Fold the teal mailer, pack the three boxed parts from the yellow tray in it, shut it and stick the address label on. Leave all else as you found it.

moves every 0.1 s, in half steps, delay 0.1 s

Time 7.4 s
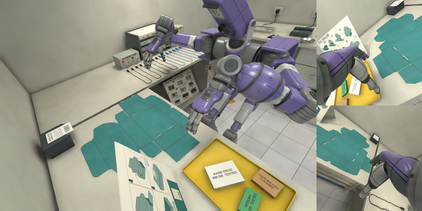C540 R483602465500600500420500440096t515488623i521606624m504606625r487607622e503592545 L526617358500600500580500560096t515512623i521394624m504394625r487393622e609602350

hold
R500496500 L500496500
R500488500e497496497 L500488500e495500502
R500478500e496490494 L500476500e491496505
R502468501e497482492 L500468500e491488507
R502460501e494478489 L500458500e490482509
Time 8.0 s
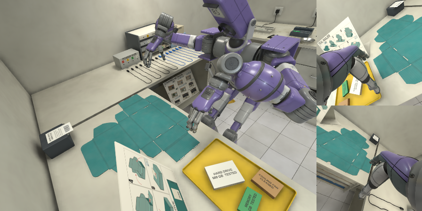C540 R483599465500600500420500440096t515488623i521606624m504606625r487607622e502590544 L526613358500600500580500560096t515512623i521394624m504394625r487393622e608601351

R500452500499500502500e497472488 L502452501e490474509
R500454500e498468490 L500454500e494470508
R500454500e499464493 L500456500e497466507
R500456500e502462496 L500454500499500502500e497464507
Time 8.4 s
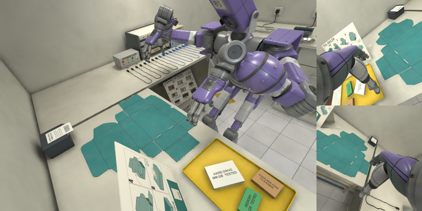C540 R483589465499600499420499440096t515488623i521606624m504606625r487607622e501583542 L526604358500600500580500560096t515512623i521394624m504394625r487393622e606594353

R500456500e502460496 L499456502e498464506
R500462500e502466496 L500462500e498468506
R500462500e502468496 L500462500e498468506
R500462500e501466498 L500462500e498466506
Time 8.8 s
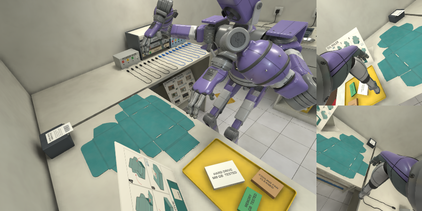C540 R483580465499600500420499440096t515488623i521606624m504606625r487607622e502576541 L526595358499600500580501560096t515512623i521394624m504394625r487393622e606588354

R500464500e503468499 L500464500e498468506
R500462500e502468496 L500462500e497468507
R500456500e503462497 L500456500e499462508
R502454501e504456500 L500452500e499456508
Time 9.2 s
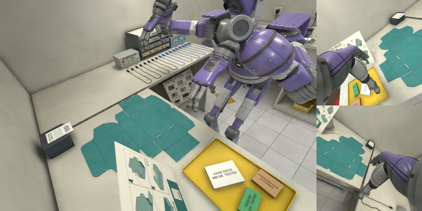C540 R483572465499600499420499440096t515488623i521606624m504606625r487607622e502569540 L526587358499600500580501559096t515512623i521394624m504394625r487393622e605580355

R502456501e506456502 L500454500e501458509
R500452500499500502500e506454501 L502452501e501456509
R500452500e506454501 L502454501497500501500e502456510
R502458501e507456503 L500458500e504458511
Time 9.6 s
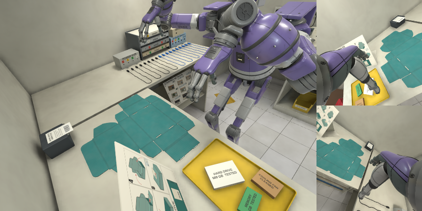C540 R483562466498600499420498440096t515488623i521606624m504606625r487607622e503559540 L526576358499600500580501560096t515512623i521394624m504394625r487393622e605571357

R502454501e508454501 L500454500e503454512
R500452500e510450502 L500450500e503450514
R500454500e512450503 L500454500e504454515
R500456500e513450506 L500456500e506454518
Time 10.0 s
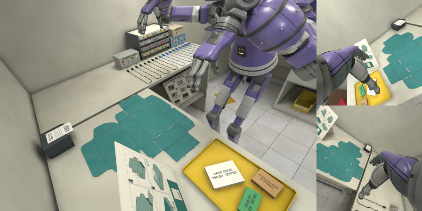C540 R483553466499600499420498440096t515488623i521606624m504606625r487607622e505549541 L526567358499600499580502560096t515512623i521394624m504394625r487393622e606562360

R500458500e515452504 L500460500e507456520
R498468499e517454507 L500468500e508458523
R498476499501500498500e517460507 L498476499501500498500e508464523
R496490498e512476503 Le503484519
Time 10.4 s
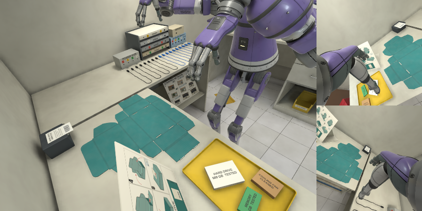C540 R483545466499600499420498440096t515488623i521606624m504606625r487607622e508540542 L526559358499600499580502560096t515512623i521394624m504394625r487393622e608553364

R497502497501500498500 L498506499503500499500
R497504497 L498506499
L500500500500500500500
L500492500
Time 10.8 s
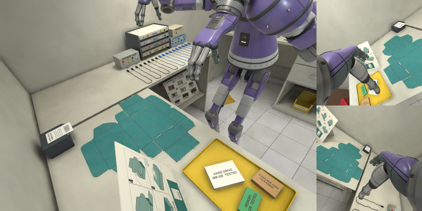C540 R483546465500600500420500440096t515488623i521606624m504606625r487607622e509539542 L525560358500600500580500560096t515512623i521394624m504394625r487393622e607554365

R501494503500500500500
hold
B506496501
B517489503
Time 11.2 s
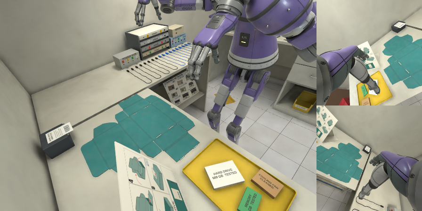C540 R483545465500600500420500440096t515488623i521606624m504606625r487607622e508539541 L525560358500600500580500560096t515512623i521394624m504394625r487393622e607553365

B531480505
R489504500 B541473506
B548469507
B550468507
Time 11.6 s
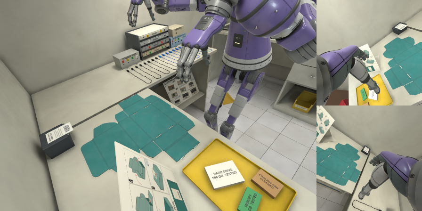C540 R468545462500600500421500439096t515488623i521606624m504606625r487607622e489539539 L512560355500600500579500561096t515512623i521394624m504394625r487393622e591553364

B546470507
B537476506
B526483504
B512492502
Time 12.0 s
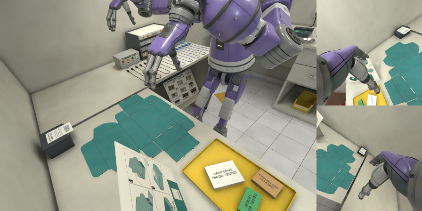C540 R446545458501600500422501438096t515488623i521606624m504606625r487607622e469539535 L492560352500600500578500562096t515512623i521394624m504394625r487393622e573553362

hold
hold
hold
hold
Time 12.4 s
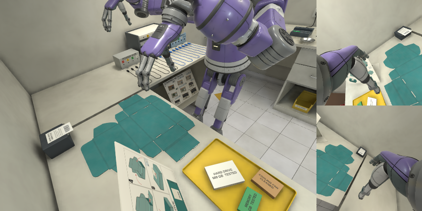C540 R446544458500600500422500438096t515488623i521606624m504606625r487607622e468539535 L492559352500600500578500562096t515512623i521394624m504394625r487393622e573553362

hold
hold
hold
hold
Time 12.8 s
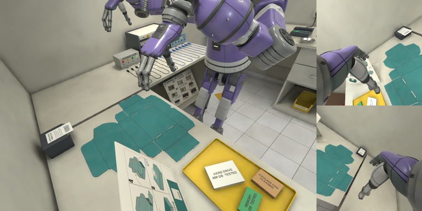C540 R445545458500600500422500438096t515488623i521606624m504606625r487607622e468539535 L491560352500600500578500562096t515512623i521394624m504394625r487393622e573553362

hold
hold
E505505
E525523
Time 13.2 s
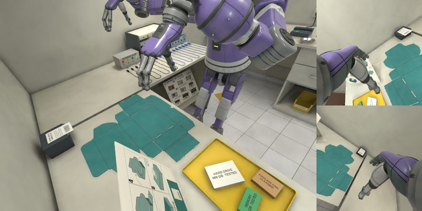C540 R445545458500600500422500438096t515488623i521606624m504606625r487607622e468539535 L491560352500600500578500562096t515512623i521394624m504394625r487393622e573553362

E551547
E569564
E565560
hold
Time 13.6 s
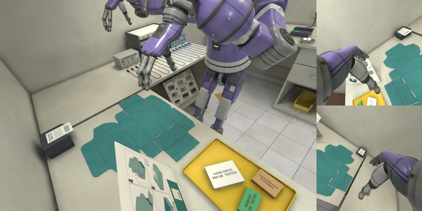C540 R445545458500600500422500438096t515488623i521606624m504606625r487607622e468539535 L491559352500600500578500562096t515512623i521394624m504394625r487393622e573553362

hold
hold
hold
hold
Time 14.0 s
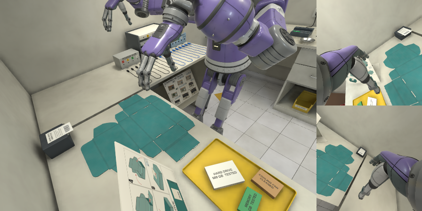C540 R445545458500600500422500438096t515488623i521606624m504606625r487607622e468539535 L491559352500600500578500562096t515512623i521394624m504394625r487393622e573553362

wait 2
Lt502499500i500499499
Lt527482502i501494497m500494499r500498500
Lt554452492i503477488m500480496r499489496
Lt557424473i504470481m500466488r497476488
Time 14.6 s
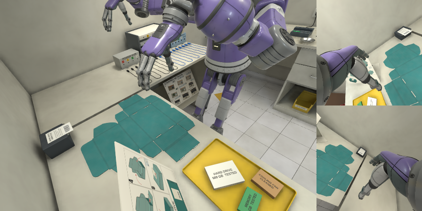C540 R445545458500600500422500438096t515488623i521606624m504606625r487607622e468539535 L491559352500600500578500562094t543495625i522386620m504386624r487390621e573553362

Lt526411455i504473480m500466484r496471483
Lt489427458m500478486r497480487
Lm500490491r498490492
Lt482483491i501497496m501493493r499493493
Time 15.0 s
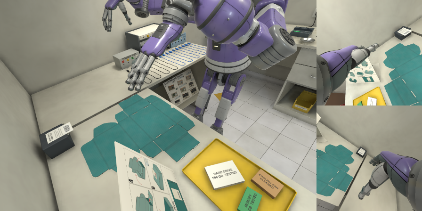C540 R445545458500600500422500438096t515488623i521606624m504606625r487607622e468539535 L491559352500600500578500562031t564402577i526360601m504352608r483362605e573553362

Lt491495498i501497496m501495494r499494493
Rt502501500i500501499
Rt527518502i501506497m500506499r500502499 Lt498499500m500499498
Rt554548492i503523488m500519496r499511496
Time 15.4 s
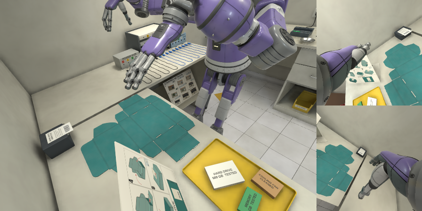C540 R445545458500600500422500438096t522492624i521607623m504607625r487607621e468539535 L491559352500600500578500562030t555397575i527357597m505347602r483356598e573553362

Rt557576473i504530481m500534487r497525488
Rt526589455i504527480m500534484r496529483 Lt500500499
Rt489573458m501526482r497520487 Lt501500499
Rr498510492 Lt500500499
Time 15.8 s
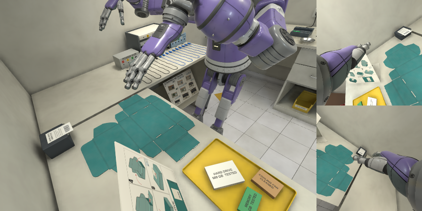C540 R445545458500600500422500438042t575586584i526639602m504647609r484637606e468539535 L491559352500600500578500562029t556396574i527357597m505347602r483356598e573553362

Rt482517491i501503496m500507493r499508492
Rt491505498i501503496m500503497r499506493
hold
R503504494497500497500t498501500
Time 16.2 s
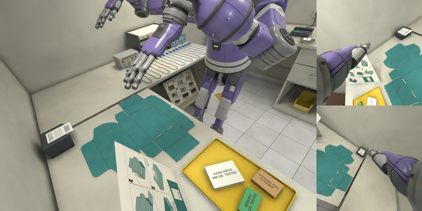C540 R445545458500600500422500438030t555603575i527643598m504653602r483644598e468539535 L491559352500600500578500562029t555396574i527357597m505347602r483356598e573553362

R506512484493502490500t500501499
R513520471488502481500
R521526457483504471500
R529532442477506463500
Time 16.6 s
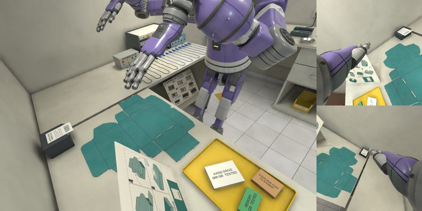C540 R448548452513599492421505439029t556604574i527643597m504653602r482645597e467541533 L491559352500600500578500562029t555396574i527357597m505347602r483356598e573553362

R535538432472510450500e497526486
R546542423468514438500t501499500e498530485
R556540416466518425500e499540480
R565538405464522407500t500500501e499554475
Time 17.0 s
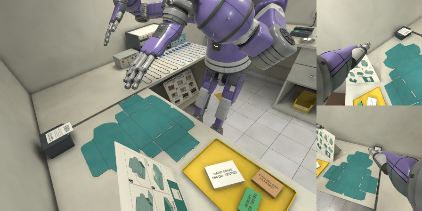C540 R459556436550581469422526443030t556604574i527643597m504653602r482645597e467548529 L491559352500600500578500562029t555396574i527357597m505347602r483356598e573553362

R568526405466526392500e503562473
R567516409470528380500e507570474
R559498421472526374500e515572478
R544492434476524372500e519578482
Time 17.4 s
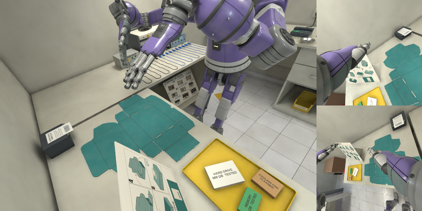C540 R474556416583514445452568444030t556604575i527643597m504653602r482645597e468561524 L491559352500600500578500562029t555396574i527357597m505347602r483356598e573553362

R526484445479522369500e526580486
R504486457482520366500t500500499e532582489
R479492470483520368500e539580493
R454512479487522366500e547580497
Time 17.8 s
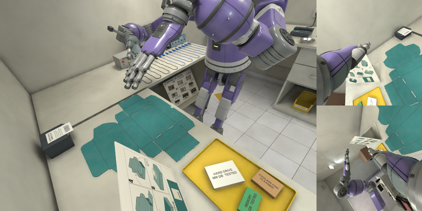C540 R474551407549439438515576437030t555604574i527643597m504653602r482645597e474578521 L491559352500600500578500562029t555396574i527357597m505347602r483356598e573553362

R434538486492522364500e554578501
R422572493499522363500e560578503
R418610501504524360500e567576507
R424646509507524357500e571570511
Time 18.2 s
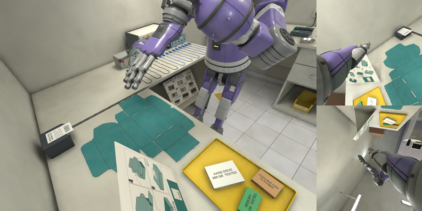C540 R455564405467429437562534429030t555604574i527643597m504653602r482645597e486593521 L491560352500600500578500562029t555396574i527357597m505347602r483356598e573553362

R441672514511522358500e571560511
R465700517517520355500e571554511
R496712516521518351500
R529694513523514360500
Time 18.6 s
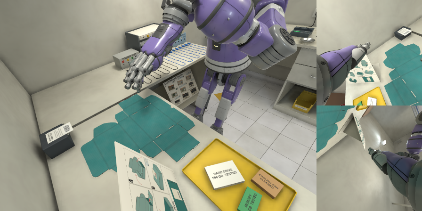C540 R446606408418501443556477420030t556604574i527643597m504653602r482645597e500604523 L491559352500600500578500562029t555396574i527357597m505347602r483356598e573553362

R554662506523508374500
R565622500522506393500e519514491
R568590497525504408500
R569566499524502421500
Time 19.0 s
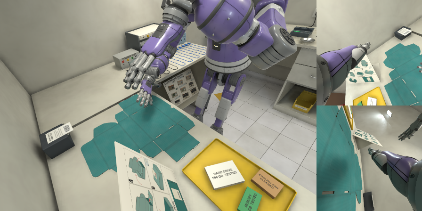C540 R459636409444568453523458412030t556604574i527643597m504653602r482645597e505608522 L491560352500600500578500562029t555396574i527357597m505347602r483356598e573553362

R564544502523502431500
R558532505522502441500e489496485
R551522504522502450500e487494485
R544516505520502458500e488494486
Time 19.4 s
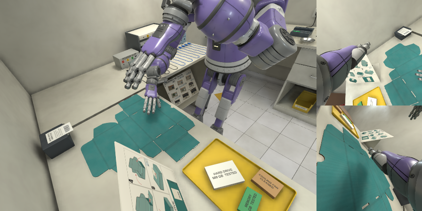C540 R472645410479592466505466406030t556604574i527643597m504653602r482645597e504607519 L491559352500600500578500562029t555396574i527357597m505347602r483356598e573553362

R538510505517502467500e492498488
R530504506515502475500e494498492
R521504506512502481500e494498495
R513502504507502487500
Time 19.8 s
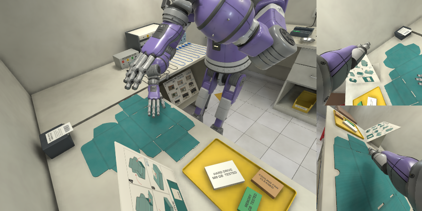C540 R480646412497597476498476403030t556604574i527643597m504653602r482645597e502607517 L491559352500600500578500562029t555396574i527357597m505347602r483356598e573553362

R506502503503500494500
hold
hold
L501504501
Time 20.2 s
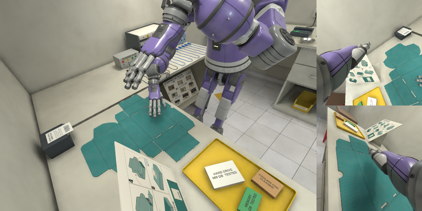C540 R481646412500597477497477403030t556604574i527643597m504653602r482645597e502607517 L491559352500600500578500562029t555396574i527357597m505347602r483356598e573553362

L509524502499506501500
L517550505500514503500
L529578507499522504500
L537594510499526507500
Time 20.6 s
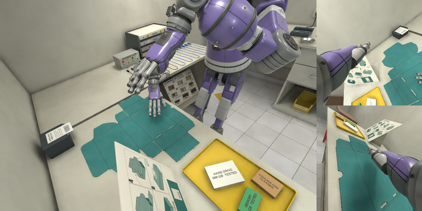C540 R481646412499597477497477403030t556604574i527643597m504653602r482645597e502607517 L494568353498600499583502555029t555396574i527357597m505347602r483356598e580560361

L540602512499528507500
L537602513500528506500
L537604513500530506500
L539604511499530507500
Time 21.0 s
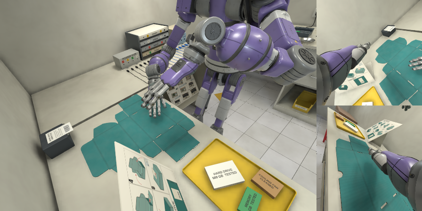C540 R481646412499597477497477403030t556604574i527643597m504653602r482645597e502607517 L502589355493600499592507537029t555396574i527357597m505347602r483356598e597571362

L542604511499530507500
L540604512499528507500e574518514
L537604513497528506500
L539604511497528506500
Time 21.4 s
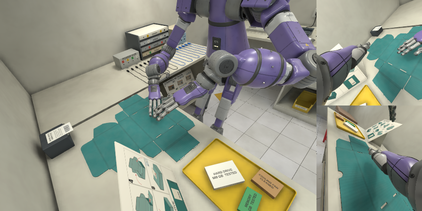C540 R481646412499597477497477403030t556604574i527643597m504653602r482645597e502607517 L510610358488599499598512517029t555396574i527357597m505347602r483356598e613576365

L539604511500530506500
L539604511500530506500
L539604511499528507500
L537598510499526507500
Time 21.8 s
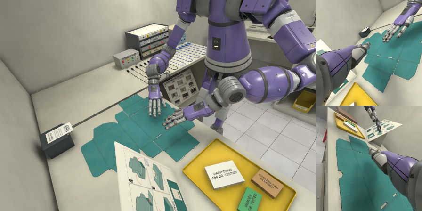C540 R481646412499597477497477403030t556604574i527643597m504653602r482645597e502607517 L517632360484599502599516497029t555396574i527357597m505347602r483356598e621579369

L530586509499524504500
L523566508499518504500
L513536504499510501500
hold
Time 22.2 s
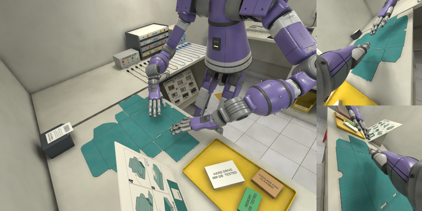C540 R481646412499597477497477403030t556604574i527643597m504653602r482645597e502607517 L522645362481598503597519484029t555396574i527357597m505347602r483356598e623582371

hold
hold
R501528501 L500528503
R500554503 L499554504
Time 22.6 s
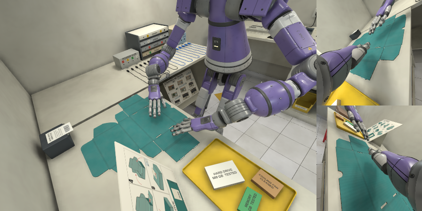C540 R481648412499597477497477403030t556604574i527643597m504653602r482645597e503607517 L522647362481598503597519484030t555396574i527357597m505347602r483356598e622583372

R500566503 L502566504
R499558501 L500558500
R501552501 L500552500
R504546501 L501546501
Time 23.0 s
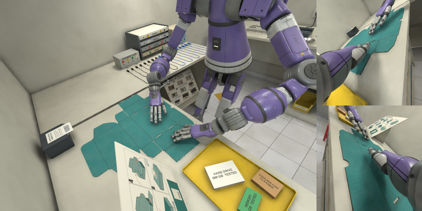C540 R481660412499597477497477403031t556604574i527643597m504655600r482645597e505608515 L522659362481598503597519484030t555396574i527357597m505345600r483355597e619589376

R512530508r500500501 L514530508
R528522517r500499502 L529524519m500501502r500501502
R545516528 L548518528r500501502
R560514539i501496505r502498503 L564514537m501504506r501503504
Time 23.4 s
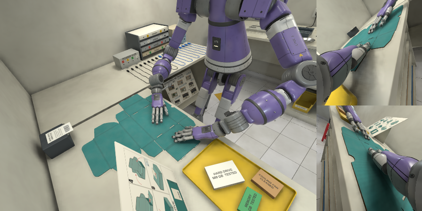C540 R485662414499597474496474404034t556604574i525647593m503658596r481648593e508610519 L526662365478598503596522485035t555396574i526352592m503341594r481351592e623590378

R570514545508496500500i502495506r502497504 L574510544m501507509
R573512545m503494507r502496505 L575510545i501505506m502508510r501505506
R571512544i503494507m503493508r502496505 L574512544500502492500i501506507m502510512r502506507e552460496
R570512545i503494507m503493509r502496505 L574512544i501506507r502506508e547458497
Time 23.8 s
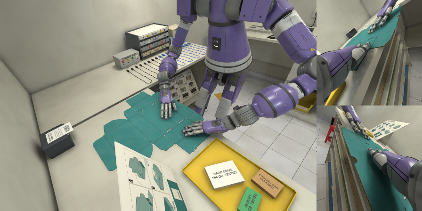C540 R498662422499596473496473404034t556604574i526646593m503658596r481648594e516611529 L539661373478597502596522485034t555396574i526354593m503342596r481352594e636583378

R570514545i503493508m503491511r502495506 L577514544i501506507r502506508e544458497
R567514543m503490512r502494506 L574514541502502491500i501506507m502510511r502507508e537462498
R557514536511494500500i502493508r502494507 L564516534i501506508m502510512r502505506
R542514528i502492509m503490512r502493508 L548516525i501507508m503511512r502506507
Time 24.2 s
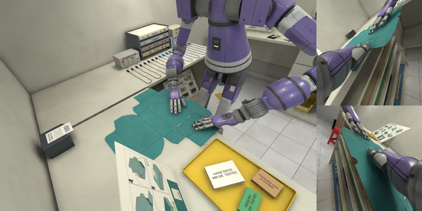C540 R510662430499596473497473404032t556604574i527645595m504656599r482646596e525611537 L551661381477597502596523486032t555396574i527355595m503343598r482354596e644576378

R526516519511496500500m503490511r502493507 L532516513i501507508m503511512r502505506
Rm504489512r502493507 Li502506506m503512513
Ri502493507m504489511 Li502506506m503512513
Rr502493507 Li502506506m503513513r502505505
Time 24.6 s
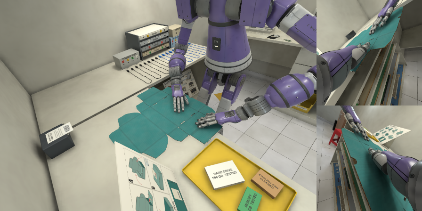C540 R512662431499596472497472404031t556604574i526643597m503655600r482645597e527611539 L554661382477597503596524487031t555396574i527356596m504344599r482354597e646574378

L517514499i502507507
Rm504489510r502494506 L517492499m503513513r503505504
Rm504489511 L517464496m503513513r503506505
Ri502494506 L508434480505500494500
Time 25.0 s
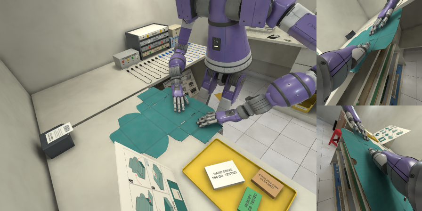C540 R513662431499596472497472404030t556604574i527643597m504654601r483644598e527611539 L555657383479598503597521486024t555396574i528362602m506352608r484360602e646569376

Rm504489511 L501418463513496498500i499497497m501508507r499498499
R500518508512494505500r501495506 L492428449521492501500i498494495m499494495r498497497
R498516509509490511500 L489452447527490503500i499495495m498489489r498496496
R493514507508488518500m504489511 L481466441530488506500i499498497m498489489r499497497
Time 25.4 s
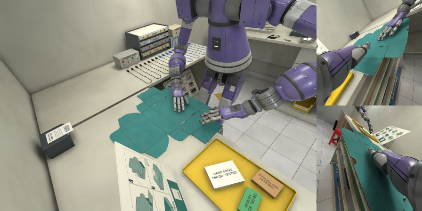C540 R512661431496596471500471404029t556604574i527643598m505653602r483643600e526610540 L554643374478596515597523494027t556396574i527357598m506352608r483358600e648561374

R487512505504486528500i501495506 L474474443534488507500i500498497
R485510505500486533500i501495505 L464482451537486507500i500497497
R485508505497488536500i501496505 L455494464538486505500t500500501
R486508501492492536500m503493507r499504496 L449502475538488505500
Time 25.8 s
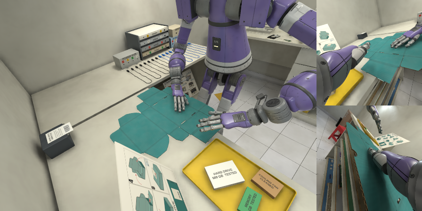C540 R508661431478591466514468406027t556604574i528642598m506649606r484639604e526609541 L547639365471589536596528509030t556396574i527356597m505347602r483355598e643572376

R487510499489494536500m502494505r499505494 L447506481538490505500i500499498
R487514499484496535500t503499501i500498502m501495505r499505495 L450508481537490504500i500500499
R489516498483500533500t503498502i500499501m500496504 L448510479538490503500i500501500
R490516499483502530500t501499502i500499500m500497503 L445514480538494500500
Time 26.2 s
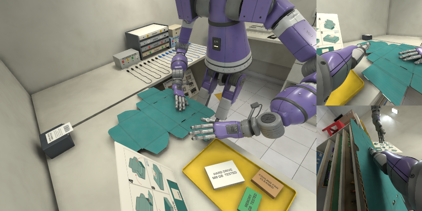C540 R505661429459579453524460412025t556605573i528642599m507647609r483645598e531610542 L536640361465574557594526523030t556396575i527356596m505347602r483355598e631584376

R493514499485502525500t500499503i499497503m499498502 L438522481537500498500
R494512500491502519500m499499501r500501499 L433530490534506499500
R494510500i500498502m499500500 L436536504525510499500
R496508502t501498502i500498501m499500499r500501498 L444530519514512499500
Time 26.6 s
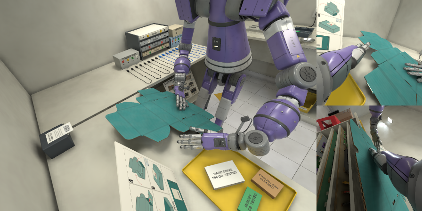C540 R505662429450569447528455415026t554605574i527642599m505648608r483646597e535611541 L523644360468559574595520526029t556396575i527357596m505347602r483355598e609592376

Rt502498502i500499501m499501499 L452518532507514498500
Ri500499501m499502498 L449508543501516499500
Rt502499502m499503497r499501498 L445502550499518499500
R499504501507500498500t502499501m500502497 L440502553500518500500e446498505
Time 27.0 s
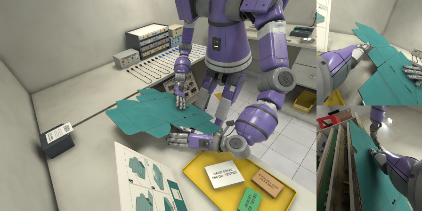C540 R504662429450569447528455415028t554604575i526643597m504651605r483643600e535611541 L513646369477557579597519515029t556396575i527357596m505347602r483355598e595594377

R500500503512500492500m500503497 L445500548500516500500e446496505
R502496504518500484500t504498501i501498502m500502498 L462502533500510500500e461498507
R503494506522500476500t502499500r500503497 L482500516i500499500
R506496505524500471500t502500499
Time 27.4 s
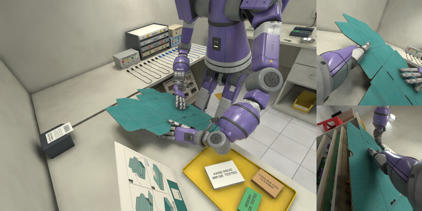C540 R505662430458578454524461411032t557602576i527643596m504654601r482643600e532610542 L505646376483556581598519507030t556396575i527356596m505347602r483355598e587593378

R507498504526502469500t498501499r500503497 Li500501501
R510502504523504467500t498501499i500497503m501499501r500502497 Li500500501
R512506505521506465500t500500499m501497503e485502486
R513512504518506465500t498501500i500497504r500499501 Li501500500
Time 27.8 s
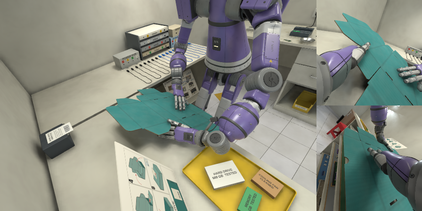C540 R508661431477591465515468406032t557603575i527643597m504657598r482646596e526609542 L505646376483556581598519508030t556396575i526356597m505347602r483355598e587593379

R514520502517508464500t498501500i501498503m501495505r500499500 Li501500500
R516528504517508467500m501496505r500498502 L501498499496504502500
R513532504517508472500t500500499m501494507 L506492500493510505500
R510532504517506478500t501500500m500493508r500496504 L513484501488518508500
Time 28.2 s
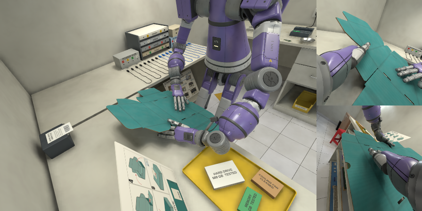C540 R512662431495595468504469405032t555604574i527643597m505658596r482650592e524609541 L506646377485558580598520504030t556396575i526356597m505347602r483355598e587593378

R506530503m500492510r500496505 L519478503482524511500i502499499
Rm500491511r499495506 L526474507479526514500
Rm499490512r499494506 L532472513477524517500i503499498
Ri500498503m499490513r499494506 L538476518474522519500i503501500
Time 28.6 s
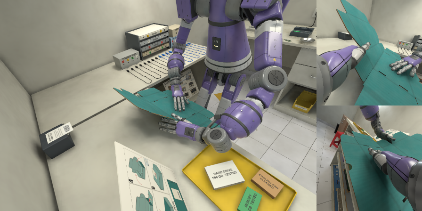C540 R512662431499595468501468405032t556604574i527644597m505658596r483650591e523609541 L511641378492567574595527486030t556396575i526355595m505347602r483355598e592591376

Rm499489513r499494506 L539484520473520521500
Ri500498502m499490512r499494505 L539496520474518522500i502501500
Ri500497504m500489512r499495504 L535506518474516522500i502499498
Rm500489512 L533514520474514522500
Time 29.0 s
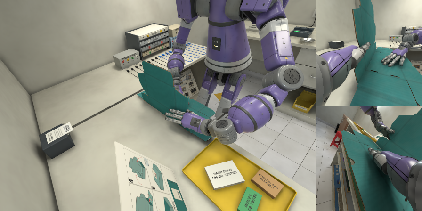C540 R512663431499595469501469405033t556604574i527645595m504657597r482648593e523609540 L519640381490578561588536468028t556396575i526359600m505347602r483355598e604591375

Rm500488513r500493506 L532518518474512522500i503498496
Rm500487514r500496505 L532522518476510524500i503498495e551500506
Ri500495505m501486515r500496505 L532530521477508522500i503497495
Rm501485515r501496505 L529536519480506519500i502498495
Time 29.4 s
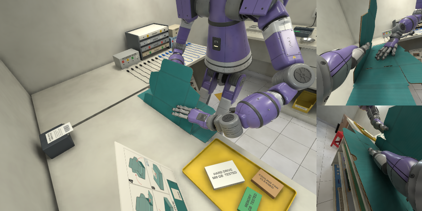C540 R512663431500595469501469405033t556604574i527646594m504657598r481646594e523609540 L525645385481586548579542455030t556396575i527356596m505347602r483355598e614592376

Ri500495504m501484516r501496506 L523538516482506516500i502500497
Ri500493506m501484516r501496506 L517528511488504510500i502500497
Ri500494505m501484516 L509516505i502501499
Ri499494507m501483517r501496504 L501504501499500501500i502501501
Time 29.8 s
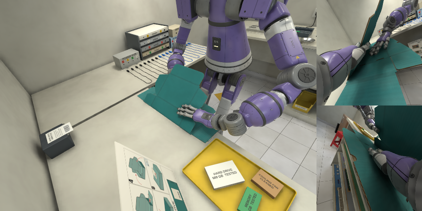C540 R512663431499595469501469405031t556604574i527644594m504656599r482646596e523610540 L528651387475588540574544449031t556396575i527354590m505347602r483355598e619593379

Rm501482517r501495505 Li502502503
Ri499494507r501495506 Li502502505
Ri499494507m500482517
Ri499496505m500482517r501495506 Li502503505
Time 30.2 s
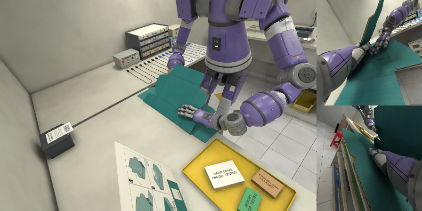C540 R512663431499595469501469405030t556604574i527644596m504655600r482645597e523610540 L528651387475588541574545450031t556396575i527353591m505347602r483355598e619593379

Ri499496505m500482517 L499502499
Ri499495506m501481517 Li501503505
Ri499494507 Li501504505
Rm501481518
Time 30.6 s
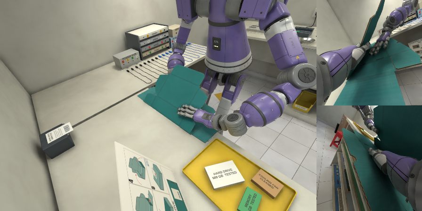C540 R512662431499595469501469405030t556604574i527644596m504654601r482645597e523610540 L528651387474588541574545450031t556396575i528354593m505347602r483355598e619594379

Rm501481518 Li501504505
Rr501496505 Lt500500499
Li501504505
Ri499494506m501481517 Li500505506
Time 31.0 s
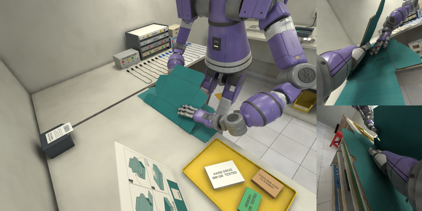C540 R512662431499595468501468405030t556604574i527643597m504654601r482645598e523609540 L528650387474588541574545450031t555396574i528354594m505347602r483355598e619594379

Li500505507
hold
Li500507508
Rr501497503 Li500507508
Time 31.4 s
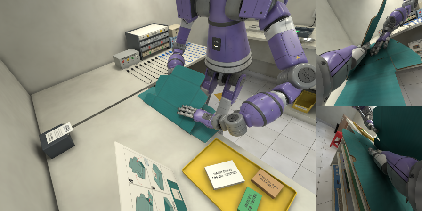C540 R512662431499595468501468405030t556604574i527643597m504654602r482644598e523609540 L528650387474587541574545450030t556396574i527355596m505347602r483355598e619594379

Lt500500501i500507508
Rm501481516 Li500506506
L497496497501500496500i500507507
Ri499495506m501480517 L490484491507496490500i500507507
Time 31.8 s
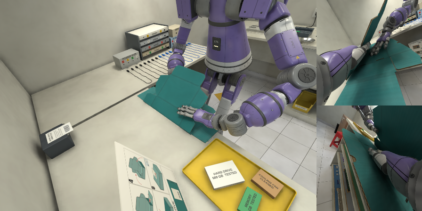C540 R512662431499595468501468405030t556604574i527643597m504654601r482645598e523610540 L528650387474587542574545450030t557397575i527357598m505347602r483355598e619593379

Rr502497503 L485472481516492482500i500505505
L483466474523488478500i500503503
Ri499495505 L487470467526482478500
L493478458526478478500
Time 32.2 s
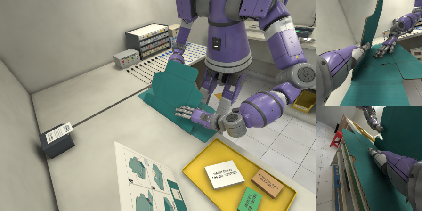C540 R512662431499595468501468405030t556604574i527643597m505654601r483644598e523609540 L526644383482583552583541463028t556396575i527361601m505347602r483355598e615591376

L504488452526476481500
Ri498495505r501497504 L512492449525474482500i500499500
L523494445523472483500i500499499
Rm500480518 L533498438523470486500i500497496
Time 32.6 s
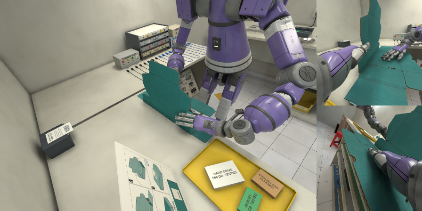C540 R512662431499595468501468405030t556604574i527643597m505654601r483645598e523609540 L528641373482575563593534486028t556396575i527359601m505347602r483355598e615590375

R503514503r501497503 L541500437524468489500i500496495e527486495
R502490491 L546498447522468491500i500496496
R501468487m501480517 L558492475519470491500i500497496
R501450490i499497503r500501500 L578484515518474492500i500497496
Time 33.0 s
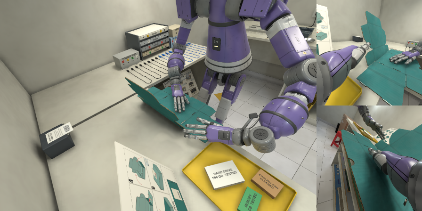C540 R513658429500596472501472404023t556604574i525639601m504645611r483642600e524610538 L537640364472566569595527513029t556396575i526358599m505347602r483355598e624586375

R493454499511496500500i501503497m502485510r499502498 L591480551515480495500i500498497
R480472504507488501500i501505495m501496503r499502497 L595480568511484497500i500499499e615450538
R463490504507478501500m500512491 L587486577511486497500e602446540
R451498503509470502500i501502498m499516488 L581492586510486498500i500501501e589444542
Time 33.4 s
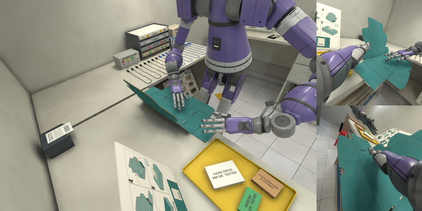C540 R509652430501597477509477403021t556604574i526643598m505636618r483644598e516608537 L555635376464561571593523528030t556396575i527356596m505347602r483355598e647576381

R442498504509466502500m499514488 L575504596510486498500e582460556
R438494503509464502500m499510491e420464472 L569510602510486498500e577490585
R441496502510464501500m500506493 L565520606510486498500e570516613
R443494497507464501500 L558522605508486500500e561522629
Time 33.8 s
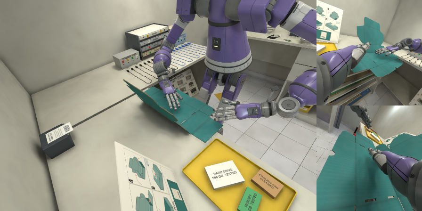C540 R497651430504599484534483407029t556604574i527643597m504653603r482644597e499601532 L569636396458557570590520538030t556396575i526357597m505347602r483355598e663572397

R442496495507464501500m500502497 L550528606507488498500e543522624
R442496493507464501500m500503497 L541532609507490498500
R450496492507466501500 L530540609507492498500
R461494492506474503500 L514546606506494500500
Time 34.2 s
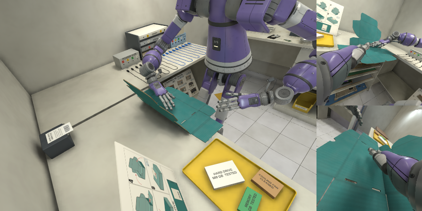C540 R486650429507599490556488418030t556604574i527643597m504654602r482644597e490597521 L578643417452555569587517547030t556396575i526357597m505347602r483355598e671575421

R473506494504482501500m500501498 L497558598503500503500
R487524496m500500499 L480568587497508506500
R496540502m500499500 L465574571495514509500e456568524
R499548504m500499501 L456578563495518509500e447572508
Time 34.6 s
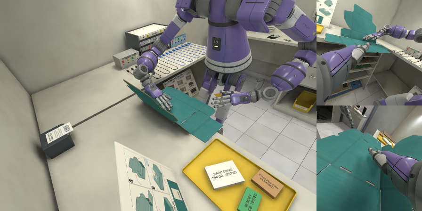C540 R482654429507599492563489423030t556604574i527643597m504654601r482644597e488597516 L574656436452553570588521544030t556396575i526357597m505347602r483355598e665586433

R495544509 L444572543495520506500
R489540515 L426562521497520503500
R488532516m500498503r500500501 L417540502499518501500
R492524514m500497504r500499502 L424510488
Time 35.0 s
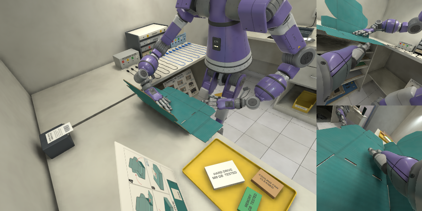C540 R481660430508599489562486423035t556604574i527647592m505659594r482649592e490598515 L561668442460552575592525531030t556396575i526357597m505347602r483355598e651601429

R495518512i500496504 L446482491
Rm499493509r500496505 L472460504498500496500
Ri500495506m499492510r499495506 L491444513497500492500
R497514506509500505500m499492511r499494507 L493430510498498490500e538458450
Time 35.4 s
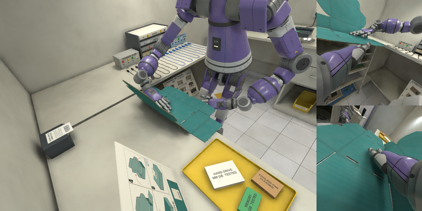C540 R481660430509599488562485423035t556604574i527648590m504660593r482649592e490599516 L553662442463555575593522529029t556396575i525357598m505347602r483355598e651600424

Ri500494508m500490512r500494508 L490422505497500489500
Ri500493509m500489514r500493508 L486420498497500489500i502499499
Ri500492511m500488515r500492509 L481430491497500492500i503498498
Ri500491512m499488515r500494507 L477444490498500493500i505498497
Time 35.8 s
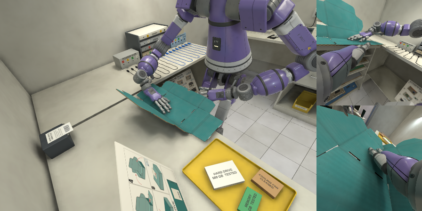C540 R480659430510599487562483424035t556605573i527649589m505659595r482646596e490598516 L552647442467559574594515530029t556396575i524358599m505347602r483355598e655590406

R499524510i500490512m499486516r500493507 L474456490497500494500i505498497
Rt500499502i500490512m499484518 L473460488498502496500i506497497
Ri500489513m500483518r501494506 L464464483493504493500i505496496
Ri500486515m500482518 L454470476485504486500i505496495m502497496
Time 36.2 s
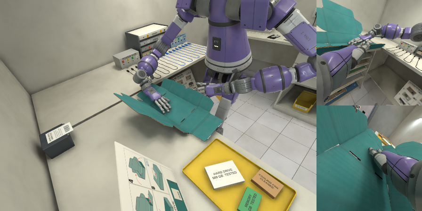C540 R480658430511598486562482424033t556605574i527648591m504657597r482643599e490598516 L547640440472562574596510528027t556396575i527358599m502351606r483355598e650586393

Rt501498502i500487514r501495505 L449482467475504483500i504495494
Ri501487515m501482517 L453494459471506484500i502498497m503495494r500498497
Rt500500499i502487514r503497504 L457504458471508487500i498498497m502491491r500496496
Ri503487514m503483516 L467510465476508491500i497499499m502490490r500495495
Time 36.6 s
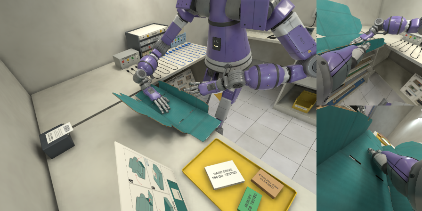C540 R480659430510598485561482423030t556603575i524643598m501654601r480642600e490598516 L540638434484576563597502522027t556396575i530356596m506352607r484364606e645595398

Ri504486512m504484515r504498503 L481510474483506495500m500490490r499491491
Rm504484515 Lr498490489
Ri503488510r503497503 L497506492m499500500r497490489
Ri504490509m505484514 L497506494m498503504r495491490
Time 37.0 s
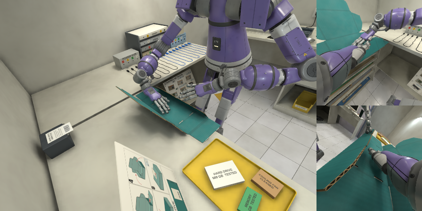C540 R480659430510598485561482422028t556604574i525641600m502653602r482643600e490598516 L538639432487580558598502519032t556396575i527355595m506344599r486358601e642596397

Ri504492508r503498502 Lr495492491
Ri504492507m505485514 Lm499502502r494493492
Rr502499501 Lr494494492
Rm505485514r502499501 Lr494496493
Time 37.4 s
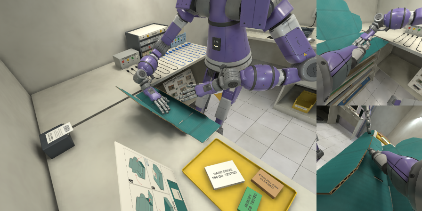C540 R480659430510598485560482422029t556604574i526642599m503654602r483643599e490599516 L538640431487581558598503519030t556396575i527355595m504349605r484352594e642596397

Ri503493507r502499501 Lm500501500r494496494
Ri504493507m505484515r501499500 Lm500497496r495497496
Ri504493506 Lr495497496
Rm506483515 Lr496498497
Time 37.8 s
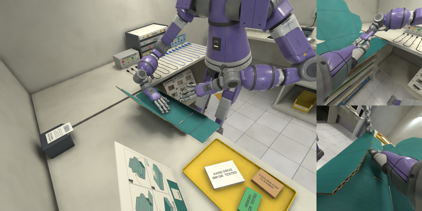C540 R480659430510598486560483422030t556604574i527642598m503654601r483644598e490599516 L538640432487581558598503519029t556396575i527355595m504350607r482351593e642596397

Ri504493506r500499501 Lr496499497
Ri503493507m506483516r500500501 Lr496499498
Ri503494506 Lr496499499
Rm506482516 Lr496500500
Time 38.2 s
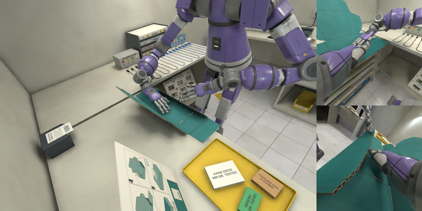C540 R480659430510599486560483422030t556604574i527642598m503655600r483645597e490598516 L538639431487581558598503519029t556396575i527355595m504350606r482352593e642596397

Ri502493507m506482517 Lr496502502
Rr499499502 Lm500501500r496502502
Rm507481517 Lm500497496
Rr499499501 L504502498506500500500m500496495
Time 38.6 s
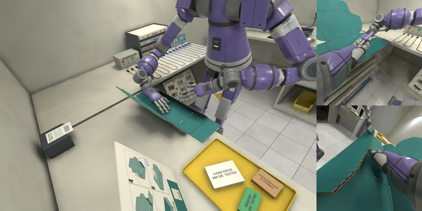C540 R480659430510598486560483422030t556604574i527642598m503655601r483645598e490598516 L537639431486581557598503519028t556396575i527355595m504352608r482355598e642596397

Rr500496504 L508496500514500502500r497503502
Ri502494507r500495505 L524492500523502505500r497499497
Ri502494506m507481517r499500499 L540494498530504509500e528446461
Ri502495505 L555506488527504512500m500501500r498496493e535440467
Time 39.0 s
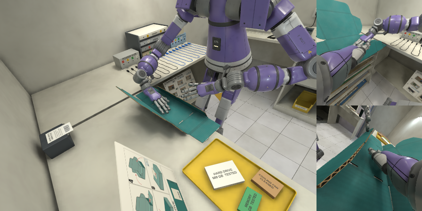C540 R480659430510598485560482422029t556604574i527642599m504653602r483643600e490598516 L542637432484572568598506517029t556396575i527354595m504350606r481358601e645589392

Rr499501498 L564520475522506512500m500497496r498496493e544458500
Ri502496504r499500497 L570530472515508511500r499496492e548488542
Rr499500497 L574526467514506508500r499496492e546496553
Ri501496504 L578522460517502499500r500497493
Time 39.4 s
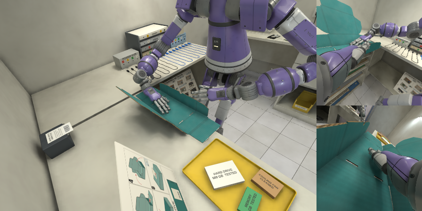C540 R480659430510598485560482422030t556604574i527642598m504654601r482644597e490599516 L555641427482562577598512514029t556396575i527354595m504350607r480355596e654584396

Ri501496504m508480517r499499499 L565510462521498486500r500498494
Rr500499502 L546498474523494478500r502501502
Ri501497504m508479518r500500502 L530488482521490471500r502502504
Rr501500502 L522484485520490469500r502502505
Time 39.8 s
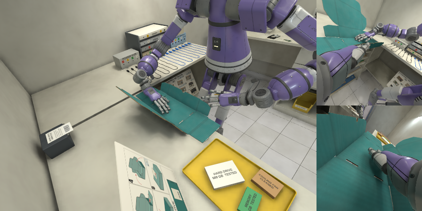C540 R479659430510598486560483422030t556604574i527643597m504654601r482644597e490599516 L566640422486552584598497519029t556396575i527354595m504350606r482354594e658578395

Rr501500501 L518480481517492467500r501503505
Ri501496505r501499501 L517480475514496467500
Ri501495505r501500501 L507480454504506469500r500500501
Ri501494506m508478519 L493482434495516473500
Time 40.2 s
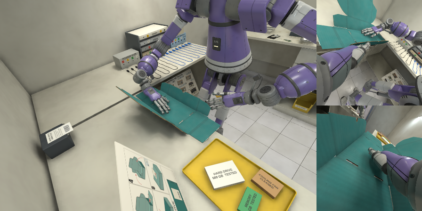C540 R479659430510598486560483422030t556604574i527643598m504654601r482644598e490599516 L570636416495546588594473520029t556396575i527354595m504350606r483356598e656567384

L476482429488524475500
Ri501496503r499500500 L464484439486526477500i499501501
Ri501498502r500501499 L446486453485524481500i499501501
Rm508478519 L432490467487518485500
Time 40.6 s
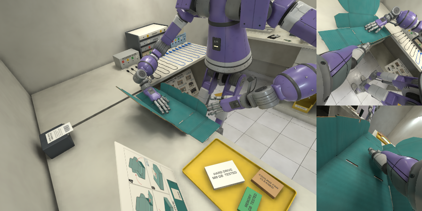C540 R480659430510598486560483422030t556604574i527643597m504654601r482645597e490599516 L564633404518553583591459507028t556396575i526357598m504350606r482355598e645571376

L422492493491512492500i500500499
Ri500497503m508477520 L420496522
Rm508476520r500499501 L430500550
L443500567i502500499
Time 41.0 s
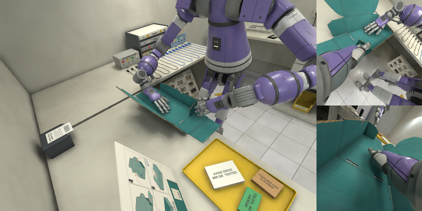C540 R479659430510599486560483422031t556604574i527643597m504655600r483646597e490599516 L549632406524555580589455504028t556396575i525358597m504350606r482355598e633583376

Rm508475521r499501499 L463500572i502499499
Rr499501499 L484500567i502499499
Rr500499501 L499500543i501499500
L501500520m501497495
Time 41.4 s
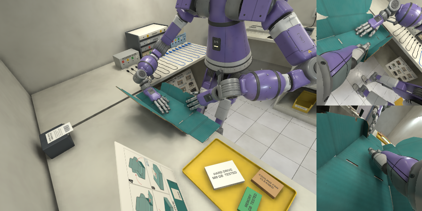C540 R479659430510598486560483422030t556604574i527643597m504654601r482646596e490599516 L545632419524555580589456504029t556396575i527356596m504349606r482355598e630588378

Ri500498502m508475521 Li499500501m501496495
Rr500501499 Lm501496494
Rm508474521r500500499 L500500500m501497494
Ri500498503r500499500
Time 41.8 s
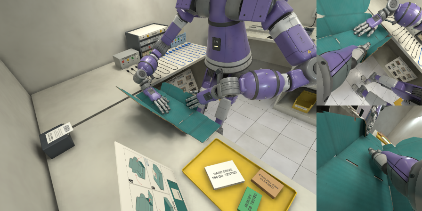C540 R479659430510598486560483422030t556604574i527643597m504654601r482646597e490599516 L545632419524555580590456504030t556396575i527356597m504346602r482355598e630588379

Ri500497503r500499501 Lm501499496
Ri500498503m508473521
Li500503503m500500502
Rm508473521 L500500497m499500502
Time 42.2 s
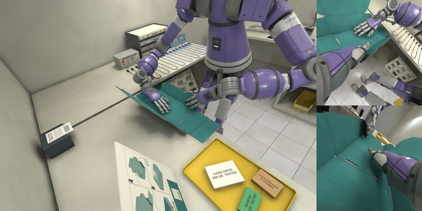C540 R480659430510598485560483422030t556604574i527643598m504654601r482645597e490599516 L545632419524555580590456504031t556396575i526357597m505345599r482355598e630588378

Ri500499501 L501500479i500502501m499501503
Ri499498502 L501500452i500499498
Rm508473521 L501494422i500498497m500501501
Ri500499501 L503486405499500499500
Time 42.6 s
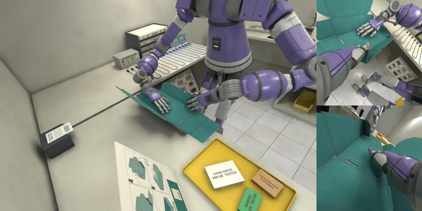C540 R480659430510598485560483422030t556604574i527643598m504654601r482645597e490599516 L545632411524555580590456504030t556396575i527357597m504346602r482355598e630586377

Ri500499501 L506476396
L507472398499496499500
Rm508473522 L507476403500488497500
Ri500499501 L503484408500478497500
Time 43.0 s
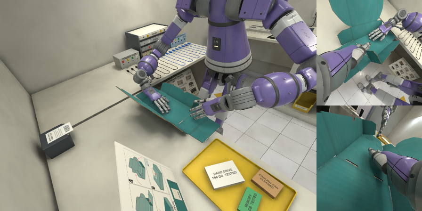C540 R480659430510598485560483422030t556604574i527643597m504654601r482645597e490599516 L546627390521556580589455507030t556396575i527357596m504347602r482355598e629581373

L485494413497474497500
Rm508472522 L466504419497474497500
L439516430497478497500
Ri500499501 L423530448500484497500
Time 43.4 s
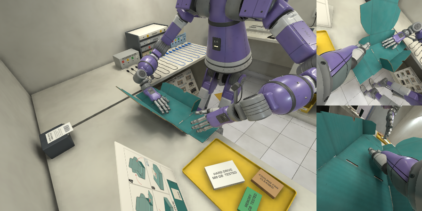C540 R480659430510598485560483422030t556604574i527643597m504654601r482645597e490599516 L540627373508556582585454523030t556396575i527357596m504347602r482355598e624582371

L413536480499490499500
L410538509
Ri499499500m508471522 L442528534497504500500
L488512543500510500500
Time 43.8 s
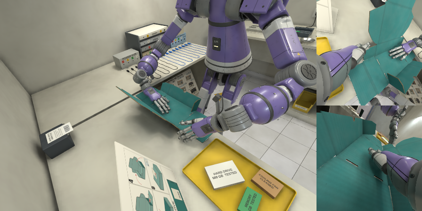C540 R479659430510598485560482422030t556604574i527643597m504654601r482645597e490599516 L524634373506556582584453526030t556396575i527357596m504347602r482355598e608588372

Ri499499501 L531502534500518500500
Ri500501500 L553502522500526500500
L552496521502530504500i500501502
Ri500500501 L537492531503530506500i500501502
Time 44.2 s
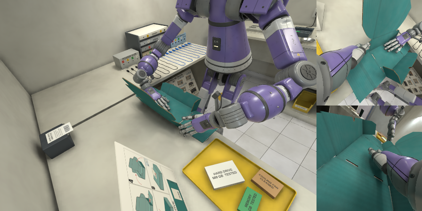C540 R480659430510598485560482422030t556604574i526644596m504654602r482645597e490599516 L532634379518556581588454512030t556396575i526356595m504347602r482355598e612587372

Ri500499501 L514486553504520504500
L493484572e510500504
Ri501500500 L469486581
L449492573i504501502
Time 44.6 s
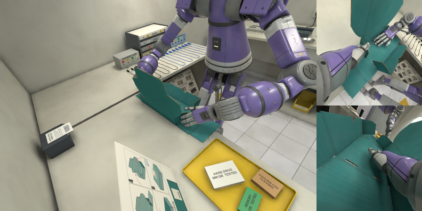C540 R480659430509598485560483422030t556604574i526643597m505653602r482645597e490598516 L532631391524556580589455504030t556396575i524356596m504347602r482355598e614588373

L439500558
L439504534
L457504517i500499498
L480502506i499498497
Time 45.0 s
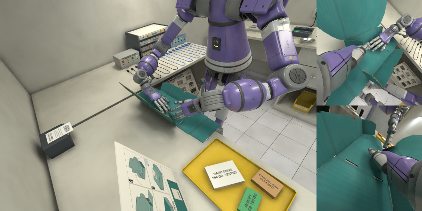C540 R480659430510598485560482422030t556604574i527644597m505654602r482645597e491598516 L521631400524555580589455504029t556396575i528357598m504347602r482355598e605592375

Li499499498
Li499500500
hold
Lm500499499
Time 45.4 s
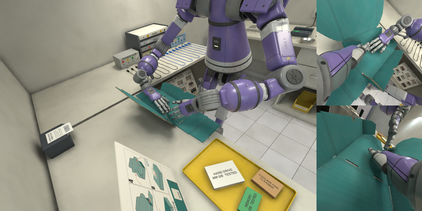C540 R480659430510598485560482422030t556604574i527644597m505654602r482645597e491598516 L521631400524555580589455504030t556396575i527356596m505347602r482355598e604592375

hold
Rm507471522
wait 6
Lm499499499
hold
hold
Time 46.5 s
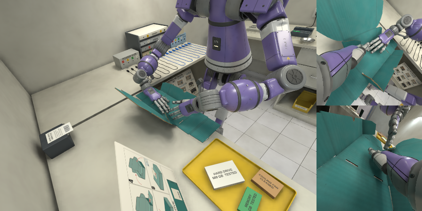C540 R480659430510598485560482422030t556604574i527644597m505654602r482645597e491598516 L521631400524555580589455504030t556396575i527356596m505347602r482355598e605592375

L507500495
L529496486
L551496468m499499499
L563502444
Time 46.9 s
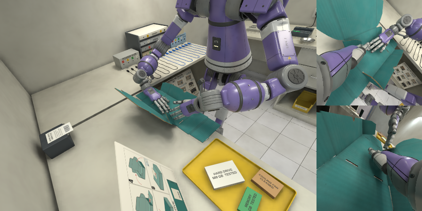C540 R480659430510598485560482422030t556604574i527644597m505654602r482645597e491598516 L525631398524555580590456504030t556396575i527356596m504346602r482355598e610590374

L569506431500498503500m500500499
Rm507471522 L582502440500494508500m501501501
L593500466501488514500
L599502502501482520500
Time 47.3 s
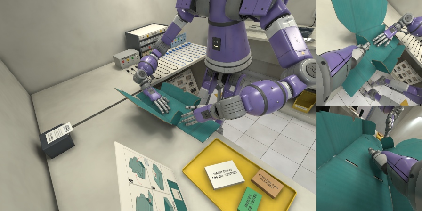C540 R480659430510598485561482422030t556604574i527644597m505654602r482645597e491598516 L540631387519556580591459507030t556396575i527356596m504346601r482355598e626584374

L593506526500480524500e627428519
L582510538501480523500e610420520
L567510540502482518500
Rm507471522 L560512541502482518500
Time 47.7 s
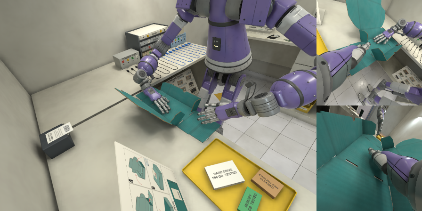C540 R480659430510598485560482422030t556604574i527644597m504653602r482645597e491598516 L557632392499558581595475520030t556396575i527356596m505346602r482355598e648569378

L556516546502480518500
L556522551502478521500
L548532555500478524500
L538544554497478527500
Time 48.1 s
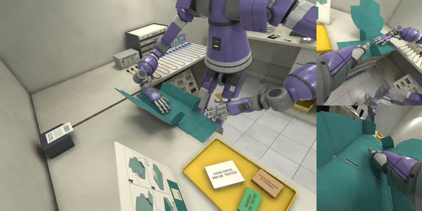C540 R480659430510598485561482422030t556604574i527644597m504654602r482645597e491598516 L568635401478556580594488533030t556396575i527356596m505347602r482355598e661568391

L523560554496478528500
L512574552493478529500
L495588550494478524500
L479596543495478517500e460584602
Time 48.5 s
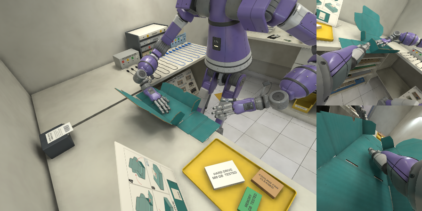C540 R480659430510598485560482422030t556604574i527644597m504653602r482645597e491598516 L571648411455553572587509548030t556396575i527356596m505347602r482355598e664586420

L457588526498482509500
L438574505499486501500
L436542481499492499500
Rm506471522 L445516465
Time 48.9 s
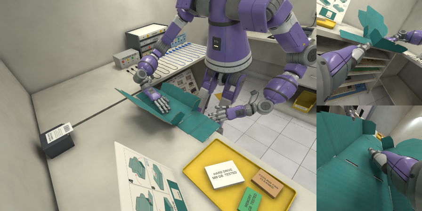C540 R480659430510598485560482422030t556604574i527644597m504654602r482645597e491598516 L561665415443550565580515558030t556396575i527356596m505347602r482355598e652599427

L469486469
L491466481
L500452494
L499446501e532470483
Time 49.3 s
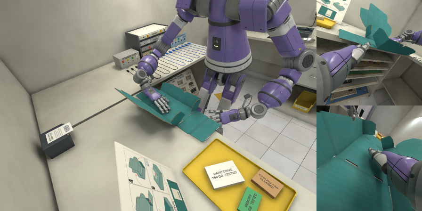C540 R480659430510598485561482422030t556604574i527644597m504654602r482645597e491598516 L556661410443551565580514559030t556396575i526357597m505347602r482355598e653598423

L491446510e529470483
L485448519
Ri500501499 L478452526i503500499
Ri499500500 L474460534i504499499
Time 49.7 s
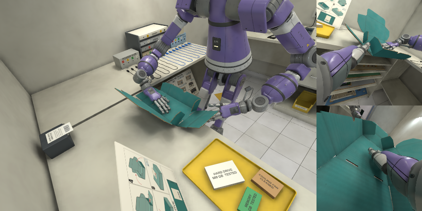C540 R480659430510598485561482422030t556604574i527644597m504654602r482645597e490598516 L554650412443551565580514559029t556396575i524357598m505347602r482355598e658592419

L473466535i505499499
L474474534
L481484523i505500500
Li505500500
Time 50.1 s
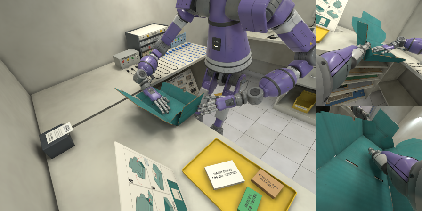C540 R480659430510598485561482422030t556604574i526644597m504654602r482645597e490598516 L549644419443551565579514559030t556396575i526356596m505347602r482355598e659591418

L497498503i504501500
L500500500
L504506487i503501501
L512514473500506500500
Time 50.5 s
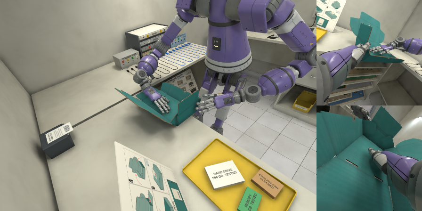C540 R480659430510598485561482422030t556604574i526644597m504654602r482645597e490598516 L549644419443551564579514559030t556396575i528356595m505347602r482355598e659591418

L528526461500508500500i501501502
Rm507472522 L544540459500510500500e496504499
L561538475499510499500i499502502
L572524496499510499500i498501501
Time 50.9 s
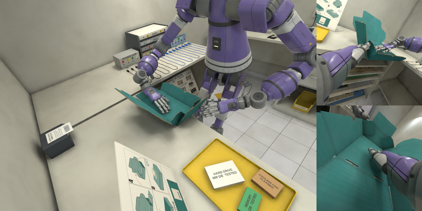C540 R480659430510598485561482422030t556604574i526644597m504654602r482645597e490598516 L555649412446551567582515555030t556396575i530356597m505347602r482355598e658592418

L567506513500508500500i498500500
L549494518500506500500i498499499
L529492513
Rm507471522
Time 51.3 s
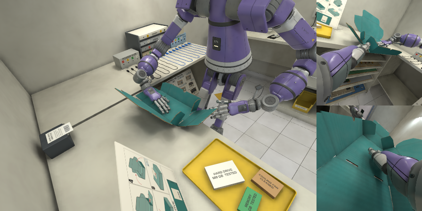C540 R480659430510598485561482422030t556604574i526644597m504654601r482645597e491598516 L568650414450551570585515550030t556396575i527357597m505347602r482355598e663587422

hold
hold
Lt501501500i500501501
Lt515514508i498507509m500505505r500501501
Lt523541525i497517516m499516513r501508508
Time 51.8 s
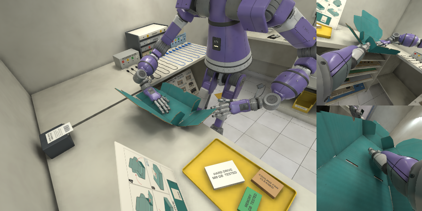C540 R480659430510598485561482422030t556604574i526644597m504654602r482645597e491598516 L568650415450551570585515550030t556397575i527357597m505347602r482355598e663587422

Lt507570542i495526521m499531520r503516514
Lt467589542i496525517m499534515r504532521
Lt445578526m500528510r503523514
Lt454548508i499513506m500518504r502515508
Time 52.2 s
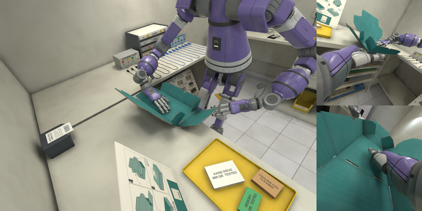C540 R480659430510598485561482422030t556604574i526644597m504654602r482645597e491598516 L568650415450551570585515550079t556477622i522385620m504381623r486379616e663587422

Lt472523498r501510503
Lt489509498r501507502
Lt493504499m500501500
R507520507 L501494496497502500500t497495501i500508502m500504500r500506501
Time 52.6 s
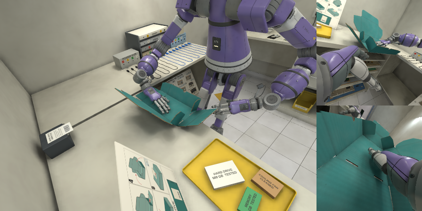C540 R480659430510598485561482422030t556604574i526644597m504654602r482645597e491598516 L568650415450551570585515550096t518511624i521394624m504394625r487392621e663587422

R514508499 L504480487490504505500t498489501i500513501m500510500r500511500
R520490494 L505462477482506508500t499487501i500514501m500512500r500512500
R518466495 L506446470474506511500t500489500i500510499m500512500r500511500
R513450498m506476516 L506438464468508514500i500511500m500512500r500512500e520470494
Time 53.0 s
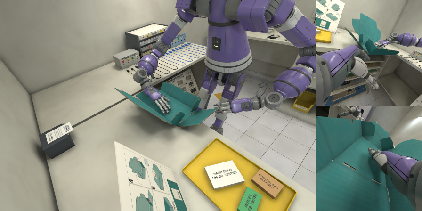C540 R481655428509599487561484422025t556604574i526644597m505643611r482645597e490598517 L569645411450556567586522546080t515501625i521408626m504404625r487404621e666584422

R506448500m504484510 L501434466465510514500i500512500m500512500r500512500
R503452506506502503500m500502499 L494436468467512513500t499498498i500511500m500512500r500512500
R505454518503510497500m495523485 L490440472467512513500t499493500i500505500m500507500r500505500
R510450536502518491500m494525481 L486442474468514514500t500488500i500503500m500505500r500505500
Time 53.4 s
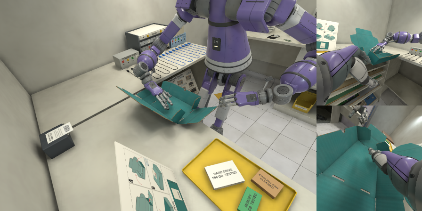C540 R483645429507599491561489421018t556604574i526644597m510628622r482645597e487595520 L569632404449566555586540532059t515495624i521422625m504419625r487419622e669579420

R515440552504526487500m495518485 L481448474469516513500t500498500m500501500r500504500
R520438561505532483500m498509490 L475454471469518513500t501490499i500508499m500505499
R521450568506534479500 L468462470469522510500t500498500i500501500m500502500e481504447
R523468570508532477500 L455472475471524508500t500495500e476502432
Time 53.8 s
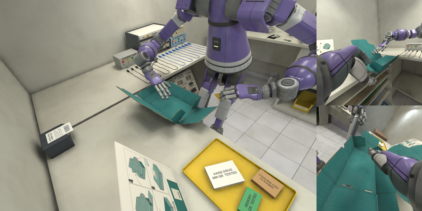C540 R486633440514599491543486411029t556604574i526644597m505652603r482645597e488589536 L565621398449573546584553511045t515485624i521427625m504424625r487423622e667579413

R521482571509530476500e513458583 L437482486473524503500
R523490573510528471500e513452577 L422486499472524498500
R520492573511524470500 L411488511473524494500
R521492571511522470500 L406490519473524491500e423492394
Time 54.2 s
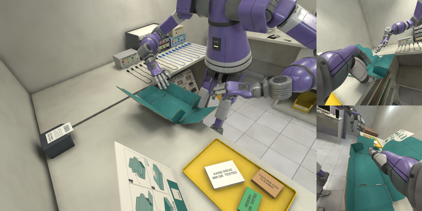C540 R491629455530595493521486403030t556604574i526644597m505653602r482645597e490580553 L551618396456581539584553485044t515483625i521424625m504424625r487423622e657577393

R521492568511522470500 L403492522473522488500e409520419
R523490570510520468500 L402490527473522488500e393552448
R524488568510520468500 L401492531474522487500e378566464
R527488565510520468500 L404496534474520484500e368558469
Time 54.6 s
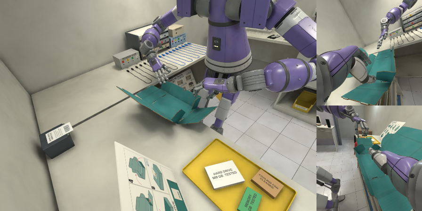C540 R497626469549587494504491401030t556604574i526644597m505653602r482645597e493566564 L532616400468590529583541462044t515483625i521424625m504424625r487423622e636585380

R530488565511522470500 L411496532475520483500e363544475
R532488562510520468500 L419500529475522483500
R535492557510518471500e457370479 L437516524478520483500
R533496552509518476500e468402476 L453534519480518484500
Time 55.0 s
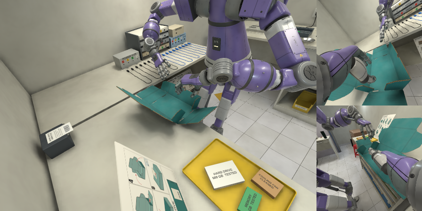C540 R503623482565575491488498401030t556604574i526644597m505653602r482645597e488542566 L515617406484597516580522444044t515483625i521424625m504424625r487423622e610592376

R529498551509520478500e493438490 L462548517484514485500e455506505
R529500546506518479500e513474512 L469558515487512488500e445516512
R529504543506516479500e524496522 L474568514487510488500e469520510
R528506537508516477500e528508526 L478570512488510489500e461524519
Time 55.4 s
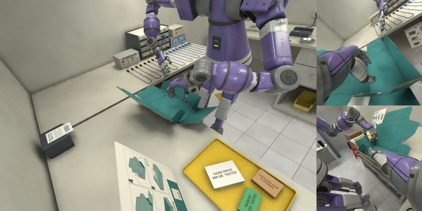C540 R510623491574566486475507403030t556604574i526644597m505653602r482645597e489534567 L508628409495600506575507434044t515483625i521424625m504424625r487423622e598595378

R528510534510516474500e528514526 L482568505490508493500e478510512
R518530516511516470500e512540514 L492574506e484520523
R497550486513512474500 L496558502
R480562465513508477500 L499550501500500500500
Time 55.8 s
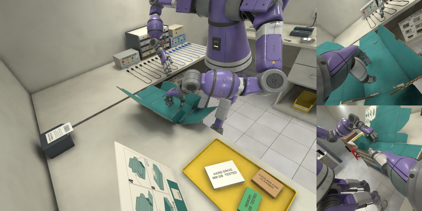C540 R514626496583552480467518408030t556604574i526644597m505653602r482645597e491541569 L506642410500600500572500431044t515483625i521424625m504424625r487423622e594598382

R473558459511504485500 L499544499
R479540467507502493500 L500534500
R489520482 L503520500
hold
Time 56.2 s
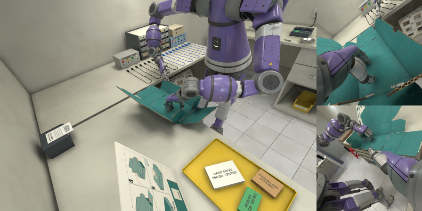C540 R510636489587545481467528410030t556604574i526644597m505653602r482645597e489553565 L505647410499600500572500431045t516484624i521425625m504424625r487423622e594599384

Lt499498500i500499500
Ri501501499
Lt499497500
Ri501501498
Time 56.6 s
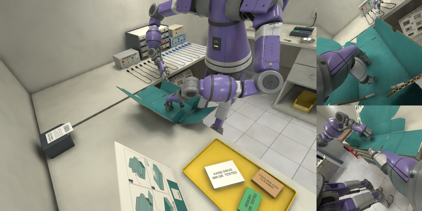C540 R510636489587545481466528410030t556604574i527644596m505653602r482645597e489553565 L505647410500600500572500431045t516484624i521425625m504424625r487423622e593599383

Ri500499500 Lt498497500
R496500499i500500499 Li500498500
Ri500499500 Lt498496500
Ri500499501 Li500498501
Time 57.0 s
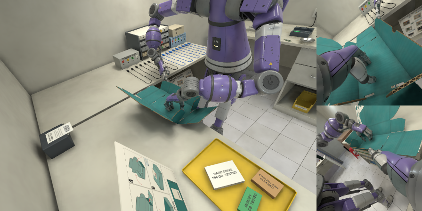C540 R510636489587546481466528410030t556604574i527643597m505653602r482645597e489553565 L505647410500600500572500431045t516484624i521424625m504424625r487423622e594599383

Ri500500501
Lt498496500
R496498499501498501500i500501500
R478494507506494503500 Lt498495500
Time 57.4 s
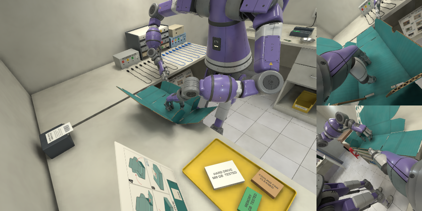C540 R509636489587546482467528410030t556604574i527643597m505653602r482645597e489553565 L505647410499600500572500431045t515484624i521424625m504424625r487423622e594599383

R457490512512486505500i500501499
R442488504519480506500 Lm501500500
R437486486523474510500
R442486463525474512500 Lt498495500
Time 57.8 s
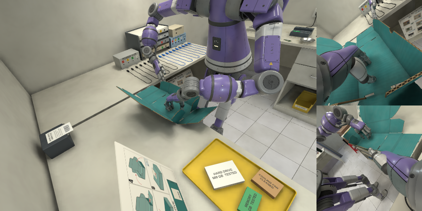C540 R500634490586551499477537410030t556604574i527643597m505653602r482645598e487554563 L505647410500600500572500431044t515483624i521424625m505424625r487423622e594599383

R452488443522478512500
R478492423513486509500i500501498m500499501e468536449 Lt497495500m499500500
R509496413m499500500e472532450
R540498415i501501497 Li501498500
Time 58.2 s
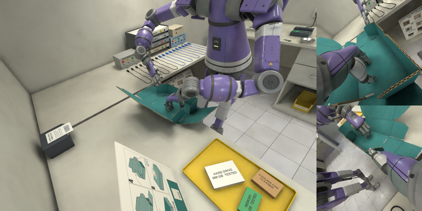C540 R495632477582556513484545412029t556604574i526642599m505653602r482645598e481561553 L505647410500600500573500431044t515483625i521424626m504424625r487423622e594599383

R559500430i502502496m500501500 L503522500
R570502453i502502495 Lt497495499
R563502476i502502495
R541500491i502502495 Lt497494499
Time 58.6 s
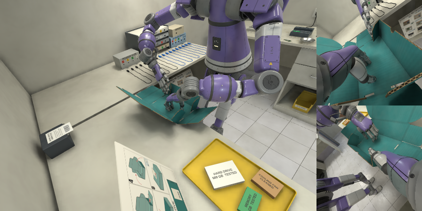C540 R507632467582556513484545412030t556604574i527643596m504654602r482645598e480565549 L505647410500600500573500431044t515483624i521424625m504424625r487423622e593599383

Ri501501498m500501498
Ri499500501
Ri499500502m500500499
Ri499499503m500498502
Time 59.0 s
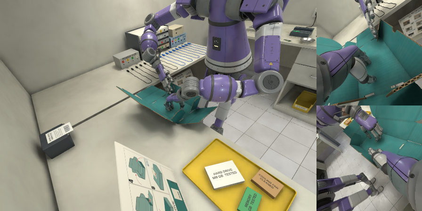C540 R509632466582556513484544412031t556604574i527644595m504655599r482645598e480565549 L505647410500600500573500431045t515483624i521424625m504424625r487423622e594599383

hold
Rm501498502 Lt496493500m501500501
Rm501498503 Li500498501
hold
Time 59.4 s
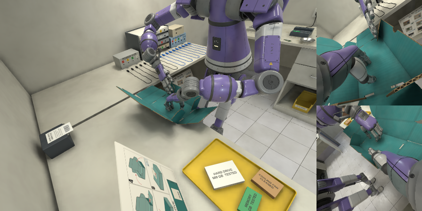C540 R509632466582556513484544412030t556604574i527644597m505654601r482645598e480565549 L505647410500600500573500431044t516483625i521424625m504424625r487423622e594599383

R494500500m500498503 Lt496493499
R475500504
R447498508
R417490513
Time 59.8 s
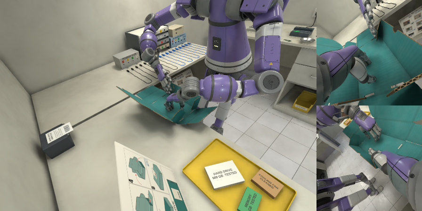C540 R505632467582556513484544412030t556604574i527643597m505653603r482645598e480565549 L505647410499600500573500431044t515483625i521424626m504424626r487423622e594599383

R399482516 Lt496493499
R395476517500502500500m500501499 Lm499500500
R396476518500504500500
R404480518503514500500
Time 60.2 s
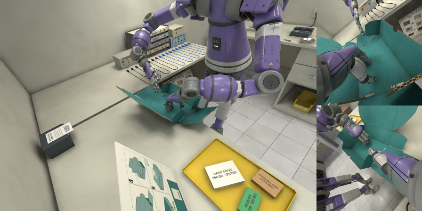C540 R484627471582556512483544412030t556604574i527643597m505653603r482645598e478563548 L505647410499600500573500431044t515483624i521424626m504424625r487423622e594599383

R410486512504522501500
R411496494504526501500 Lt496492499
R414506472504526501500e483508465
R424520447504520501500e476520443 Li501498500
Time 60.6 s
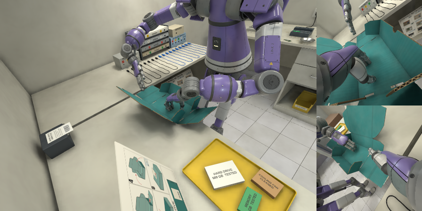C540 R466626470583556499468546417030t556604574i527643597m505653602r482645598e476563545 L505647410499600500573500431044t515483624i521424626m504424625r487423622e594599383

R439530428501514501500e477530427 Lm501499500
R469540412501508501500
R498538414
R526526445501496501500 Lt498495499
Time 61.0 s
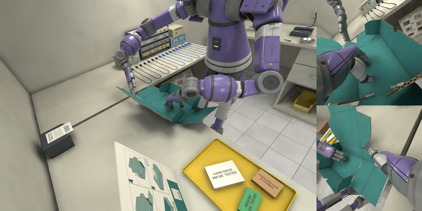C540 R459633454582556494462547420030t556604574i527643597m505653602r482645598e472570530 L505647410499600500573500431041t514480624i521424625m504424625r487423622e594599383

R539512490499490501500 Lt498496499
R535504530499480501500
R526502548499472499500i500500499 Lt499497500
R529496543497470497500 Lt499497500m499499500
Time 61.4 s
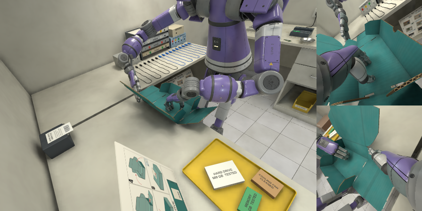C540 R466634457582557504472546416030t556604574i527644596m505653602r482645598e473570531 L505647410499600500573501431042t514481624i521424625m504424625r487423622e594599383

R538490527496472496500i500499501
R557484500496482496500 Lt499498501
R573482477 Lt500498501
R574486452i503498503e500496500 Li500497501
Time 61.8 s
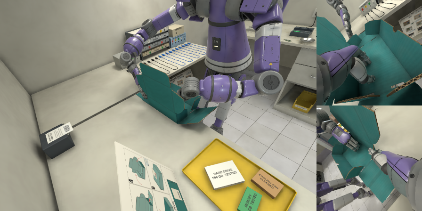C540 R476631459582556513484545412030t556604574i523645595m505653602r482645598e474570535 L505647410500600500572500431042t514481624i521424625m504423625r487423622e594599383

R563494438i504498503 Lt500499500m500501500
R541502432i504498502
R523508437500500500500i501500500m500501499 Lt501500500
R507504460i500501499m500501498
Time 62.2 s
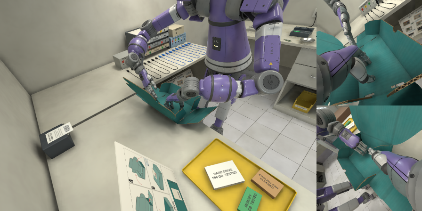C540 R486631447582555514484545412029t556604574i528642598m504653603r482645598e473572529 L505647410499600500572501431042t514481624i521424625m504424625r487423622e594599383

R501502484
Lt501500501
Ri499500500 Lt501501501
Rm501500500 Lt502501501i500496501
hold
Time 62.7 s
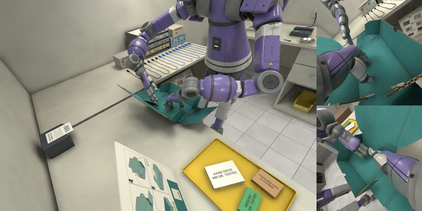C540 R487631445582556513484545412030t556604574i527644597m504653602r482645598e473572527 L505647410499600500572500431042t514481624i521425626m504424625r487423622e593599383

hold
Lt502502500i499495500
R499502499
hold
Lt503503501
R499502499m499500500
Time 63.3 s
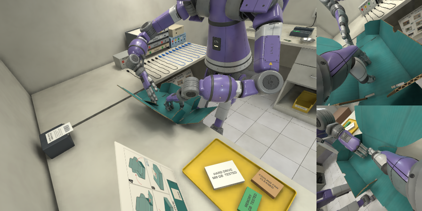C540 R486631445582556513484544412030t556604574i527644597m505653602r482645598e473572527 L505647410499600500572500431042t514481624i521424625m504424625r487423622e593599383

hold
Li500495501
Rm499500500 Lt504504501
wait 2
Lt504504501
hold
Lt504505500i499494500
Lt504505500
hold
Lt505505501
Re510522501
Rm500501500e520538502 Lt505505502i500494501m501499501
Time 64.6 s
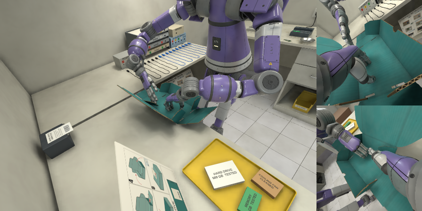C540 R486631445582556513484544412029t556604574i527644597m504652603r482645598e474574527 L505647410499600500572500431043t515482624i521423625m504424625r487423622e593599383

Rm500501500e526546502
Rm500501499e525544499
Rm500499501e527544495 Lt504506501
Rm500499501e528544493 Li500497501
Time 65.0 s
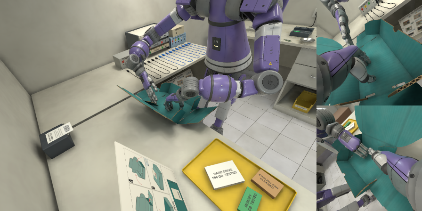C540 R486631445582556513484544412030t556604574i527644597m504653603r482645598e479583527 L505647410499600499572500431044t515482625i521422626m504424626r487423622e593599383

Rm500502498e529544489
Rm500502498e532546486 Lt504507501i500498501
R500500497m500502497e533546482 L508522500i500498500
R495498512m500502497e527532495
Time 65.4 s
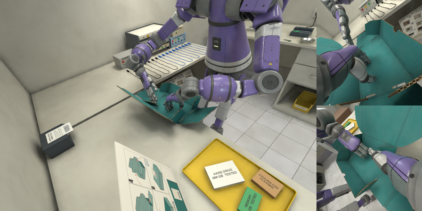C540 R486631445582556513484544412030t556604574i527644597m504653603r482645598e485592525 L504647410499600500572501431044t515482625i521423626m504423626r487423622e593599383

R489496536e516510521 Lt504506500
R470496559 Lm499500499
R446502573 Li500499499m499501499
R440506580497502500500m500503497
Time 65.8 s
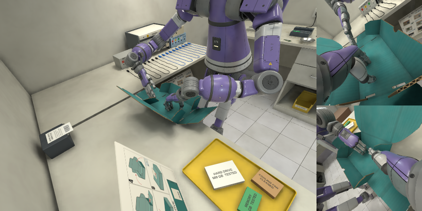C540 R481631455582556513484544412029t556604574i527644597m505652604r482645598e487591531 L504647410499600500572501431045t515483624i521422625m504424625r487423622e593599384

R454504591492506500500
R491504595485512502500m500502497 Lt501500500i500502500
R526504592478520504500 Lt500493499i500505500m500502500
R553508581475526504500m500499501e569454632 Lt501486498i500508499m501503499
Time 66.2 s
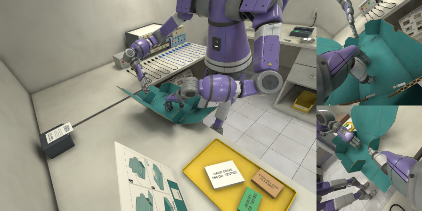C540 R477631474582558500476535409031t556604574i527644597m505655601r482645598e493586549 L505647410499600500572500431044t515482624i521422625m504424625r487423622e593599383

R565510562476530502500 Lt501485498i500509499
R566514544479532502500 Lt501487499m500502500
R565516533480534501500 Lt501491499i500504500
R563514526483534501500e610500555 Lt501495500i500500501m500499501
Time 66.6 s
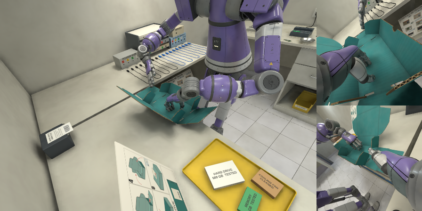C540 R490633483577558473455519413030t556604574i527644597m505654602r482645598e510579569 L505647409500600499572500431035t514478623i521429624m504427624r487423622e594599383

R562514522486534501500e621510540 Lt501498500i500498501
R564518519489536503500 Lt501499501i500497501m500497501
R566526514489536506500 Lt501500501i500496501
R567540507491536510500
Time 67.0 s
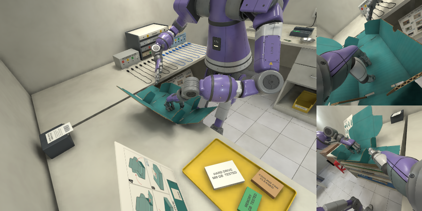C540 R503637486564557449433509426030t556604574i527644597m505653602r482645598e536580576 L505647409500600499572500431036t514479624i521430625m504427625r487423622e594599383

R564554499492534512500 Lt501501500
R558572491495534512500 Li500495500
R544586478498534509500 Lt501501500
R524590462500530506500 Li500495501
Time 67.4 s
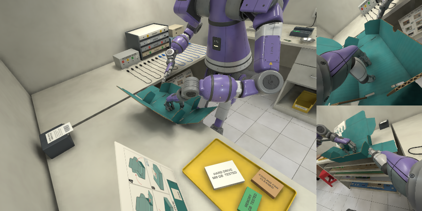C540 R513651484545559433417500445030t556604574i527644597m505653602r482645598e562587569 L505647409500600499572500431038t514480623i521428624m504427625r487423622e593599383

R494580448501522501500 Lt501501501
R467554445503512500500
R453524451
R456494468501500501500
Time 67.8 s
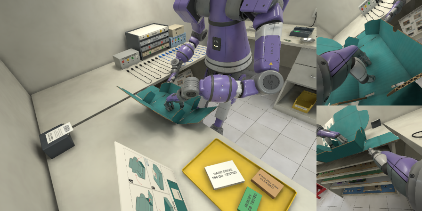C540 R509662473537559429411500454030t556604574i527644597m505653602r482645598e561597559 L505647410500600500572500431038t514480624i521428625m504426625r487423622e594599383

R471472493499496501500
R483460509494488503500
R489456512490482505500i501500500
R490456507489478506500
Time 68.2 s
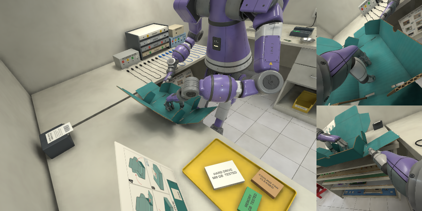C540 R505655473541558430415497448029t556604574i525642598m505653602r482645598e556596562 L505647410499600499572500431038t514480624i521428625m504426625r487423622e593599383

R494458503486474506500i502500499
R501464496486474506500i503500499
R509468487487476505500i503501498
R518472481490480502500i504502497
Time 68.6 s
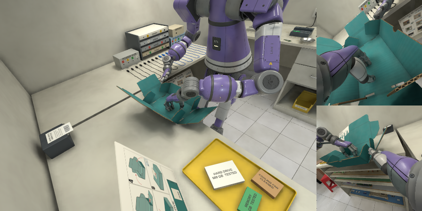C540 R505648473551554433425489434029t556604574i524642598m505653602r482645598e551596563 L505647410500600499572500431038t514480624i521428625m504426625r487423622e593599383

R523476478493484502500i505502497
R520482481494490503500
R511490488496494502500i505502498
Ri504500501
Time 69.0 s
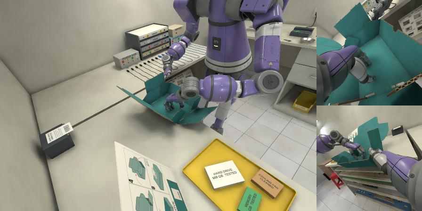C540 R509644470556551435431485429031t556604574i527645594m505653602r482645598e550596563 L505647410500600499572500431038t514480624i521428625m504426625r487423622e593599383

hold
R490506505500498500500
R478512512500496500500i502498502
R466520528503494500500i501498502
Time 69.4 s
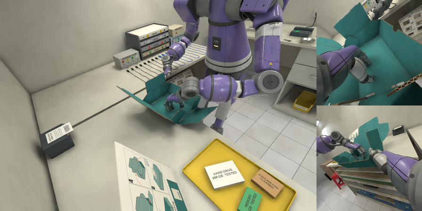C540 R508645471557551435432485429031t556604574i530645595m505653602r482645598e548597562 L505647410499600499572500431038t514480624i521428625m504426625r487423622e593599383

R461532545508492500500i499498503e455494510
R476530562514490499500e461482521
R500520571515490498500i498498502
R518504569510490498500i498500500
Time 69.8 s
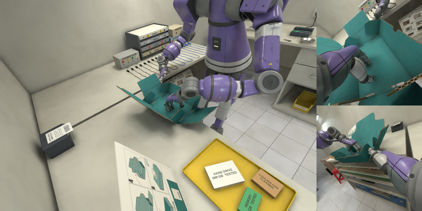C540 R503650483561555443436491424030t556604574i528643598m505653602r482645598e542594566 L505647410500600499572500431038t514480624i521428625m504426625r487423622e594599383

R523494554
R518492533500496500500
R508496512500498500500
R501500501
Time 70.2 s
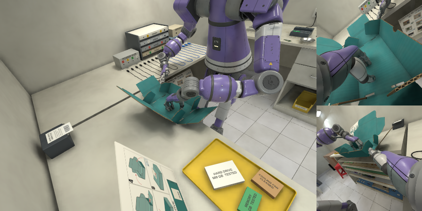C540 R507649491563556445438492422030t556604574i527644597m505653602r482645598e545590569 L505647410499600499572500431038t514480624i521428625m504426625r487423622e593599383

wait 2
Rt503498501i499498502
Rt519481512i498490510m500493506r500498502
Rt521453530i496479518m499483514r502490510
Rt500424545i496471522m499468520r503482516
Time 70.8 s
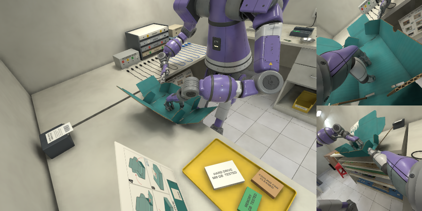C540 R507649491563556446439492421034t567595580i526638603m505649606r483644599e545590569 L505647410500600499572500431038t514480624i521428625m504426625r487423622e593599383

Rt456410540i496472517m500463516r504471519
Rt445428522m500472510r503478513
Rt458457505m500485503r502484508
Rt482480497m500494501r501490503
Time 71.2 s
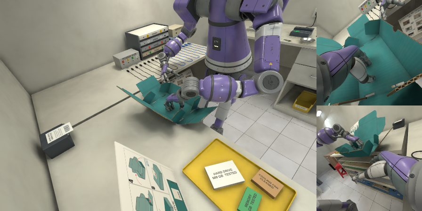C540 R507649491563556446439492421093t531500626i521604625m504610625r487615619e545590569 L505647410500600499572500431038t514480624i521428625m504426625r487423622e593599383

Rt489493498
R499498501499504501500t493502500i500499500m500494500r500491500 L504506501
R497496506496512502500t495510502m500498500r500494500 L504482501
R496494510492522503500t498504501i500501500m500499500r500498500 L503446500501500501500
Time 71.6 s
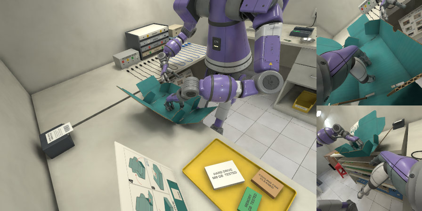C540 R507649491561556444437491423096t516491624i521599626m504604626r487604621e547590569 L505647410500600500572500431039t515480624i520427625m504425625r487423622e594599383

R495494512489530503500t499503501m500499500r500499500 L500406494499500504500t500502500i500498500m500499500
R492492512487534505500t500508502i501500500m500497500 L497396486496502513500
R491492510487536505500t500499500i500502499m500501500 L495402473494506524500
R486492506486536506500t500504501i500501500m500499500 L504428460496508531500
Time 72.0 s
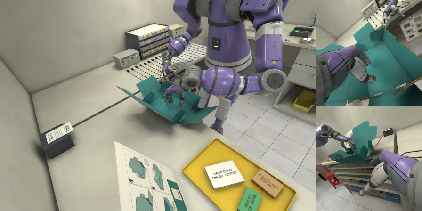C540 R505647493546552428423484439087t515498626i521598627m504602626r487602621e560591566 L505629408493600498572503430043t515482624i521424625m504424625r487423622e595594377

R485494502486536506500t500509501i500499500m500498500 L519458447497506536500
R476492497487536505500t501518501i500494501m500495500 L534488439499506534500
R467492489486536503500t501516501i500492502m500495501e537516463 L545502433501506531500
R455492475487532505500t500486498i500505499m500501500e512516475 L539518446504504522500
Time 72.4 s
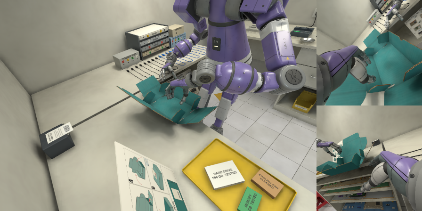C540 R500645492524546415411476462072t515510627i521594627m504600626r487602621e571594558 L508621397470595496565518427044t515483624i521424625m504424625r487423622e611590374

R447496463492522503500e485522484 L521538471
R443498456496512502500 L504554493500500503500
R444500454 L499558501
R450500457 L499558501
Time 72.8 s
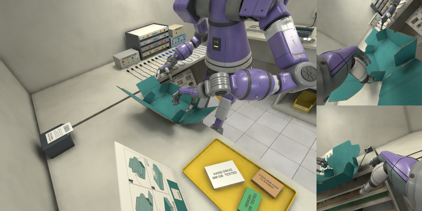C540 R489643484511541410407472476092t515494625i521601626m504601626r487602621e566599554 L512628391462593498563524426044t515483624i521424625m504424625r487423622e616592377

R457500461 L500554500
R468500473 L501540501
R484500485 L501522501
R496502496
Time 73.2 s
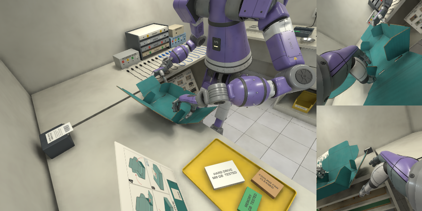C540 R481643477511542410407472476093t515493625i521601626m504601626r487602621e559603553 L512638391462593498563524426044t515483624i521424625m504424625r487423622e616594379

hold
hold
hold
R501500501
R503500503
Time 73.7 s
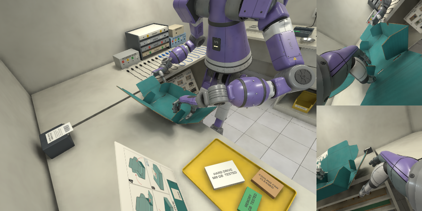C540 R481643477511542410407472476093t515493625i521601626m504601626r487602621e559603553 L512638391463593498563524426044t515483624i521424625m504424625r487423622e616595379

hold
hold
hold
R501498499500498503500 Lt500495500i500505500m500505500r500505500
R501494499499494504500
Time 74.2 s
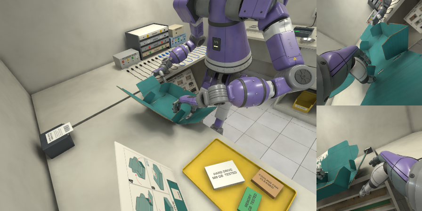C540 R481643477511542410407472476093t515493625i521601626m504601626r487602621e559603553 L512638391463593498563524426042t515482624i521425625m504425625r487424622e616594379

R501490499499492507500 Lt500495500m500505500r500505500
R503490500500490508500 Lt500496500i500505500m500505500r500505500
R506488497499490510500 L500500500500498500500t500496500m500505500r500505500
R504486496499490510500 Lt500496500i500505500m500505500r500505500
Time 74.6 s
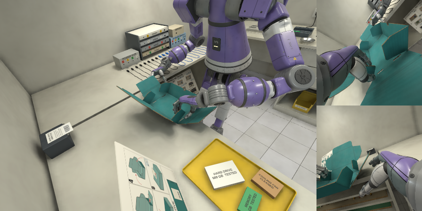C540 R482641477514542410411466470093t515493625i521601626m504601626r487602621e558603553 L512638391463593498563524426029t515476624i521431625m504432625r488431622e616595379

R504484496499488513500 Lt500496500i500505500m500505500r500505500
R503484497499488513500 Lt500496500i500505500m500505500r500505500
R503486497499488510500 Lt500496500i500505500m500505500r500505500
R504484496499488510500 Lt500495500i500505500m500505500r500505500
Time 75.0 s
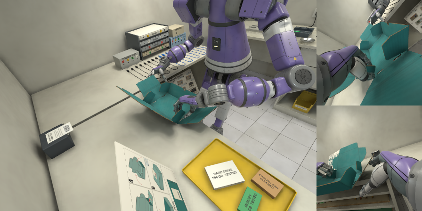C540 R483638476518543411416459463093t515493625i521601626m504601626r487602621e556603553 L512638391463593498564524427019t515471624i520437625m504438625r488437622e616595379

R504484496499488510500 L500500500500498500500t500495500i501505500m500505500r500505500
R503486497499490510500 Lt500495500i501505500m500505500r500505500
R501490499499492507500 Lt500495500i500505500m500505500r500505500
R501492499500494506500 L500502503t500495500i500505500m500505500r500505500
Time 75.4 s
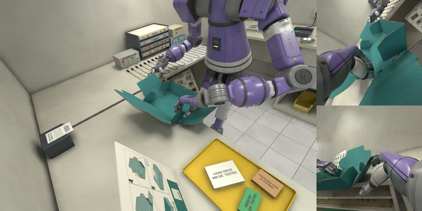C540 R483635476522544413422454458093t515493625i521601626m504601626r487602621e554603554 L512638391463593497564524427007t515466625i521443626m504444625r487443622e616595379

R501496499500496503500 L505512507497498503500t500495500i500505500m500505500r500506500
L509522511493496507500t500498500m500501500r500502499
L512526516489492512500t501486495i499507497m500503498r501504498
L511526521488490516500t503473487i499513493m501507495r501505498
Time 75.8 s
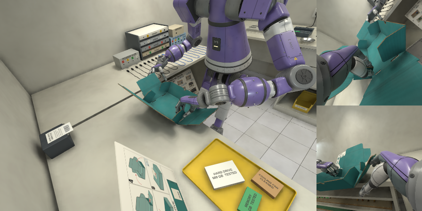C540 R484635476523544413424453456093t515493625i521601626m504601626r487602621e553603554 L513641393458591492565524428000t515463625i521449625m504447626r487445622e620596382

L509526522487490518500t505465482i498517491m501510494r501506498
R501498499499500501500 L507528522485490516500t505468483r501506497
R505494494497494506500 L504528520488490513500i497518491m500511495r501506497
R508486488496488510500 L499526516492490509500t505469484
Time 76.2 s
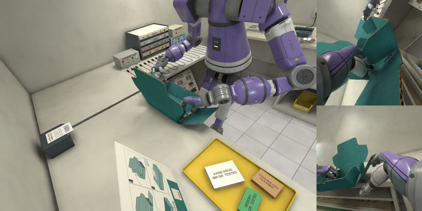C540 R484634475523543413425451456093t515493625i521601626m504601626r487602621e553603554 L514646397449584480567524430000t515460623i523448625m504448624r488447621e626599388

R509482484495484512500 L498518511i497519490r500504498
R511484485495484512500
R507490490496490507500
Ri501500499 L501508501501498499500
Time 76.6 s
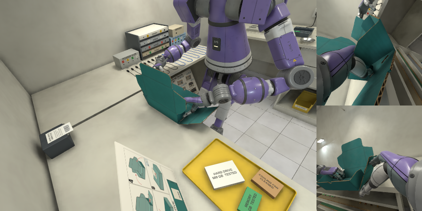C540 R486631472528543414433444450093t515493625i521601626m504601626r487602621e551604553 L514647398448582477569524432000t514460623i520448625m503448625r487447621e627601391

Ri501500499
Ri501501499
Ri501504498
Ri501506497
Ri501507496
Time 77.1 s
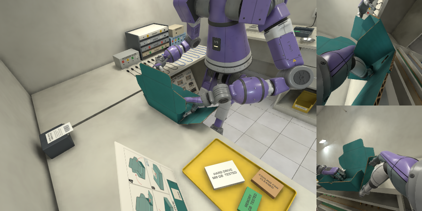C540 R486631472528542414434444450092t515493625i521598627m504601626r487602621e551604553 L514647398448582476569524432000t514460623i520448625m503448625r487446621e627601391

Ri501509496
Ri500507496
hold
Lt507470484i499520489m502511494
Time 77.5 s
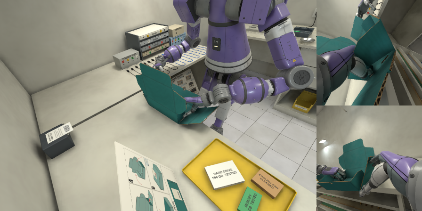C540 R486631472528542414434444450096t515493625i521607622m504601626r487602621e551604553 L514647398448582476569524432000t514460623i520448625m503448625r487446621e627601391

Ri500497502
R501496493499496501500i500495503
R505490483496488504500i500494503
R509486473496482507500i500495502
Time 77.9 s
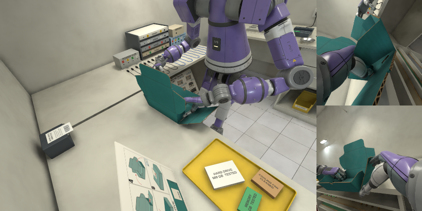C540 R487630471531542414436443449094t515493625i521603625m504601626r487602621e549605553 L514647398448582476569524432000t514460623i521448625m504447625r487446621e627601391

R516486468495480509500
R520488467493480510500i500498501
R523490467493482513500
R526492466493484513500
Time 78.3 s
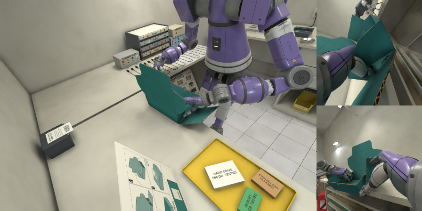C540 R491628465539541418448436443093t515493625i521601626m504601626r487602621e545607550 L514647398448582476569524432000t514460623i521448625m504448625r487446621e627601392

R528496463493486510500
R531500463495490509500
R531504463497494506500
R531508463499494507500
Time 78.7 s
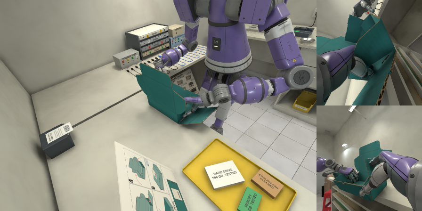C540 R497627457543540419456431442093t515493625i520600626m504601626r487602621e545609546 L514647398448582476569524432000t514460623i521448625m504448625r487446621e627601391

R528512463500492508500i501500499 Lt507470485r501504499
R520514469506490514500i501500499
R509514476515490522500i501501499e473496508
R501510484518490525500t500501500i501505498r500498500
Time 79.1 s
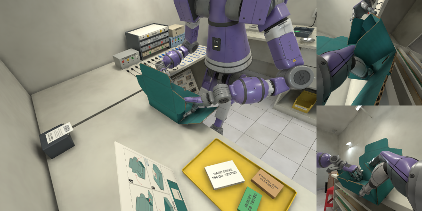C540 R501630451543548423467430437093t515492624i521597627m504602625r487602621e543610545 L514647398448582476569524432000t515460623i521448625m504448625r488446622e627601391

R495508493518492522500t500507501i500504499m500498500r500496500
R496506496513494515500t500512502i500501500m500496500
Rt499512502i499498500
Rt499508501i500498500
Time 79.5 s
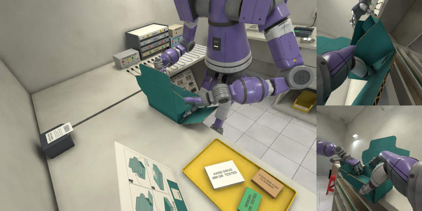C540 R500631451540559430477432430086t516499626i521598627m504602625r487599621e539608547 L514647398448582476569524432000t515460623i521448625m504448625r488446622e627601391

Rt499503500r500497500
Rt500499500i500502500
Rr500497500
R497502497497498503500t500507501i500496501m500494501 L500512503
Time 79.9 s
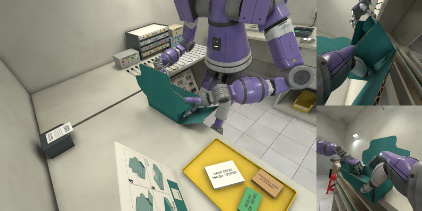C540 R500631451540559430477432430085t515500626i521599626m504601625r487598621e539608547 L514647398448582476569524432000t515460623i521448625m504448625r488446622e627601391

R493506496493494507500t501522500i500488502m500490500 L500518503
R490508493491490510500t501536497i499480502m500486500 L501522501
R488508492489488509500t501531496
R488506492492490509500t500519495i500485498m500489499r500496501 Lt505468483i498518491m500510495r501505498
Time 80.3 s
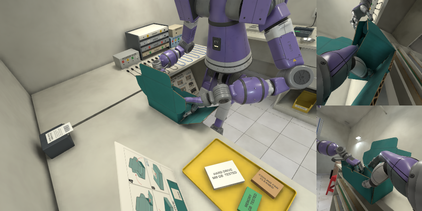C540 R499632450541557428485427434044t517528625i520584628m504589625r487596621e536610543 L514647398447581476569525432000t515460623i521448624m504448625r488446622e627601391

R493502493499494507500t499511495i500483495m500484498r500491501
R498500496506496508500t497498498i500490496m500488499r500486500
R498498496507496510500t497499500i500491498m500486500r500484500
R498498496506496508500t497497501i500498500m500491500r500483500
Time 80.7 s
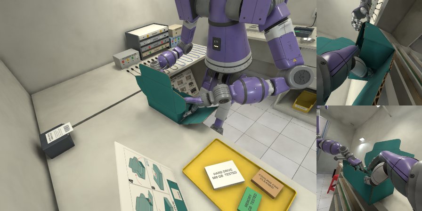C540 R498633449540560430492427432027t517532622i521570624m504577625r488582622e534610543 L514647398447581476569525432000t514460623i521448625m502448625r488446622e627601391

R498500496506496508500t498498501i500500501m500493500r500486500
R498500496506496508500r500491500
R498500496507494510500t498497501i500502500r500498499
R497502494507494510500t498481501i500515500m500515500r500514499
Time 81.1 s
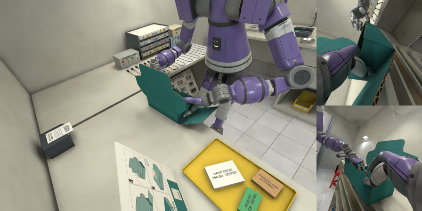C540 R498632449538565434499429429026t517529623i521570625m504570625r487572622e531609544 L514647398447581476569525432000t514460623i521448625m502448625r488446622e627601391

R497504494503494508500t498480501
R497504494505494507500t498501500i500498500m500496500r500499500
R498506493510496507500r500499500
R498506493517500511500t499512500r501500500
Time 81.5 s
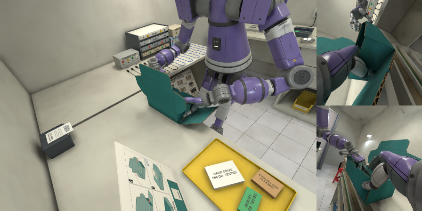C540 R498633448537570439506433426042t517519625i521574625m504576626r487579622e528609544 L514647398447581476569525432000t514460623i521448625m502448625r488446622e627601391

R500508492523502513500t498507500r500499500
R501508493529502516500r500499500
R500508494529502519500m500497500r500500499
R498506496525502517500r500499500
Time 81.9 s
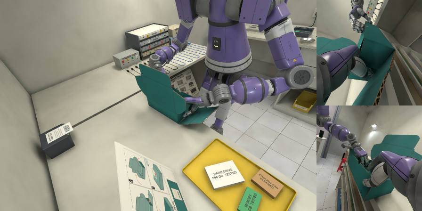C540 R498635448527584452511448415033t518524625i521571625m504572625r487580622e524606548 L514647398447581476569525432000t514460623i521448625m502448625r488446622e627601391

R497504497519502515500r500499500
R497502497513502509500r500500501
Rr500499500
hold
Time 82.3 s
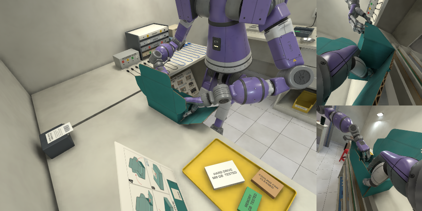C540 R498635448520590461513458410032t518525625i521571625m504572626r487580622e522604549 L514647398447581476569525432000t514460623i521448625m502448625r488446622e627601391

hold
R493508505500492508500t497498500i500502501m500500499r500502500
R486510509504484517500t497489500i500510501m500509500r500507500
R485510511512486519500t497479500i500518500m500512500r500513500
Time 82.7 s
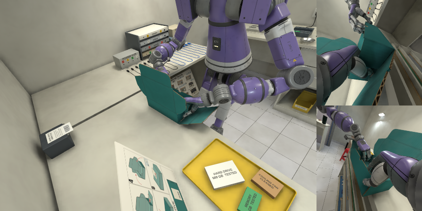C540 R497636449518591462520459411038t517522625i521574626m504576626r488581622e520604549 L514647398447581476569525432000t514459623i521448625m502448625r488446622e627601391

R486506506520490516500t498478500i500519500m500517500r500513500
R489504503522488515500t499482499i500513499m500515499
R486504501519482512500t500492499m500512499
R484504499510476507500t500498499m499507499
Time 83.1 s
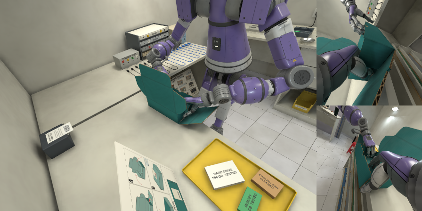C540 R494637450510596476533474409080t515499624i521593626m504595625r488594622e512602547 L514647398447581476569525432000t514459623i521448625m502448625r488446622e627601391

R483504498500474503500
R482506499497470500500t500501500m500499500
R479510499497466497500i500499500m500496500
R477516498501464493500m500495501
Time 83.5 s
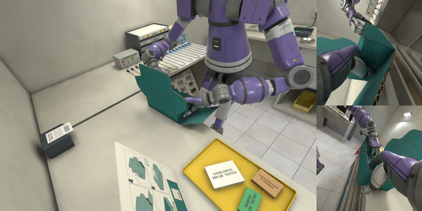C540 R491638451514596477551473419081t515500624i521595625m504597625r488595622e505601542 L514647398447581476569525432000t514459623i521448625m502448625r488446622e627601391

R480518495505464488500
R483518495512468481500i500497501m500496501r500499500
R486514495519476477500m500496500
R491510495526482475500r500498500
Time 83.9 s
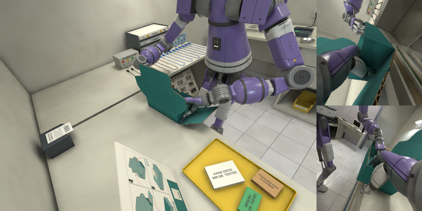C540 R488641450530595488565471430079t515500624i521594626m504595625r488594622e496600530 L514647398447581476569525432000t514460623i521448625m502448625r488447622e627601392

R494508495529486475500i501498500m501496500
R497506494532488477500
R500506494533490482500i500501500
R503504497536490484500m500498501
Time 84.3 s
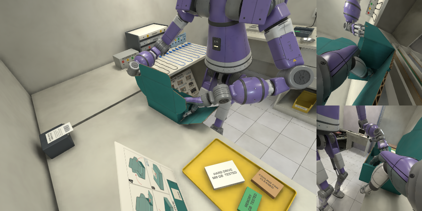C540 R488642450545588511567474430077t515500624i521592626m504592625r488594621e491599517 L514647398447581476569525432000t514459623i521448625m502448625r488446622e627601392

R504504498536490484500r499499500
R504504498531492487500e483484454
R504504498525494490500m500499500
R500506500515496495500e488488481
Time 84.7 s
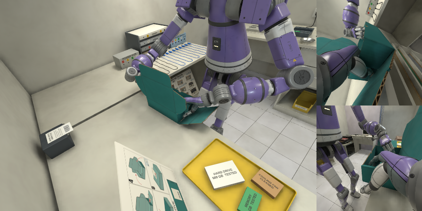C540 R489642451552579532569483429077t515500624i521593626m504592626r487595621e487596507 L514647398447581476569525432000t514460623i521448625m502448625r488447622e627601392

R500510500508498497500m500501500
R499514501506500497500
R500514500504500496500r501498501
R500516500505500494500
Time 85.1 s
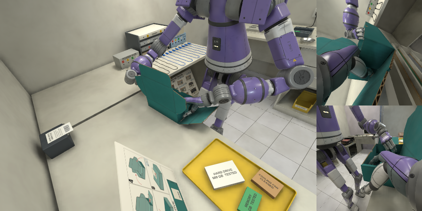C540 R490643451554576536569484430078t515500624i521593626m504593626r487595621e486595505 L514647398447581476569525432000t514459623i521448625m502448625r488446622e627601391

R500520503505498494500m500501499
R499522504508500494500r500497500
R500524506
hold
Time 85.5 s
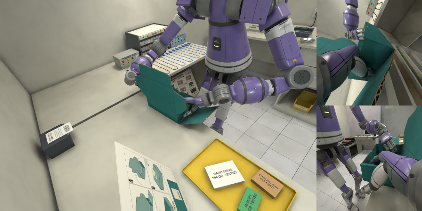C540 R490644451554577535570483430078t515500624i521593626m504593625r488594622e487595504 L514647398447581476569525432000t514459623i521448625m502448625r488446622e627601392

R500522506512500492500
Rr499498500
hold
Rt501509500i500495500m500492500r499493500
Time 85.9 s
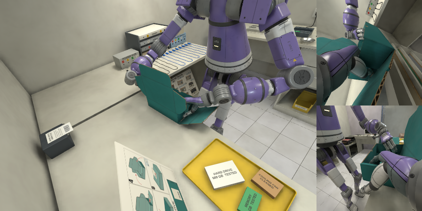C540 R489644451552578535570484431078t515500624i521593626m504593625r488593621e486595504 L514647398447581476569525432000t514459623i521448625m502448625r488446622e627601391

Rt503524501i500485501m499489501r499485500
Rt502524502i502491502m498493503
Rt502521501i502493502m498493503
Rt502520499i501493501m499493502
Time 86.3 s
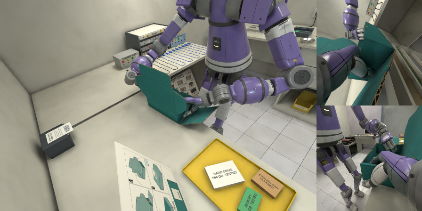C540 R489644450552578535570484431044t517524626i522583628m503584628r487583622e486595504 L514647398447581476569525432000t514459623i521448625m502448625r488446622e627601391

Ri500490501m500491502
Ri500489500m501491501r500496500
Rt500507499i500489500m501491501r500494499
Rt500512496i500487498m501489499
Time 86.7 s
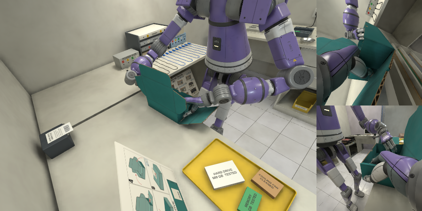C540 R489644450552578535570484431024t519535625i523573629m503575630r487578622e486595504 L514647398447581476569525432000t514459623i521448625m502448625r488446622e627601391

R502520507514502488500t499513496m501487498
Rm501487497
Rt498515495r500499500
hold
R502520507t497507497i498484496m501486494r501498501
R502516507511502491500t499521492i497476493m501481493r501493501
R502510507510502493500t501533484i497469489m501478491r500488501
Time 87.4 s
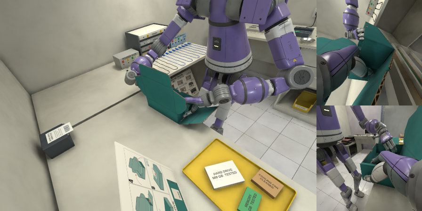C540 R490644450553578535570483431021t518535625i522570628m503572629r487574621e487595505 L514647398447581476569525432000t514459623i521448625m502448625r488446622e627601391

R499504507507502495500t502538481i498468488m501478491r500485499
R497500506506502497500r501493498
Rt504538480r501491497
Rm501484494
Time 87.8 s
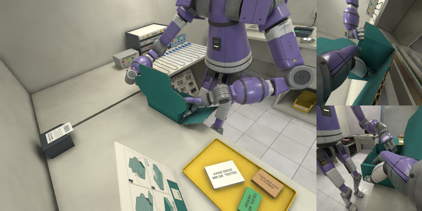C540 R490643451553578534570484430014t515536625i516564626m503565627r487566622e487596506 L514647398447581476569525432000t514459623i521448625m502448625r488446622e627601391

R497506500t507538480m501487495r500497499
R496508502507502495500
R497512503
R497514503508502494500
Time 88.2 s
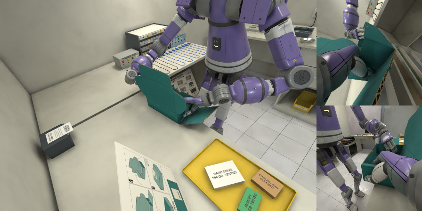C540 R490643451552577535570484430013t515536625i516563626m503564627r487565621e487595505 L514647398447581476569525432000t514459623i521448625m502448625r488446622e627601392

R497516503
R499518504510502493500t505537481m501485493r501496499
hold
hold
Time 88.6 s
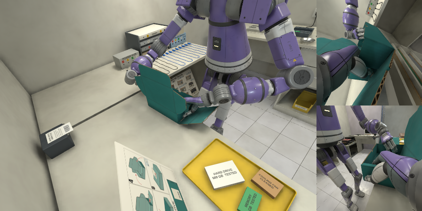C540 R490643451552577536571484431013t515536625i516563626m503564627r488564621e487595505 L514647398447581476569525432000t514459623i521448625m502448625r488446622e627601392

R497512503508504494500
R499506501506504497500
R499502501504504498500
R497496500501504499500
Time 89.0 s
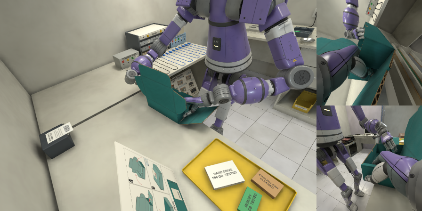C540 R490643451551578535570485431011t514536625i516562626m503562626r488563621e487596506 L514647398447581476569525432000t514459623i521448625m502448625r488446622e627601391

hold
Ri504478491m501489496r500497499
Rt507537481m501493497
hold
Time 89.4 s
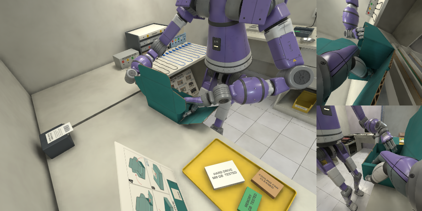C540 R489643451551579535570485430004t516537624i525556625m504556624r488560620e487595507 L514647398447581476569525432000t514459623i521448625m502448625r488446622e627601391

hold
Rt504537480i493481491m500497498r500499500
hold
Ri492480490
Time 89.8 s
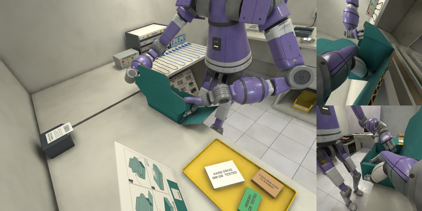C540 R489643451551579534570485430004t518537625i528556625m505556624r488559620e487595507 L514647398447581476569525432000t514459623i521448625m502447625r488446622e627601391

hold
Rt504537480i492479489m500497499r500499500
R499502501503500494500
R497506500504500493500
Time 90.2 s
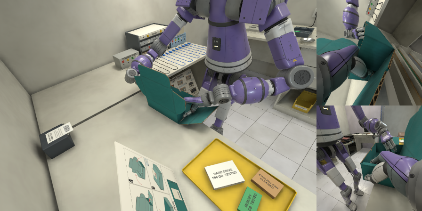C540 R489643451551579535570486430004t515538624i521557625m504556624r488558620e487595507 L514647398447581476569525432000t514459623i521448625m502447625r488446622e627601391

R499508499505502491500t507536480i498480491
R499512499507502490500
R499514499508502488500
R501518501i493477488r500499500
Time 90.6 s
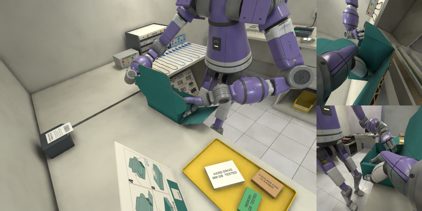C540 R489644451551579535571485431004t518537625i528556625m504556624r488557620e486595505 L514647398447581476569525432000t514459623i521448625m502447625r488446622e627601391

Rt505536480i492476487
Rt502535481i493482491m500494496
R501514501512504487500
hold
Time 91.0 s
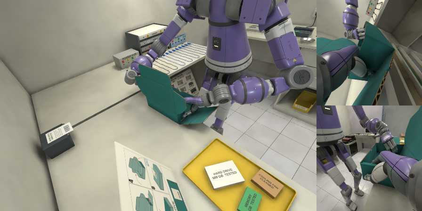C540 R489644451551578535571485432003t517538624i517556624m504556623r488557620e486595504 L514647398447581476569525432000t514459623i521448625m502447625r488446622e627601391

hold
hold
hold
R500516500t502527488i503485494m501495498
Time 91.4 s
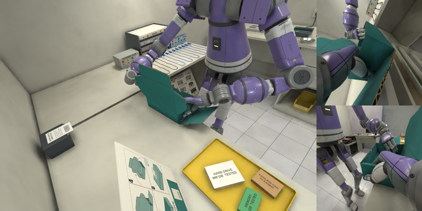C540 R489644451551578536571485432003t517538624i516556624m504556623r488557620e486595504 L514647398447581476569525432000t514459623i521448625m502447625r488446622e627601391

R501518501511504488500t500510497i501495499m500498500
R501520501512504487500t500499500i499500500m500501500r500501500
Rt500499500i499501500m500501500r500502500
R502524504514506488500t500499499i499502499m500502499r500503500
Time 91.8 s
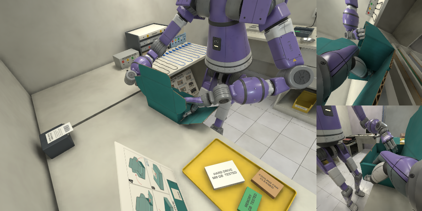C540 R489644451552578536571484432007t517535625i516557625m504556624r488557620e486595503 L514647398447581476569525432000t514459623i521448625m502447625r488446622e627601391

R500526506515504487500t499499499i499503500m500503500r500503500
R500526506t499495499i500507500m500507500r500506501
R500528506518502487500t498488499i500512500m500510501r500512501 L500518500
Rt498483500i502516501m500516502r500512502 L501508501
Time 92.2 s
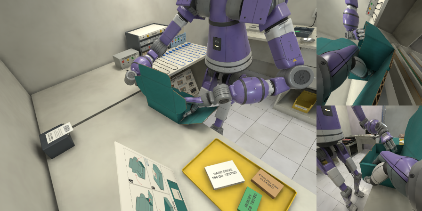C540 R489644450552578535571483432019t516529624i516564624m504563624r488565621e486595503 L514647398447581476569525432000t514459623i521447625m502447625r488446622e627601392

Rt499487500i504513501m500512501r499512501 L500496500
Rt499494501i503507501 L500494500
Rt500499500i503502500m500503500
hold
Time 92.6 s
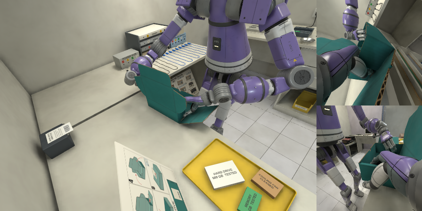C540 R489644450552578535571484432044t515517624i520576626m504575625r487576622e486595503 L514646398448582476569524432000t514459623i522447625m502447625r488446622e627601391

hold
R498500511511502491500e490488499 Lt504476489i498514493m502508496r500504498
R495474512504502498500e483482525 Lt501491497i499505498m501503499r500501499
R492456506496504507500e485482537 Lt500501500i500499500m500499500r500499500
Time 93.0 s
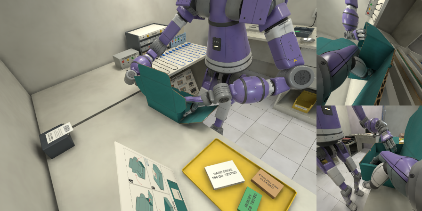C540 R488642451550579535571485431044t515518624i521576625m504576625r487576622e484593507 L514646398449583477569524432000t514460623i521447625m503447625r487446622e627601391

R496452499487504518500e492486547 L500500500t500501500i501499500
R500460497481502523500 Lt500502500i501499500m499498500r500498500
R500468497480502528500 L501498501t500502500i500498500m499498500r500498500
R500476497480502531500 L499474501t500505500i500494500m500493500r500495500
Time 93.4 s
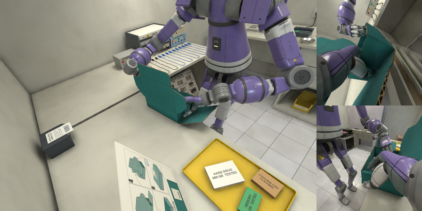C540 R487634450537590524572489432044t515518624i521576625m504576625r487576622e483591517 L514646398448582477569524432003t514463623i522445625m502445626r488444622e627601391

R498476496479502532500 L501448501501500499500t501511500i500489500m500491500r500490500
R500480497480502531500 L507426498508498491500t501516501i500484500m501485500r500486500
R497482494480504531500 L513420495513496482500t501518501i500482500m501488500r500484500
R493482490480504533500 L518428492520494475500t500518501i499483500m502485500r500483500
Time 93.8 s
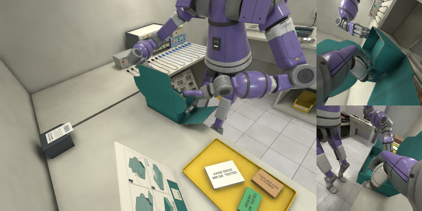C540 R485629449515599509573496431044t515518624i521576625m504576625r487576622e483589526 L515632398453586480572523434033t515478624i522429625m503430626r488429622e627598387

R491484481483506530500 L525452493524492474500t500511500m501487500e492482473
R505488450488512519500 L534466493529488475500r500493500e506482481
R522498420493516507500 L544474494529484480500i500498500e524480489
R526518404499514501500 L554476498532480489500t500501500
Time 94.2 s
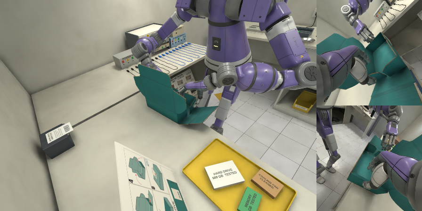C540 R485626439500600500568500426044t515518624i521576625m504576625r487576622e484590524 L522623397470595494580522445056t515489624i521418625m504418626r487417622e628593383

R519542414500508500500 L560484503534478496500
R510564439 L560486506534476501500
R504576466 L561490507531476504500
R501574487 L561492510531476507500
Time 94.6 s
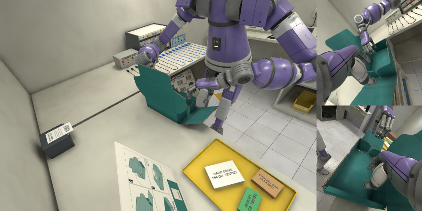C540 R488638425500600500565500424044t515518624i521576625m504576625r487576622e487596512 L535620399469595511588533465057t515489624i521417625m504417626r487417622e643586386

R500558497 L558494510530476509500
R501550501 L557498512530476511500e575472561
R500542500 L557500512529474510500e568484576
R501528501 L556502510530474509500
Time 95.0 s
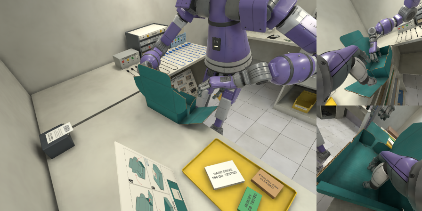C540 R488647424500600499565499424044t516517624i521575625m504576625r487576622e490598511 L546618401459588525589544489057t515489624i521417625m504417626r487417622e659579397

L551506509530474509500
L547510508527472509500
Rt499502501i500502501 L543514510527472509500
R499520504 L540516510527472509500
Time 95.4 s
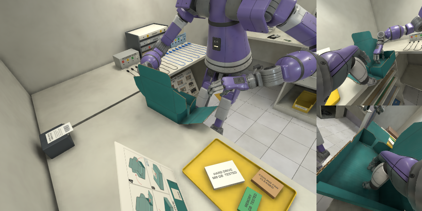C540 R488647424500600499565500424044t516516624i521575625m504576625r487576622e490598511 L556619404448579532585550516057t515489624i521417625m504417626r487417622e667580418

Rm501500501 L539522508527472509500
Ri500503500 L536526508527472509500
L533528509527472509500
Rt498502500 L532530510526470510500
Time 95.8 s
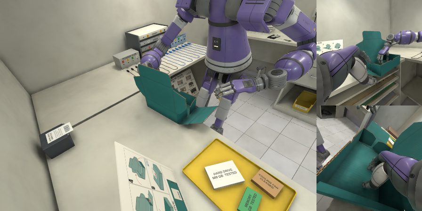C540 R488647424499600500565500424044t516517625i521576625m504576625r487576622e489598511 L563624406436568535576550542057t515489624i521417625m504417626r487417622e668582440

Ri500503501 L529532510524470509500
R499520504501500499500t498503500m499500500 L526536510523470510500
L524536509523472510500
Rt497503500 L520532508520474508500
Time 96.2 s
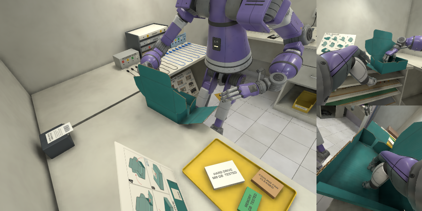C540 R488647424500600500565500424044t516517625i521576626m504576625r487576622e489598511 L569630408424557531561546565057t515489624i521417625m504417626r487417622e662584458

L513526507516480506500
L506516503509488502500
hold
Ri500502500 L499500499500500500500
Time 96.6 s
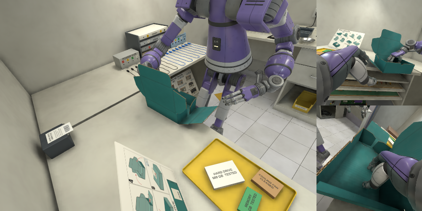C540 R488647424500600500565500424044t516517625i521576626m504576625r487576622e489598511 L571634409420553527553542574057t515489624i521417625m504417626r487417622e658585465

L499500499
Rt497503499
hold
Rt496503499m501500500
hold
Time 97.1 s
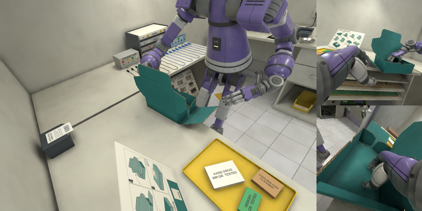C540 R488647424500600500565500424045t516517624i521576625m504576625r487576622e489598511 L571634409420553527553543574057t515489624i521417625m504417626r487417622e658585465

Rt496504500 L497500497
hold
R500520503
Rt496504500
hold
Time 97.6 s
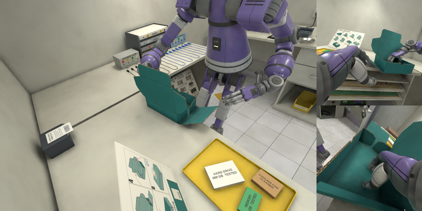C540 R488647424500600500565500424044t515517624i521576625m504576625r487576622e489598511 L571633409420553527553543574057t515489624i521417625m504417626r487417622e658585465

L497506500503496500500
Rm500501501 L496514502509490502500
L492524503516482504500
Rm499501501 L486530503521476506500
L480534501523472508500e467514530
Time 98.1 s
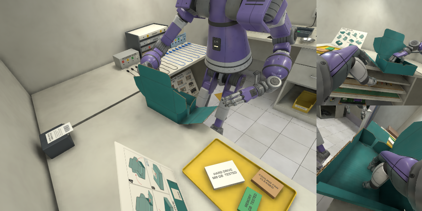C540 R488647424500600500565500424044t515517624i521576625m504576625r487576622e489598511 L570637409416550524545538581057t515489624i521417625m504417626r487417622e654587469

Rt495505500 L477536495526470507500e474514517
Ri501501501 L471532484521474506500e478518507
L461524469516480504500e477528492
Rt496504499 L456516459510488501500e483534474
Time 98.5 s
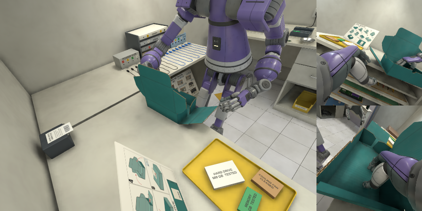C540 R488647424500600500565500424044t515518625i521576626m504576625r487576622e490598511 L564643407410542514527526593057t515489624i521417625m504417626r487417622e648591471

L451504452
L454502452
Rm500502500 L457498455499502499500
L465490465491508498500
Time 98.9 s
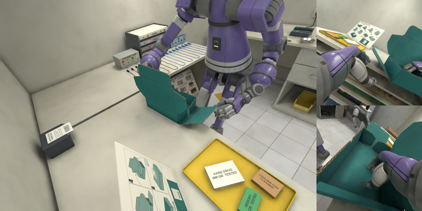C540 R488647424500600499565499424041t513519624i521576626m504575625r487576622e490598511 L555644398410541512523523594057t515489624i521417625m504417626r487417622e647598462

Rt499502500 L475478480482516499500
Rt499501500i500502500 L486470495476522500500
L492466503473526500500
Rt500501500 L492466503473528500500e521496460
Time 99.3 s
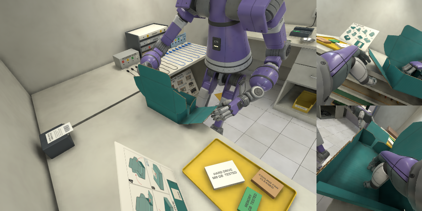C540 R488647424500600499565499424042t513519624i521576625m504577625r487576622e490598511 L551640395412543518534535587057t515489624i521417625m504417626r487417622e649599454

Rt500499500 L492468500472528501500
L489472500472528501500
Rt501499500 L487478502473526503500
Rm501500501 L485478502473528503500
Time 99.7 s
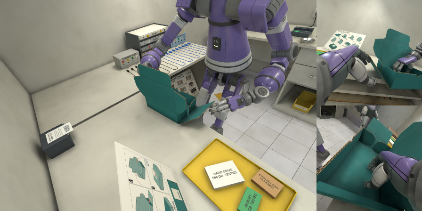C540 R488647424500600499565500424043t513519624i521576625m504577625r487576622e490598511 L549633396416547526550551570057t515489624i521417625m504417626r487417622e651600446

Rt501499501 L483480501475528504500
Rt502499501 L483480501475530504500
Rt502498501 L482482502475530504500
Ri499502501 L479486502473530505500
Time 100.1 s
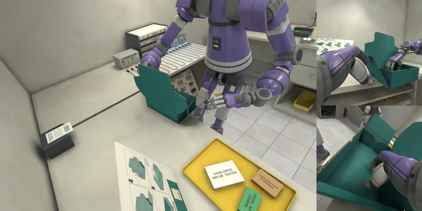C540 R488647424500600499565500424043t514519624i522576625m504576625r487576622e490598511 L546629396421551533561563548057t515489624i521418625m504417626r487417622e650601436

Ri499503501 L476488502475528507500i500499500
Rt502498501 L475492504476528508500
L471496505476530508500
Rt503497501m499500500 L468500506476530508500
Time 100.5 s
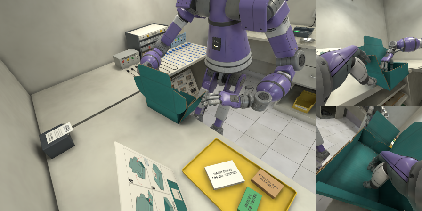C540 R488647424500600499565499424042t514519624i521575626m504576626r487576622e490598511 L542627398425553540564573523057t515489624i521417625m504417626r487417622e646604426

Ri499503500 L465504506478530509500
Ri499504500 L462506509479530511500
L461506510479530514500
Rt504496500 L458504510479530514500
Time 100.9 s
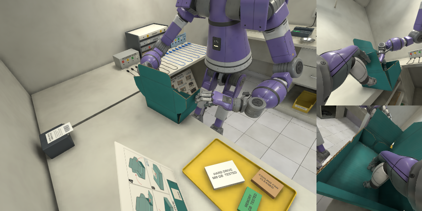C540 R488647424500600500565500424042t514519624i521576625m504576625r487576622e490598511 L535628400430555547561580497057t515489624i521417625m504417626r487417622e636608417

L456504509479530514500
L455504510479530511500
Rt505496501m500501500 L450502513478530509500
L453500516476524502500
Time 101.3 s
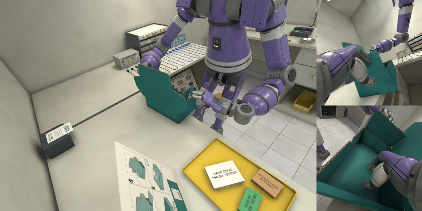C540 R488647424500600499565500424043t514518624i521575625m504576625r487576622e490598511 L527629402436556553549583473057t515489624i521418625m504417626r487417622e624610408

L460500520476516491500
L472504518475508480500e496486463
L482506513473502473500m500498500
Rt505495501 L489510509473500470500
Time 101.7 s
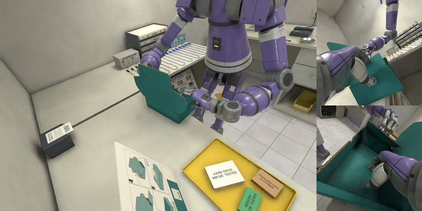C540 R488647424500600499565500424044t515518624i521578625m504576625r487576622e490598510 L520629405446569549551572454057t515489624i521417625m504419625r487417622e621608400

L489512509473500470500m501498500
L490520507478500474500m501498501
Ri500500501 L492532506482500481500
L499540504485502484500
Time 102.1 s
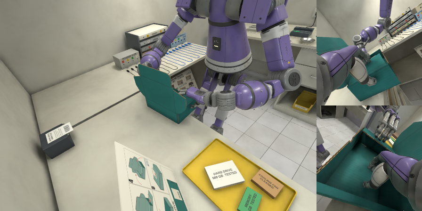C540 R488647424500600499565500424045t515518624i521578625m504577625r487576622e490598510 L519633406462586535564552443058t515489624i521417625m504417625r487417622e620605395

Ri500499500 L509538502482504481500
L519530503476506476500i500501500
L524522509475504471500m500501500
Ri500498500 L527514514476502473500
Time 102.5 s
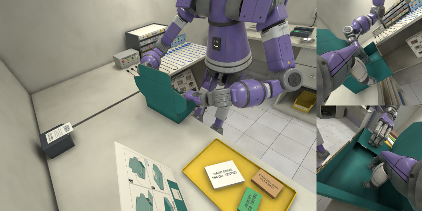C540 R488647424500600499565500424045t515518625i521578626m504577625r487576622e490598510 L522640407475594523568533435059t515489624i521416625m505415626r487417622e620603391

L525508517479500478500m499502500
L516504515485500486500i500503500
Ri500497500 Lm500503500r500500499
L501502501
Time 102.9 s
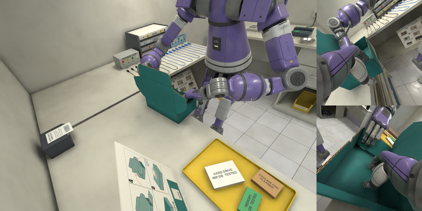C540 R488647424499600499565500424045t515518625i521578625m504577625r487576622e490598510 L527642410488599511572516432059t515489624i521416625m503415626r487417622e620602390

hold
Ri500496500 Li501503500m500503499
hold
Lt502485500i500499500m500498500r500510501
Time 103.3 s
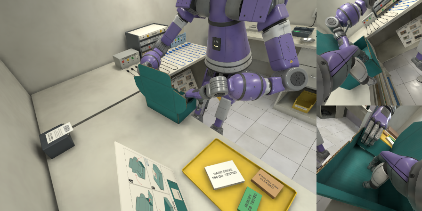C540 R488647424500600499565500424045t515517625i521578626m504577625r487576622e490598510 L527642410488599511572516432058t515489624i521417625m504416625r487417621e621602390

Ri500495500 Lt502481501i500501500m500501500r497507503
Rt505496500 Lt502482501i500510501m500510501r497507502
Lt502482500r496507502
Ri500495499 Lt501488499i500508500r496508502
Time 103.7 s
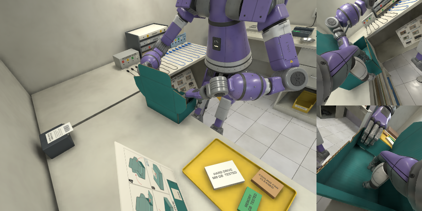C540 R488647423500600499565500424045t515517624i521577626m504577625r487576622e490598510 L527642410488599511571516432036t517471626i521421626m504420626r485422624e621602390

Lt501491499i500506500r497507502
Rt500502500i500496499m500499500 Lt501486496i500505500r501510500
Rt499509500i500495500m500498500 Lt500483495i500505500m500504500
Rt500514498i500493499m500496499 Lt500483495i500506500
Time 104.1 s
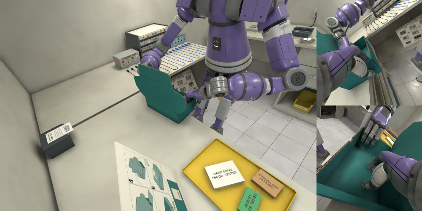C540 R488647424500600499565500424046t516516624i521576625m504577625r487576622e490598510 L527642409488599511571516432024t518465626i521427626m504426626r482429626e621602390

Rt500515498i500492499 Lt499482494i500506500
Rt500513498i500493499 Lt498482493i500506499r501505499
Rt500505499i500496500 L494500503500500500500t497482493m500502499
Rt500499501i500500501m500501501
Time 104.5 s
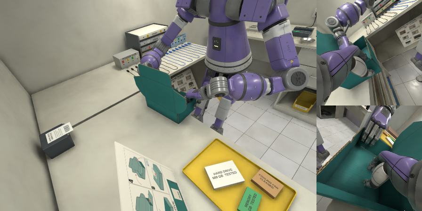C540 R488647424500600499565499424030t516527623i521572624m504573624r487576622e490598511 L527642409489599511571516432020t517463625i522429627m504428627r482429626e621602390

Rt500495501i500502501m500502501 L496498502
Rt500493502i500503501 Lt500487495i499512497m500506498r505508496
L496500502499500499500t502474488i499520494m501510496
Rt500492502i500504501m500503501 L497500503498500496500t503463481i499525492m501512496
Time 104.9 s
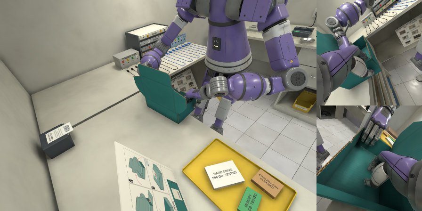C540 R488647424500600499565499424030t516528623i521571624m504573624r487576622e490598511 L527642410489599510571515431019t517464625i521431626m504430625r485431625e620602389

L499498501497500494500t503462480i499522492m501509497r502508497
L499498501494500495500r501509497
L500500503494500495500i499521493r501508497
Rt499491502 L500500503496500496500r501507498
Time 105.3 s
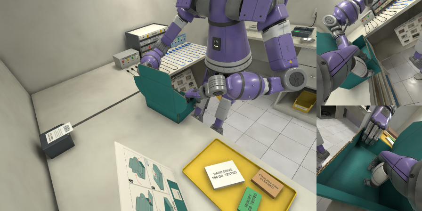C540 R488647424500600499565499424030t516528623i521571624m504573625r487576622e490598511 L527642410492599507571510431016t517464625i521433625m504432625r486433623e619602389

L500500503497500494500
Ri500504501 L501500501501500493500
L500500500508500491500
L500502500516502485500t504462479r500506498
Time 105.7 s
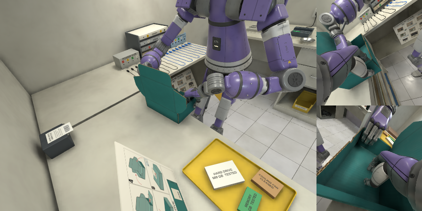C540 R488647424500600499565499424030t516528623i521571624m504574625r487576622e490598511 L527642410496600507572508431016t517464625i521433626m504432625r486433623e617602388

L500504497525504479500
L500504497530504476500
L501506499530504476500m500507498r501504499
L500506500530504476500
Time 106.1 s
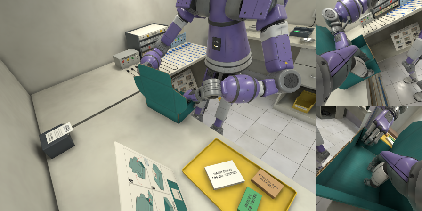C540 R488647424500600499565499424030t516528623i521571625m504574625r487576622e490598511 L527642410508597523571511431016t517463625i521433626m504432624r486432622e610602387

L500508500530504473500
L501508501531504472500
L501510501532504475500t506463480r500504499
L501510501529504478500
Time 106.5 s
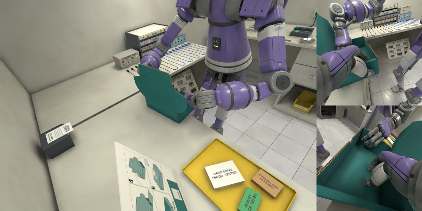C540 R488647424500600499565499424030t516528623i521571625m504574625r487576622e490598511 L527642410524588542571514431016t516463625i521433626m504431624r486431622e601602386

L501510501523504481500
L502510504516504485500
L503512506511502488500
L503514506507502493500
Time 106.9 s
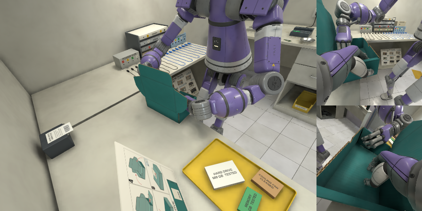C540 R488647424500600500565500424030t516527623i521571625m504574625r487576622e490598511 L528643410533578553571516431013t517461624i521433626m504432624r486432622e596602387

L505516507505502494500t506465480i499521492r500503500
L505518507
L505516507503500494500
L505516507t503467482i499522492m500509497r502507498
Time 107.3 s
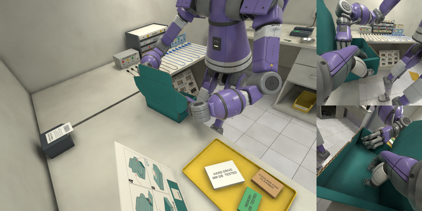C540 R488647424500600499565500424030t516527623i521571625m504574625r487576622e490598511 L528643410535577554571517431013t517461624i521433625m504432624r486432622e595602387

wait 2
L505512507501500496500
L503506506500498497500
L503500506499498499500
L500496506497498500500
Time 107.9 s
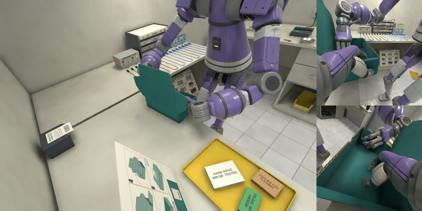C540 R488647424500600500565500424030t516527623i521571625m504574625r487576622e490598511 L528643410534577553571516431011t516460624i521434625m504434624r487434622e596602387

hold
Li500518493m500504499
Li500516494r500503500
hold
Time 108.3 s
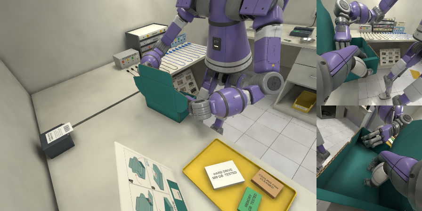C540 R488647424500600500565500424031t516527623i521571625m504574625r487576622e490598511 L529643411534578552571515431005t516458623i521438624m504438623r488438620e597602387

hold
L497500500504500498500t505469483i499516494r500503499
L497504500506500497500r500502499
L497510500507500495500
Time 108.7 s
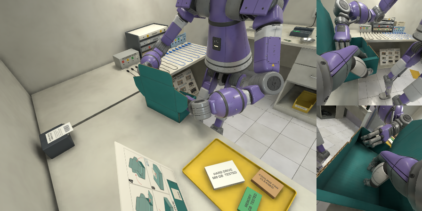C540 R488647424500600499565500424032t516526624i521573625m504574625r487576622e490598511 L529643411535578552571515431005t516458623i521438624m504438623r487440621e596602387

L499514501507498495500
L499518501507498495500
L500520500508498494500t505469483m500501500
Lt503470483m500503499r500502500
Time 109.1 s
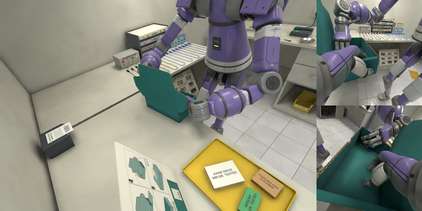C540 R488647424500600499565500424032t516526624i521573625m504574625r487576622e490598511 L528643411535577553570516430005t517458623i521438624m504438623r487441620e595602387

L501520501
Lr500501500
Lr500498501
Lt501477489i500512496m500501500
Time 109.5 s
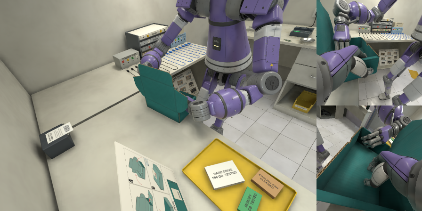C540 R488647424500600499565500424032t515526624i521573625m504574625r487576622e490598511 L528643411535578552569516429003t517457623i520438624m504439622r487441621e595602387

L502518504508494491500t500492497i500504499r500499500
L500520506509494490500t500501500i500499500m500499500r500501499
L503522508511494488500t500501500r500500499
L505524510511494488500t500501500i500498500m500497500r500498500
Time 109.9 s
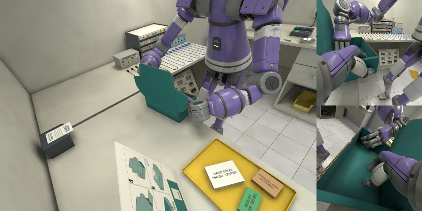C540 R488647424500600499565500424032t515526624i521573625m504574625r487576622e490598511 L528644411535577553570516430007t518460623i521438624m504439623r487440621e595602387

L507526510511494488500t500500499i500497500m500497500r500497500
L509528511512494487500t500501499i500496500m500496500r500496500
L509530511i500498500m500499500r500497500
L512530511511496485500i500501500m500501500
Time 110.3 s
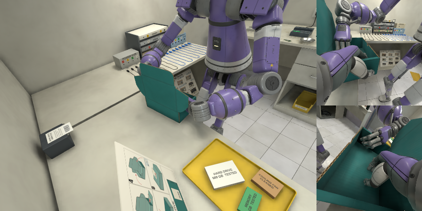C540 R488647424500600499565500424032t515526624i521573625m504574625r487576622e490598511 L528644412533577555572517433015t518465624i521434624m504435623r487437620e596603388

Lt499498499i500503500m500503500
L513528509t499497499m500503500
L510510509507498490500t499496499
L509494508501498496500
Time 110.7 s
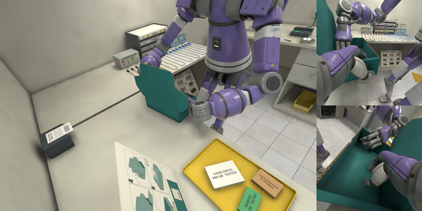C540 R488647424500600499565500424032t516526624i521573625m504574625r487576622e490598511 L528644412532577555573517434014t517466623i521437624m504438623r487436620e597603388

L504488504493496505500t500495498
L500488500482494513500t501495498
L497492500477494517500
L497496500472496518500t501495499
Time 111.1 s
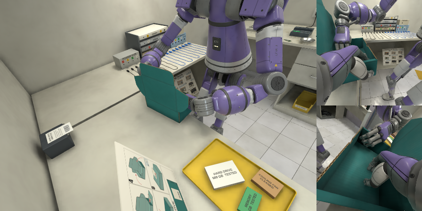C540 R488647424500600499565500424032t516526624i521573625m504574625r487576622e490598511 L529642412526584547574515434012t516464623i521437624m504438623r487436621e604603387

L497498500471496517500t501495499
R497516506 L499500501471496517500t501495499
R497494506 L497502503469496515500
R497466506501498501500 L497502503468498517500
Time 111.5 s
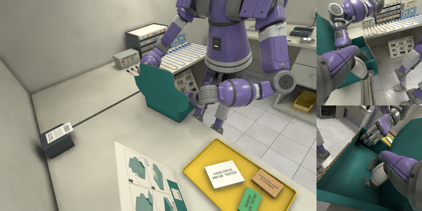C540 R488647424500600500565500424033t516526624i521573625m504575625r487576622e489598511 L528642412513595529574510434011t518464623i521437624m504438623r487436620e611602387

R499428504500494500500 L499502504467498516500
R502406504500494500500t500497500i500501500 L503504506469498513500
R502412504500494500500 L504504504474498511500t499499500
R500434503501496499500 L503504503479498508500t499500500
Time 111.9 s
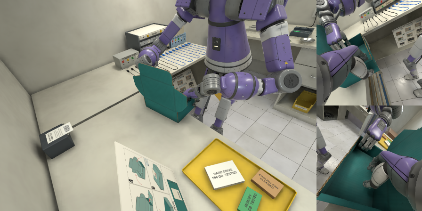C540 R488632425499600500567500426043t515518625i521575625m504576625r487576622e485593511 L527642412503600507574502433009t518461622i521437624m504437623r487436621e615602388

R500466500
R500488500 Lt500501500m500502499
L500502500500500500500
R500502500500498500500 L501502501t500501500
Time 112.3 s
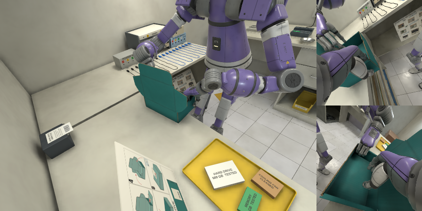C540 R488625425500600500568500427044t515517625i521576625m504576625r487576622e483592511 L527642412500600500575500434009t517462622i521437624m504438623r487436621e616602388

hold
hold
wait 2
R500504500 L501504501
R501504501
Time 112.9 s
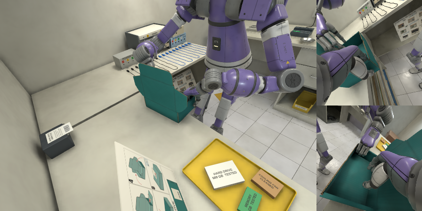C540 R488626425500600500569500428044t515517625i521576625m504576625r487576622e483592511 L527642412500600500575500434010t517463622i521437624m504438622r487436621e616602388

R501504501 L501504501
hold
hold
R485490502500510500500 Lt498501502i500502501m500495503r500503501
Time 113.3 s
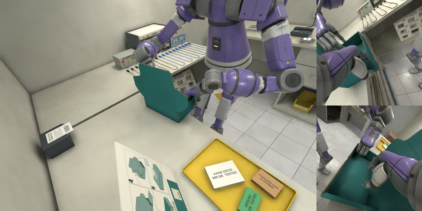C540 R488626425500600500569500428044t515517625i521576625m504576625r487576622e483592511 L528643412500600500575500434010t517463623i521437624m504439622r487436621e616602388

R469480507500520500500
R458472519499530499500 Li500503501r500503501
R456474530499536499500 L501500499t499497500i500505500r500505500
R455476543494540497500 L497500492500502500500t499496500i500505500r500505500
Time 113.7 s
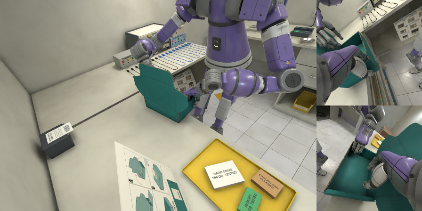C540 R481621429500600499554500416044t515517625i521576625m504576625r487576622e482590517 L528643412500600500575500434012t515464624i521440626m504434625r487439622e617602388

R457482550490538496500 L488500481500506500500t500497500i500502500r500505500
R457486556483534495500 L479500467500508500500t501487495i500507497m500504499r500502499
R458490554479532494500 L474502457500510500500t503474488i499514494m501508497r501504498
R458492554474530493500 L471502449500512500500t505465481i499519491m501510496r501505498
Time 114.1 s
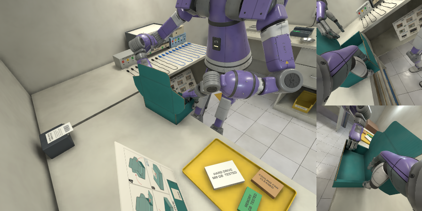C540 R472617439502599488531488406044t515517625i521576625m504576625r487576622e486588534 L524643406500600500571500430006t515461624i521442625m504438624r487441622e612601386

R463494553473526494500 L468500446500514500500t504468482r501506498
R463498553471524493500 L468500443500514500500t504468483i500521491r501507497
R464500551470522491500 L468500446500512500500i500522490
R466502545473518494500 L470500447500512500500
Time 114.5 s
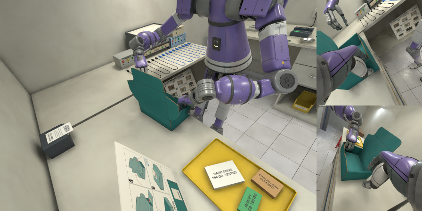C540 R464616449504594467513467406044t515517625i521576625m504576625r487576622e494586550 L518643395500600501564500423004t518460624i526442625m505441623r488442621e603598382

R474502534479514497500 L471500452500512500500m500504499r500505498
R487502518489508498500 L477502463499510499500
L483502471499506499500
R500500500500500500500 L492500485
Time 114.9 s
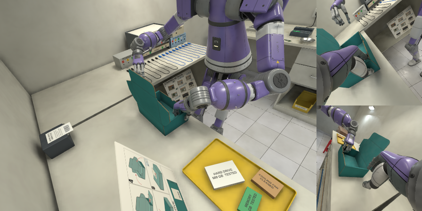C540 R461616453503591458506458410044t515517625i521576625m504576625r487576622e499587554 L513643387500600500558500419004t518460624i525442625m505441623r488441621e595596380

hold
hold
hold
L500502500500500500500
hold
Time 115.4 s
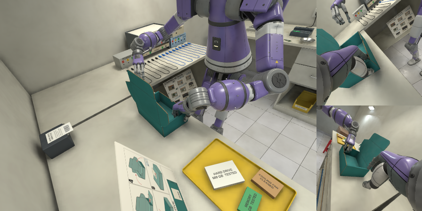C540 R461616453503591458506458410044t515517625i521576625m504576625r487576622e499587554 L512643386500600500558500419004t518460624i525442625m505441623r487442621e595596379

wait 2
Lt500483493i497512496m500502499r500503499
Lt501500500i500501500m500501500r500501500
Lt500501500i500499500m500499500r500499500
Lt500501500i501498500m500498500r500498500
R500498500 Lt500501499i500498499m500497500r500497500
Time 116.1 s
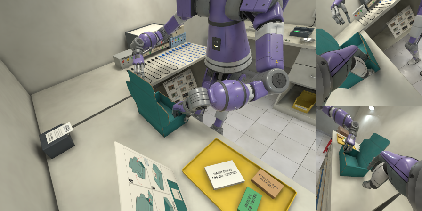C540 R461616453503591458506458409044t515517625i521576625m504576625r487576622e499587554 L512643386500600500558500419008t518463624i525440626m505440623r487440622e595596379

Lt500502499i500497499m500497500r500497500
Lt498511500i500492500m500492501r500493500
Li498493500
Lt498508501i497496501
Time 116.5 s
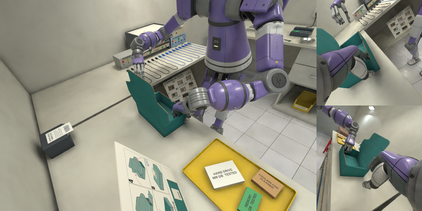C540 R461616453503591458506458409044t515517625i521576625m504576625r487576622e499587554 L512643386500600500558500419023t517471624i524433625m505432624r487434622e595596379

Lt498503500i497500500m499500501
L500484500
L500458500t499500500
L500428500
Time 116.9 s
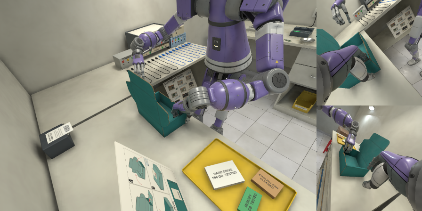C540 R461616453503591458506458409044t515517625i521576625m504576625r487576622e499587554 L512639386500600500558500419026t515474624i521433625m504432625r487433622e595595378

L501406499500498500500
L505414491500488500500
L509446481500474500500
R500502500 L513478474500464500500
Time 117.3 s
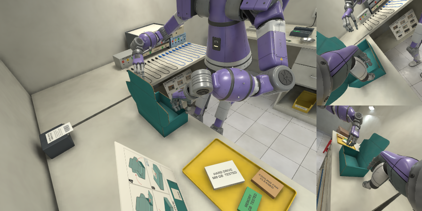C540 R461616453503591458506458410044t515517625i521576625m504576625r487576622e499587554 L513623384500600500565500424026t515474624i521433625m504432625r487433622e597591375

L514490473500460500500
L516492471500458500500
L514494473500460500500
L513496471500460500500
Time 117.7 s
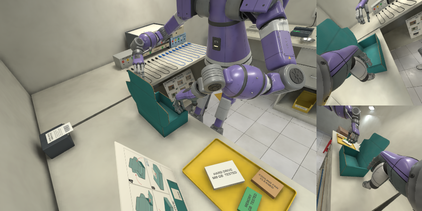C540 R461616453503591458506458410044t515517625i521576625m504576625r487576622e499587554 L516621378500600500584500446026t515474624i521433625m504432625r487433622e605591374

L513498471500460500500
L513498471500460500500
L516498471500460500500
L516498471500460500500
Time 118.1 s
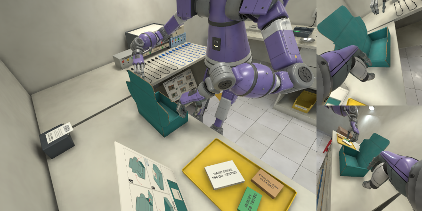C540 R461616453503591458506458410044t515517625i521576625m504576625r487576622e499587554 L519621372500600500596500472026t515474624i521433625m504432625r487433622e612590375

L514498470500460500500
L514498470500460500500e520508510
L514498470500460500500
L516498468500460500500
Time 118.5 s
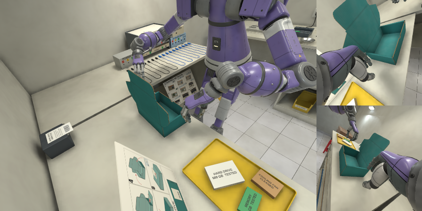C540 R461616453503591458506458409044t515517625i521576625m504576625r487576622e499587554 L522620366500600500600500500026t515474624i521433625m504432625r487433622e616592377

L516498465500460500500
L518500465500460500500
L518500462499460499500
L517500461499460499500
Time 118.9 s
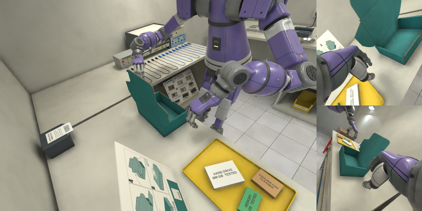C540 R461616453503591458506458409044t515517625i521576625m504576625r487576622e499587554 L526620359500600500596500528026t515474624i521433625m504432625r487433622e619592378

L515500460500460500500
L517500458500460500500
L517502458499460499500
L517502458499458499500
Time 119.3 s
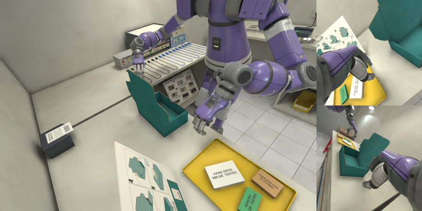C540 R461616453503591458506458409044t515517625i521576625m504576625r487576622e499587554 L529620350500600500584500554026t515474624i521433625m504432625r487433622e619594379

L517502458500460500500
L517502458500460500500
L514502458500460500500
L514502461499460499500
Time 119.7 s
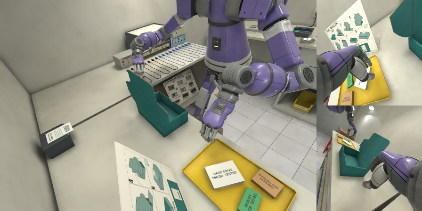C540 R461616453503591458506458409044t515517625i521576625m504576625r487576622e499587554 L532620342500600501565500576026t515474624i521433625m504432625r487433622e617595381

L514502461499460499500
L514504461499460499500
L512504460500460500500
L512504460500458500500
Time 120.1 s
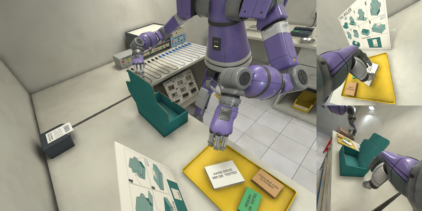C540 R461616453503591458506458409044t515517625i521576625m504576625r487576622e499587554 L535621334500600501541499591026t515474624i521433625m504432625r487433622e612597381

L512504460497458500500
L513506463499460499500
L513508463500462500500
L513508463500462500500
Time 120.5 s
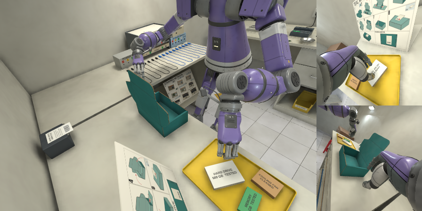C540 R461616453503591458506458409044t515517625i521576625m504576625r487576622e499587554 L538622326500600501513500599026t515474624i521433625m504432625r487433622e606598381

L513510463499460499500
L511522464499462499500
L510540468500466500500
L506556476500476500500
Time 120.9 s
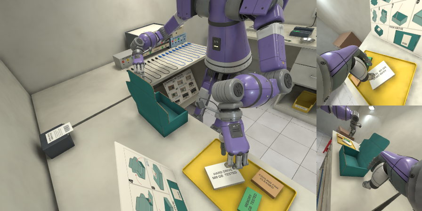C540 R461616453503591458506458409044t515517625i521576625m504576625r487576622e499587554 L540627318500600501486499599026t515474624i521433625m504432625r487433622e599598381

L504564487499488499500
L501554499
L501528501
hold
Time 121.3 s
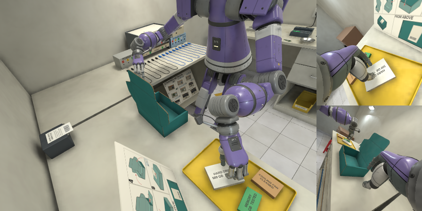C540 R461616453503591458506458409044t515517625i521576625m504576625r487576622e499587554 L541637317501600500481500598026t515474624i521433625m504432625r487433622e598600384

hold
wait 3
L499496499
hold
hold
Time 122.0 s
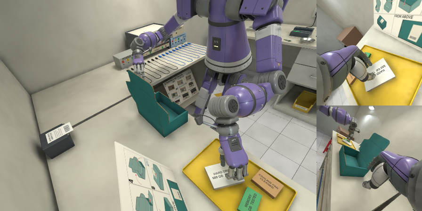C540 R461616453503591458506458409044t515517625i521576625m504576625r487576622e499587554 L541637317501600500481500598026t515474624i521433625m504432625r487433622e598600383

hold
Lt500501500i500498500
Lt500509502i500488503m500494502r500505497
Lt500523502i501477503m501481503r501519485
Lt500532499i502468499m502471501r503528464
Lt500529497i502476497m502472499r503521454
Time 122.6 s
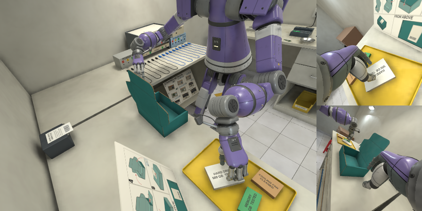C540 R461616453503591458506458409044t515517625i521576625m504576625r487576622e499587554 L541637317501600500481500598056t515488627i522415629m504420628r488446612e598600383

Li501484496m502479497r502508462
hold
hold
Lt500501500r500499498
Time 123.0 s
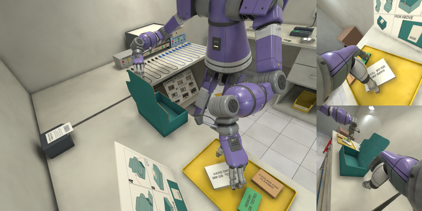C540 R461616453503591458506458409044t515517625i521576625m504576625r487576622e499587554 L541637317501600500481500598096t515512623i523396625m506395625r490460568e598600383

hold
L500508500t500499500i500501500m500501500
L501524501t500491503i500505502m500506501r500500499
L501534501t500496501i500501500m500503500
L501534501t500492502i500501500m500504500
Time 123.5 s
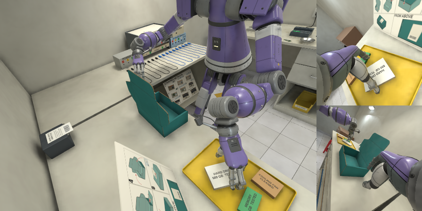C540 R461616453503591458506458409044t515517625i521576625m504576625r487576622e499587554 L541640317501600500481500598095t515508624i523400626m506397625r490460566e598600384

L500530500t500502500i501498500m500499500
L500530500m500499500
L500524500i500499500m500499500r500500501
hold
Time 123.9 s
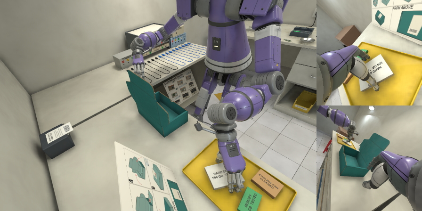C540 R461616453503591458506458409044t515517625i521576625m504576625r487576622e499587554 L541646317501600500481500598094t515507624i524399626m506398625r490460566e598601386

hold
hold
hold
Lt500494500i500503500m500505500
hold
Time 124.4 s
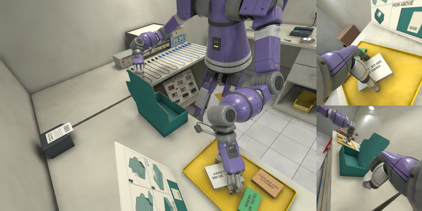C540 R461616453503591458506458409044t515517625i521576625m504576625r487576622e499587554 L541647317501600500481500598094t515507624i523399626m506399625r490460566e598602386

Lt500495500i500503500m500505500
Lt500498500i500503499m500505500
Lt500501500i500504500m500505500
Lt500501500i500504500m500505500
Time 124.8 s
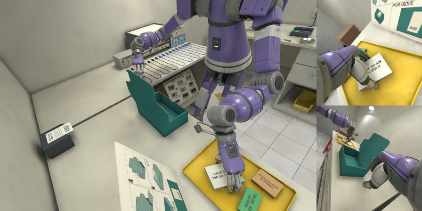C540 R461616453503591458506458409044t515517625i521576625m504576625r487576622e499587554 L541647317501600500481500598083t515503624i523404625m506406625r490460566e598602386

Li500505500m500505500
Lm500505500
Li500504500m500505500
Li500504500m500499500
Li500505500m500499500
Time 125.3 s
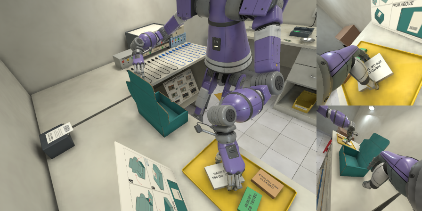C540 R461616453503591458506458409044t515517625i521576625m504576625r487576622e499587554 L541647317501600500481500598079t515505624i523411625m506410625r490460566e598602386

hold
Lt500491501i500502500m500504500r500500499
Lt500482501i500505500m500508499r500500497
Lt501476501i500509500m500511499
Lr500500497
Lt501478501i499512500m500512499r500500497
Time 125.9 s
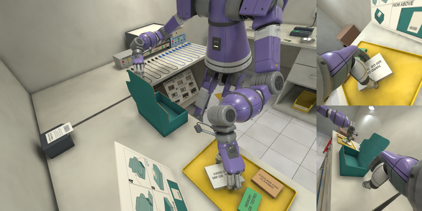C540 R461616453503591458506458409044t515517625i521576625m504576625r487576622e499587554 L541647317501600500481500598074t515501624i524411625m506411625r490460563e598602386

hold
L500494500r500500497
L500482500
L500470500r500500497
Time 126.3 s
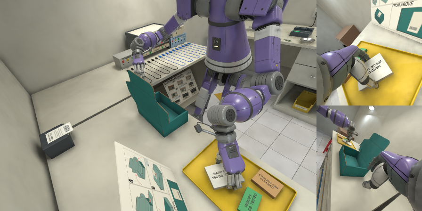C540 R461616453503591458506458409044t515517625i521576625m504576625r487576622e499587554 L541645317501600500481500598074t515501625i523412625m506412625r490460560e598601386

L500464500
L500450500t501478500r500499498e506488484
L500432500
L500426500
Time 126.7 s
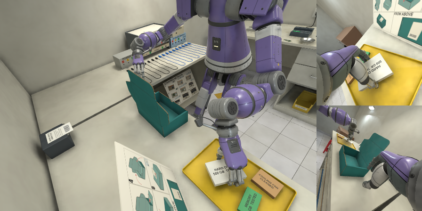C540 R461616453503591458506458409044t515517625i521576625m504576625r487576622e499587554 L541635317501600500481500598074t515501625i523412625m506412625r490459558e599599383

L500434500r499499499
L500456500
L500478500
Lr500499499
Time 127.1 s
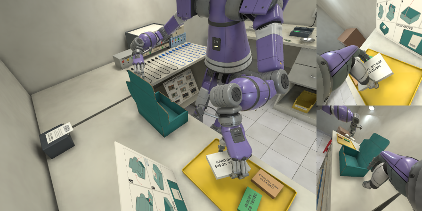C540 R461616453503591458506458409044t515517625i521576625m504576625r487576622e499587554 L541626317501600500481500598074t516501625i523412625m506412625r490458557e598597381

hold
hold
L485494522500508500500
L471488544500516500500
L455482570500524500500
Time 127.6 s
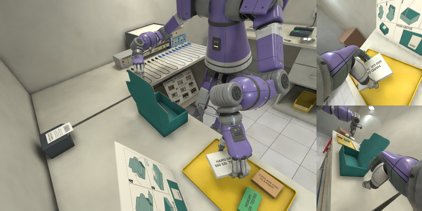C540 R461616453503591458506458409044t515517625i521576625m504576625r487576622e499587554 L539625320501600500484500599074t516501625i523412625m506412625r490457556e598598382

L450480584500528500500
L446480594501530501500e494512516
L447484596501530501500
L449486594500530500500
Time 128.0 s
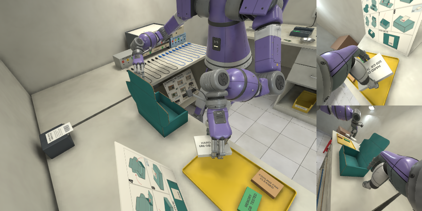C540 R461616453503591458506458409044t515517625i521576625m504576625r487576622e499587554 L529621337500600500504500600074t516501625i523412625m506412625r490457556e596601385

L447492598501532499500
L449494597503532500500
L453498598501532501500
L457500599500530500500e484512520
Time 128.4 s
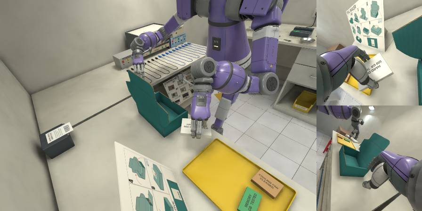C540 R461616453503591458506458409044t515517625i521576625m504576625r487576622e499587554 L518619357500600500526500597074t516501625i523412625m506412625r490457556e592604390

L458500602500530500500
L452498597501530499500
L442500596503532500500
L434500589501532501500
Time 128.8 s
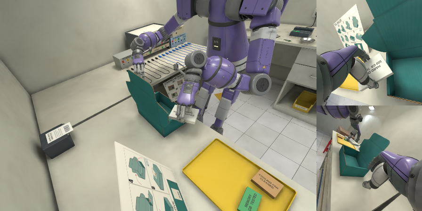C540 R461616453503591458506458409044t515517625i521576625m504576625r487576622e499587554 L509619377501600500546500589074t516501625i523412625m506412625r490457556e586606395

L428502584501532501500
L425504578500532500500e447490516
L423504578500532500500e445478498
L421506577500532500500e445476501
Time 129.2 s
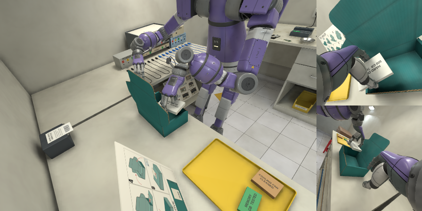C540 R461616453503591458506458409044t515517625i521576625m504576625r487576622e499587554 L494620394501600499565500576074t516501625i523412625m506412625r490457556e575604398

L427514571501528501500e448484515
L440536556501522501500
R500500500 L459562538501516501500
L480582519
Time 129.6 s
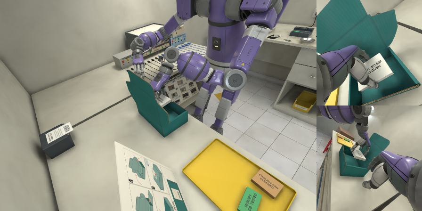C540 R461616453503591458506458409044t515517625i521576625m504576625r487576622e499587554 L480625408501600499578500563074t516501625i523412625m506412625r490457556e567602402

L493592507501504501500
L501578499
L503554497
L501538499
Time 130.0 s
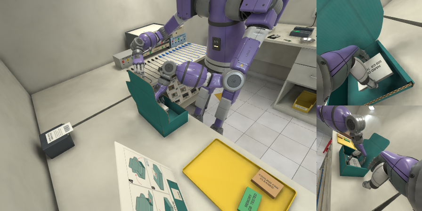C540 R461616453503591458506458409044t515517625i521576625m504576625r487576622e499587554 L478641409500600500580500560074t516501625i523412625m506412625r490457556e571606405

L500530500
L500518500
hold
L501500499
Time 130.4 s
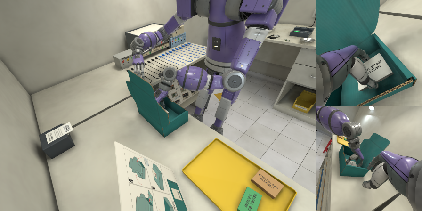C540 R461616453503591458506458409044t515517625i521576625m504576625r487576622e499587554 L478647409500600500580500560074t516501625i523412625m506412625r490457556e572606406

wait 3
Lt500489501i500506500m500506499
Lt500501500i500501500m500501500
Li500499500m500499500
Lt500501500i500498500m500498500
Lt500501500i500497500m500497500
Lt500501500i500497500m500497500
Lt500506500i500491500m500490500r500501504
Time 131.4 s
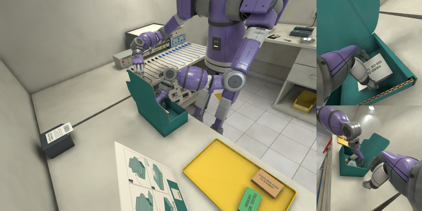C540 R461616453503591458506458409044t515517625i521576625m504576625r487576622e499587554 L479647409500600500580500560080t515505624i524409625m506409625r490457556e572606406

Lt500505500r500501505
Lt500502500i500494500r500501505
Lt500498501r500501505
L500486500t500497501r500501505
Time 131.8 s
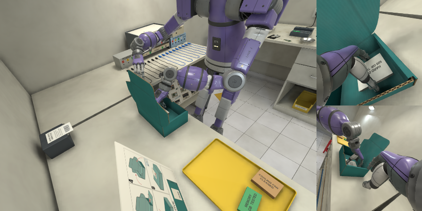C540 R461616453503591458506458409044t515517625i521576625m504576625r487576622e499587554 L479647409500600500580500560094t515509624i524400625m506400625r490458561e572606406

L500460500r500501504e491492489
L500430500e485486484
L500406500e475480483
L508402491500496500500e478480483
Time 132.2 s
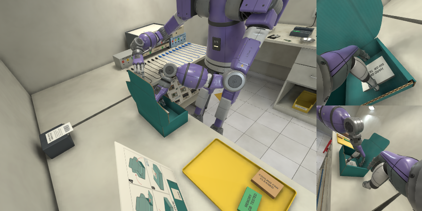C540 R461616453503591458506458409044t515517625i521576625m504576625r487576622e499587554 L479637409500600500580500560091t515507625i524400626m506400625r490460566e569604403

L522412476500490500500
L543440453499480499500
L561466434501470499500
L575486422501466499500
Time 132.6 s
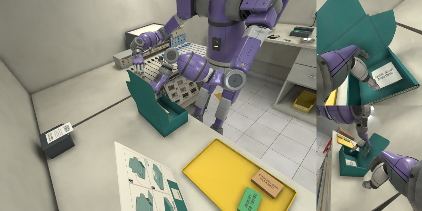C540 R461616453503591458506458410044t515517625i521576625m504576625r487576622e499587554 L485621403500600500573501568091t515506625i524400626m506400625r490460566e571603399

L579494417500464500500
L580496419499464499500e557504471
L577498422499464499500e555500472
L580498424499464499500e557502476
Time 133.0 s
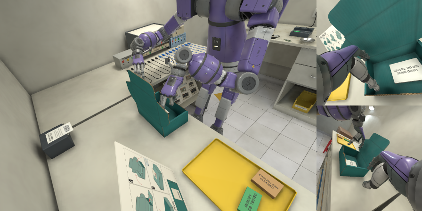C540 R461616453503591458506458410044t515517625i521576625m504576625r487576622e499587554 L501620386500600500554500584091t515507625i524400626m506400625r490460566e583604393

L586500430501464499500e560504482
L591500437501466499500e565504486
L594500442499466499500e567500489
L594502440499464499500e566498490
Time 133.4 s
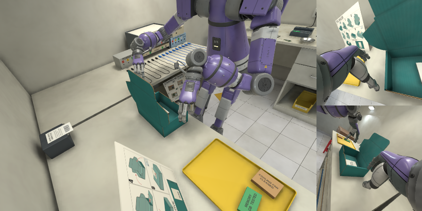C540 R461616453503591458506458410044t515517625i521576625m504576625r487576622e499587554 L519619372500600501531500595091t515506625i524400626m506400625r490460566e596604390

L588500431499464499500e559494489
L577500422500464500500e549492488
L570502415500464500500e540488486
L568504411500464497500
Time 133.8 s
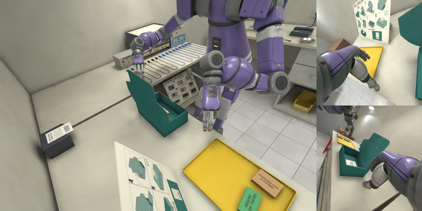C540 R461616453503591458506458410044t515517625i521576625m504576625r487576622e499587554 L536620357499600500506500600091t515507625i524400626m506400625r490460566e607603388

L568502411499464499500
L568502411499464499500
L567504412500466500500
L567506412500466500500
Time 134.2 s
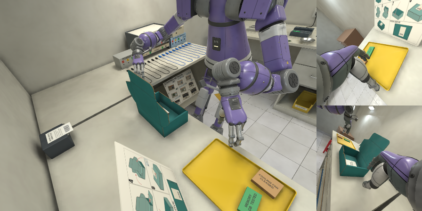C540 R461616453503591458506458410044t515517625i521576625m504576625r487576622e499587554 L550620339500600500481500598091t515506625i524400626m506400625r490460566e612600385

L568508411499464499500e515482481
L566510411499464499500e508480480
L567512409499464499500e503480479
L562524418497468500500
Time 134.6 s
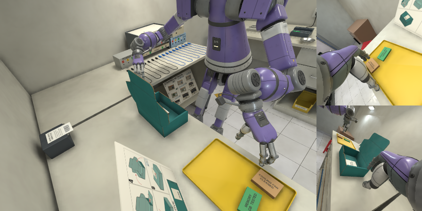C540 R461616453503591458506458410044t515517625i521576625m504576625r487576622e499587554 L564622321500600501457499590091t515507625i524400626m506400625r490460566e614596381

L554546430499472499500
L535560453499480499500
L515566478
L503552497
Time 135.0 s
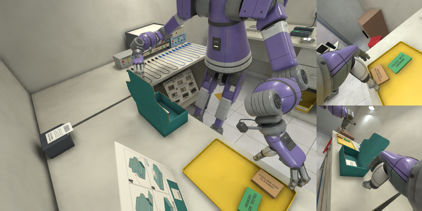C540 R461616453503591458506458409044t515517625i521576625m504576625r487576622e499587554 L574631308500600501441500581091t515506625i524400626m506400625r490460566e613596381

L499528501
L499508501
hold
hold
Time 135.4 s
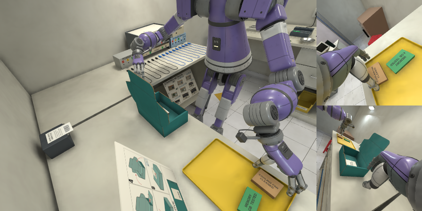C540 R461616453503591458506458409044t515517625i521576625m504576625r487576622e499587554 L574637308500600500442500581091t515506625i524400626m506400625r490460566e612598382

L503516500500498500500
L503530500
L503536500500498500500
L500532500
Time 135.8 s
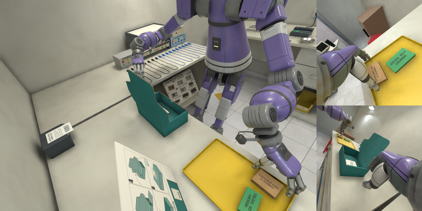C540 R461616453503591458506458409044t515517625i521576625m504576625r487576622e499587554 L574640308500600500441500581091t515507625i524400626m506400625r490460566e612599383

L500530500
L500528500
L500516500
L500506500
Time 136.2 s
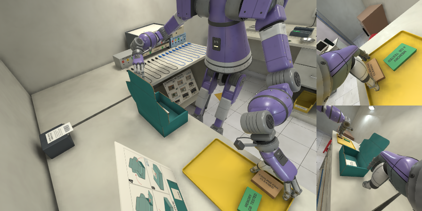C540 R461616453503591458506458409044t515517625i521576625m504576625r487576622e499587554 L574646308500600500441500580091t515506625i524400626m506400625r490460566e611600384

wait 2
Lt500497500i500504500m500505500
hold
Lt500497500i500504500m500505500
Lt500497500i500504500m500505500
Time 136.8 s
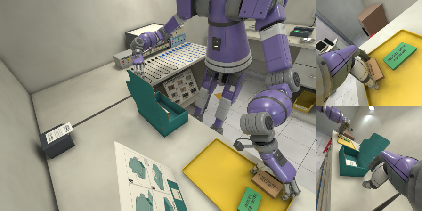C540 R461616453503591458506458409044t515517625i521576625m504576625r487576622e499587554 L574647308500600500441500580084t515504625i524404626m506404625r490460566e611600384

Lt499497500i500504500m500505500
Li500504500m500505500
Lt500497500i500504500m500505500
Li500504500m500505500
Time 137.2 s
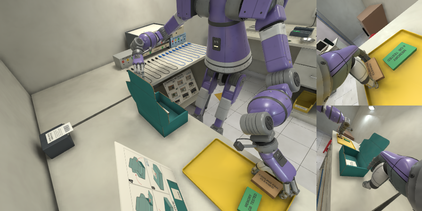C540 R461616453503591458506458409044t515517625i521576625m504576625r487576622e499587554 L574647308500600500441500580076t515500625i524409626m506410625r490460566e611600384

Li500504500m500505500
Lt500502500i500504500m500499500
Li500504500m500499500
Lt500499500i500499500m500501500
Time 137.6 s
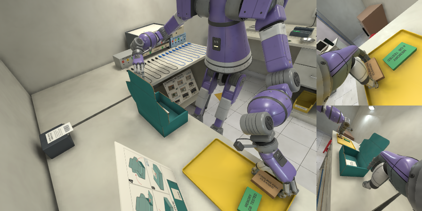C540 R461616453503591458506458409044t515517625i521576625m504576625r487576622e499587554 L574647308500600500441500580074t515501625i524413626m506412626r490460566e611600384

Lt500490501i500502500m500505499r500500499
Lt501481501i500505500m500509499r500500497
Lt501478500i499510499m500511498
Lt501480500i499510500r500500497
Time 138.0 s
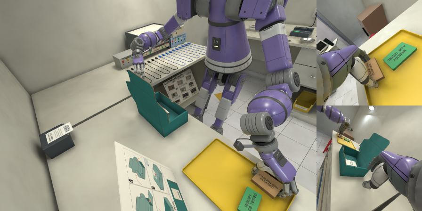C540 R461616453503591458506458409044t515517625i521576625m504576625r487576622e499587554 L574647308500600500441500580070t515498625i524413626m506413625r490459564e611600384

Li499510500m500511499r500500497
hold
L500494500t500481500r500499497
L500482500r500499497
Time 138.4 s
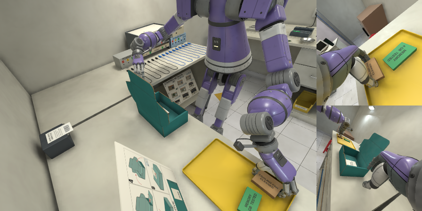C540 R461616453503591458506458409044t515517625i521576625m504576625r487576622e499587554 L574647308500600500441500580069t516498625i524414626m507414625r490459560e611600384

L500470500
L500464500r500499497
L500452500e509486487
L500434500
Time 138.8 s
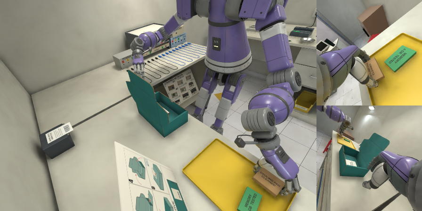C540 R461616453503591458506458409044t515517625i521576625m504576625r487576622e499587554 L574641308500600500441500580069t515498625i524414626m507414625r490458557e612598382

L500428500
L500438500
L500456500
L500478500
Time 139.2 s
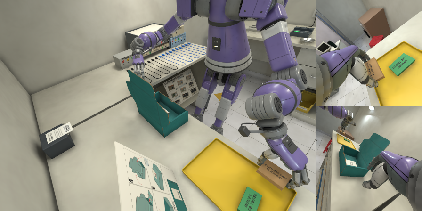C540 R461616453503591458506458409044t515517625i521576625m504576625r487576622e499587554 L574627308500600500441500580069t515498625i524414626m507414625r490458556e613595379

hold
hold
hold
L485496519500508500500
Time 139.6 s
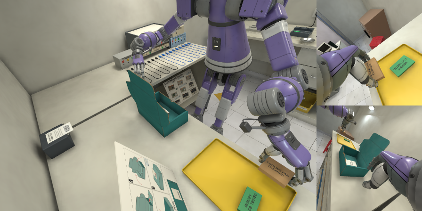C540 R461616453503591458506458409044t515517625i521576625m504576625r487576622e499587554 L574626308500600500441500580069t515498625i524414626m507414625r490458556e613595379

L469492539500518500500
L453490560500530500500
L444488573500536500500
L440488580501538501500e513510515
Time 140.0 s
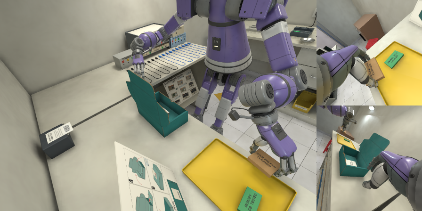C540 R461616453503591458506458409044t515517625i521576625m504576625r487576622e499587554 L565624319500600499456501590069t515498625i524414626m507414625r490458556e615598382

L440488580501538501500
L440488580501540499500
L438490579501540499500
L438492579501538501500
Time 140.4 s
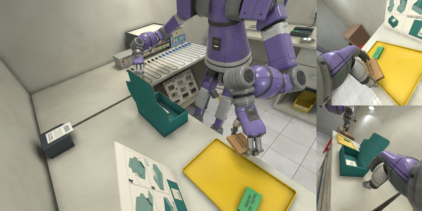C540 R461616453503591458506458409044t515517625i521576625m504576625r487576622e499587554 L553621335501600499483501598069t515498625i524414626m507414625r490458556e615599385

L438492582501540501500
L440494580501538501500
L437494580501540501500e480508504
L438496579501540501500e476506502
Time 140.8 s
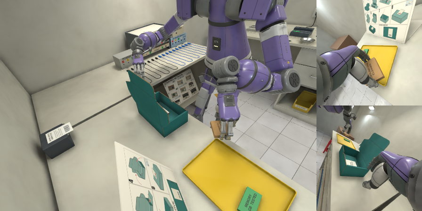C540 R461616453503591458506458409044t515517625i521576625m504576625r487576622e499587554 L540620352500600500511500599069t515498625i524414626m507414625r490458556e612602387

L438498579500538500500e471508505
L432498576500540500500
L426500568501538499500
L419500559503538500500
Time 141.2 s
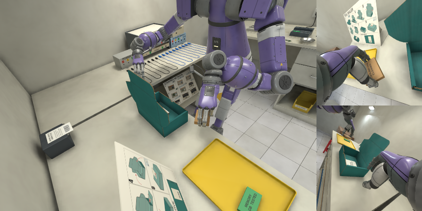C540 R461616453503591458506458409044t515517625i521576625m504576625r487576622e499587554 L527620368501600499538500593069t515498625i524414626m507414625r490458556e604604388

L413500553501538501500
L413500550501540501500
L413500553501540501500
L416504556501540501500
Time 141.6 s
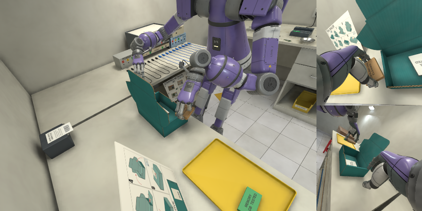C540 R461616453503591458506458409044t515517625i521576625m504576625r487576622e499587554 L509620379501600500562499579069t515498625i524414626m507414625r490458556e592604389

L420512557499538501500e451494506
L434534551499532501500
L452558537501524501500
L475584521501514501500
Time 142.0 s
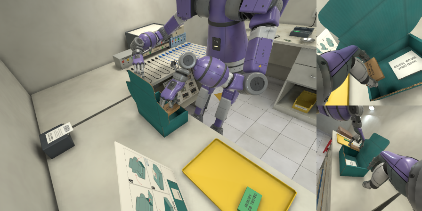C540 R461616453503591458506458409044t515517625i521576625m504576625r487576622e499587554 L495626389501600500578500562069t515498625i524414626m507414625r490458556e584604392

L490596507
L501582499
L504562498
L503542500
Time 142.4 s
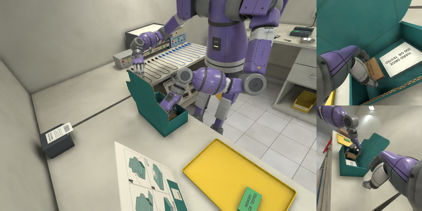C540 R461616453503591458506458409044t515517625i521576625m504576625r487576622e499587554 L494642390500600500580500560069t515498625i524414626m507414625r490458556e587607396

L501534499
L500520500
hold
hold
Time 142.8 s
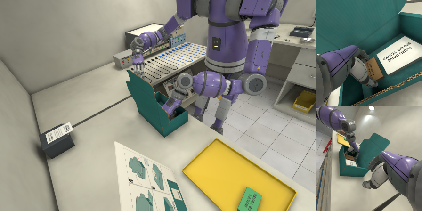C540 R461616453503591458506458409044t515517625i521576625m504576625r487576622e499587554 L494647390500600500580500561069t515498625i524414626m507414625r490458556e588608397

hold
Lt500491500i500505500m500505499
Lt500501500i500500501m500501500
Li500499500m500499500
Lt500501500i500498500m500498500
Lt500501501i500498500m500498500
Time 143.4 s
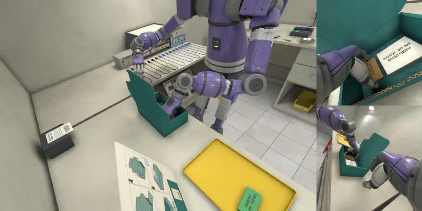C540 R461616453503591458506458409044t515517625i521576625m504576625r487576622e499587554 L494647390500600500580500561073t515501625i524412626m507412625r490458556e588608397

Lt500502501i500497500m500497500
Lt500508499i500488500m500488500r500501504
Lt500508498i500490500m500486500r500502506
Li500492500r500502506
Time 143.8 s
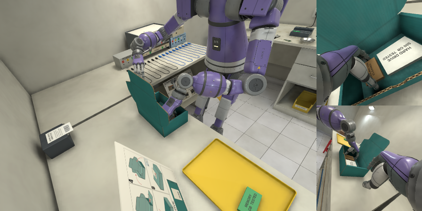C540 R461616453503591458506458409044t515517625i521576625m504576625r487576622e499587554 L494647390500600500580500561091t515507624i524402626m507402626r490459559e588608397

Lt500502499i500496499r500501506
L500486500t500499500
L500462500r500500503
L500432500e488484481
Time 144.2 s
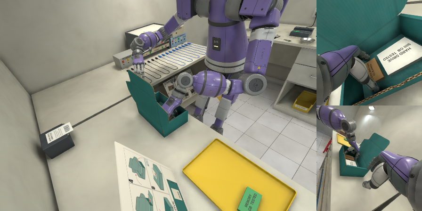C540 R461616453503591458506458409044t515517625i521576625m504576625r487576622e499587554 L494643390500600500580500561094t515509624i524402627m507397625r490460565e588607396

L500408500e479480475
L510400493e482478472
L526412483501498499500e496482472
L547434467
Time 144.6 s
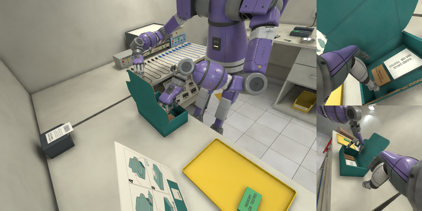C540 R461616453503591458506458409044t515517625i521576625m504576625r487576622e499587554 L496625388500600500579500561094t515508624i524402627m507397625r490460566e585603391

L569462449500496500500
L576484432500494500500
L570496418500494500500
L556500407501494499500
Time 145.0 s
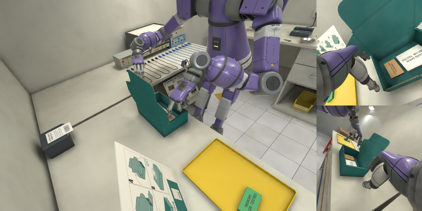C540 R461616453503591458506458410044t515517625i521576625m504576625r487576622e499587554 L510619375499600500577501564094t515508624i524402627m507397625r490460566e599600384

L545500400
L542500395499494499500
L543500401499494499500
L548502400500494500500e546466474
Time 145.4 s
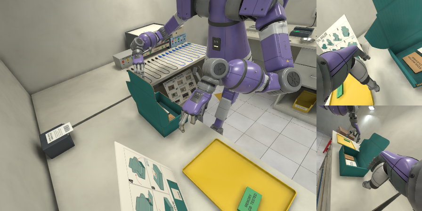C540 R461616453503591458506458410044t515517625i521576625m504576625r487576622e499587554 L519620355500600500575500567094t515508624i524402627m507397625r490460566e609595379

L550502402500494500500
L553502402499494501500
L554504403500494500500
L557504403500494500500
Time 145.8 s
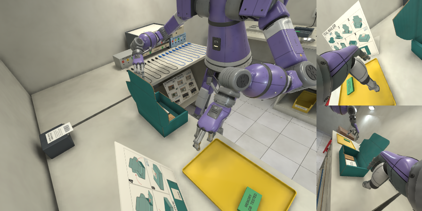C540 R461616453503591458506458409044t515517625i521576625m504576625r487576622e499587554 L530620335500600500572500569094t515508624i524402627m507397625r490460566e617589374

L555504404500494500500
L554506403497494500500
L554508403497494500500
L555512404500494500500
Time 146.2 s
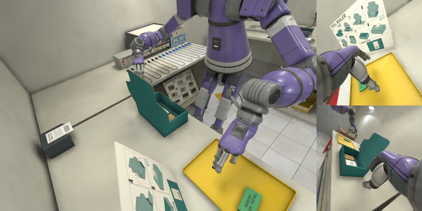C540 R461616453503591458506458409044t515517625i521576625m504576625r487576622e499587554 L541621315500600500569500572094t515508624i524402627m507397625r490460566e621584372

L557512403500494500500
L550526416
L544544426499496499500
L529560451
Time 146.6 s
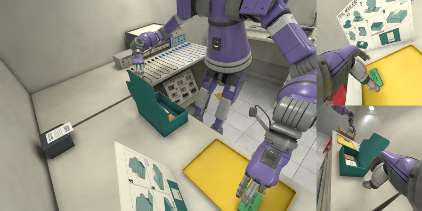C540 R461616453503591458506458409044t515517625i521576625m504576625r487576622e499587554 L552626297500600501567499574094t515508624i524402627m507397625r490460566e618581369

L513566477
L501552496
L499528501
hold
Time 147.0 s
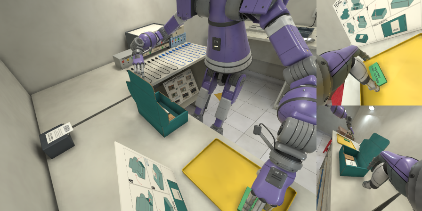C540 R461616453503591458506458409044t515517625i521576625m504576625r487576622e499587554 L553637294500600500567499575094t515508624i524402627m507397625r490460566e615583370

hold
L499500501
hold
L500502500
L501516499
L501530499
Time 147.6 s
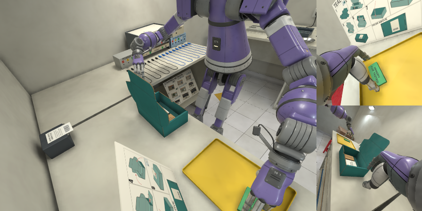C540 R461616453503591458506458409044t515517625i521576625m504576625r487576622e499587554 L553637294501600500566500575094t515508624i524402627m507397625r490460566e615584370

L500534500
L500532500
L500530500
L500528500
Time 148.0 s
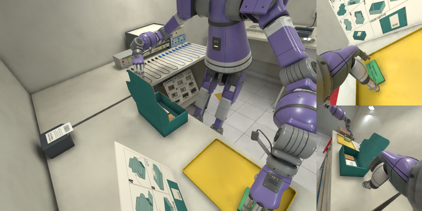C540 R461616453503591458506458409044t515517625i521576625m504576625r487576622e499587554 L554644294501600500566500575094t515508624i524402627m507397625r490460566e612586371

hold
L500506500
hold
L501502501500498500500
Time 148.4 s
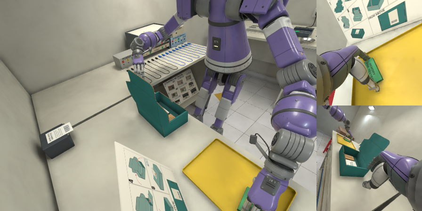C540 R461616453503591458506458409044t515517625i521576625m504576625r487576622e499587554 L553647294500600500566500575094t515508624i524402627m507397625r490460566e611586372

hold
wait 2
Lt500495501i500497499m500502500
Lt500493501i500499499m500505500
Li500499499
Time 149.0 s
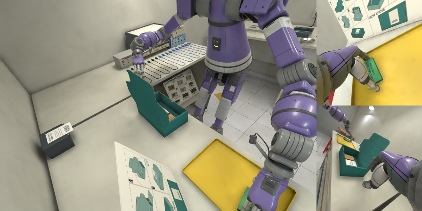C540 R461616453503591458506458409044t515517625i521576625m504576625r487576622e499587554 L554647294500600500566500575091t515506624i523402627m507398625r490460566e612586372

Lt500496500i500498499m500505500
Lt500501500i500493498m500505500
Lm500505500
Lm500505500
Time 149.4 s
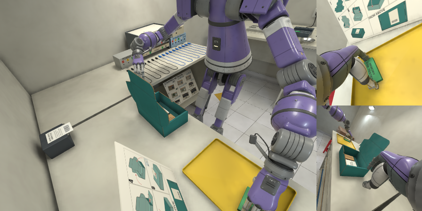C540 R461616453503591458506458409044t515517625i521576625m504576625r487576622e499587554 L554647294500600500566500575086t515504624i523401626m507405625r490460566e612586372

Lm500505500
Lt500495501i501500500m500501500
Lt500486502i500504501m500504500r500499498
Lt500478502i500508502m500507500r500500497
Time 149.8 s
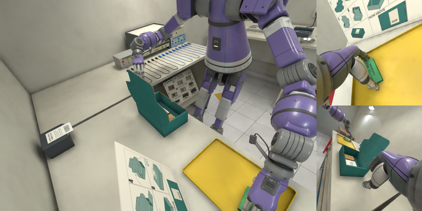C540 R461616453503591458506458409044t515517625i521576625m504576625r487576622e499587554 L554647294500600500566500575087t515504625i524399626m507407625r490460566e612586372

Lt500479501i499507501m500510499
Lt500482501m500512499r500500497
Lr500500497
L500498500i500503501
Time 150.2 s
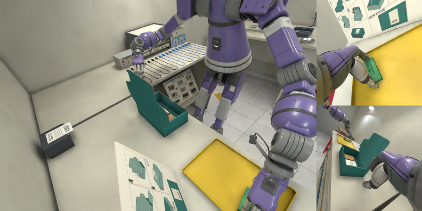C540 R461616453503591458506458409044t515517625i521576625m504576625r487576622e499587554 L554647294500600500566500575080t515500625i523404627m507406625r490460562e612586372

L500488500r500499497
L500476500
L500466497
L501460499r500499498
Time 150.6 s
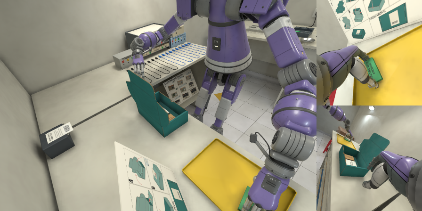C540 R461616453503591458506458409044t515517625i521576625m504576625r487576622e499587554 L554644294500600500566500575080t515500625i523404627m507406625r490459559e613585371

L500442500
L500428500
L500430500r500499498
L500442500
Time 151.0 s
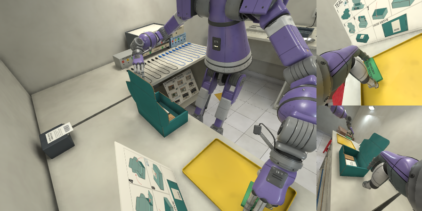C540 R461616453503591458506458409044t515517625i521576625m504576625r487576622e499587554 L554631294500600500566500575080t515500625i523404627m507406625r490458557e617582369

L499470501
hold
L500500500
hold
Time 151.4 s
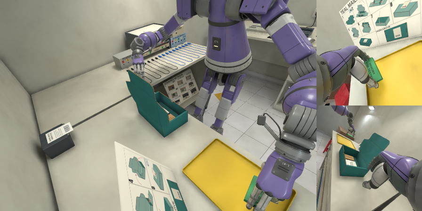C540 R461616453503591458506458409044t515517625i521576625m504576625r487576622e499587554 L554626294501600500566500575080t515500625i523404627m507406625r490457555e617580369

L497498503
L484496523500502500500
L469492548
L454488574500504500500
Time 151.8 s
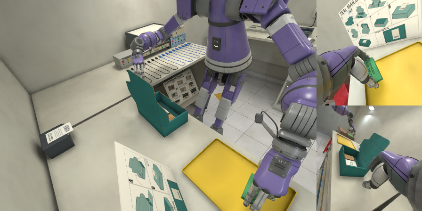C540 R461616453503591458506458409044t515517625i521576625m504576625r487576622e499587554 L551625298501600500566500575080t515500625i523404627m507406625r490457555e619581369

L444486590500504500500
L440486600501506501500
L442486601501506501500t499483501
L442488601
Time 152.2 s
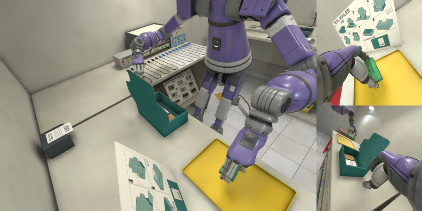C540 R461616453503591458506458409044t515517625i521576625m504576625r487576622e499587554 L539622318500600500569500572080t515500625i523404627m507406625r490457555e620585373

L442490601500504500500
L443492603501506499500
L445492604501506499500
L445494604501506501500
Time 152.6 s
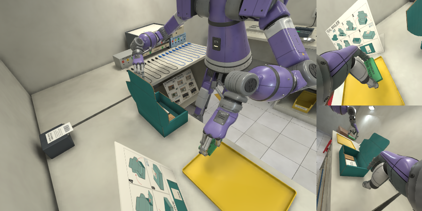C540 R461616453503591458506458409044t515517625i521576625m504576625r487576622e499587554 L528620339500600500571500570080t515500625i523404627m507406625r490457555e615590376

L445496604501506501500
L449498603
L452500605500504500500e453526519
L453500607500506500500
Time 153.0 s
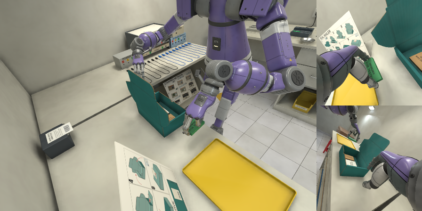C540 R461616453503591458506458409044t515517625i521576625m504576625r487576622e499587554 L517620360500600500573500568080t515500625i523404627m507406625r490457555e606597380

L453500607501506499500
L448500601501506499500
L436502599500506500500
L429502589500506500500
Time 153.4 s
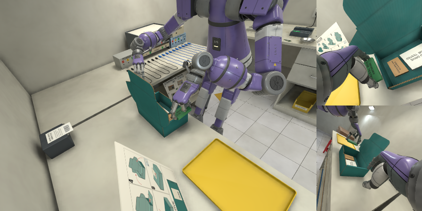C540 R461616453503591458506458409044t515517625i521576625m504576625r487576622e499587554 L506620381500600500576500565080t515500625i523404627m507406625r490457555e593602386

L424502585
L420504584501504501500
L420508584501506501500
L420512581500506500500e425492546
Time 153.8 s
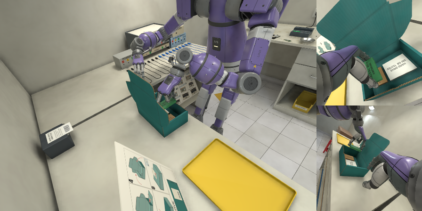C540 R461616453503591458506458409044t515517625i521576625m504576625r487576622e498587554 L490621399500600500578500562080t515500625i523404627m507406625r490457555e576603396

L423524578500504500500e433492547
L448556550e469502537
L481588521
L499586501
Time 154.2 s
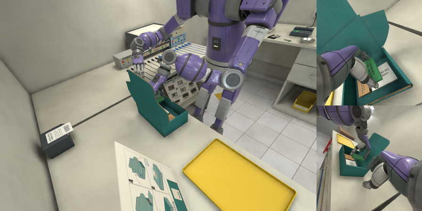C540 R460616453503591458506458409044t515517625i521576625m504576625r487576622e499587554 L479631410501600500579499561080t515500625i523404627m507406625r490457555e568604404

L503564497
L501546499
L501536499
L500522500
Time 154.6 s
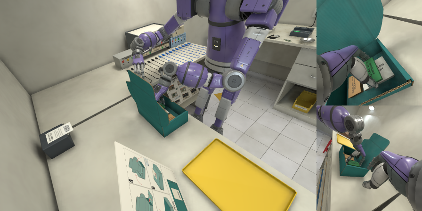C540 R461616453503591458506458409044t515517625i521576625m504576625r487576622e499587554 L479642410500600500579500561080t515500625i523404627m507406625r490457555e571606405

hold
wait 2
Lt500492501i500501500m500506500
Lt499500500i500499500m500501500
Lt500501500m500499500
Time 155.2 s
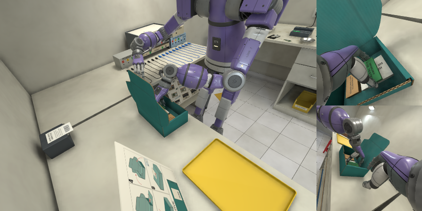C540 R461616453503591458506458409044t515517625i521576625m504576625r487576622e499587554 L479643410500600500579500561081t515501625i523404627m507406625r490457555e571606406

Li500498499m500498500
L501492499t500500501
L500474500
L500460500t500498501
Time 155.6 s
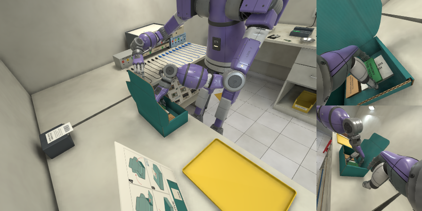C540 R461616453503591458506458409044t515517625i521576625m504576625r487576622e499587554 L479642410500600500579500561085t514505625i523405627m507405625r490457555e571606405

L499456501i500496499
L500466500t501496500
Li500496499
Lt501497500
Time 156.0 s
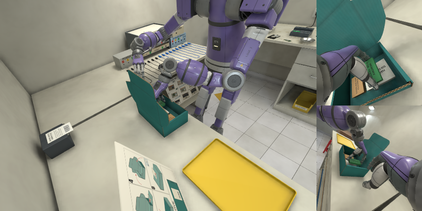C540 R461616453503591458506458409044t515517625i521576625m504576625r487576622e499587554 L479634410500600500579500561084t515503625i523403627m507404625r490457555e570605405

L500500500
Li500499500
L500506500i501500500m500501500
L500516500i500501500
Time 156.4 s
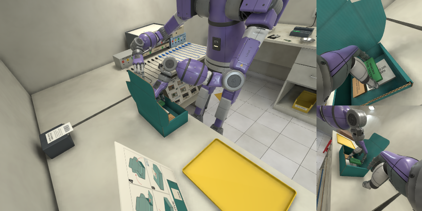C540 R461616453503591458506458409044t515517625i521576625m504576625r487576622e499587554 L479634410500600500579500561084t515502625i523401627m507403625r490457555e570605405

L501526501
L501530501i500502501m500502500
L501528501t500499501e508504497
L503528500
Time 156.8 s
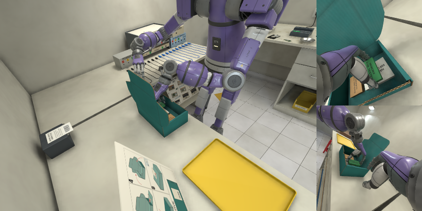C540 R461616453503591458506458409044t515517625i521576625m504576625r487576622e499587554 L479639410500600500579500561084t515502625i523402627m507404625r490457555e571606405

L501520499
L501510501t500498500
Li500499500m500499500
Lt500497500
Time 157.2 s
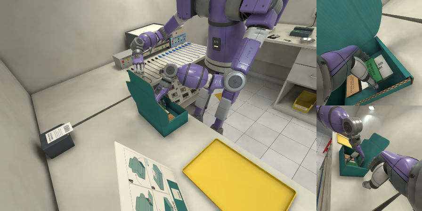C540 R461616453503591458506458409044t515517625i521576625m504576625r487576622e499587554 L480642410500600500579500561084t515503625i523404627m507405625r490457555e572606405

hold
hold
Lt499500500i500499500m500499500
Lt499506499i500496499m500491500r500501503
Lt500509498i500493498m500490500r500503506
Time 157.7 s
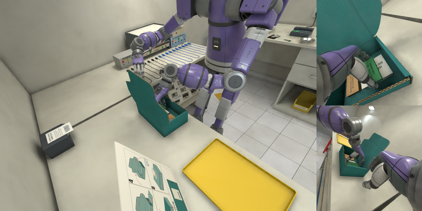C540 R461616453503591458506458409044t515517625i521576625m504576625r487576622e499587554 L480643410500600500579500561085t515503625i524402627m507403625r490457555e572606405

Lt500508498i500493498r500502508
Lt501505499r500502506
Lr500500505
hold
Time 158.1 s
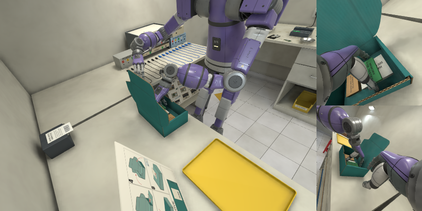C540 R461616453503591458506458409044t515517625i521576625m504576625r487576622e499587554 L480643410500600500579500561096t515512623i524395625m507394625r490460564e572606405

Li500499500
L499498499
L499484499
L500468500
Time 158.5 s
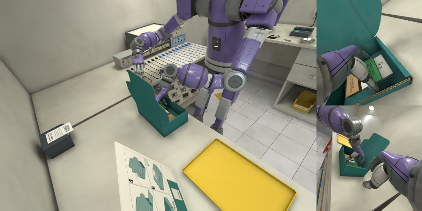C540 R461616453503591458506458409044t515517625i521576625m504576625r487576622e499587554 L480642410500600500579500561096t515512623i524396625m507394625r490460566e571606405

L499458501
L500460500
L500472500
hold
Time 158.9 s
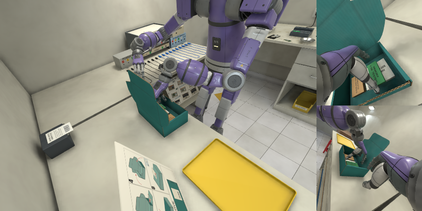C540 R461616453503591458506458409044t515517625i521576625m504576625r487576622e499587554 L480634410500600500579500561096t515512623i524396625m507394625r490460566e570605404

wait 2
Rt505502500i501504500m500501500
Rt528515498i502522498m500512502r500505501
Rt549537486i503545489m500534501r499516501
Rt548557469i504554479m500557491r497549491
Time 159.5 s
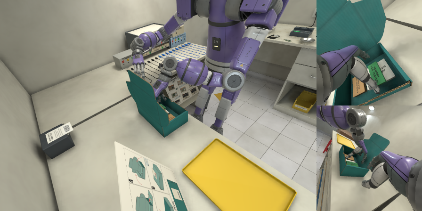C540 R461616453503591458506458409047t532524625i522589625m504583627r487579622e499587554 L480634410500600500579500561096t515512623i524396625m507394625r490460566e570605404

Rt522566456i504544475m501556482r496553483
Rt493555460m501537481r497542481
Rt484532477i501510490
Rt488512492m500510490r499510491
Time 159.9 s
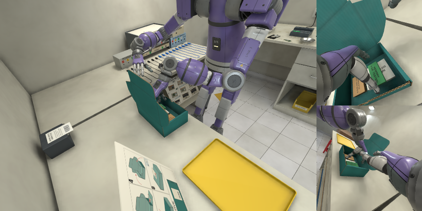C540 R461616453503591458506458409031t565597578i526641600m504645610r483636606e499587554 L480634410500600500579500561096t515512623i524396625m507394625r490460566e570605404

Rt494503500m500507493r499507493
Rt497501500 L500486500t500493502i500506501m500506500
Rm500502498 L500462500t500487502i500511501m500511500
L501432499499504501500t500486501i500510500m500512500
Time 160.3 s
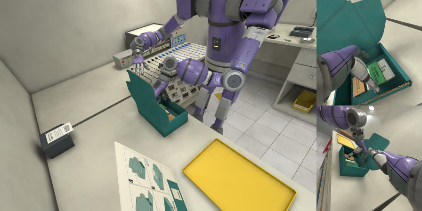C540 R461616453503591458506458409029t556604575i526643597m504653603r482644598e499587554 L480632410500600500579500561095t515509624i523400626m507397625r490460566e569604404

L504410496499508501500m500512500e479476475
L514406488497514503500i500506499m500512500e488468454
L522412479496524507500i500510500m500512500e508464432
L530428473495532509500t500499498i500511500m500512500e528470431
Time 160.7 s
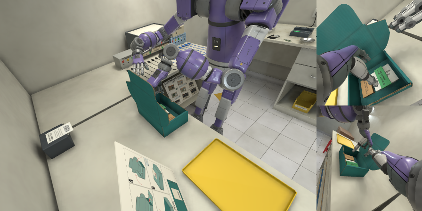C540 R461616453503591458506458410029t555604574i526643597m504653602r482645598e499587554 L481615408498600499583503555069t515496626i523410626m507413625r490460566e567599395

L531440472495536509500t500493499i500511500m500512500
L531448472496536510500t500489500i500511500m500512500
L530452473495536512500t500489500i500511500m500505500
L530448473496534513500t500489500i500505500m500504500
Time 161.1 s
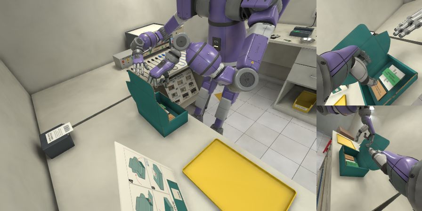C540 R461616453503591458506458410029t555604574i526643597m504653602r482645598e499587554 L487602403490599496594511532047t515488624i523425626m507427625r490460566e576595384

L530438473496534516500t500490500i500503500
R513500495 L519430479502520515500t500493499i500505499m500506499r500500499
R531502487500500497500 L502422486508496515500t499500500i500501500m500501500r500500501
R556508478501500493500 L484426494512478514500t500499500i500501500m500501500r500500501
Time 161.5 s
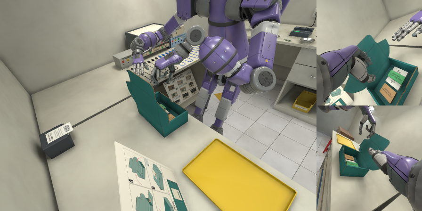C540 R462616452503591458506458410029t555604574i526643597m504653602r482645598e499588554 L492589398479598498597521515031t515477624i523432625m507432625r490460565e581591378

R577516470501500490500 L474438495513468512500t500499500i500498500m500498500r500500501
R591522464501502490500 L471452493514466508500
R593528464500502492500 L470460489514466508500
R592540465500500492500 L461462483514466508500
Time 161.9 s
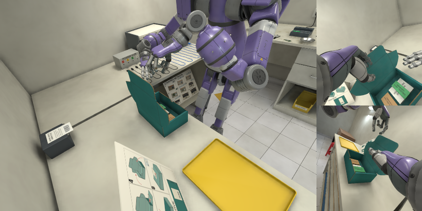C540 R478620446508591459502458409029t555604574i526643597m504653602r482645598e504591554 L486577397471596502589526538032t515477624i523430625m507430625r490460566e570588381

R581552468500500492500 L452466478516466506500
R568568473500500492500 L442478468513474504500
R553582478500500494500 L435498459508486500500
R533590487501500496500 L446522461506494497500
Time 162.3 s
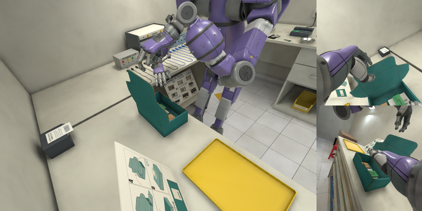C540 R494631440513590459500458409029t555604574i526643597m504653602r482645598e512599551 L476571391467594505578524558032t515477624i523430625m507430625r490460566e561584384

R514586494 L472542477
R501574499 L493552493501500499500e520520502
R496556499 L501552501
R494534497 L501538501
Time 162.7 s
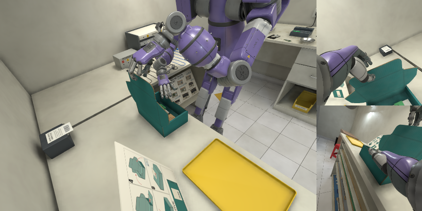C540 R497648439515590459499459409030t555604574i526643597m504653602r482645598e515603547 L471580387469595507578521559032t515477624i523430625m507430625r490460566e563586384

L500520500
Ri500499501
L499500499
Rr500498502
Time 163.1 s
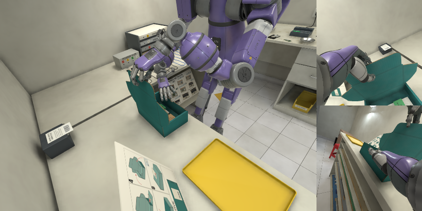C540 R496650438514589457500457410031t555604574i527644596m505656598r482646596e515603547 L471583388469595507578521559032t515477624i523430625m507430625r490460566e564588385

Rm499497504 Lt500496500i500504500m500504500
Ri499498502
Rm499496505r500498502 Lt500496500i500504500m500504500
Ri499498503m499495506 Lt500497500i500504500m500504500
Ri499497503m499495507r499498503 Lt500497500i500504500m500504500
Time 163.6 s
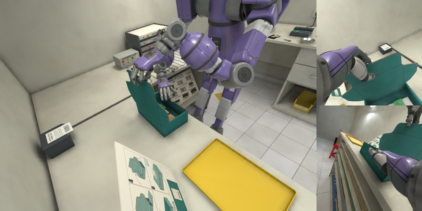C540 R496650438514589457499457410032t555604574i527645595m505656598r483645597e515603547 L471583388469595507578521559024t516473624i523434625m507434625r490460566e564588385

Rm499495507r499498503 Lt499497500i500504500m500504500
Ri499497503m499493509 Lt499497500i500504500m500505500
Ri499497503m499493508r500499502 Lt500497500i500504500m500505500
Ri499497504 Lt500497500i500505500m500505500
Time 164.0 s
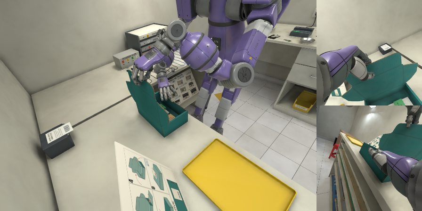C540 R496649438513589457500456410031t555604574i527643597m504657598r482644599e515603547 L471583388469595507578521559015t515469624i523439625m507440625r490460566e564588385

Rm500494507r499500500 Lt500496500i500505500m500505500
Rm500493507r500496504 Li500505500m500505500
Ri499499502m500493507r500495505 Lt500496500i500505500m500505500
Ri498499501r501494506 Lt500496500i500505500m500505500
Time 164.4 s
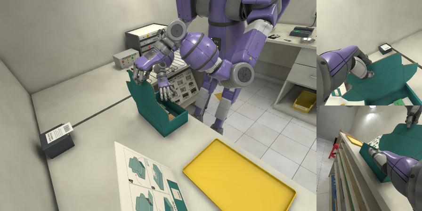C540 R496649438513589456500456410029t555604574i527642598m504652603r482646597e515603547 L471583388469595507578521559005t515465624i523445625m507446625r490460566e564588385

Rm500495505r500498501 Lt500496500i500504500
R503516506506500497500i498501499r500499500 Lt500499500i500501500m500501500
R503518506i498501499r500499499 Lt501487495i498506497m499506496r500500498
Ri498501498m500497503r501499499 Lt503474488i497513493m498512492r500500497
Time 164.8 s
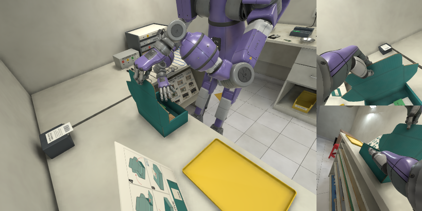C540 R496649438513589456500456410027t555604574i527641600m504650605r482644599e515603547 L471583388469595507578521559001t515464625i524448626m507448626r490460566e564588385

Rr501499499 Lt505466482i496517491m498516489
Rm500498503r501495504 Lr500500497
Ri498501498r500499499 Lr500500497
Ri497501498m500498502r500499498 Lt504469484
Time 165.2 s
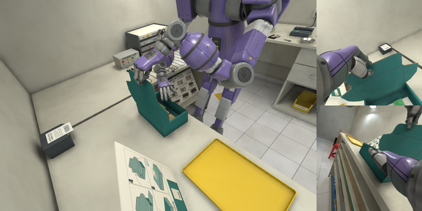C540 R496649438513589456500456410028t555604574i527642598m504652604r482645598e515603547 L471583388469595507578521559000t515460623i521448625m505449625r490459563e564588385

Rm500499502r500501496 Li498517492r500500497
Ri497500500r500499498
Ri497499500 Lr500499497
Rm501492509r500501501 L501500501497500503500
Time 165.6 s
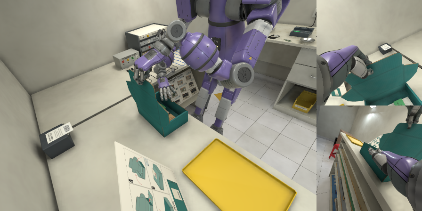C540 R496650438513589456500456410032t555604574i527644595m504658596r482645595e516603547 L471583387469595507578521559000t516461623i525449625m506449625r490459559e564588385

Ri498500500r500502500 L506500505492500509500
Ri498500501m501492509r500500502 L512504511488500516500r500499498
Rm501493508 L518506513484500523500
Ri498499502r500498503 L519508515480500528500
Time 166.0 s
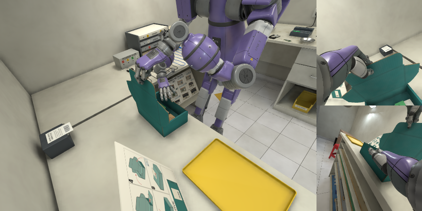C540 R496650438513589457500456410031t555604574i527644595m504655599r482647595e515603547 L472583389462592501576531558000t516461623i525449625m506449625r490458557e570592385

Rm501493508r500497503 L518510513479500529500
Ri498499502m501493508r500498503 L518512513477500528500
Ri498499502m501493508r500498502 L518516513477500528500
Rm501492509r500498502 L516520512477500528500
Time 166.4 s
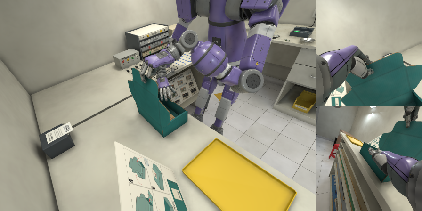C540 R496649438513589457500456410030t555604574i527644596m504654600r482646596e515603547 L476584391444582487567554551000t516460623i526448625m506449625r490458556e581600388

Rr500499501 L512522511479500529500
Ri498500500r500498502 L510528509479500529500e559532527
Rm502492509 L510532509477500528500t501470485i493519491m498516491r500499499e559532533
L510536509480500525500
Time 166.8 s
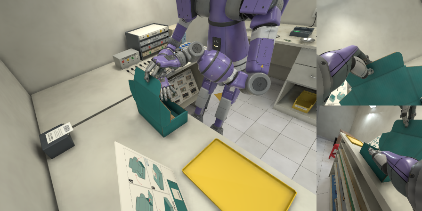C540 R496649438513589457499456410030t555604574i527644597m504654601r482644598e515603547 L478585393428565476553574541000t517460623i526448625m506449625r490458556e592606394

L507540507484500518500
Rm502491510r501500501 L503536503491500510500t501473486i494521490m497518490
L497530500t503472485i495519491
Rm502490510r501500500
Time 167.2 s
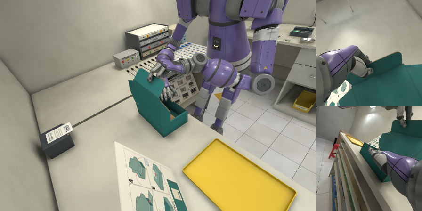C540 R496649438513589456499456410030t555604574i527644597m504654601r482645597e515603547 L481588395420552470543584533000t516458623i524447626m507447626r490457555e599610400

Rm502491510r501498502 L493518496500500497500
Rr500498502
Ri498501499r500499501
Rm502491510
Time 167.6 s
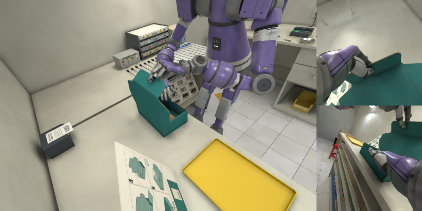C540 R496649438513589456499456410031t555604574i527643597m504655600r483644598e515603547 L480589395420551470542585532000t516458623i522447626m507447626r490457555e599610400

Ri498500499m502491510 L497518497t502485493i499510496m499510495
Ri497499500r499500500 L499522499504500496500t500499500i500501500m500501500
Ri497500499 L501526501t500501500i500499500m500499500
L502528504504500496500t500502500i499499500m500499500
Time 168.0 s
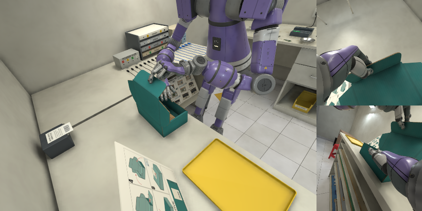C540 R496649438513589456499456410030t555604574i527643597m505655600r482644598e515603547 L481590396420552471543584532000t516459623i523444627m507444627r490457555e600611400

Rm502490510 L503526503503500494500t500503500i499499499m500500499
Rr500500499 L503526503503500494500t500503500i499499499m500500499
Rm502489511 L503526503504500496500t500509501i500493499m499494498r500501502
L503528503504500496500t500515501i500488498m499488497r500503507
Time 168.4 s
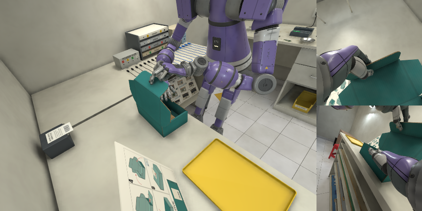C540 R496649438513589456499456410030t555604574i527644596m504653602r482644597e516603547 L483593397421554471545583533010t516463623i522438626m507438627r490457555e602611402

Rm502490510 L503526503504498496500t499516502i501483498m499485497r500502507
L501524501504498496500t499510501i501487497m499488497r500502511
Ri497500501r500500501 L501522501i501496499m499495499r500501510
Rm502490510 L501522501503500497500t500502500i501503501m500502501r500501509
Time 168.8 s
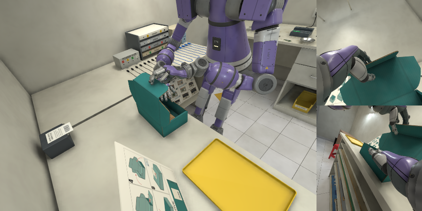C540 R496649438514589456499456410029t555604574i527643596m504652602r482645597e515603547 L484597398422556472546582534040t515478625i523423624m506422623r490460567e604612403

Ri497499501 L500524500504500496500m501505502
Ri497500500 L499534499505500494500i500505501m501507501r500500503
Rm502490510r501500500 L494544495507500490500i500505501m500508501r500500498
L490548493508500488500i500505500m500509500r500500495e494498492
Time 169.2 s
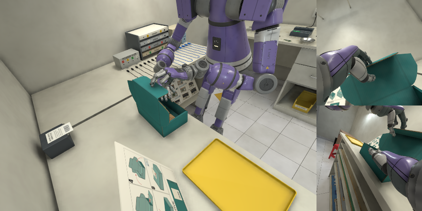C540 R496649438514589456499456410029t555604574i527643597m504652603r482645598e515603547 L485601398423558473548580536040t515479625i524427626m507421626r490460571e605612405

L483544489507500490500i500501500m499511499
L478542485m499513498r500500497
Ri496500500 L480530484
Rm502491510 L488518489503500497500i500499500m500506499
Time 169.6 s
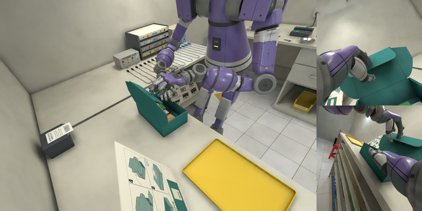C540 R496649438514589456499456410029t555604574i527643597m504652603r483645597e515603547 L481608396425561474551578537034t515479625i524428626m506431625r490460566e603612404

Lm500502499
Ri496500499m502491509 L498506496
Rm502491510 L504496501m500498500
Rm502491510 L517476511m500497501
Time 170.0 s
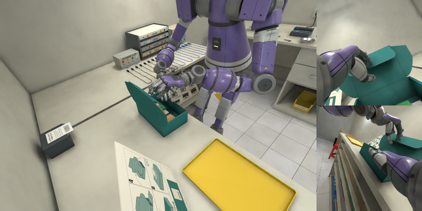C540 R496649438514589456500456410029t555604574i527643597m504653602r483645597e515603547 L481608396426562475551577538034t515479625i524428626m506433624r490460566e603612403

Ri496500500 L520448513503500497500m500496501
Rr499500500 L512418508507500493500m500496501
L499402499508498488500m500496501e446472450
Ri496500501 L491394495511498485500e424464447
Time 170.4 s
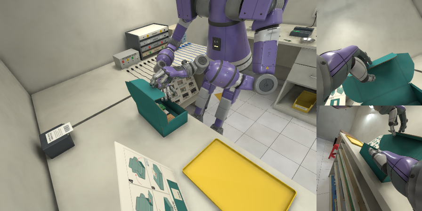C540 R496649438513589456500456410030t555604574i527643597m504655600r482645597e515603547 L484593398429566477554573541036t515479625i524428626m506429625r490460566e598609397

R503500506m502489511 L487404491512502484500
R506476505i496500499 L485420489513506480500
R500448511507502495500i497499500m502490510 L487446488510514480500
R490420520505502491500i498503496m502493506 L492474488506524481500
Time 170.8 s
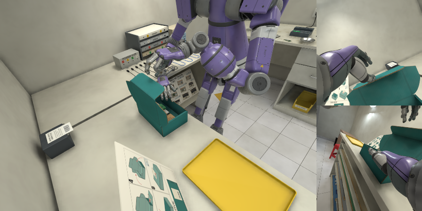C540 R497644439514590458499458409025t555604574i523642598m506645610r482645597e514601549 L482577396437576485565562544037t515479625i524428626m506427625r490460566e584600388

R473422538503504481500i502502498m500505495e473462535 L499500486504530484500
R457440556504506472500i503501499m499508492e473456538 L502510486501534487500
R445460566504506466500i503500500m498509491 L502514489498536490500
R439468569504508463500 L502516489495538493500
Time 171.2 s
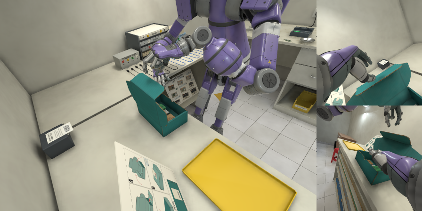C540 R490631449528587460489462408029t555604574i526643597m505651604r482645597e509593556 L482578394443582499579555527037t515479625i524428626m506427625r490460566e588593378

R443474565505508462500 L502520489497536494500
R446476556505508462500m500501499 L505520488497536494500
R450478549504506463500 L505522491496536496500
R452478540504508463500 L504524490496536496500
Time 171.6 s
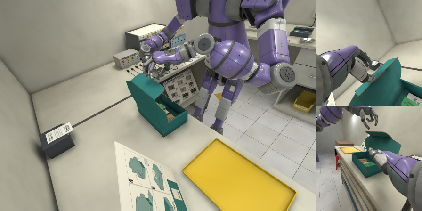C540 R479625461548578460474469408030t555604574i527643597m504654602r482645597e505587560 L483582392448585510585552504037t515479625i524428626m506427625r490460566e595585370

R457476529506508464500 L504522490497532497500
R461476516507508463500 L504518490497528500500
R467476500504508463500 L503514494497518500500
R470476483504510463500
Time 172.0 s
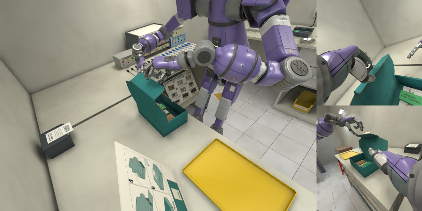C540 R471619465565564459462481409030t555604574i527643597m504654602r482645597e500586557 L484585391451585518585552486037t515479625i524428626m506427625r490460566e598580367

R469476469506510464500 L500504503501502499500
R464474459506510464500
R458474451504512463500 L500502500
R455476448503512464500
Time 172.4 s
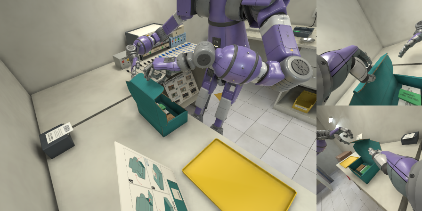C540 R465613457576548456452495412030t555604574i527643597m504654602r482645597e493587548 L484586391452585518585551486037t515479625i524428626m506427625r490460566e598580367

R452476443503514464500 L500500500
R449478437504514466500
R452480440504512469500
R461484448503510473500
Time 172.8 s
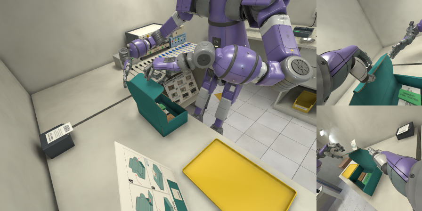C540 R455608445582529450446510417030t555604574i527643597m504654602r482645597e486589535 L484586391452586518585551486037t515479625i524428626m506427625r490460566e597580367

R475490466502508483500
R488496484501504493500
hold
hold
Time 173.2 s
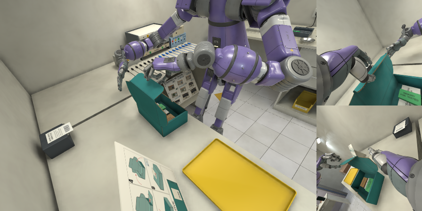C540 R452606440582523448444515419030t555604574i527643597m504654602r482645597e484589530 L484586391452585519585551486037t515479625i524428626m506427625r490460566e597580367

hold
Lt504498500i500496500m500499500
Lt528486498i502477499m500488502r500501506
Lt548464486i503454491m500468503r499492533
Lt548446469i502445480m499436488r495450553
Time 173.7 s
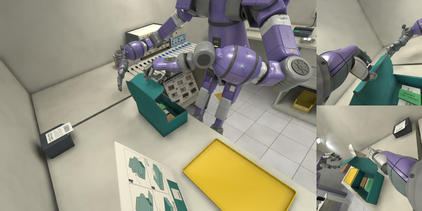C540 R451606440582523448444515419030t555604574i527643597m504654602r482645597e484589530 L484586391452585519585551486042t543466623i526404625m506414628r490462577e597580367

Lt521437457i501454475m498436477r493406532
Lt495448461m498459479r494405497
Lt486470477i500490490m499484488
Lt492489492i500495494m500493493
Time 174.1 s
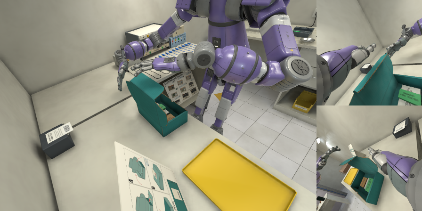C540 R452606440582523448444515419030t555604574i527643597m504654602r482645597e484589530 L484586391452585519585551486029t562400576i527359600m505352607r483361603e597580367

Lt493496499i500500499m500495495r500494494
L500514500i500497496
L497538500i500501500
L496566499500502500500i501496495
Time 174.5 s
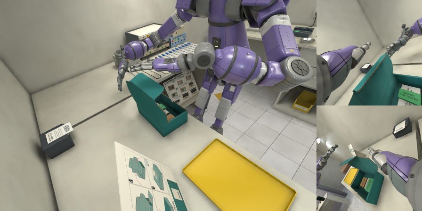C540 R452606440582523448444515419030t555604574i527643597m504654602r482645597e484589530 L484589391452586519585551486028t556396574i526360602m505347602r483355597e598581367

L496590499
R509500490 L497594500t501500500
R529500472500498500500 L499590501i500497496
R548500471500496500500e509506508 L501574501i500501500
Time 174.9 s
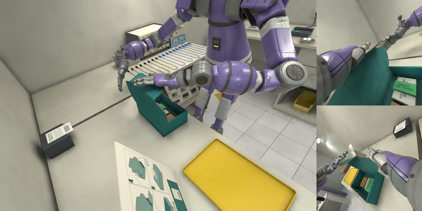C540 R454606438582523448444515418030t555604574i527643597m504654602r482645597e485590530 L483607391452585519585551485029t557396574i527359600m505347602r483355597e600587371

R558500493 L504558501
R562500516500502500500 L506540503t498500500i500497496
R563504526500508500500 Lt499500500i499502502
R571504514500516500500 L504520501500502494500i499500499
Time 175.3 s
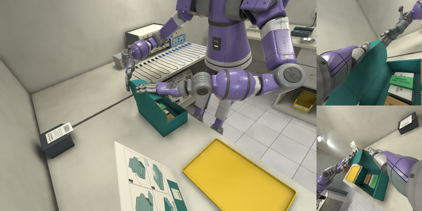C540 R466606439581524447443515419030t555604574i527645595m504654602r482645597e490590539 L484613391449584519583554485031t555396574i528356596m505344599r483353595e602589373

R579504494500528500500 Li498503503
R582504473501536499500 Li498501500m499503504r499502503
R576504453501538499500m500499501e512480541 Li498503503m499504504
R560500447499534499500i499497504e491480513 Li498501500r499504505
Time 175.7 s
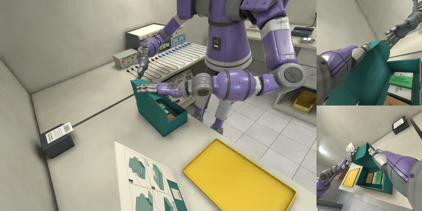C540 R481607434567525430426515435032t555604574i527646594m505655600r482645597e498588552 L484613391448583519582555484031t555396574i527355596m505344599r482352594e602589373

R547496448496526499500i499497504e498506493 L499516499i498504502m499504505r499504505
R532492456497518500500i499496505m500497503e526540478 Li499501499m499504504r500506507
R517496472500510500500m501497504e529542480 Li499502500m499504505r500505506
R501496490500506500500m501496504e511516491 L503512500i499501499m500505506r500506507
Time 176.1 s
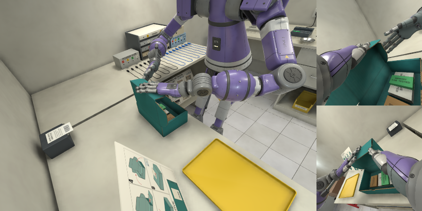C540 R488606426555523420417514447030t555604574i526642598m503654601r482645597e501593550 L484613391448584519582554484031t555396574i527355593m504346600r482353595e602589373

R479498514500504500500e491482513 L500490500r500506507
R457492531500506500500i501500500m501497503e476454529 L504464498502500491500i499502501m500505506
R440486529i501502498m501498502e459440524 L517444491508500491500i500502503
R441484517m501501500 L535440480515498492500i501501503m500500499r500499499
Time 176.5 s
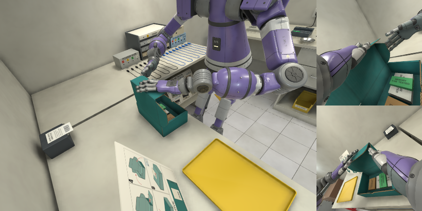C540 R481605430552523418415515450028t555604574i526642598m504651604r482645597e497586554 L485607391452585521584552485028t555396574i526357594m504350606r482359602e602586371

R461484519500496508500m500502498 L558456466525498490500i501501503m500497497r500497496
R486486533504492517500 L576476459533498487500i500501503
R503488547505486524500 L582488458535498486500m500498498r500498497
R508486551505482529500 L578488460535496486500i500500501
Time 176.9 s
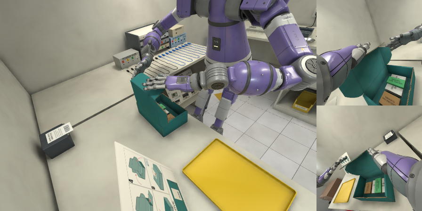C540 R476602437554530421416507446030t555604574i527644597m505653602r482645597e492575558 L499601384458583537588547497029t555396574i527358598m504347602r482356598e614579367

R508484548506480535500 L576486459538496486500i500499499
R506484538506482535500 L569486460538498486500
R502486524506484535500 L562486462536498487500
R498488514506484535500 L558484464536498484500e534472499
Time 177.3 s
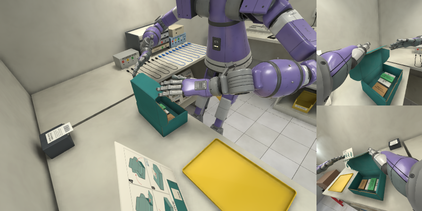C540 R477600445553547430424490436030t555604574i527644597m505653602r482645597e495571564 L514597376464574556592537510030t555396574i527357597m504347602r482355597e625575367

R497488500506484535500 L547484473535498483500
R498486487506484535500 L536484476535498483500
R502486474506484535500 L522492479536496484500
R503486464504486537500 L509496478535496483500
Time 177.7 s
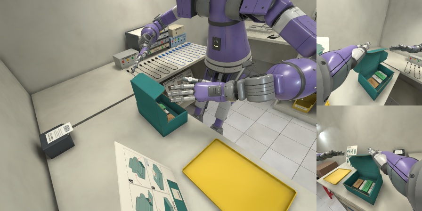C540 R477597444547562438437475427030t555604574i527644597m505653602r482645597e492569562 L522594372470562573595523519030t555396574i527357597m504347602r482355597e628571367

R504488457504486537500 L496508478535496483500
R504492455504486534500 L488520475535496483500
R502498448503488535500 L480532471535496483500
R502506445502488537500 L473538467533494484500
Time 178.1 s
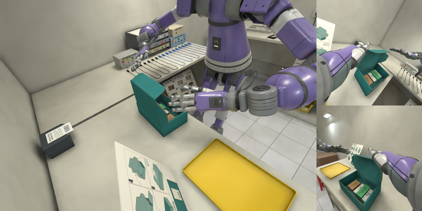C540 R477596434535575444452462421030t555604574i527644597m505653602r482645597e488575553 L521596367475545586596505526030t555396574i527357597m504347602r482355597e621575366

R500510441502488537500 L466544466533494484500
R501512433503488538500 L463546466533494484500
R501514425503488538500 L462542470529494486500
R498516422502488537500 L469532477521496489500
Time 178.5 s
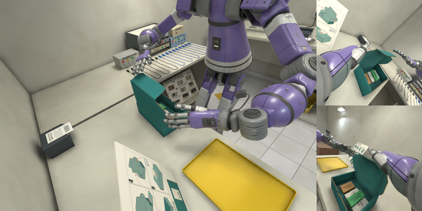C540 R476599421519583448471454416030t555604574i527644597m505653602r482645597e485584539 L513604361475527593595489529030t555396574i527357597m504347602r482355597e607580367

R495518417499488537500 L482518487511498494500
R492524417500490535500
R491544442500494524500
R492566471
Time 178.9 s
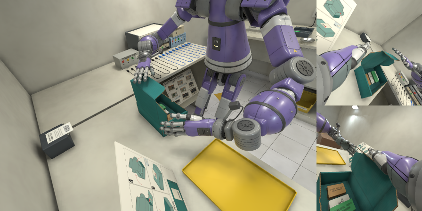C540 R474604405504586449488449415030t555604574i527644597m505653602r482645597e484590523 L511606359475522594594485529030t555396574i527357597m504347602r482355597e602581367

R496568496
R502552504
R503530506t499500501
Rr501499501
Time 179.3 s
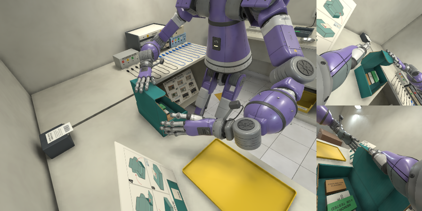C540 R474613405502584446489447416032t556604574i528646593m505655599r482647595e486592524 L511606359475523594594485529030t555396574i527357597m504347602r482355597e602581367

Ri499496504
Rm499498503r500497504
Ri498495505
Ri498496504m499497504r500497504
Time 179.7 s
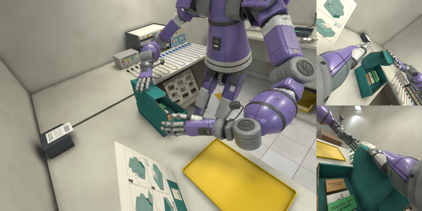C540 R474613405502584446490446416032t555604575i528646593m505656598r482648594e486593524 L511606359475523594594485529030t555396574i527357597m504347602r482355597e602581368

Ri498497504m499495506r500495506 L491498513
Ri498496505 L477500533500504500500
R500516503i498497505m499495507r500495506 L482500549e511506502
Ri498496506m499494507r500495506 L505500554500504500500e538504503
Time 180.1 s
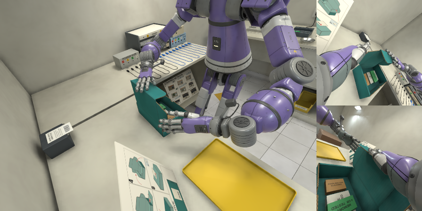C540 R474613405501584446490446416032t555604575i527646593m505656599r482646595e486593524 L509606365476523595595485527030t555396574i527357597m504347602r482355597e602582368

Ri498494507m499494507r500495506 L530500553500498500500e568500503
Ri498493507m499493508r500494506 L542502555500492500500
Ri498493507 L535502565500484500500
Rr500496505 L519502577500472500500i500501502
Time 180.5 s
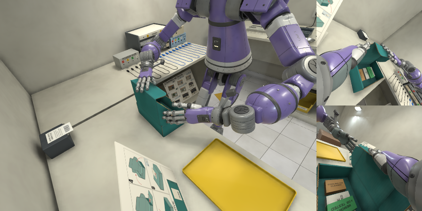C540 R474613405501584445490445417031t555604575i527644595m504654601r482643599e486593524 L515607376471523593593485533030t555396574i527355594m504347602r482355597e618582370

L499502586500464500500
Ri498494507 L480502587500462500500
Rm499495505r500496504 L466500575501466501500i500504505
Rr500497503 L465498555501474501500i500504505
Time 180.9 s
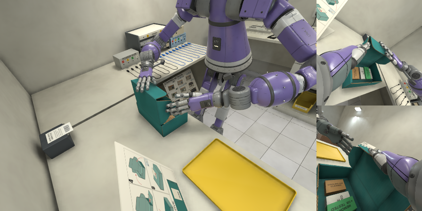C540 R474613405501583445490445417030t555604575i527644596m504653602r482644598e486593524 L512607392448524582582485556031t555396574i527355595m504345600r482355597e629579372

L468498541500482500500i500504504m501503503
Ri497493507 L477498528500490500500
Lm501503503
R499506501 L501496490500498500500m501502503
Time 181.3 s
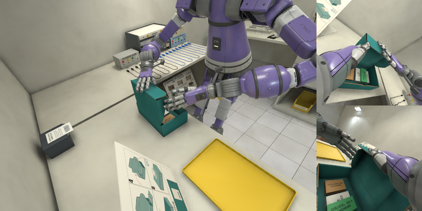C540 R474613405501583445490445417030t555604575i527644596m504653602r482644598e486593524 L508607398440523577576485563029t555396574i527358598m504346601r482355597e625572366

R499484501i497493508 L517494464500496500500m501503504
R492460509507498498500r501498502 L517488443500494500500i500499499
R484442523503492500500r501501499 L503486435m501501501
R469448545500486503500i500499501m501503497r500502497 L498484443497504500500i500498499m500499498
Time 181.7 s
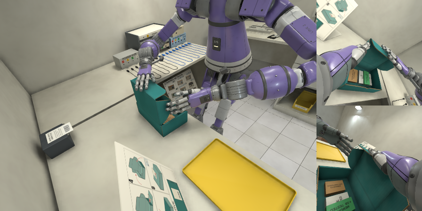C540 R473606406503585447492448415025t555604575i524638603m504649607r483642600e483589525 L510604388438523575574485566028t555396574i527358598m505349604r482355597e630575370

R452474570499478507500i502504495m501504496r500503497 L517494458491510498500i500499499m500498498e512504508
R443494586496476507500i502505494m501504496 L544498467483518498500e526492507
R437500592493476507500i502505495m500502498 L562498465477524498500e531484507
R440498580492482500500 L562498462475528501500e524486506
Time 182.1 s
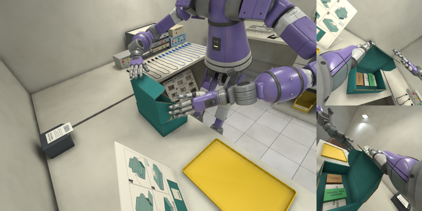C540 R462602422507584446508446417029t555604575i526643598m505653602r483645597e480579537 L518604380447532579581490558030t555396574i527357597m505347602r482355597e635575372

R439492569491488489500 L552496464473528505500
R444490552495492476500 L534496469472526510500
R452488535496494469500 L517494472474526514500
R461484516497494465500 L500488473475524518500
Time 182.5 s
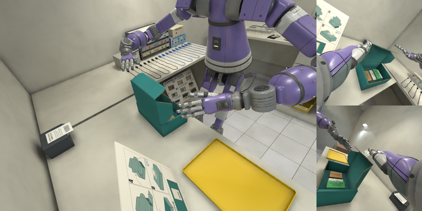C540 R452600434521579442506440420030t555604575i527644597m504654602r483645597e481580538 L526603373460545580590506542030t555396574i527357597m505347602r482355597e636574372

R469484504497496462500 L487486469477524519500
R473482497498496463500 L477482466475522521500
R476484494498496463500 L467480462477522522500
R478482488498498463500 L457478461478522524500
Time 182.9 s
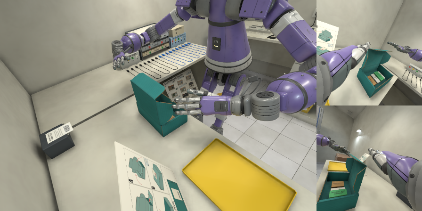C540 R447595434542569442493439421030t555604575i527644597m504654602r483645597e478580530 L522599367465552578593526525030t555396574i527357597m505347602r482355597e625580371

R480482484500498462500 L443474458480520528500
R482480484500498467500 L432472459481518529500
R485484486500500473500 L425474461483518530500
R493490490499500483500 L425474466486516527500
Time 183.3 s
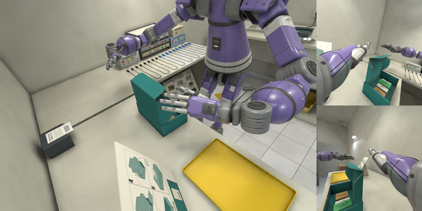C540 R444591431558557442479442422030t555604575i527644597m504654602r483645597e476580522 L509594358465555576588547507030t555396574i527357597m505347602r482355597e602583369

L432478473490512523500
L451484482494506516500
L476494491498502509500
L494502497499500501500
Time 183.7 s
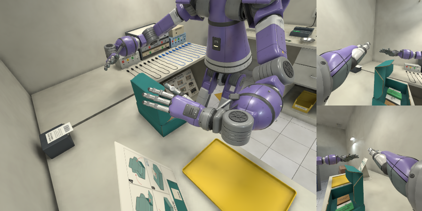C540 R443591430560555442477442422030t555604575i527644597m504654602r483645597e476580521 L499590354463555575582558499030t555396574i527357597m505347602r482355597e586579368

R500500500
hold
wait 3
L503502500
hold
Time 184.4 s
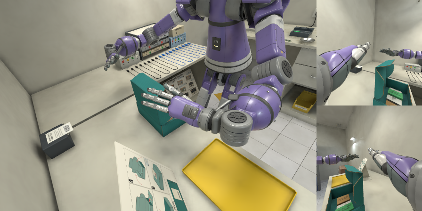C540 R443590430560555442478442422030t555604575i527644597m504654602r483645597e475580521 L499591354463555575582558498030t555396574i527357597m505347602r482355597e586579368

hold
hold
Lt503502501i500501502
Lt519519512i499509510m500506506r501508508
Lt521547530i498521519m501519515r503548524
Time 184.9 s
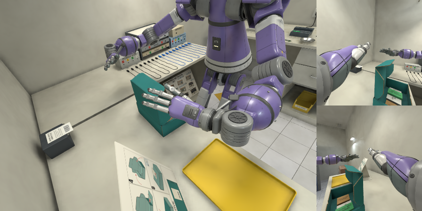C540 R443591430560555442478442422030t555604575i527644597m504654602r483645597e476580520 L499591354463555575582558499032t561400576i527359600m505348604r482357599e586579368

Lt500576544i498530522m501535520r506591505
Lt457590540i498528517m501536516r507591466
Lt446572521r505554447
Lt458541505i499509504m500514502r502515462
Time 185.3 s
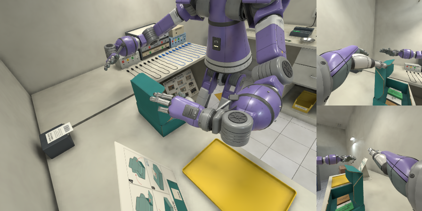C540 R443591430560555442478442422030t555604575i527644597m504654602r483645597e476580520 L499591354463555575582558499089t539493626i524391623m506387625r489458580e586579368

Lt481520497
Lt491508498r500501496
Lt493504499
hold
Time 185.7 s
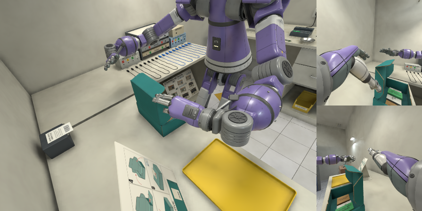C540 R443591430560555442478442422030t555604575i527644597m504654602r483645597e476580520 L499591354463555575582558499096t518512623i524395624m506394625r490460566e586579368

Rt504498501i500498502
Rt519481511i499490510m500493506r500491509
Rt522452530i498482517m501482515r502454523
Rt500424543i498474520m502466520r505410506
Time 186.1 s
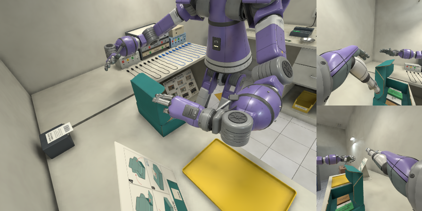C540 R443591430560555442478442422039t572587586i526635606m504646609r483631610e476580520 L499591354463555575582558499096t515512623i524395624m506394625r490460566e586579368

Rt457410540i498473517m502464517r507410466
Rt445429522r505443450
Rt456462506i499489505m500485503
Rt481480497
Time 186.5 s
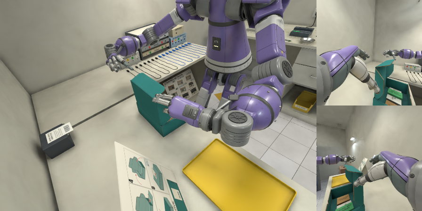C540 R443591430560555442478442422096t526496626i524608623m506610626r490540573e476580520 L499591354463555575582558499096t515512623i524395624m506394625r490460566e586579368

Rt489491497r500500494
Rt494495498r500501495
hold
R501500499t499507501i500491501m500495499 L499500501t500493501i500508501m500507500
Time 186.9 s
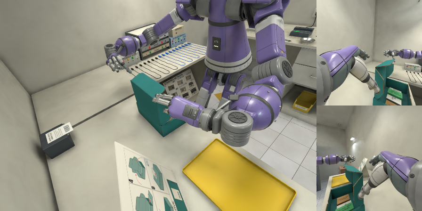C540 R443591430560555442478442422096t515488623i524606624m506606626r490540566e476580520 L499591354463555575582558499096t515512623i524395624m506394625r490460566e586579368

R505500494t500513501i500485501m500489499 L495500506t500487501i500514501m500512500
R509502490500502500500t500514502i500486501m500488500 L492500512t500485501i500514500m500513500
R514502485t500510501i500488500m500487500 L488502516499500501500i500511500m500513501
R518504484i500495500m500487500 L485502522499502501500i500505500m500512501
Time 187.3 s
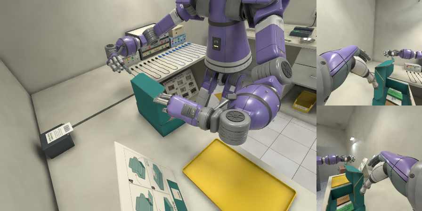C540 R445591428559555441477442422074t515502626i524589626m506593625r490541566e476580521 L497591356463555575582558498074t515498626i523411625m506408625r490460566e586580369

R522504479i500496500m500494500 L483504525i500506500m500505500e500506503
R523508475t500501498i500496500m500495500 L481508529t499499498m501505500
R524510474t500507499m500497500 L481510529t499498500
R524512474t500507500i500495500m500494500e504508498 L482512532t500495500
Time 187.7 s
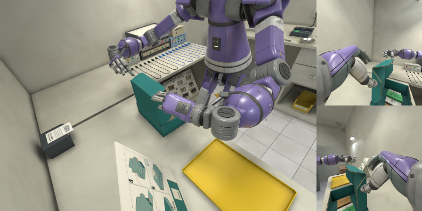C540 R449592423559555442477442422063t515506625i524584625m506584625r490541566e477583520 L494592362463555575581558497064t515495624i523416625m507416626r490460566e586582370

R524516476t499500500i500499500m500499500e504508498 L483516530i500501500m500501500
R523520478t500501500m500499500e508512497 L486522530t500496500
R523522481499502501500t500501500m500501500e511514497 L490522529499500501500t500498500i500502500m500502499
R526524483497500503500t500503500m500501500 L493524531497500503500t500493500i500504500m500504499r500499498
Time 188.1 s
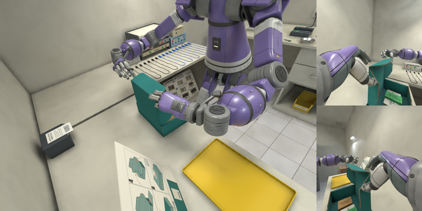C540 R454596419559555441477442422059t515509625i524582625m506582625r490541566e479585520 L491596368463555575581558497058t515490625i523417625m507417625r490460566e586586372

R526522489495500506500 L497522530496500507500t500499500i501500500m500499500r500499500
R525518490496500507500t500502500 L500518527496500507500i500499500
R524512492496500507500 L500512524496500507500r500500501
R518506492495500506500 L498506520495500506500i500499500
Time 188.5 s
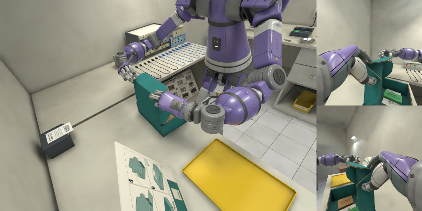C540 R459599417557556440480439424058t515510625i524583625m506583625r490541566e481588520 L490600373461556573579562495057t515489625i524417625m507417625r490459566e588589375

R514504494496500504500 L498506517496500504500
R513504498493500507500 L503506514496500507500
R519506506491500513500 L513506515491500513500
R525512515487500520500 L523510519485500519500i499502501
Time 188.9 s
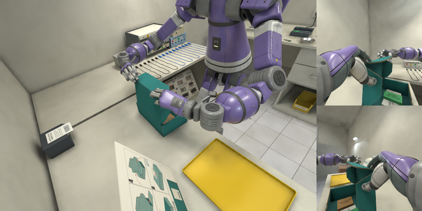C540 R462600417553556437483434427058t515510625i524584625m506583625r490541566e483590522 L491600376457556571575566493059t515490625i524416625m507417625r490459566e591592376

R531514523481500526500 L529514524481500526500
R535520524479500529500t500502499 L534520526480500531500
R533522523479500529500i500498500 L532524524479500529500i500503500
R533526523477500531500 L532526524477500531500t500497500i500501500m500502500e536526525
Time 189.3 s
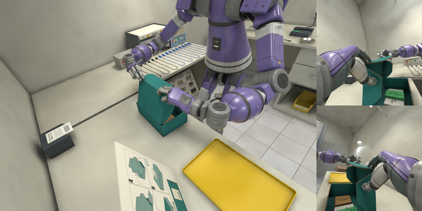C540 R468603421542556429497422437058t515511624i524585625m506583625r490541566e490596527 L497603381446556563561578483059t515490624i524415626m507417625r490459566e598598381

R532528521477500531500t500501500i500497500 L529528524477500531500t500492499i500503499m500504499r500500498
R529528519480500528500e535522516 L526530522480502528500r500500497
R523526516484500523500i499496500 L522528517484502523500i499505500m500503500
R515520511489498517500t500501501i499496500 L513520512488500516500t501495500i499506500m500503500r500500497
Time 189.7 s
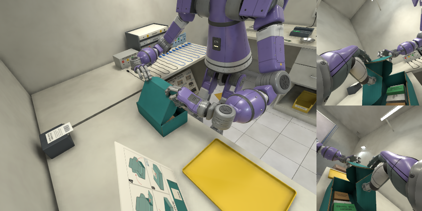C540 R474608425531553421513415449058t515511624i524584625m506583625r490541566e498601531 L502608384435553555545585471053t515485624i524415625m507420625r490459563e604602387

Lr500500497
Ri500495500 Lt501497500i499504500m500501500
Lt501499500r500499498
Lt501500500i500502500m500499500r500499500
Ri499495500 L507490498t501501500r500500501
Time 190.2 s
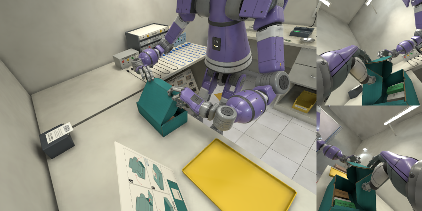C540 R475609426530552420517415451058t515511625i524584625m506583625r490541566e499601531 L503609385433552554542586469051t515485624i524416625m507421625r490459560e604603388

L522470493500502500500r500501502
L528448493497498494500r500501502
Ri499494500 L523434502491492486500t500503500m500497500r500501505
L512438511486486479500i500499500
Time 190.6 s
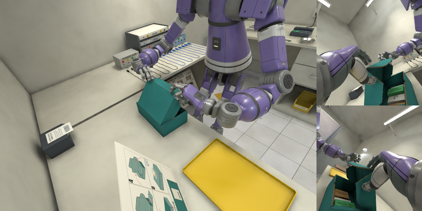C540 R474609425530552420517415451058t515511625i524584625m506583625r490541566e499601531 L507602384434555552545584468052t516486624i524418625m507420625r490460562e612600385

Rt499500500 L502454513485482475500e549454461
Ri499494500 L496470513485480472500e543446456
L495478512485478472500
Rt500500499 L495482512485478472500
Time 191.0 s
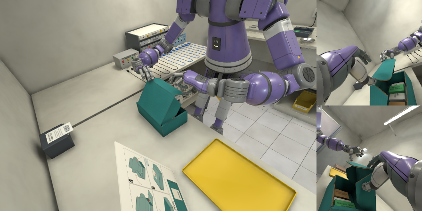C540 R474609425530552420517415451058t515511625i524584625m506583625r490541566e499601531 L508594386440571537563570466056t515488624i524417625m507418625r490460566e620590376

L493482513485478472500
L492486514485478472500
L491490516486476471500
Ri499493499 L489494515489474474500
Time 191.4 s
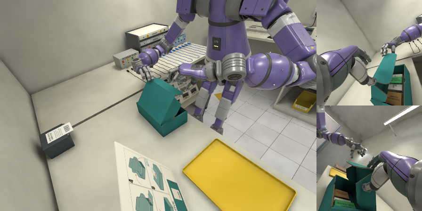C540 R474609425530552420517415451059t515510624i524583626m506583625r490541566e499601531 L507592389452585519580552471056t515489624i524417625m507418625r490460566e620579368

Rt501502500 L485496516490472475500
Rt501502501 L482498519493470475500
L478500521496468475500
L475502524499466477500
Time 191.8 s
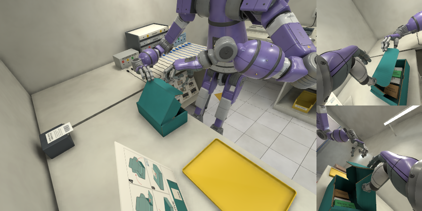C540 R475609425530552420517415451058t515510624i524583625m506583625r490541566e499601531 L505591392466594506593535485056t515489624i524417625m507418625r490460566e609581367

L476502526501466479500
Ri499493500 L474504528501466479500
L474506528502466480500
L471510528502464480500
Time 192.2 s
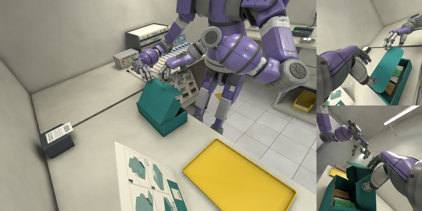C540 R475609425530552420517415451058t515511625i524583625m506583625r490541566e499601531 L500592397480598499598520508056t515489624i524417625m507418625r490460566e592585370

L471512528502466480500
L474518528502468483500
L480528522502474486500
L485538513501482490500
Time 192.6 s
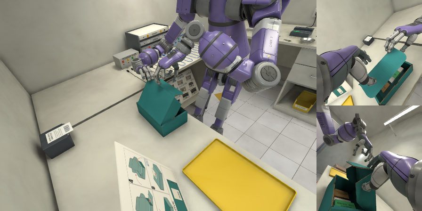C540 R474609425530552420517415451058t515511625i524583625m506583625r490541566e499601531 L496595403493600498595507532056t515489624i524417625m507418625r490460566e576586376

L492544506
L499548501
Ri498493500 L501546499500500503500
R500494506 L500538497499500504500
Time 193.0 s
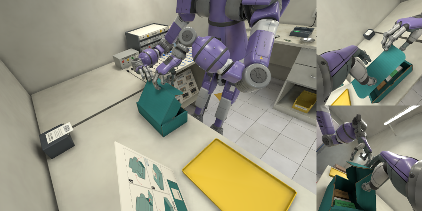C540 R475609425530552420517415451058t515510625i524583625m506583625r490541566e499601531 L494604404496600498593504537057t515489624i524416625m507418625r490460566e578590379

R504476520500502500500 L500528500498502509500i500502500
R492462539501502499500t500502500i499496500 L499520499496502510500
R467458559503500494500i501503500 L500514500496500510500
R445468572505500491500t500500499i502506500 L500512500496500507500i500503501
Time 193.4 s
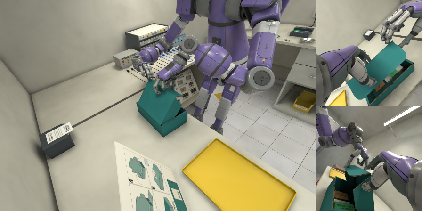C540 R474604431529553420516415450054t515511625i522577625m506583625r490541566e498598537 L494609404490599496592511537058t515490624i524416625m507418625r490460566e582593379

R434482578508504491500t500499500e478460542 Lt500499501
R445494566515506495500 L497512497500502503500
R461500554526510502500 L491524492499500504500
R482504535530512509500 L491536492498500509500
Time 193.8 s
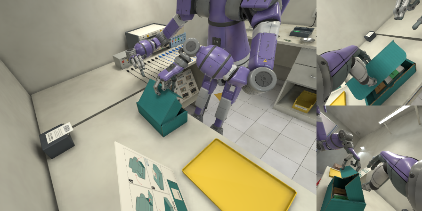C540 R462601445529558424510419442057t515511625i524582625m506583625r490541566e494589547 L493611403486599495592515536059t515491625i524417626m507418625r490460566e585594380

R492508523532512510500 L498542496494500516500t500497500i499503500
R496510516533512511500 L507540501492500520500
R500512511532512513500 L514528508491500522500i500502499
R505516510533512514500 L514518508492500517500
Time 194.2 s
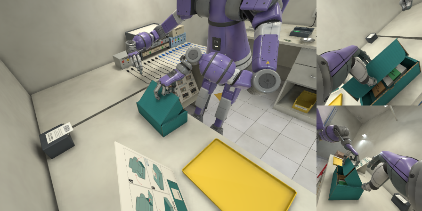C540 R460603451518575437510435425057t515511625i524582625m506583625r490541566e492579555 L493618403476597491590526536058t515490625i523418626m507418625r490460566e593598382

R507518507533510514500 L509510505t500497499i500501499
R509516505529510513500
R507514504523508510500
R504510504513506507500 Lt499496500r501500500
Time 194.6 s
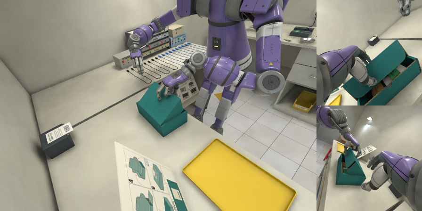C540 R461607453506589454509454412057t515511625i524582625m506583625r490541566e489568559 L494619404470595488588532535058t515490624i523418625m507418625r490460566e595599383

R501504501506502503500
R501502501
Lr500500499
Li500501501
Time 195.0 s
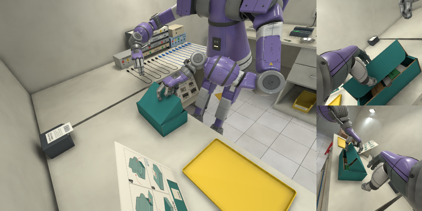C540 R461608453504591458509458410057t515511625i524582625m506583625r490541566e488567560 L494619404470595488588532535057t515490624i523417625m507418625r491459566e595599383

L501504501499500504500
L504512501496500510500
L506518503495500514500r500501500
L509522502494500516500
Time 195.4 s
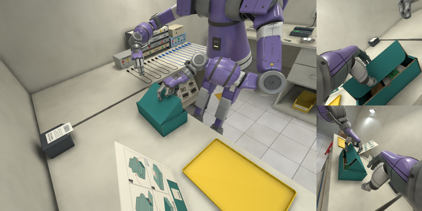C540 R461608453504591458509457410057t515511625i524582625m506583625r490541566e488567560 L495621404465593486586537534057t515490624i523417626m507418625r490459565e599600384

L509524502492500517500i501501500
L507524501492500517500t500496500
L504518501495500514500
hold
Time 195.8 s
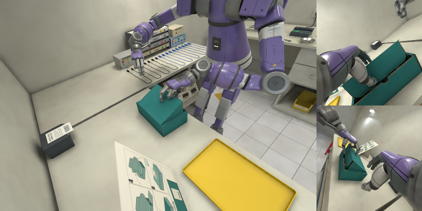C540 R461608453504591458509457410057t515511625i524582625m506583625r490541566e488567560 L496624405455588482582548532057t515490624i524418626m507418625r490460565e605603388

hold
L499502499500500500500t500496500i500500499r499500501
Li499500499
L500502497501502496500
L503500494505506488500
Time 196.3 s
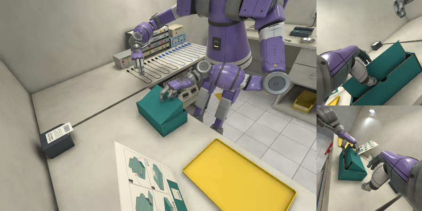C540 R461608453504591458509457410057t515511625i524582625m506583625r490541566e488567560 L496625405456588483582548532057t515489624i524417625m507418625r489460566e606603388

L504498490509510478500e483470460
L505496486510514471500i500501501r501500500e474458452
L505498486510516466500t499497500e468456452
L502498489508518464500
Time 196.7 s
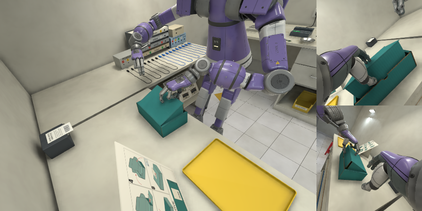C540 R461608453504590458509457410057t515511625i524582625m506583625r490541566e488567560 L497624403471595491591531526058t515488624i524415625m507416625r490460566e601596379

L501500490508520464500i500503500
L500498492507520463500m499502501
L500500492506520464500t498498500i499504500
L498502493504524466500i499505500
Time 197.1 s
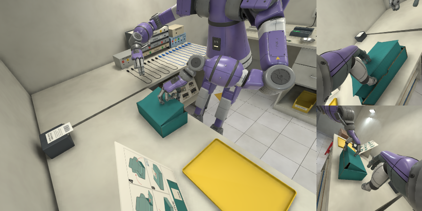C540 R461608453504591458509458410057t515511625i524582625m506583625r490541566e488567560 L498624402494600499599506514058t515488625i524414626m506416626r490460566e592588373

L501506493503528473500t498498500i499506500
L502512491502534483500
L504518490501536496500i500507500
L504522490500536506500m501500499
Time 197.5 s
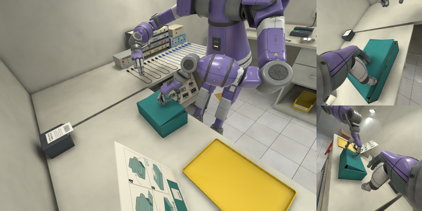C540 R461608453504591458509458410057t515511625i524582625m506583625r490541566e488567560 L499625400506600500599494492055t515488625i523418626m506418626r490460566e589584370

L504524493500528508500
L501530496500516506500t498499499i501502499
L501526499t500501499i501501499m500499500
L501514501500502500500t501502500i501500500
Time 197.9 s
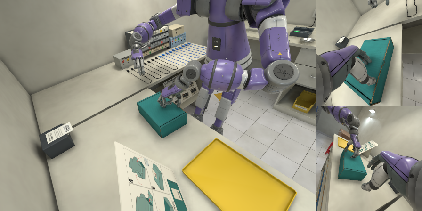C540 R461608453504591458509457410057t515511625i524582625m506583625r490541566e488567560 L499630399501600500598499479052t514487624i524421625m507418624r490460566e592584370

L503508500i500497500
Li500497501
Lt501502500i500496500
L500500500500500500500i500496501m500498502
Lt502503500
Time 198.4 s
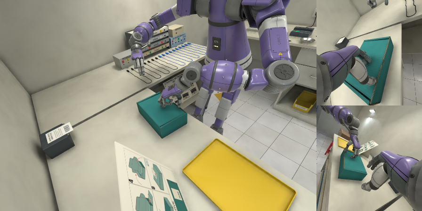C540 R461608453504591458509458410057t515511625i524582625m506583625r490541566e488567560 L499630399500600499598499478055t514488624i524418625m506418625r490460566e593584370

hold
Lt502503500m500497501
Li500501500
L500504500
L501510501500498497500t502504501
L501512501501498496500m499496501
L501512501
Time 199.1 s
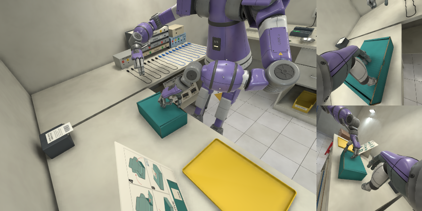C540 R461608453504591458509457410057t515511625i524582625m506583625r490541566e488567560 L499630399500600499598499478056t515489625i524417626m506419625r490460566e593584370

L501500501t502503500
L501476499500504497500i500500499m500495501
L503460506499512499500m500495501
L507468522496524502500t500500499m501500500
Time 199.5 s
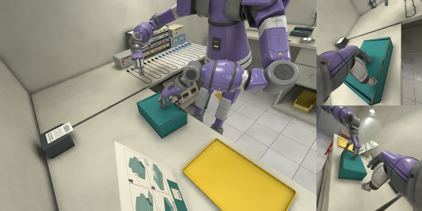C540 R461608453504591458509458410057t515511625i524582625m506583625r490541566e488567560 L499627399502600499597498476060t516491625i524417625m506415626r490460566e592582368

L512488543493532505500t499498499m500502499
L516498556492536506500t499498500m500503499
L518500563490536507500
L520502561489536509500i500500501
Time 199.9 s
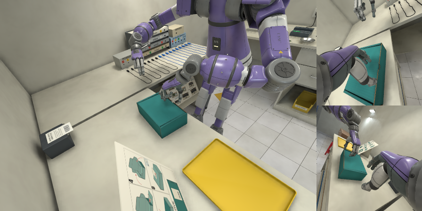C540 R461608453504591458509457410057t515511625i524582625m506583625r490541566e488567560 L502624408498600494589499455058t516490624i524417625m506416625r490460566e591582369

L519504559486536509500
L516504550486534509500
L514506538488534510500
L509512522489534512500
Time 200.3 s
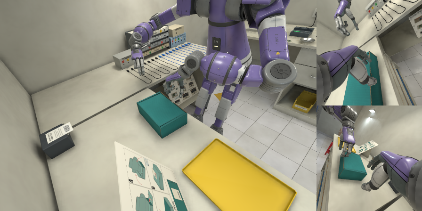C540 R461608453504591458509457410057t515511625i524582625m506583625r490541566e488567560 L505625419489598486576500434058t515490625i524417626m506417625r490460566e590583369

L505526510488534513500
L501548501486534515500
L500562494489530515500
L498560493491524513500
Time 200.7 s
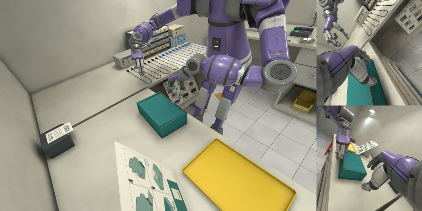C540 R461608453504591458509457410057t515511625i524582625m506583625r490541566e488567560 L505631420475595482557499418058t515490625i524417626m506417625r490460566e593584370

L498546493493518510500
L498524496
hold
hold
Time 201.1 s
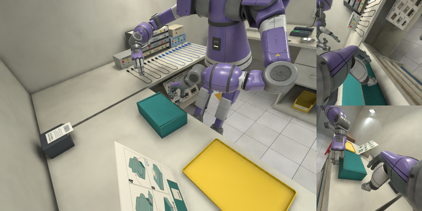C540 R461608453504591458509457410057t515511625i524582625m506583625r490541566e488567560 L505639419468593481549499413058t515490625i524417626m506417625r490460566e594585370

hold
hold
hold
L499498501
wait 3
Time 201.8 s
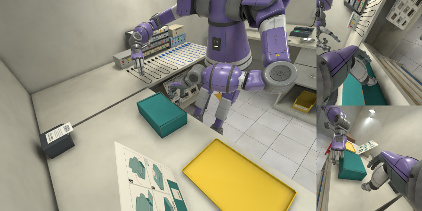C540 R461608453504591458509457410057t515511625i524582625m506583625r490541566e488567560 L505639419468593481549499413058t515490625i524417626m506417625r490460566e593585370

R491500492497504500500t500505500i500495500m500495500 L494500489501504501500
R480500484494508500500t500511500i500489500m500490500 L486500477501508501500
R468502473493512499500t500512500i500488500m500488500 L479500470
R459504465492514500500t500504500i500498500m500498500 L470500467500504500500
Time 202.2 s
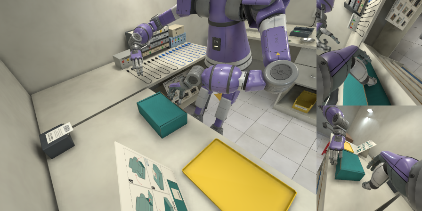C540 R457608450502589455504455411039t515519625i524573625m506574625r490541566e488570557 L502638416467593483546500411058t516490625i524417626m506417625r490460566e592583369

R453502459489516500500t501515497i499493499m500493498r500500498 L459500465
R449500458487518499500t500502500i500498500m500497500r501500500 L447500457t499500500
R447502457487520499500t500509498i499494499m500494499r500500499 L443500456500498500500
R447504457489520500500t499496501i500501500m500501501r500500501 L441500454e459488503
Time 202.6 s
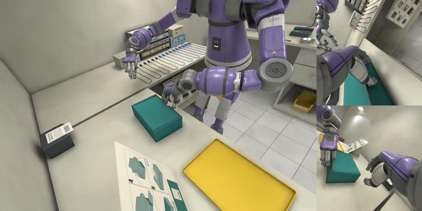C540 R447609442497585448493448415027t515527624i524569625m506569625r490541565e487578550 L493639408467593484545500411058t516489625i524417626m506417625r490460566e586581369

R447502457487520502500m500501501 L443500456499496501500e458490505
R450502457486520501500 L443500456499494501500e459492509
R450502457486520501500 L442500457500492500500m500501500
R449502455487520499500 L440500459500490500500
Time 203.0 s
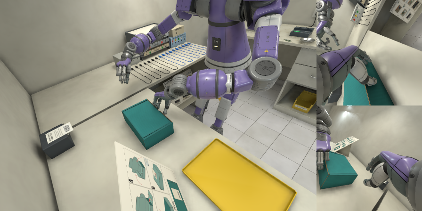C540 R436609432489580441482440422031t515524624i523570625m506570625r490541566e485584540 L481638399467593482548500412058t516489625i524417626m506417625r490460566e576580371

R449504458489520500500 L446502464500490500500
R447502457487522502500e491516451 L452496469499490501500
R447502457486522501500 L478478485
R450502457487520499500 L504456504501496499500
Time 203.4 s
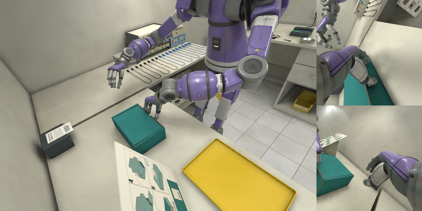C540 R425609423480574436471433431031t515524624i523570625m506570625r490541566e484588530 L472637393468593480553500415057t515489625i524417626m507417625r490460566e570578374

R450502457489520500500 L510438509507488493500
R450500457487520502500 L503432506512478484500
R447502457486520501500 L496438496515474481500
R447504457487520499500 L495454487518474481500
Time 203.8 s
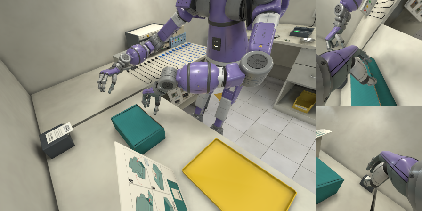C540 R414609414472568433463428442031t515524624i523570625m506570625r490541566e484592516 L473624394479596483564501423057t515489625i524417626m506417625r490460566e569573371

R447504457489520500500 L496468463518472481500
R449502455489520500500 L494474435519472482500
R452502458489520500500 L493480410518474484500
R455502461489518500500 L493486398516476485500
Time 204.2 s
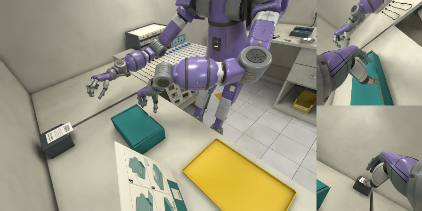C540 R403609405463563432455423454031t515524624i523570625m506570625r490541566e487594497 L473619382494600494578501437057t515489625i524417626m506417625r490460566e566568370

R463502469492514500500 L495494408512480490500
R475502477494510500500 L496498428508486494500
R487500488 L500500459
R496500496 L499498486501498499500
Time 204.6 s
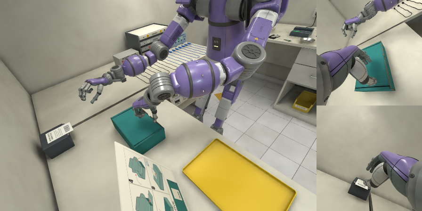C540 R398610400458560432452421461031t515524624i523570625m506570625r490541566e488591484 L472618368499600501584501445057t515489625i524417626m506417625r490460566e561565372

hold
R500500500 L499500501
hold
hold
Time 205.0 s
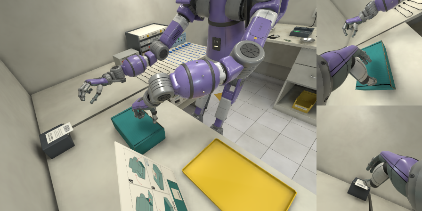C540 R398609400457560432452421461031t515524624i523570625m506570625r490541566e488591484 L472618368500600501584501445057t515489625i524417626m506417625r490460566e561565372

L501502499
hold
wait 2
R500498500 L499498499
R500496500e493514513 L499496499e504498487
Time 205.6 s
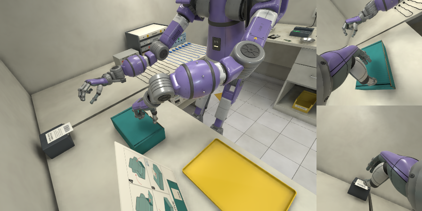C540 R398609400458560432452421461031t515524624i523570625m506570625r490541566e488591484 L472618367500600501584501445057t515489625i524417626m506417625r490460566e561565372

Re486528527 Le508506477
R499502501e477536536 Le512520473
R499496499e471526541 L500496500e509522476
R500496500e469516539 L500498500e506518481
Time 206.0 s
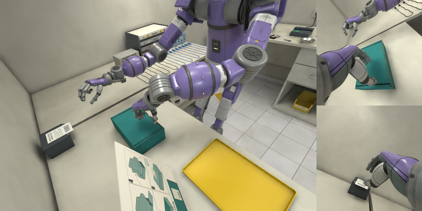C540 R398610400458560432452422461031t515524624i523570625m506570625r490541566e484597491 L472618367500600501584501445057t515489625i524417626m506417625r490460566e562568368

R500500500e476508529 L500502500e504512487
R500498500e488502516 L500500500e500506494
Re496500504 L500500500
hold
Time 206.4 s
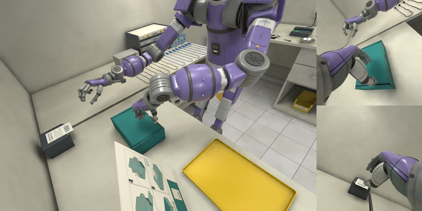C540 R397609400457559432452421461031t515524624i523570625m506570625r490541566e481598495 L472618367500600501584501445057t515489625i524417626m506417625r490460566e563570366

hold
L500502500
B501500500
B510500500
B525500500
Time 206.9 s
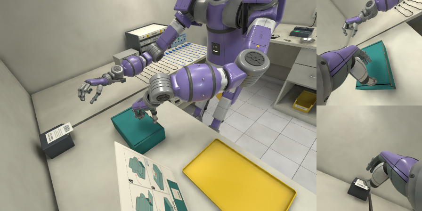C540 R397609400457560432452421461031t515524624i523570625m506570625r490541566e480598494 L472618367500600501584501445057t515489625i524417626m506417625r490460566e562570365

B539500500
B547500500
B545500500
B534500500
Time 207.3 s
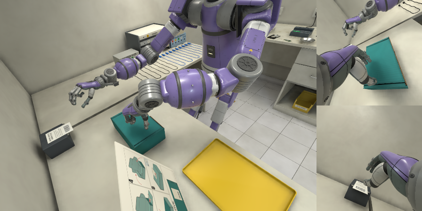C540 R385610390458560432452422461031t515524624i523570625m506570625r490541566e467598483 L459618357500600501584501445057t515489625i524417626m506417625r490460566e548570355

B515500500
hold
hold
hold
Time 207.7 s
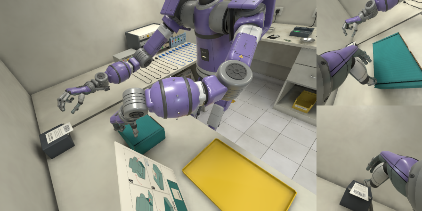C540 R380609386458560432452421461031t515524624i523570625m506570625r490541566e463598481 L455618353500600501584501445057t515489625i524417626m506417625r490460566e545570352

hold
hold
hold
hold
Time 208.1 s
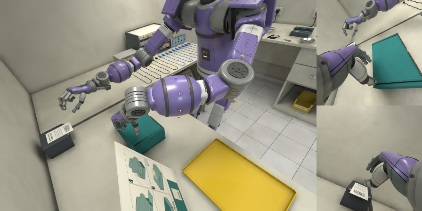C540 R380610386458560432452421461031t515524624i523570625m506570625r490541566e464598481 L455618353500600501584501445057t515489625i524417626m506417625r490460566e545570352

hold
hold
R500502500 L500498500
R500510500 L500496500
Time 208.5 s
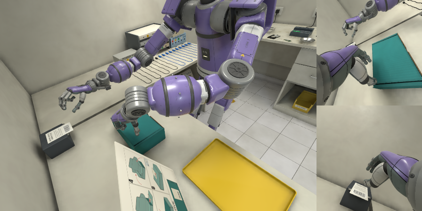C540 R380610386457560432452421461031t515524624i523570625m506570625r490541566e464598481 L455618354500600501584501445057t515489625i524417626m506417625r490460566e545570352

R501522501501500499500e507528493 L500496500e502510489
R503534500e503544500 L500498500e503520481
R499542501e496554507 Le505528477
R497530500e496552502 Le502526477
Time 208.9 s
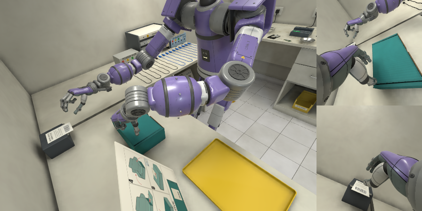C540 R381616386458561433451422460031t515524624i523570625m506570625r490541566e465606480 L455618354500600501584500445057t515489625i524417626m506417625r490460566e546573349

R500534500e497554503 Le501528479
R500532500e497554503 L500498500e501530482
R499526499e494546503 L499498499e498526485
R499522499e493536505 L500502500e497522489
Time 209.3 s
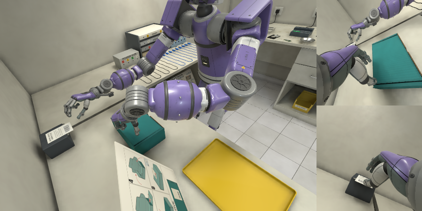C540 R381622386458561432451422460031t515524624i523570625m506570625r490541566e464616481 L455618354500600501584501445057t515489625i524417626m506417625r490460566e546579346

R499512499499500501500e493524505 Le498516493
Re493510507
hold
R500498500
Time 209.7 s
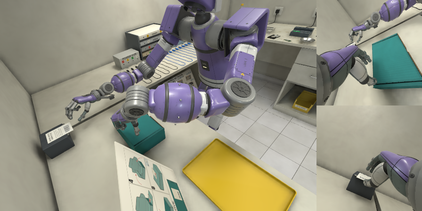C540 R380624386457560432452422461031t515524624i523570625m506570625r490541566e463619482 L455618354500600501584501445057t515489625i524417626m506417625r490460566e546581344

hold
hold
hold
R501516499
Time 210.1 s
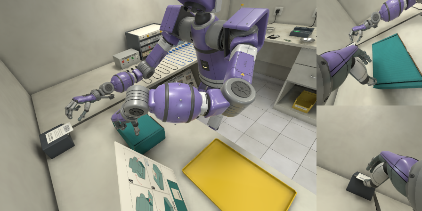C540 R380624386458560432452422461031t515524624i523570625m506570625r490541566e463619482 L455618354500600501584501445057t515489625i524417626m506417625r490460566e546581345

R500528497499500501500
R497536497
R494534500
R497522500
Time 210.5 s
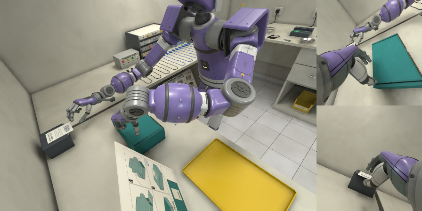C540 R380629386457559432453421461031t515524624i523570625m506570625r490541566e458615485 L455618354500600501584501445057t515489625i524417626m506417625r490460566e546581345

hold
hold
hold
R491502492
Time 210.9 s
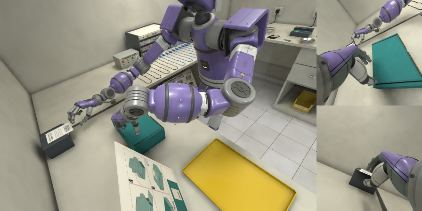C540 R380631386457559432453421461031t515524624i523570625m506570625r490541566e457614485 L455618354500600501584501445057t515489625i524417626m506417625r490460566e546581345

R481504482
R474504478
R472506477
R474504478
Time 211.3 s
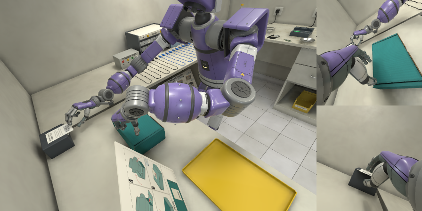C540 R376632382457559432453421461031t515524624i523570625m506570625r490541566e452606480 L455618354500600501584501445057t515489625i524417626m506417625r490460566e546581345

R475502480
R484500488
R493500496
hold
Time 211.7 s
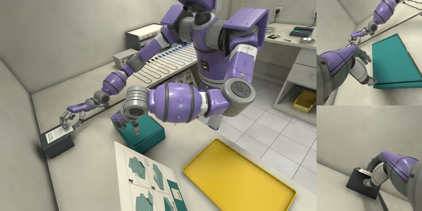C540 R372632379457559432453421461031t515524624i523570625m506570625r490541566e450601473 L455618354500600501584501445057t515489625i524417626m506417625r490460566e546581345

hold
Rt500503500i500499501m500497500
Rt500505500i500497501m500495500
Rt500505500i500496500m500495500
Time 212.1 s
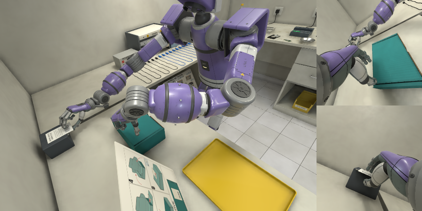C540 R372632379457559432453421461027t515526624i523569626m506568626r490541566e450601473 L455618354500600501584501445057t515489625i524417626m506417625r490460566e546581345

Rt500505500i500494500m500495500
Rt500504500i500494500m500495500
Rt500504500i500495500m500494500
Rt500504500i500494500m500494500
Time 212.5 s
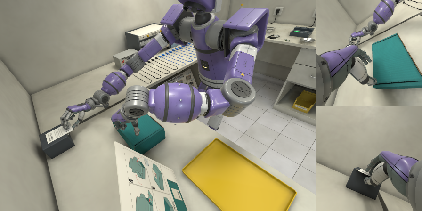C540 R372632379457559432453421461015t515532624i523562626m506562626r490541566e450601473 L455618354500600501584501445057t515489625i524417626m506417625r490460566e546581345

Rt500504500i500494500m500500499
Rt500504500i500494500m500500499
Rt500505500i500494500
Rt500505500i500498500
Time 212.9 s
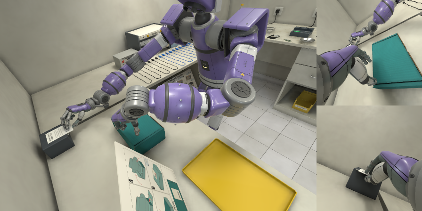C540 R372632379457559432453421461008t515537624i524556626m506562625r490541566e450601473 L455618354500600501584501445057t515489625i524417626m506417625r490460566e546581345

Rt500505500i500499499
Rt500503499i499495498m500499499
Rt501508497i499491497m500495498r500500499
Rt502514494i498488496m500492497r500500497
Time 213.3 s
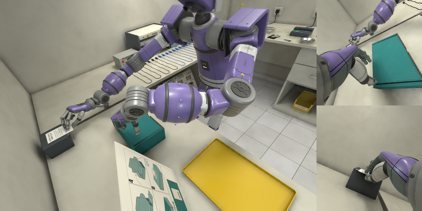C540 R372632379457559432453421462005t515539624i524556626m506561625r490541565e450601473 L455618354500600501584501445057t515489625i524417626m506417625r490460566e546581345

Rt502516494i497488496m500492497
R501504499t501513495i497488496r500500497
Ri497487495m499493497r500500497
Rt501510496
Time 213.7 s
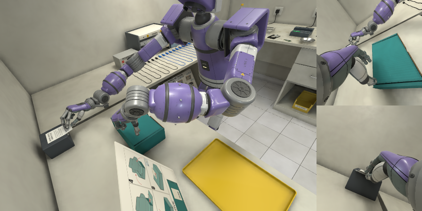C540 R372632379457558431453420462000t516543623i525555626m507559624r490541562e450601473 L455618354500600501584501445057t515489625i524417626m506417625r490460566e546581345

Rr500500497
R501506499r500501497
R503496500
R506484503
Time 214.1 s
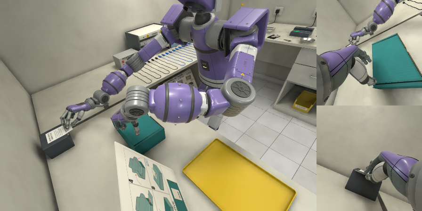C540 R372631379457559431453421462000t515542623i525554626m506558624r490541558e450601474 L455618354500600501584501445057t515489625i524417626m506417625r490460566e546581345

R507474504t501512495i496488495m500496498r500501498
R509466505
R506456505t502512495i497492497
R509446502
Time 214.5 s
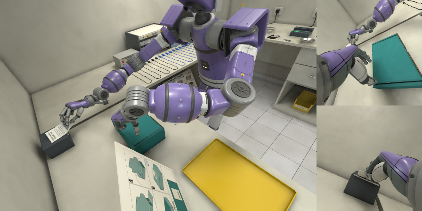C540 R373625380457559432452421461000t514543623i523551625m506557624r490542556e451604478 L455618354500600501584501445057t515489625i524417626m506417625r490460566e546581345

R509436502
R507434507
R503436511
R502442510
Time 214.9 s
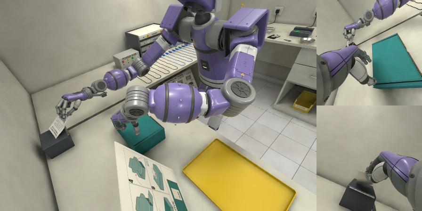C540 R375612381457559432453421461000t514543623i523551625m506557624r490542556e457612476 L455618354500600501584501445057t515489625i524417626m506417625r490460566e546581345

R500464506
R500484500
hold
Rt504511496r500501500
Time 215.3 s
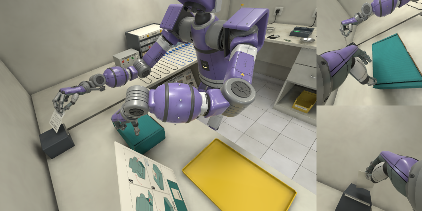C540 R375607381457559432452421461000t514543623i523551625m506557624r490542556e458613475 L455618354500600501584501445057t515489625i524417626m506417625r490460566e546581345

R503500500 Lt500498500i500502500m500502500
R523500502 L507500507t500493500i500507500m500508500
R548502504 L516498518500502500500t500489500i500511500m500512500
R579502505500502500500 L522498523499504499500t500489500i500512500m500512500
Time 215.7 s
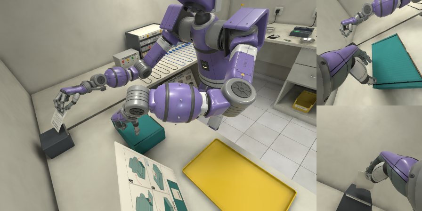C540 R379607382457559432452421461000t514543623i523551625m506557624r490543556e462617475 L456618355500600501583501445045t515484625i524423626m506425625r490460566e547582344

R598500509 L524496522499504499500t500489500i500513500m500512500
R608502510500504500500e578562510 L516500515t500490500i500512500m500511500
R607500508e563548526 Lt500490500i500507500m500505500
R609500505e555540532 Lt500495500i500504500m500504500
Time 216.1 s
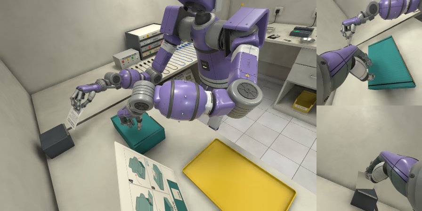C540 R400607384455559433452421462000t514543623i523551625m506557624r490543556e477629476 L460617358500600500583500444018t515471625i524438626m506438625r490460566e550582343

R609500505500502500500e552534532 Lm500501500
R611500504e548528533 Lt500496499i500503499m500504499r500500499
R612500502e545524534 Lt500498500i500501500m500501500r499500500
R610502501499500499500e541520532
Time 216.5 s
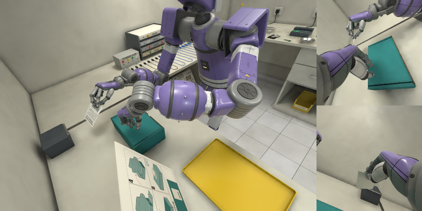C540 R422607385454559434451421463000t514543623i523551625m506557624r490543556e488636483 L460617358500600500583500444011t515467624i524440626m506440625r490460566e550582343

R608500501499502499500e537516528 Li500499500
R610500501e532512527
R609500500500502500500e525508523 Lr501500500
R603502497e520506516
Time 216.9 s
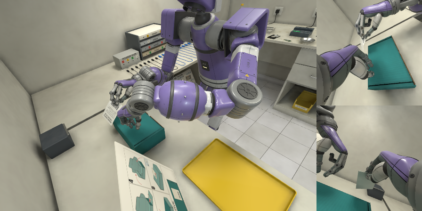C540 R444607385454559434450421464000t514543623i523551625m506557624r490543556e495639488 L460617358500600500583500443012t515467625i524440626m506440625r490460566e550582343

R593504496e519506509
R558520493e517504511 L500500500
R515538492e516502512
R498546496e518502516
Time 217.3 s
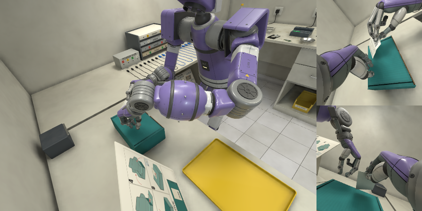C540 R457611384453559434450421465000t514543623i523551625m506557624r490543556e499640490 L460617358500600500582500443012t515467625i524439626m506440625r490460566e550582343

R500542503e519504518
R509536508t505513495i498492497m500496499e523504519
R513534509e526504519 L499500501
R513532509500502500500e528502517 L485500519
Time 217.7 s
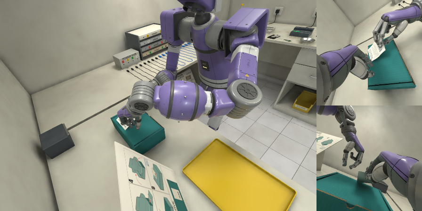C540 R458619385453559434450421464000t515543623i523551625m506557624r490543556e504641494 L460617358500600500583500444012t515467625i524439626m506440625r490460566e550582343

R512534508t504513495i498491496 L468502541
R509532508e515500519 L449508567
R506532508 L441518579
R504522504 L448530569
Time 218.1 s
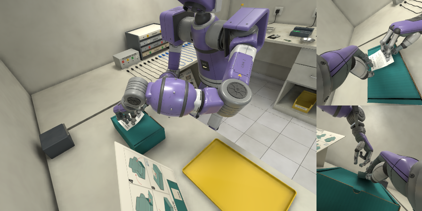C540 R460625387453559434450421465000t515542623i523551625m506557624r490543556e508641498 L450619370501600500582500443012t515467625i524439626m506440625r490460566e541583348

L466536542
L483540522
R500500500 L495536509
L499534501
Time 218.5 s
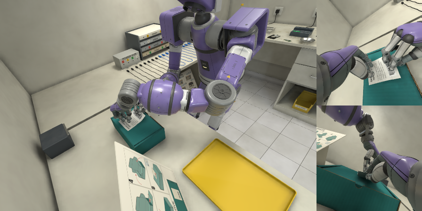C540 R460627387453559434450421465000t515542623i523551625m506557624r490543556e509641498 L446627376501600500582500443012t515467625i524439626m506440625r490460566e536587351

L501532499e506510500
L501522499m500499500
hold
Lm500498501
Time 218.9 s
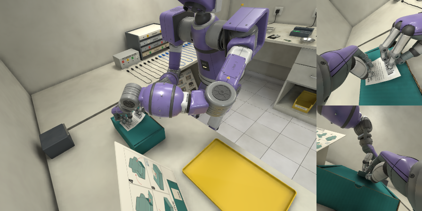C540 R460627387453559434450421465000t515542623i524552625m506555623r490543556e509641498 L446629376500600500582500443012t515467625i524440625m506441625r490460566e537588351

Lt500500499m500498501
Rt503511496i498492497m500499500
Rt501504499i499497499 Li500498500m500497501
Rt500499500i500501500m500501500
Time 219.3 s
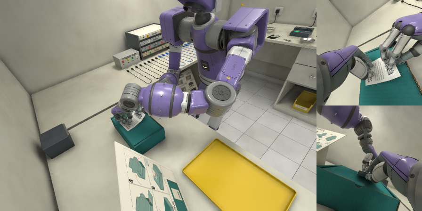C540 R460627387453559434450421465000t515542624i524552626m506555624r490543556e509641498 L446629377500600500582501443011t515467624i524441625m506441624r490460566e537588351

Rt500499500i500501500 Lm500496502
Rt500498500i500502500m500503500 Lt500498500i500499501m500499501
Rt500498500i500503500m500503500 Lt500493499i500502500m500502500r500500498
Rt501494500i500506500m500506500r500499501 Lt501488496i499505498m500505498r500500497
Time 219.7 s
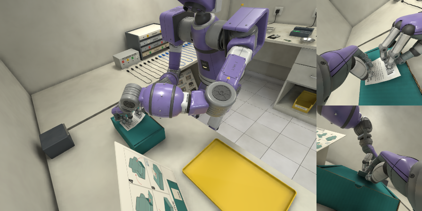C540 R461626387453559434450421465001t514540624i524554625m506557623r490543556e509641498 L446629376500600500582501443011t515466624i524440625m506441625r490460566e537588351

Rt501490500i500510500m500507501r500498505 Lt501487496i499506498m500506498
Rt501489500i500508500r500499505 Lt500495498i499504499m500502499r500500497
Rt501490500m500502501r500499505 L503510494499500499500t499510503i501496502m500494502r500500502
Rm500500501r500499505 Lt499512504m500492503
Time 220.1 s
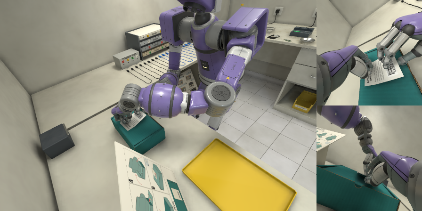C540 R460627387453559434450421465020t515529624i524563625m506564624r490542561e508641498 L445630377500600501582501443000t516457621i523444624m506444623r490460563e537588351

Rt501496501r500499504 Li501494502m500492503
R504500501r500499503 Lt499508503i501493503
R512498508t501499501 L503512497t499508502m501495503r500500501
R520498516t501500500 Lt499509502i501493502m501495503
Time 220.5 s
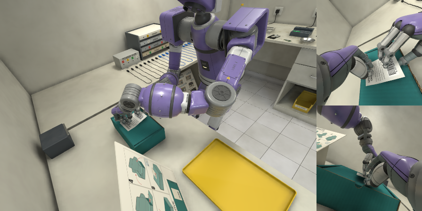C540 R461626388453559434450421465022t515526625i524564625m506564625r490540565e509641498 L446629376499600500582501443008t516464624i523442625m506439625r490460566e537588351

R528498523t501501500
R526496522t500503500 Lt499506501i501493501
R512492525499506501500t499503500e522498517
R494488530499516504500t499503500e513498512 Lt499505501
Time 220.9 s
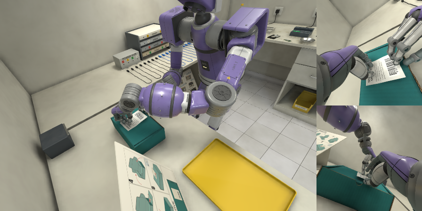C540 R466625393452559435450421466020t515528625i524564625m506563625r490540566e514641503 L446629376499600500583501444014t515467624i524438626m506439625r490460566e537588351

R476484538496524507500e512498508
R466482545495532509500t500501500e509498508 L501512499
R462482550493536510500e505498507 L501498499i500497501
R462480550495536512500e509500502 L503482500i500498501
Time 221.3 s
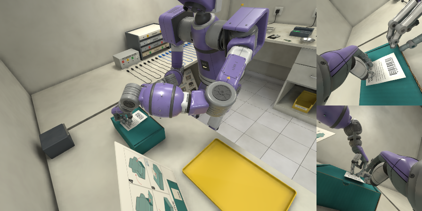C540 R459622402436553445449417479019t515530625i524564625m506563625r490540566e515640505 L446629376500600500583500443018t515470625i524436626m507438626r490460566e537587351

R461480551495536512500e510500498 L519478512t499500500i500501500
R460480555495536512500e494500500 L534484526t500496499i500504499m500502499
R463482555498536511500e490500499 L535502527m499503498
R464482557499538510500e500502492 L525512520m499503498
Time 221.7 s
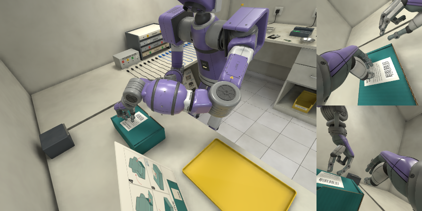C540 R451617414420546461453412494019t515530625i524564625m506563625r490540566e515640505 L451626380500600500582500443016t515469625i524438626m507438626r490460566e541587349

R463482555500538508500e501502487 L513522509
R465484555500536508500e483500492 L506530503m500501500
R469486548502532510500e477500495 L501524501
R476492538502526507500e487500493 Lt500499500
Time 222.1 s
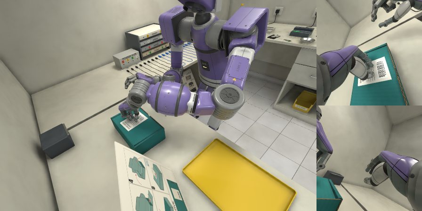C540 R444613426410540482458409505019t515530625i524564625m506563625r490540566e513640504 L453629381499600500583500444013t515468624i524440625m506440625r490460566e542589349

R484496520e498502493 L500498500
R493498507500506500500e501502496 L503480500
L518476513
L535484527
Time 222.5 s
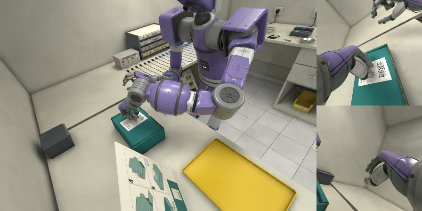C540 R442613429409539488460409508019t515530625i524564625m506563625r490540566e513641503 L454626382500600500582500443013t515467624i524439625m506439625r490460566e543588348

L537502528
L526512519
L513524509
L504530504
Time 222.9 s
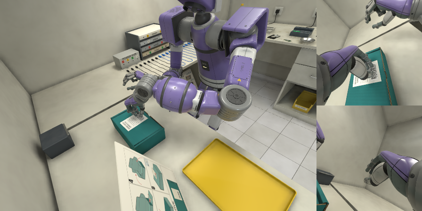C540 R442613429409539488460409508019t515530625i524564625m506563625r490540566e513641503 L459629386500600500583500444013t515467624i524439625m506439625r490460566e547590347

L500524503
L501514501
L500498500
L500480500t501500500
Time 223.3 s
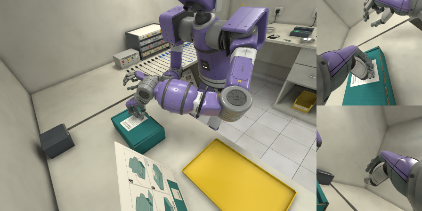C540 R442613429409539488460409508019t515530625i524564625m506563625r490540566e513640503 L460630386500600500583500444012t514467624i524440625m506440625r490460566e547590347

L500476500
hold
hold
hold
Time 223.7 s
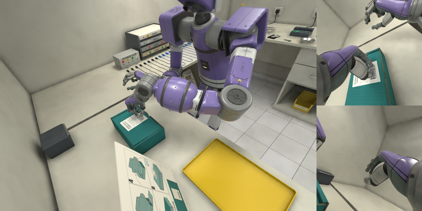C540 R442613428409539488460409508019t515530625i524564625m506563625r490540566e513641503 L460627386500600500582500443013t515467624i524439625m506440625r490460566e547589346

hold
hold
hold
L499498501
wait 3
Rt500495500i500505500m500505500 L500476500t500505500i500495500m500495500
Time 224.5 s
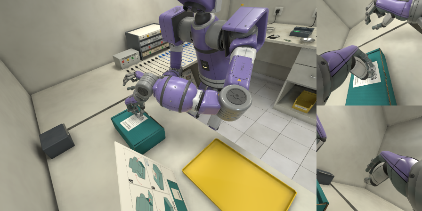C540 R442613429409539488460409508019t515530625i524564625m506563625r490540566e513641503 L459626387500600500582500443013t515467624i524439625m506440625r490460566e547589346

Rt500490500i500511500m500511500 L505454494501500501500t500511500i500489500m500489500
Rt500485500i500515500m500515500 L529450472503494508500t500516500i500485500m500484500e541478476
Rt500483500i500517500m500517500 L557468444506490514500t500518500i500483500m500482500e589490465
Rt500482500i500517500m500517500 L572478425509486519500t500518500i500483500m500482500e618498467
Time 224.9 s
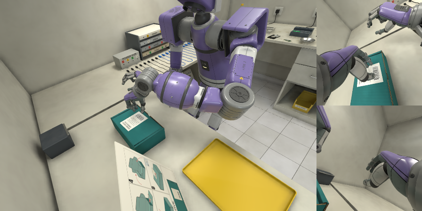C540 R441613429409539488460409508043t515518625i524576626m506576625r490540566e513641503 L463619383497600501584503446038t515479624i524427626m506426625r490460566e555585342

Rm500512500 L577488419512486519500t500515500i500485500m500486500
L575496422511486518500
L575500422511486518500
L575500422509484519500
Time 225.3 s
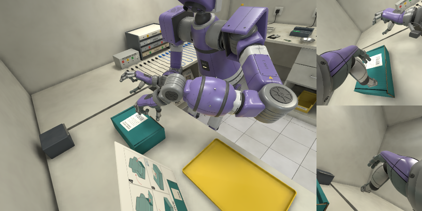C540 R442613428409539488460409508072t515504625i524590626m506590625r490540566e513640503 L478616367482598507587519455071t515496624i524410626m506410625r490460566e581585339

R500500500 L577500419509484519500
L575500422509486519500
L573502423509486519500
L564502434509488517500
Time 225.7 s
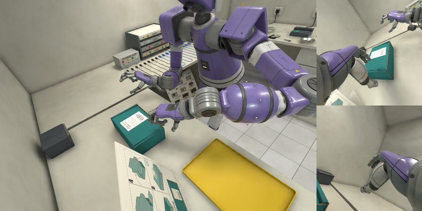C540 R442613429409539488460409508073t515503625i524590626m506591625r490540566e513640503 L493616351467594511588535466073t515497624i524409626m506410625r490460566e605580343

L548502451506490511500
L526502472503494506500
hold
hold
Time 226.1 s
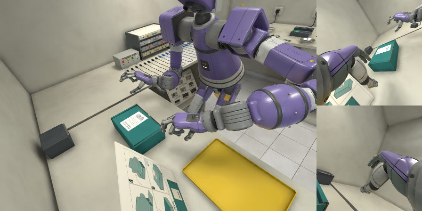C540 R442613429409539488460409508073t515503625i524590626m506591625r490540566e513640503 L501616342460591512587542473073t515497624i524409626m506410625r490460566e612576345

hold
hold
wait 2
L500500503
hold
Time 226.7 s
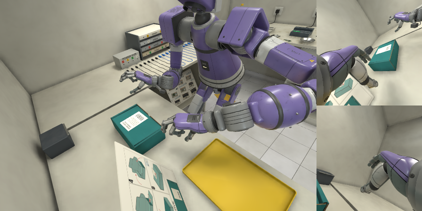C540 R442613429409539488460409508073t515503625i524590626m506591625r490540566e513640503 L501616343460591512587542473073t515497624i524409626m506410625r490460566e611577345

hold
hold
hold
hold
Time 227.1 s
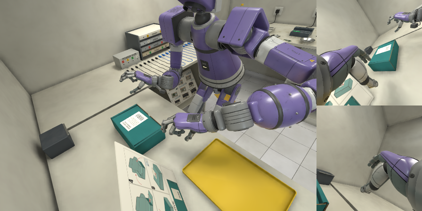C540 R442613429409539488460409508073t515503625i524590626m506591625r490540566e513640503 L501616343460591512587542473073t515497624i524409626m506410625r490460566e612576345

hold
hold
hold
hold
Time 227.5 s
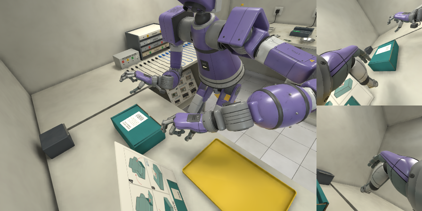C540 R442613429409539488460409508073t515503625i524590626m506591625r490540566e513640503 L501616343460591512587542473073t515497624i524409626m506410625r490460566e612576345

done
